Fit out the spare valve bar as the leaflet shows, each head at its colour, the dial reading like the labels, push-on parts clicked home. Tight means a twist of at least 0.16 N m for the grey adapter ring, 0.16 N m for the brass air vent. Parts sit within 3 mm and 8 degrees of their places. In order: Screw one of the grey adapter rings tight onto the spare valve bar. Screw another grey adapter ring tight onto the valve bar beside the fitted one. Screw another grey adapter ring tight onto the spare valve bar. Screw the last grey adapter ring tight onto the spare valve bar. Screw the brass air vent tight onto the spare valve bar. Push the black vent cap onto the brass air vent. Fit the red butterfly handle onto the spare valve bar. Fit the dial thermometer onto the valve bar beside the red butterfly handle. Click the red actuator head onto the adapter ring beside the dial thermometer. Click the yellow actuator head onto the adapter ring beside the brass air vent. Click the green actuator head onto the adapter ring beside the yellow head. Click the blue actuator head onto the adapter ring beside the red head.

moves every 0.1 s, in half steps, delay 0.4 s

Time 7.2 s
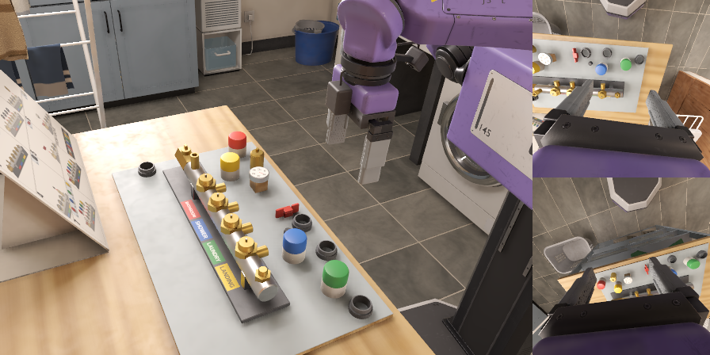C536 R549601483500600500534500406094e574566561 L535603401500600500534500406094e618551391

hold
B505500501
B517500504
B533500507
B546500510
B553501512
B553501513
B545501510
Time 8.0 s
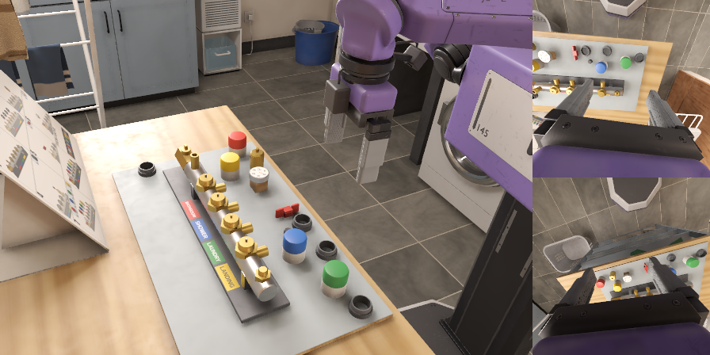C536 R546600482499600500535500406094e571566560 L533602400499600500535500406094e616551390

B532500506
B516500503
hold
hold
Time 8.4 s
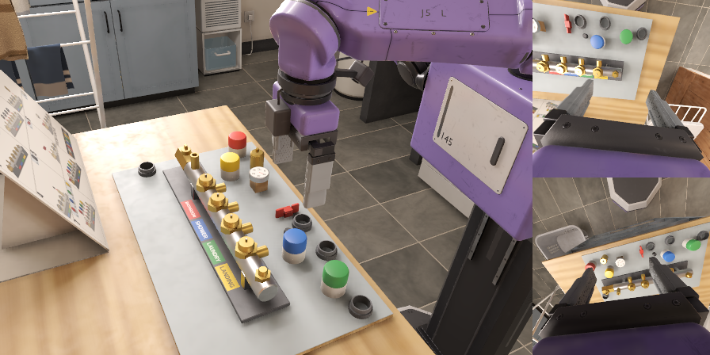C536 R523602469500600500538500408094e549566549 L512604387500600500538500407094e599551381

hold
hold
hold
hold
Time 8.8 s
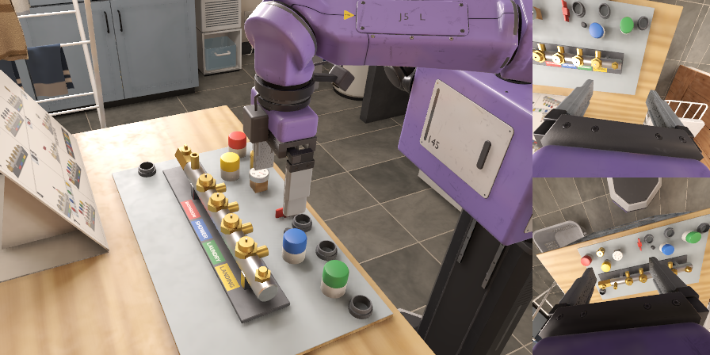C536 R518601466500600500539500408094e539566545 L508604384500600500539500408094e592551377

hold
hold
hold
hold
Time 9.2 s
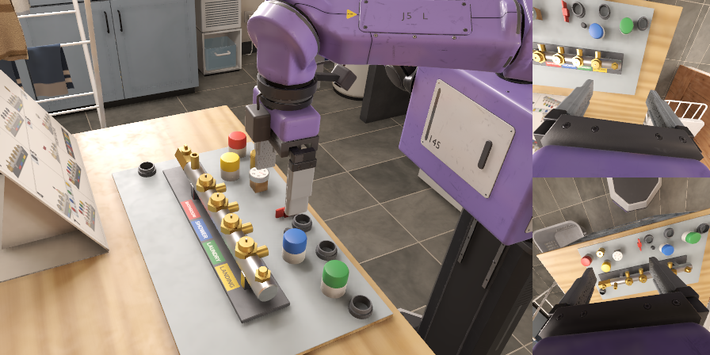C536 R518601466500600500539500408094e540566545 L508604384500600500539500408094e592551377

R500514492500494500500 L522500499
R504532483500486500500 L547500497
R508562465500470500500 L575498496
R513588450500454500494 L589498495
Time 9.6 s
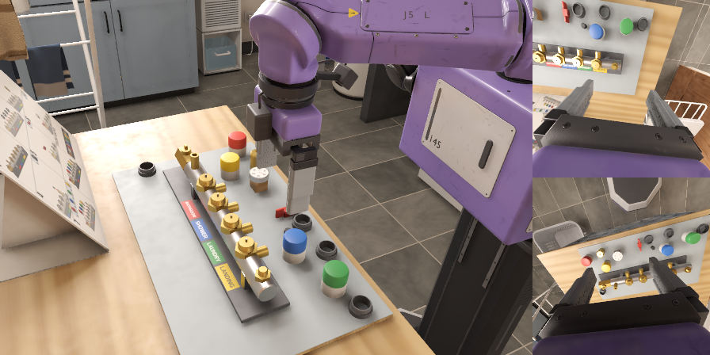C536 R519601466500600500539500408094e540566545 L509603384500600500539500408094e592551377

R512606438500438500500e442540463 L601498492
R511616436500428500487e437550453 L607500491e601478459
R511620436498422500500e436556449 L613500491e604496434
R513620435498418500486e440560446 L618500494e601518414
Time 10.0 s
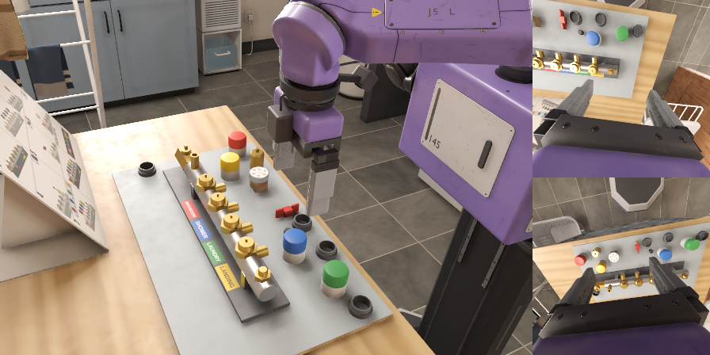C536 R519608463500600500549500413090e537567544 L517604384499600500539500408094e599548376

R513620435498418500500e443564442 L620498494e597534405
R513622435498420500494e448570438 L617498492e587550401
R512622439498426500500e455572439 L609500492e573564402
R510616446498434500500e462572443 L599500493e561572409
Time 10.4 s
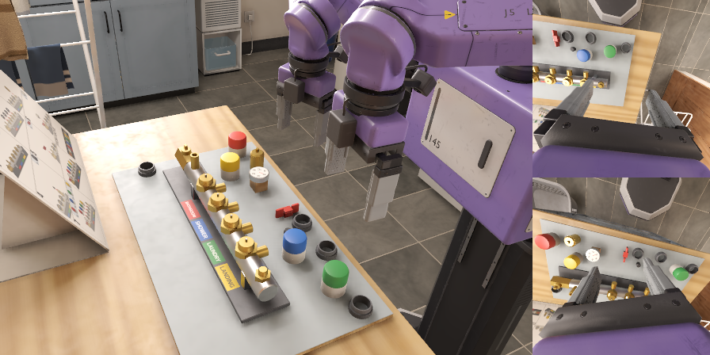C536 R521628452500600501581500441062e527574536 L536604382499600500539500408094e617544369

R507594461498452500500e473560457 L587500494e548568425
R505568476498470500500 L573500495e538558444
R502536489498484500500 L549500497e521538466
hold
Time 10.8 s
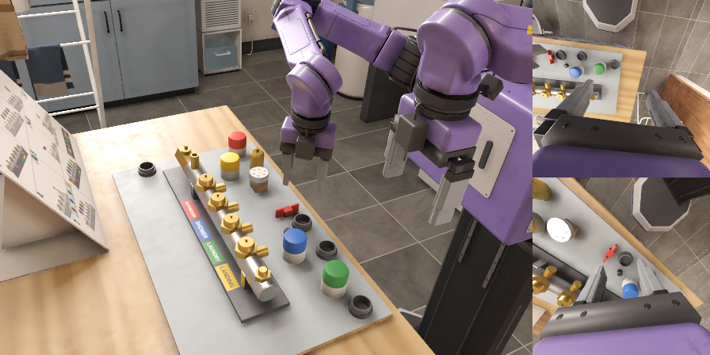C536 R523649441500600501599500484055e518586525 L556604381499600500538501408094e633551352

L506498501
hold
R500500500
R500502500
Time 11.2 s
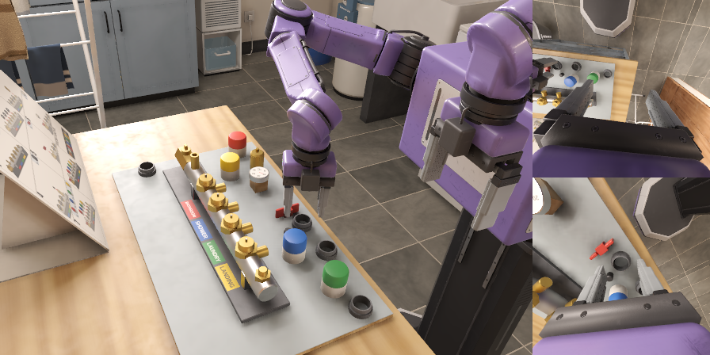C536 R524660436500600500600500503055e514594519 L567604380499600500539501408094e640562341

R500514502
R500526502500502500500
R500534502
R500534502
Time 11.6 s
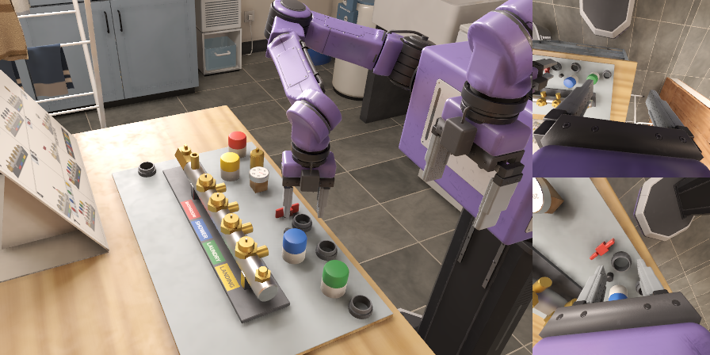C536 R524660436500600500600500503055e514595519 L567603380500600500539500408094e640562340

R500528502
R500518500
R500510500
R500506500500500500460
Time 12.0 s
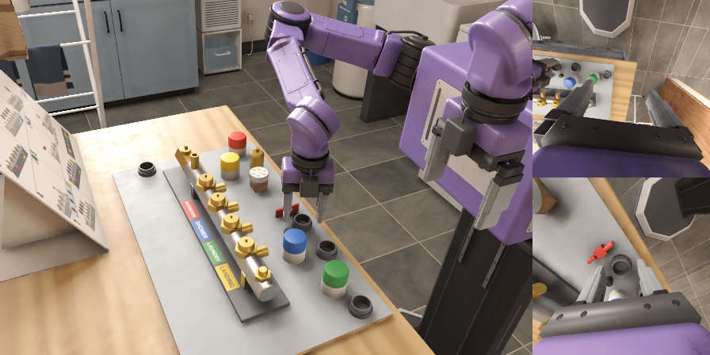C536 R524665437500600500600500502055e514596519 L568603380500600500539500408094e640562340

R500502500500500500460
R500502500500500500461
hold
R500498500500498500500
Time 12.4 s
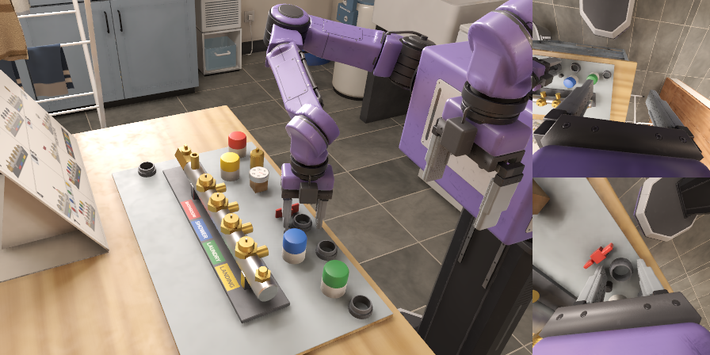C536 R524668437500600500600500502050e513598519 L568603380500600500539500408094e640562340

R500484500500494500500
R495466497500486500500e502492500
R479442489500456500500e501492498
R462428478500424500500e500496490
R445426470500396500500e497504478
R436434466500382500500e495512468
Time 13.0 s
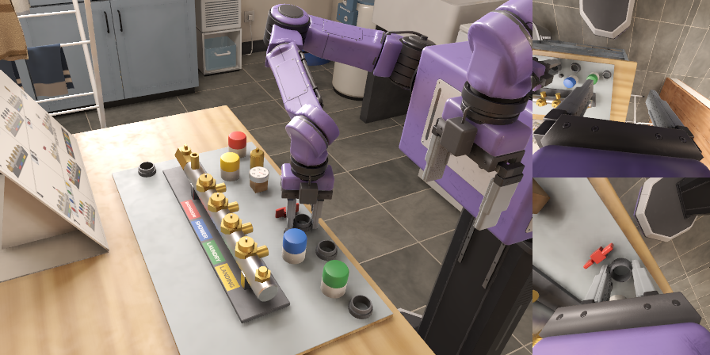C536 R524668437500600500600500504039e513597519 L568603380500600500539500408094e640562340

R432444463500376502500e493520463
R429452461499374502500e494522456
R427458460499374502500e494526450
R424462457498374500500e496532448
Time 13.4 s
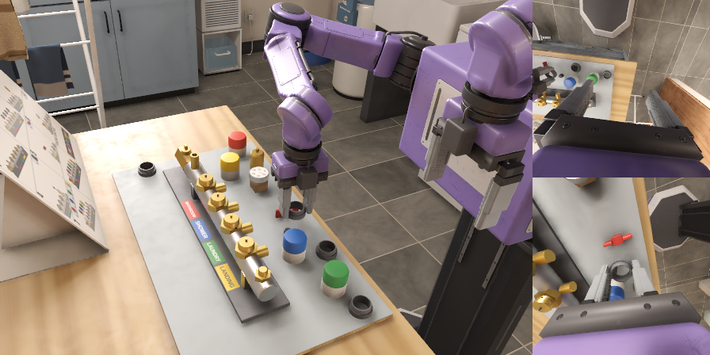C536 R518656434500600500591500541039e513597517 L568603380500600500539500408094e640562341

R419468456500378500500e499534434
R418476456499388502500e502530430
R432494463499414502500e505530443 Le500502500
R453506474499440502500e503526462
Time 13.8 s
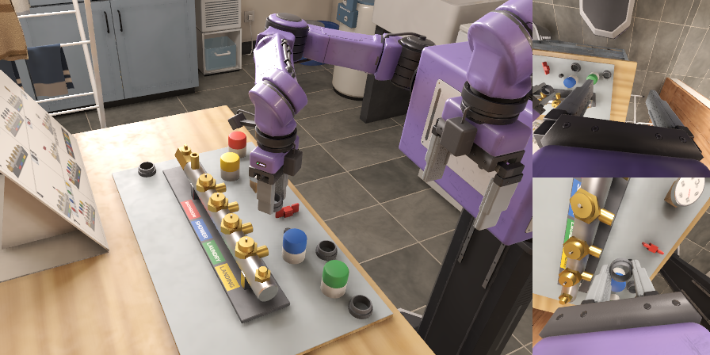C536 R506647427500600500538500592039e512600510 L568603380500600500539500408094e640562341

R476510487499468502500e501518479
hold
R498504499
hold
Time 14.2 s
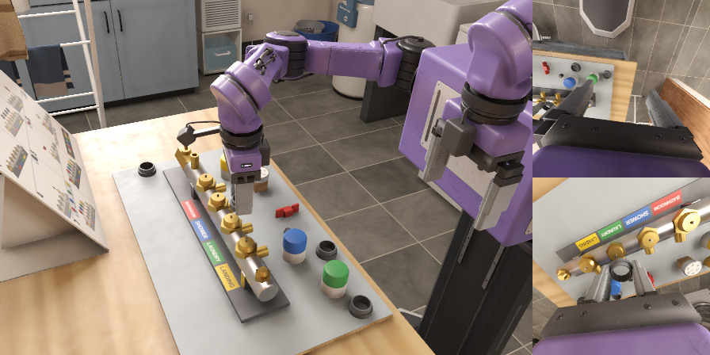C536 R492643420501600500472500596039e512606499 L568604380500600500539500408094e640563341

hold
R501510498
R501518498
R501526498
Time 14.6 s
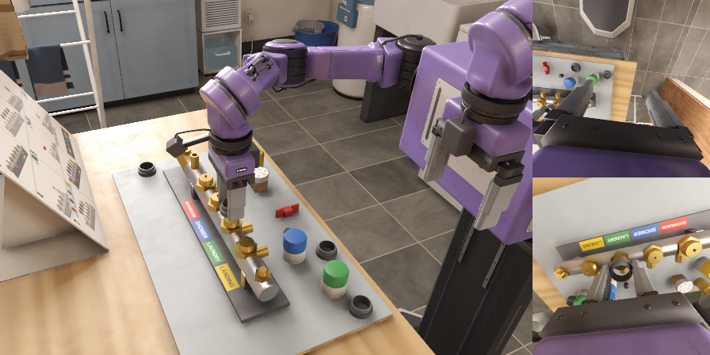C536 R489644418500600500459500591039e512608497 L568603380500600500539500408094e640562340

R500528500
R500524500
R500518500500508500500
R500508500500546500500e498494500
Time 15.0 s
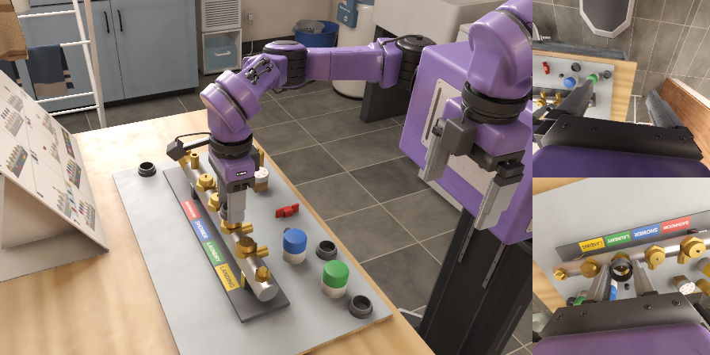C536 R490646418500600500459500591039e512609497 L568603380500600500539500408094e640562340

R500504500500590500500e499484506
R500504500500622500500
R500504500500634500500e500462502
R500504498500638500500
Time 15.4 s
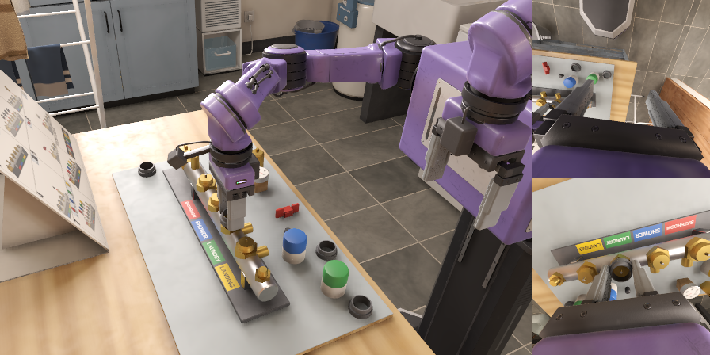C536 R490649418500600500461500592039e512611497 L568603380500600500539500408094e640562340

R500504498500638500500e503468503
R500504498500638500500
R500504498500638500500
R500504498500636500500e506462501
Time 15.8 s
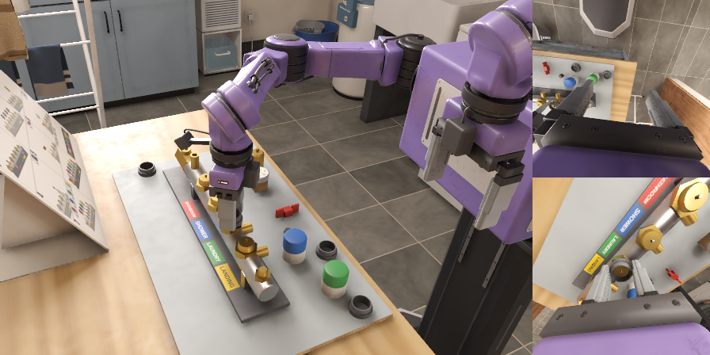C536 R490649418500600500530500595039e512606498 L568604380500600500539500408094e640562340

R500504498500636500500
R500504498500636500500e508468498
R500504498500638500500
R500504498500638500500e511462495
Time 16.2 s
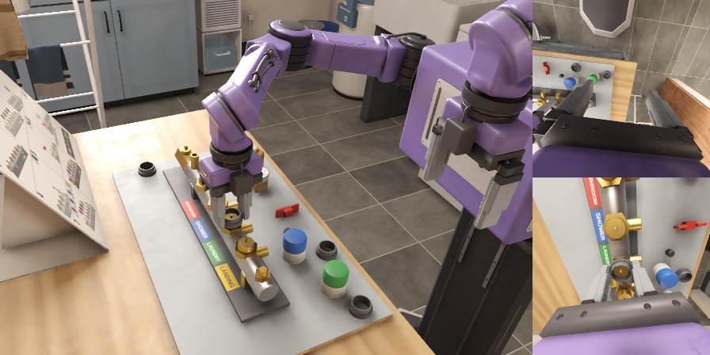C536 R490649418500600500591500542039e513599498 L568603380500600500539500408094e640562340

R500504498500636500500
R500502498500636500500e513464495
R500502498500636500500
R500502498500636500500e515466492
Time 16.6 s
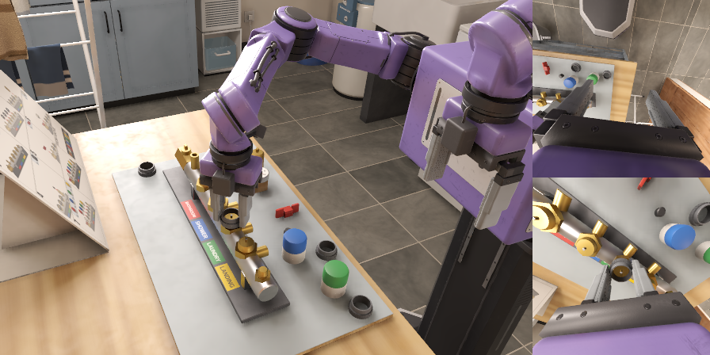C536 R490650418500600501592500462039e514592497 L568603380500600500539500408094e640562340

R498502499500636500500
R498502499500636500500e518464488
R498502499500636500500
R500502498500638500500e523464484
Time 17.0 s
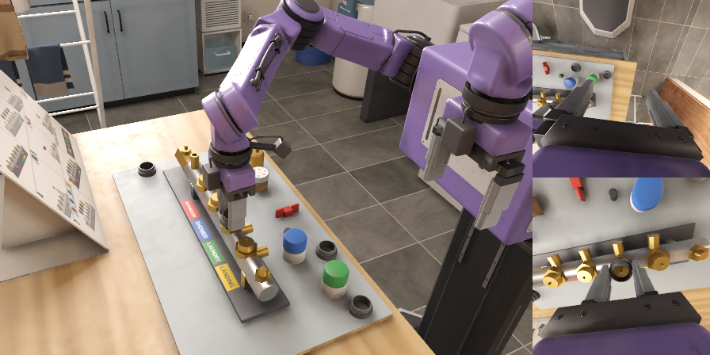C536 R490650418500600501534500406039e517585496 L568603380500600500539500408094e640562340

R500502498500630500500
R498502500500590500500
R498502500500546500500
hold
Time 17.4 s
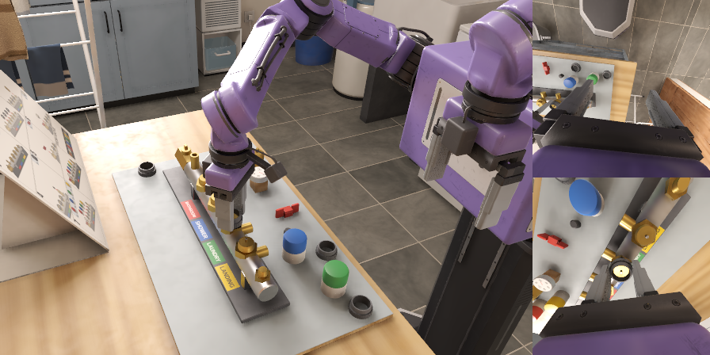C536 R490650418501600500454500411039e520579494 L568603380500600500539500408094e640562340

hold
hold
R500502500500452502512e488516509
R500502500500402502500
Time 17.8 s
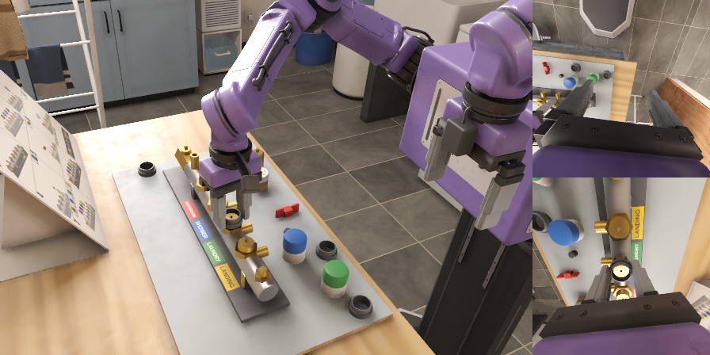C536 R490650418501600500417500444039e523574492 L568603380500600500539500408094e640562341

R500502500500366500500e474540519
R498500500500358500500
R498500500500358500500e475544516
R500500500500358500500
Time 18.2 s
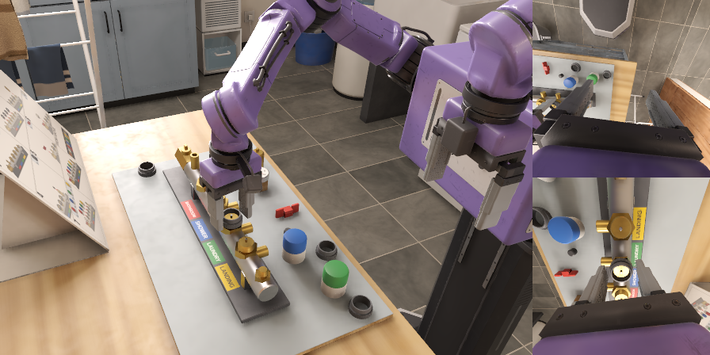C536 R490650418500600500425500434051e523574492 L568603380500600500539500408094e640562340

R500500500500358500500e479548513
R500500500500358500500
R500500500500358500500
R500500500500358500500e487540505
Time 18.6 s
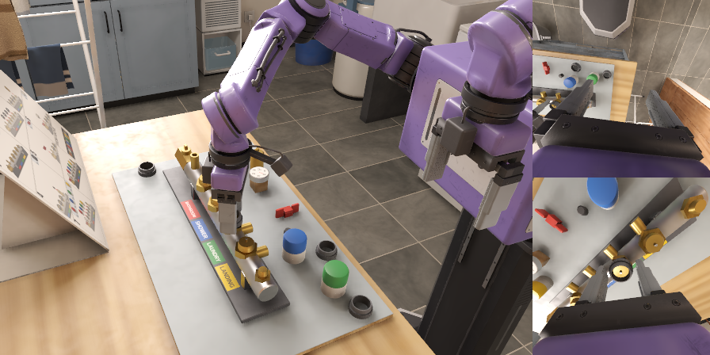C536 R489650418500600500501500400051e519581495 L568603380500600500539500408094e640562340

R500502500500358500500
R500502500500358500500e489544505
R500502500500358502500
R500500500500356502500e490546502
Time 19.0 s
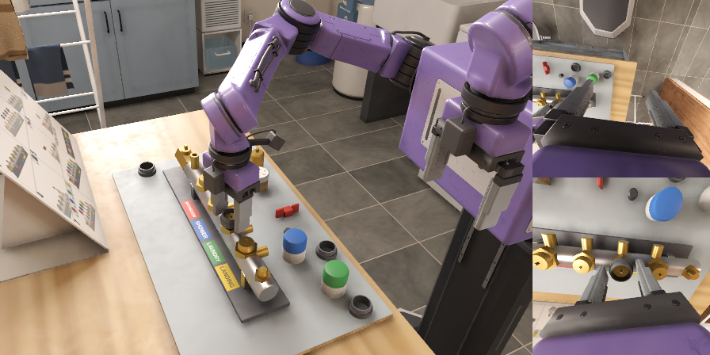C536 R489650418500600500576500435051e516588497 L567603380500600500539500408094e640562340

R500500500500356500500
R500500500500358500500e494546499
R500502500500358500500
R500502500500358500500e498544500
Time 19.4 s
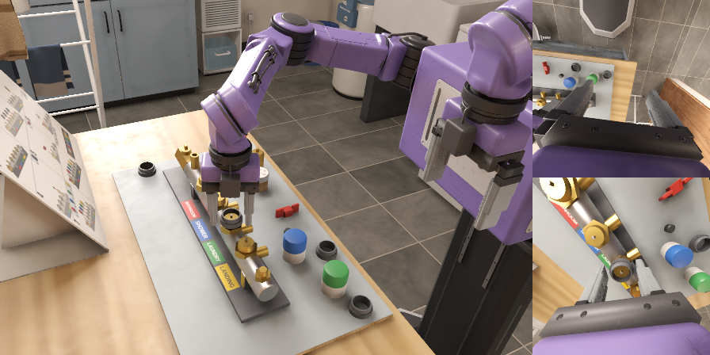C536 R489650418500600500599500516051e514595498 L567603380500600500539500408094e640562340

R500500500500358500500
R500500500500358500500e499542496
R500500500500358500500
R500500500500364500500e502540491
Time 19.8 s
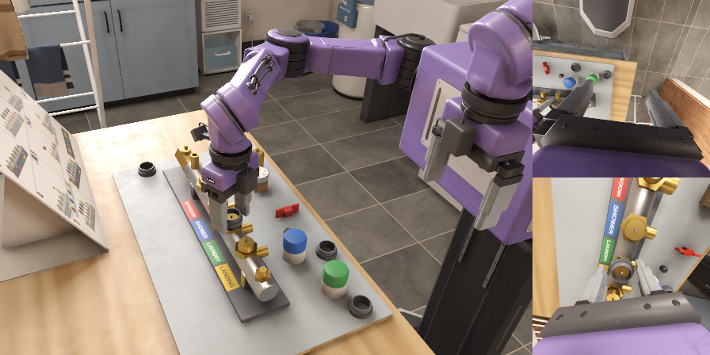C536 R489650417500600500551500586051e513603498 L568604380500600500539500408094e640562340

R500500500498406500500
R500502500498460500460
R500500502500534500460
R502500500500592500461e497472505
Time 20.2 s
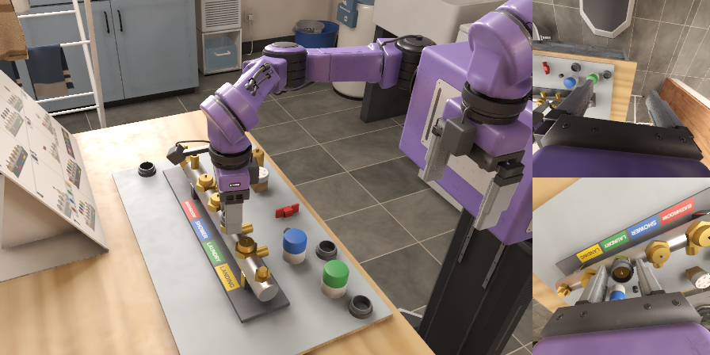C536 R489650417500600500468500595051e512610497 L568603380500600500539500408094e640562340

R502500500500628500500e498468507
R502500500500642500500
R502500500500644500500e500458502
R502500500500644500500
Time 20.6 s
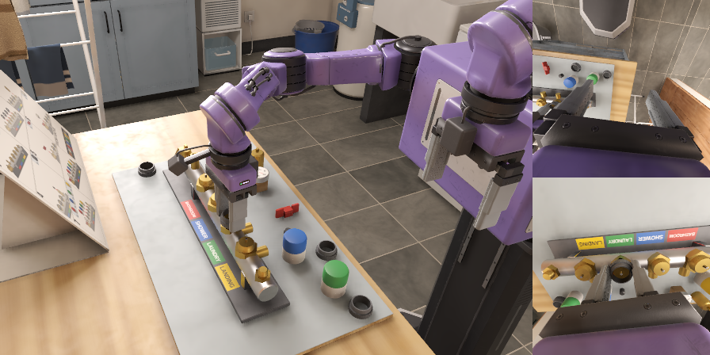C536 R489650417500600500453500588039e513613496 L567603380500600500539500408094e640562340

R502500500500644500500e502464501
R501500498500644500500
R501500498500644498500e504464499
R501500498500644498500
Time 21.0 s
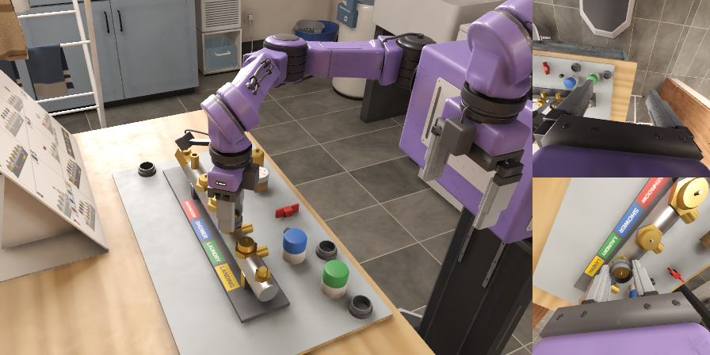C536 R489650418500600500535500594039e512606498 L567604380500600500539500408094e640562340

R500500498500644500500e508462498
R499498496500644500500
R499498496500644500500e511462493
R499498496500644500500
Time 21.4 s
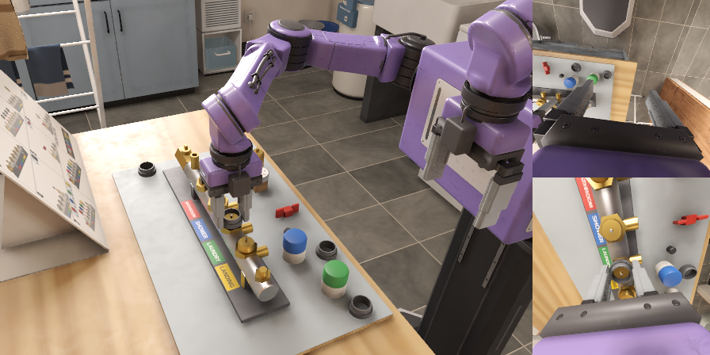C536 R489650418500600500594500534039e513599498 L568603381500600500539500408094e640562340

R499498496500644500500
R497498497498644500500e515458492
R497498497498644500500
R498498499498644500500e516462490
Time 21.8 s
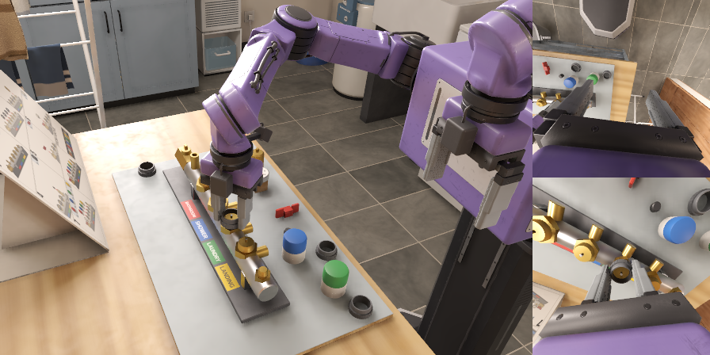C536 R490650418500600501586501450039e515592497 L568603380500600500539500408094e640562340

R498498499500644500500
R498498499500644500500e521462485
R498498499500644502500
R498498499500636502500e522464482
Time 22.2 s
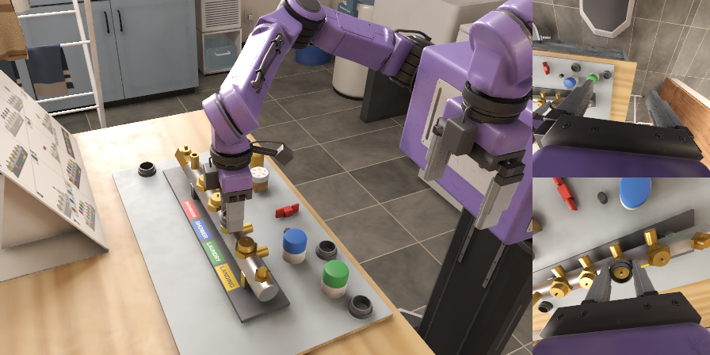C536 R490650418500600501517500402039e517585496 L568603380500600500539500408094e640562340

R498498500500594502500
R498498500500548502500
hold
hold
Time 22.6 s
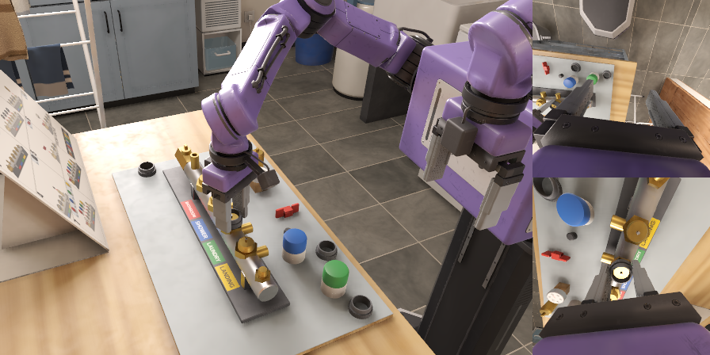C536 R490650417501600500436501423039e521578493 L568603380500600500539500408094e640562340

hold
R498498500500452500512
R498498500500404500500e483526514
R500500500500368500500
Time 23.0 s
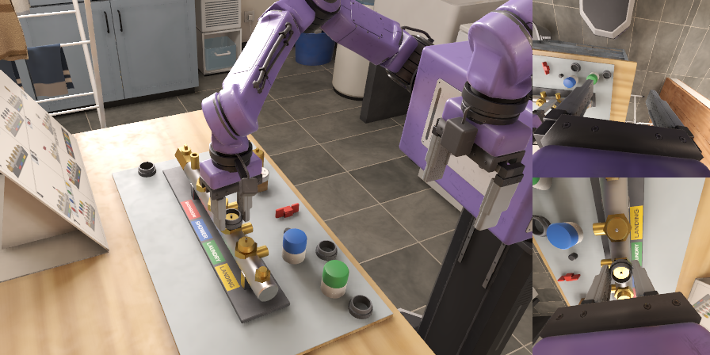C536 R490650417500600500415500447039e523574492 L568603380500600500539500408094e640562340

R500500500500358500500e476542520
R500500500500356500500
R500502502500356500500e479544517
R499502502500356500500
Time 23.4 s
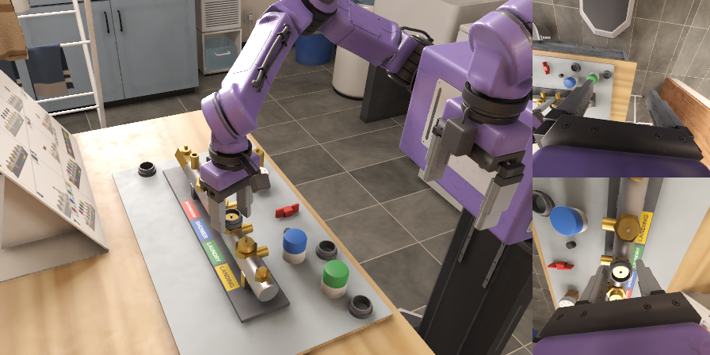C536 R490650417501600500438500422051e522576492 L568603380500600500539500408094e640562340

R500502502500356500500e482544512
R500500500500358500500
R500500500500358500500e485544508
R500500500500358500500
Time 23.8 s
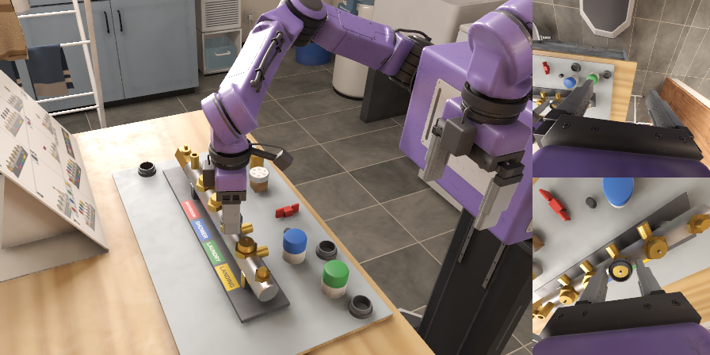C536 R490650418500600500520500402051e518583495 L568603380500600500539500408094e640562340

R500500500500356500500e489544507
R500500500500356500500
R500502500500356500500e491548504
R500502500500358500500
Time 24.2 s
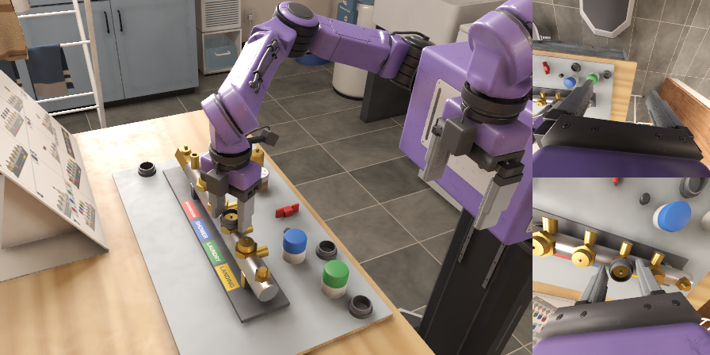C536 R490650418500600500588500452051e515590497 L568603380500600500539500408094e640562340

R500502500500358500500e495546503
R500500500500356500500
R500500500498356500500e497540497
R500500500498356500500e498542499
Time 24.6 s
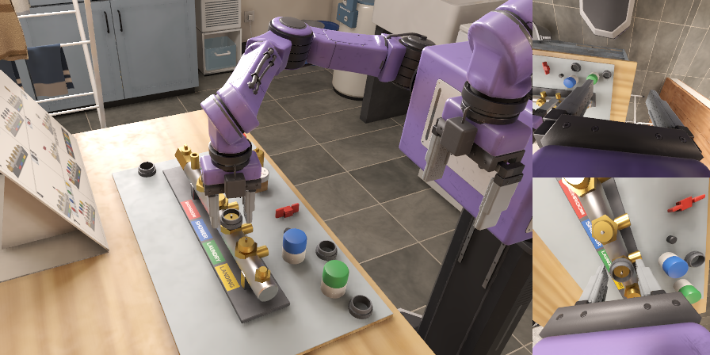C536 R489650418500600500593500536051e513597498 L568603380500600500539500408094e640562340

R500500500500356500500
R500500500500356502500e501542494 Le500494500
R500502500500366502500
R500502500500406500500
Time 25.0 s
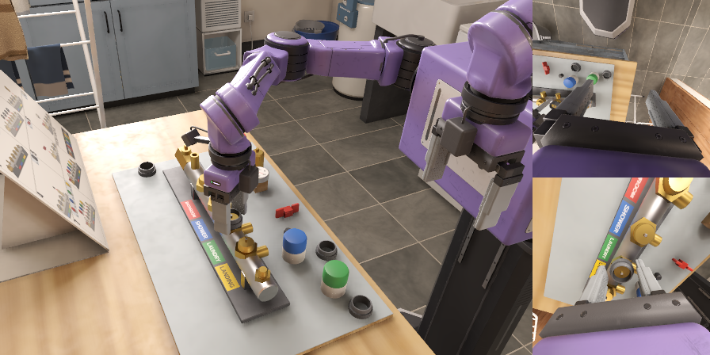C536 R489650417500600500532500595051e513605498 L568604380500600500539500408094e640562340

R500500500500460500460
R500500500500534500460e500496502
R500498500500592500460
R500498500500628500490e498466509 Le500498498
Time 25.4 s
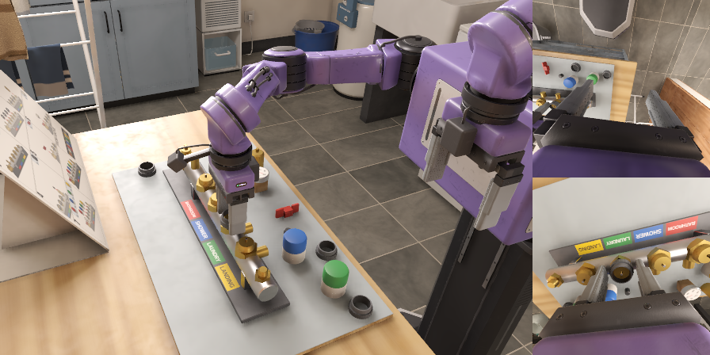C536 R489650417500600500451500587051e513612497 L568604380500600500539500408094e640562341

R502498500500642500490
R502498500500644500490e500462508
R502498500500644500500
R502498500500644500500e503462503
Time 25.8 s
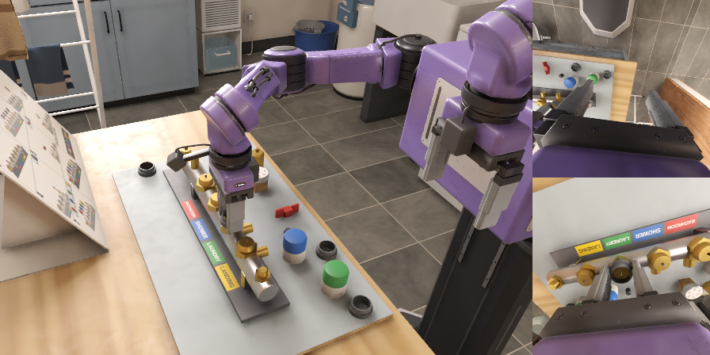C536 R489651418500600500471500596039e513612497 L568603380500600500539500408094e640562340

R501498498500644500500
R501498498500644500500e506460499
R501498498500644500500
R500498498500644500500e507462496
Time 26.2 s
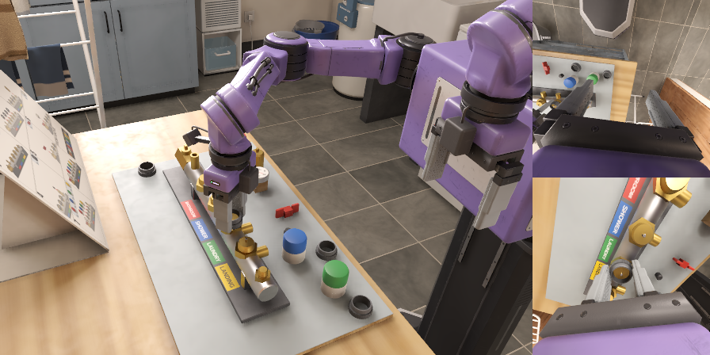C536 R489651418500600500554500584038e512605498 L567603380500600500539500408094e640562340

R500498498500644500500
R500498498500644500500e509464494
R499498496500642500500
R499498496500642500500e514460490
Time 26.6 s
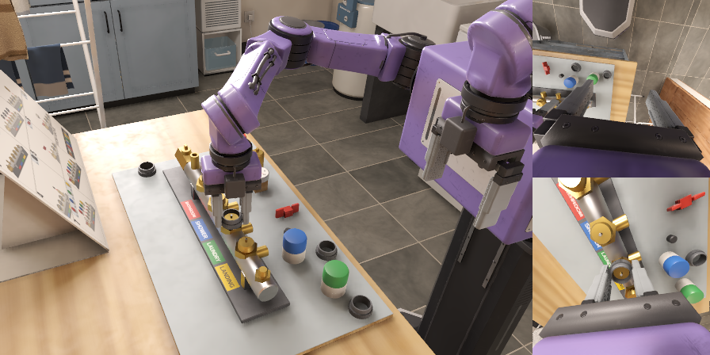C536 R490651418500600500599500512038e513597498 L568603380500600500539500408094e640562341

R497498497500644500500
R498498499500644500500e516458490
R498498499500644500500
R498498499500644502500e520460487
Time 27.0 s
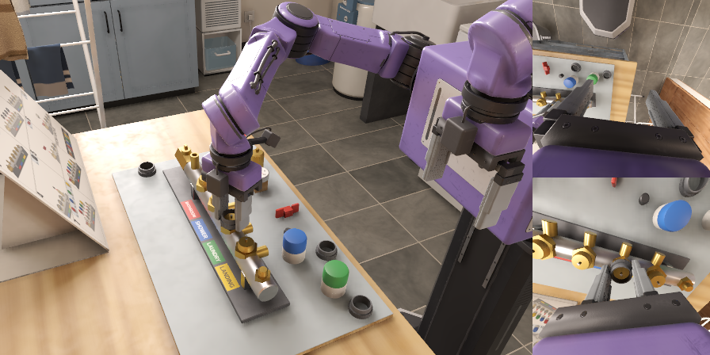C536 R490651418500600500574500432038e515590497 L568603380500600500539500408094e640562341

R498496499500644502500
R498496499500644502500e522462482
R498496499500636500500
R498496500500596500500
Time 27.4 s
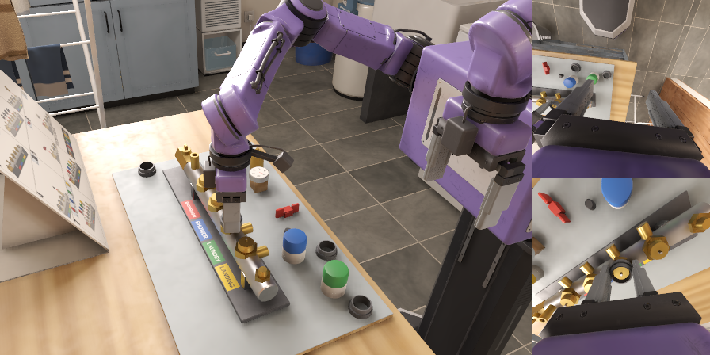C536 R490651418501600500496500400038e518583495 L568603380500600500539500408094e640562341

R498496500
hold
hold
hold
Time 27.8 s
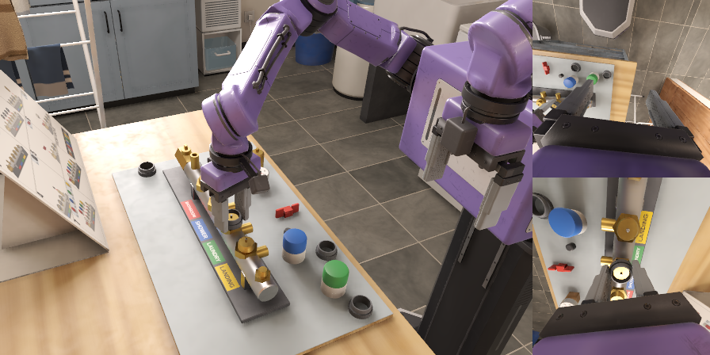C536 R490651417500600500423500437038e522576493 L568603380500600500539500408094e640562341

R498496500500452500513e489516507
R498496500500402500500
R498496500500366500500e476540518
R500502502500358500500
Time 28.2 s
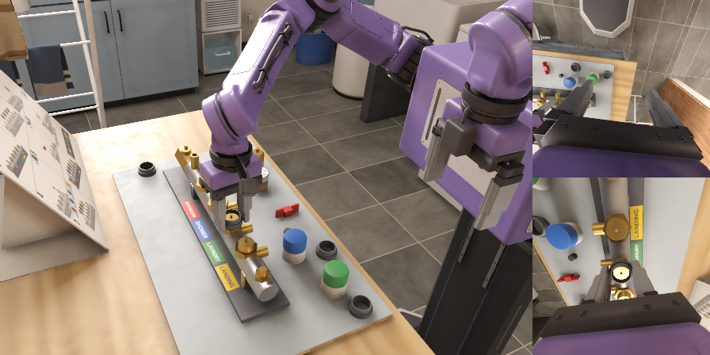C536 R490651417500600500415500447038e523574492 L568603380500600500539500408094e640562341

R500502500500356500500e477544516
R500502500500356502500
R500500500500356502500e480544513
R500500500500356500500
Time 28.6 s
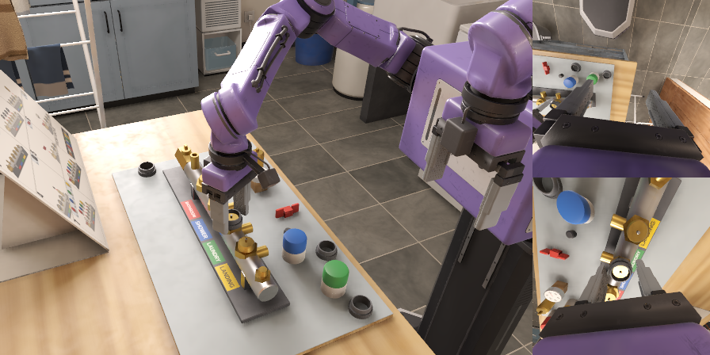C536 R489650417501600500456500410051e521578493 L568603380500600500539500408094e640562341

R500500500500358500500e484544510
R500502500500358500500
R500502502500358500500e487542505
R500502502500356500500e488542503
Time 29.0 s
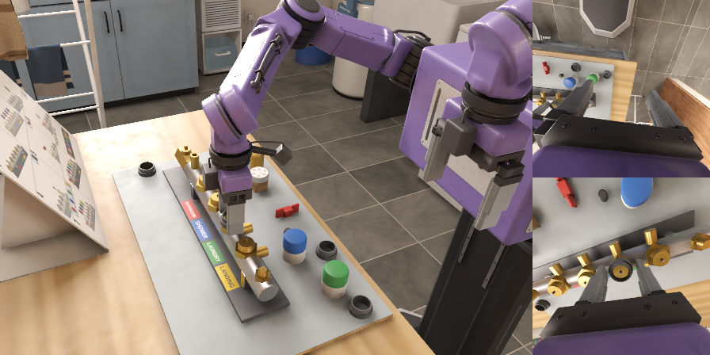C536 R490650417500600500541500409051e517585496 L568603380500600500539500408094e640562341

R500500500500356500500e491544504
R500500500500356502500e492542500
R500500500500358502500
R500500500500358500500e496540499
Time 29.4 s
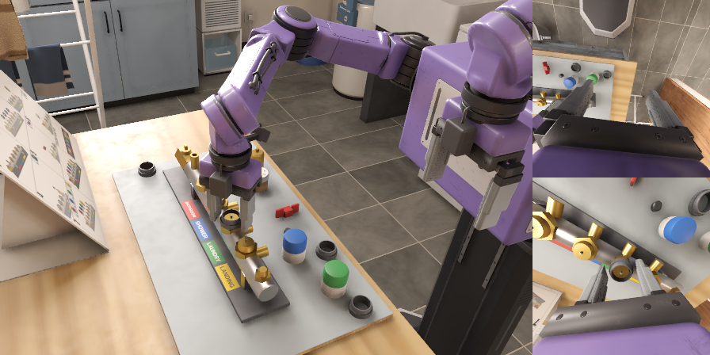C536 R489651418500600500596500472051e515592498 L568603380500600500539500408094e640562341

R500500500500356500500
R500502500500356500500e495546497
R500500500500356500500 Le499496496
R502502500500358500500
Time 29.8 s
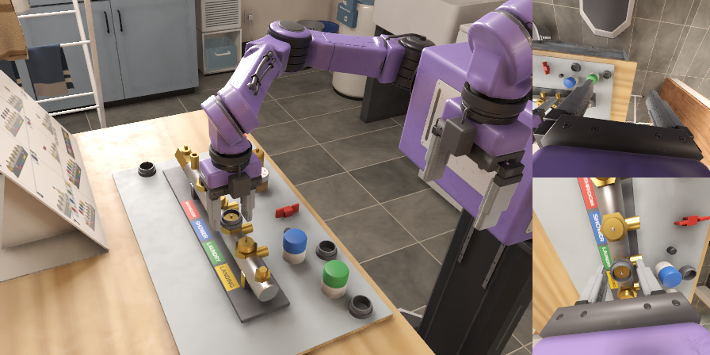C536 R489651418500600500583500555051e513599498 L568603380500600500539500408094e640562341

R500502500500358500500
R500500500498364500500e501534494
R500500500498404500500
R500500502500458500460
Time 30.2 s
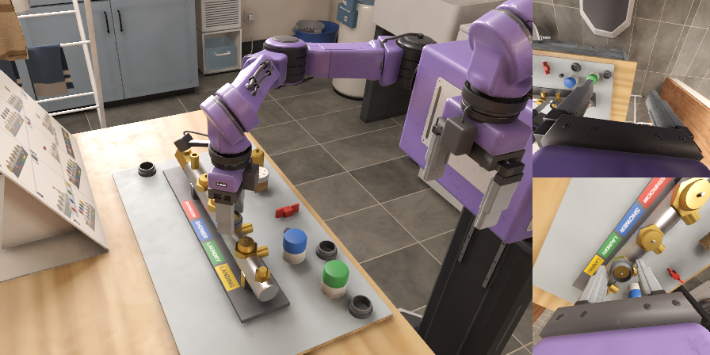C536 R489651418500600500511500599051e512607497 L568603380500600500539500408094e640561340

R500498500500534500460e500496502
R500500500500594500461
R500500500500630500500e499466506
R500500500500642500500
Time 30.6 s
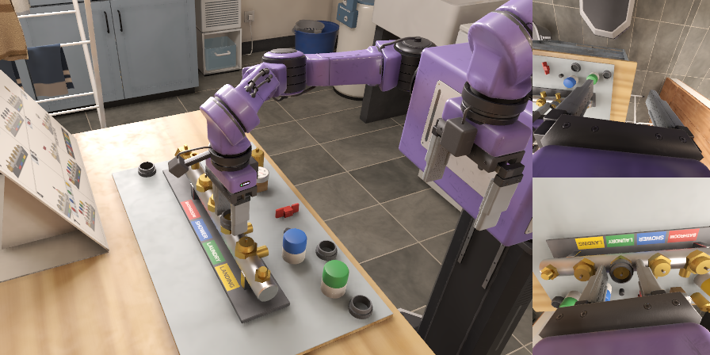C536 R489651417500600500443500582049e513613497 L568604380500600500539500408094e640563341

R500500500500644500500e500460508
R500498500500644500500
R502498500502644500500e504460499
R501498498502644500500
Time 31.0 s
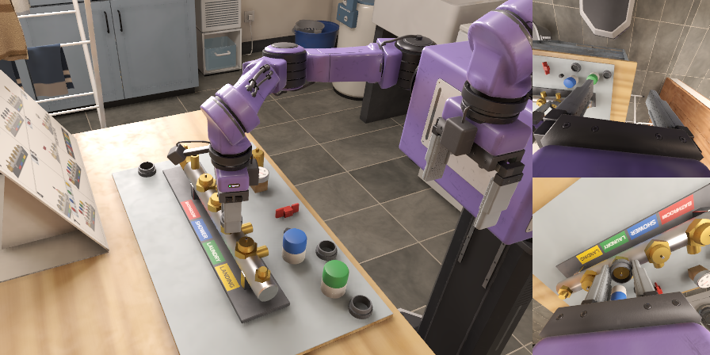C536 R489651418500600500492500600038e512610497 L568603380500600500539500408094e640562340

R500498498500644500500e506462499
R500498498500644500500
R500498498500644500500e508462498
R500498498500644500500
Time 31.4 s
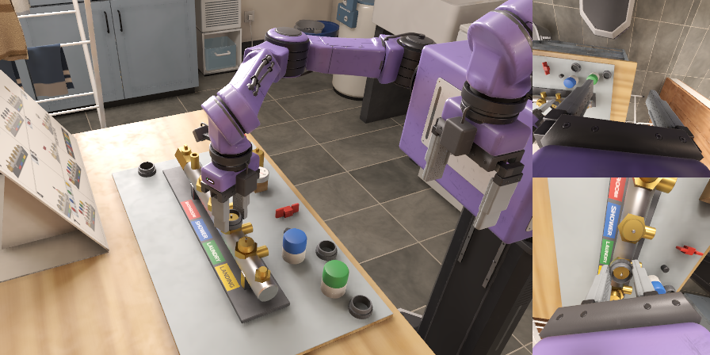C536 R489651418500600500571500570038e513603498 L568604380500600500539500408094e640562340

R500498498500644500500e509464496
R500498498500644500500
R500498498498644500500e511462493
R500498498498646500500
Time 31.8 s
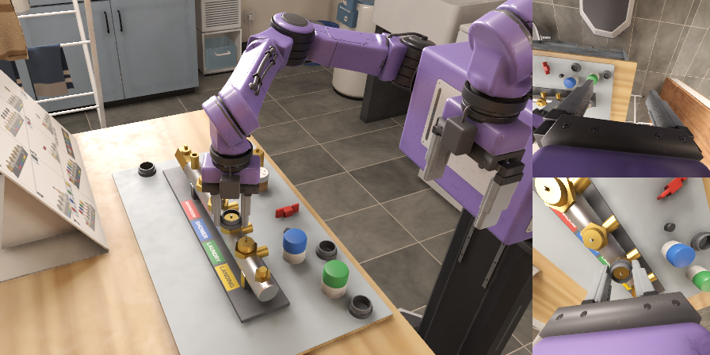C536 R490651418500600500600500490038e514596498 L568603380500600500539500408094e640562341

R498498499500644500500e516460490
R498498499500644500500
R498498499500644500500e520460487
R498498499500642502500
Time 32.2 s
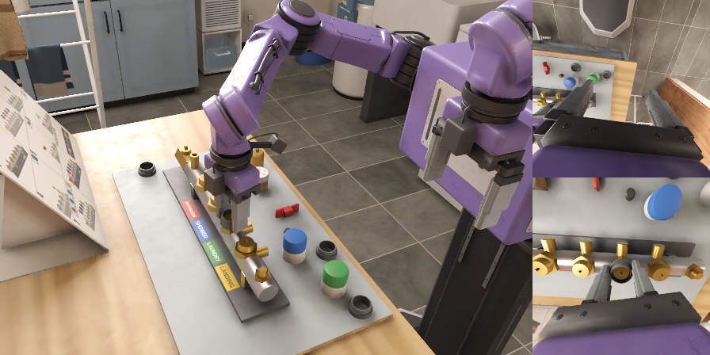C536 R490651418500600501556500417038e516589497 L568603380500600500539500408094e640562340

R498498499500628502500e521464487
R498498499500608502500
R498498500500582500500
R498498500500560500500
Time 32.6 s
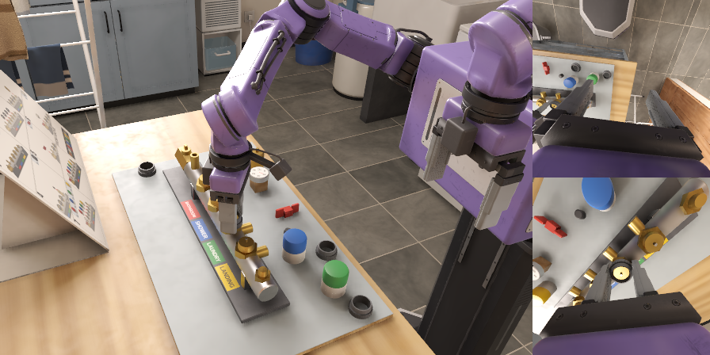C536 R490651418501600500473501404038e519581495 L568603380500600500539500408094e640562340

R498496500500536500500
hold
hold
hold
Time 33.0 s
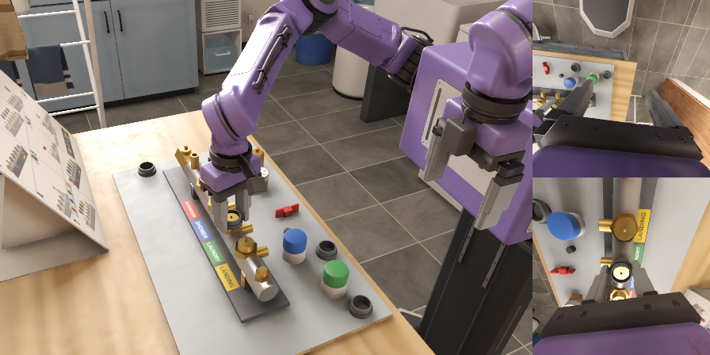C536 R490651418501600500422500438038e522576492 L568603380500600500539500408094e640562340

R498496500500502502514
R498498500
R500500500500500500500
R502502500
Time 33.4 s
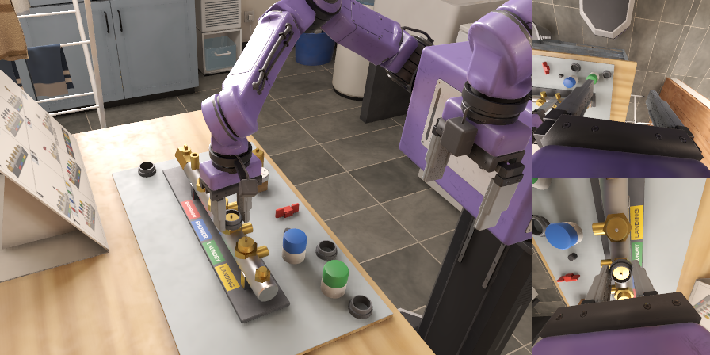C536 R490651418501600500415501447038e523574491 L568603380500600500539500408094e640562340

hold
hold
R500496500e497504503
R500482498500496500500e499500502
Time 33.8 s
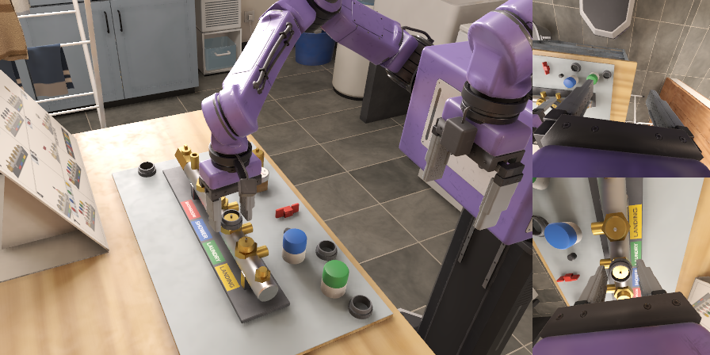C536 R489651418500600500415500447052e523574491 L568603380500600500539500408094e640562340

R502468491500488500500e502498500
R522460470500460500500e505500485
R543462447500428500500e505508470
R562476432500400500500e503516462
R572492431500386500500e501524461
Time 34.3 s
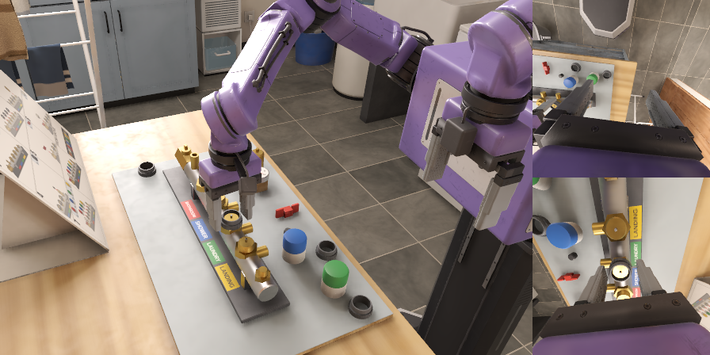C536 R489649417500600500416500446052e523574492 L568603380500600500539500408094e640562340

R575506437500378500500e499528461
R577512443500376500500e498532466
R574516447498374500500e496536466
R574518449498374500500e496540466
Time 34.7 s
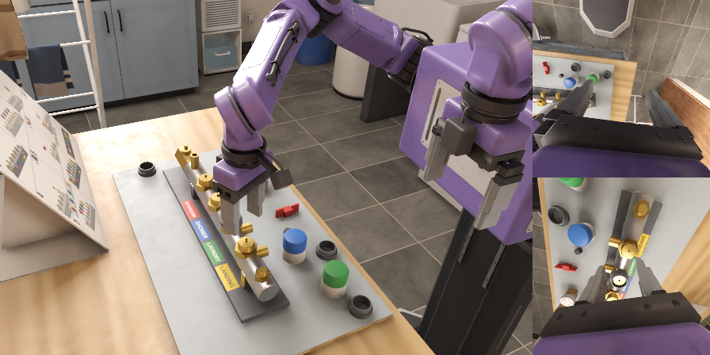C536 R497644408500600500447500415052e524575488 L568603380500600500539500408094e640562340

R573520454500374500500e498542466
R576520455500374500500e501544463
R576524457500374500500e504544464
R577526459500376500500e507546461
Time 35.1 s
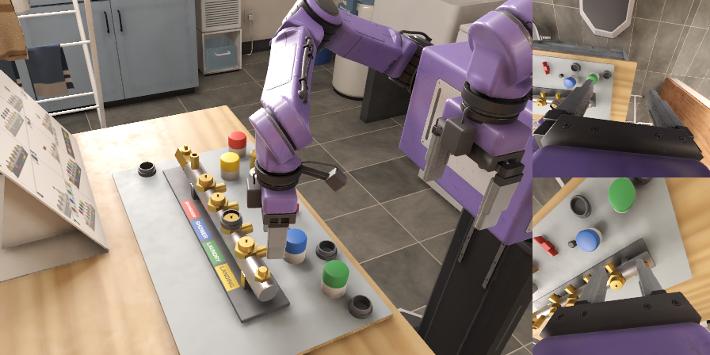C536 R510646398500600500520500402052e524580481 L568603380500600500539500408094e640562340

R581530462500376500500e508550463
R584534465500378500500e510552463
R588540473500382500500e511552467
R587542483500392500500e509548475
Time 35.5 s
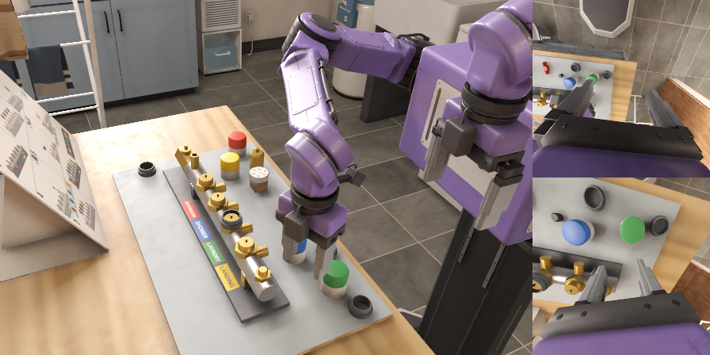C536 R523649390500600500582500443052e524588475 L568603380500600500539500408094e640562340

R569540498500416500500e503540487
R547530509498444499500e494528501
R525518510498470499500e493516506
Re495508505
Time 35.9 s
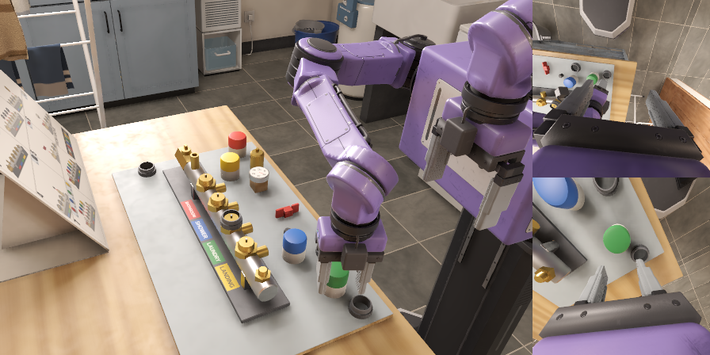C536 R538656384500600501599500513052e525597468 L568603380500600500539500408094e640562340

hold
hold
hold
R500512502
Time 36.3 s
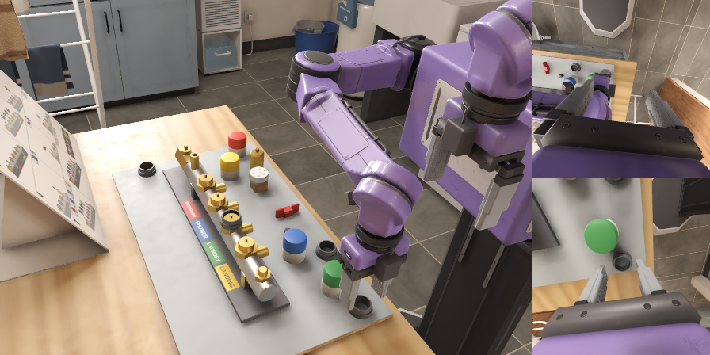C536 R546661385500600500589500545052e525602467 L568603380500600500539500408094e640562340

R500526502502502501500
R500536502
R500536502
R500528500500500500500
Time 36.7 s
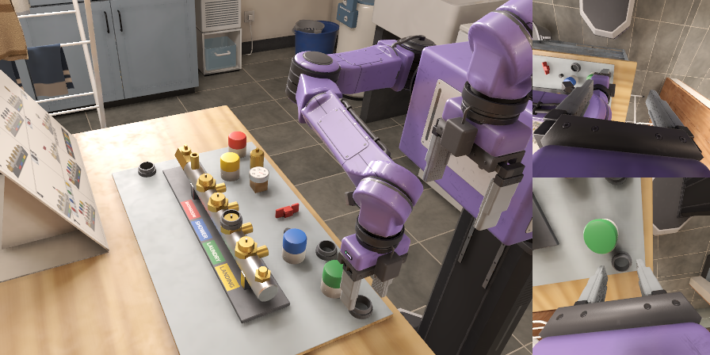C536 R546661385500600500589500545052e525603467 L568603380500600500539500408094e640562340

R500518500
R500510500
R500506502500500500460
R500502502500500500460
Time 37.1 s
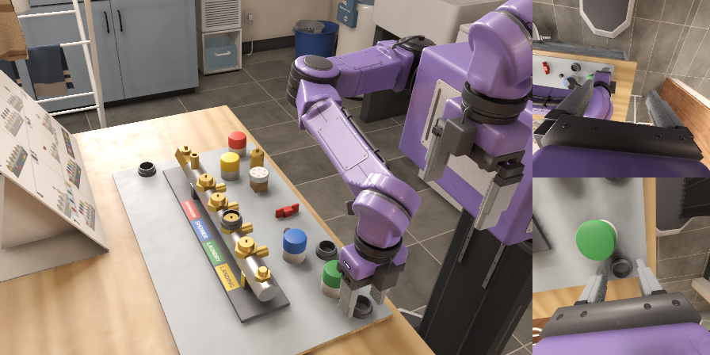C536 R546667386500600501589500545052e525605466 L568603380500600500539500408094e640562340

R500500500500500500460
R500500500500500500490
R500498500500500500490e499508502
R500484500500500500490
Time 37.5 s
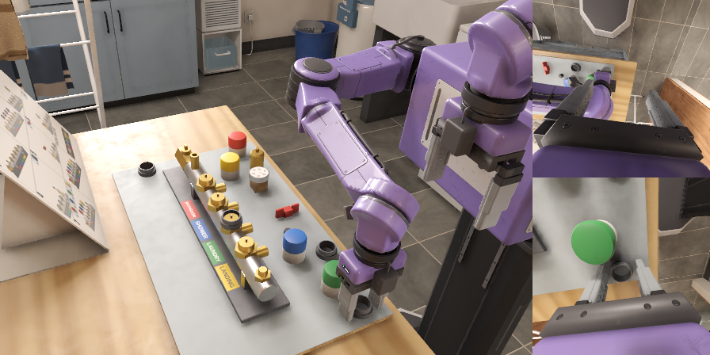C536 R546668386500600501589500545039e525606466 L568603380500600500539500408094e640562340

R498464500500498500500
R492432502500486500500
R483408506500468500500e496464511
R459404516500444500500e489474521
R434416524500422500500e481494531
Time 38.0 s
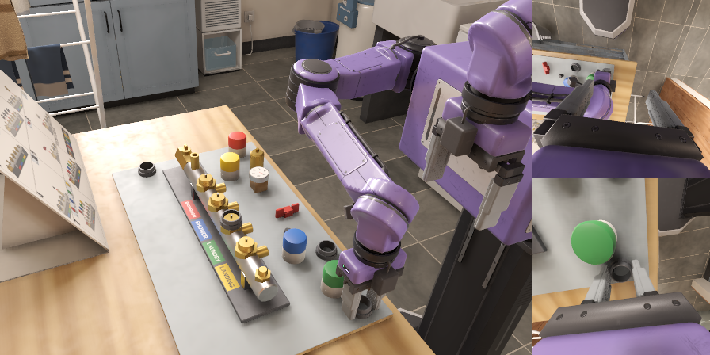C536 R546668386500600501589500545039e525606466 L568603380500600500539500408094e640562340

R411438532500404500500e476510537
R401456534500396500500e476522537
R399468534500394500500e479532532
R399476534500392502500e482536529
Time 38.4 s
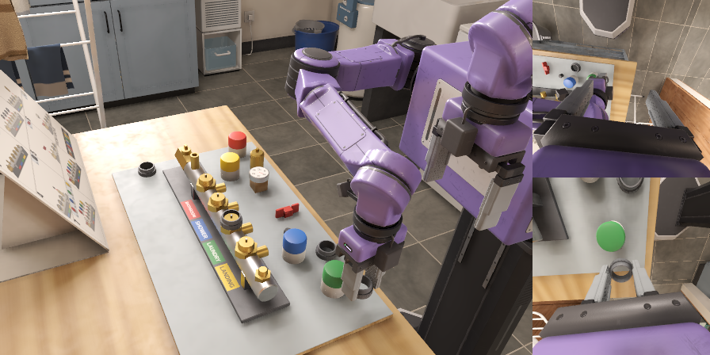C536 R543654387500600500581500559039e524601468 L568603380500600500539500408094e640562340

R398484537500392502500e485540524
R396490537500394502500e487538524
R394498538500400502500e492542518
R396502537500410502500e494530516
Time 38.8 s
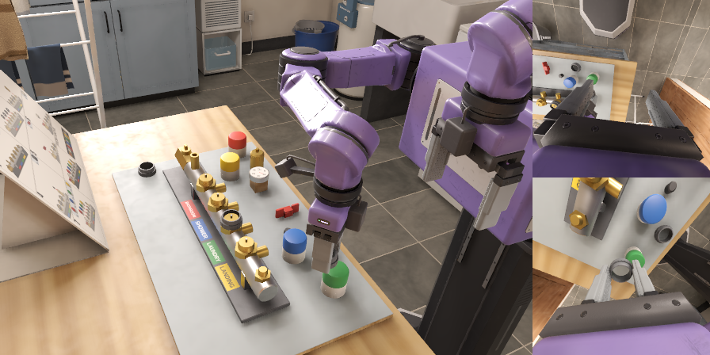C536 R527645392500600500533500594039e520604475 L567603380500600500539500408094e640562340

R417510530500432500500e494514516
R441512520500456500500e496508509
R469510509500478502500
hold
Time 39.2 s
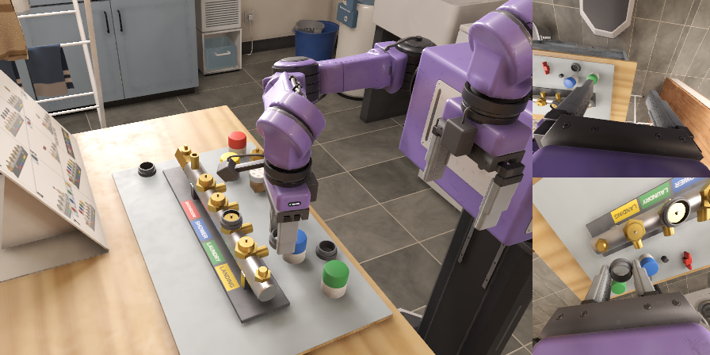C536 R509642398500600500470500595039e518611479 L568603380500600500539500408094e640563341

hold
hold
R502508501
R502518501
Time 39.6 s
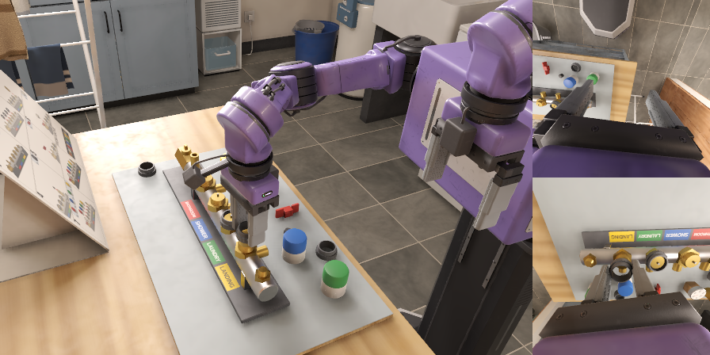C536 R497644403500600500441500581039e517613481 L567604380500600500539500408094e640562340

R502528501
R500530500
R500524500
R500516500498506500500
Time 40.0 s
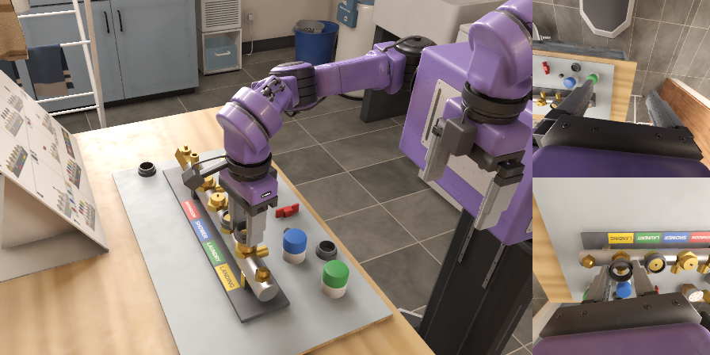C536 R497644403499600500440499580039e517613481 L568603380500600500539500408094e640562340

R500508500498546500500e498498507
R500504500500592500500e498484507
R500504500500626498500
R500504500500638498500e494464510
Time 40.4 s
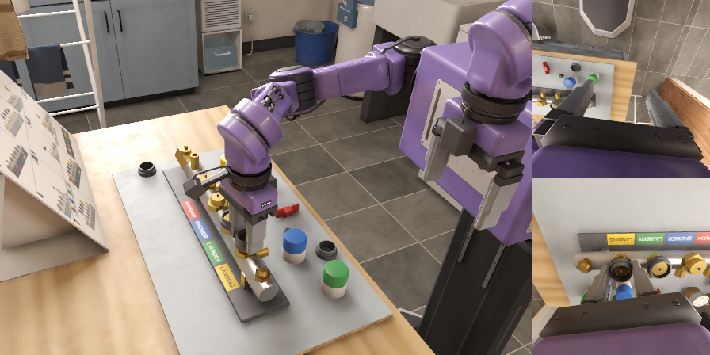C536 R497649403499600500440499580039e517616481 L568603380500600500539500408094e640562340

R500504500500642498500
R500504500500642498500e497468505
R500504500500642500500
R500504500500642500500e499468506
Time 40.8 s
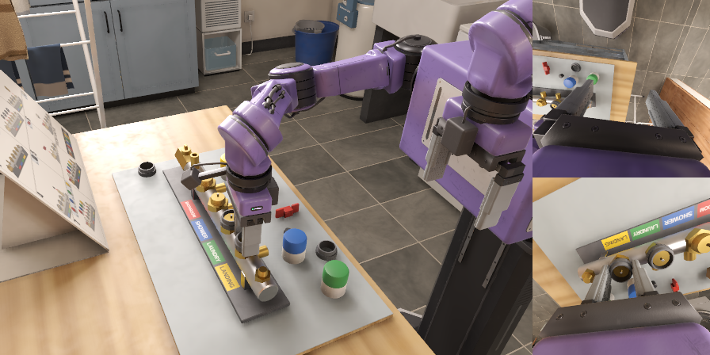C536 R497650403499600500479500598039e516614482 L568603380500600500539500408094e640562340

R500504500500642500500
R500504500500642500500e502462501
R500504500500642500500e504464501
R500502500500642500500
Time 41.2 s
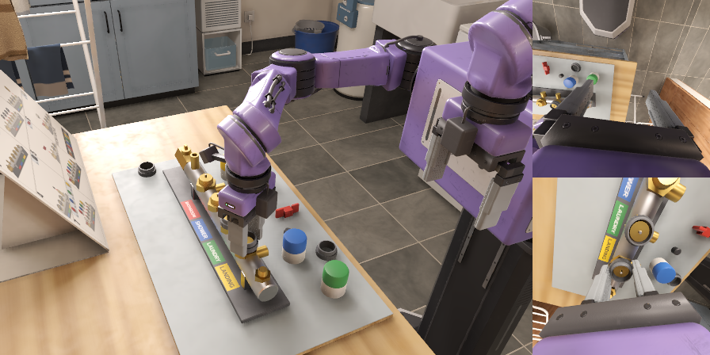C536 R497650403500600500560500580039e516607484 L568603380500600500539500408094e640562340

R500502500500640500500e506464501
R500502500500640500500
R500502500500640500500e508466500
R500502500500642500500
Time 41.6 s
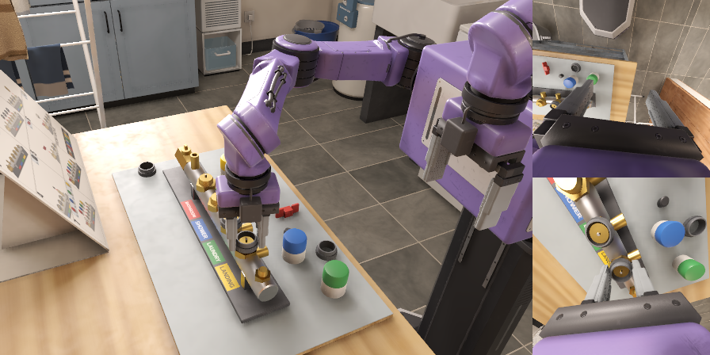C536 R497650403500600500600500507039e516600484 L568604380500600500539500408094e640562340

R500502500500640500500e510468498
R500502502500640500500
R500502502500640500500e514464497
R500502502500640500500
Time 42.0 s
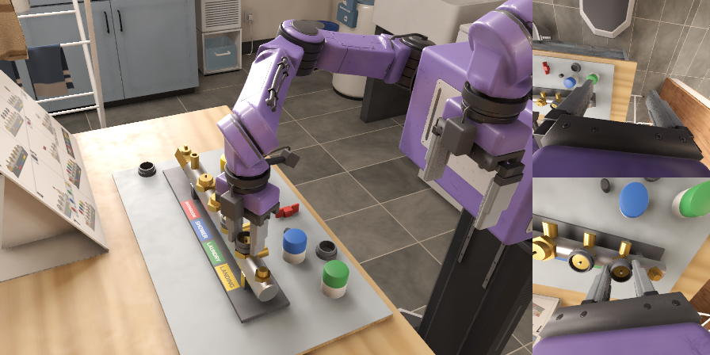C536 R497650403500600500571500430039e518594484 L568603380500600500539500408094e640562340

R500502502500640500500e517464492
R500502502500634500500
R500502502500594500500
R500502500500548500500
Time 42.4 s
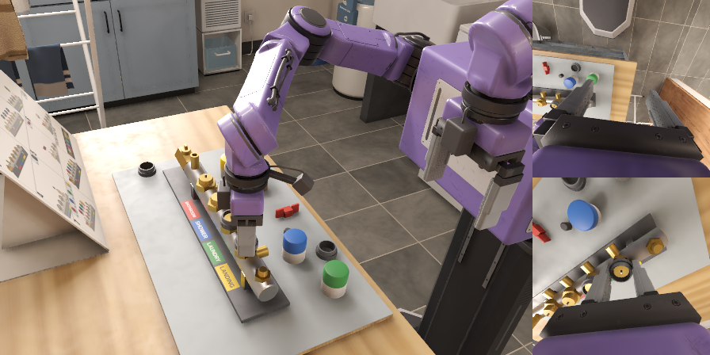C536 R497650403500600500494500400039e520587483 L568603380500600500539500408094e640562340

hold
hold
hold
R500500500500500500500
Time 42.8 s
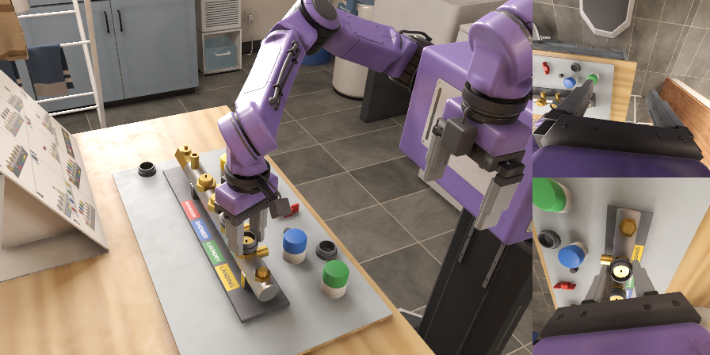C536 R497650403500600500426500433039e523581482 L568603380500600500539500408094e640562340

hold
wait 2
R500500500500450500512
R500502502500404500500e484526510
R500502500500368500500
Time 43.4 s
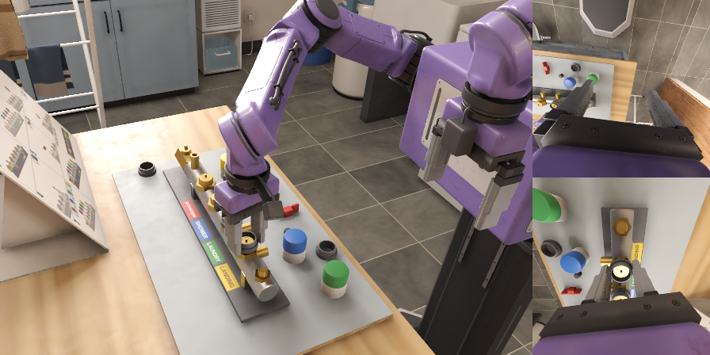C536 R497650403500600500421500438039e523580481 L568603380500600500539500408094e640562340

R499502502500360500500e478542511
R500500500500358500500
R500500500500360500500e483542506
R502500500500360500500
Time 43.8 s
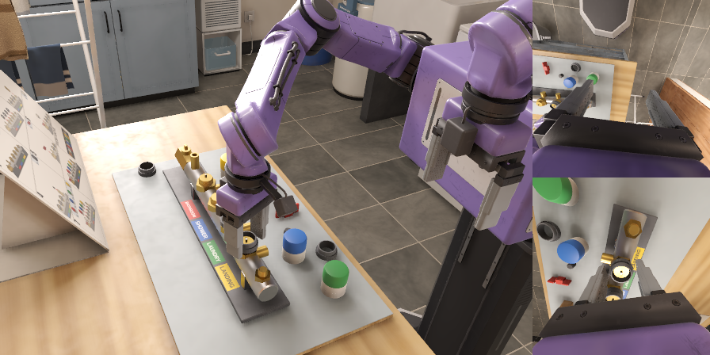C536 R497650403500600500447500415051e522582482 L568603380500600500539500408094e640562340

R500500500500360500500e487542505
R500500500500360500500
R500502500500360500500e490542502
R500502500500360500500
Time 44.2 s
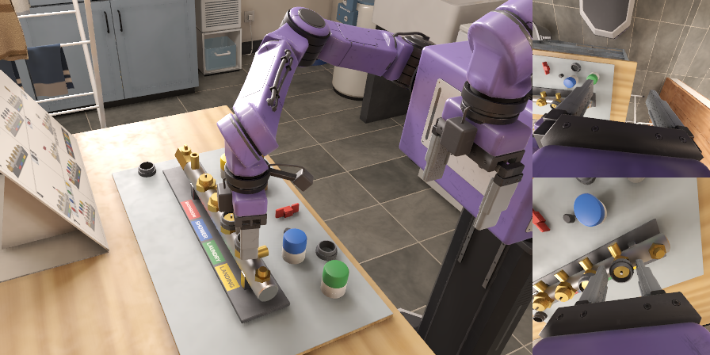C536 R497650403500600500529500404051e519589484 L568603380500600500539500408094e640562340

R500502500500358500500e493544504
R500500500500358500500
R500500500500358500500e496542501
R500500500500360500500
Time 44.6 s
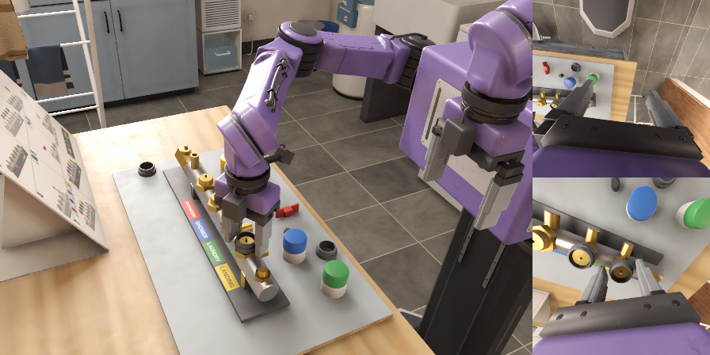C536 R497650403501600500591500459051e517595484 L568603380500600500539500408094e640562340

R500500500500360500500e500540498
R500500500499360502500
R500502500498360500500e499538496
R500500500500360500500e502540493 Le500502502
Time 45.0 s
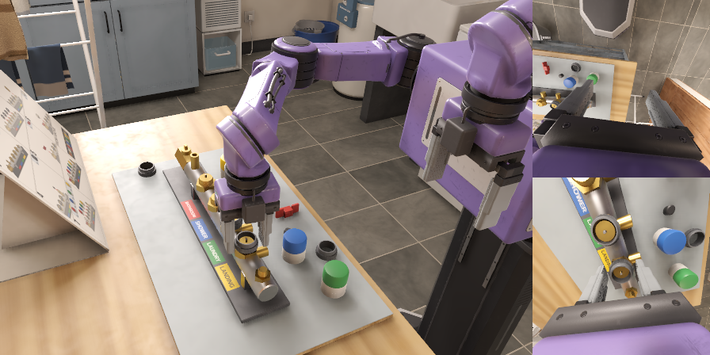C536 R497650403500600500591499542051e516602484 L568603380500600500539500408094e640562340

R500502500500358500500
R500500500500358502500e506540490
R500500500500366500500
R500500500500408500500
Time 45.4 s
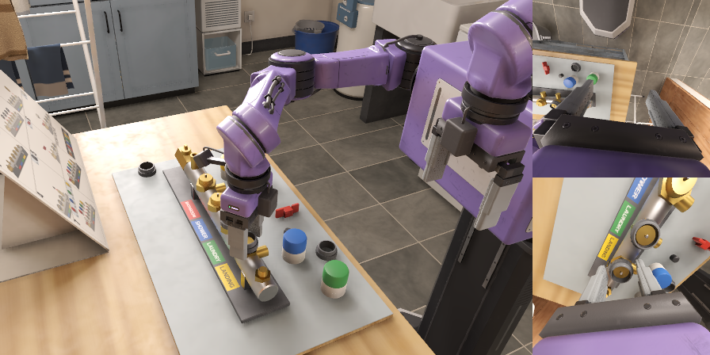C536 R497650403500600500528500596051e516609484 L568603380500600500539500408094e640562340

R500500500500460500460
R500502500500534500460e499496504
R500500502500592500460
R500500500500628500490e495468512
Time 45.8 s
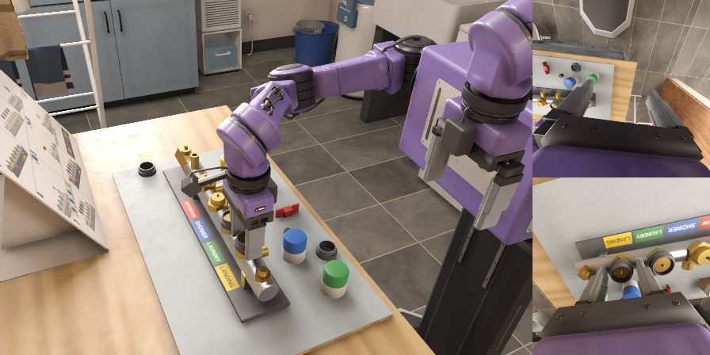C536 R497650403500600500448500585051e517615482 L568603380500600500539500408094e640562340

R500500500500640502490e496466507
R500500500500642500490
R500500500500642500500e498462507
R500500500500642500500
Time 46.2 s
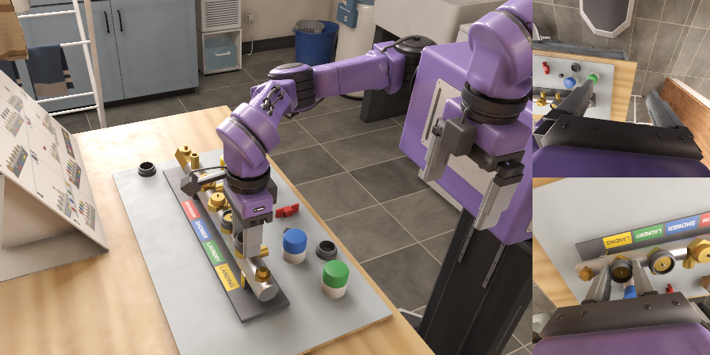C536 R497651403500600500468500595039e517615482 L568603380500600500539500408094e640562340

R500500500500642500500e500462502
R500500500500642500500e501466506
R500500500500642500500
R500500500500642500500e504460499
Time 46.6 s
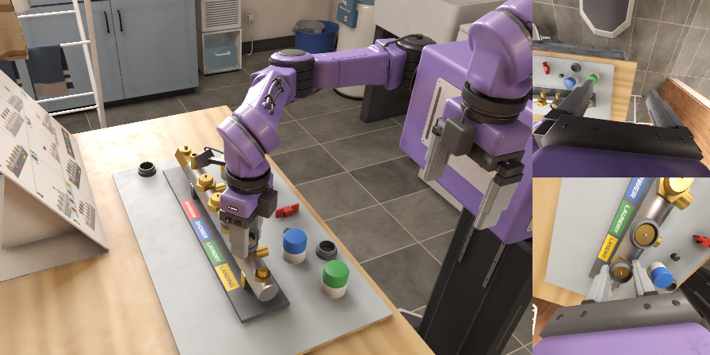C536 R497651403500600500551500586039e516608484 L568604380500600500539500408094e640562340

R500500500500644500500e506460501
R500498500500644500500e506466501
R500498500500642500500
R500498500500642500500e510462498
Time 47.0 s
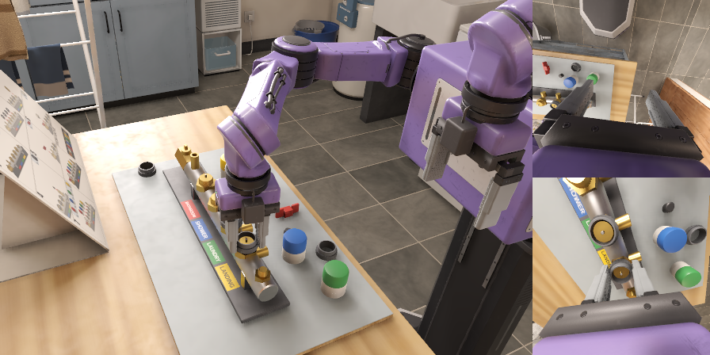C536 R497651403500600500598500518039e516602484 L568603380500600500539500408094e640562340

R500498500500642500500
R500498500500642500500e513462493
R500498500500642500500
R500498500500642500500e515464494
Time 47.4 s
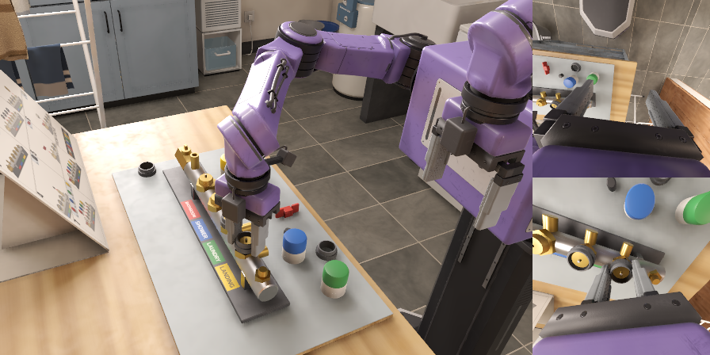C536 R497651403500600500577500437039e517595484 L568603380500600500539500408094e640562340

R500498500500642500500
R500498500500642500500e519464491
R500498500500634500500
R500498500500594500500
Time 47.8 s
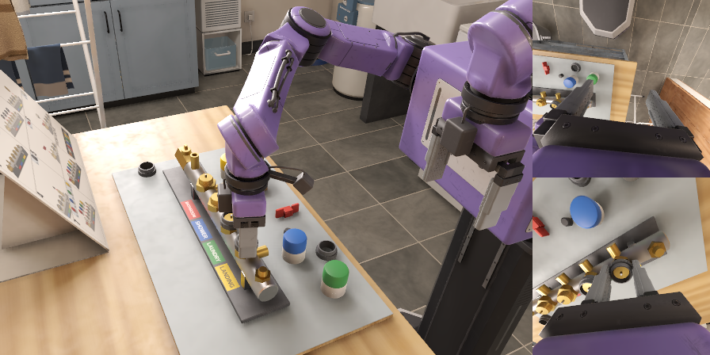C536 R497651403500600500502500400039e519588483 L568603380500600500539500408094e640562340

R500498500500550500500
hold
hold
hold
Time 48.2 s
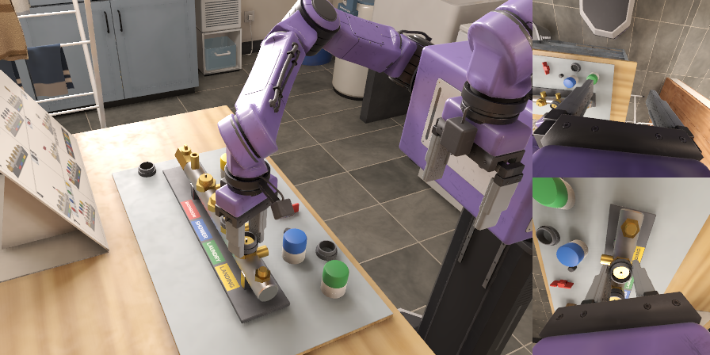C536 R497651403500600500427500431039e523582482 L568603380500600500539500408094e640562340

hold
hold
R500496500
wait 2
R500496500500452500512e490516509
R500496500500404500500
R500498502500368500500e477540516
R500502502500360500500
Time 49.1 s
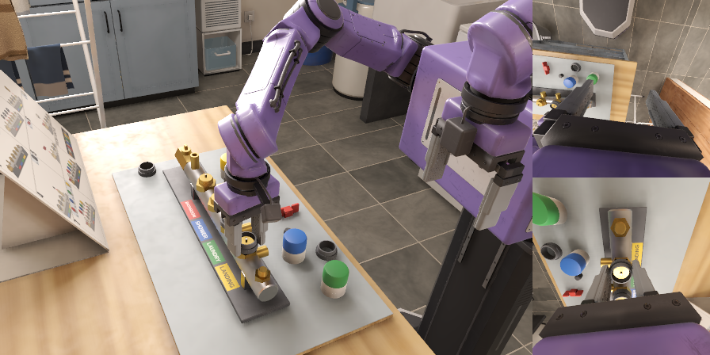C536 R497651403500600500419500441039e524580481 L567603380500600500539500408094e640562340

R500502502500358500500e480542511
R500500500500358500500
R500500500500358500500e485542506
R500500500500358500500
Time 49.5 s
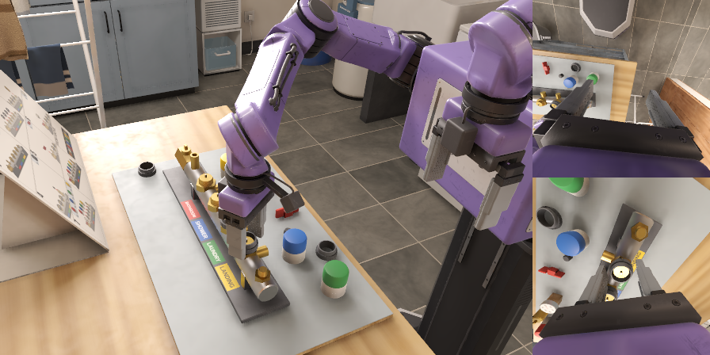C536 R497650403500600500462500407051e522583482 L568603380500600500539500408094e640562340

R499502502500358500500e487544505
R499500502500358500500
R500502500500358500500e492540502
R502500500500358500500
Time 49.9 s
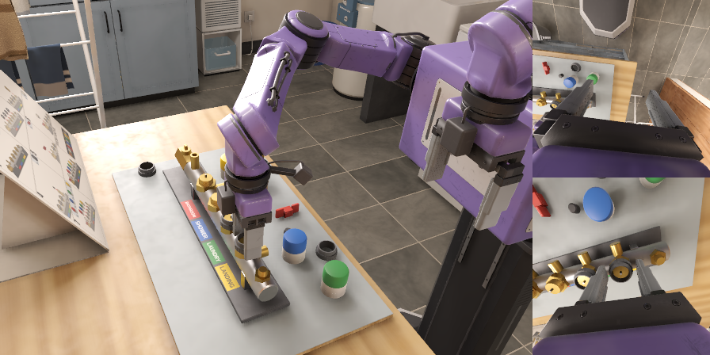C536 R497650403500600500546500411051e519590484 L568603380500600500539500408094e640562340

R500502500500358500500e495542497
R500500500500358502500
R500500500500358502500e497544497
R500500500498358500500
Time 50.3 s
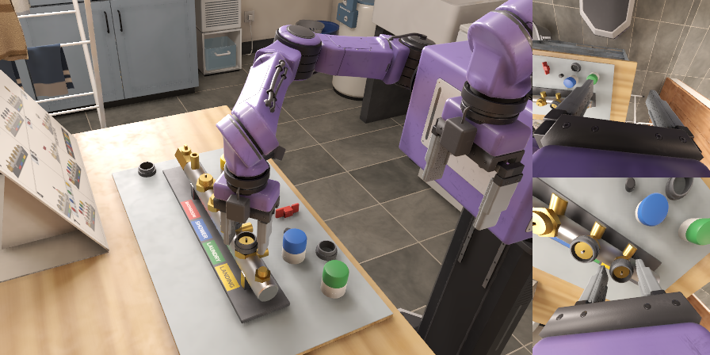C536 R497650403501600500597499477051e517597484 L568603380500600500539500408094e640562340

R500502500500358500500e499542496
R500502500500358500500
R500500500500358500500e503538495
R500500500500358500500
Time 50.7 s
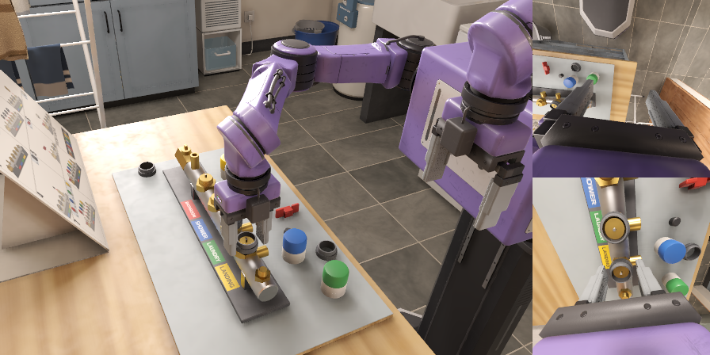C536 R497650403500600500581500559051e516604484 L568603380500600500539500408094e640562341

R500500500500358500500e506540490
R500500500500366502500
R500502500500406500500
R500502500500460500460
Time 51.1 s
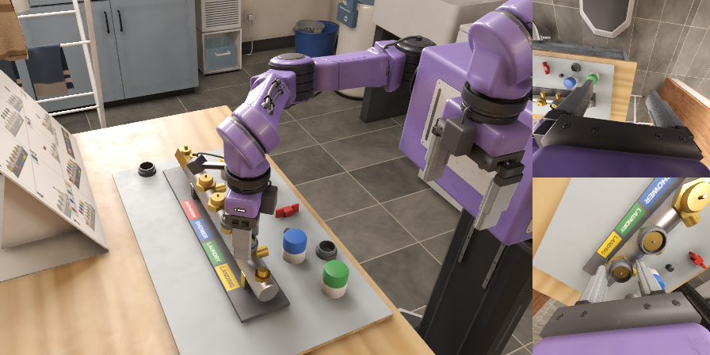C536 R497650403500600500508500600051e516610483 L568604380500600500539500408094e640562341

R500500500500532500460e500500502
R500500500500590500460
R500498502500628500490e494470510
R500498502500640500490
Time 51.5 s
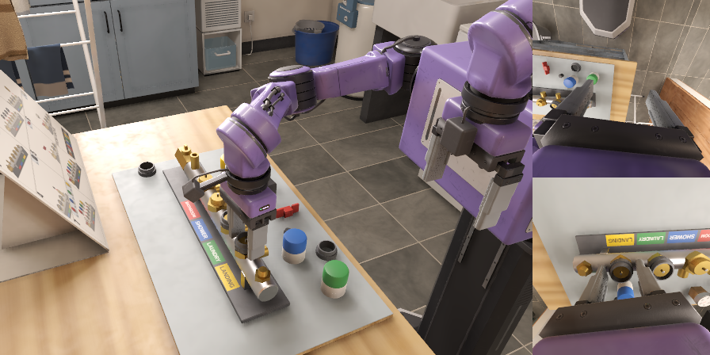C536 R497651403500600500441500581051e517616482 L568603380500600500539500408094e640562340

R500498502500644500490e496464507
R500498500500642502500
R500498500500642500500e499464504
R500498500500642500500
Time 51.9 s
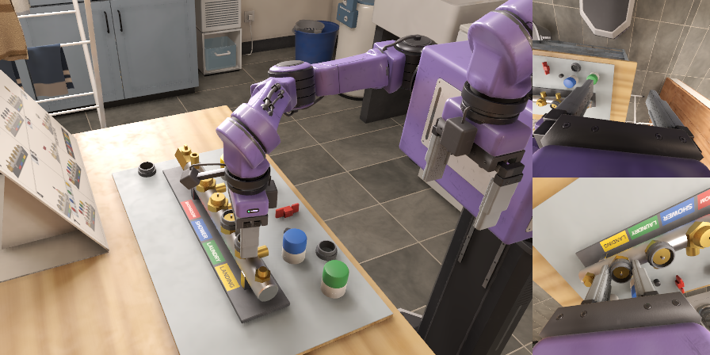C536 R497651403500600500488500599039e516614482 L568604380500600500539500408094e640562340

R500498500500642500500e501464506
R500498500500642500500
R500498500500642500500e504462499
R500498500500644500500
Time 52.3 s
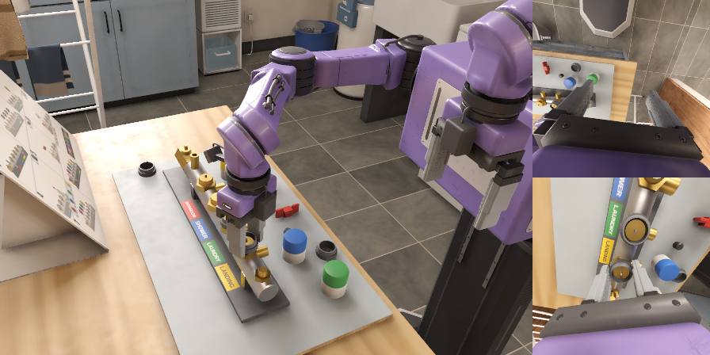C536 R497651403500600500568500573039e516607484 L568603380500600500539500408094e640562340

R500498500500644500500e506464501
R500498500500642500500
R500498500500642500500e510464498
R500498500500642500500
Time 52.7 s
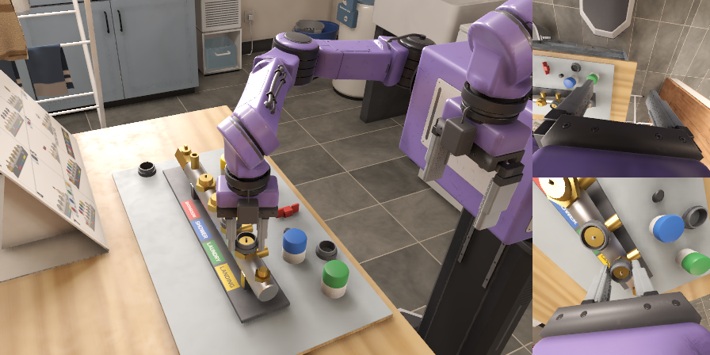C536 R497651403500600500600500496039e516600484 L568603380500600500539500408094e640562340

R500498500500642500500e513462493
R500498500500642500500
R500498500500642500500e515464494
R500498500500642500500
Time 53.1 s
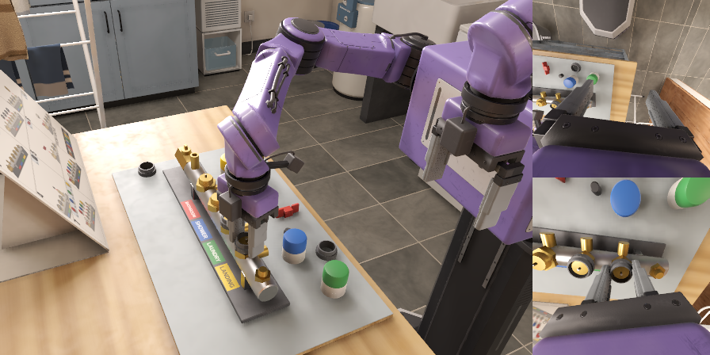C536 R497651403500600500562500421039e518593484 L568603380500600500539500408094e640562340

R500498500500642500500e519464491
R500496500500634500500
R500496500500594500500
R500496500500550500500
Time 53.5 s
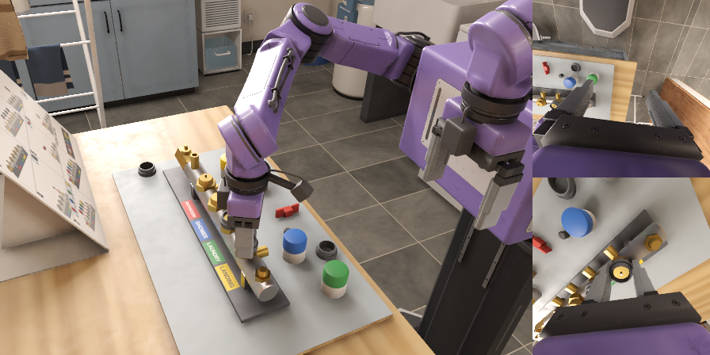C536 R497651403500600500481500402039e520587483 L568603380500600500539500408094e640562340

hold
hold
hold
hold
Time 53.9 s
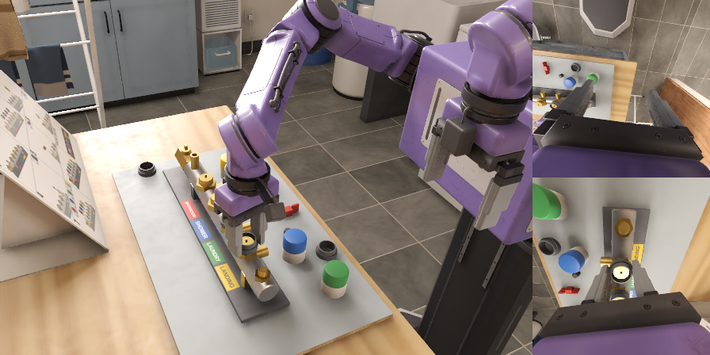C536 R497651403500600500421500438039e523580481 L568603380500600500539500408094e640562340

hold
R500496500500452500512e488520509
R500496500500404500500
R500500502500368500500
R500502502500360500500e480538511
R500502502500358500500
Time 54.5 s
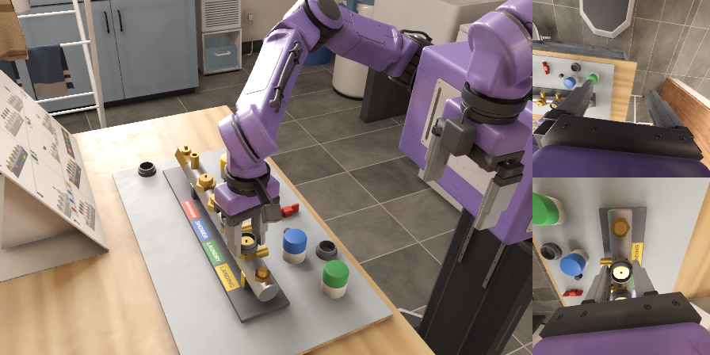C536 R497651403500600500419500441039e524580481 L567603380500600500539500408094e640562340

R500500500500358500500e481544509
R500500500500358500500
R500502500500358500500e487542505
R500502502500358500500
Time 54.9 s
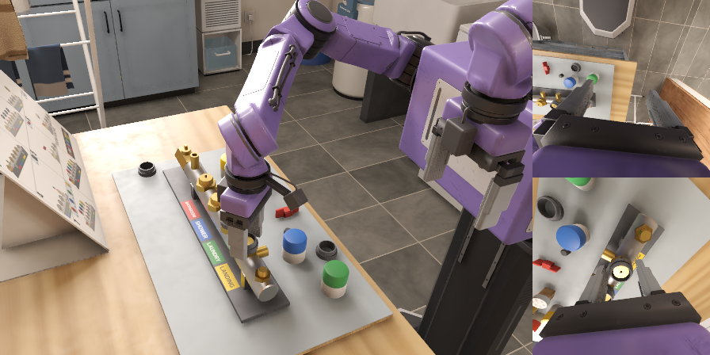C536 R497650403500600500472500404051e521585483 L568603380500600500539500408094e640562340

R500502502500358500500e490540500
R500500500500358500500e492542500
R500500500500358500500
R500500500500358502500e495538497
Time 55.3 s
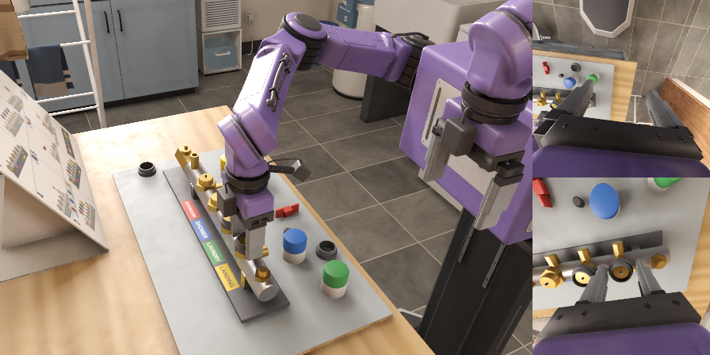C536 R497651403500600500555500416051e518592484 L568603380500600500539500408094e640562340

R500500500500358502500
R500502500500358500500e498542499
R500500500500358500500
R500502500500358500500e499544496
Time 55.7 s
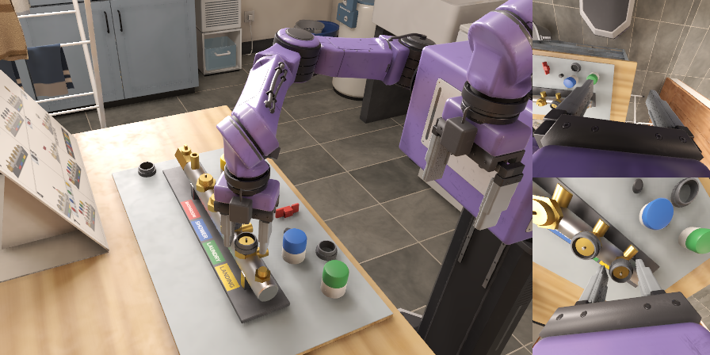C536 R497651403501600500599499487051e516599484 L568603380500600500539500408094e640562340

R500500500500358500500
R500500500500358500500e503540495
R500500500500358500500e505540495
R500502500498358500500
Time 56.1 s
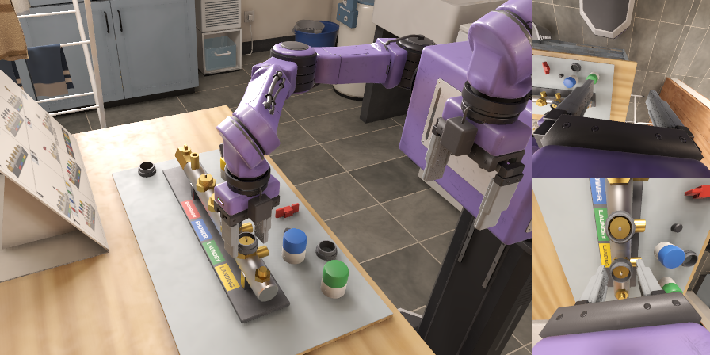C536 R497651403500600500574500567051e516606484 L568603380500600500539500408094e640562340

R500500500498366500500e506540492
R500500500500406502500
R500500500500458502460
R500500500500532500460
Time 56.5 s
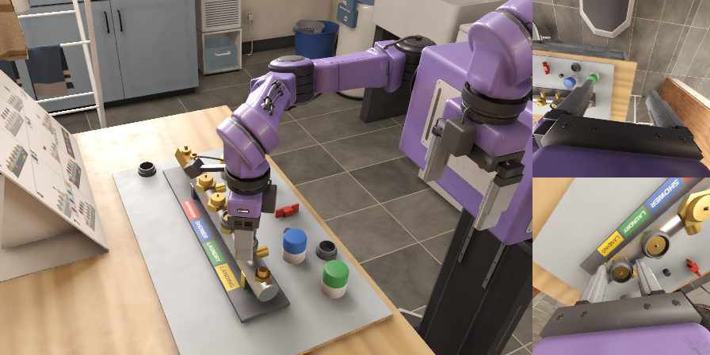C536 R497651403500600500497500600051e516612483 L568604380500600500539500408094e640562340

R500500500500592500460e495476505
R500500502500628500490
R500500502500640500490e494462510
R500500502500642500490e494466510
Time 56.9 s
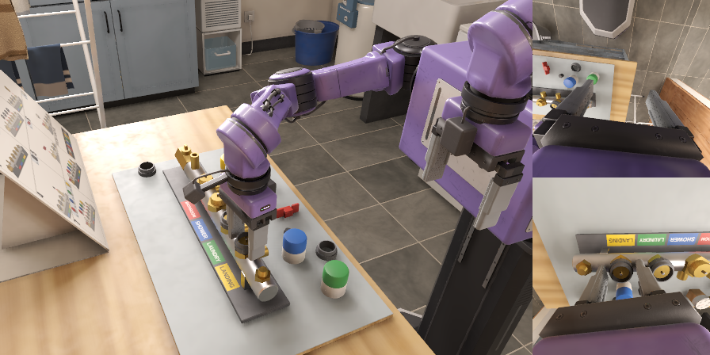C536 R497651403500600500440500580049e517617482 L568603380500600500539500408094e640562340

R500500502500644500500
R500500500500644500500e499464506
R500500500500644500500
R500500500500642500500e501466506
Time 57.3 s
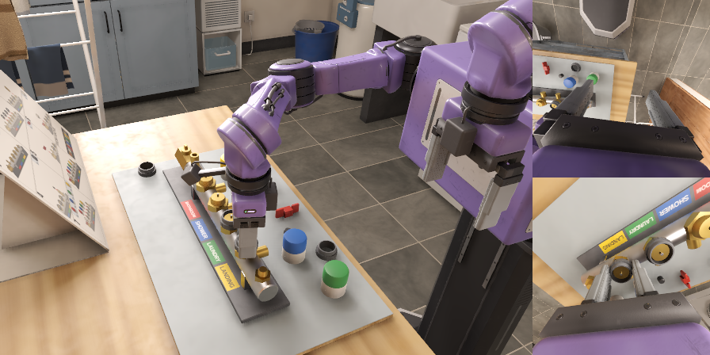C536 R497651403499600500499500600039e516612483 L568603380500600500539500408094e640562340

R500500500500642500500
R500498500500642500500e505462503
R500498500500642500500
R500498500500644500500e506464501
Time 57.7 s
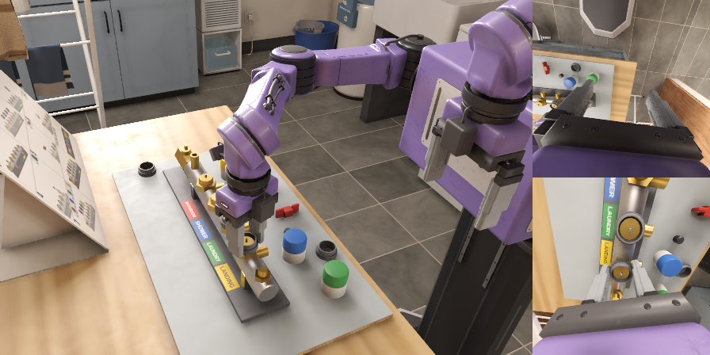C536 R497651403500600500576500565039e516606484 L568603380500600500539500408094e640562340

R500498500500644500500
R500498500500642500500e508464500
R500498500500642500500
R500498500500642500500e512464497
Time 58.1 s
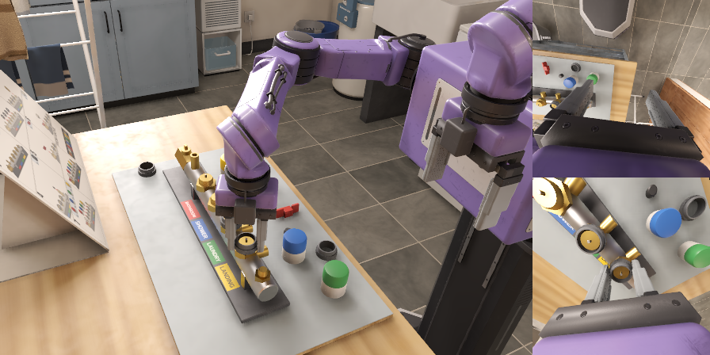C536 R497651403500600500599500485039e517599484 L568604380500600500539500408094e640562340

R500498500500644500500
R500498500500642500500e515464494
R500498500500640500500
R500498500500626500500e517468492
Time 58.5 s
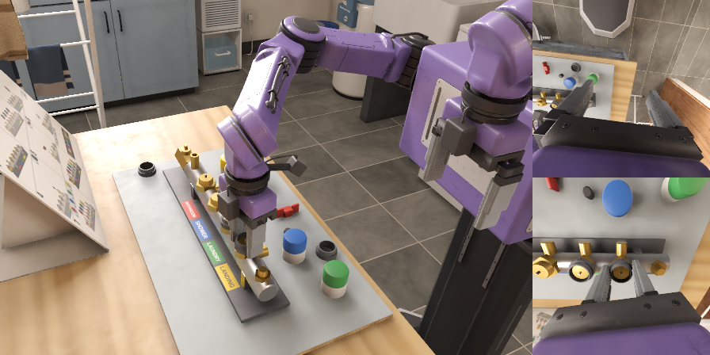C536 R497651403500600500553500415039e518592484 L568603380500600500539500408094e640562340

R500498500500608500500
R500498500500582500500
R500498500500560500500
R500498500500536500500
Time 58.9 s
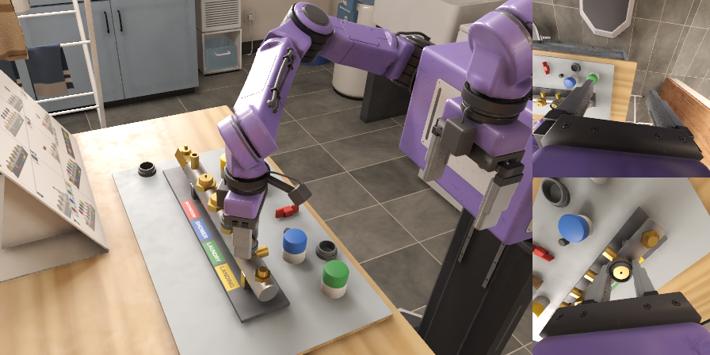C536 R497651403500600500470500405039e521585483 L568603380500600500539500408094e640562340

Re500498500
hold
hold
hold
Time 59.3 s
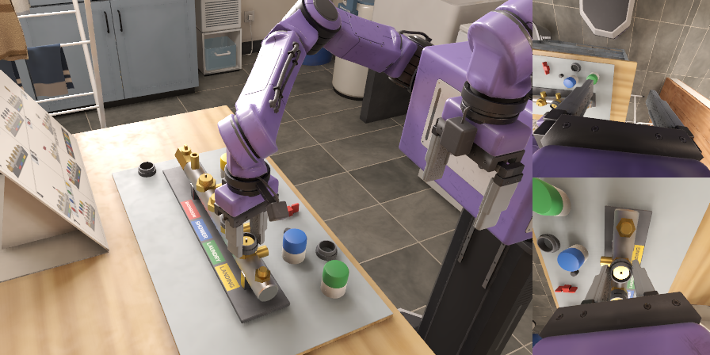C536 R497651403500600499424500435039e523581481 L568603380500600500539500408094e640562340

R502498500500534500500e514480490
R502498500500562500500e532460480
R500498500500560500500
hold
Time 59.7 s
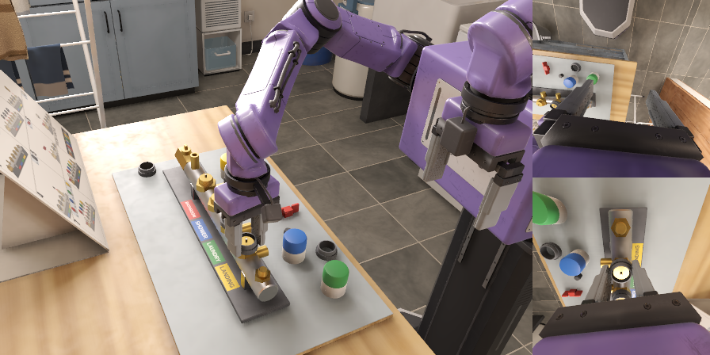C536 R497651403500600500420500440038e523581481 L568603380500600500539500408094e640562340

hold
hold
hold
hold
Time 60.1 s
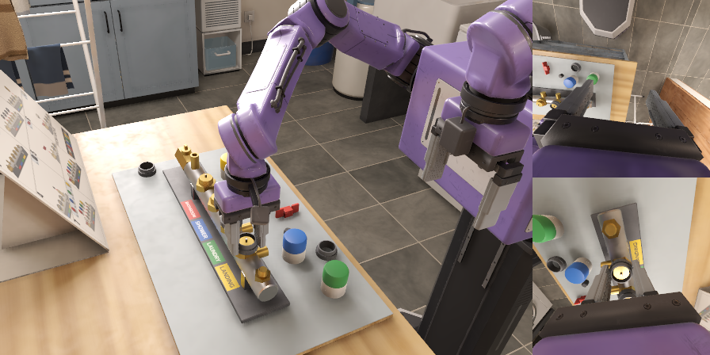C536 R497651403500600499408500461039e527576479 L567604380500600500539500408094e640562340

R500498502500504502514
Re507490494
hold
hold
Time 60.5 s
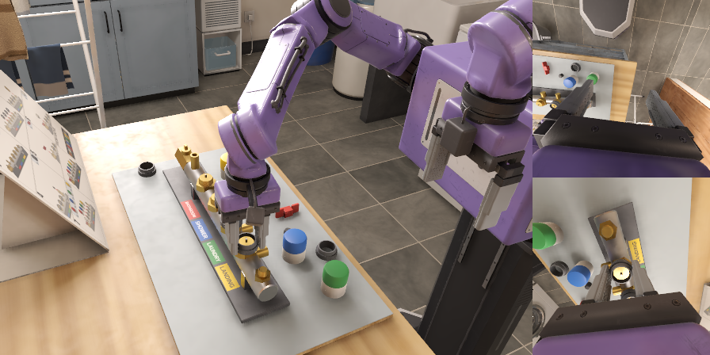C536 R497651403500600499406500465038e527576479 L568603380500600500539500408094e640562340

hold
Re507494494
R500496500
R500482502e518480490
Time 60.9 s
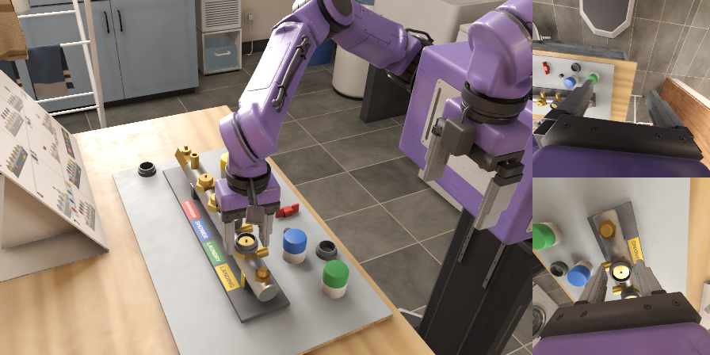C536 R497651403500600499406499467052e528574478 L568603380500600500539500408094e640562340

R503464503500496500500e523470494
R513446521500470500500e528452514
R526440541500440500500e518446543
R547458559500410500500e504452569
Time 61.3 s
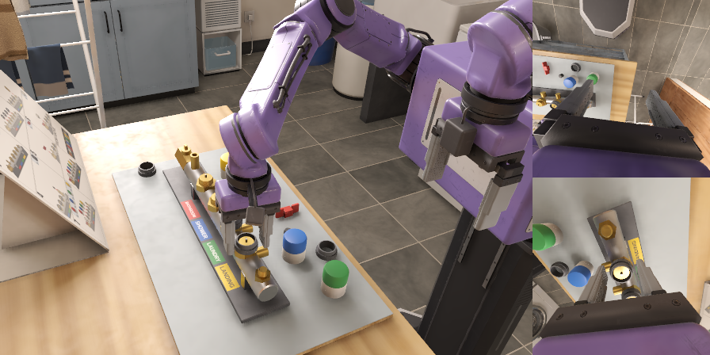C536 R497651403500600500406499467052e529574478 L567604380500600500539500408094e640562340

R566484562502390500500e490468580
R577508556501380498500e479488577
R577520547502374500500e473504568
R577528539502372500500e470518556
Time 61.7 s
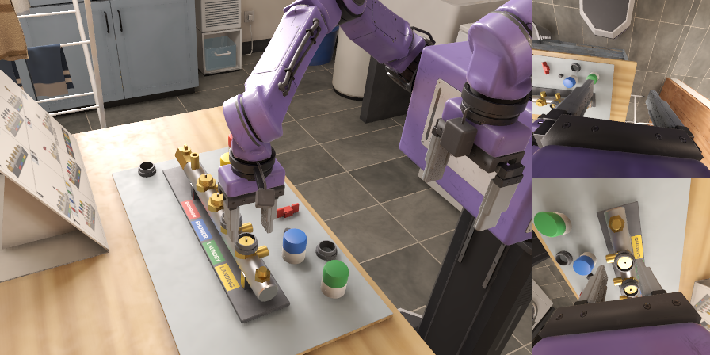C536 R499643406499600499412499453052e533566480 L568604380500600500539500408094e640562340

R578536533502372500500e468528547
R578542527501374498500e467536533
R577548521501376498500e466542521
R574556507500380500500e466550502
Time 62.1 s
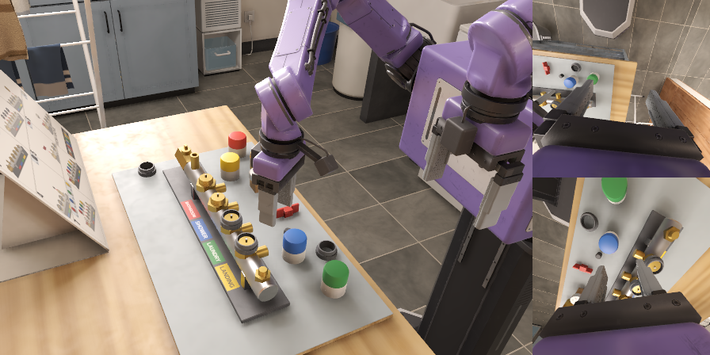C536 R511642416500600500461500408052e531563493 L568603380500600500539500408094e640562340

R568562494500390500500e470554485
R554556483500414500500e477548473
R535544481500442500500
R517524486500470500500
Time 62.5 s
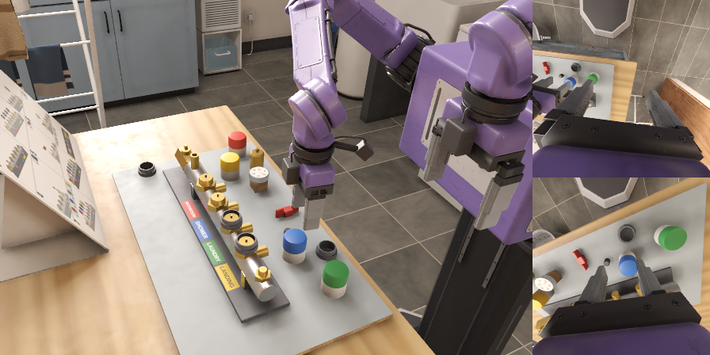C536 R524649421500600500536500407052e525568500 L568603380500600500539500408094e640562340

hold
hold
hold
hold
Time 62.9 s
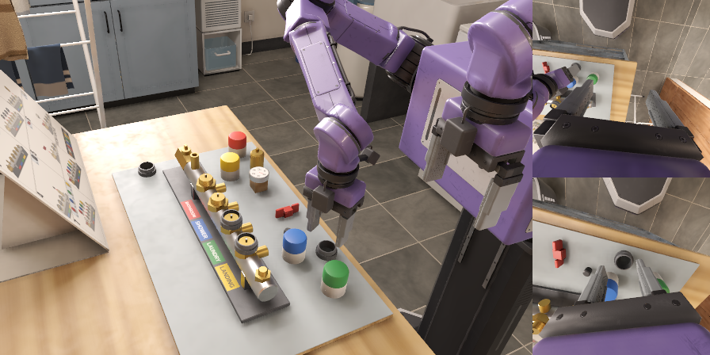C536 R534659419500600500581501441052e521576497 L568603380500600500539500408094e640562340

hold
hold
R498502500
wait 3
R499512502
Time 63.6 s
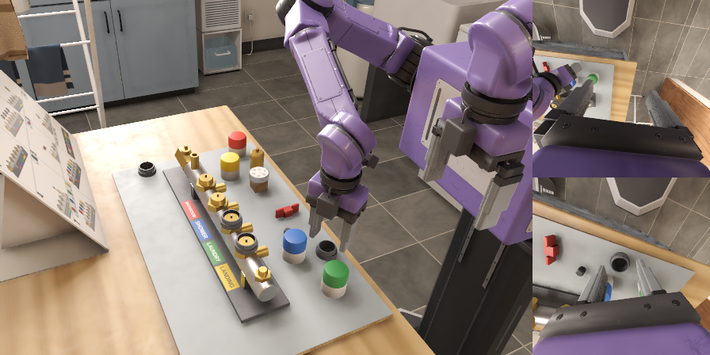C536 R535660418500600500584501445052e520577495 L568603380500600500539500408094e640562340

R499526502
R499536502
R499534502
R500526500
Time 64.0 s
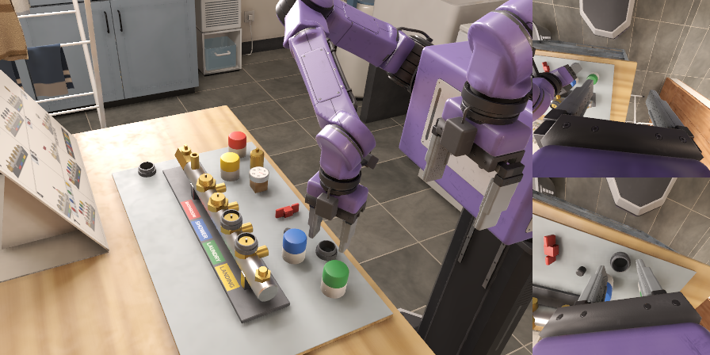C536 R535661418500600500584501445052e520577495 L568603380500600500539500408094e640562340

R500518502
R500512500
R500506500500500498460e494512501
R500502500500500498460
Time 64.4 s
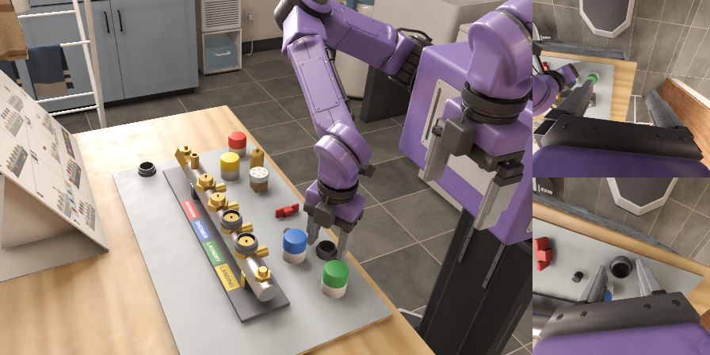C536 R535666418500600500584501445052e520579494 L568603380500600500539500408094e640562340

R500500500500500500462
hold
R500498500
R500482500
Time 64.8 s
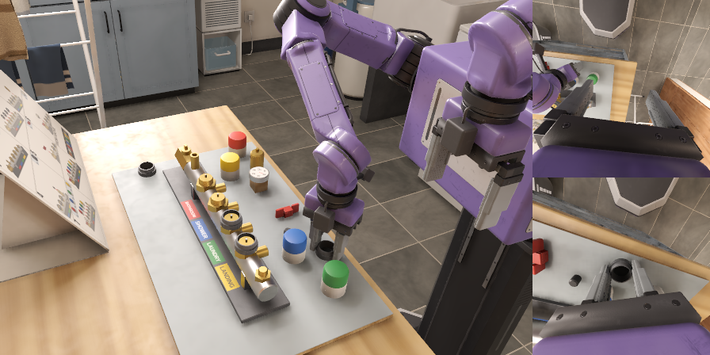C536 R535668418500600500584500445038e519581494 L568603380500600500539500408094e640562340

R500462500500498500500
R496424501500492500500e509470522
R491398504500478500500e510468533
R464398511500446500500e498488544
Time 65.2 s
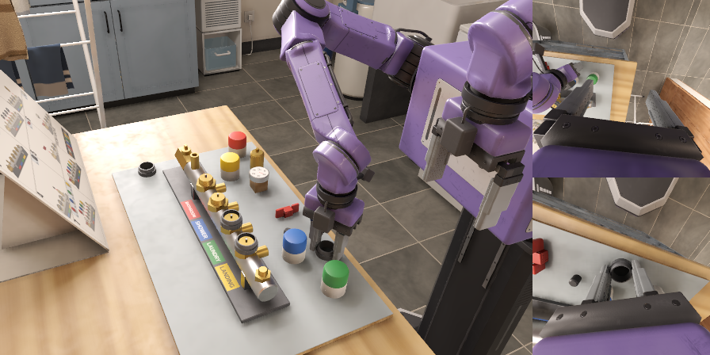C536 R535668418500600501584500445038e519581494 L568603380500600500539500408094e640562340

R436418517500412500500e486516546
R415446522502386500500e476542545
R407464524502374500500e474554539
R407478524502370500500e475558533
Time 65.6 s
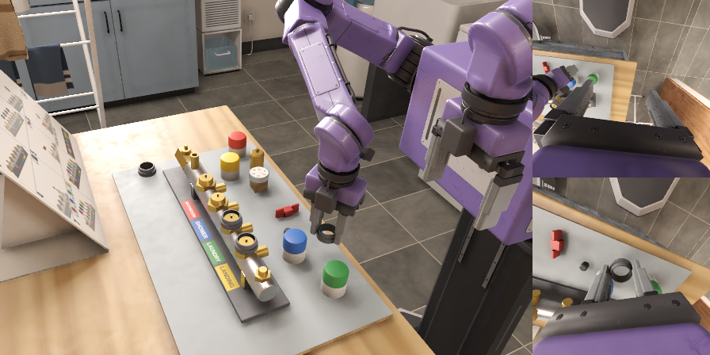C536 R534655418500600500588500452038e520577497 L568603380500600500539500408094e640562340

R410484526500370500500e478560528
R411488525500370502500e481560525
R411490525499370502500e484560518
R409494524500370502500e488554509
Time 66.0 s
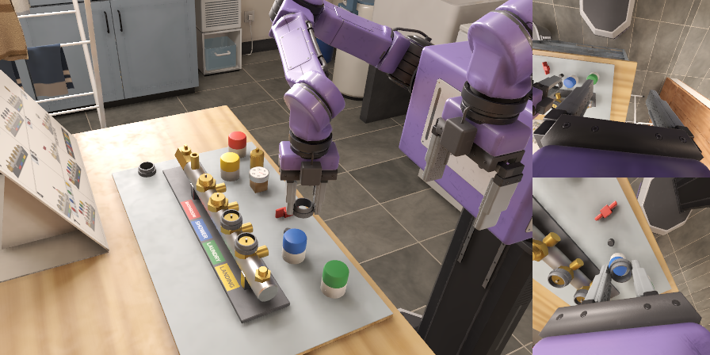C536 R520645422500600500599500517038e517582505 L567603380500600500539500408094e640562340

R407496524500370502500e490556509
R403500525500376502500e492552502
R405504525500386500500e493550496
R421510523500412500500e495544495
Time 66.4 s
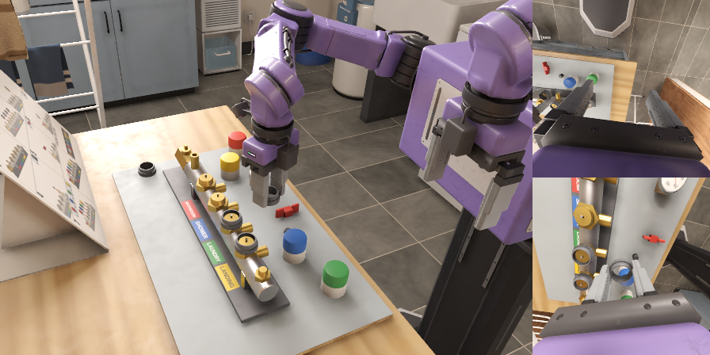C536 R504643427500600500557500582038e514592509 L568603380500600500539500408094e640562340

R444512515500440502500e497532495
R469510509499468502500e500518500
hold
hold
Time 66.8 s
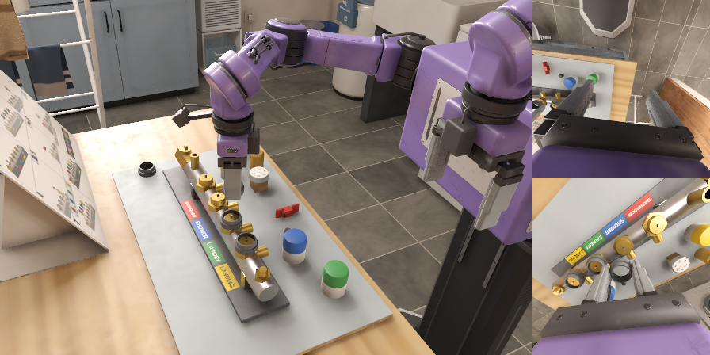C536 R488643431501600500488500599038e512602510 L568603380500600500539500408094e640562340

hold
R500500500500500500500
R500502500
R500510500
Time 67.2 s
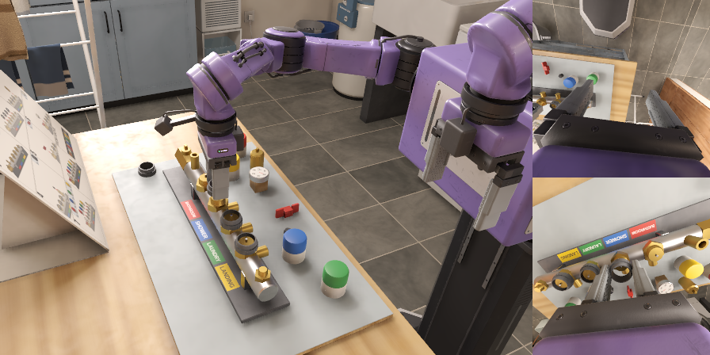C536 R482644433500600500468500595038e512606509 L568604380500600500539500408094e640563341

R500518498
R500526500
R500528500
R500524500
R502516500500508500500
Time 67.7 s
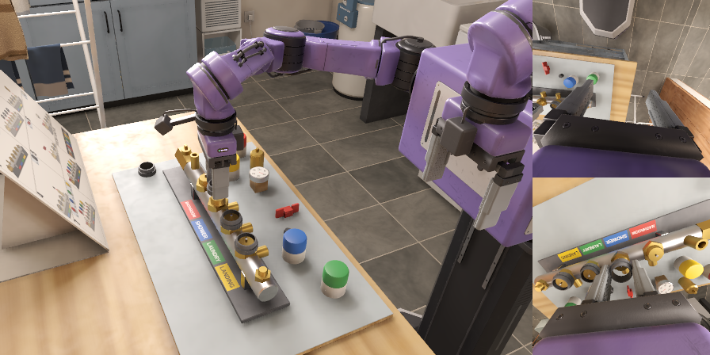C536 R482645433500600500468500595038e512606510 L568603380500600500539500408094e640563341

R502508500500546500500e500496502
R500504500500590500500e500482500
R500504500500622500500
R500504500500632500500
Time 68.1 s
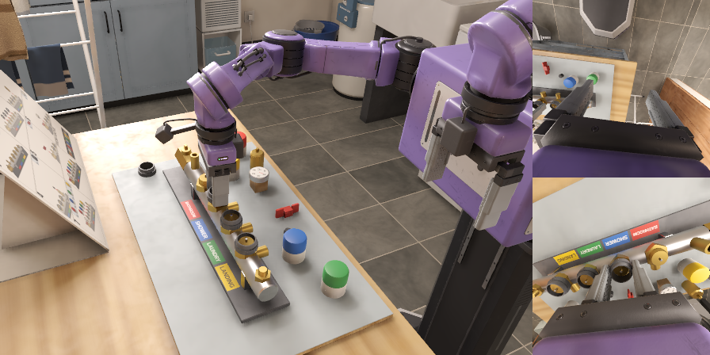C536 R482649432500600500468500595038e512608510 L568603380500600500539500408094e640563341

R500504500500636500500e505462503
R500504500500636498500
R500502500500636498500e504470499
R500502500500636500500
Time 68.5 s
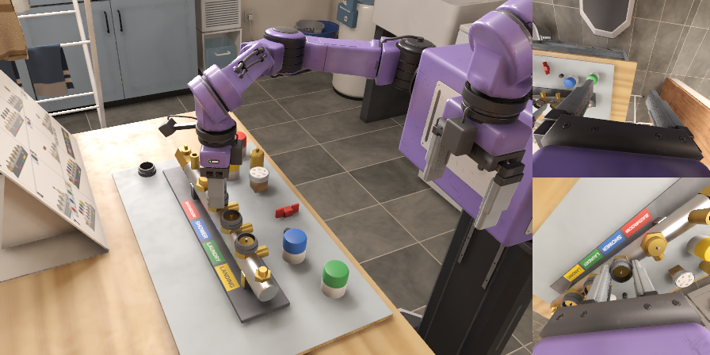C536 R482650432500600500510500600038e512606510 L568603380500600500539500408094e640563341

R500502500500636500500e505468497
R500502500500636500500
R500502500500636500500
R500502500500636498500e509466494
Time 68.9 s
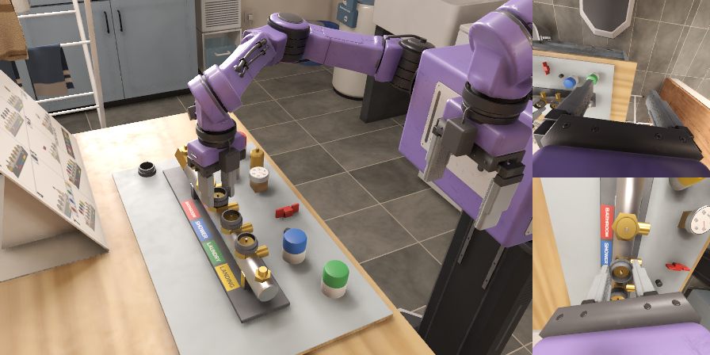C536 R482650432500600500580500561038e513599511 L568603380500600500539500408094e640563341

R500502500500636498500
R500502500500636498500
R500502500500636500500e514462489
R500502500500636500500
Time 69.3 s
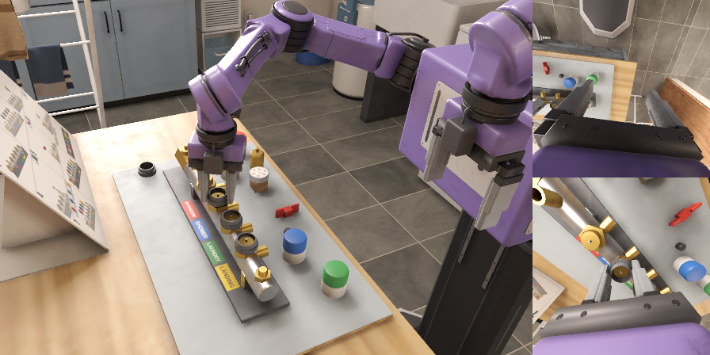C536 R482650432500600500598500483038e514592510 L568603380500600500539500408094e640563341

R500502500500636500500e514466489
R500502500500636500500
R500502500500636500500e517464484
R500502500500636500500
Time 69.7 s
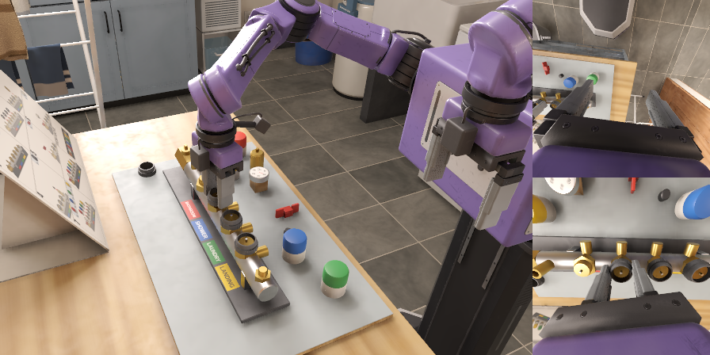C536 R482650432500600500554500416038e516585508 L568603380500600500539500408094e640563341

R500502500500636500500e520464481
R500502500500628500500
R500502500500590500500
R500502500500546500500
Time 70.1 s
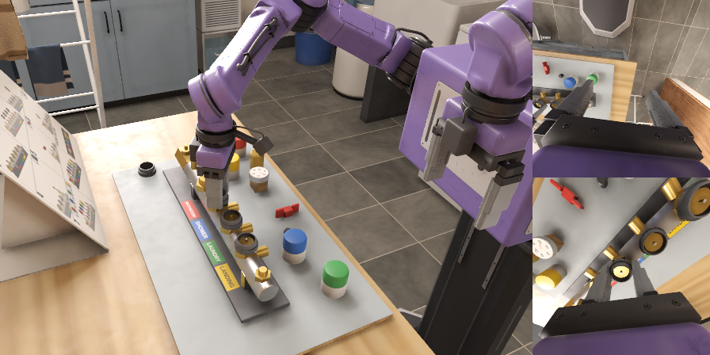C536 R482650432500600500475500403038e519579506 L568603380500600500539500408094e640563341

hold
hold
R500502500500500500500
hold
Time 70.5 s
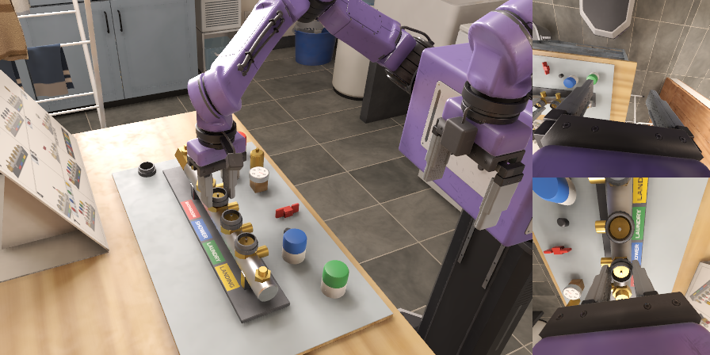C536 R482650432500600500416500447038e523573502 L568603380500600500539500408094e640563341

R500502500500492500513
R500502500500450500500e489518513
R500500500500404500500
R500498500500370500500e475542524
R500500500500360500500
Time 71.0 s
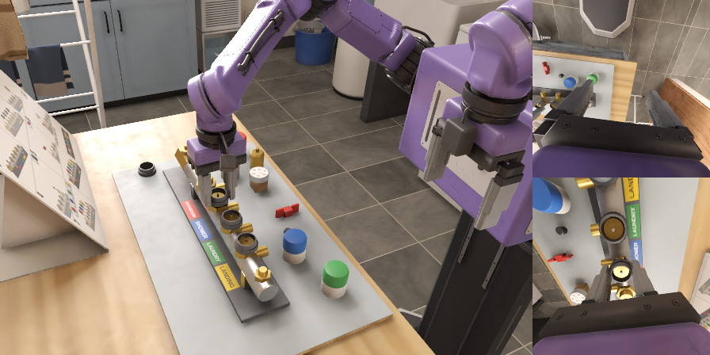C536 R482650432500600500412500453038e523572502 L568603380500600500539500408094e640563341

R498500500500358500500
R498500500500358500500e480544519
R500500500500358500500
R500500500500358500500
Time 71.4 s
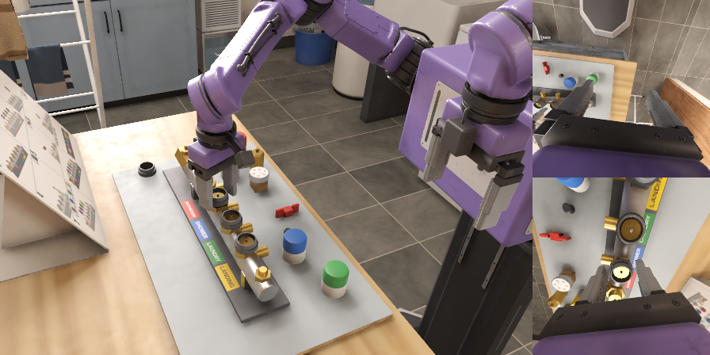C536 R482650432500600500442500419051e521576504 L568603380500600500539500408094e640563341

R500500500500358500500e484542512
R500500500500358500500
R500502500500358500500e485546508
R500502500500358500500
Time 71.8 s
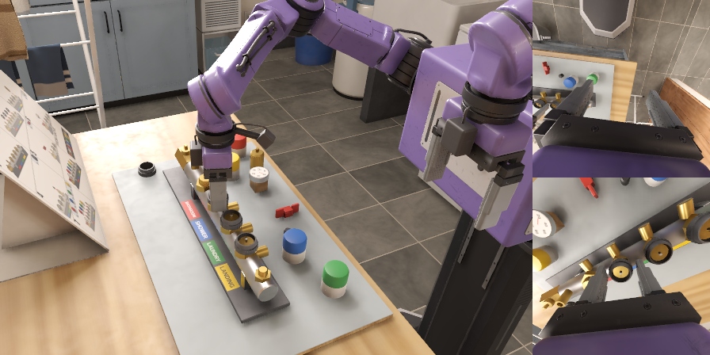C536 R482650432500600500524500403051e517583508 L568603380500600500539500408094e640563341

R500502502500356500500e489542507
R500500500500356500500
R500500500500358500500e493540506
R500500500500358500500
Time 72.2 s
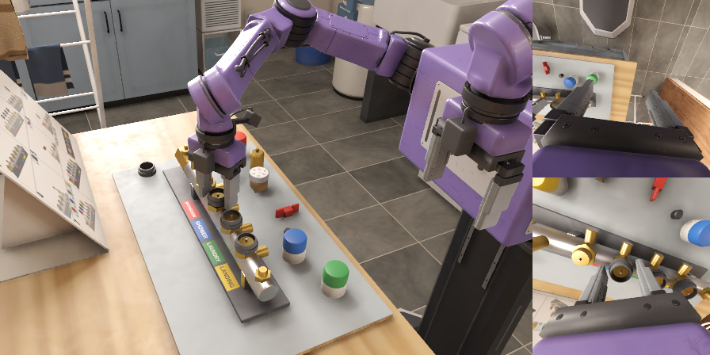C536 R482650432500600500589500455051e514590509 L568603380500600500539500408094e640563341

R500500500500358500500e494542501
R500500500500358500500
R500500500500358500500e496544499
R500500500500358500500
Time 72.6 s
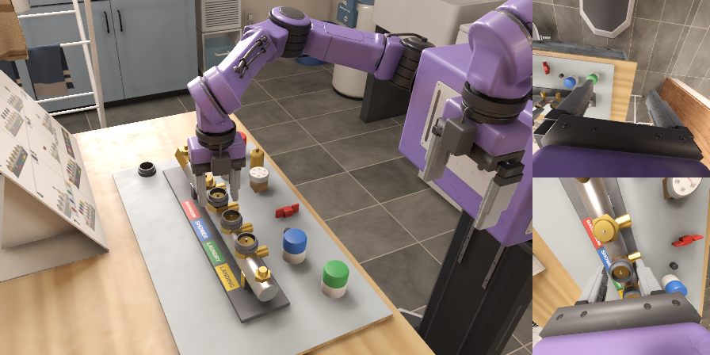C536 R482650432500600500592500539051e513597510 L568603380500600500539500408094e640563341

R500502500498358500500e498544499
R500502500498364500500
R500500500500404500500
R500498500500458502460
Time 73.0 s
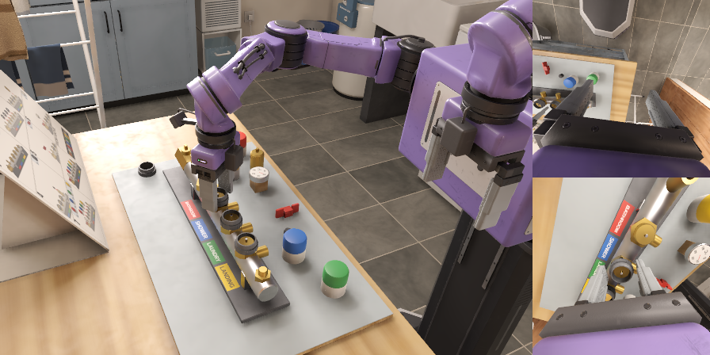C536 R482650432500600500530500595051e512604510 L568603380500600500539500408094e640563341

R500500500500534500460e501494504
R500500500500594500460
R500500500500630500490e501470504
R500500500500642500490
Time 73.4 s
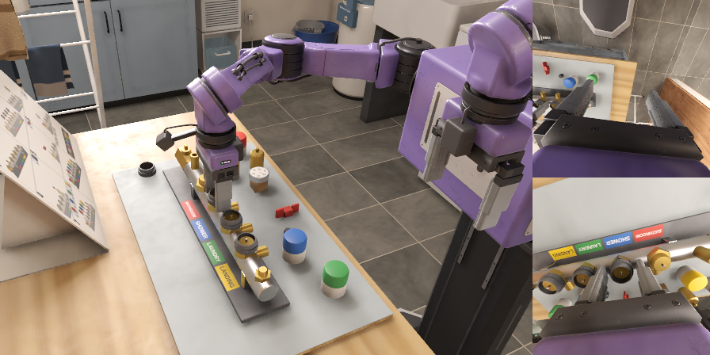C536 R482650432500600500453500588051e512610510 L568603380500600500539500408094e640563341

R500500500500644500490
R502500500500644500500e505458503
R502500500500644500500
R502500500500644500500e506464501
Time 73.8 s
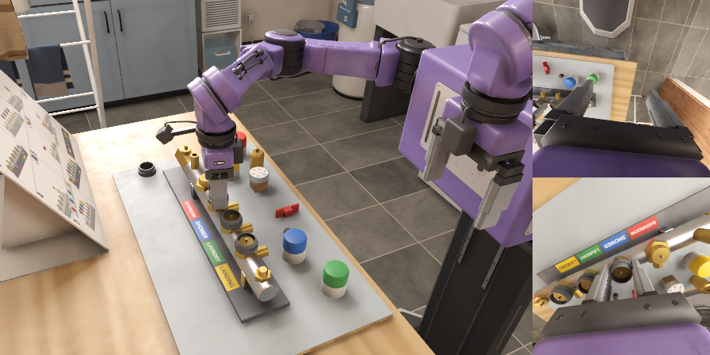C536 R482650432500600500490500599038e512607510 L568603380500600500539500408094e640563341

R502500500500644500500
R500500500500642500500e508464498
R500500498500642500500e507468496
R500500498500644500500
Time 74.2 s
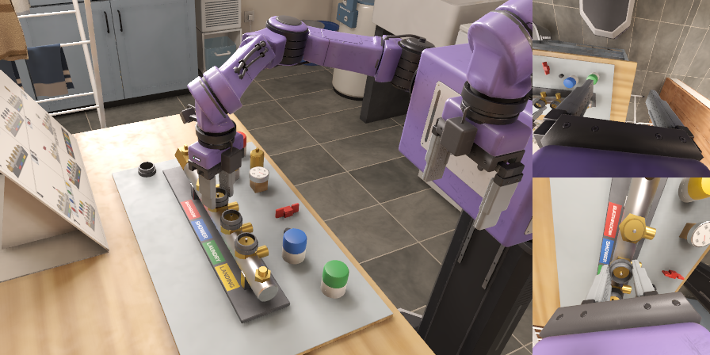C536 R482650433500600500570500572038e512600511 L568603380500600500539500408094e640563341

R500500498500644500500e511462493
R500500498500644500500
R500500498500644500500e514460490
R500500498500644500500
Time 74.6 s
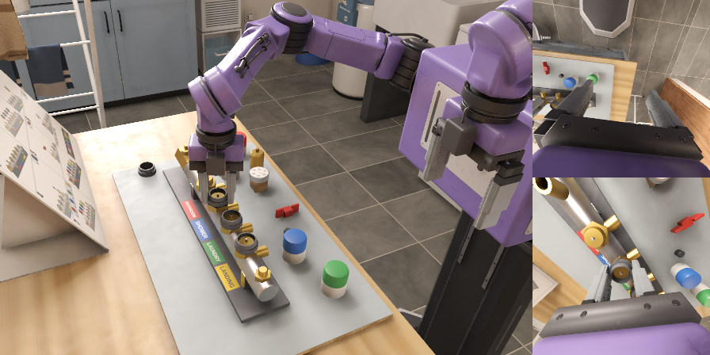C536 R482650433500600500600500493038e514594510 L568603380500600500539500408094e640563341

R500500498500644500500e516462488
R500500498500644500500
R500498498500644500500e519462485
R500498500500644500500
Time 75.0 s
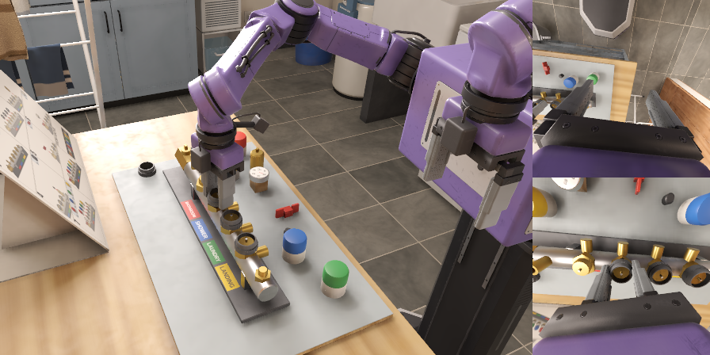C536 R482650433500600500559500419038e516586509 L568603380500600500539500408094e640563341

R500498500500644500500e522462480
R500498500500636500500
R500498500500594500500
R500498500500548500500
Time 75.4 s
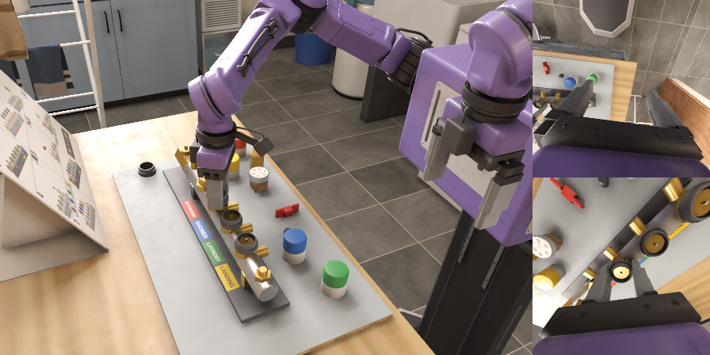C536 R482651432500600500476500403038e519579506 L568603380500600500539500408094e640563341

hold
hold
hold
hold
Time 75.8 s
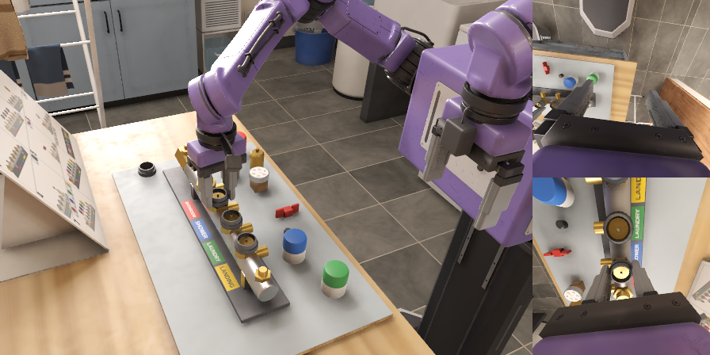C536 R482651432500600500414500449038e523573502 L568603380500600500539500408094e640563341

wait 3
R500496500
hold
hold
R500496500500452500513e488516511
R500496500500404500500
R500498502500368500500e475540524
R500502502500358500500
R500502502500356500500e476544520
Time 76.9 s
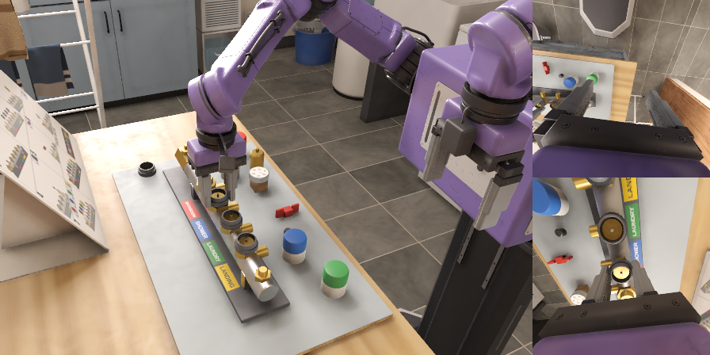C536 R482651432500600500411500455038e523572502 L567603380500600500539500408094e640563341

R500500500500356500500
R502500500500356500500e481544515
R500500500500358500500
R500502500500358500500e484544512
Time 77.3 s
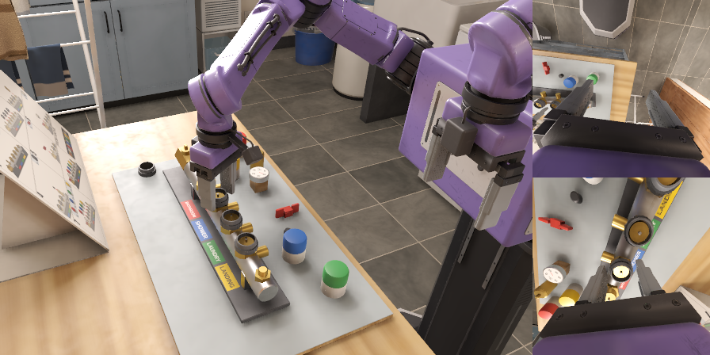C536 R482650432500600500458500409051e520578506 L568603380500600500539500408094e640563341

R498500500500358500500
R500502500500356500500e485544508
R500500500500356502500
R500500500500356502500e489544507
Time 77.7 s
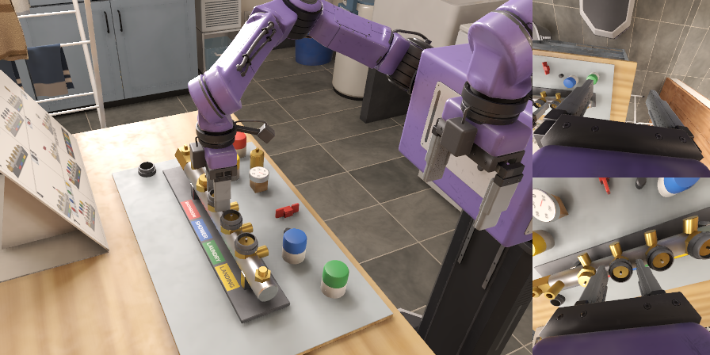C536 R482650432500600500542500409051e516585508 L568604380500600500539500408094e640563341

R500500500500356502500
R500502500500356500500e493540504
R500500500500358500500e492542500
R500500500500358500500
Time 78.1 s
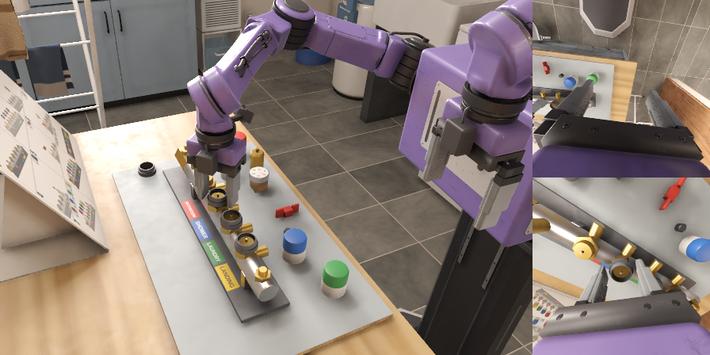C536 R482650432500600500597500474051e514592510 L568603380500600500539500408094e640563341

R500500502500358500500e493542498
R500502502500356500500
R500502500500356500500e497540497
R500500500500356500500
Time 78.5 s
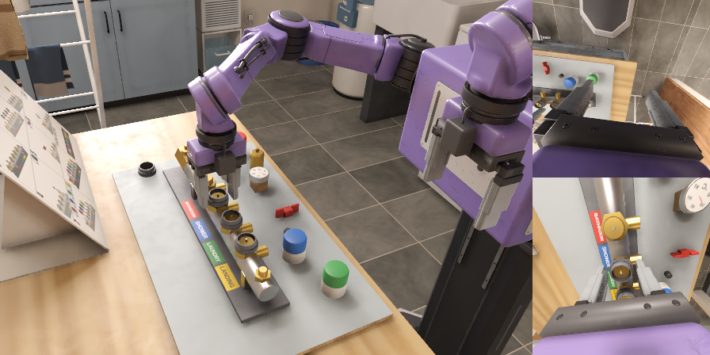C536 R482650432500600500582500557051e513599510 L568603380500600500539500408094e640563341

R502500500500364500500e499538496
R500500500500406500500
R500500500500460500460
R500500500500534500460
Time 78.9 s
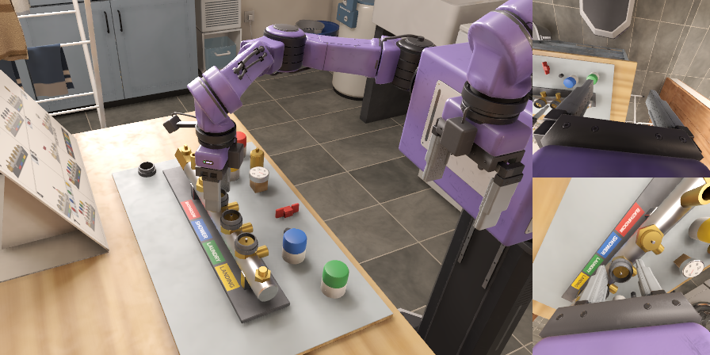C536 R482650432500600500509500600051e512606510 L568603380500600500539500408094e640563341

R500498500500592502460e502474508
R500500500500628502490
R500500500500642500490e501468504
R500500500500644500490
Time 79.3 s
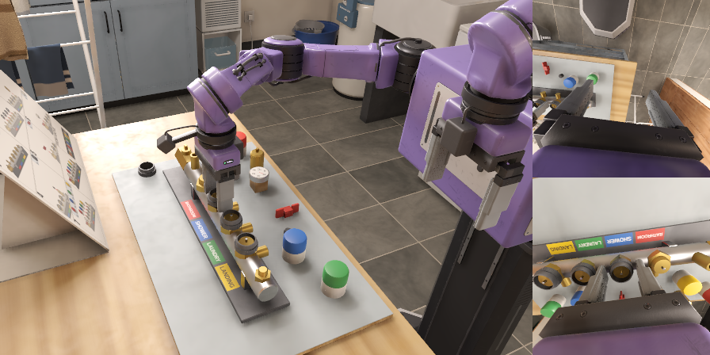C536 R482651432500600500450500587049e512611509 L568603380500600500539500408094e640563341

R500498500500644500500
R500498500500644500500e506460501
R500498500500644500500
R500498500500644500500e508464500
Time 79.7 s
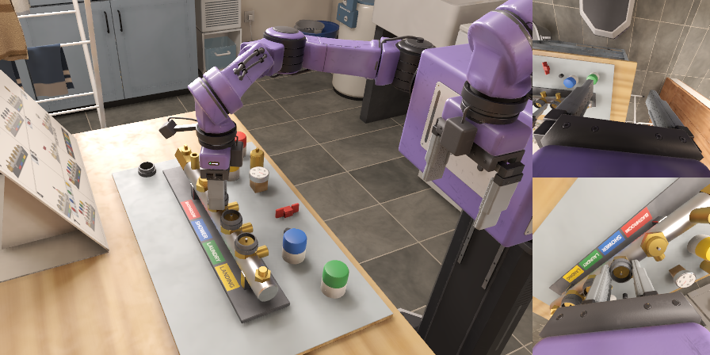C536 R482651432500600500512500599038e512606510 L568603380500600500539500408094e640563341

R500498500500644500500
R500498500500644500500e507464496
R502498500500644500500
R502498500500644500500e509466494
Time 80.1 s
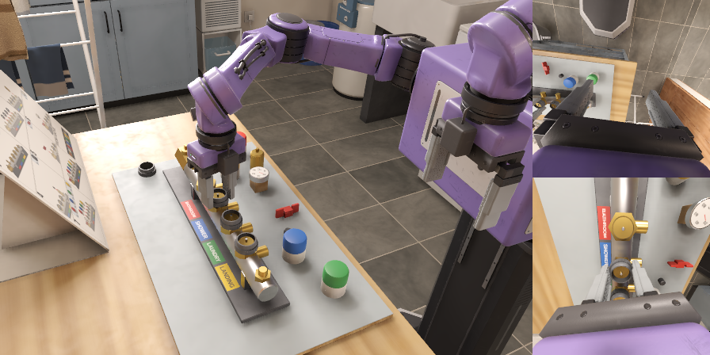C536 R482651432500600500584500555038e513599510 L568604380500600500539500408094e640563341

R502498500500644500500
R502498500500644500500
R502498500500642500500e516458488
R502498500500642500500
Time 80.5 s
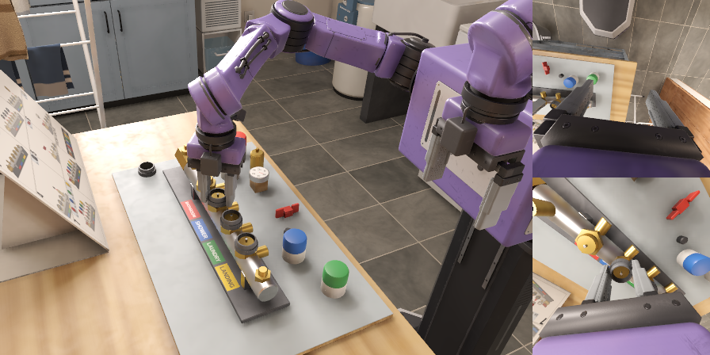C536 R482651432500600500596500471038e514592510 L568603380500600500539500408094e640563341

R502498500500644500500e517462486
R502498500500644500500
R502498500500644500500e521462483
R502498500500644500500
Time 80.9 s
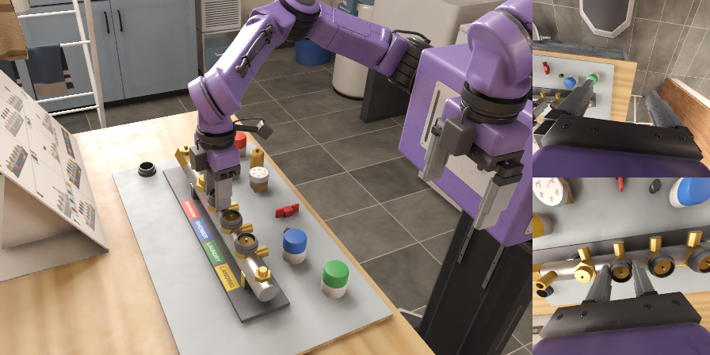C536 R482651432500600500539500408038e516585508 L567603380500600500539500408094e640563341

R502498500500636500500e522464478
R502498500500594500500
R502498500500548500500
hold
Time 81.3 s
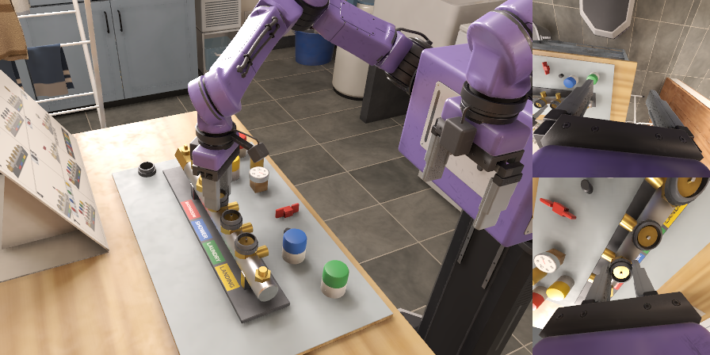C536 R482651432500600500455500411038e520578505 L567603380500600500539500408094e640563341

hold
hold
R502498500500452500513
R502498500500402500500e482528519
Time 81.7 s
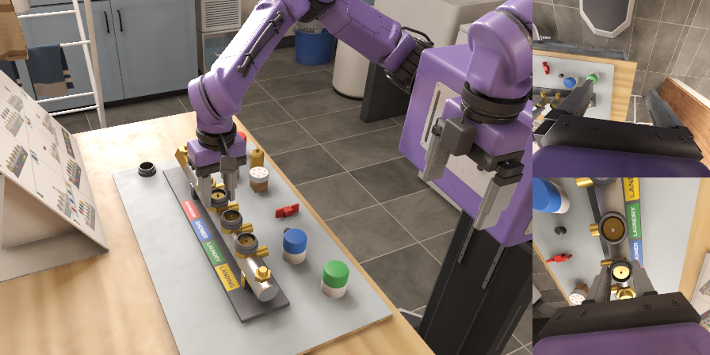C536 R482651432500600500411500454038e523573502 L567603380500600500539500408094e640563341

R500498500500366500500
R498500500500358500500e475544523
R498500500500358500500
R500502500500356500500e478546520
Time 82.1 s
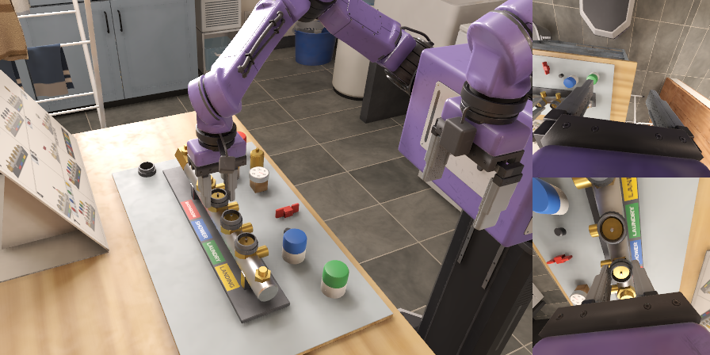C536 R482651432500600500413500450049e523573502 L567603380500600500539500408094e640563341

R500500500500356500500
R500500502500356500500e481548515
R499500502500358500500
R500502502500358500500
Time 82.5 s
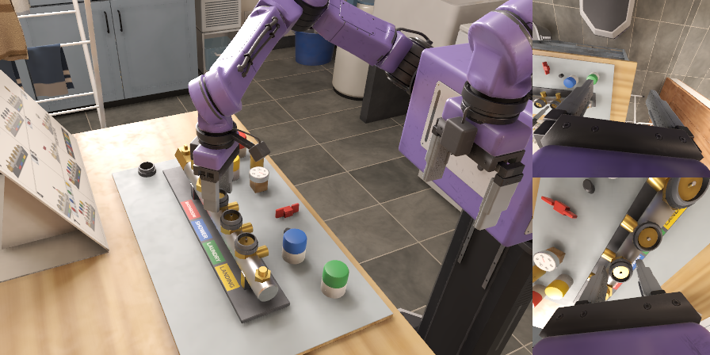C536 R482650432500600500478500402051e519580506 L567603380500600500539500408094e640563341

R500502500500356500500e486542503
R500500500500356500500
R500500500500356500500e489544505
R500500500500356502500
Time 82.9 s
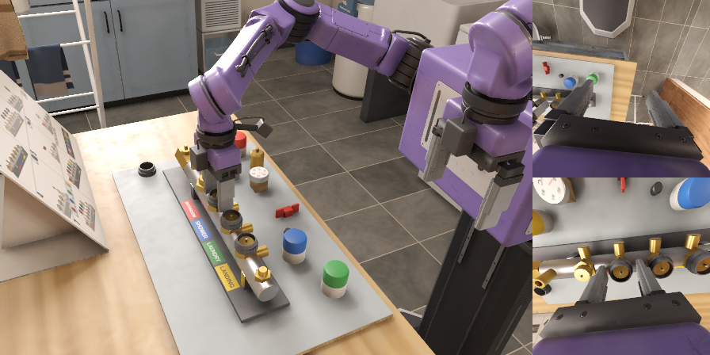C536 R482650432500600500561500421051e515587509 L568603380500600500539500408094e640563341

R500502500500356502500e492540502
R500500500500356502500
R500500500500358500500e494542499
R500500500500358500500
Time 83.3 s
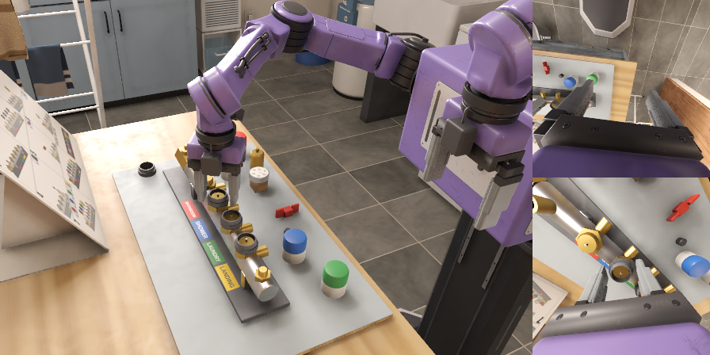C536 R482650432501600500600499495051e513594510 L568603380500600500539500408094e640563341

R500502500500356500500e496542501
R500502500500356500500
R500500500500356500500e497544495
R500500500500364500500
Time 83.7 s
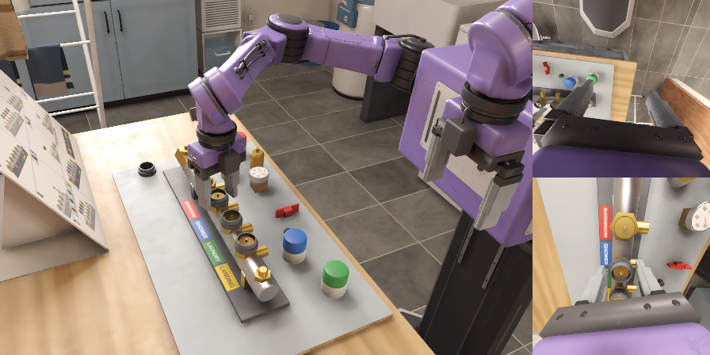C536 R482650432500600500568500574051e512601511 L568603380500600500539500408094e640563341

R500500500500406500500
R500502500500460500460
R500500500500534500460e500496502
R500500500500592500461
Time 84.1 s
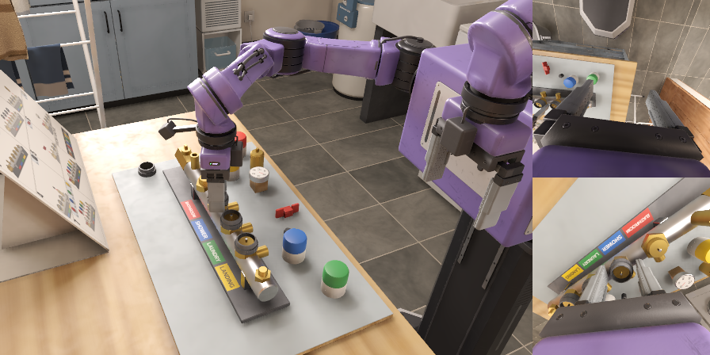C536 R482651432500600500487500599051e512608510 L568603380500600500539500408094e640563341

R502500500500630500500
R502500500500642500500e503458505
R502500500500644500500e503464503
R502500500500644500500
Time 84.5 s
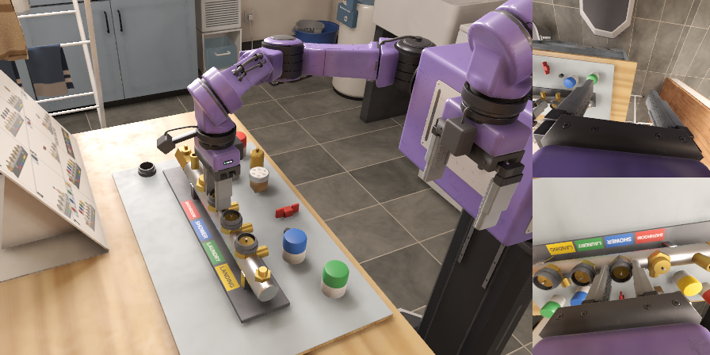C536 R482651432500600500455500589038e512611510 L568603380500600500539500408094e640563341

R502500500500644500500e504462501
R502500500500644500500
R502500500500644500500e506466499
R502500500500644500500
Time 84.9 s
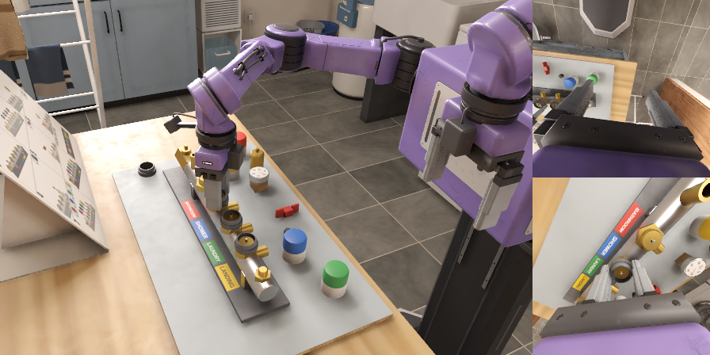C536 R482651432500600500533500594038e512604510 L568604380500600500539500408094e640563341

R502498500500644500500e509460496
R502498500500644500500
R502498500500644500500e511462493
R502498500500644500500
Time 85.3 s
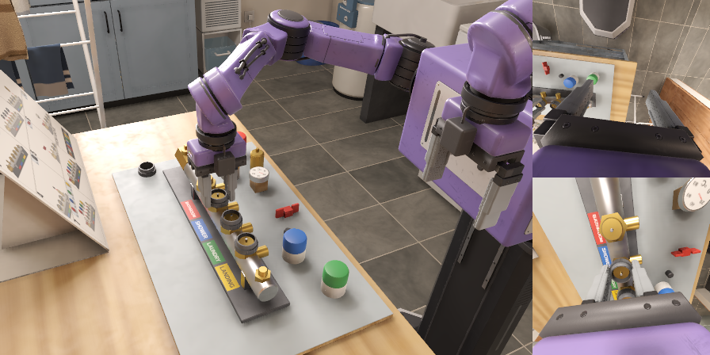C536 R482651432500600500594500535038e513597511 L568603380500600500539500408094e640563341

R502498500500644500500e512464491
R500498500500644500500
R500498500500644500500e515460486
R500498500500644500500
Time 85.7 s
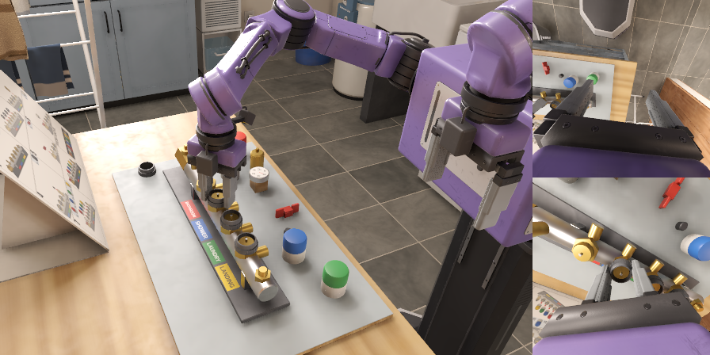C536 R482651432500600500587500451038e515590510 L567603380500600500539500408094e640563341

R500498500500644500500e519460483
R500498500500642500500
R500498500500628500500e519466483
R500498500500608500500
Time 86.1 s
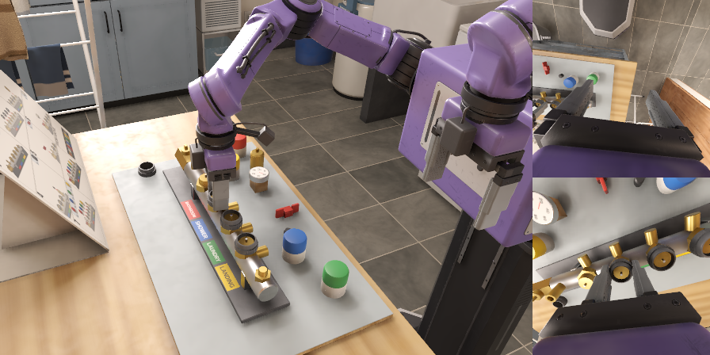C536 R482651432500600500518500402038e517583508 L568603380500600500539500408094e640563341

R500498500500582500500
R500498500500560500500
R500498500500536500500
hold
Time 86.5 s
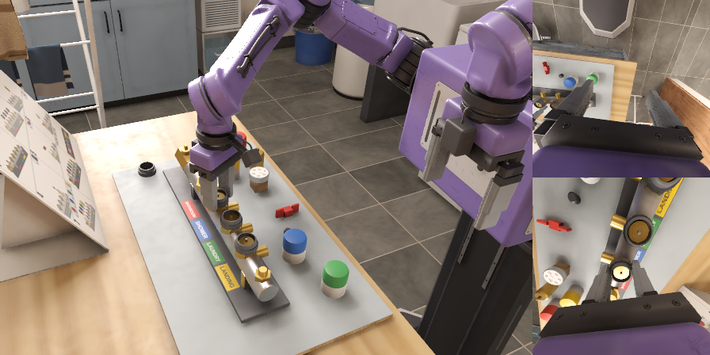C536 R482651432500600500438500421038e521576504 L568603380500600500539500408094e640563341

hold
hold
R500498500500502500514
hold
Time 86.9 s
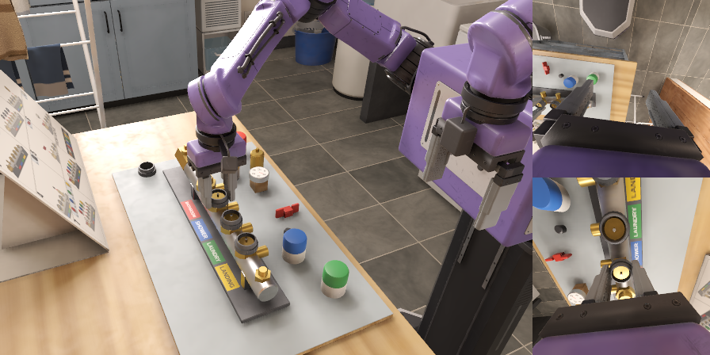C536 R482651432500600500412500452038e523573502 L568603380500600500539500408094e640563341

hold
hold
hold
hold
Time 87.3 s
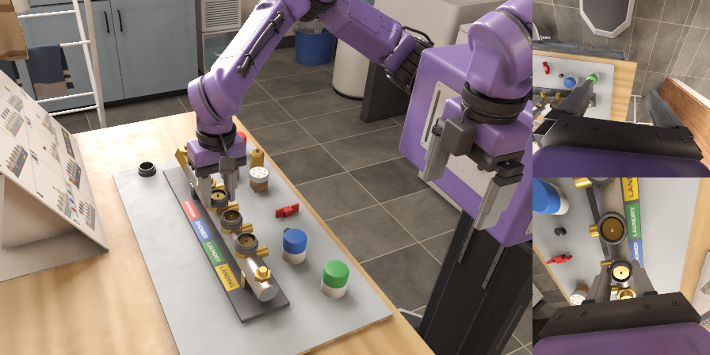C536 R482651432500600500411500454047e523572502 L568603380500600500539500408094e640563341

R502496500
R500482500500498500500e501498506
R497464505500492500500e503496512
R478440522500472500500e500498525
R458428541500448500500e496502536
R433444565500424500500e486520546
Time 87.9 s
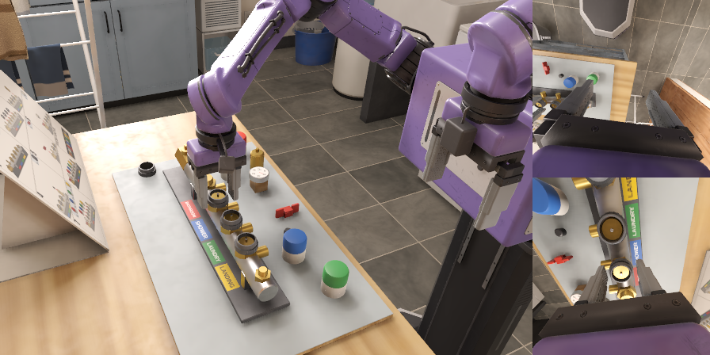C536 R482650432500600500411500455052e523572502 L568603380500600500539500408094e640563341

R417474584500410500500e477538551
R409506592500400500500e473554550
R407524592500396500500e473560543
R410536589500392500500e475564535
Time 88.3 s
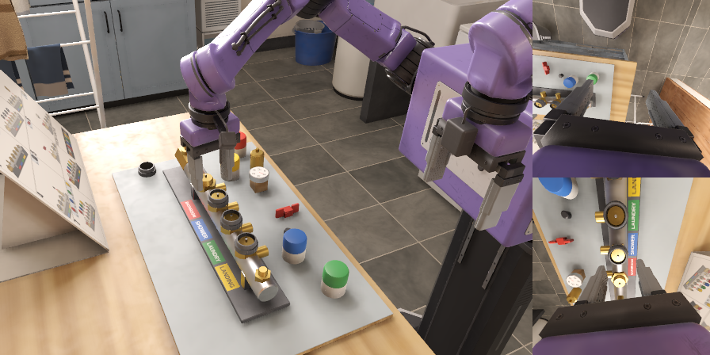C536 R478640436500600500422500438052e523572505 L568603380500600500539500408094e640563341

R414542586500392502503e475564526
R416550586500394502500e478564518
R416556586500398502500e482564510
R417564584500404502500e483562498
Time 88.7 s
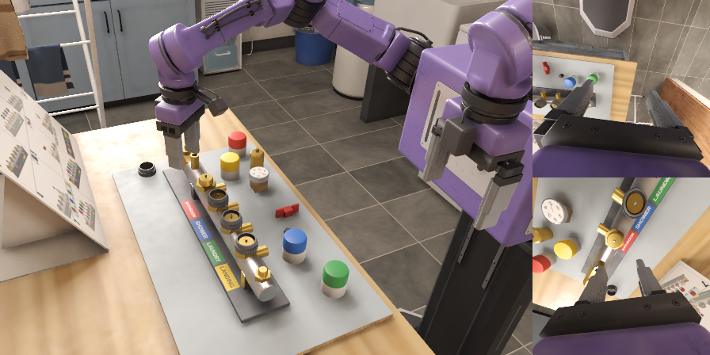C536 R462641452500600499471499404052e519580514 L567603380500600500539500408094e640563341

R424568576500414502500e485562487
R442560557500436502500
R463548536500458502500
R483528514
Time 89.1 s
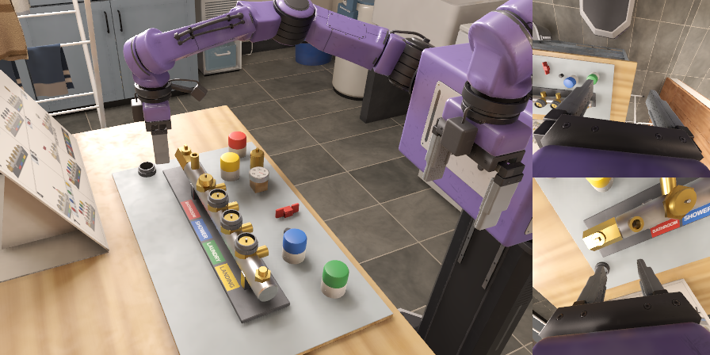C536 R448649467501600499533499406055e515591518 L568603380500600500539500408094e640563341

hold
R498502500
hold
hold
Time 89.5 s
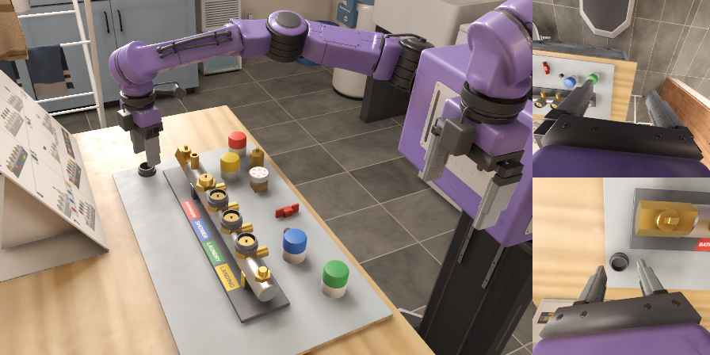C536 R438659477501600499565499424055e513600515 L567603380500600500539500408094e640563341

hold
hold
R500500498
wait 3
R500514500502498500500
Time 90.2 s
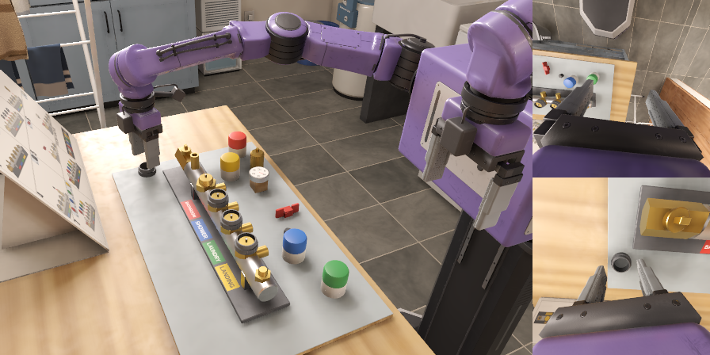C536 R438660477500600500566500425055e512601515 L568603380500600500539500408094e640563341

R502526500
R502536500
R500534500
R500528500
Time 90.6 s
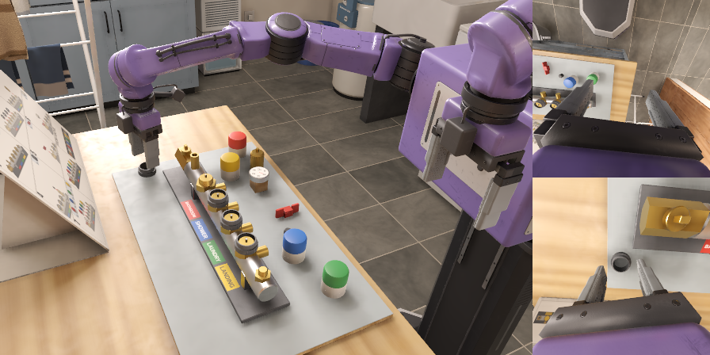C536 R437660477500600500566500425055e512601515 L568603380500600500539500408094e640563341

R500518500
R500510500
R500504500500500502460
R500502500500500500460
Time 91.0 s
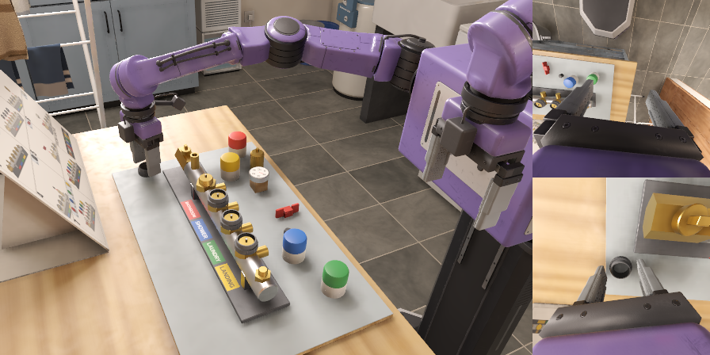C536 R438666477501600500567500426055e512603514 L567603380500600500539500408094e640563341

R500500500500500500462
hold
R500498500
R500486498500496500500
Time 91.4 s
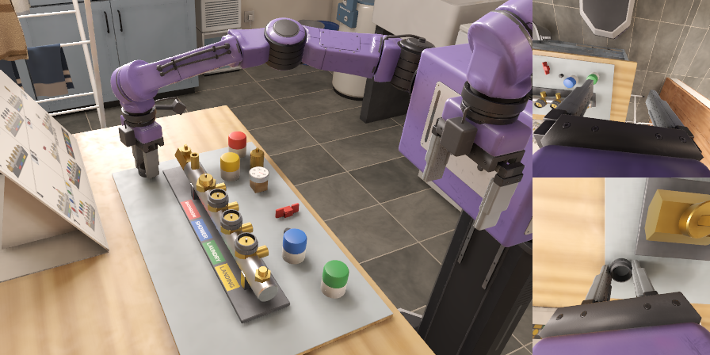C536 R438668477500600501567500426038e512604514 L568603380500600500539500408094e640563341

R500470492500486500500
R506448474500458500500
R516436455500428500500e504480489
R529434442500400500500e503482495
R539442439500388500500e502484501
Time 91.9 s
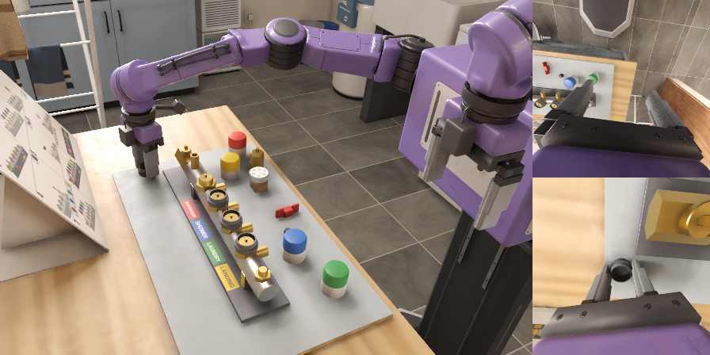C536 R437668477500600501567500426038e512604514 L568603380500600500539500408094e640563341

R546452442500382500500e501488506
R548458443500380500500
R551462447500378500500
R553464446500378498500
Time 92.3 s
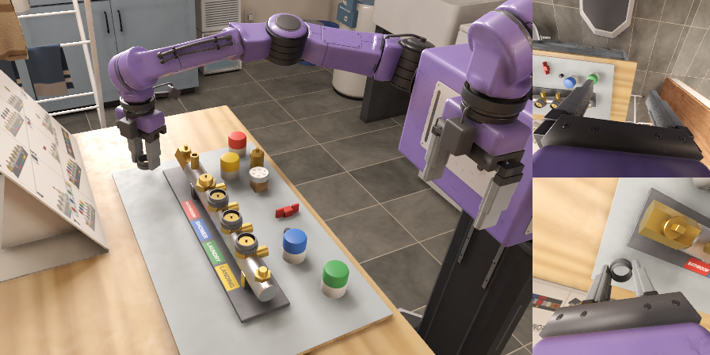C536 R440658471500600500589500455038e512601512 L568603380500600500539500408094e640563341

R558468449500378498500e501498506
R560470449500378498500e501506506
R565474452500378500500e500508508
R569478455500380500500e500506508
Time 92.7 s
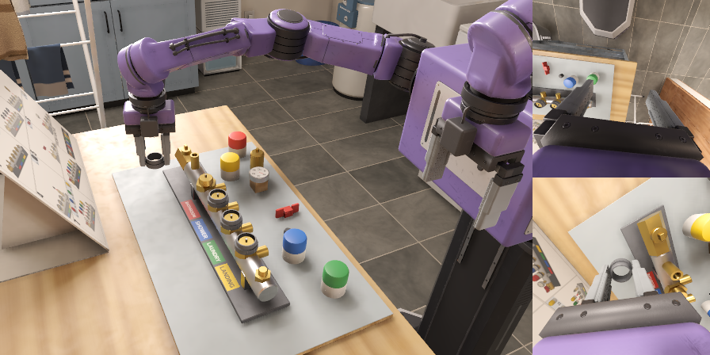C536 R448650460499600500597501526038e513599514 L568603380500600500539500408094e640563341

R577484461500386500500e499510515
R582492472500394498500e498514519
R569502490500418498500e500516525
R550510504500444498500
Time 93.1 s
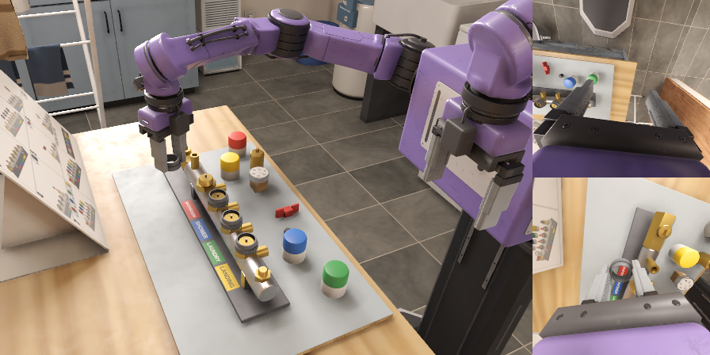C536 R458645451500600500553500585038e513599515 L568603380500600500539500408094e640563341

R527512510500470498500
hold
hold
hold
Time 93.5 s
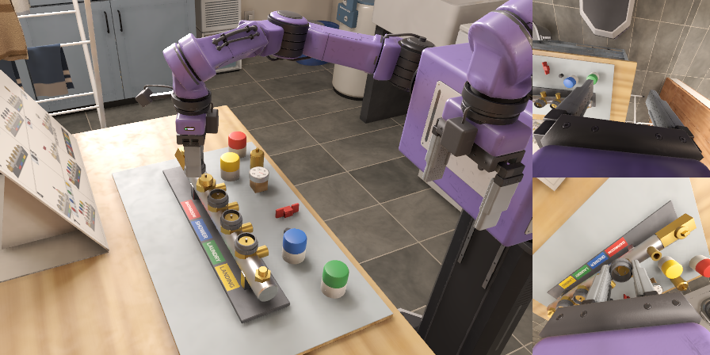C536 R471642446499600500492500600038e513601518 L568603380500600500539500408094e640563341

R502508500
R502518500
R500526500
R500528500
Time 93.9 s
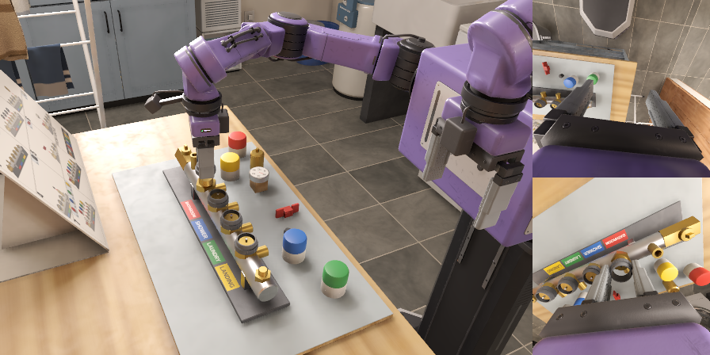C536 R475644447500600499478501598038e513602521 L567603380500600500539500408094e640563341

R500524500
R500516500500508500500
R500508500500546500500e500496500
R501504498500590500500e502484500
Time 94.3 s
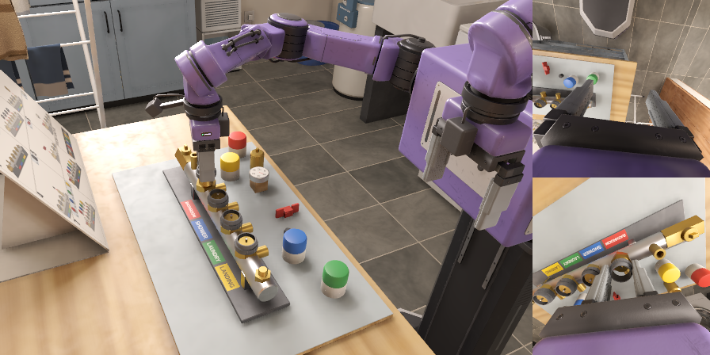C536 R475646447500600500479500598038e513603521 L568603380500600500539500408094e640563341

R501504498500622500500
R501502498500634500500e504470499
R501502498500636500500
R501502498500638498500
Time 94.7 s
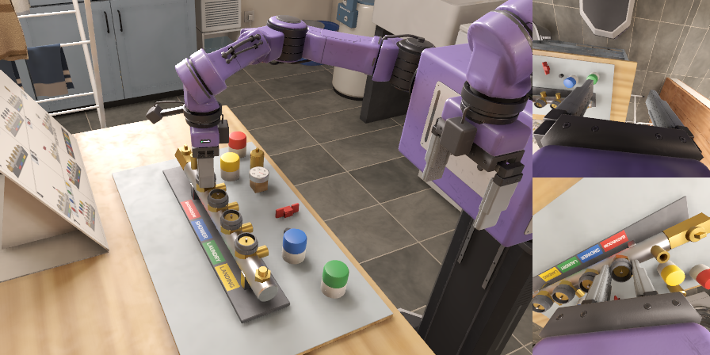C536 R475649447500600500486500599038e513604521 L568603380500600500539500408094e640563341

R501502498500638498500e505470497
R500502498500638498500
R500502498500636500500
R500502498500636500500e508466492
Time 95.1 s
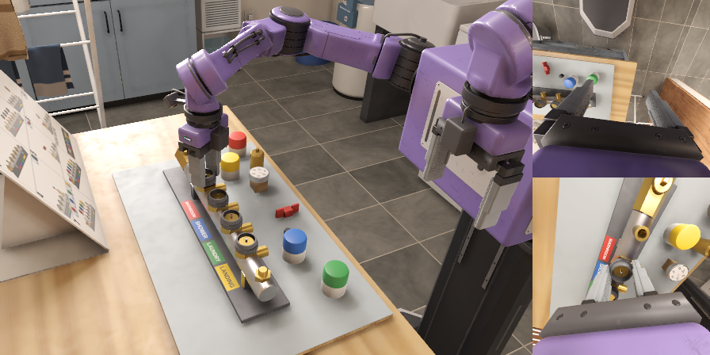C536 R475650447499600500558500581038e514599521 L568603380500600500539500408094e640563341

R500502498500636500500
R500502498500636498500e508470492
R500502498500636498500
R501502498500636498500e510468489
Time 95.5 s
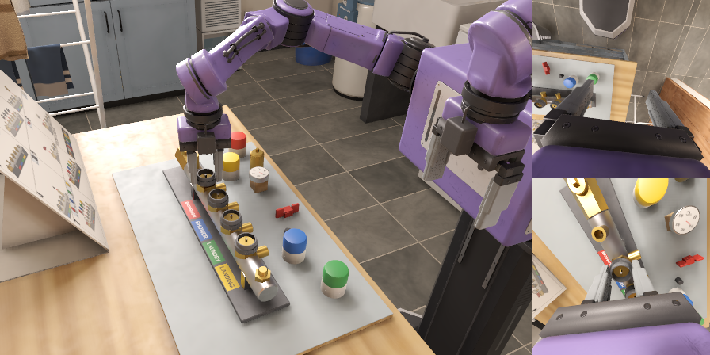C536 R475650447500600500599500512038e515593521 L568603380500600500539500408094e640563341

R501502498500638498500
R501502498500636500500e514466489
R501502498498636500500
R501502498498636500500e515466486
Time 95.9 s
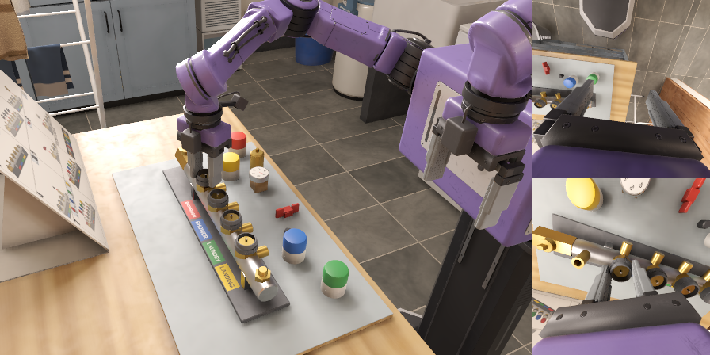C536 R475650447500600500576501435038e517587519 L568603380500600500539500408094e640563341

R501502498500636500500
R501502498500636498500e518466479
R501502498500636500500
R501500498500630500500e519466477
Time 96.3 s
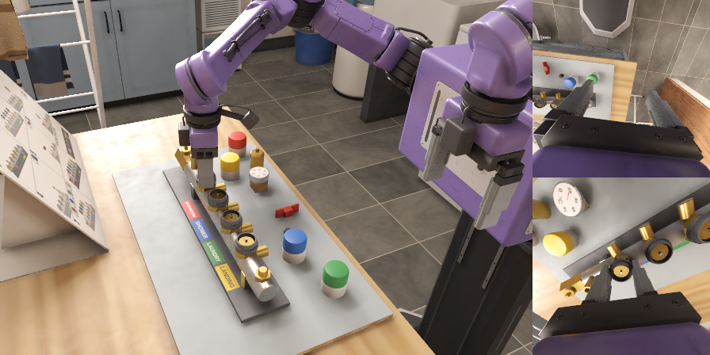C536 R475650447500600501503501400038e519580517 L568603380500600500539500408094e640563341

R500500498500592500500
hold
hold
hold
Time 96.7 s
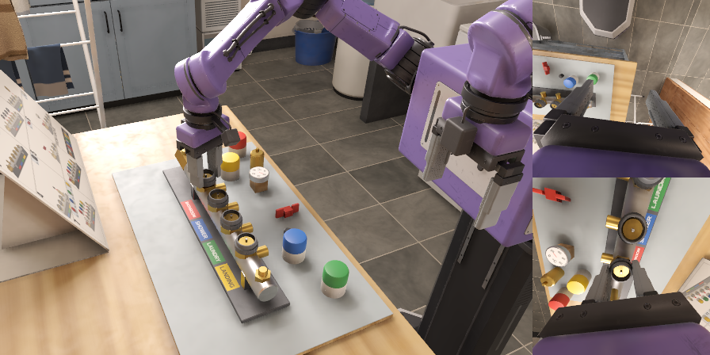C536 R475650447500600500429500430038e522574513 L568603380500600500539500408094e640563341

hold
R501500498500452500513
R501500498500404500500e485528522
R500502498500368500500
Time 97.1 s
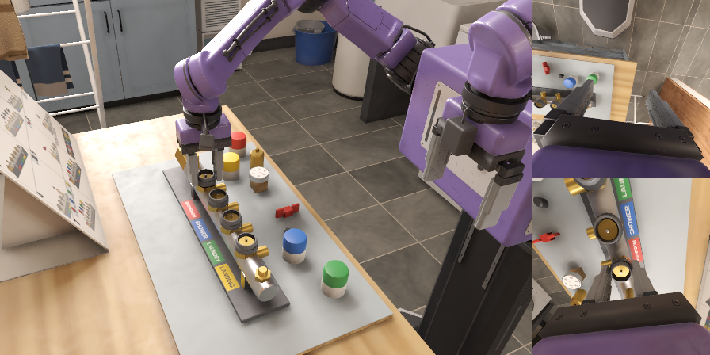C536 R475650447500600500407500463038e524571511 L568603380500600500539500408094e640563341

R499502502500358500500e478544530
R499500502500356500500
R500500502500356500500e481542523
R500500500500358500500
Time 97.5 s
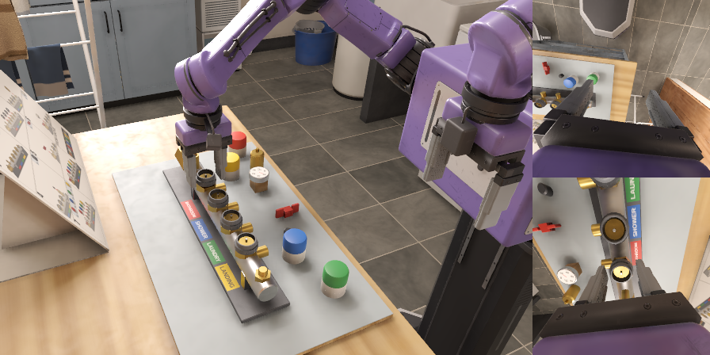C536 R475650447500600500418500443051e523572512 L568603380500600500539500408094e640563341

R500500500500358500500e484542518
R500500500500358500500
R500500500500358500500e487540513
R500500500500358500500
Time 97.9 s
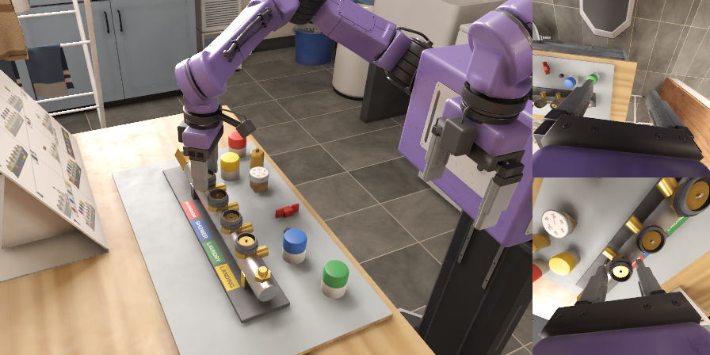C536 R475650447500600500490500400051e519579516 L568603380500600500539500408094e640563341

R500502500500358500500e488540509
R500502500500358500500
R500502500500356500500e492536508
R499500502500356500500e491538504
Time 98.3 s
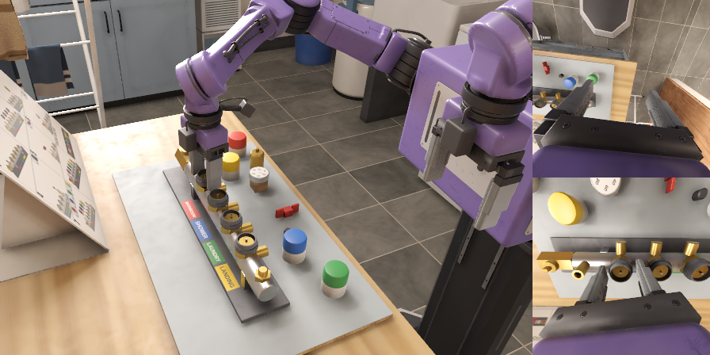C536 R475650447500600500569500428051e517586519 L568603380500600500539500408094e640563341

R500500500500358500500
R500500500500358502500e492538502
R500500500500358502500
R502500500500358500500
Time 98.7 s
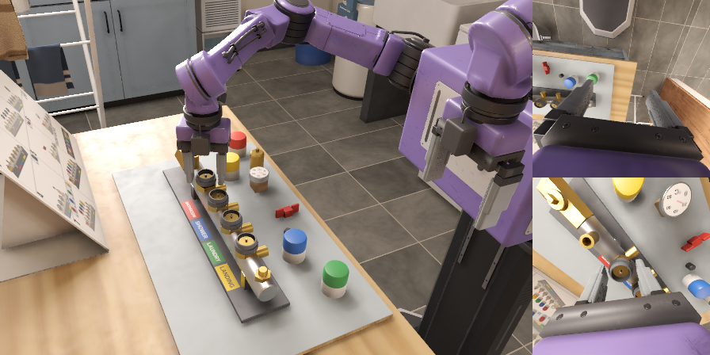C536 R475650447500600500600500506051e515593521 L568603380500600500539500408094e640563341

R500500500500358500500e497536503
R500502500500358500500
R500502500500364500500
R500500500500404500500e497524497
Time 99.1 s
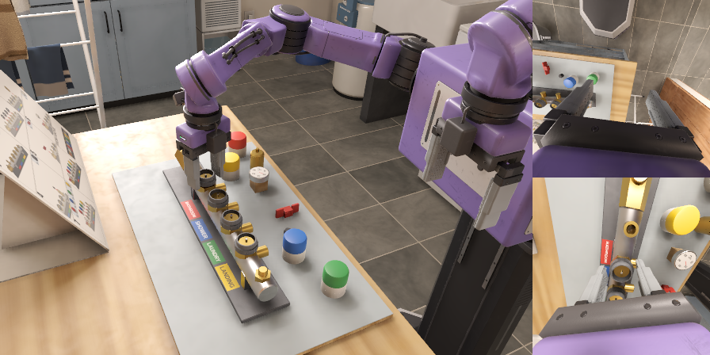C536 R475650447500600500560500580051e514599521 L568603380500600500539500408094e640563341

R500500500500458500460
R500500500500534500460
R500500500500594500460e503480503
R502500500500630500490
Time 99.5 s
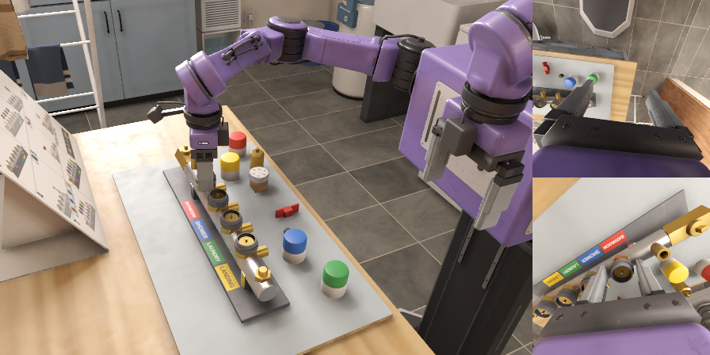C536 R475650447500600500479500598051e513605521 L568603380500600500539500408094e640563341

R502500500500642500490
R502500500500644500490e504466501
R501500498500644500500
R501500498500644500500e506470499
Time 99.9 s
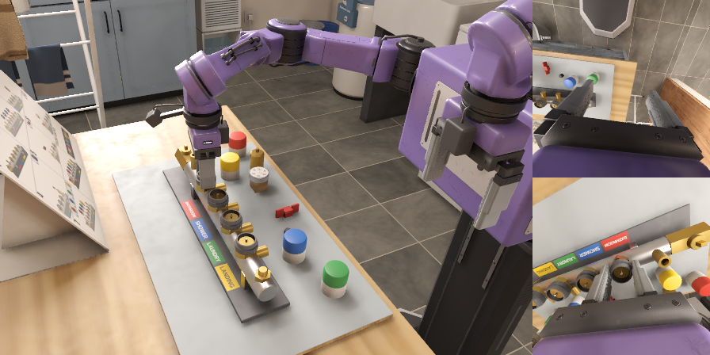C536 R475650447500600500481500598038e513605521 L568603380500600500539500408094e640563341

R501500498500644500500
R501500498500644500500e507466496
R501500498500642500500
R501500498500642500500e509466494
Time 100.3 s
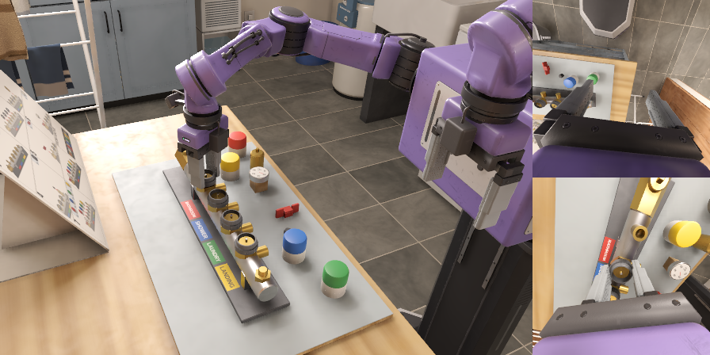C536 R475650447500600500562500578038e514599521 L567603380500600500539500408094e640563341

R501500498500644500500
R500500498500644500500e510466489
R500500498500644500500
R500500498500644500500e511464487
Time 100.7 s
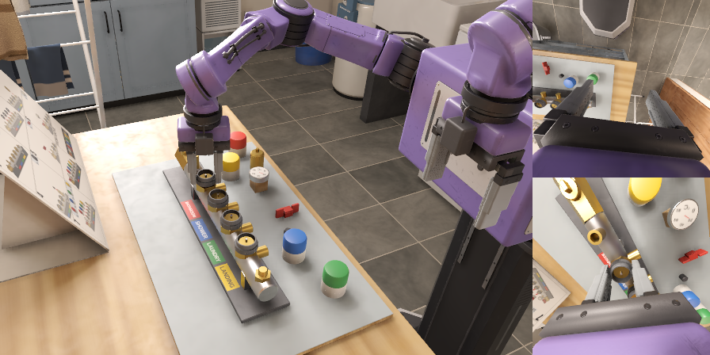C536 R475650447500600500600500503038e515593521 L568603380500600500539500408094e640563341

R500500498500644500500
R500500498500644500500e513464485
R500498498500644500500
R500498498500644500500e516462482
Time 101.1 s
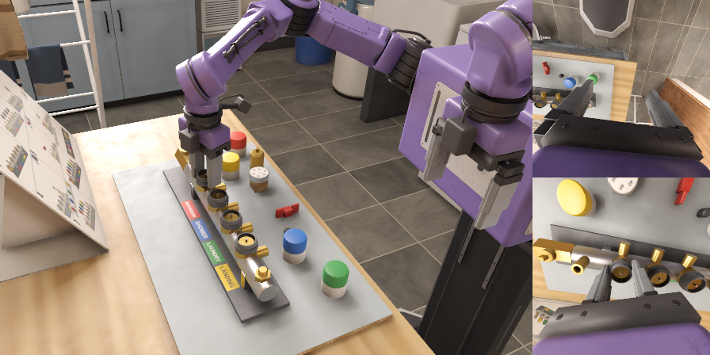C536 R475650447500600500567500425038e517586519 L568603380500600500539500408094e640563341

R500498498500644500500
R500498498500644500500e521462476
R500498498500636500500
R500498500500594500500
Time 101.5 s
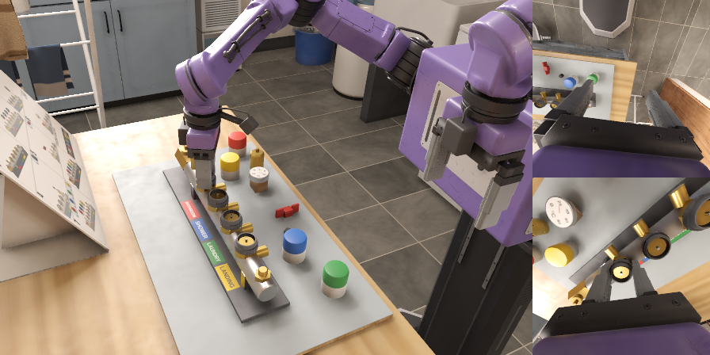C536 R475650447500600500486500401038e519579516 L568603380500600500539500408094e640563341

R500498500500548500500
hold
hold
hold
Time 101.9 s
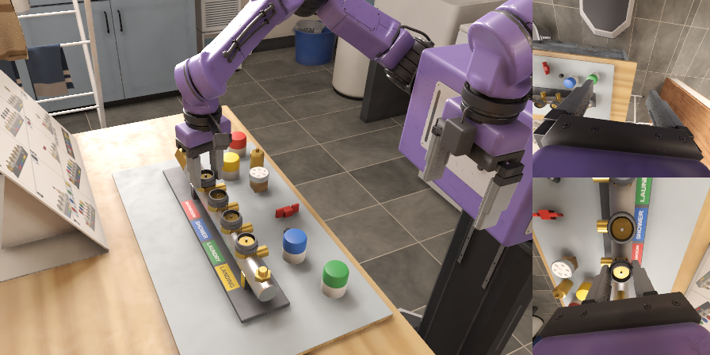C536 R475650447501600500415501447038e523573512 L568603380500600500539500408094e640563341

hold
hold
hold
hold
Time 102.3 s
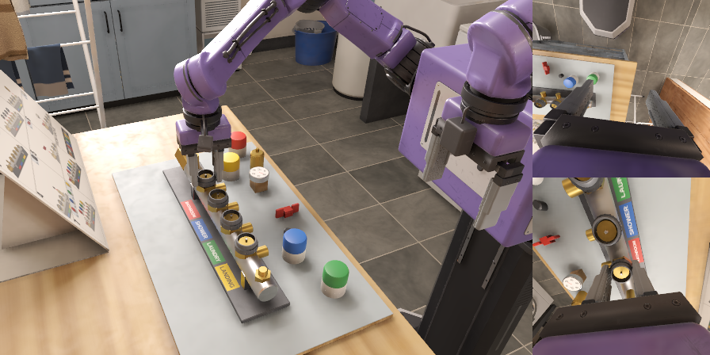C536 R475650447501600500406501466038e524571510 L567603380500600500539500408094e640563341

hold
R500498500500452502513e491514514
R500498500500404502500
R500500502500368500500e478540530
R500500502500358500500
R500500502500356500500e479544525
R500500500500356500500
R500500500500358500500e482542519
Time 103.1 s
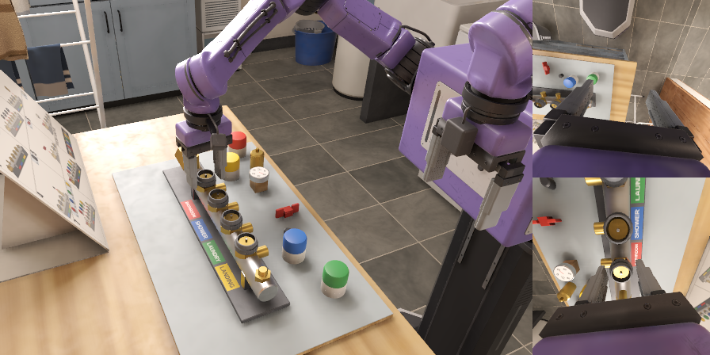C536 R475650447500600500423500436051e523572512 L568603380500600500539500408094e640563341

R500500500500358500500
R500500500500358500500e485542514
R500502502500356500500
R500502500500356500500e488540511
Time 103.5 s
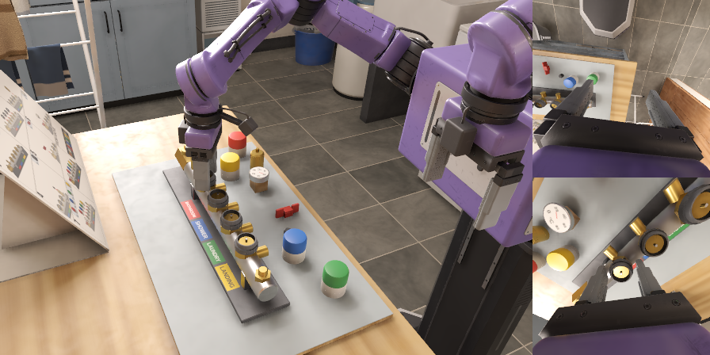C536 R475650447500600500499500400051e519580517 L568603380500600500539500408094e640563341

R500500500500356502500
R500500500500358502500e489538507
R500500500500358500500
R500502502500358500500e491538506
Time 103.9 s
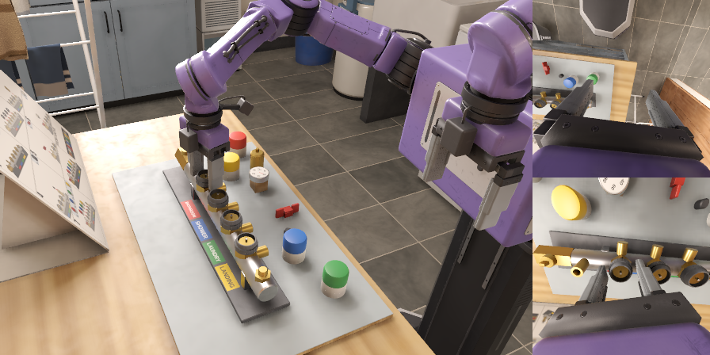C536 R475650447500600500576500435051e517587519 L568603380500600500539500408094e640563341

R500500500500356500500
R500500500500356502500e493538504
R500500500500356502500
R500502500500356500500e495540503
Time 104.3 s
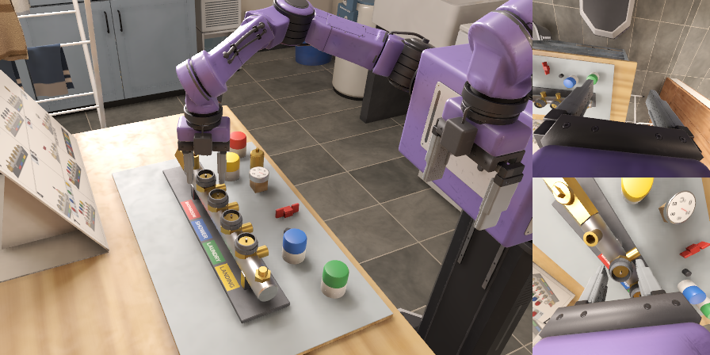C536 R475650447500600500599500516051e515593521 L568603380500600500539500408094e640563341

R500502500500358500500
R500502500500358500500e496540501
R500500500500366500500
R500500500500404500500
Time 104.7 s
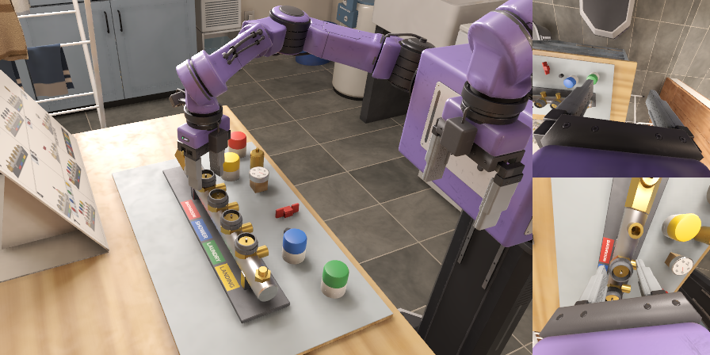C536 R475650447500600500551500586051e514599522 L568603380500600500539500408094e640563341

R500500500500458500460
R500500500500532500460
R500500500500592500460e503478503
R502500500500630500490
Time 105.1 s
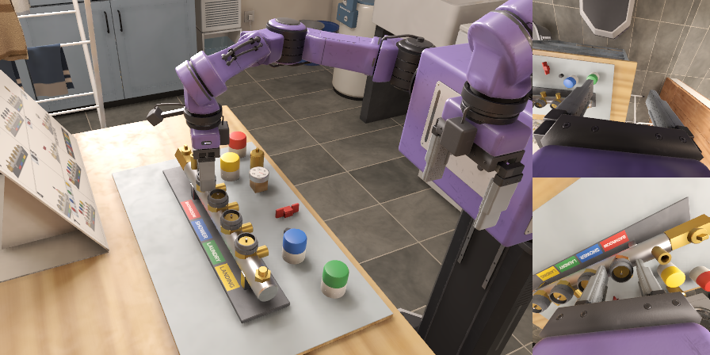C536 R475650447500600500471500596051e513605521 L568603380500600500539500408094e640563341

R502500500500642500490e505468503
R502500500500644500490
R502500500500644500500e504472499
R502498500500644500500
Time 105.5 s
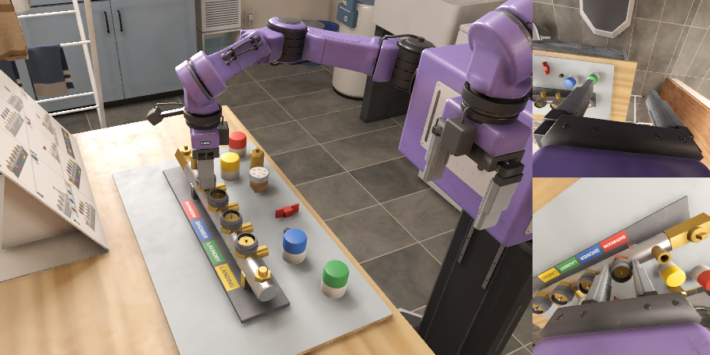C536 R475650447500600500491500600038e513605521 L568603380500600500539500408094e640563341

R502498500500644500500
R502498500500644500500e507466494
R502498500500644500500
R502498500500644498500
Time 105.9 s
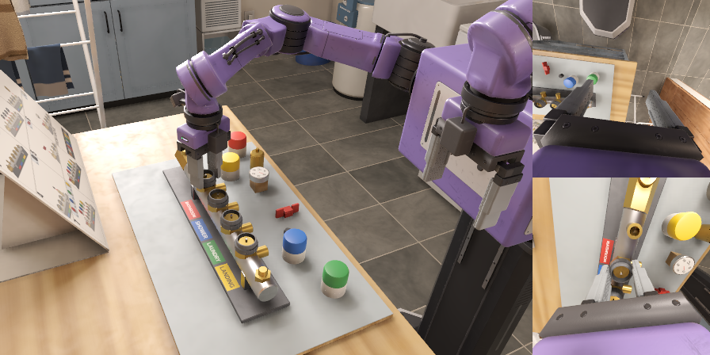C536 R475650447500600500571500571038e514599522 L567603380500600500539500408094e640563341

R502498500500644500500e508466492
R502498500500644500500
R502498500500642500500
R502498500500642500500e511462487
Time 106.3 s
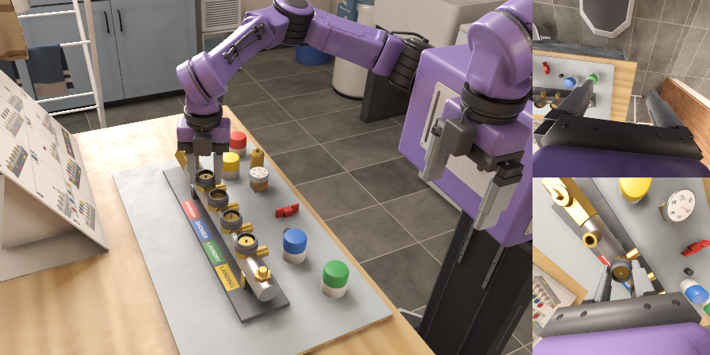C536 R475650447500600500600501491038e515593521 L567604380500600500539500408094e640563341

R502498500500644500500
R502498500500644500500e513464485
R502498500500644500500
R502498500500644500500e518462481
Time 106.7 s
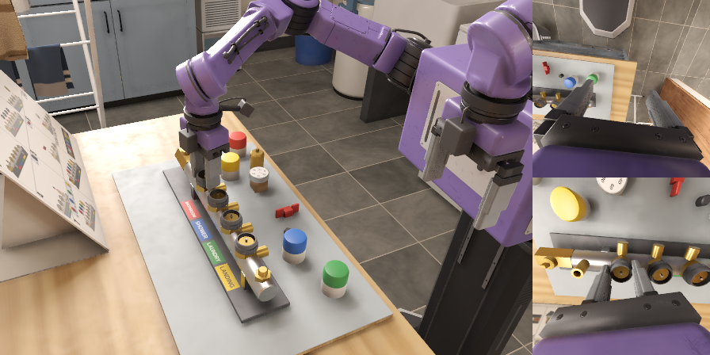C536 R475651447500600500558500418038e517586519 L567603380500600500539500408094e640563341

R502498500500644500500
R502498500500644500500e521462476
R502498500500634500500
R500498500500594500500
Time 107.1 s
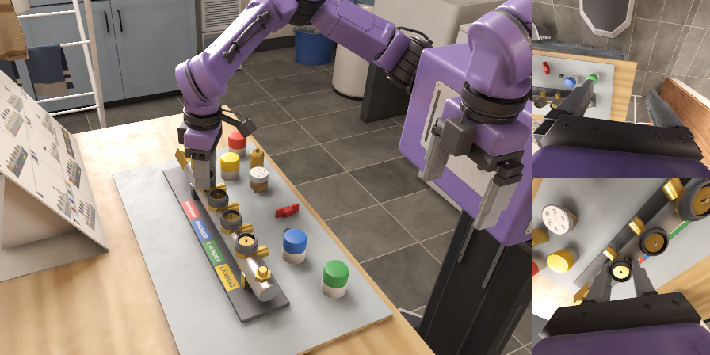C536 R475651447500600500475500403038e519579516 L567603380500600500539500408094e640563341

R500498500500548500500
hold
hold
hold
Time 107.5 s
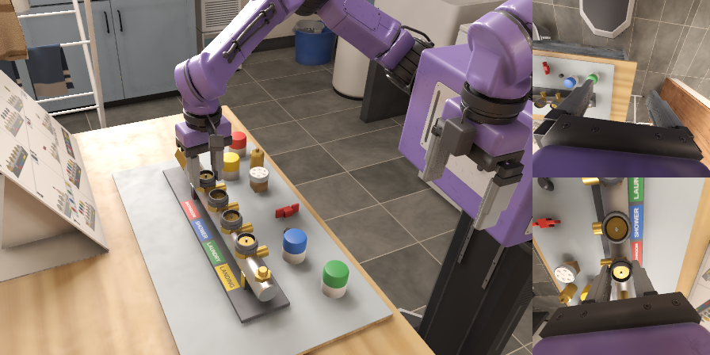C536 R475651447500600500411500454038e523573512 L567603380500600500539500408094e640563341

R502498500500452500513e489516515
R502498500500404500500
R500498500500368500500e478540530
R499500502500358500500
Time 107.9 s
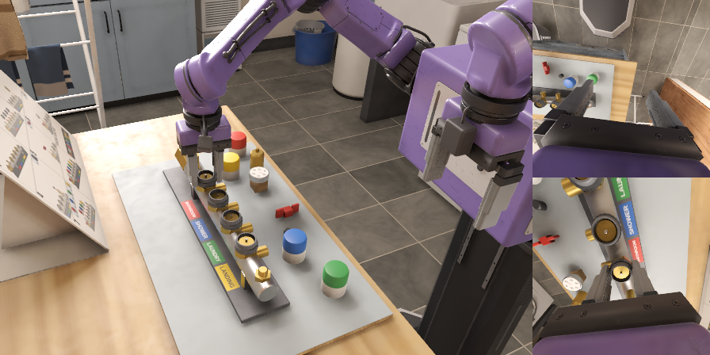C536 R475651447501600500406501466038e524571511 L567603380500600500539500408094e640563341

R498502500500356500500e481542525
R500502500500356500500
R502500500500358500500e482544521
R502500500500358500500
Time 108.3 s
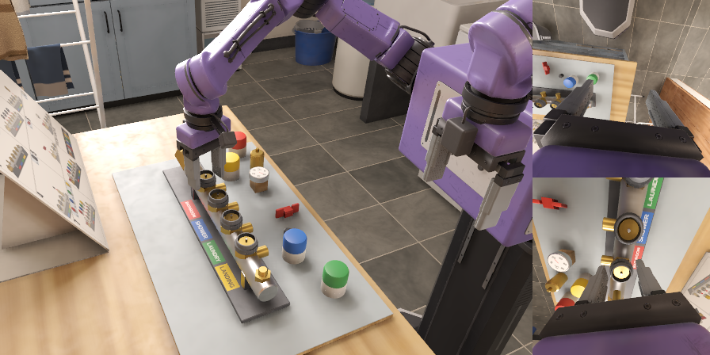C536 R475650447500600500438500421051e521574513 L568603380500600500539500408094e640563341

R500500500500356500500
R498500500500356500500e489538513
R500500500500356500500
R500500502500358500500e488540511
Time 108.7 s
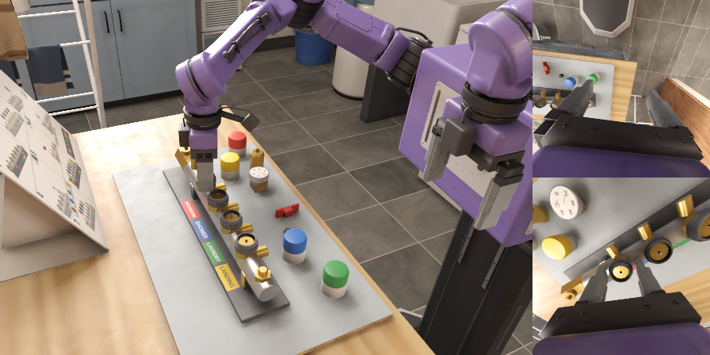C536 R475650447500600500520500402051e518581517 L568603380500600500539500408094e640563341

R500500500500358500500
R500502500500356500500e491536506
R500502500500356500500e491540504
R500500500500356500500
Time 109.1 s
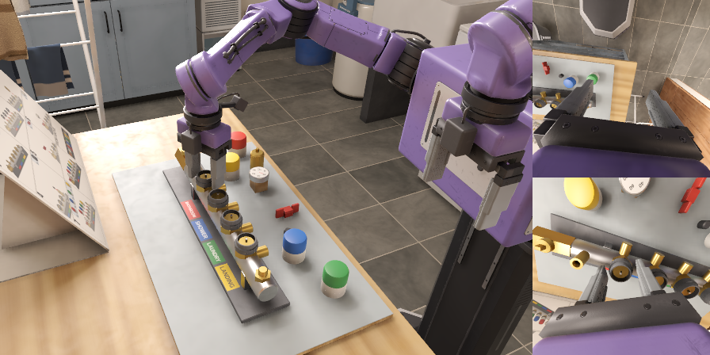C536 R475650447500600500588500453051e516588520 L568603380500600500539500408094e640563341

R500500500500358502500
R500500500500358502500e495536503
R500500500500356500500
R500500502500356500500
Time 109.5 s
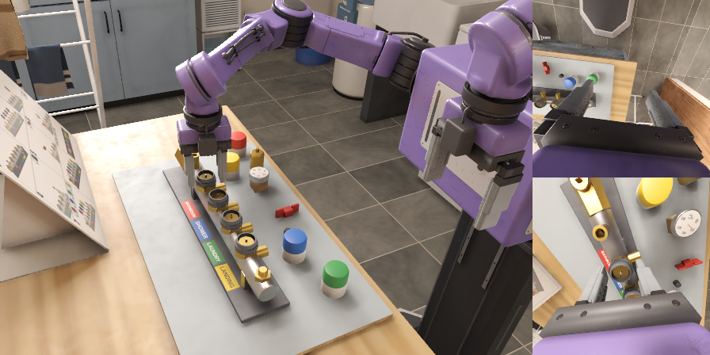C536 R475650447500600500593500537051e514595521 L568603380500600500539500408094e640563341

R500500500500356500500e496538499
R500502500500364500500
R500502500500406500500
R500500500500460500460
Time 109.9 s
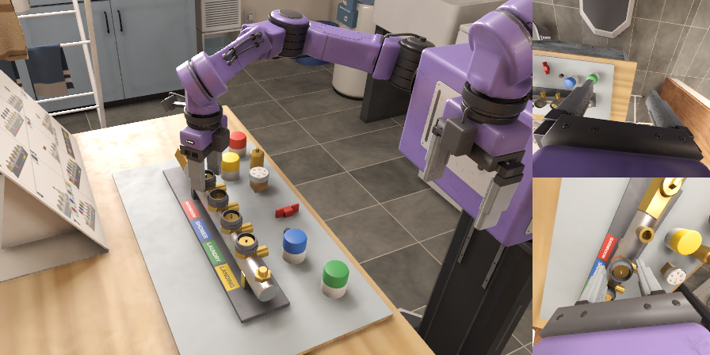C536 R475650447500600500532500595051e513601521 L568603380500600500539500408094e640563341

R500500500500534500460
R500500500500592500460e503480503
R500500500500630500490
R500498500500642500490e505470505
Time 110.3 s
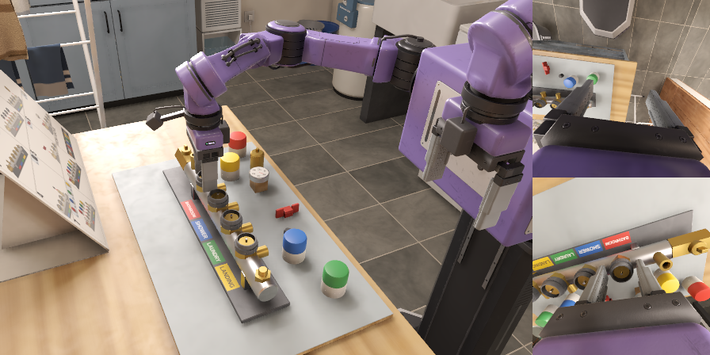C536 R475651447500600500462500592051e513606521 L568603380500600500539500408094e640563341

R500498500500644500490
R500498500500644500500e504470499
R500498500500644500500
R500498500500644500500
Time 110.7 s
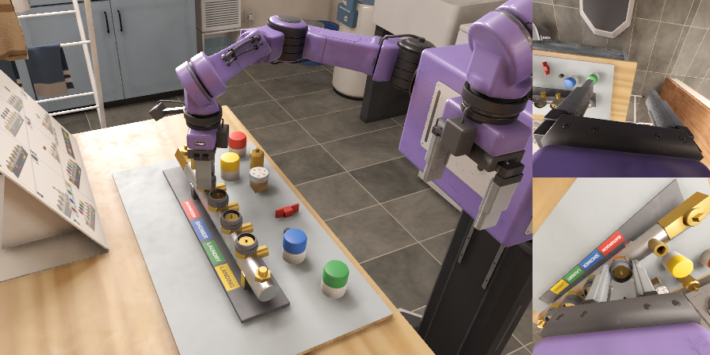C536 R475651447500600500513500599038e513604521 L568603380500600500539500408094e640563341

R500498500500644500500e507464496
R502498500500644500500
R502498500500644500500e509466494
R502498500500644500500
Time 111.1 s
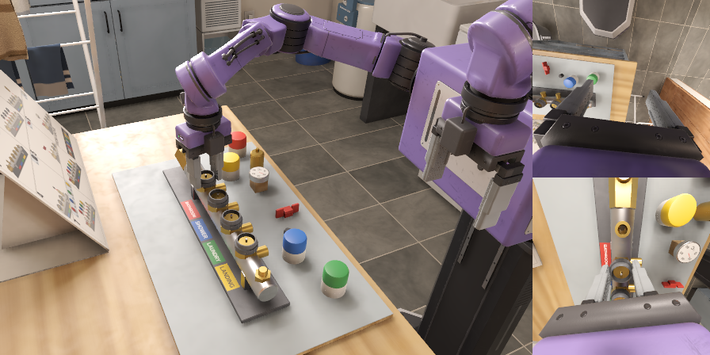C536 R475651447500600500584500554038e514598521 L567603380500600500539500408094e640563341

R502498500500644500500e510464491
R502498500500644500500
R502498500500644500500e511462487
R502498500502644500500e513462485
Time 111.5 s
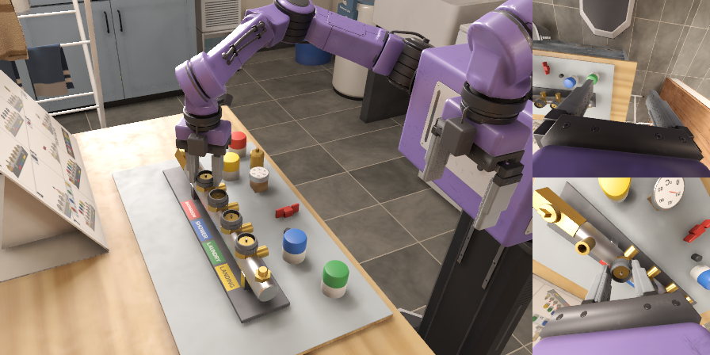C536 R475651447500600500595500470038e515591520 L567603380500600500539500408094e640563341

R502498500502644500500
R502498500502644500500e514464482
R502498500500644500500
R502498500500642500500
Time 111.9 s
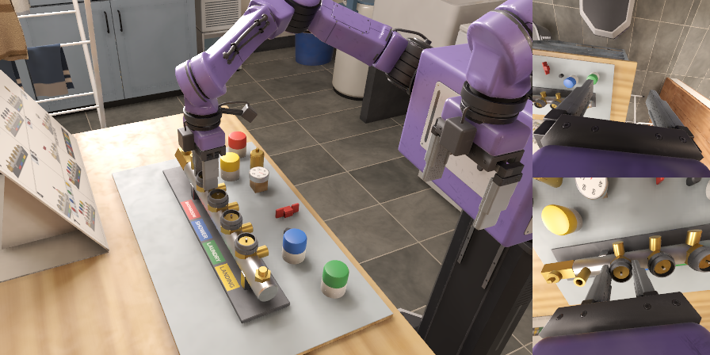C536 R475651447500600500538500407038e517585519 L567603380500600500539500408094e640563341

R502498500500626500500e517464477
R502498500500608500500
R500498500500582500500
R500496500502560500500
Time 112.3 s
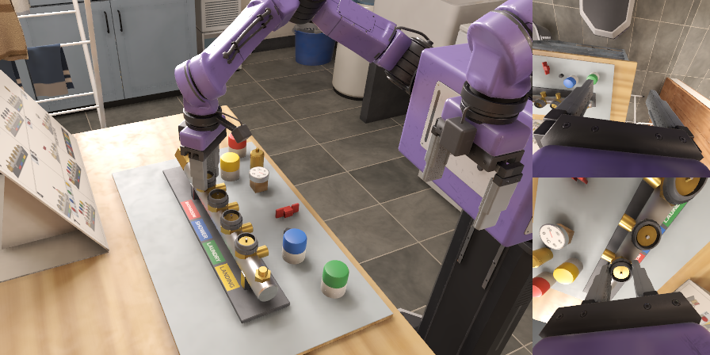C536 R475651447500600500453500412038e520578516 L567603380500600500539500408094e640563341

R500496500502536500500e504492493
hold
R500496500500506500500
hold
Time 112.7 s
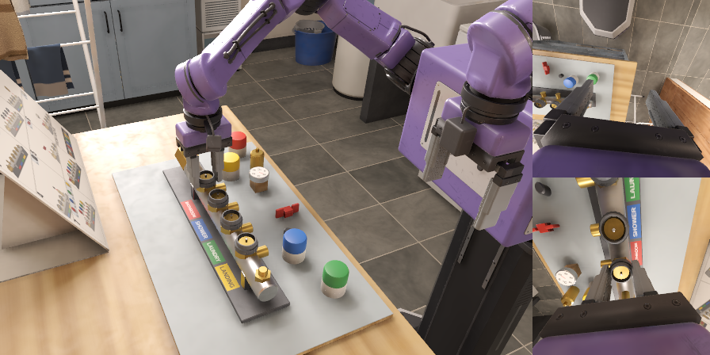C536 R475651447500600499410500455038e523572512 L567603380500600500539500408094e640563341

hold
hold
hold
hold
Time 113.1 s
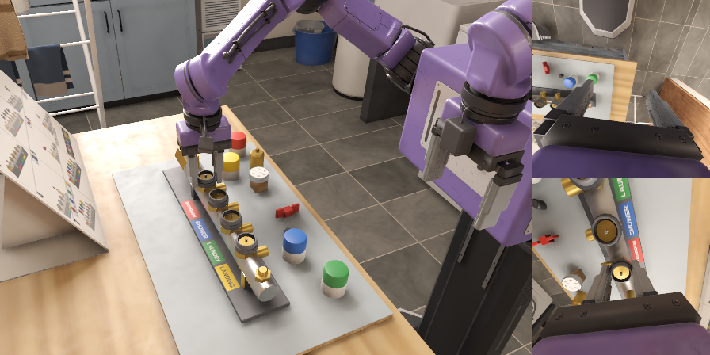C536 R475651447500600500406500465038e523571511 L567603380500600500539500408094e640563341

hold
hold
R500496500500502500514
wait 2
R502502500500500500500
hold
R500500500
R500490502
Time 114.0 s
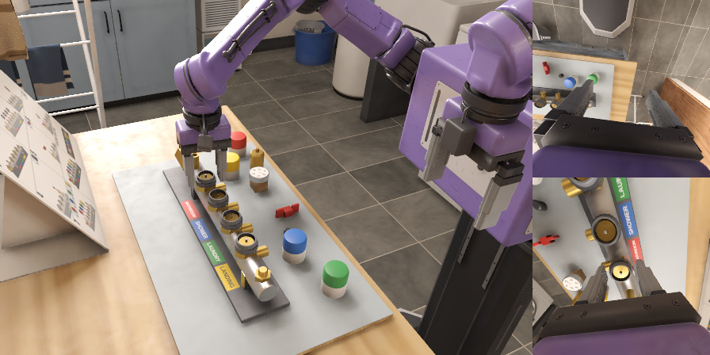C536 R475650447500600500406500466052e523571511 L568603380500600500539500408094e640563341

R500474502500498500500
R509454512500482500500
R520436530500458500500
R536438555500432500500e521488579
R549456577500414500500e521504606
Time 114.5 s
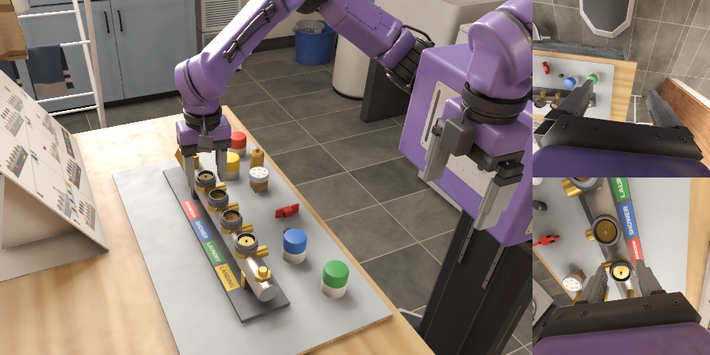C536 R475650447500600500406500466052e523571511 L567603380500600500539500408094e640563341

R557482591500404500497e521522621
R560502595500398500500e521536621
R559516593502396500500e521550614
R559526591502394500500e525562611
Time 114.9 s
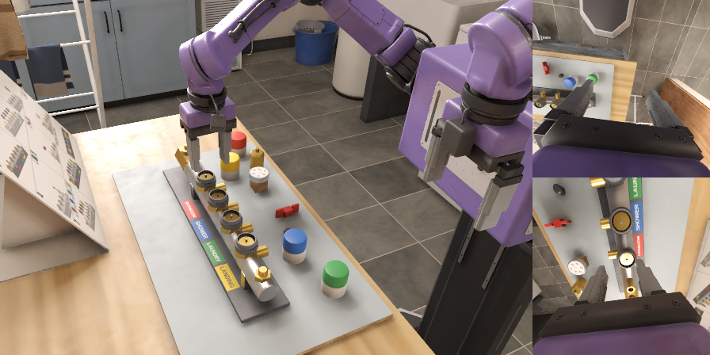C536 R478641451500600500415500447052e526568518 L568604380500600500539500408094e640563341

R558536589502398500497e529572604
R556546587502406500500e533580597
R549550575502424500500
R533546552501446498500
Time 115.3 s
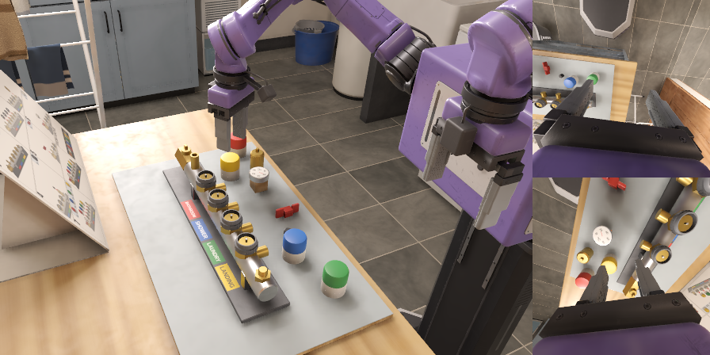C536 R488639467499600499459499409049e530573539 L568603380500600500539500408094e640563341

R519534528501468498500
R509520512
R503508503502494500500
hold
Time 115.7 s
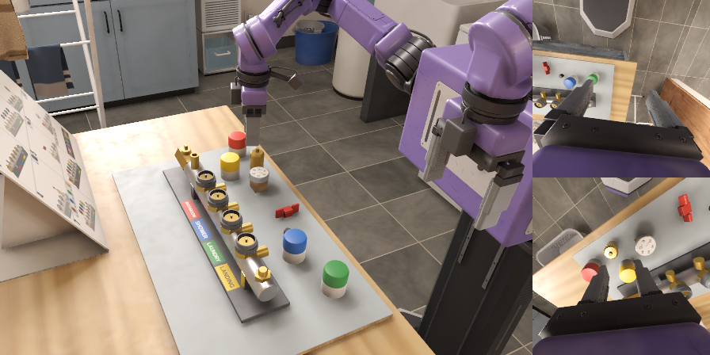C536 R497646482499600499515499401046e536587557 L568603380500600500539500408094e640563341

hold
hold
hold
hold
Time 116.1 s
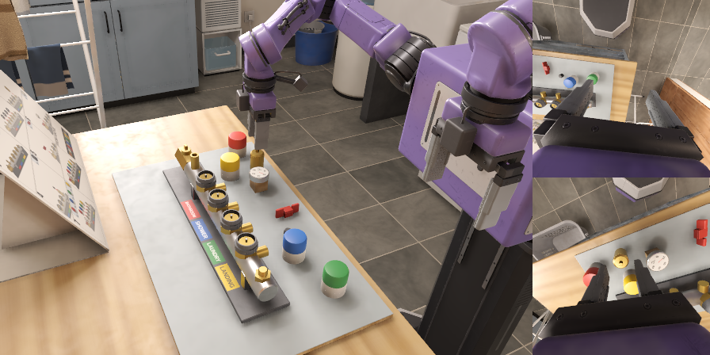C536 R500651485500600499529499404046e538591560 L567603380500600500539500408094e640563341

R500502500
hold
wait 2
R502524500
R502546500
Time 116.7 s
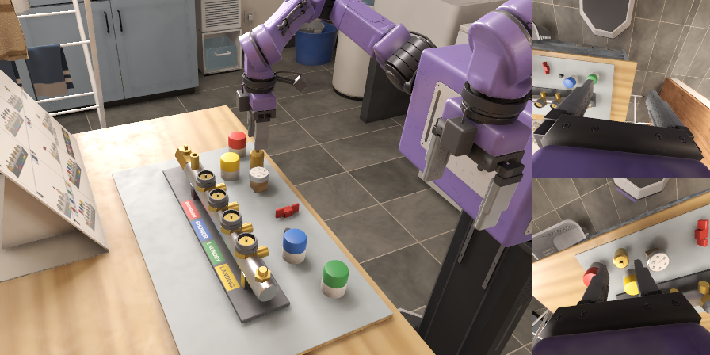C536 R500651485500600500529500404046e537591560 L568603380500600500539500408094e640563341

R502560500
R500558500
R502546500
R502532500
R502518500
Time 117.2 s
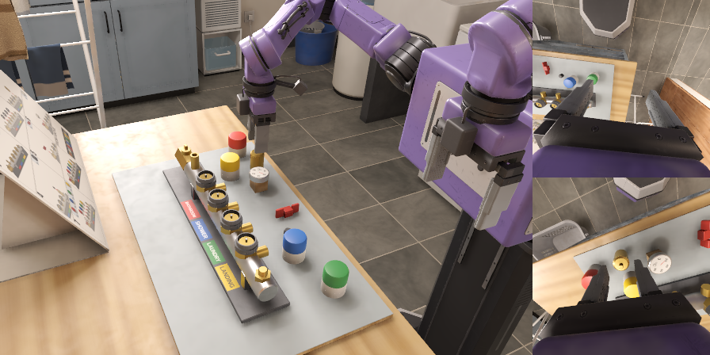C536 R500655485500600500529500404046e537592560 L568603380500600500539500408094e640563341

R500510500500500500460
R500504500500500500460
R500500500500500500460
R500500500
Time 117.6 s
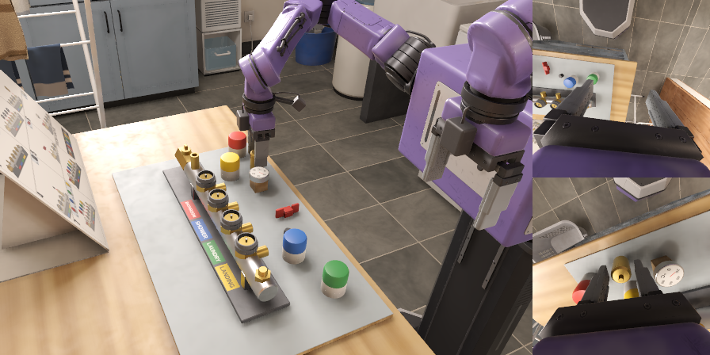C536 R500663485500600500529500404046e536594560 L567603380500600500539500408094e640563341

R500498500
R500484500500496500500
R499464494500488500500
R500436473500462500500e492478485
R502416448500432500500e479464466
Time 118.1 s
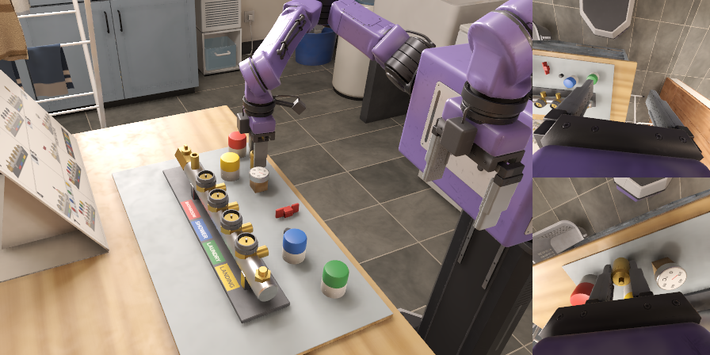C536 R500664485500600500529500404030e536594560 L568603380500600500539500408094e640563341

R506416421500406500500
R505428402500392500500
R507444391500384500500
R506454389498380500500e456474412
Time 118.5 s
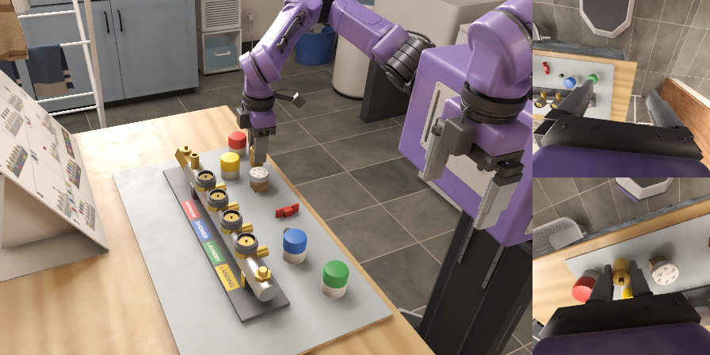C536 R500659484500600500537500407030e536592559 L567603380500600500539500408094e640563341

R507462391498378500500e456490412
R507470393498376500500e458500411
R505474394498376500500e462502408
R505478392498374500500e463512406
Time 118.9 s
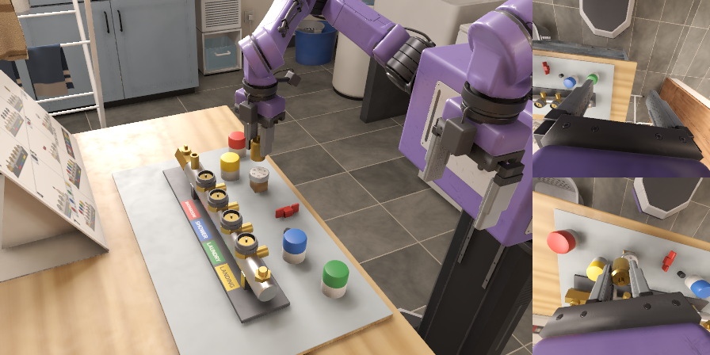C536 R501646469500600501583500445030e529583547 L568603380500600500539500408094e640563341

R505482392498374500500e467520405
R505484394498374500500e471528404
R505488394498376500500e478528398
R505488392498376500500e483534395
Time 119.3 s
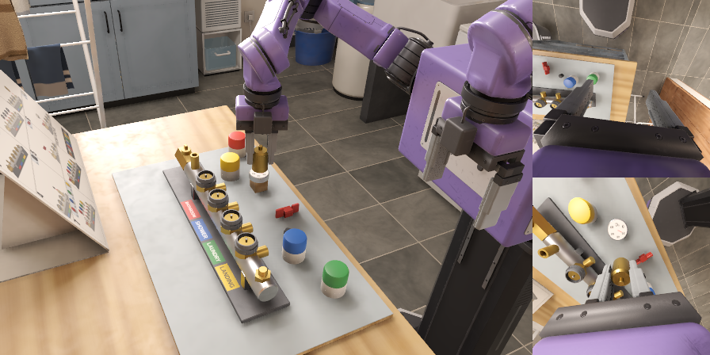C536 R502640450500600501599499516030e522582531 L568603380500600500539500408094e640563341

R505492390499376502500e490538391
R506494386499376502500e498546387
R505500382499378502500
R506504379498382500500
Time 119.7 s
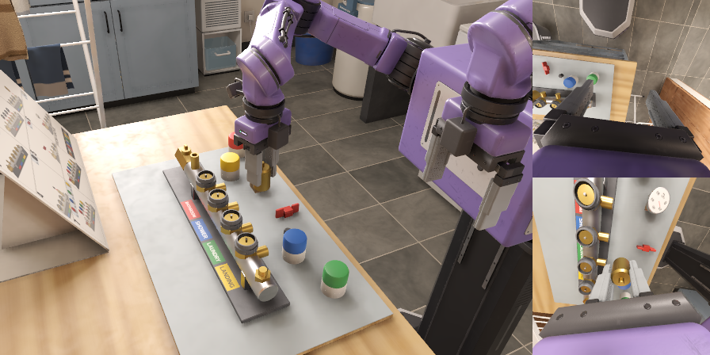C536 R503637431501600501560499580030e516586514 L567603380500600500539500408094e640563341

R504514380498390500500
R506522386498400500500e545548378
R503530411499424502500
R503532442499448502500
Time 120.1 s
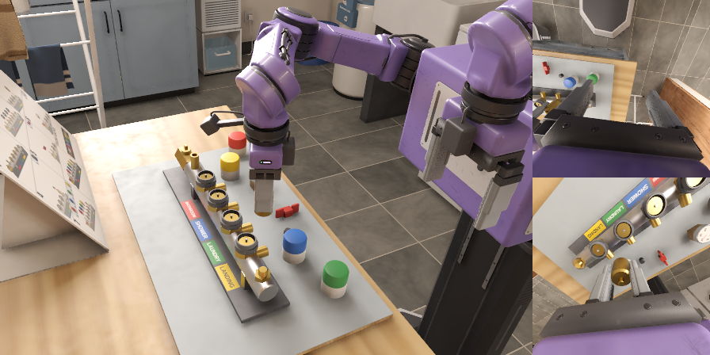C536 R504636411500600501489499599030e516593493 L567603380500600500539500408094e640563341

R500524473499474502500
hold
hold
hold
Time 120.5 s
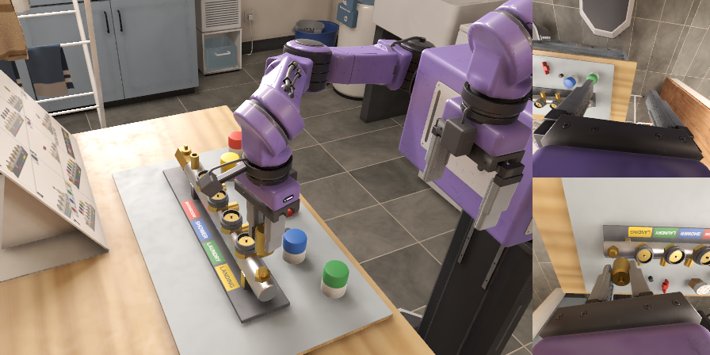C536 R505639391501600501433500574030e523600472 L568603380500600500539500408094e640563341

hold
R498506499
R496512499
R496518501
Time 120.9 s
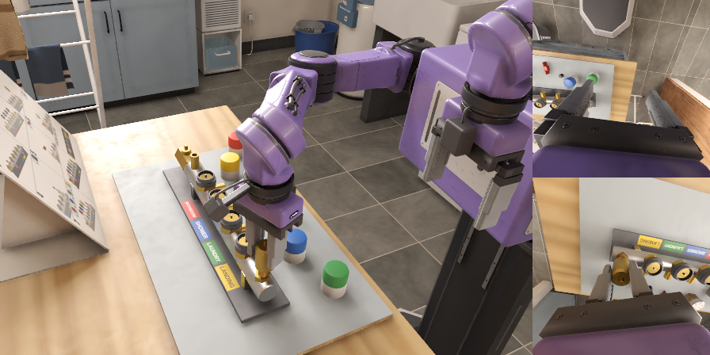C536 R505642388500600500425500566030e524602468 L567603380500600500539500408094e640563341

R498518500
R500516500
R500510500498508500500
R500504500498548500500
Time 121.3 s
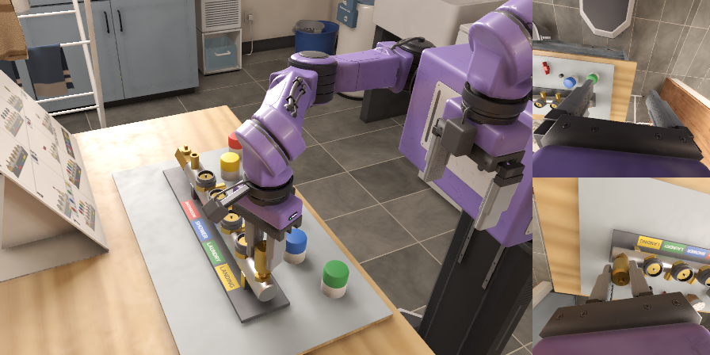C536 R504643388500600500425500566030e524603468 L568603380500600500539500408094e640563341

R500502500500596500500e500486502
R500502500500630500500
R500502500500642500500
R500502500500644500500e503470505
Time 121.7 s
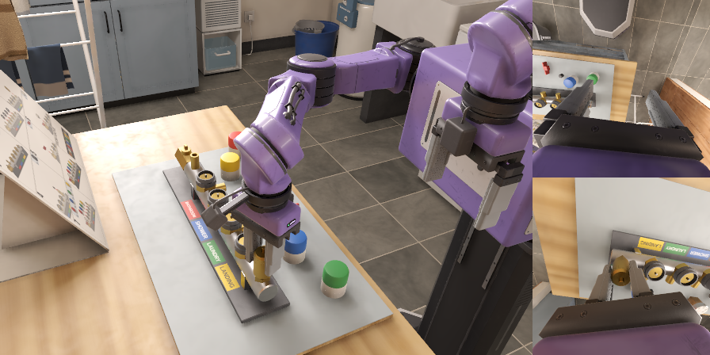C536 R504646388500600500426500567030e524604468 L568603380500600500539500408094e640563341

R500502500500646500500
R500502500500646500500e505472503
R500502500500646500500
R500502500500644500500e506474501
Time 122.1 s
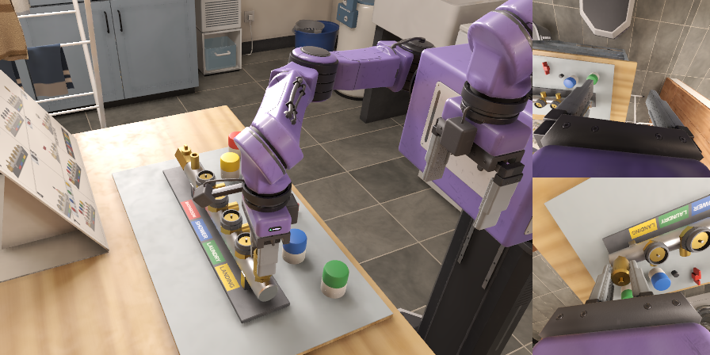C536 R504646388500600500483500598030e524600469 L568603380500600500539500408094e640563341

R500502500500644500500
R500502500500644500500
R500502500500646500500e514468497
R500502500500646500500
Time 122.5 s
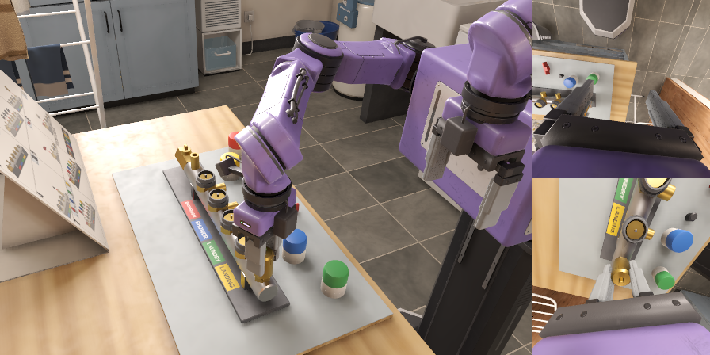C536 R504646388500600500565500576030e525595469 L568603380500600500539500408094e640563341

R500502500500646500500e513476495
R500502498500644500500
R500502498500644500500
R500502498500644500500
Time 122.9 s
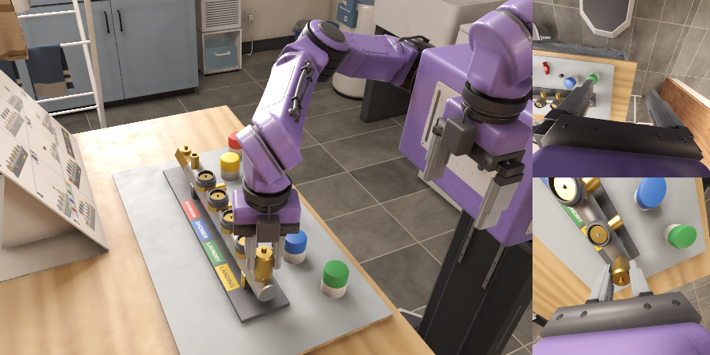C536 R504646388500600500600500499030e527589469 L568603380500600500539500408094e640563341

R500502498500646500500e522476489
R500500498500646500500
R500500498500646500500
R500500498500644500500e523480486
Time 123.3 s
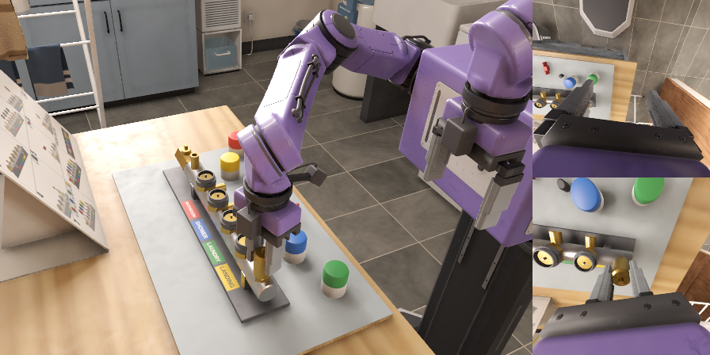C536 R505646388500600500563500422030e530584468 L568603380500600500539500408094e640563341

R500500498500636500500
R498500500500596500500
R500500500500550500500
hold
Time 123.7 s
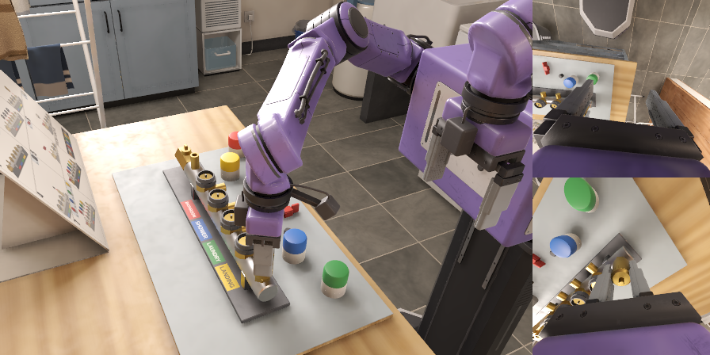C536 R505646388500600500480500402030e535580466 L568603380500600500539500408094e640563341

hold
hold
R500502500500454500513
R500502500500406500500
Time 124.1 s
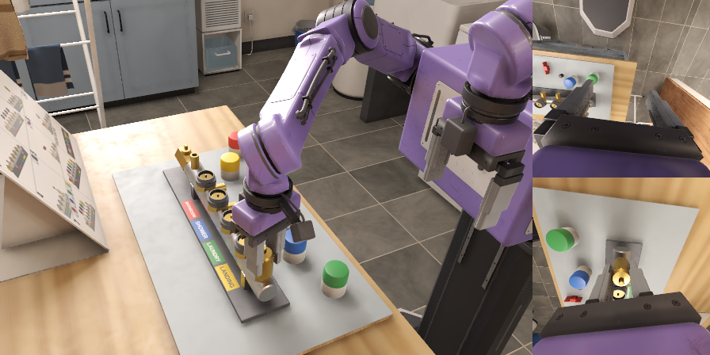C536 R504646388500600500426500433030e538577464 L568603380500600500539500408094e640563341

R500502500500370500500e475522514
R500502500500362500500
R498502500500360500500
R498502499500360500500e476526510
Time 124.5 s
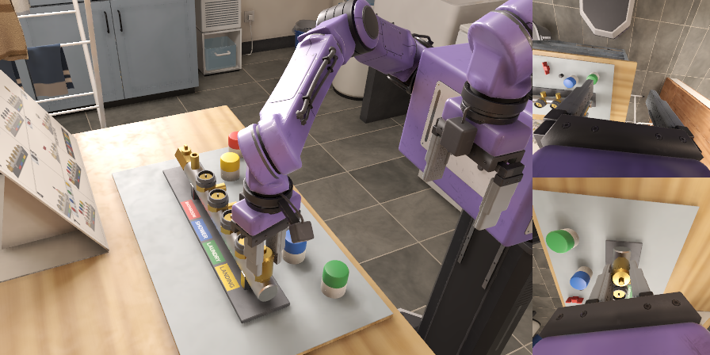C536 R504646388500600500429500430030e537577464 L568603380500600500539500408094e640563341

R498502500500360500500
R498500500500362500500
R499500502500362500500e480528509
R500500502500362500500
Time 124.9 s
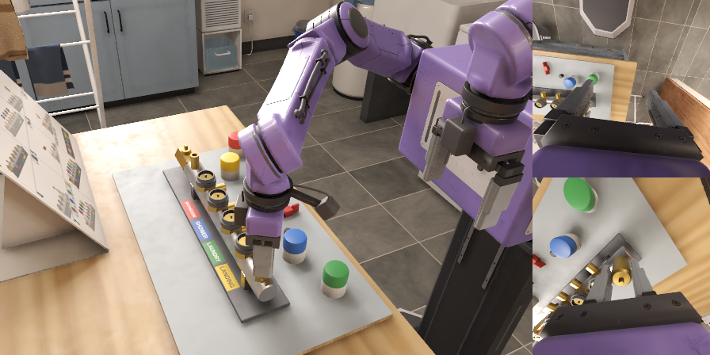C536 R504646388500600500501500400044e533581466 L568603380500600500539500408094e640563341

R500500500500362500500e481532507
R500500500500360500500
R500500500500360500500e484534504
R500500500500362500500
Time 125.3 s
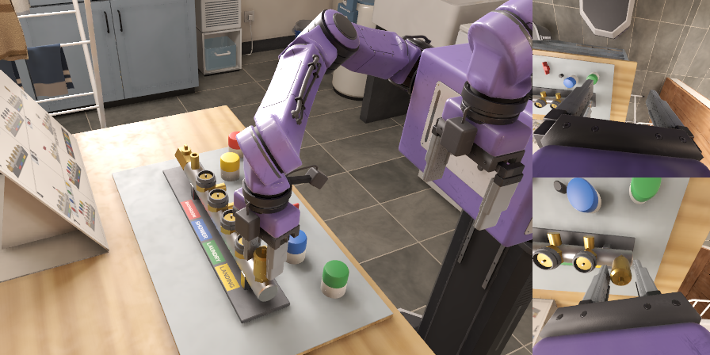C536 R504646388500600500575500434043e530585468 L568603380500600500539500408094e640563341

R500500500500362500500
R500500500500362502500e490532502
R500502500500360502500
R500502500500360500500
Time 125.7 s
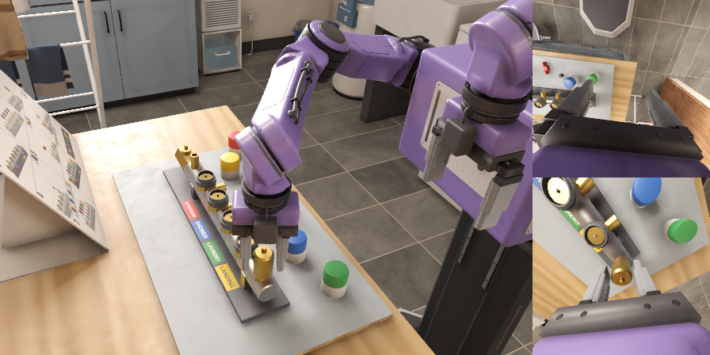C536 R504646388500600500599500513043e527590469 L568603380500600500539500408094e640563341

R499500502500362500500e493530504
R500500500500362500500
R500500500500362500500
R500500500500368500500e498530499
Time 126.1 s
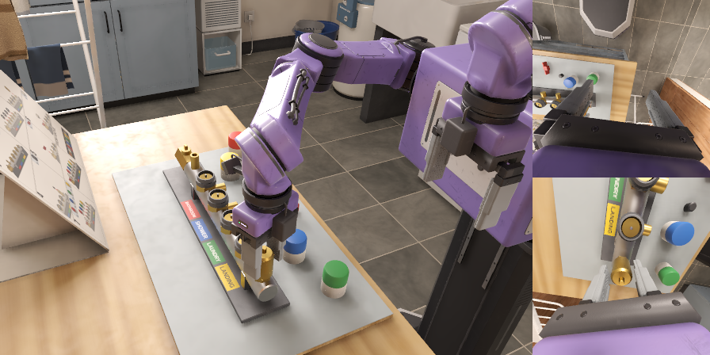C536 R504646388500600500557500582043e525596469 L568603380500600500539500408094e640563341

R500500500500408500500
R500502500500460500460
R500500500500532500460
R500500502500590500460e499484506
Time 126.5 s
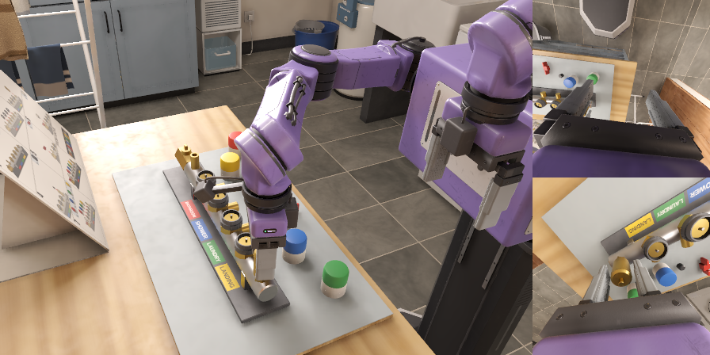C536 R504646388500600500476500597043e524601469 L568603380500600500539500408094e640563341

R500500500500626500490
R500500500500638500490
R500500500500642500490e505470505
R502500500500642500500
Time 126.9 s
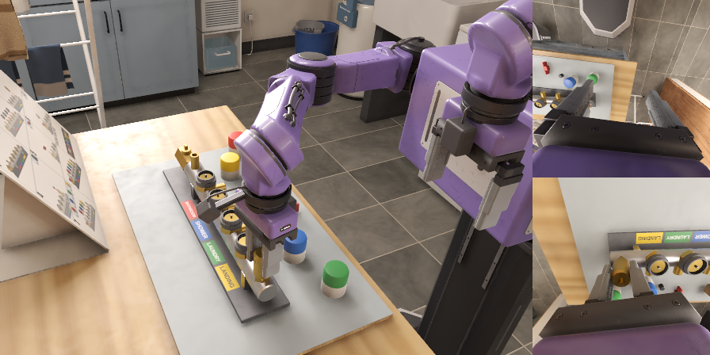C536 R504647388500600500445500584032e524603469 L567603380500600500539500408094e640563341

R502498500500640500500
R502498500500640500500e508470500
R500498498500640500500
R500498498500640500500
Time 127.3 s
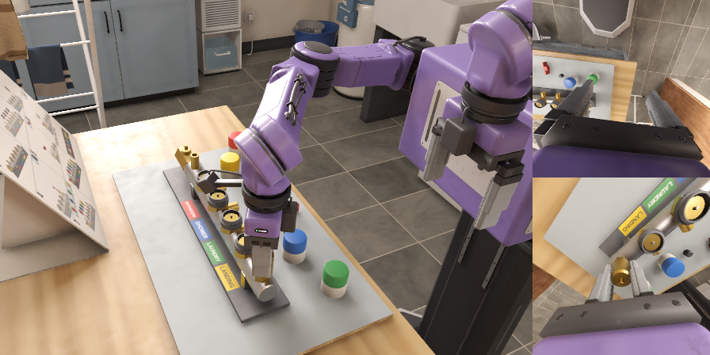C536 R504647388500600500521500598031e524598469 L568603380500600500539500408094e640563341

R500498498500640500500e513470495
R500498498500640500500
R500498498500640500500e513474495
R500498498500640500500
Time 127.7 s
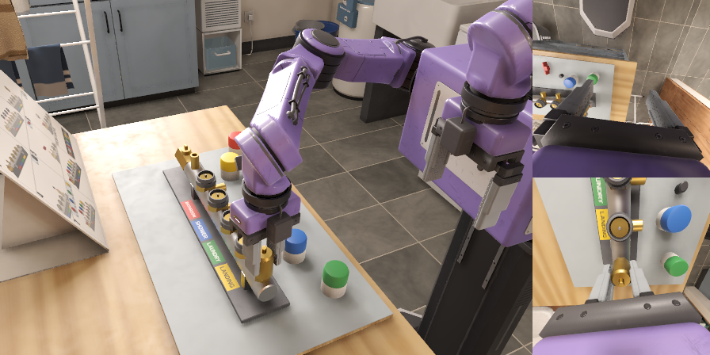C536 R504647388500600500587500549031e526593469 L568603380500600500539500408094e640563341

R500498498500640500500
R500498498500640500500e518476490
R498498499500640500500
R498498499500640500500
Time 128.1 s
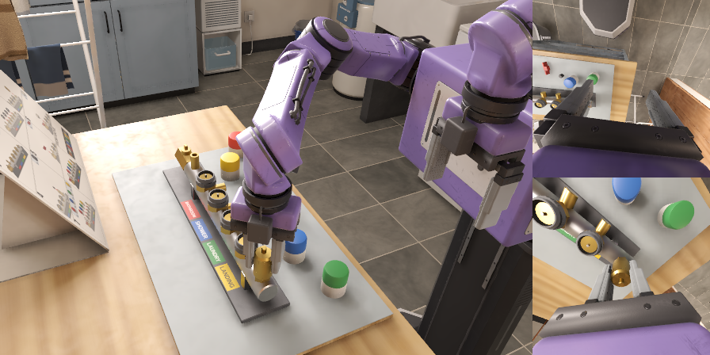C536 R504647388500600500594500467031e528587469 L568603380500600500539500408094e640563341

R498498499500640500500
R498498499500640500500e522480489
R498498500500640500500
R498498500500634500500
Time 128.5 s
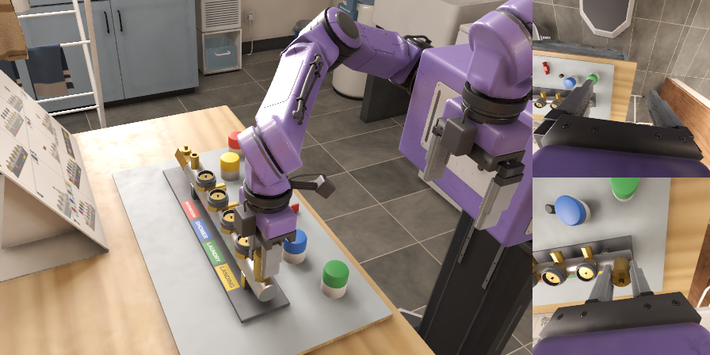C536 R505647388500600500537500407031e531583467 L568603380500600500539500408094e640563341

R498498500500594500500
R498498500500548500500
hold
hold
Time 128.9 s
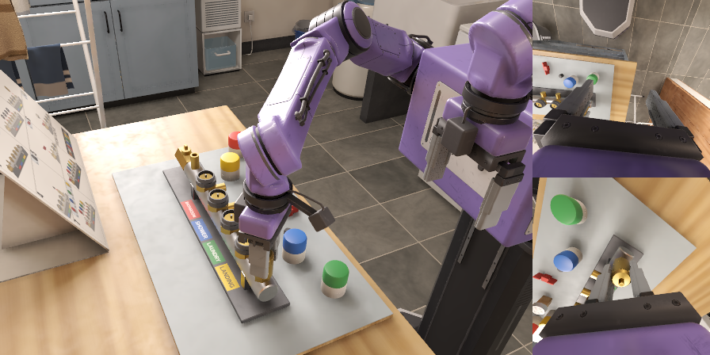C536 R505647388500600500455500411031e535579465 L568603380500600500539500408094e640563341

hold
R498498500500452500512
R498498500500406500500e480514511
R500500502500370500500
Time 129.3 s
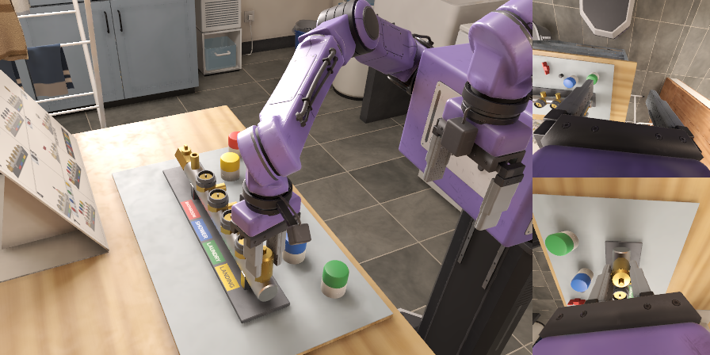C536 R504647388500600500423500437031e538577464 L568603380500600500539500408094e640563341

R500500502500362500500
R500500500500360500500e474526512
R500500500500360500500
R500500500500360500500
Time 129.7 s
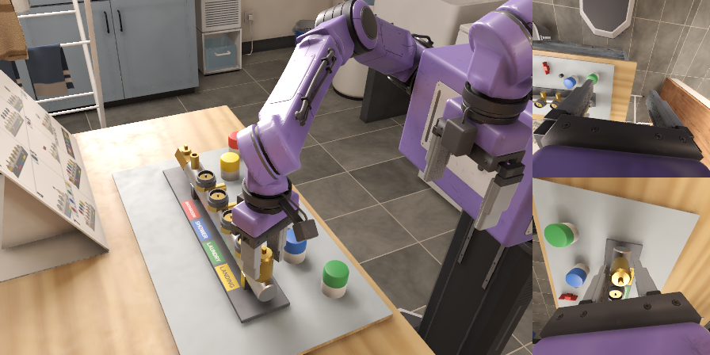C536 R504646388500600500439500421043e537578464 L568603380500600500539500408094e640563341

R500500500500360500500e480528509
R500500502500360500500
R500500500500360500500
R500500500500360500500e483530506
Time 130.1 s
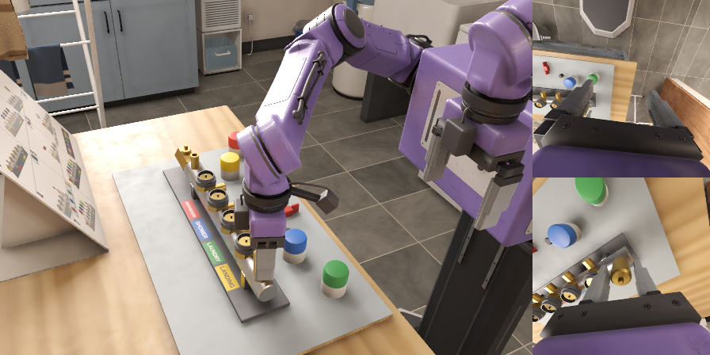C536 R504647388500600500519500402043e532582467 L568603380500600500539500408094e640563341

R500502500500360500500
R500502500500360500500
R500502500500360502500e488530503
R500500500500360502500
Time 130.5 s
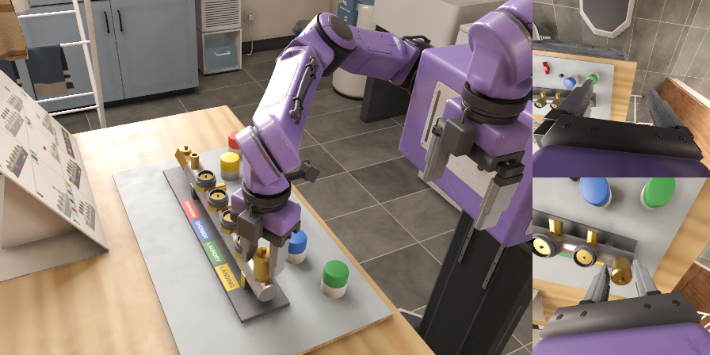C536 R504646388500600500586500449043e529586468 L568603380500600500539500408094e640563341

R500500500500360500500e490534502
R500500500500362500500
R500500502500362500500e490534502
R500500502500360500500
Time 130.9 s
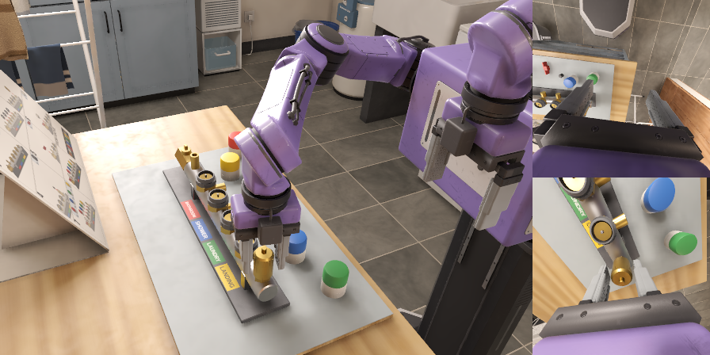C536 R504647388500600500595500532043e526592469 L568603380500600500539500408094e640563341

R500500500500360500500
R500500500500360500500e496534501
R500500500500368500500
R500500500500408500500
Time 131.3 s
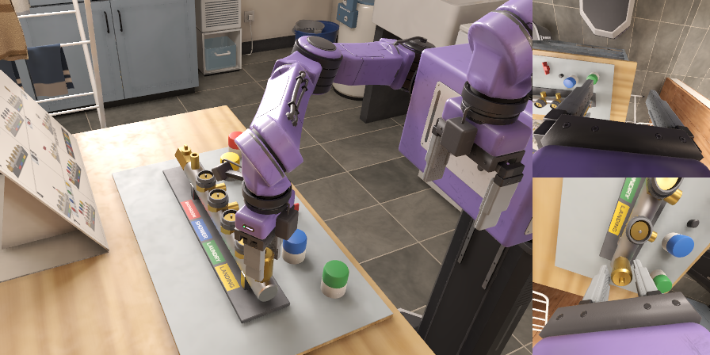C536 R504647388500600500539500592043e525597469 L568603380500600500539500408094e640563341

R498500500500460500460
R500502500500532500460
R500500500500590500462e501482506
R500500500500626500500
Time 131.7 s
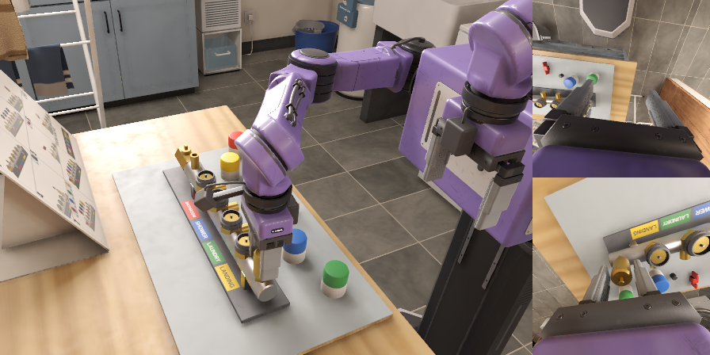C536 R504647388500600500458500591043e524603469 L568603380500600500539500408094e640563341

R500500500500638500500e503472503
R500500500500640500500
R500500500500640500500e505472503
R500500500500640500500
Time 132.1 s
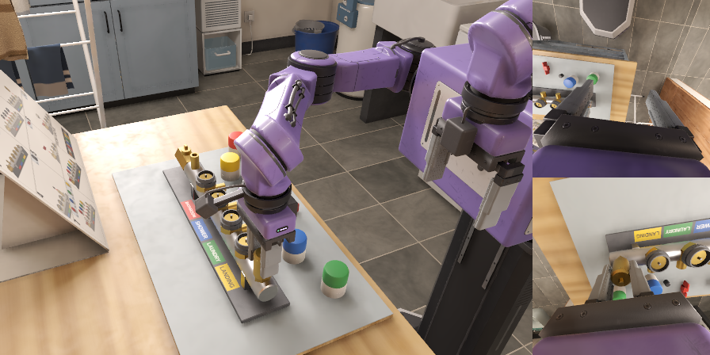C536 R504647388500600500460500592031e524602469 L568603380500600500539500408094e640563341

R500500500500640500500e508470498
R500500500500640500500
R500500498500640500500e511472495
R500500498500640500500
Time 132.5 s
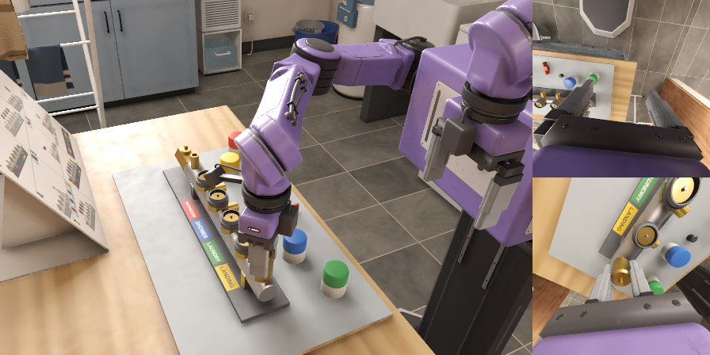C536 R504647388500600500541500591031e525597469 L568603380500600500539500408094e640563341

R500500498500640500500e513474495
R500500498500640500500
R500500498500640500500e515476492
R500500498500640500500
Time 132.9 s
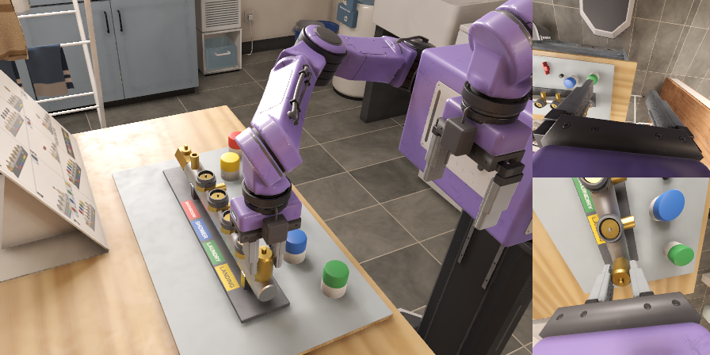C536 R504647388500600500596500529031e526591469 L568603380500600500539500408094e640563341

R500500498500640500500
R500500498500640500500e520476489
R498500499500640500500
R498500500500640500500
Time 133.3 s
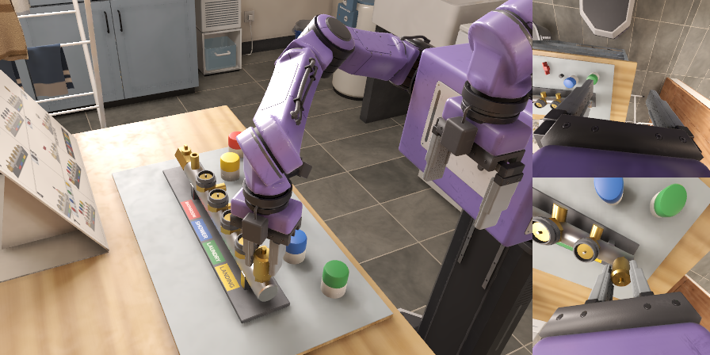C536 R504647388500600500585500447031e529586468 L568603380500600500539500408094e640563341

R498500500500640500500
R498498500500640500500e522480489
R498498500500632500500
R498498500500594500500
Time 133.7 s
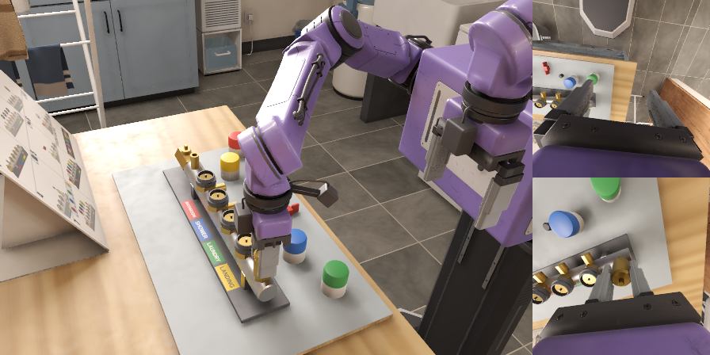C536 R504647388500600500517500401031e532582467 L568603380500600500539500408094e640563341

hold
R498498500500516500500
hold
hold
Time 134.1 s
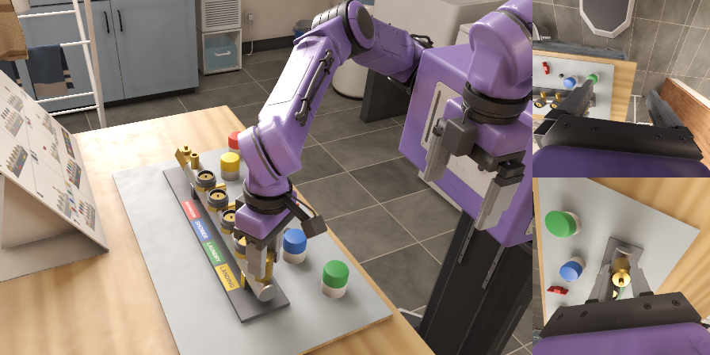C536 R504647388500600500438500422031e536578465 L568603380500600500539500408094e640563341

R498498500500452500512
R498498500500404500500
R500500500500368500500e473520515
R500502502500360500500
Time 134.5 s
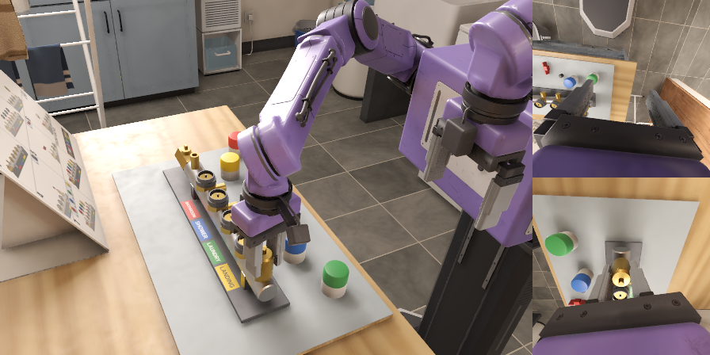C536 R504647388500600500422500437031e538577464 L568603380500600500539500408094e640563341

R500500500500360500500
R500500502500360500500e476526512
R502500500500360500500
R500500500500360500500
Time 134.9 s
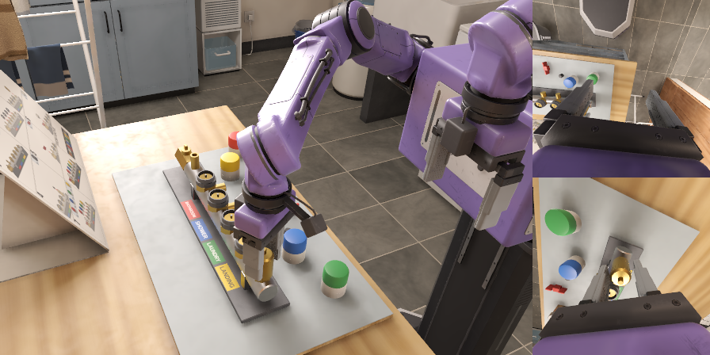C536 R504647388500600500457500410043e535579465 L568603380500600500539500408094e640563341

R500500500500360500500e481528507
R500502500500360500500
R500502500500360500500e481532507
R500500500500360500500
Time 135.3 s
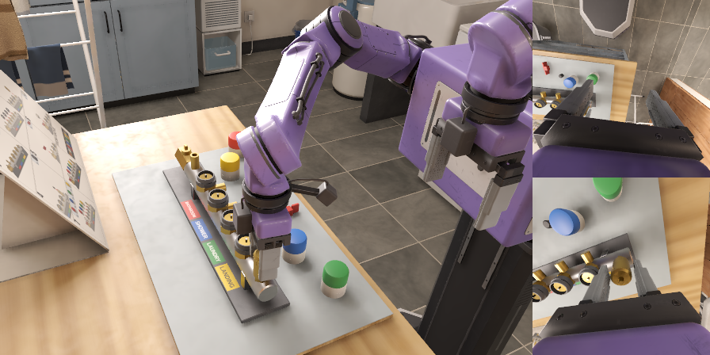C536 R504647388500600500539500408043e531583467 L568604380500600500539500408094e640563341

R500500502500360500500e484532504
R500500502500360502500
R500502500500360502500
R500500500500360500500e491532498
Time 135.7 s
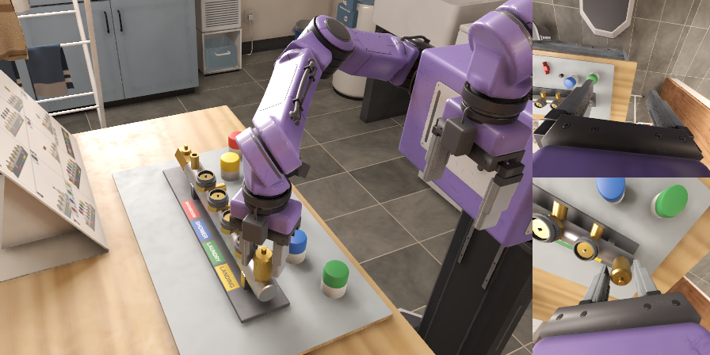C536 R504647388500600500595500469043e528588469 L568603380500600500539500408094e640563341

R500500500500360500500
R500500500500362500500
R498500500498362500500e492530500
R500500500500360500500
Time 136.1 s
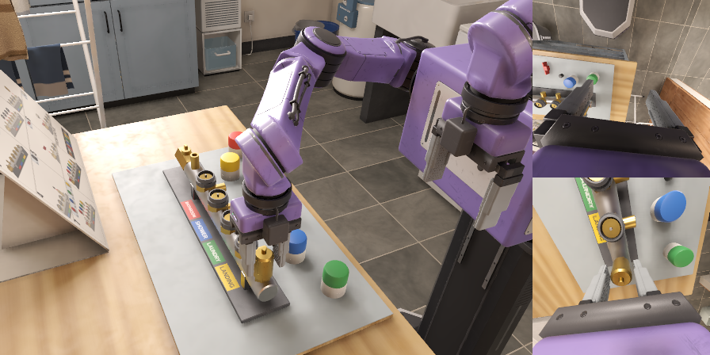C536 R504647388500600500586500551043e526593469 L568603380500600500539500408094e640563341

R500502502500360500500e494536501
R500500500500368500500
R500500500500408500500
R500500500500460500460
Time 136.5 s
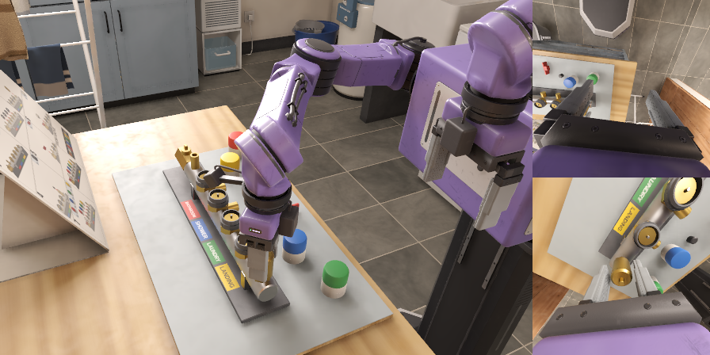C536 R504647388500600500519500598043e524598469 L568603380500600500539500408094e640563341

R500500500500532500460e500496502
R500500500500590500465
R500500500500626500500e501478506
R500500500500638500500
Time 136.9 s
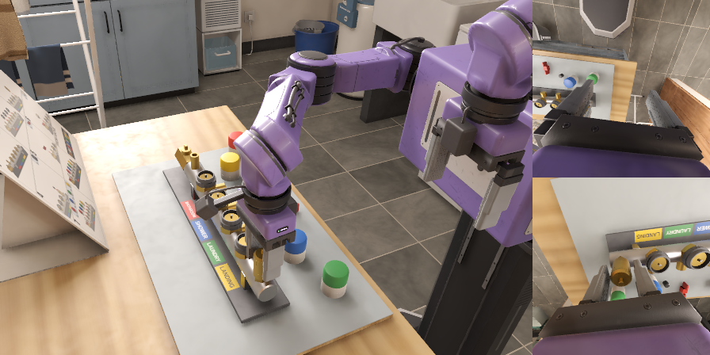C536 R504647388500600500445500584043e524603469 L568603380500600500539500408094e640563341

R500500500500640500500
R500500500500640502500e507468502
R500500500500640502500
R500500500500640500500e507472496
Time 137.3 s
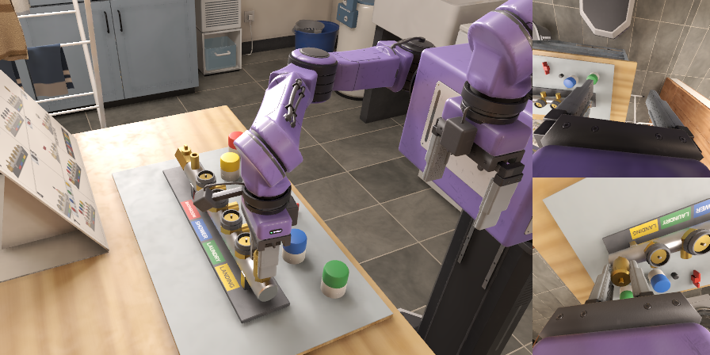C536 R504647388500600500479500598031e524601469 L568603380500600500539500408094e640563341

R500500500500640500500
R500500500500640500500e509472496
R500500500500640500500
R500500498500640500500e513476493
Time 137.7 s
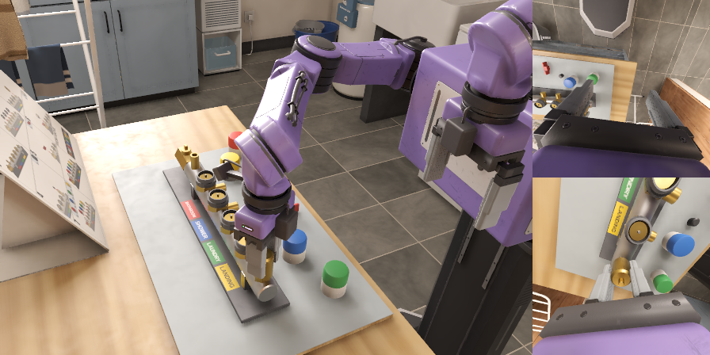C536 R504647388500600500560500580031e525596469 L568604380500600500539500408094e640563341

R500498498500640500500
R500498498500640500500
R500498498500640500500e517474492
R500498498500642500500
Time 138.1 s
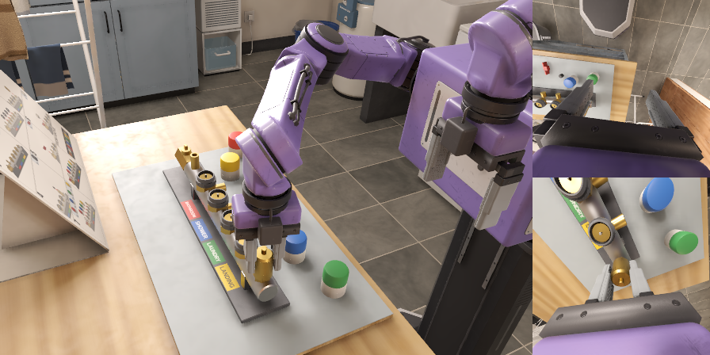C536 R504647388500600500600500508031e526590469 L568603380500600500539500408094e640563341

R500498498500642500500
R500498500500640500500
R498498500500640498500e520478489
R498498500500638500500
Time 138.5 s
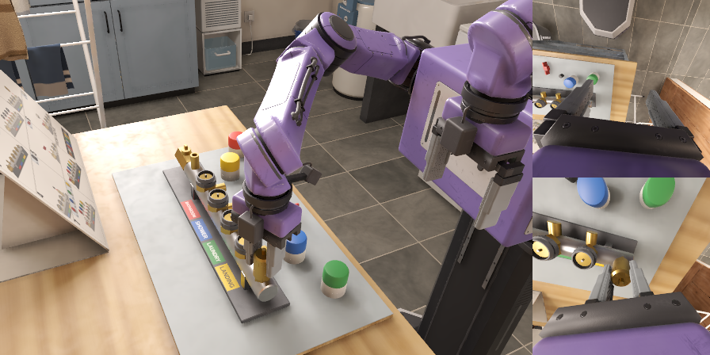C536 R504647388500600500572500431031e529585468 L568603380500600500539500408094e640563341

R498498500500624500500
R498498500500606500500
R498498500500582500500e511492493
R498498500500560500500
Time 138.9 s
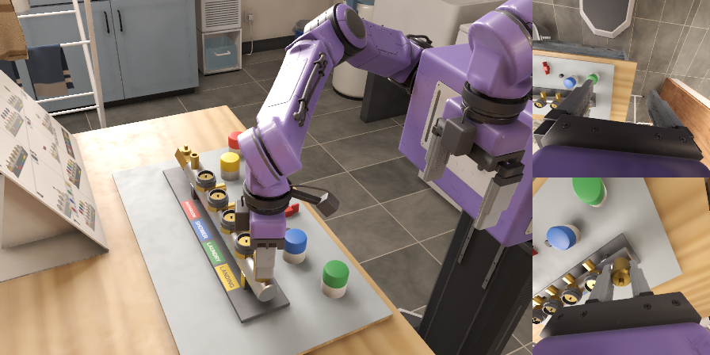C536 R504647388500600500495500400031e533581466 L568603380500600500539500408094e640563341

R498498500500536500500
hold
hold
hold
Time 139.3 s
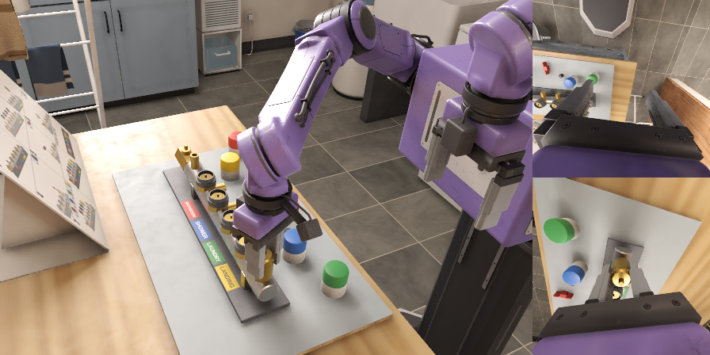C536 R504647388500600500434500425031e537578464 L568603380500600500539500408094e640563341

R498498500500532500500
R498498500500560500500
R498498500500556500500
R498498500500530500500
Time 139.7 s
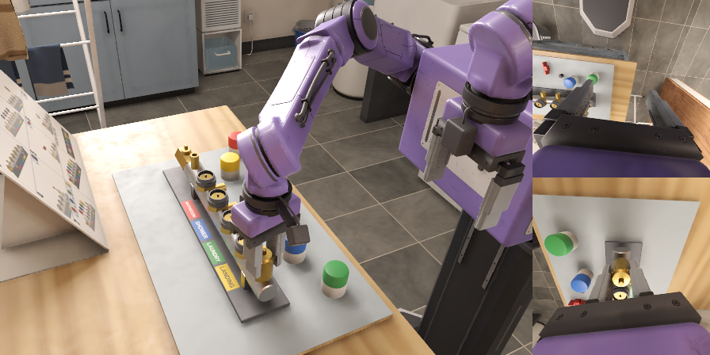C536 R504647388500600500422500437031e537578464 L568603380500600500539500408094e640563341

hold
R500498500500502500500
hold
hold
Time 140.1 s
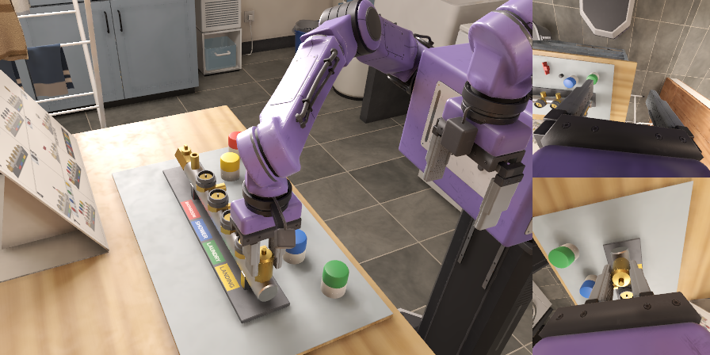C536 R504647388500600500409500459031e539577463 L568603380500600500539500408094e640563341

R500498500500450500512
R500498500500402500500e479514513
R500500502500368500500
R499500502500360500500
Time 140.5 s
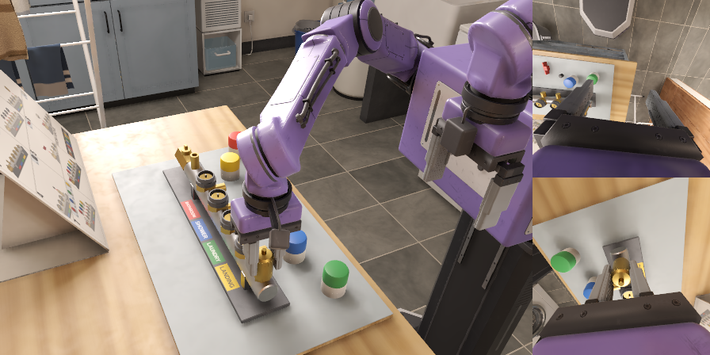C536 R504647388500600500407500463031e539577463 L568603380500600500539500408094e640563341

R499500502500358500500e473522515
R500500500500364500500
R500500500500404500500
R500500500500452500460
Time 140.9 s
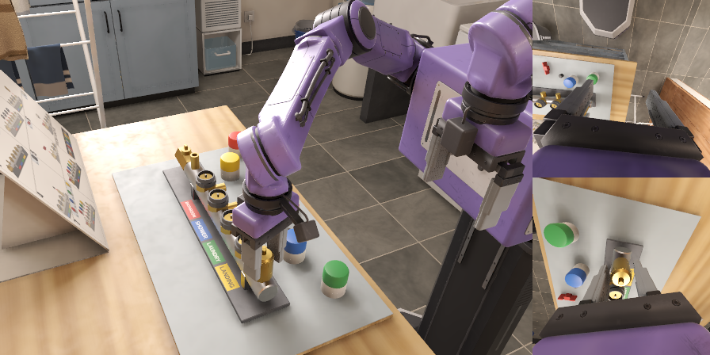C536 R504647388500600500441500419043e536578464 L568603380500600500539500408094e640563341

R500500500500492500460
R502500500500514500462
R502500500500542500500
R502500500500566500500
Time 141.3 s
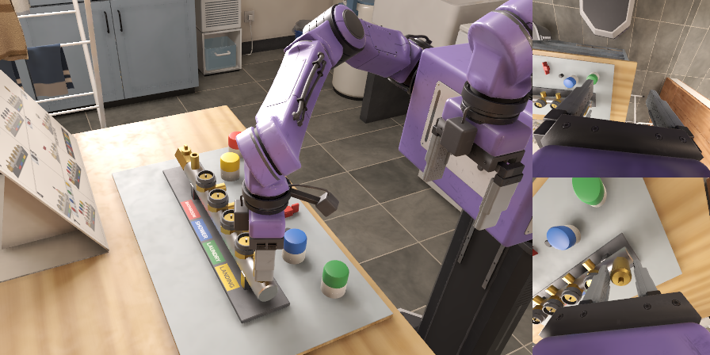C536 R504647388500600500509500400043e532582466 L568603380500600500539500408094e640563341

R502500500500558500500
Re502500500
hold
hold
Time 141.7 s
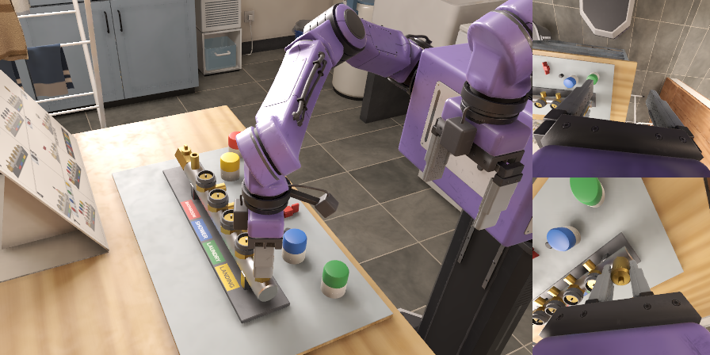C536 R504647388500600500497500400031e533581466 L567603380500600500539500408094e640563341

hold
R502500500500502500513
hold
hold
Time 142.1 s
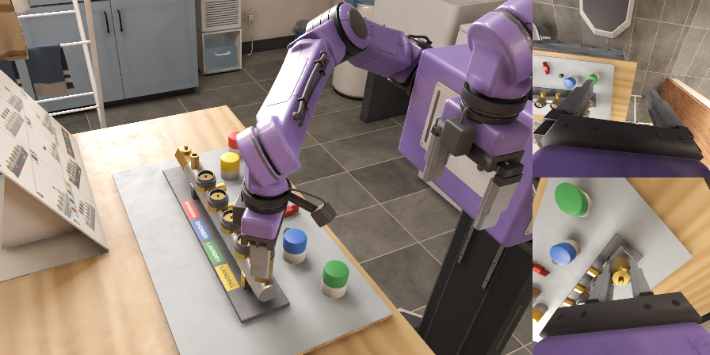C536 R504647388500600500478500403031e534580466 L567604380500600500539500408094e640563341

hold
hold
hold
R500496500
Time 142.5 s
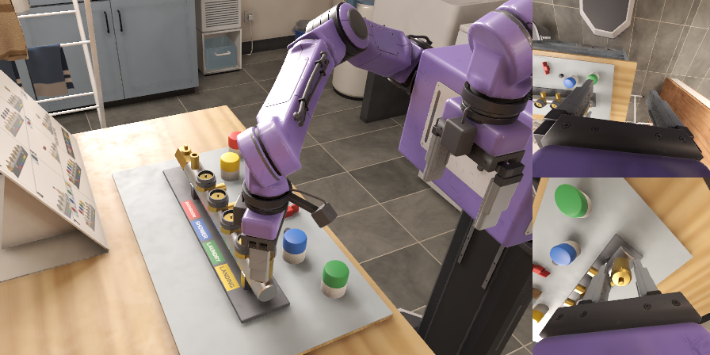C536 R504647388500600500477500403044e534581466 L568603380500600500539500408094e640563341

R500482500
R500462500
R498426500500498500500
R493396504500494500500
R483376514500480500500
R470374530500466500500
R463388560500450500500e487470540
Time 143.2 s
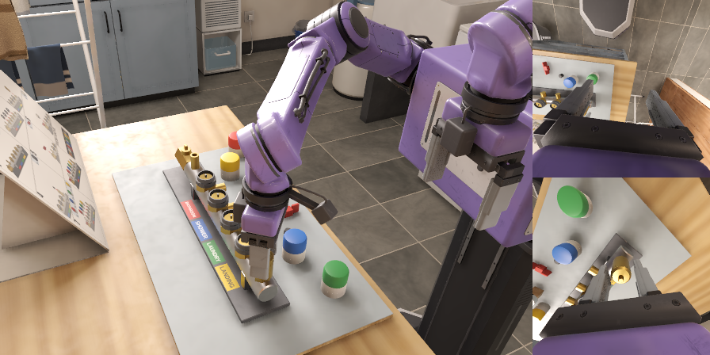C536 R504644388500600500477500403044e534580466 L568603380500600500539500408094e640563341

R461416587502442500496e471464575
R471464612502436500500
R486512623502432500496
R506554620500428500500
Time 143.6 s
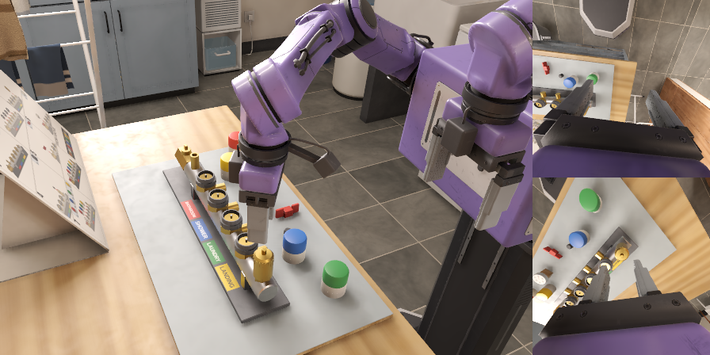C536 R502625390500600500487500401044e537575466 L568603380500600500539500408094e640563341

R519582606500426498496e450514633
R532602589501426498500e453536614
R540614575501428498500e456550593
R551620558502430500500e463554570
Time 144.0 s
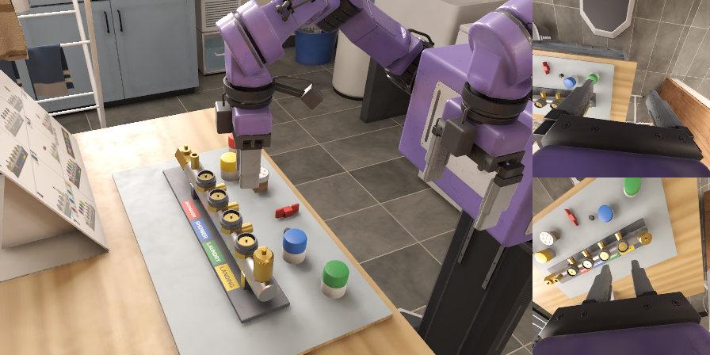C536 R497616407500600500523500403037e531568483 L568603380500600500539500408094e640563341

R558622544502434500500e467558553
R564620526500440500500e472558529
R562612512500450500497e476554512
R552588502500462500500
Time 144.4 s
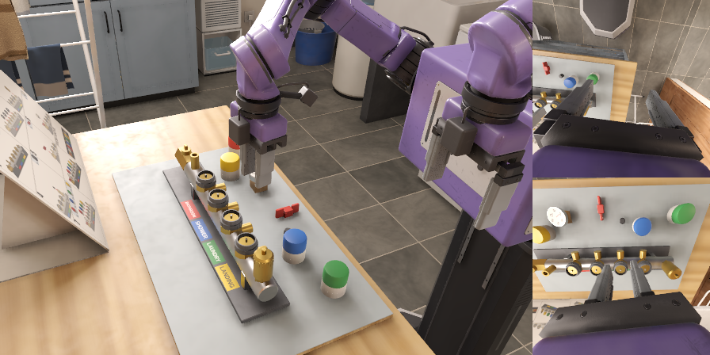C536 R501632424500600500563500422033e523572505 L568603380500600500539500408094e640563341

R538562497500476500500
R522532497500488498500
R512514499
hold
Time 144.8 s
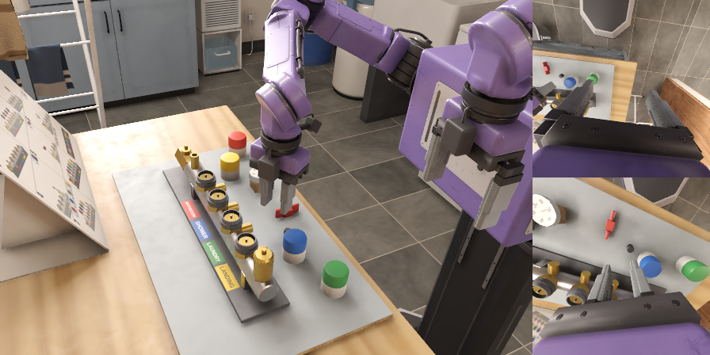C536 R511653429500600500587500450030e517582511 L568603380500600500539500408094e640563341

R500500500500500500500
hold
hold
hold
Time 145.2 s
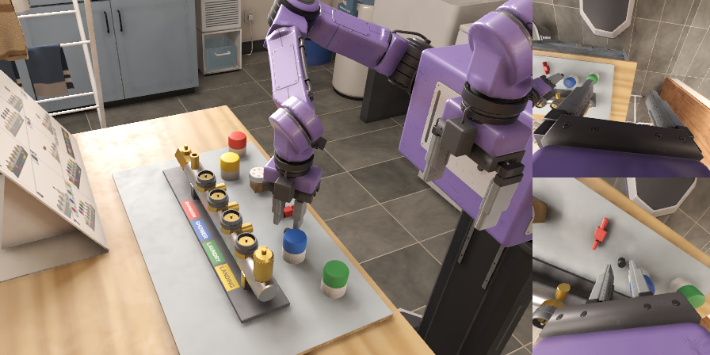C536 R516661429500600500592500460030e516586510 L568603380500600500539500408094e640563341

R500512502
R502524501
R502532501
R502530500
R500524500
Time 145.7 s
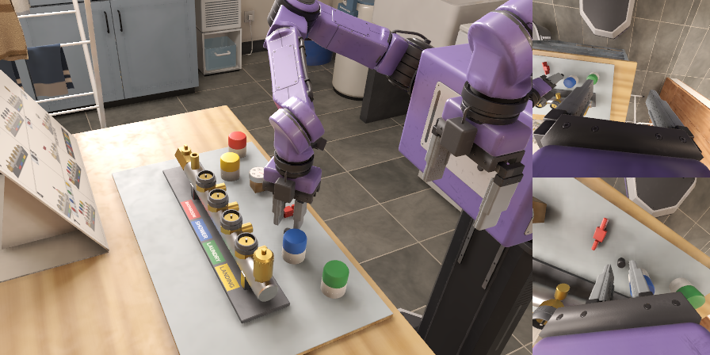C536 R516661429500600500592500460030e516586510 L568603380500600500539500408094e640563341

R500518500
Re496510501
R500504500500500500471
hold
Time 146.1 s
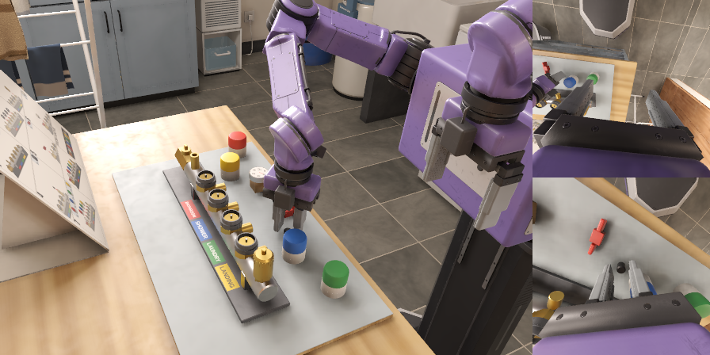C536 R517666429500600500592500460030e515588510 L568603380500600500539500408094e640563341

hold
hold
R500498500
R500482500
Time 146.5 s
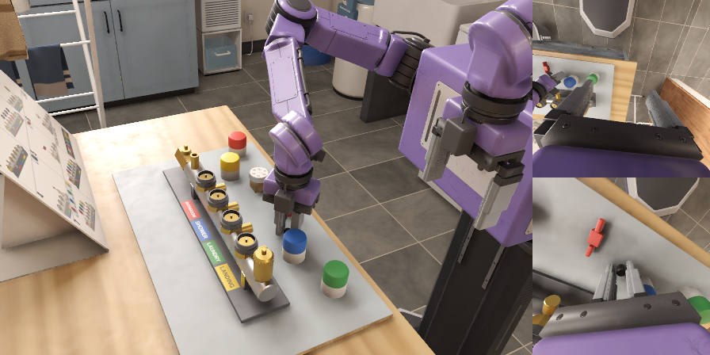C536 R517668429500600500592500460015e515589509 L568603380500600500539500408094e640563341

R500460500
R499420496e514462507
R496388484500502500500e520450497
R486378450500508500500e522450462
R475390413502512500500e524458420
R465412381502516500500e525474383
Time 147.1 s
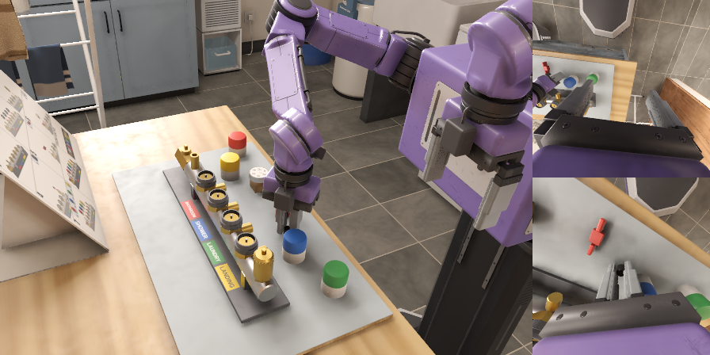C536 R516665429500600500592500460015e515588510 L567603380500600500539500408094e640563341

R461430361500518500500e533488363
R460448357499518502500e541506352
R463462363499516502500e549524353
R470480392499512502500
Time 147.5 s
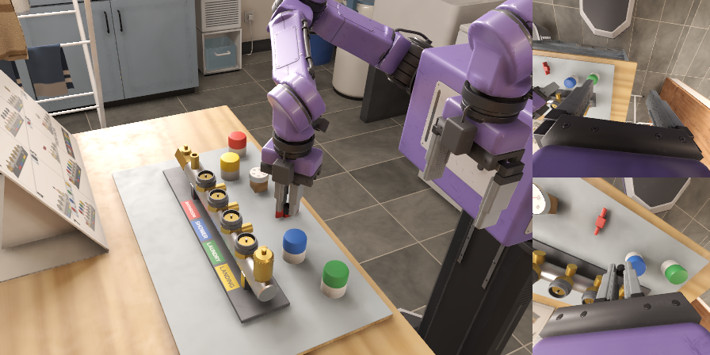C536 R514646422500600500590500457015e519580505 L568603381500600500539500408094e640563341

R480494425
R486504460
hold
hold
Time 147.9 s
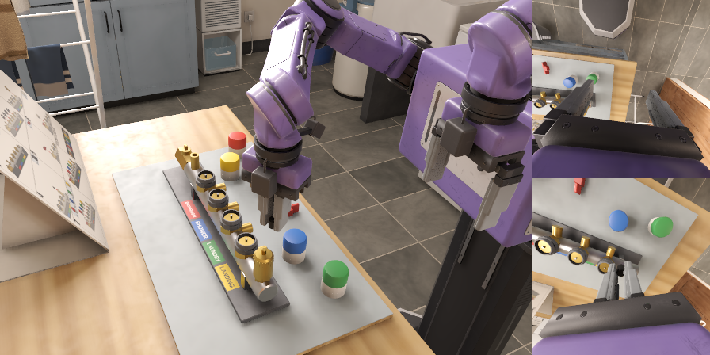C536 R507635398501600501585500448015e525580479 L568604380500600500539500408094e640563341

hold
R500500500
hold
R500504500
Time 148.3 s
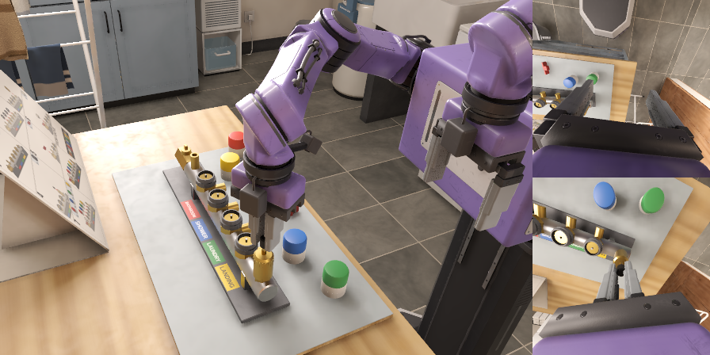C536 R505634388500600501584500445015e530584468 L568604380500600500539500408094e640563341

R500508500
R500514502
R500518500
R500520500
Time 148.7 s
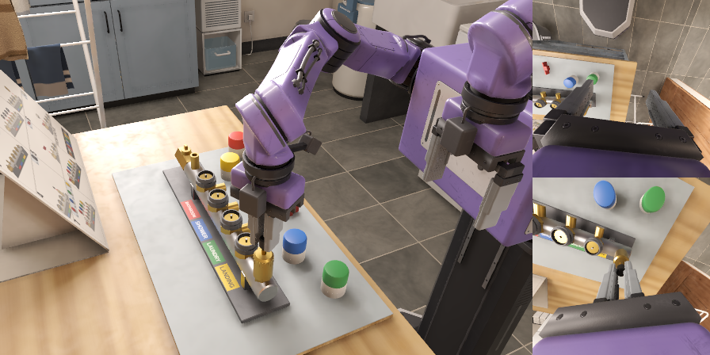C536 R504634388500600501584500445015e530584467 L568603380500600500539500408094e640563341

R500520500
R500520500
R500520500
hold
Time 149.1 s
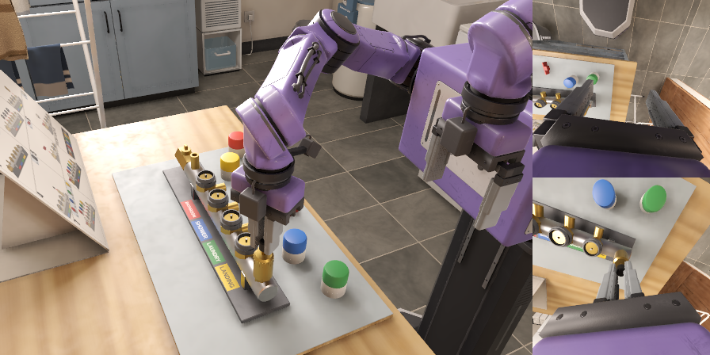C536 R504636388500600501584500445015e530584468 L568603380500600500539500408094e640563341

R500516500
hold
hold
hold
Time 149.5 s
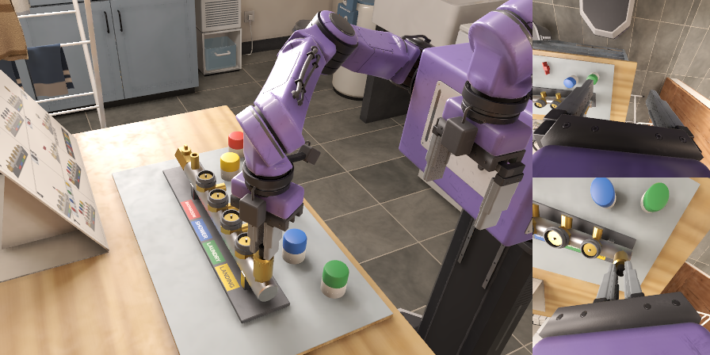C536 R504639388500600500584500445015e529585468 L568603380500600500539500408094e640563341

R500506500
R500498500
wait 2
R500496500
hold
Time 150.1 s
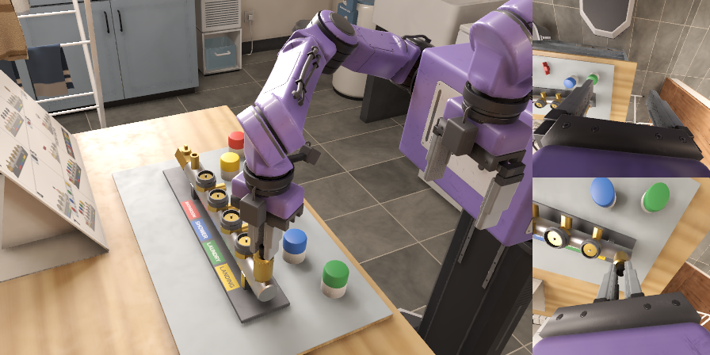C536 R504639388500600500584500445015e529585468 L568603380500600500539500408094e640563341

hold
R500500500
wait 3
R500500500500500500513
hold
R500498500
hold
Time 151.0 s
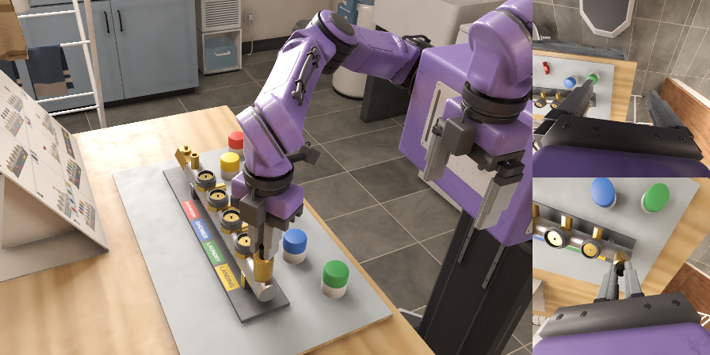C536 R504639388500600500584500445015e530585468 L568603380500600500539500408094e640563341

hold
hold
R500498500
R500484500500502500500
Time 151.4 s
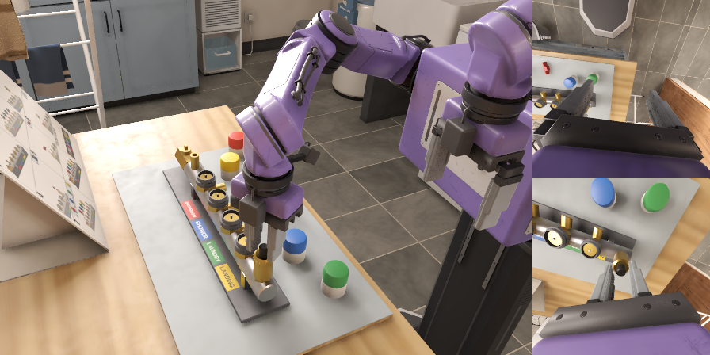C536 R504639388500600500584500445028e530585468 L568603380500600500539500408094e640563341

R501468504
R508458533500508500500
R515458572500516500500
R522482610500526500500e464442626
R526512634500532500500e464452642
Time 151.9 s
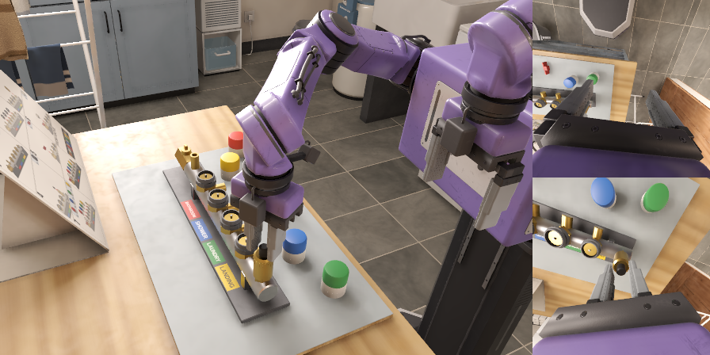C536 R504638388500600500584500445028e530584468 L568603380500600500539500408094e640563341

R530542641500534498500e469468645
R531560639500536498500e480480639
R530572633501538498500e488492628
R529578631501538498503e493502619
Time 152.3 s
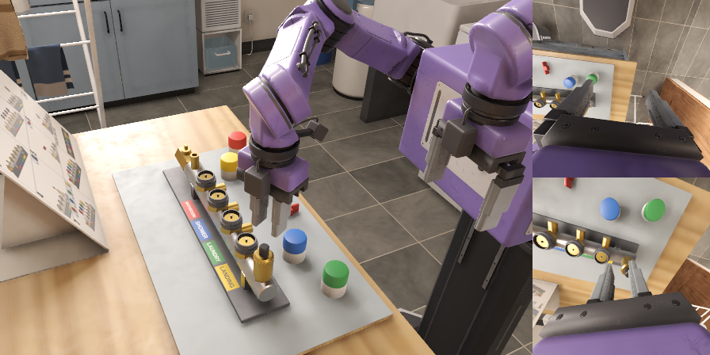C536 R506632397499600500579501439028e527576479 L568604380500600500539500408094e640563341

R527582623501534498500e497510608
R525584615501530498500e500516597
R521576589501524498500e498520570
R514560558502516500500
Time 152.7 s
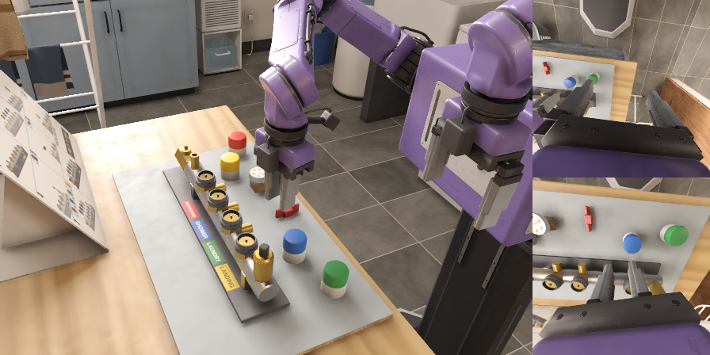C536 R511641421499600499564500423028e523572504 L568603380500600500539500408094e640563341

R509536529
R505518511500504500500
hold
hold
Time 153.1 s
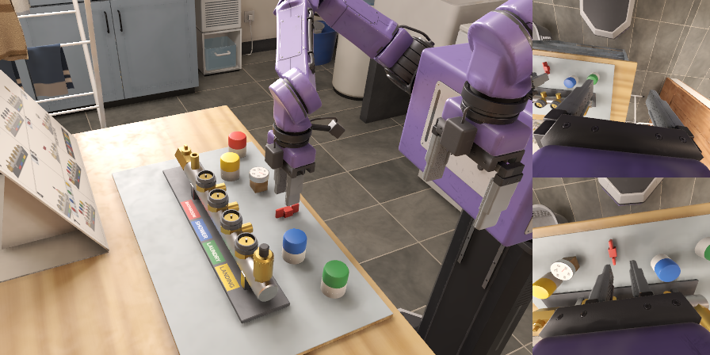C536 R516655441500600500548500413031e523574521 L568603380500600500539500408094e640563341

hold
R498514500502498500500
R498530499
R500540498
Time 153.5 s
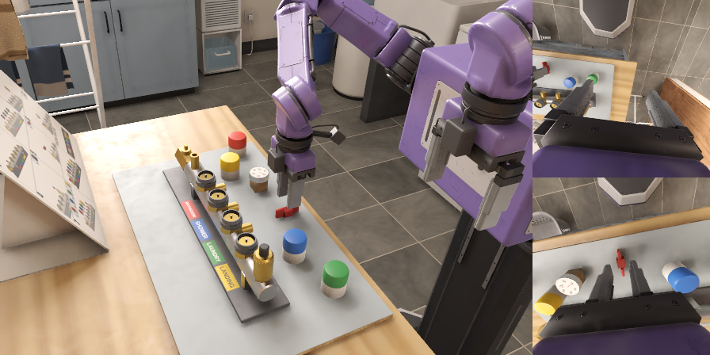C536 R517659445500600500545500411031e522576524 L568603380500600500539500408094e640563341

R500540500
R500530502
R500522502e494514499
R500512500
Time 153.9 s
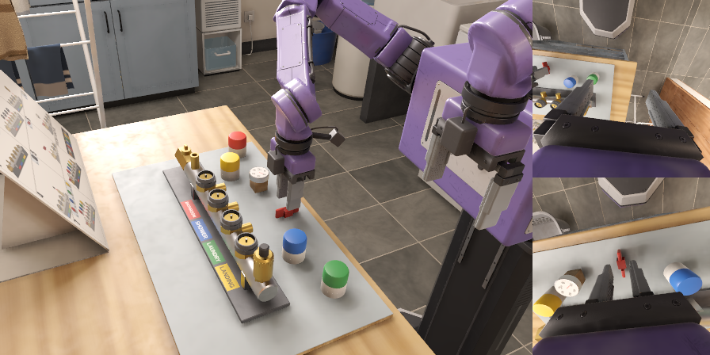C536 R517661445500600500545500411031e522576523 L568603380500600500539500408094e640563341

R500506500498500500469
hold
hold
hold
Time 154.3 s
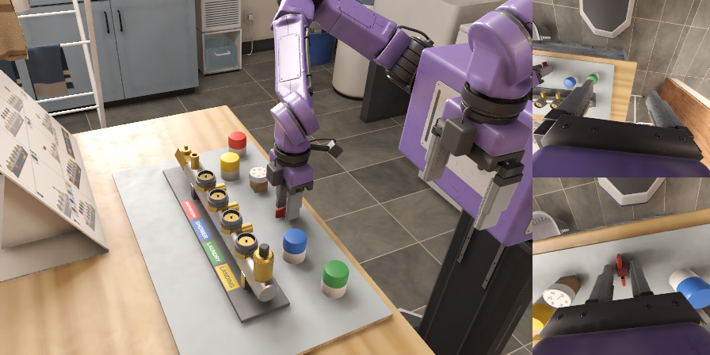C536 R517667445500600501546501411031e520578521 L568603380500600500539500408094e640563341

R500498500
R498484500500502500500
R491468504500508500500
R467446518500526500500
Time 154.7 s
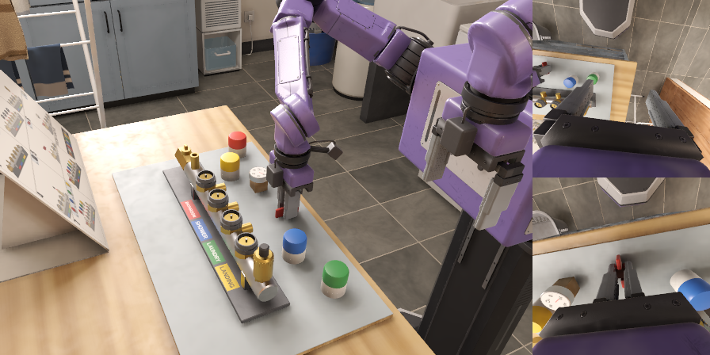C536 R517668445500600500546500411016e520579522 L568603380500600500539500408094e640563341

R440432533502546500500e521478536
R416428545502564500500
R403432552502576500500
R398438555500586500500e523478529
R396442556500592500500e521480520
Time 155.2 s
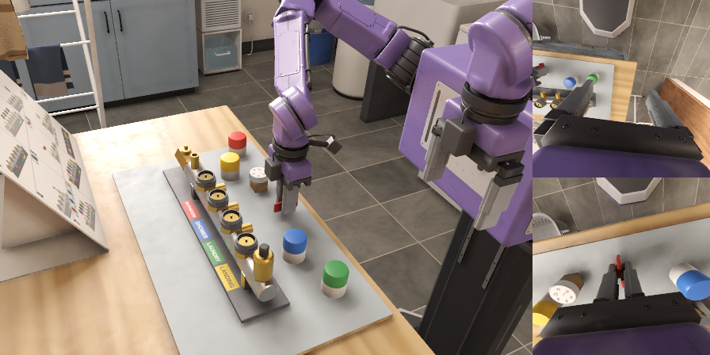C536 R515664446500600500541500409016e522577524 L568603380500600500539500408094e640563341

R394446556500594500500e517482510
R393452559502594500500e512482499
R391458559502592501500e506486490
R389468559502588501500
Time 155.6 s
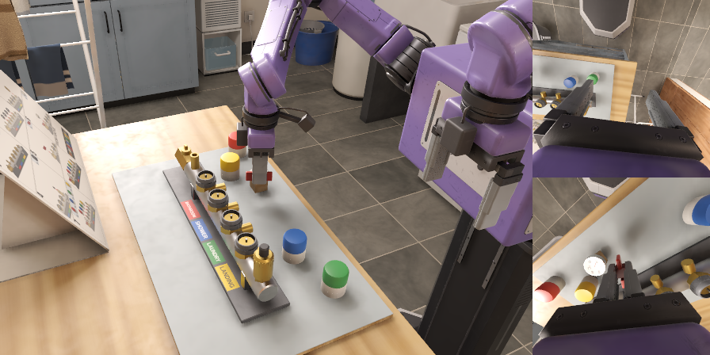C536 R499651454501600500499500400016e526573530 L567603380500600500539500408094e640563341

R391486559500580502500
R398506555500570502500
R423524541500552502500
R454534523500534502500
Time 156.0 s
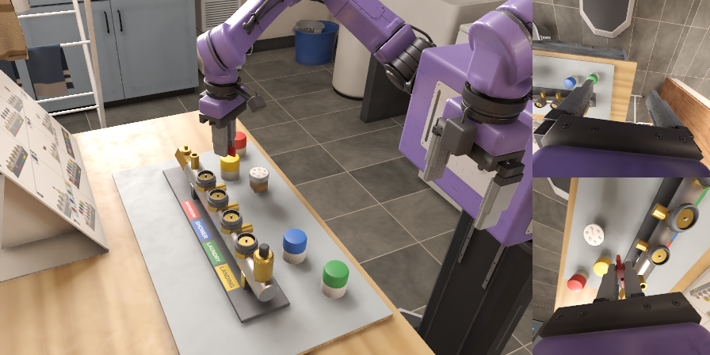C536 R480643464501600500445500417016e528570531 L568603380500600500539500408094e640563341

R481528509500518502500
hold
hold
hold
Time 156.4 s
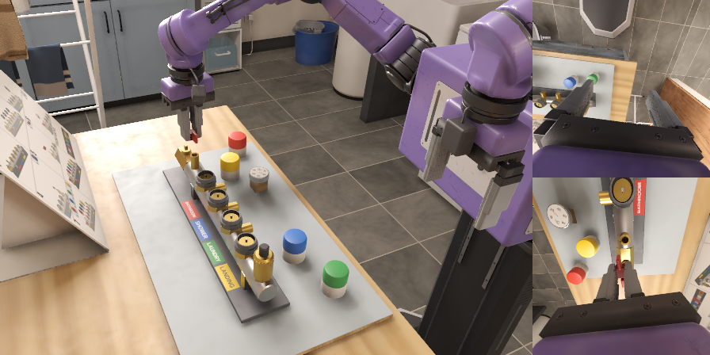C536 R463642474501600500414501448016e526571527 L568603380500600500539500408094e640563341

hold
hold
hold
hold
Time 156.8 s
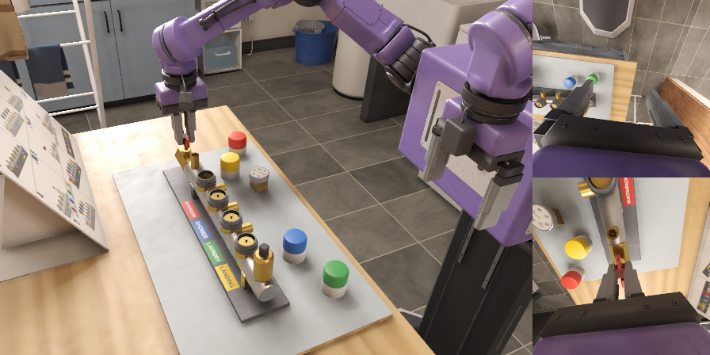C536 R461645475500600500410500455016e525572526 L568603380500600500539500408094e640563341

hold
R502504501e495508505
R502508501500498500500
R502512500
R500512500
R500512500
R500510500
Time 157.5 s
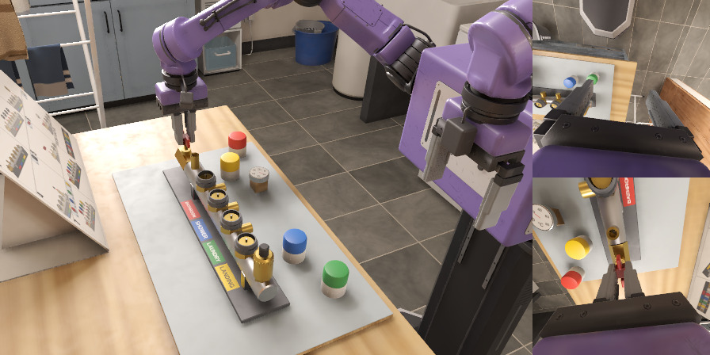C536 R461646475500600500411500455016e525572526 L568603380500600500539500408094e640563341

R500508500
hold
hold
hold
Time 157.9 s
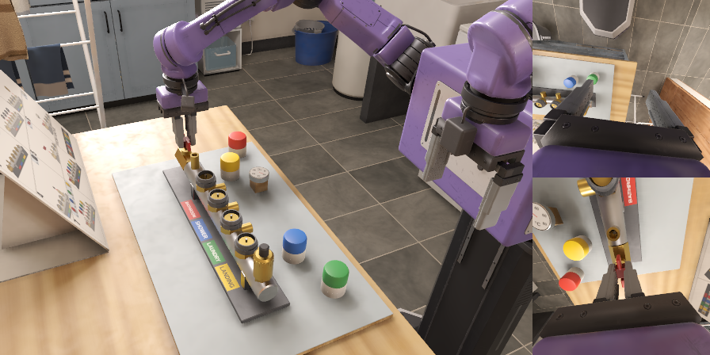C536 R461648475500600500411500454016e524573527 L568603380500600500539500408094e640563341

R502508500
R500516500
R500522500
R500522500
R500524500
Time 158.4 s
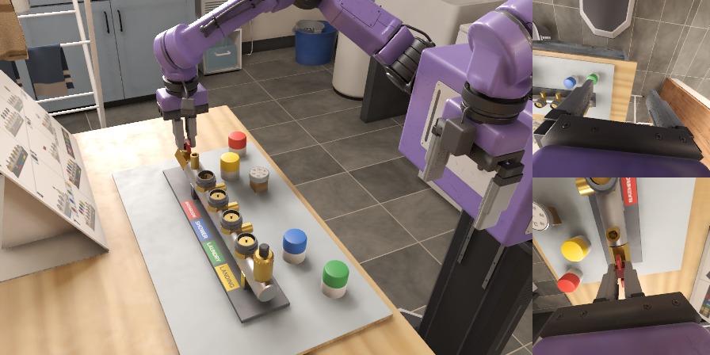C536 R461649475500600500411500454016e524574526 L568603380500600500539500408094e640563341

hold
hold
hold
R500510500
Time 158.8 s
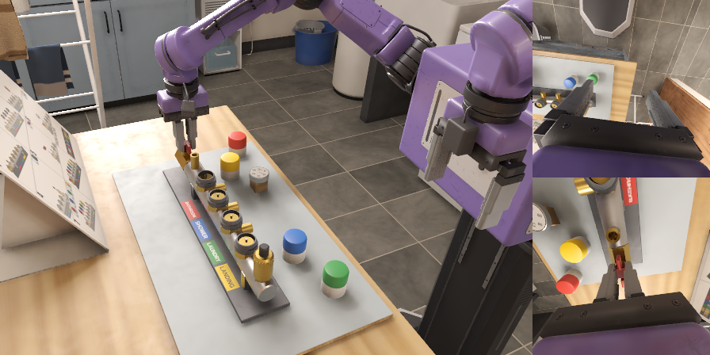C536 R461650475499600500411499455016e524574526 L568603380499600500539500408094e640563341

R500500500
R500498500
hold
hold
R500498500500500500513
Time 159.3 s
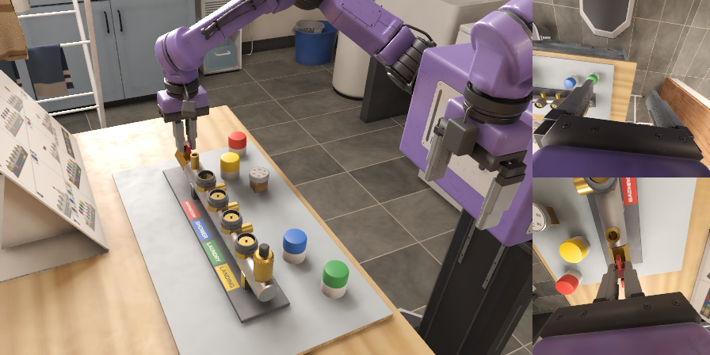C536 R461650475499600500411499455016e524574526 L568603380499600500539500408094e640563341

hold
hold
hold
hold
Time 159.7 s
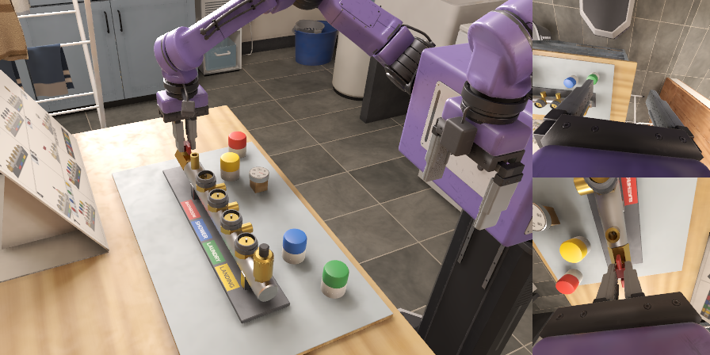C536 R461650475500600500411500454016e524574526 L568603380500600500539500408094e640563341

hold
R502496500
R502482500
R502464500500498500500
R510434498500492500500e514482507
R525412494500486500503e524472513
R559414488500478500500e533466527
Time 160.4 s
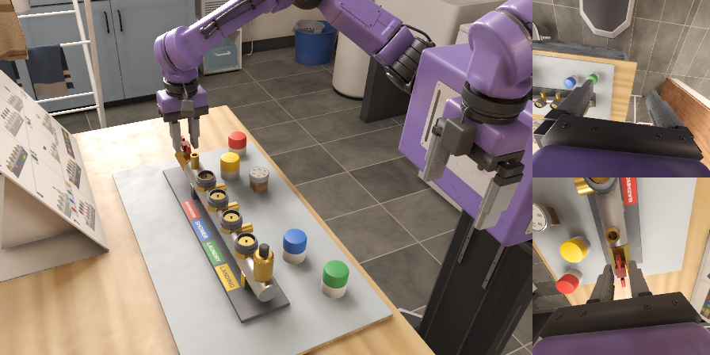C536 R461650475500600500411500455029e524574526 L568603380500600500539500408094e640563341

R590436483502474500512e541464535
R614478477502470500500e539474544
R622514475501468498511e533486544
R620548476500468498500e522500540
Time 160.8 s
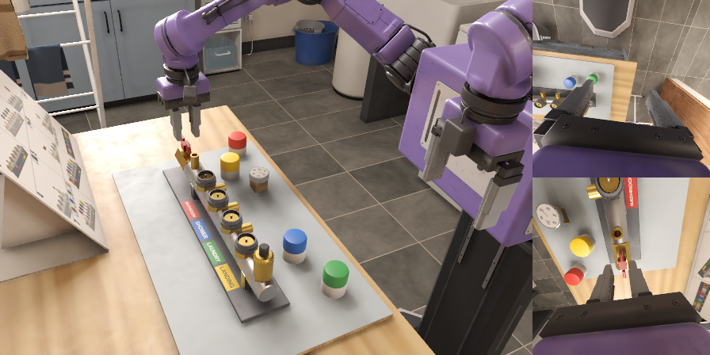C536 R462640475500600500413500451029e527571527 L567603380500600500539500408094e640563341

R612568477500470498506e512508532
R600582478500472498500e499514521
R584586482500476498500e490518511
R559576488500482498500e486518503
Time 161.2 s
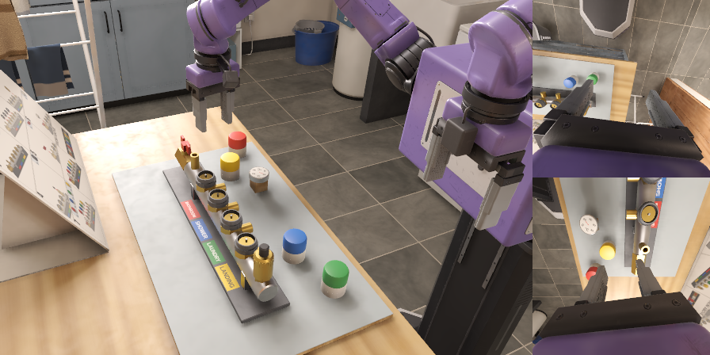C536 R480634471499600500422499437052e533566534 L568603380500600500539500408094e640563341

R534558494500488498500e487516499
R514534497e492510500
hold
R502504500
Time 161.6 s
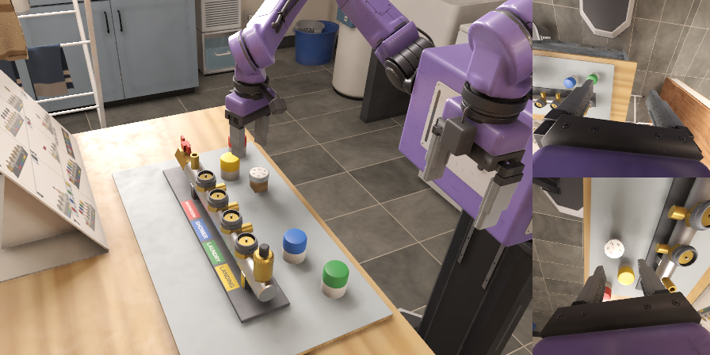C536 R497646467500600500434500425058e534567539 L568603380500600500539500408094e640563341

hold
hold
R500510500
R498522500
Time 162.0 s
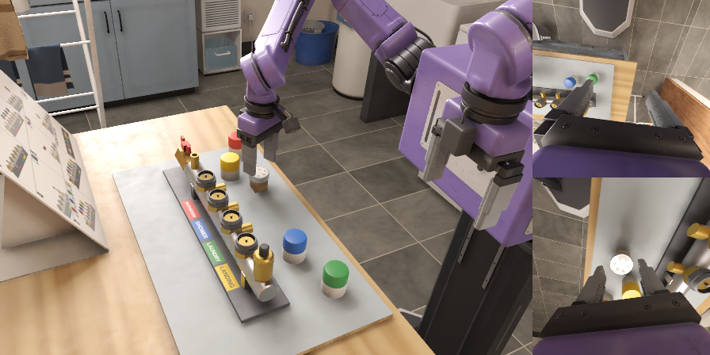C536 R501654466500600500438500421058e533569538 L567603380500600500539500408094e640563341

R498532500
R498530500
R500524500
R500516500
R500510500
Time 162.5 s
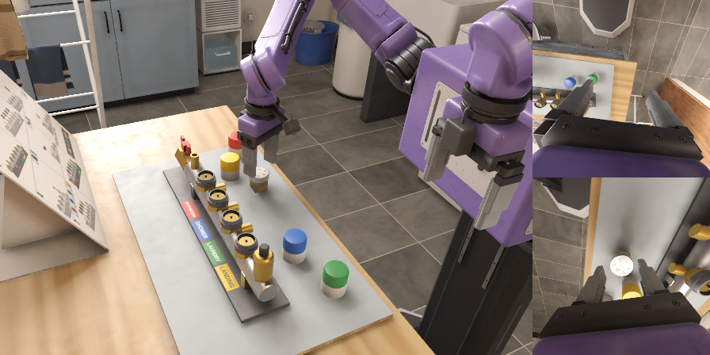C536 R502656466500600500438500421058e532570538 L568603380500600500539500408094e640563341

R500506500500500500460
R500502500500500500460
R500500500500500500460
R500500500500500500490
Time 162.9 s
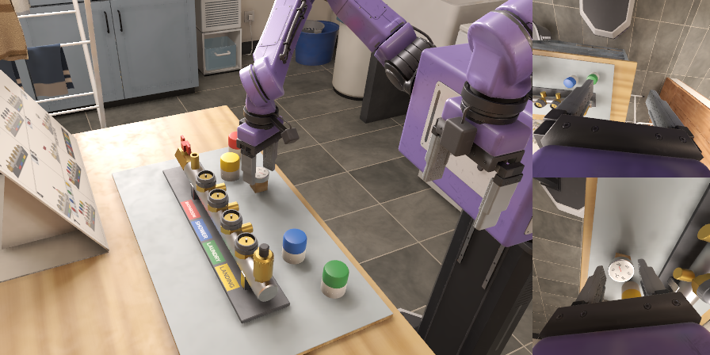C536 R501660466500600500438500421058e531571537 L568603380500600500539500408094e640563341

R500498500500500500490
R500484500500500500490
R500466500500496500500e509496510
R494440499500476500500e512496516
R483422498500452500500e509500519
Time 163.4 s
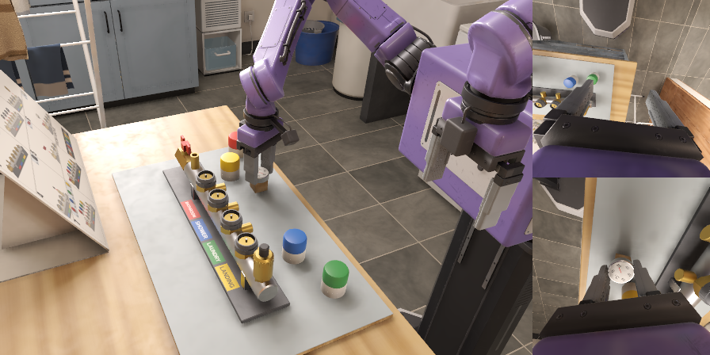C536 R501661466500600500438500421043e531571537 L568603380500600500539500408094e640563341

R468422495500422500500e498508511
R453434493500400502500e486518503
R442450491500386500500e478526493
R438460490500382500500e474528488
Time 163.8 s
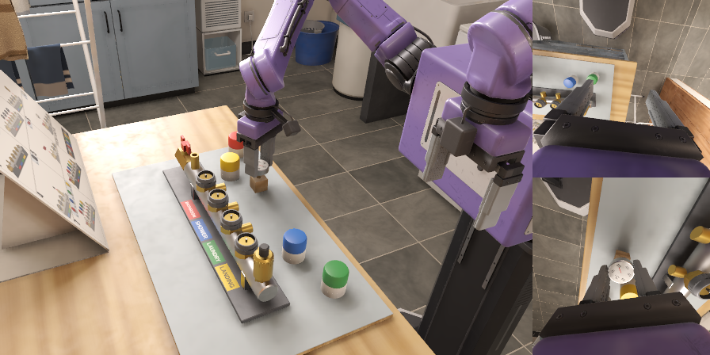C536 R501654466501600500444501417043e532570538 L568603380500600500539500408094e640563341

R436466491500380500500e473530484
R438470492500380502500e471530480
R437474493500380502500e472530476
R432478492500382502500e471530472
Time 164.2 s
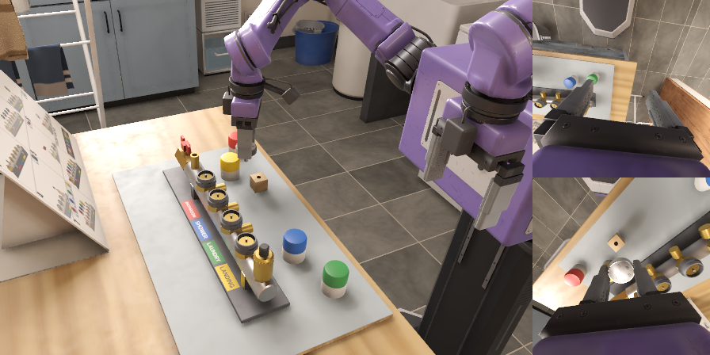C536 R493643465500600500501500400043e530573539 L568603380500600500539500408094e640563341

R427482489500384500500e472532468
R427486489500392500500e470532462
R438496492500416500500
R455504494499442502500
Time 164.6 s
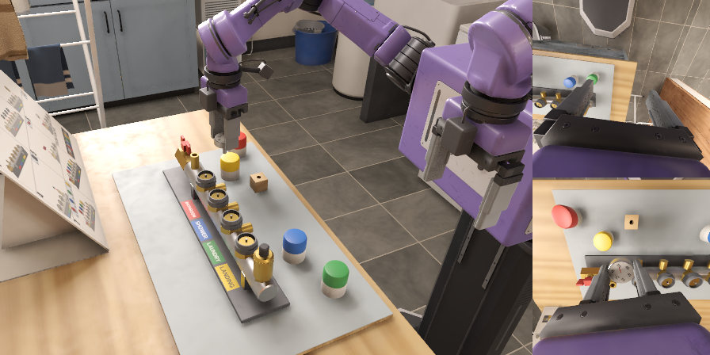C536 R482638464500600500567500426043e525578536 L568603380500600500539500408094e640563341

R475504498499470502500
R489502498
hold
hold
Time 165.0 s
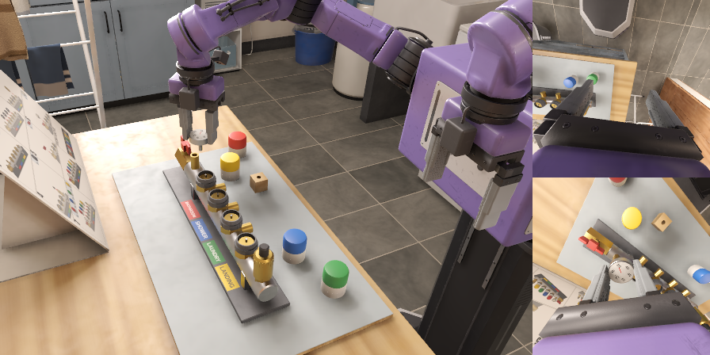C536 R470636462501600500597499477043e520583530 L567603380500600500539500408094e640563341

hold
R502504500500498500500
R502508500
R500512500
R500516500
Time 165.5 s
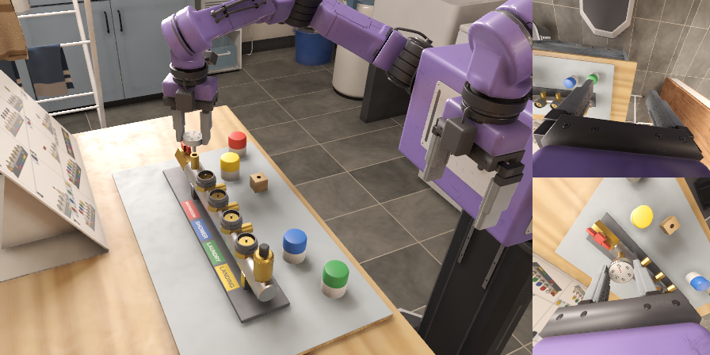C536 R467636462500600500599500486043e519585528 L568603380500600500539500408094e640563341

R500520502
R500520502
R500520500
R500520500
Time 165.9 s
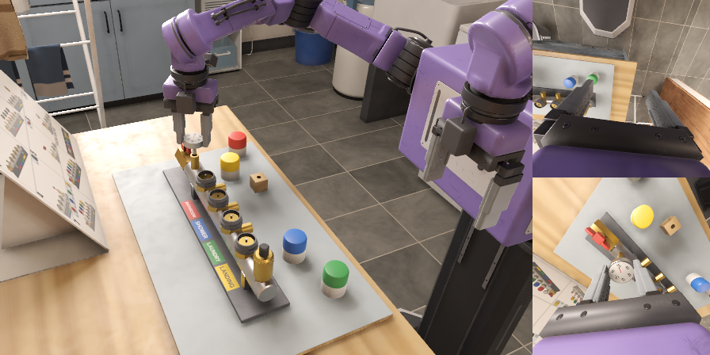C536 R468638462500600500599500487043e519585528 L568603380500600500539500408094e640563341

R502522500
R500526500
R500524500
R500526500
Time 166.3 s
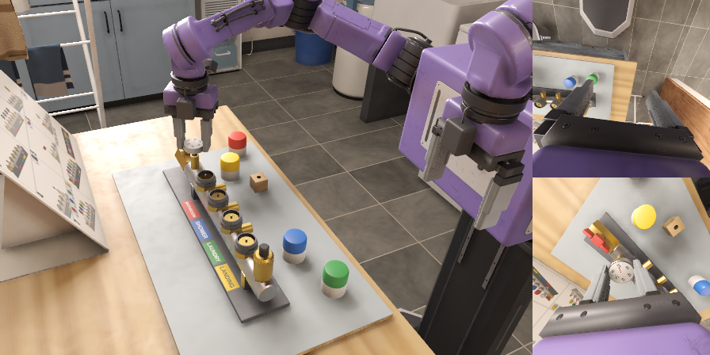C536 R467641462500600500599500487043e519586529 L568603380500600500539500408094e640563341

R500526500
hold
hold
R500504500
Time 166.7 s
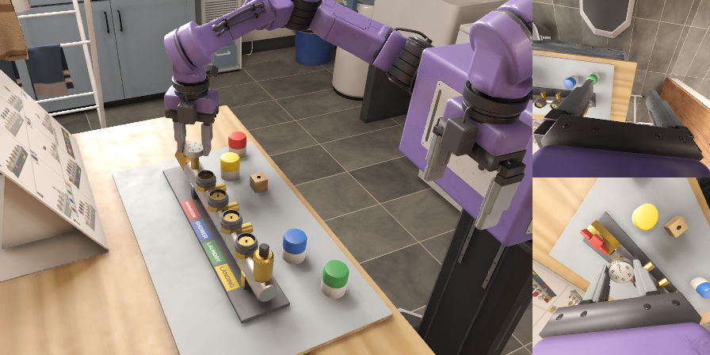C536 R468644462499600499599501487043e518587529 L568603380500600500539500408094e640563341

R500498500
R500496500
hold
hold
R502496500500500500514
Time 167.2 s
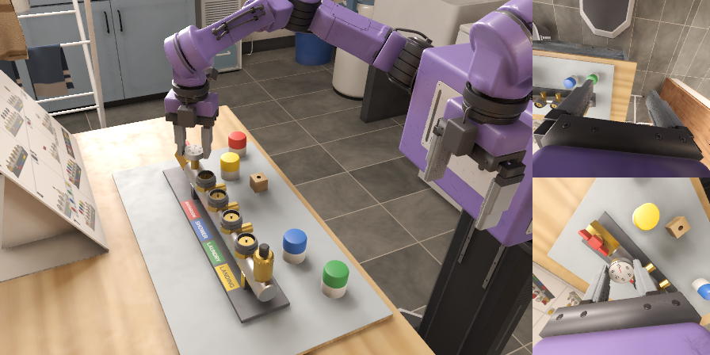C536 R467645462500600500599500487043e518588529 L568603380500600500539500408094e640563341

hold
hold
R500502500
hold
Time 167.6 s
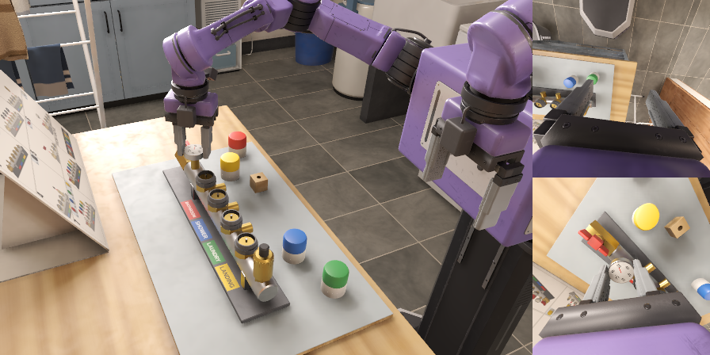C536 R467645462500600500599500487048e518588529 L567603380500600500539500408094e640563341

R500500500
R500496500
R500482500
R503470505500504500500e503494505
R518462531500512500500
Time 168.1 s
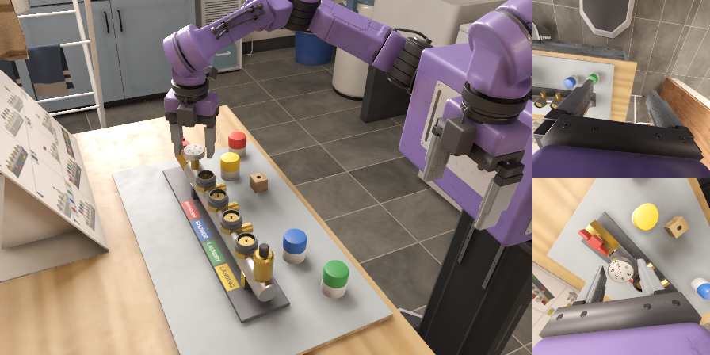C536 R468644462500600500599500487057e518587529 L568603380500600500539500408094e640563341

R533466562500524500500
R547486592500534500500
R556510606500542500500
R559532611502546500500
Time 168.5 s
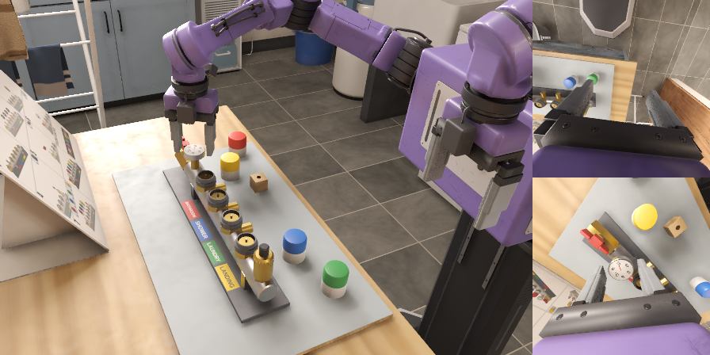C536 R468642462500600500599500486057e519587529 L568603380500600500539500408094e640563341

R559544607501546498500e558546603
R555550602501544498500
R551554595501538498500
R540548573501528498500
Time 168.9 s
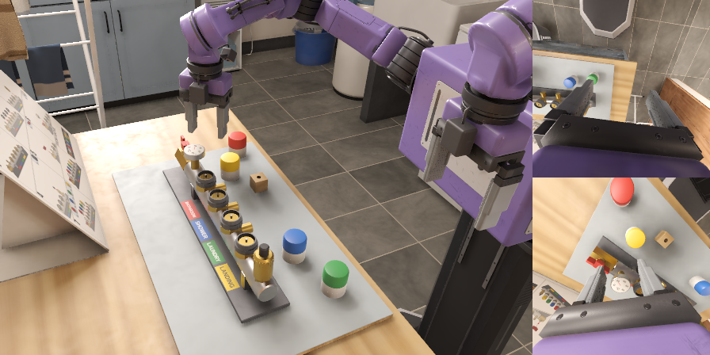C536 R475639475499600500595500469057e525586543 L568603380500600500539500408094e640563341

R528538549501518498500
R514524525502510500500
hold
hold
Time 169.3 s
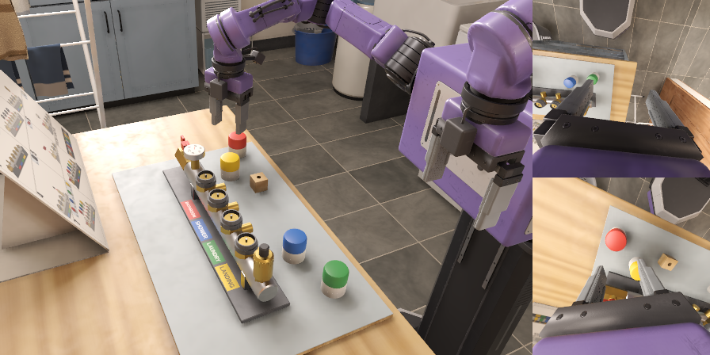C536 R484647493499600500584500445057e535595560 L568603380500600500539500408094e640563341

hold
hold
R500518502
R500536502
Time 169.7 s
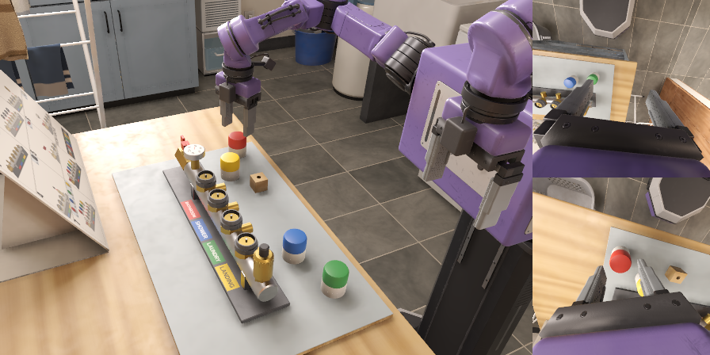C536 R488652499500600500579500438057e540600565 L568603380500600500539500408094e640563341

R500550502
R500550502
R500538502498500500500
R500528502
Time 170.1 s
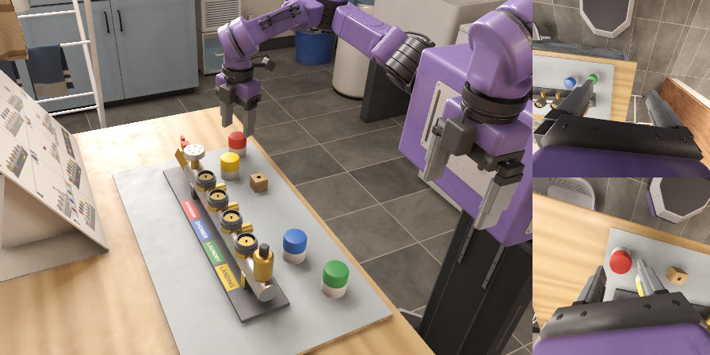C536 R488653500500600501579501438057e540600565 L568603380500600500539500408094e640563341

R500514500
R500508500500500500460
R500504500500500500460
R500502500500500500460
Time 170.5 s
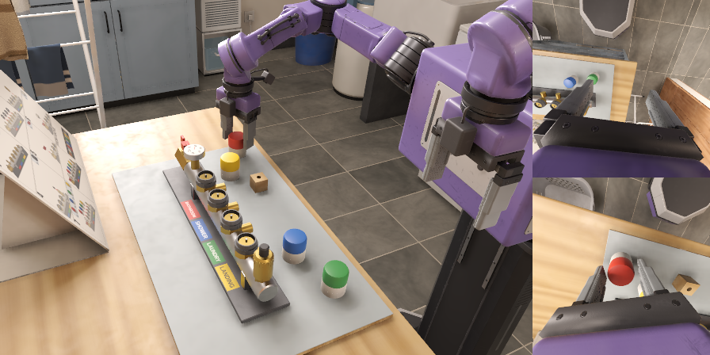C536 R488661500500600500579500438057e540602565 L567603380500600500539500408094e640563341

R500500500500500500490
R500498500500500500490
R501484498500500500490
R504466493500498500500
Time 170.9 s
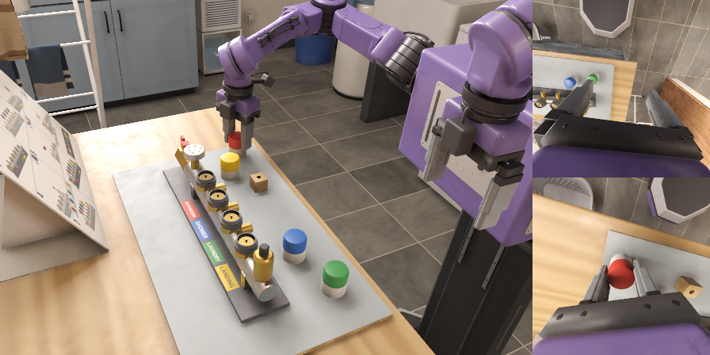C536 R488663500500600500579500438043e540602565 L568603380500600500539500408094e640563341

R510436471500494500500
R515414443500490500500
R512410413500488500500e458440446
R505418390500484500500e447430424
R493432374500482498500e443428407
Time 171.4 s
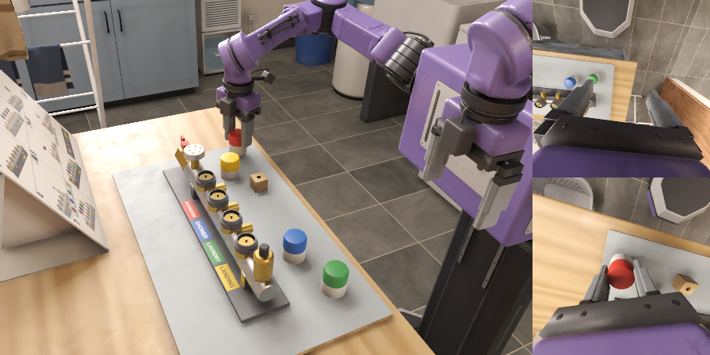C536 R488659499500600500579500439043e540602565 L567603380500600500539500408094e640563341

R484444366500482500500e443432392
R476456364498482500500e445446382
R469466361498482500500e450460376
R456480369498482500500e455478373
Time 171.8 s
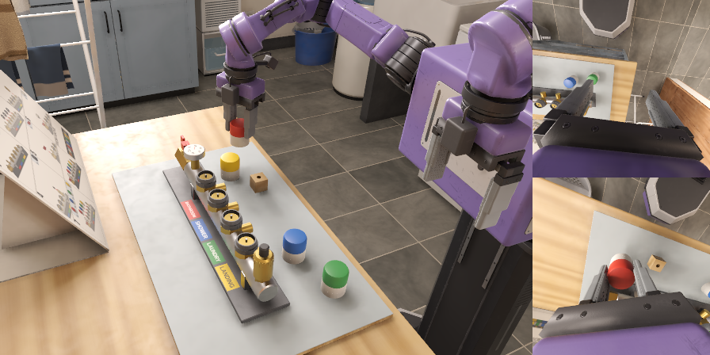C536 R490645484500600501584500445043e534592558 L568603380500600500539500408094e640563341

R445494382498486500500
R444508419499490502500
R450514456497494503500
R468512487
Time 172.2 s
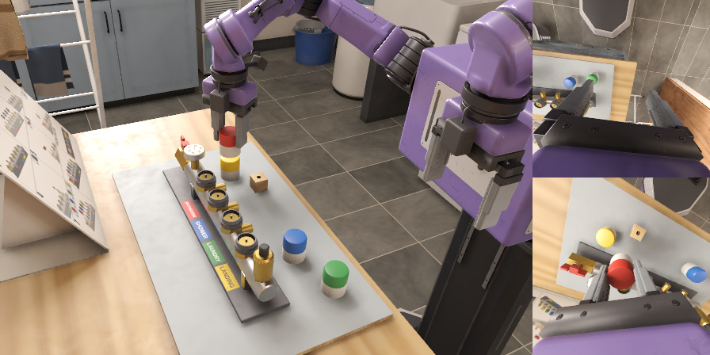C536 R485637461501600501589500455043e524582538 L568603380500600500539500408094e640563341

R484506500
hold
R498500500500500500500
hold
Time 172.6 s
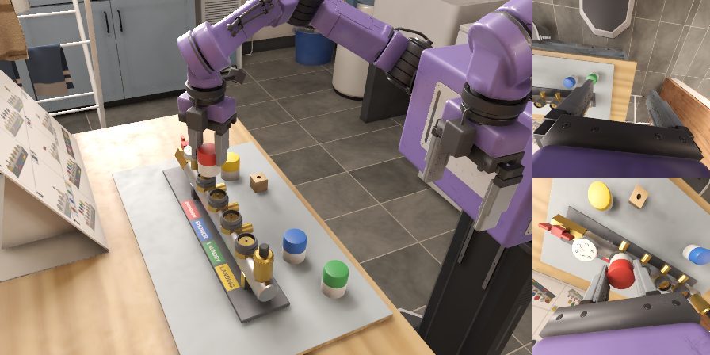C536 R476638447500600501592500460043e519581520 L567604380500600500539500408094e640563341

hold
R500504502
R501508504
R500514502
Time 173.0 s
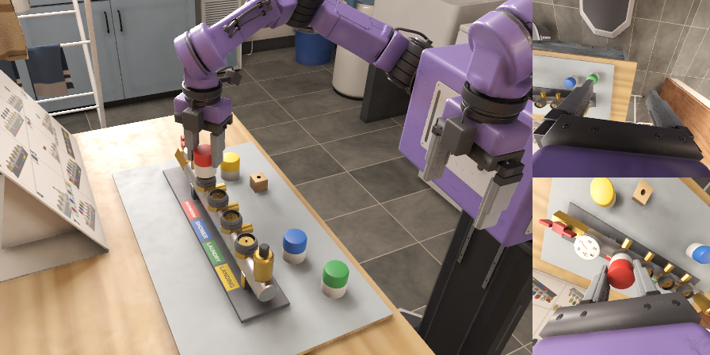C536 R475638447500600500592500460043e518582519 L568603380500600500539500408094e640563341

R500518500
R500520500
R500520500
R500524500
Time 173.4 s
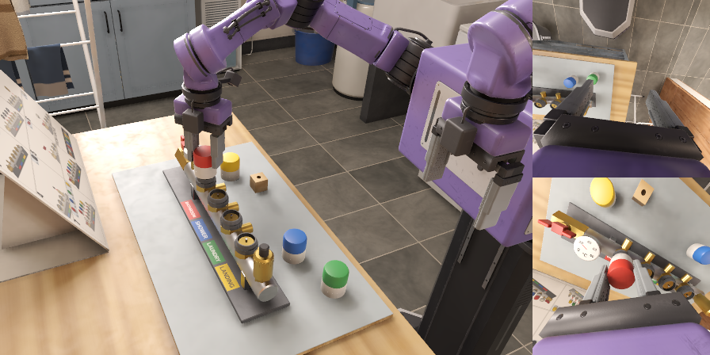C536 R475639447500600500592500460043e518582519 L568603380500600500539500408094e640563341

R500528500
R498528500
R498528500
hold
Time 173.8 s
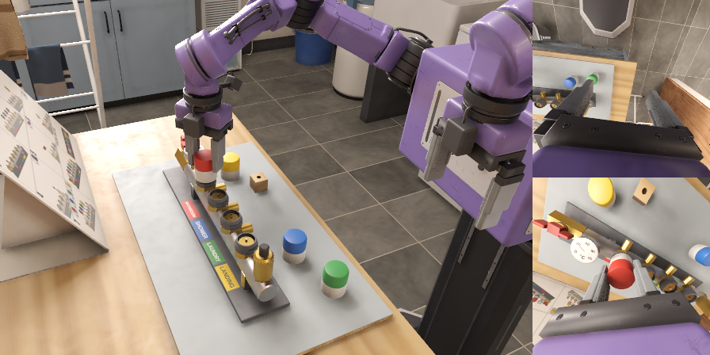C536 R475641447500600500592500460043e518583519 L568603380500600500539500408094e640563341

hold
R500508500e497508503
R500498500e499504502
R500496500
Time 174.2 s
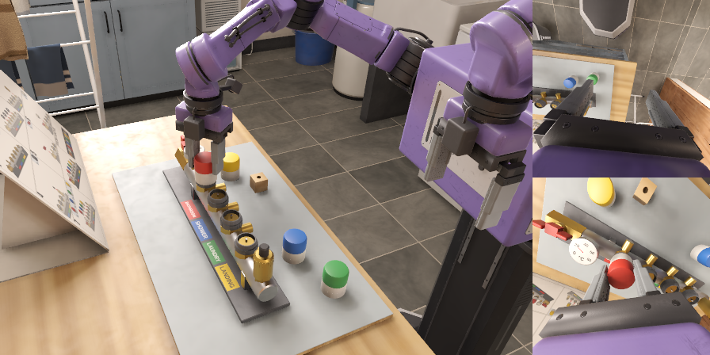C536 R475643447500600500592500460043e518583519 L568603380500600500539500408094e640563341

hold
hold
R500496500500500500514
hold
hold
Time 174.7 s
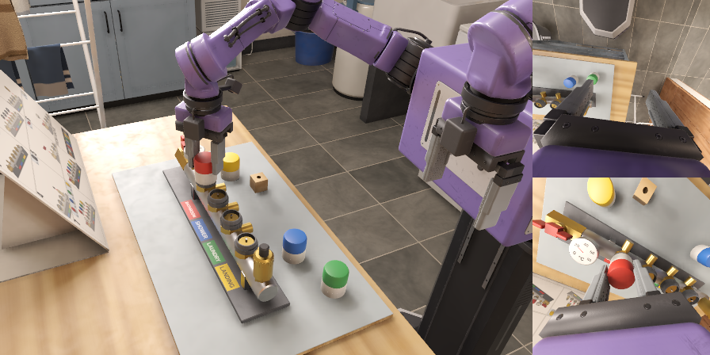C536 R475643447500600500592500460043e518584520 L567604380500600500539500408094e640563341

R500502500
hold
R500500500
R500496500
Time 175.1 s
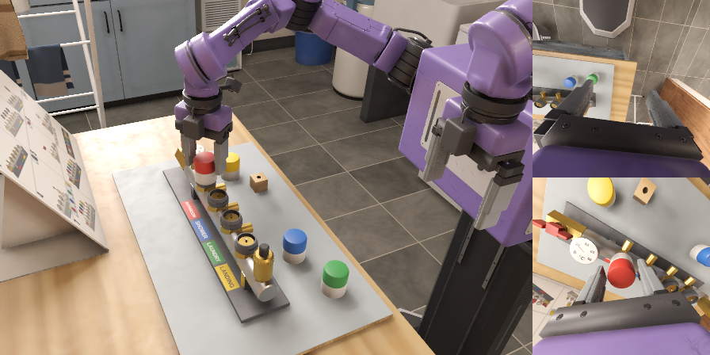C536 R475642447500600500592500460057e518584520 L568603380500600500539500408094e640563341

R500484502
R501468504
R506442517500504500500
R512428534502508500500
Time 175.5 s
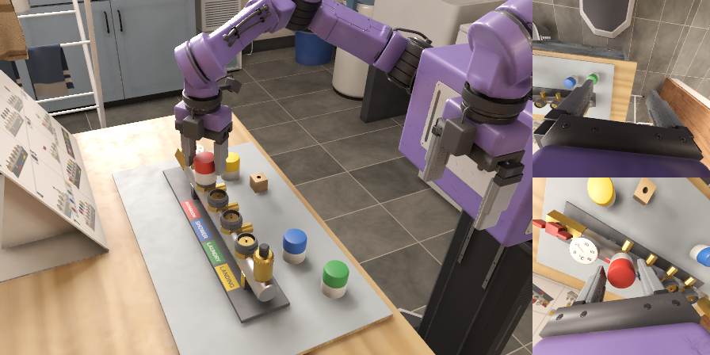C536 R475642447500600500592500460057e518584520 L568603380500600500539500408094e640563341

R524450564502512500500e523482560
R532494589500512500500
R535540603500514500500
R532568601500514498500
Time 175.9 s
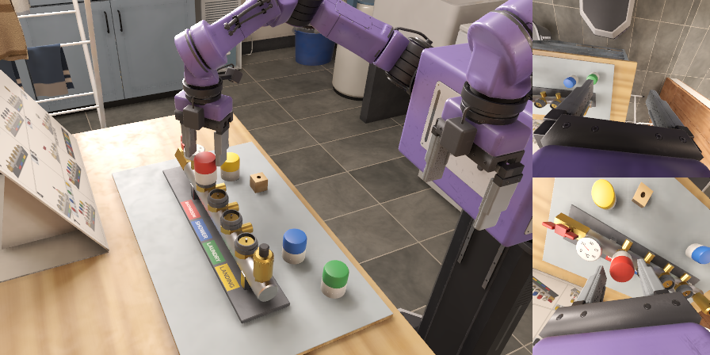C536 R475636449500600500591500459057e519581520 L567603380500600500539500408094e640563341

R530584590501514498500
R528588574501514498500
R520574551502510500500e514542550
R513556530
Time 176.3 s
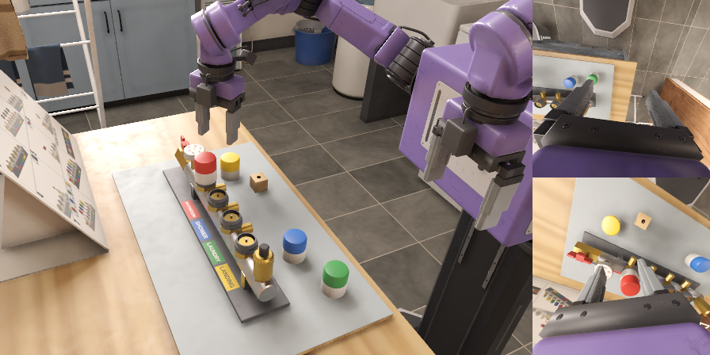C536 R481635464499600500588501452057e523580534 L568603380500600500539500408094e640563341

R505532513
hold
hold
hold
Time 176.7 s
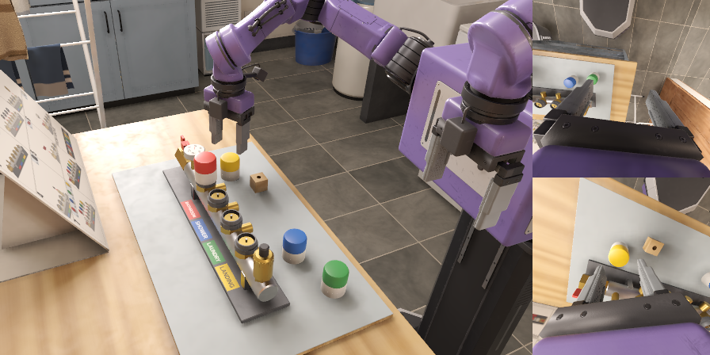C536 R485649475500600500584500446057e527588547 L568603380500600500539500408094e640563341

hold
R499518502500502500500
R499538502
R499550502
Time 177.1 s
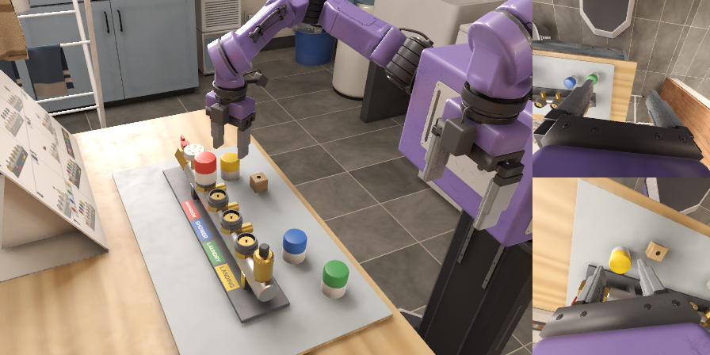C536 R485652477500600500584500446057e527590549 L568603380500600500539500408094e640563341

R499550502
R500538502
R502526500
R500514500
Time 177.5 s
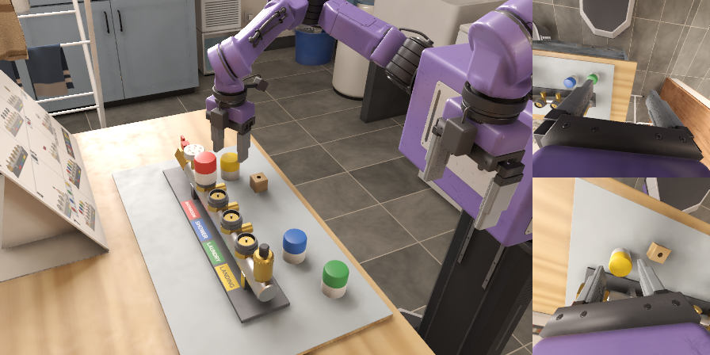C536 R485656477500600501584500445057e527591549 L568603380500600500539500408094e640563341

R500508500500500500460
R500504500500500500460
R500502500500500500460
R500500500500500500490
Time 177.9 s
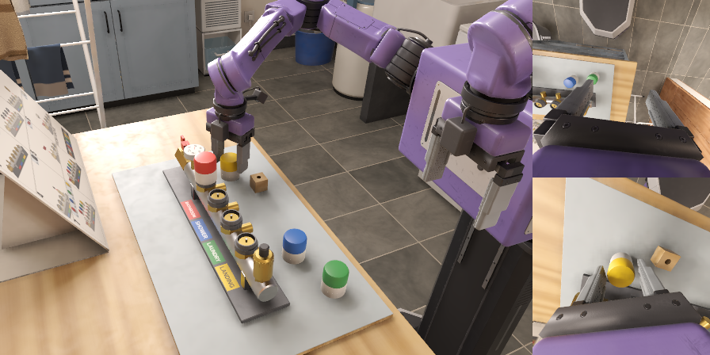C536 R485662477500600500583500445057e526593548 L568603380500600500539500408094e640563341

R500498500500500500490
R502484500500500500490
R509464494498498500500
R524436470498494500500e499480488
R537418440500490500500
R545416405502486500500
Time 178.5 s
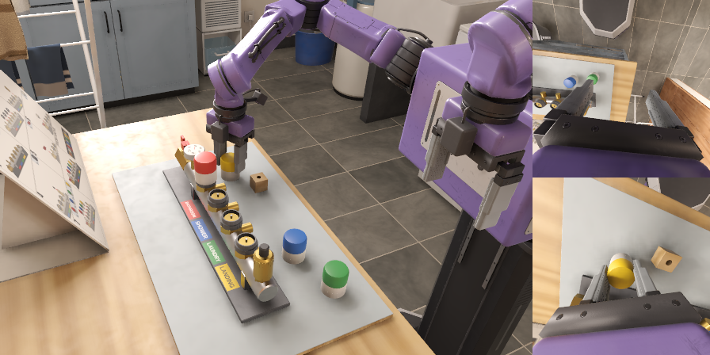C536 R485663477500600501583500445042e526593548 L568603380500600500539500408094e640563341

R545424380500482500500
R544440364500480498500e473450395
R540450357500480498500e475460385
R537460353500480500500e478470374
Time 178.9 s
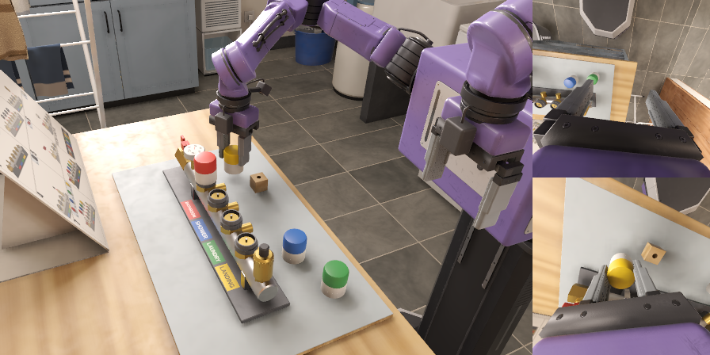C536 R488654473500600500585500447042e526590547 L567603381500600500539500408094e640563341

R532464350498480500500e485476368
R527472347498478500500e494486364
R521480347498480500500e501498358
R509490350498482500500e507514356
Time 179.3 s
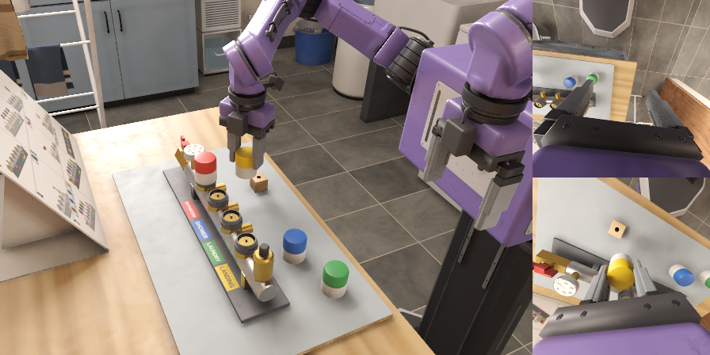C536 R495642451500600501590500457042e522580529 L568603380500600500539500408094e640563341

R497500359496484501500
R483510393496488501500
R475516432
R478512470
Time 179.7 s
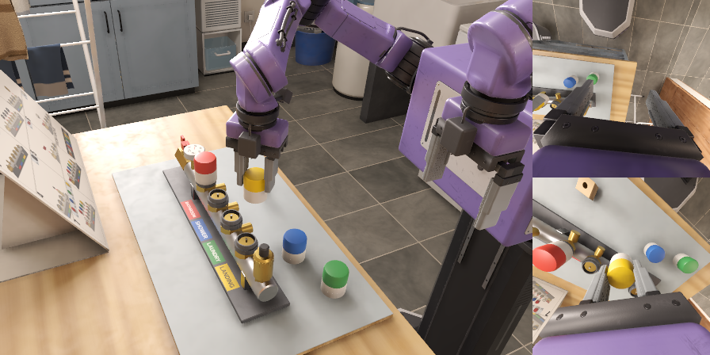C536 R500637424500600501595500469042e520577505 L568603380500600500539500408094e640563341

hold
hold
hold
hold
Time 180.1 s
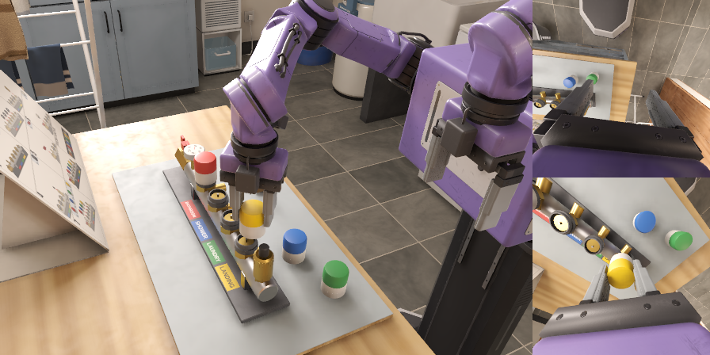C536 R499638404501600501597499476042e522581484 L568604380500600500539500408094e640563341

R498504500
R496508501500498500500
R496514501
R498516500
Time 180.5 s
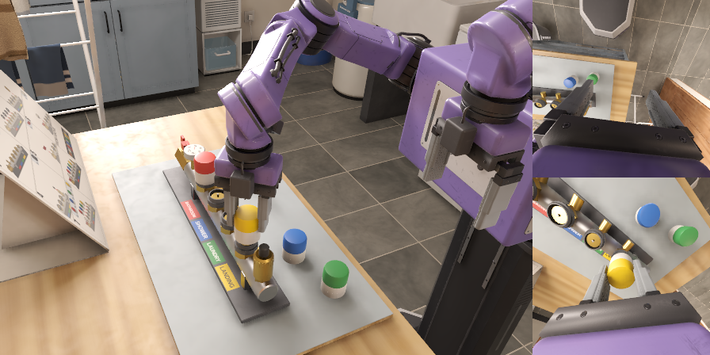C536 R497638403500600500597500476042e522582483 L568603380500600500539500408094e640563341

R500520500
R502520500
R502524500
R500528500
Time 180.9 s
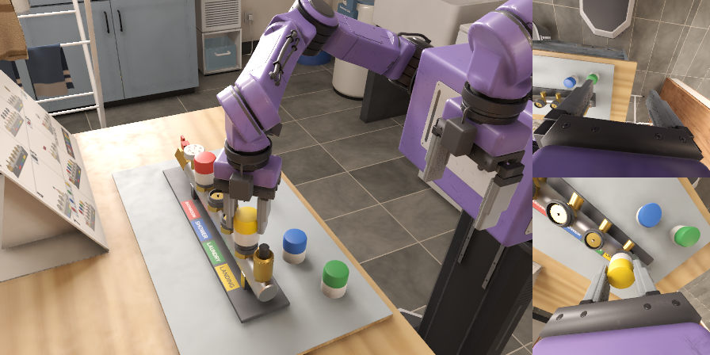C536 R497640403500600500597500477042e522583483 L568603380500600500539500408094e640563341

hold
R500522498
hold
hold
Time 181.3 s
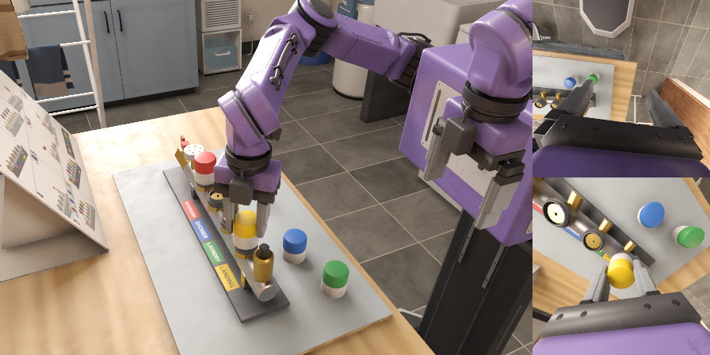C536 R497642403499600500597501477042e522583483 L568603380500600500539500408094e640563341

R500508500
R500498500
R500496500
hold
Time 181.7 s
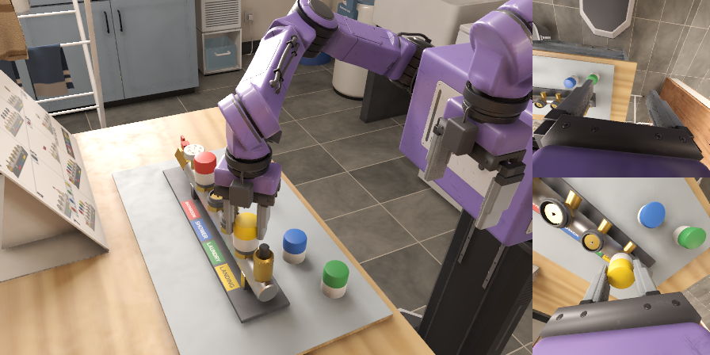C536 R497643403500600500597500477042e522584483 L568603380500600500539500408094e640563341

hold
R500496500500500500514
hold
R500498500
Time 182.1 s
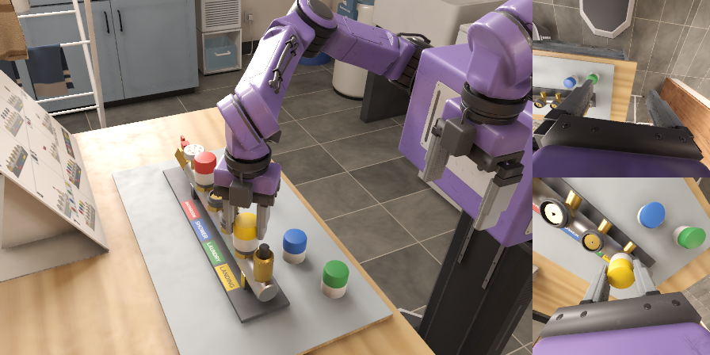C536 R497643403500600500597500477042e522583483 L567604380500600500539500408094e640563341

hold
hold
R500500500
R500496500
R500480500e500498500
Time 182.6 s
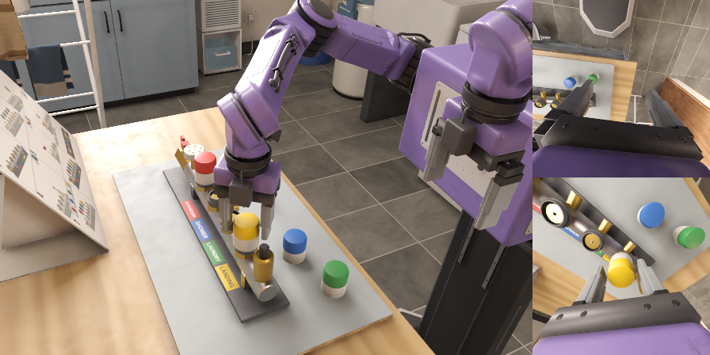C536 R497642403500600500597500477056e522583483 L568603380500600500539500408094e640563341

R502458500e506490499
R510426498500498500500e514474497
R528410495500494500500e521462495
R568444490500482500500e517466502
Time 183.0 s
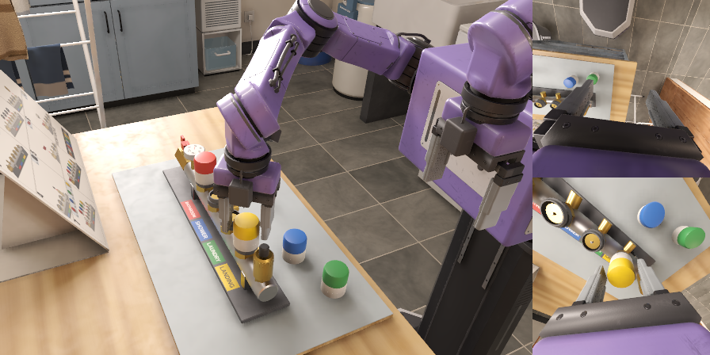C536 R497642403500600500597500477056e522583483 L568603380500600500539500408094e640563341

R607502485500470500500e508482506
R633552479500460500500e499500502
R635576478500456500500e494514493
R627588480500456500500e493524481
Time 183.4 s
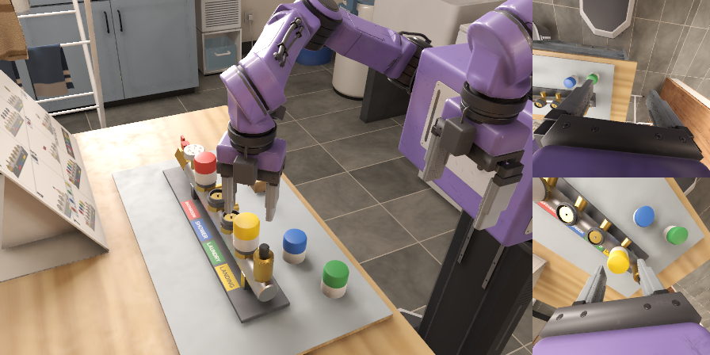C536 R499630402500600500598500479056e524580483 L567603380500600500539500408094e640563341

R613590483502460500503e496532474
R586578488500470498500
R554560493500480498500
R526534496
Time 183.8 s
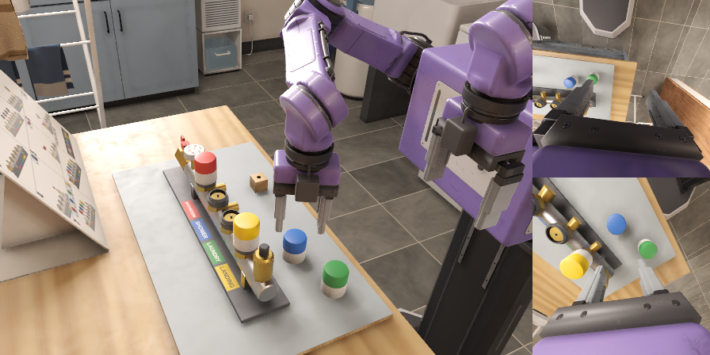C536 R521638399499600500600501502056e525578483 L568603380500600500539500408094e640563341

R508516500
hold
hold
hold
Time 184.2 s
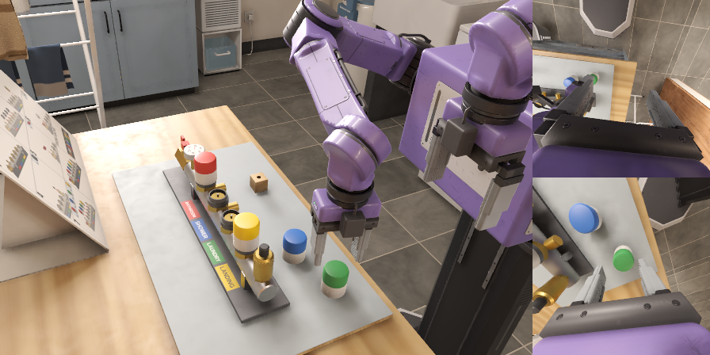C536 R535651397500600500598500520059e524583479 L568603380500600500539500408094e640563341

R500518500
R500536502
R500550502
R500550500e491526498
R500540500
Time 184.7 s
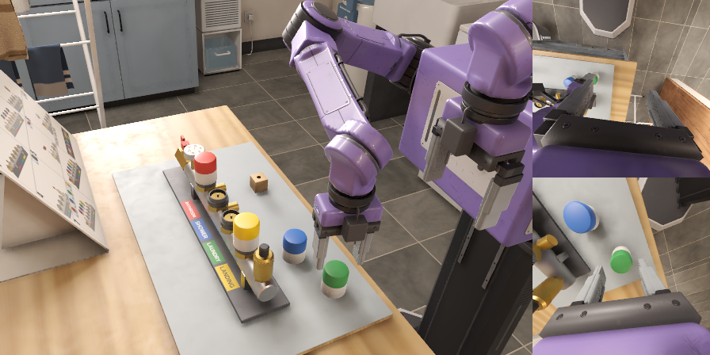C536 R536652397500600500598500521059e524584479 L568603380500600500539500408094e640563341

R500526500
R500514500
R500508500
hold
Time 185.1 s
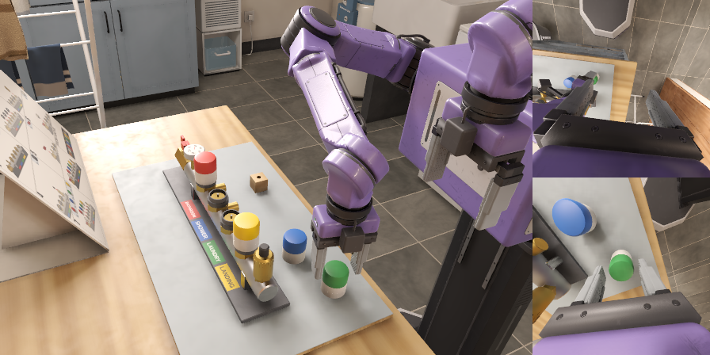C536 R536659397500600500598500520059e523587478 L568603380500600500539500408094e640563341

hold
hold
R500500500500500500460
R500500500500500500460
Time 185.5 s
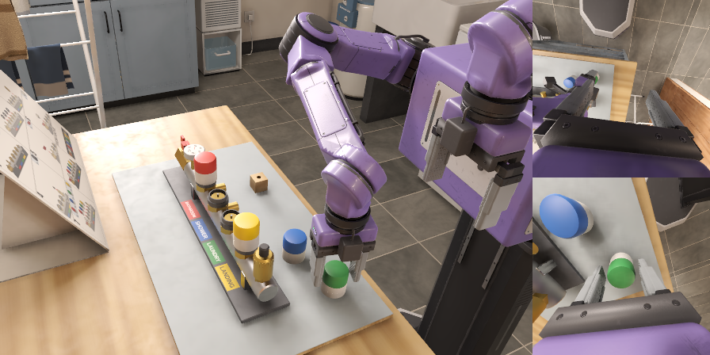C536 R536663397500600500598500520059e522589477 L568603380500600500539500408094e640563341

R500500500500500500460
R500500502500500500490
R500492502500500500490
R501476504500502500490
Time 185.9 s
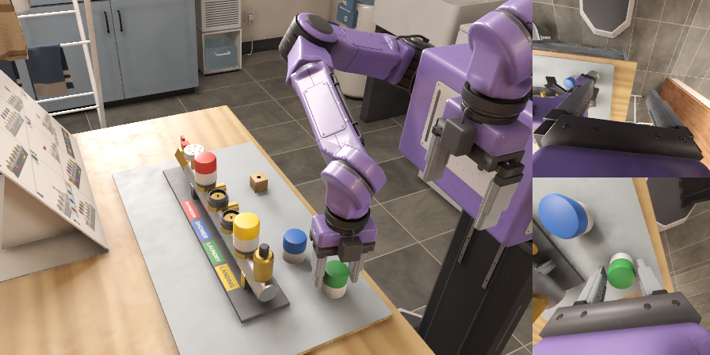C536 R536663397500600500598500520043e522589477 L568603380500600500539500408094e640563341

R493452514500506500500
R481426533500512500500e496460544
R457412551500518500500e493456563
R433412563500524500500e490460577
R411424568502528500500
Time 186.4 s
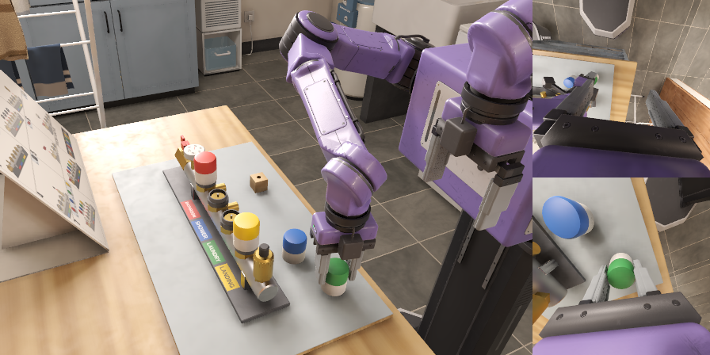C536 R536661397500600500598500520043e522588478 L567603380500600500539500408094e640563341

R397436568502530500500
R388448564502532500500
R381458559500532500500e492496553
R376472550500530500500e490508535
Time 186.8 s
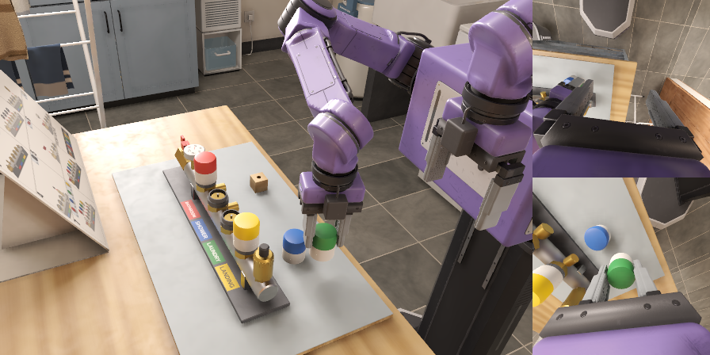C536 R528646406500600499600500509043e521581487 L568603380500600500539500408094e640563341

R374486534500526500500e491518513
R390500514500522502500e493518487
R422510494500514502500e495518472
R457512484500508502500e497516472
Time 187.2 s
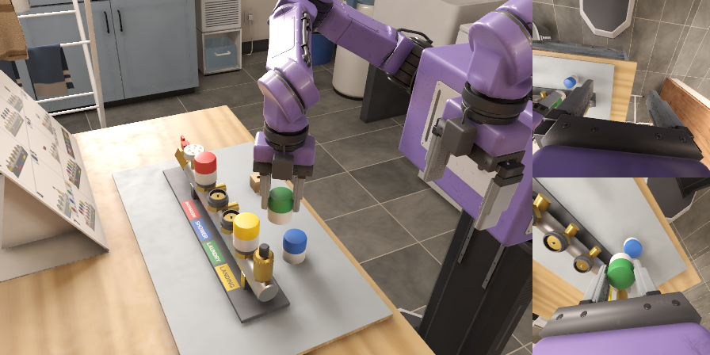C536 R508638417500600500599500490043e520577499 L568603380500600500539500408094e640563341

hold
hold
hold
R500500500
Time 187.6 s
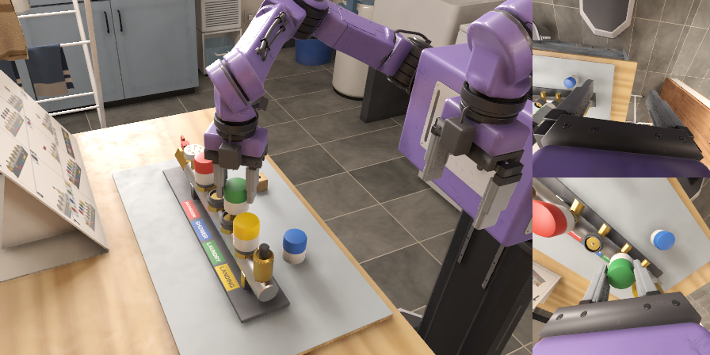C536 R491637419501600500598499478043e519580499 L567603380500600500539500408094e640563341

hold
R500502498
R500506500
R500510500
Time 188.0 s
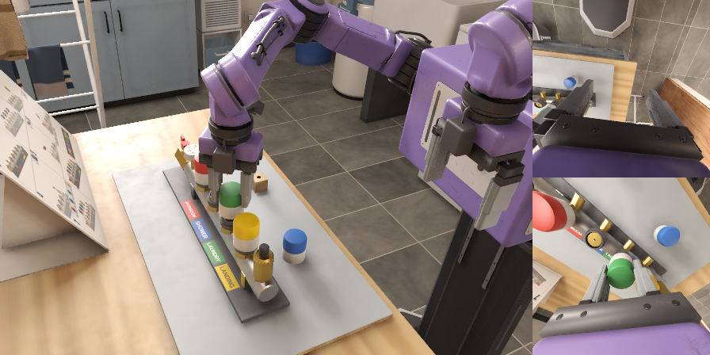C536 R490638418500600500597500477043e519582496 L568603380500600500539500408094e640563341

R500516502
R500520500
R500522500
R500522500
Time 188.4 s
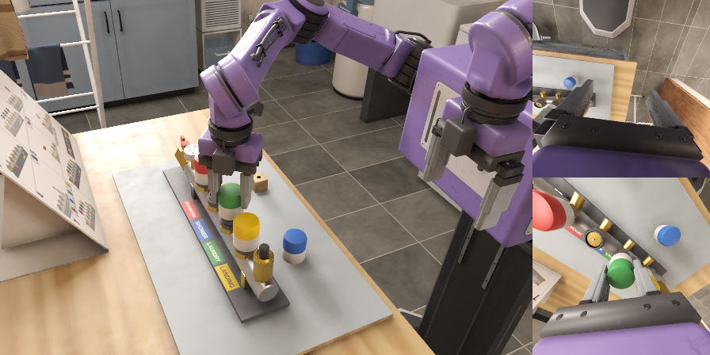C536 R490639418500600500597500477043e519582496 L568603380500600500539500408094e640563341

R500528500
R500528500
R498526500
hold
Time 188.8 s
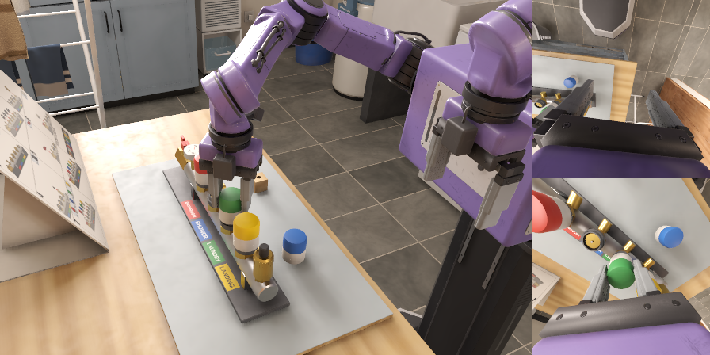C536 R490641418500600500597500477043e518583496 L568603380500600500539500408094e640563341

hold
R498508500
R500498500
R500496500
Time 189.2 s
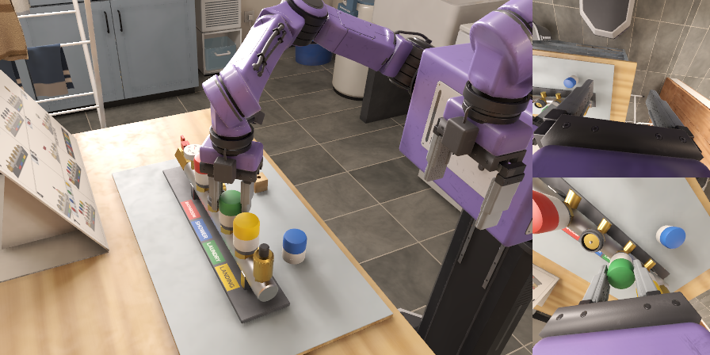C536 R490643418499600500597500477043e518583496 L568603380500600500539500408094e640563341

hold
hold
hold
R500496500500500500513
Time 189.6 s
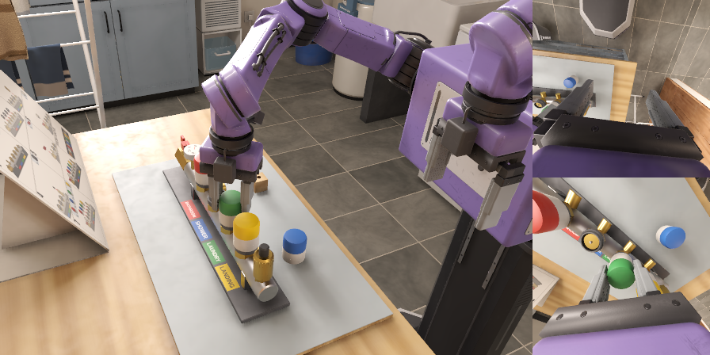C536 R490643418500600500597500477043e518583496 L568604380500600500539500408094e640563341

hold
R500500500
R500502500
hold
hold
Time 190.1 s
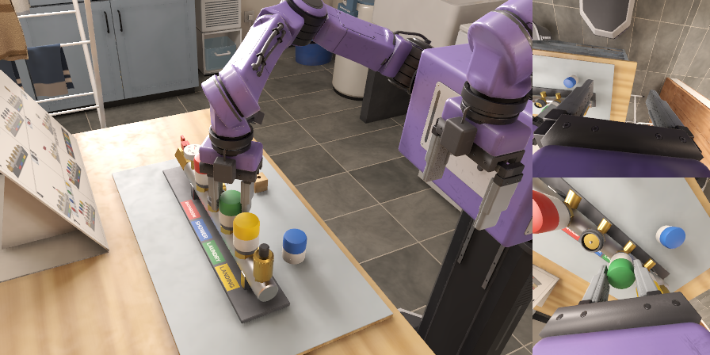C536 R490643418500600500597500477056e518583497 L567603380500600500539500408094e640563341

R500490502
R500474502
R506444501500502500500e508480498
R518412498e516466498
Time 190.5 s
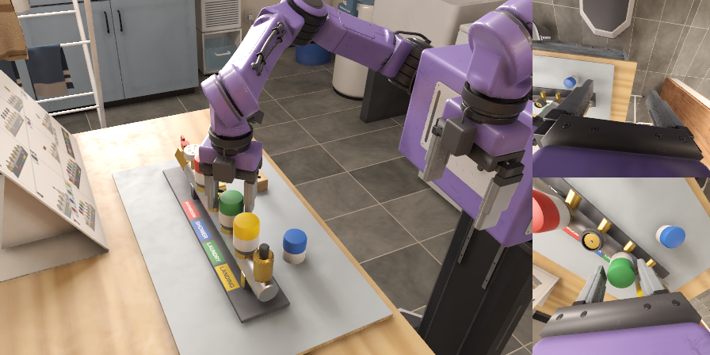C536 R489643417500600500597500477056e518583496 L568603380500600500539500408094e640563341

R546414495500504500500e519458504
R583450495500506500500e519458512
R608506495502508500500e512472518
R612556494502508500500
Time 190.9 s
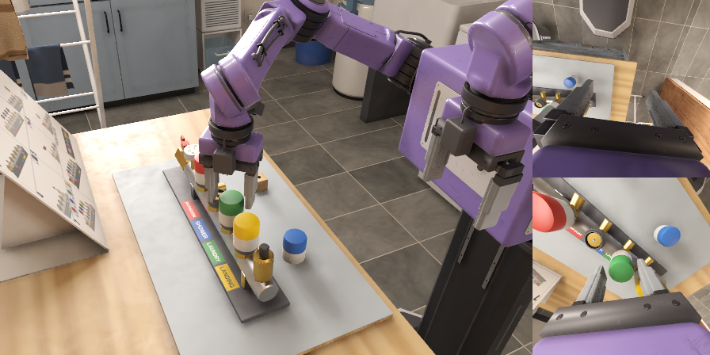C536 R490637418500600500597500477056e519581496 L567603380500600500539500408094e640563341

R598590495500508498503
R581608495500508498500e489520498
R561602498e486526493
R539582499e487526491
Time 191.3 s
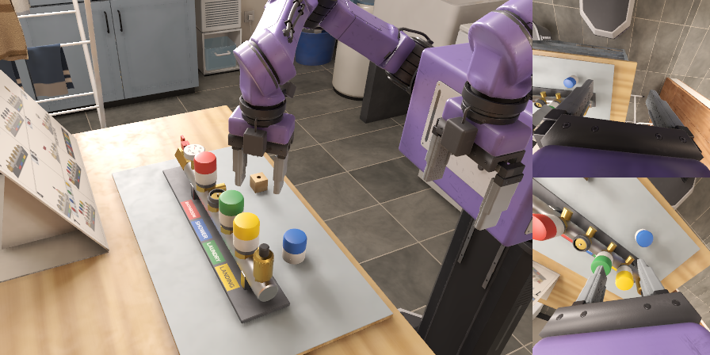C536 R504630417499600500596501473056e522574498 L568603380500600500539500408094e640563341

R520552499e492518494
Re495512497
hold
R500502500
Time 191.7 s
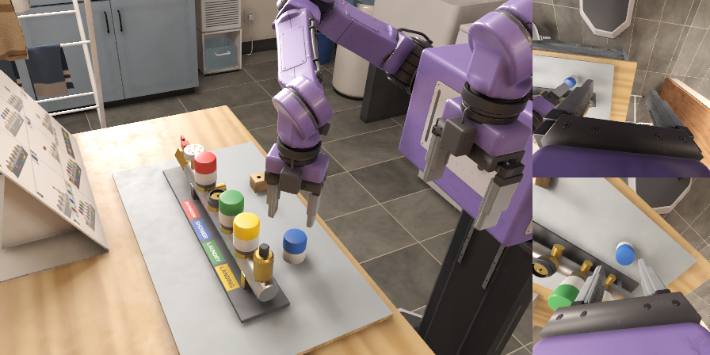C536 R517647416500600500595500469059e521576498 L567603380500600500539500408094e640563341

hold
hold
R500518502500502500500
R500538502
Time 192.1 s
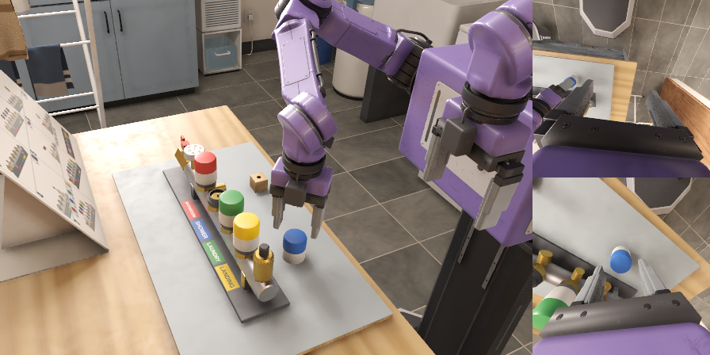C536 R519652416500600500595500469059e520579498 L568603380500600500539500408094e640563341

R500550502
R500548500
R500538500
R500528500
R500516500
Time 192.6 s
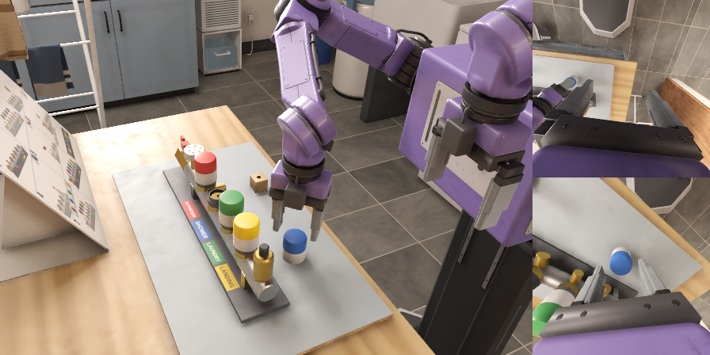C536 R519655416500600500595500468059e519580497 L568603380500600500539500408094e640563341

R500508500500500500460
R500504500500500500460
R500500500500500500460
R500500500500500500490
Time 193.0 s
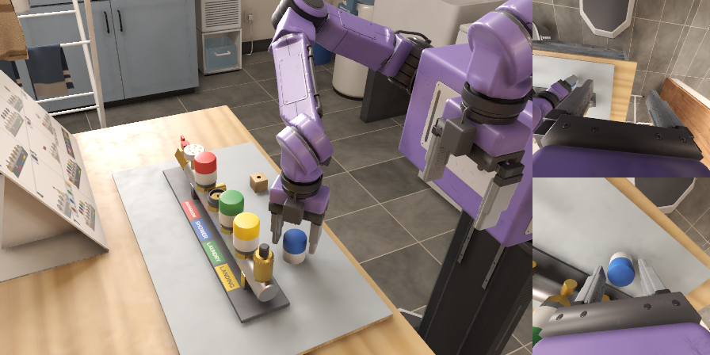C536 R519662416500600500595500468059e518582496 L568603380500600500539500408094e640563341

R500498500500500500490e497506503
R500484502500500500490
R498464509
R488432526500498500500
R472410546500496500500e510466557
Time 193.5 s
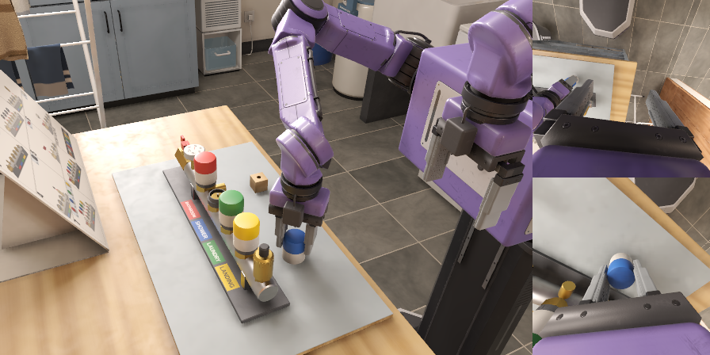C536 R519663416500600500595500468043e518583496 L568603380500600500539500408094e640563341

R446402560500494500500e507472572
R422408570500492500500e505484573
R397424570502492500500e503494563
R384440565502492500500e499506548
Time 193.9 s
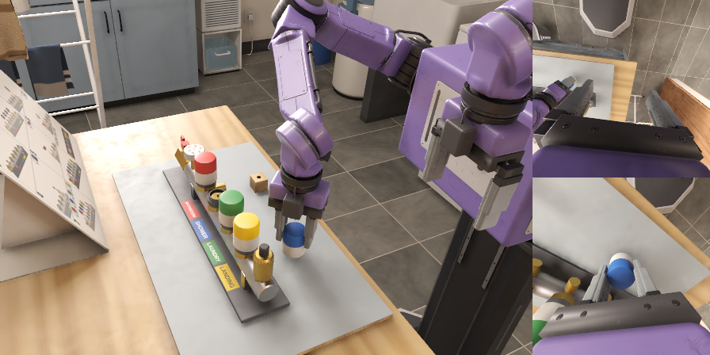C536 R518658417500600500595500468043e519581498 L567604380500600500539500408094e640563341

R374460549502494500500
R376480530500494500500
R401500505500496502500
R435512487
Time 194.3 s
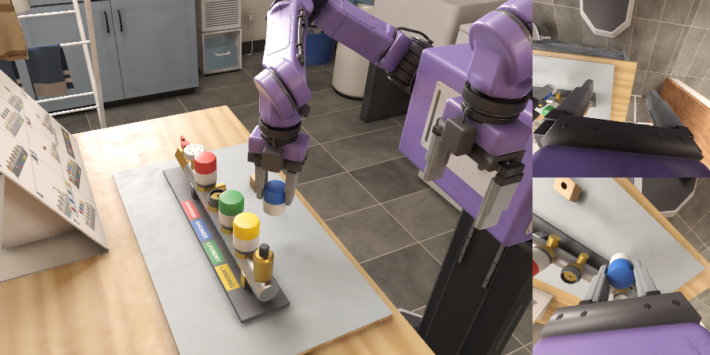C536 R507642428500600499596500473043e520577511 L568603380500600500539500408094e640563341

R469512483
hold
hold
hold
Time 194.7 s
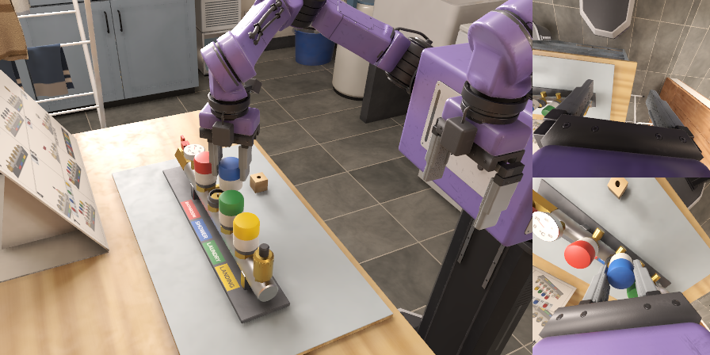C536 R486637435501600500597499476043e518580512 L567603380500600500539500408094e640563341

hold
R498504500
R500508500
R500514500
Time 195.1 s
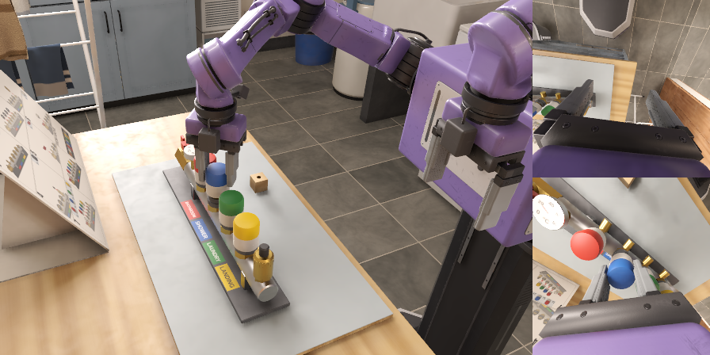C536 R482639432500600500597500476043e518581509 L568603380500600500539500408094e640563341

R500518500
R500520500e494514501
R500522500
R500526500
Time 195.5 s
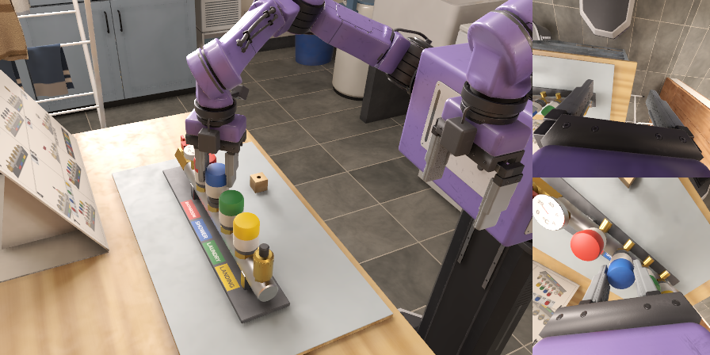C536 R482639432500600500597500476043e518582509 L568603380500600500539500408094e640563341

R498530500
R498528500
hold
hold
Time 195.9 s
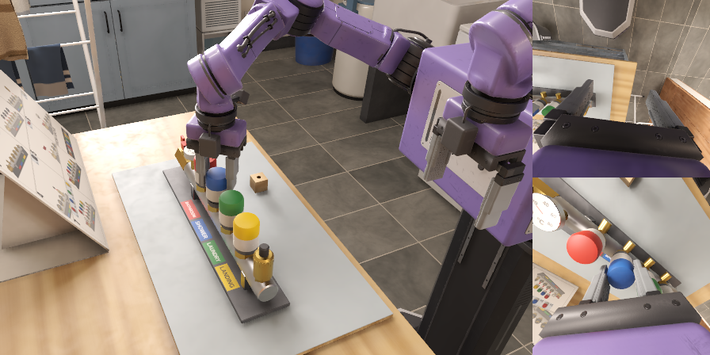C536 R482642432500600500597500476043e517583509 L568603380500600500539500408094e640563341

R498508500
R498498500
R498496500
hold
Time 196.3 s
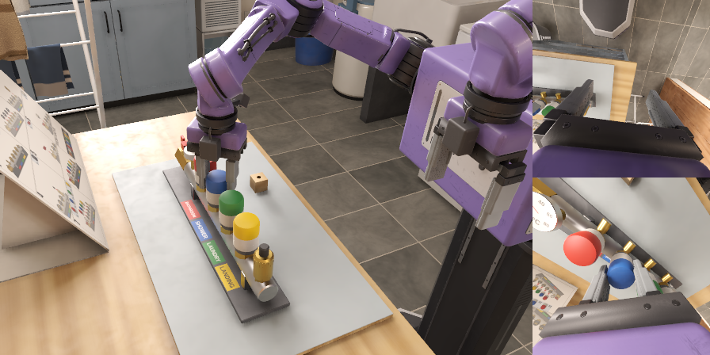C536 R482643432499600499597501476043e517584509 L568603380499600500539500408094e640563341

hold
hold
R500500500
hold
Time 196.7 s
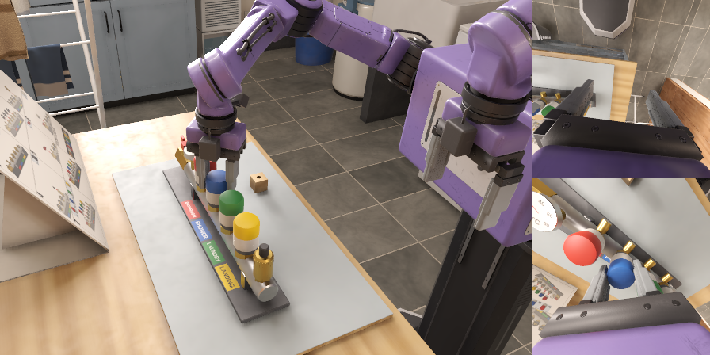C536 R482643432500600500597500476043e517583509 L568604380500600500539500408094e640563341

hold
hold
R500500500500500500513
R500498500
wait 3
R498498500
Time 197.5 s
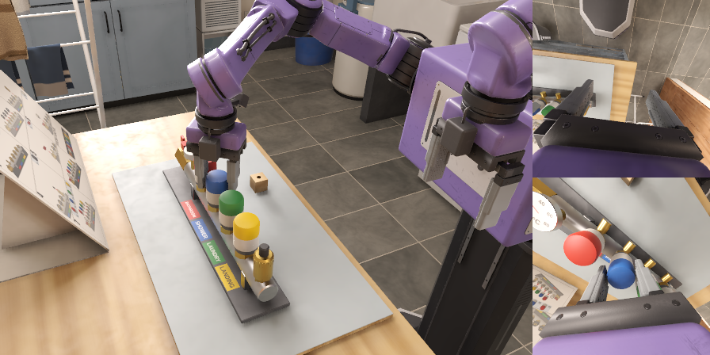C536 R482643432500600500597500476056e517583509 L568603380500600500539500408094e640563341

R498492500
R500480500
R504460501
R512430505
R521408511500500500506e519460510
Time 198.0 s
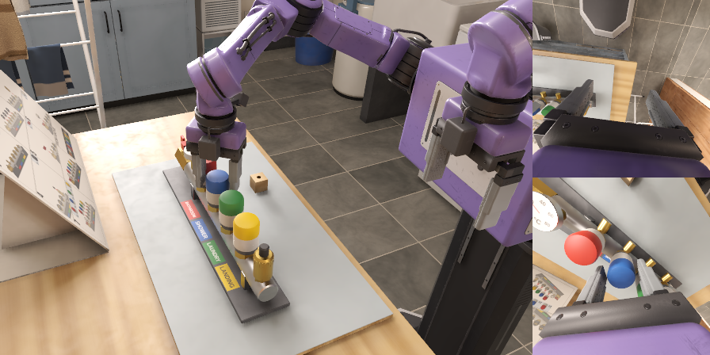C536 R482642432500600500597500476056e517583509 L568603380500600500539500408094e640563341

R535398518e523456519
R544408522502500500508e524458523
R540432521
R530458515
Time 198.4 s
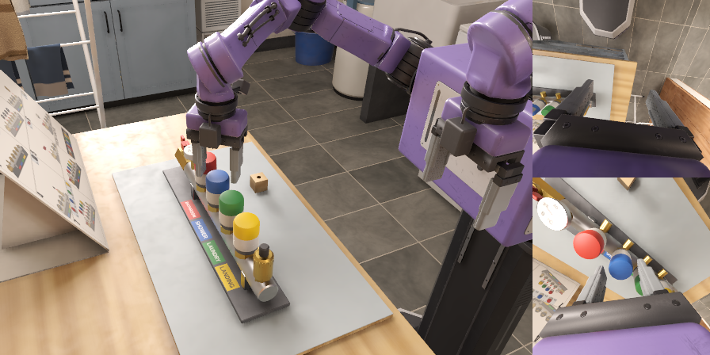C536 R483634433500600500597500476058e518580509 L567603380500600500539500408094e640563341

R516480508
hold
hold
hold
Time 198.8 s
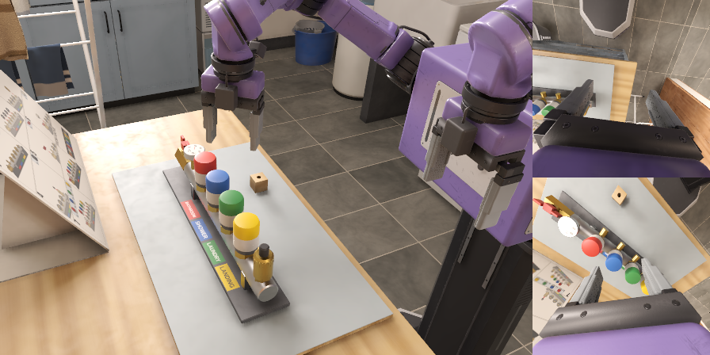C536 R490619436500600500597501476070e522573513 L568603380500600500539500408094e640563341

hold
hold
hold
hold
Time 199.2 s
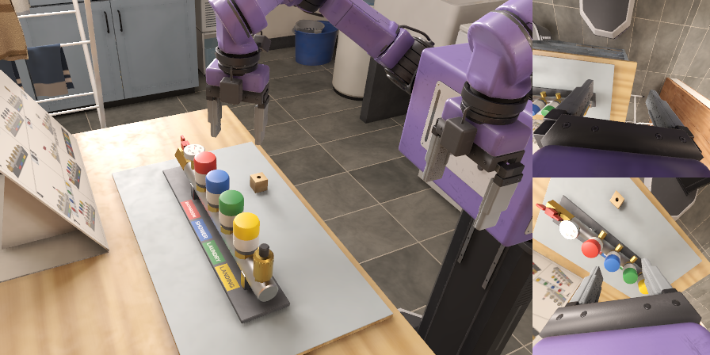C536 R491618437500600501597500476070e523571514 L567603380500600500539500408094e640563341

hold
hold
hold
hold
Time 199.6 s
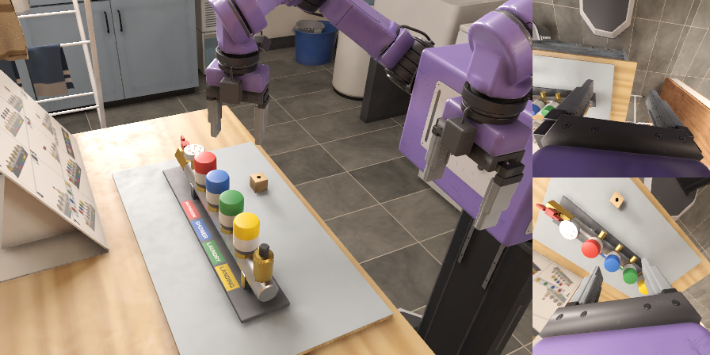C536 R491618437500600501597500476070e523571514 L568603380500600500539500408094e640563341

hold
hold
hold
hold
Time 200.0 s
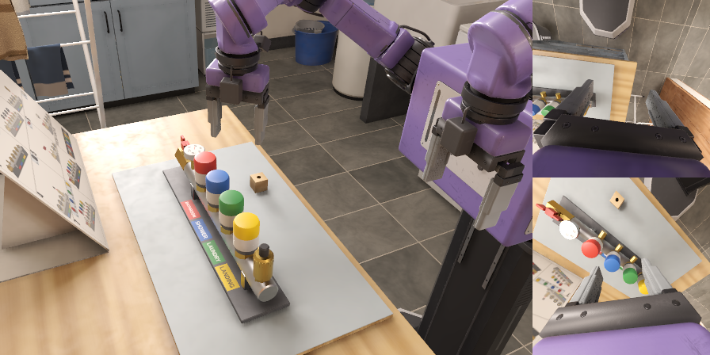C536 R491618437500600501597500476070e523571514 L568603380500600500539500408094e640563341

done
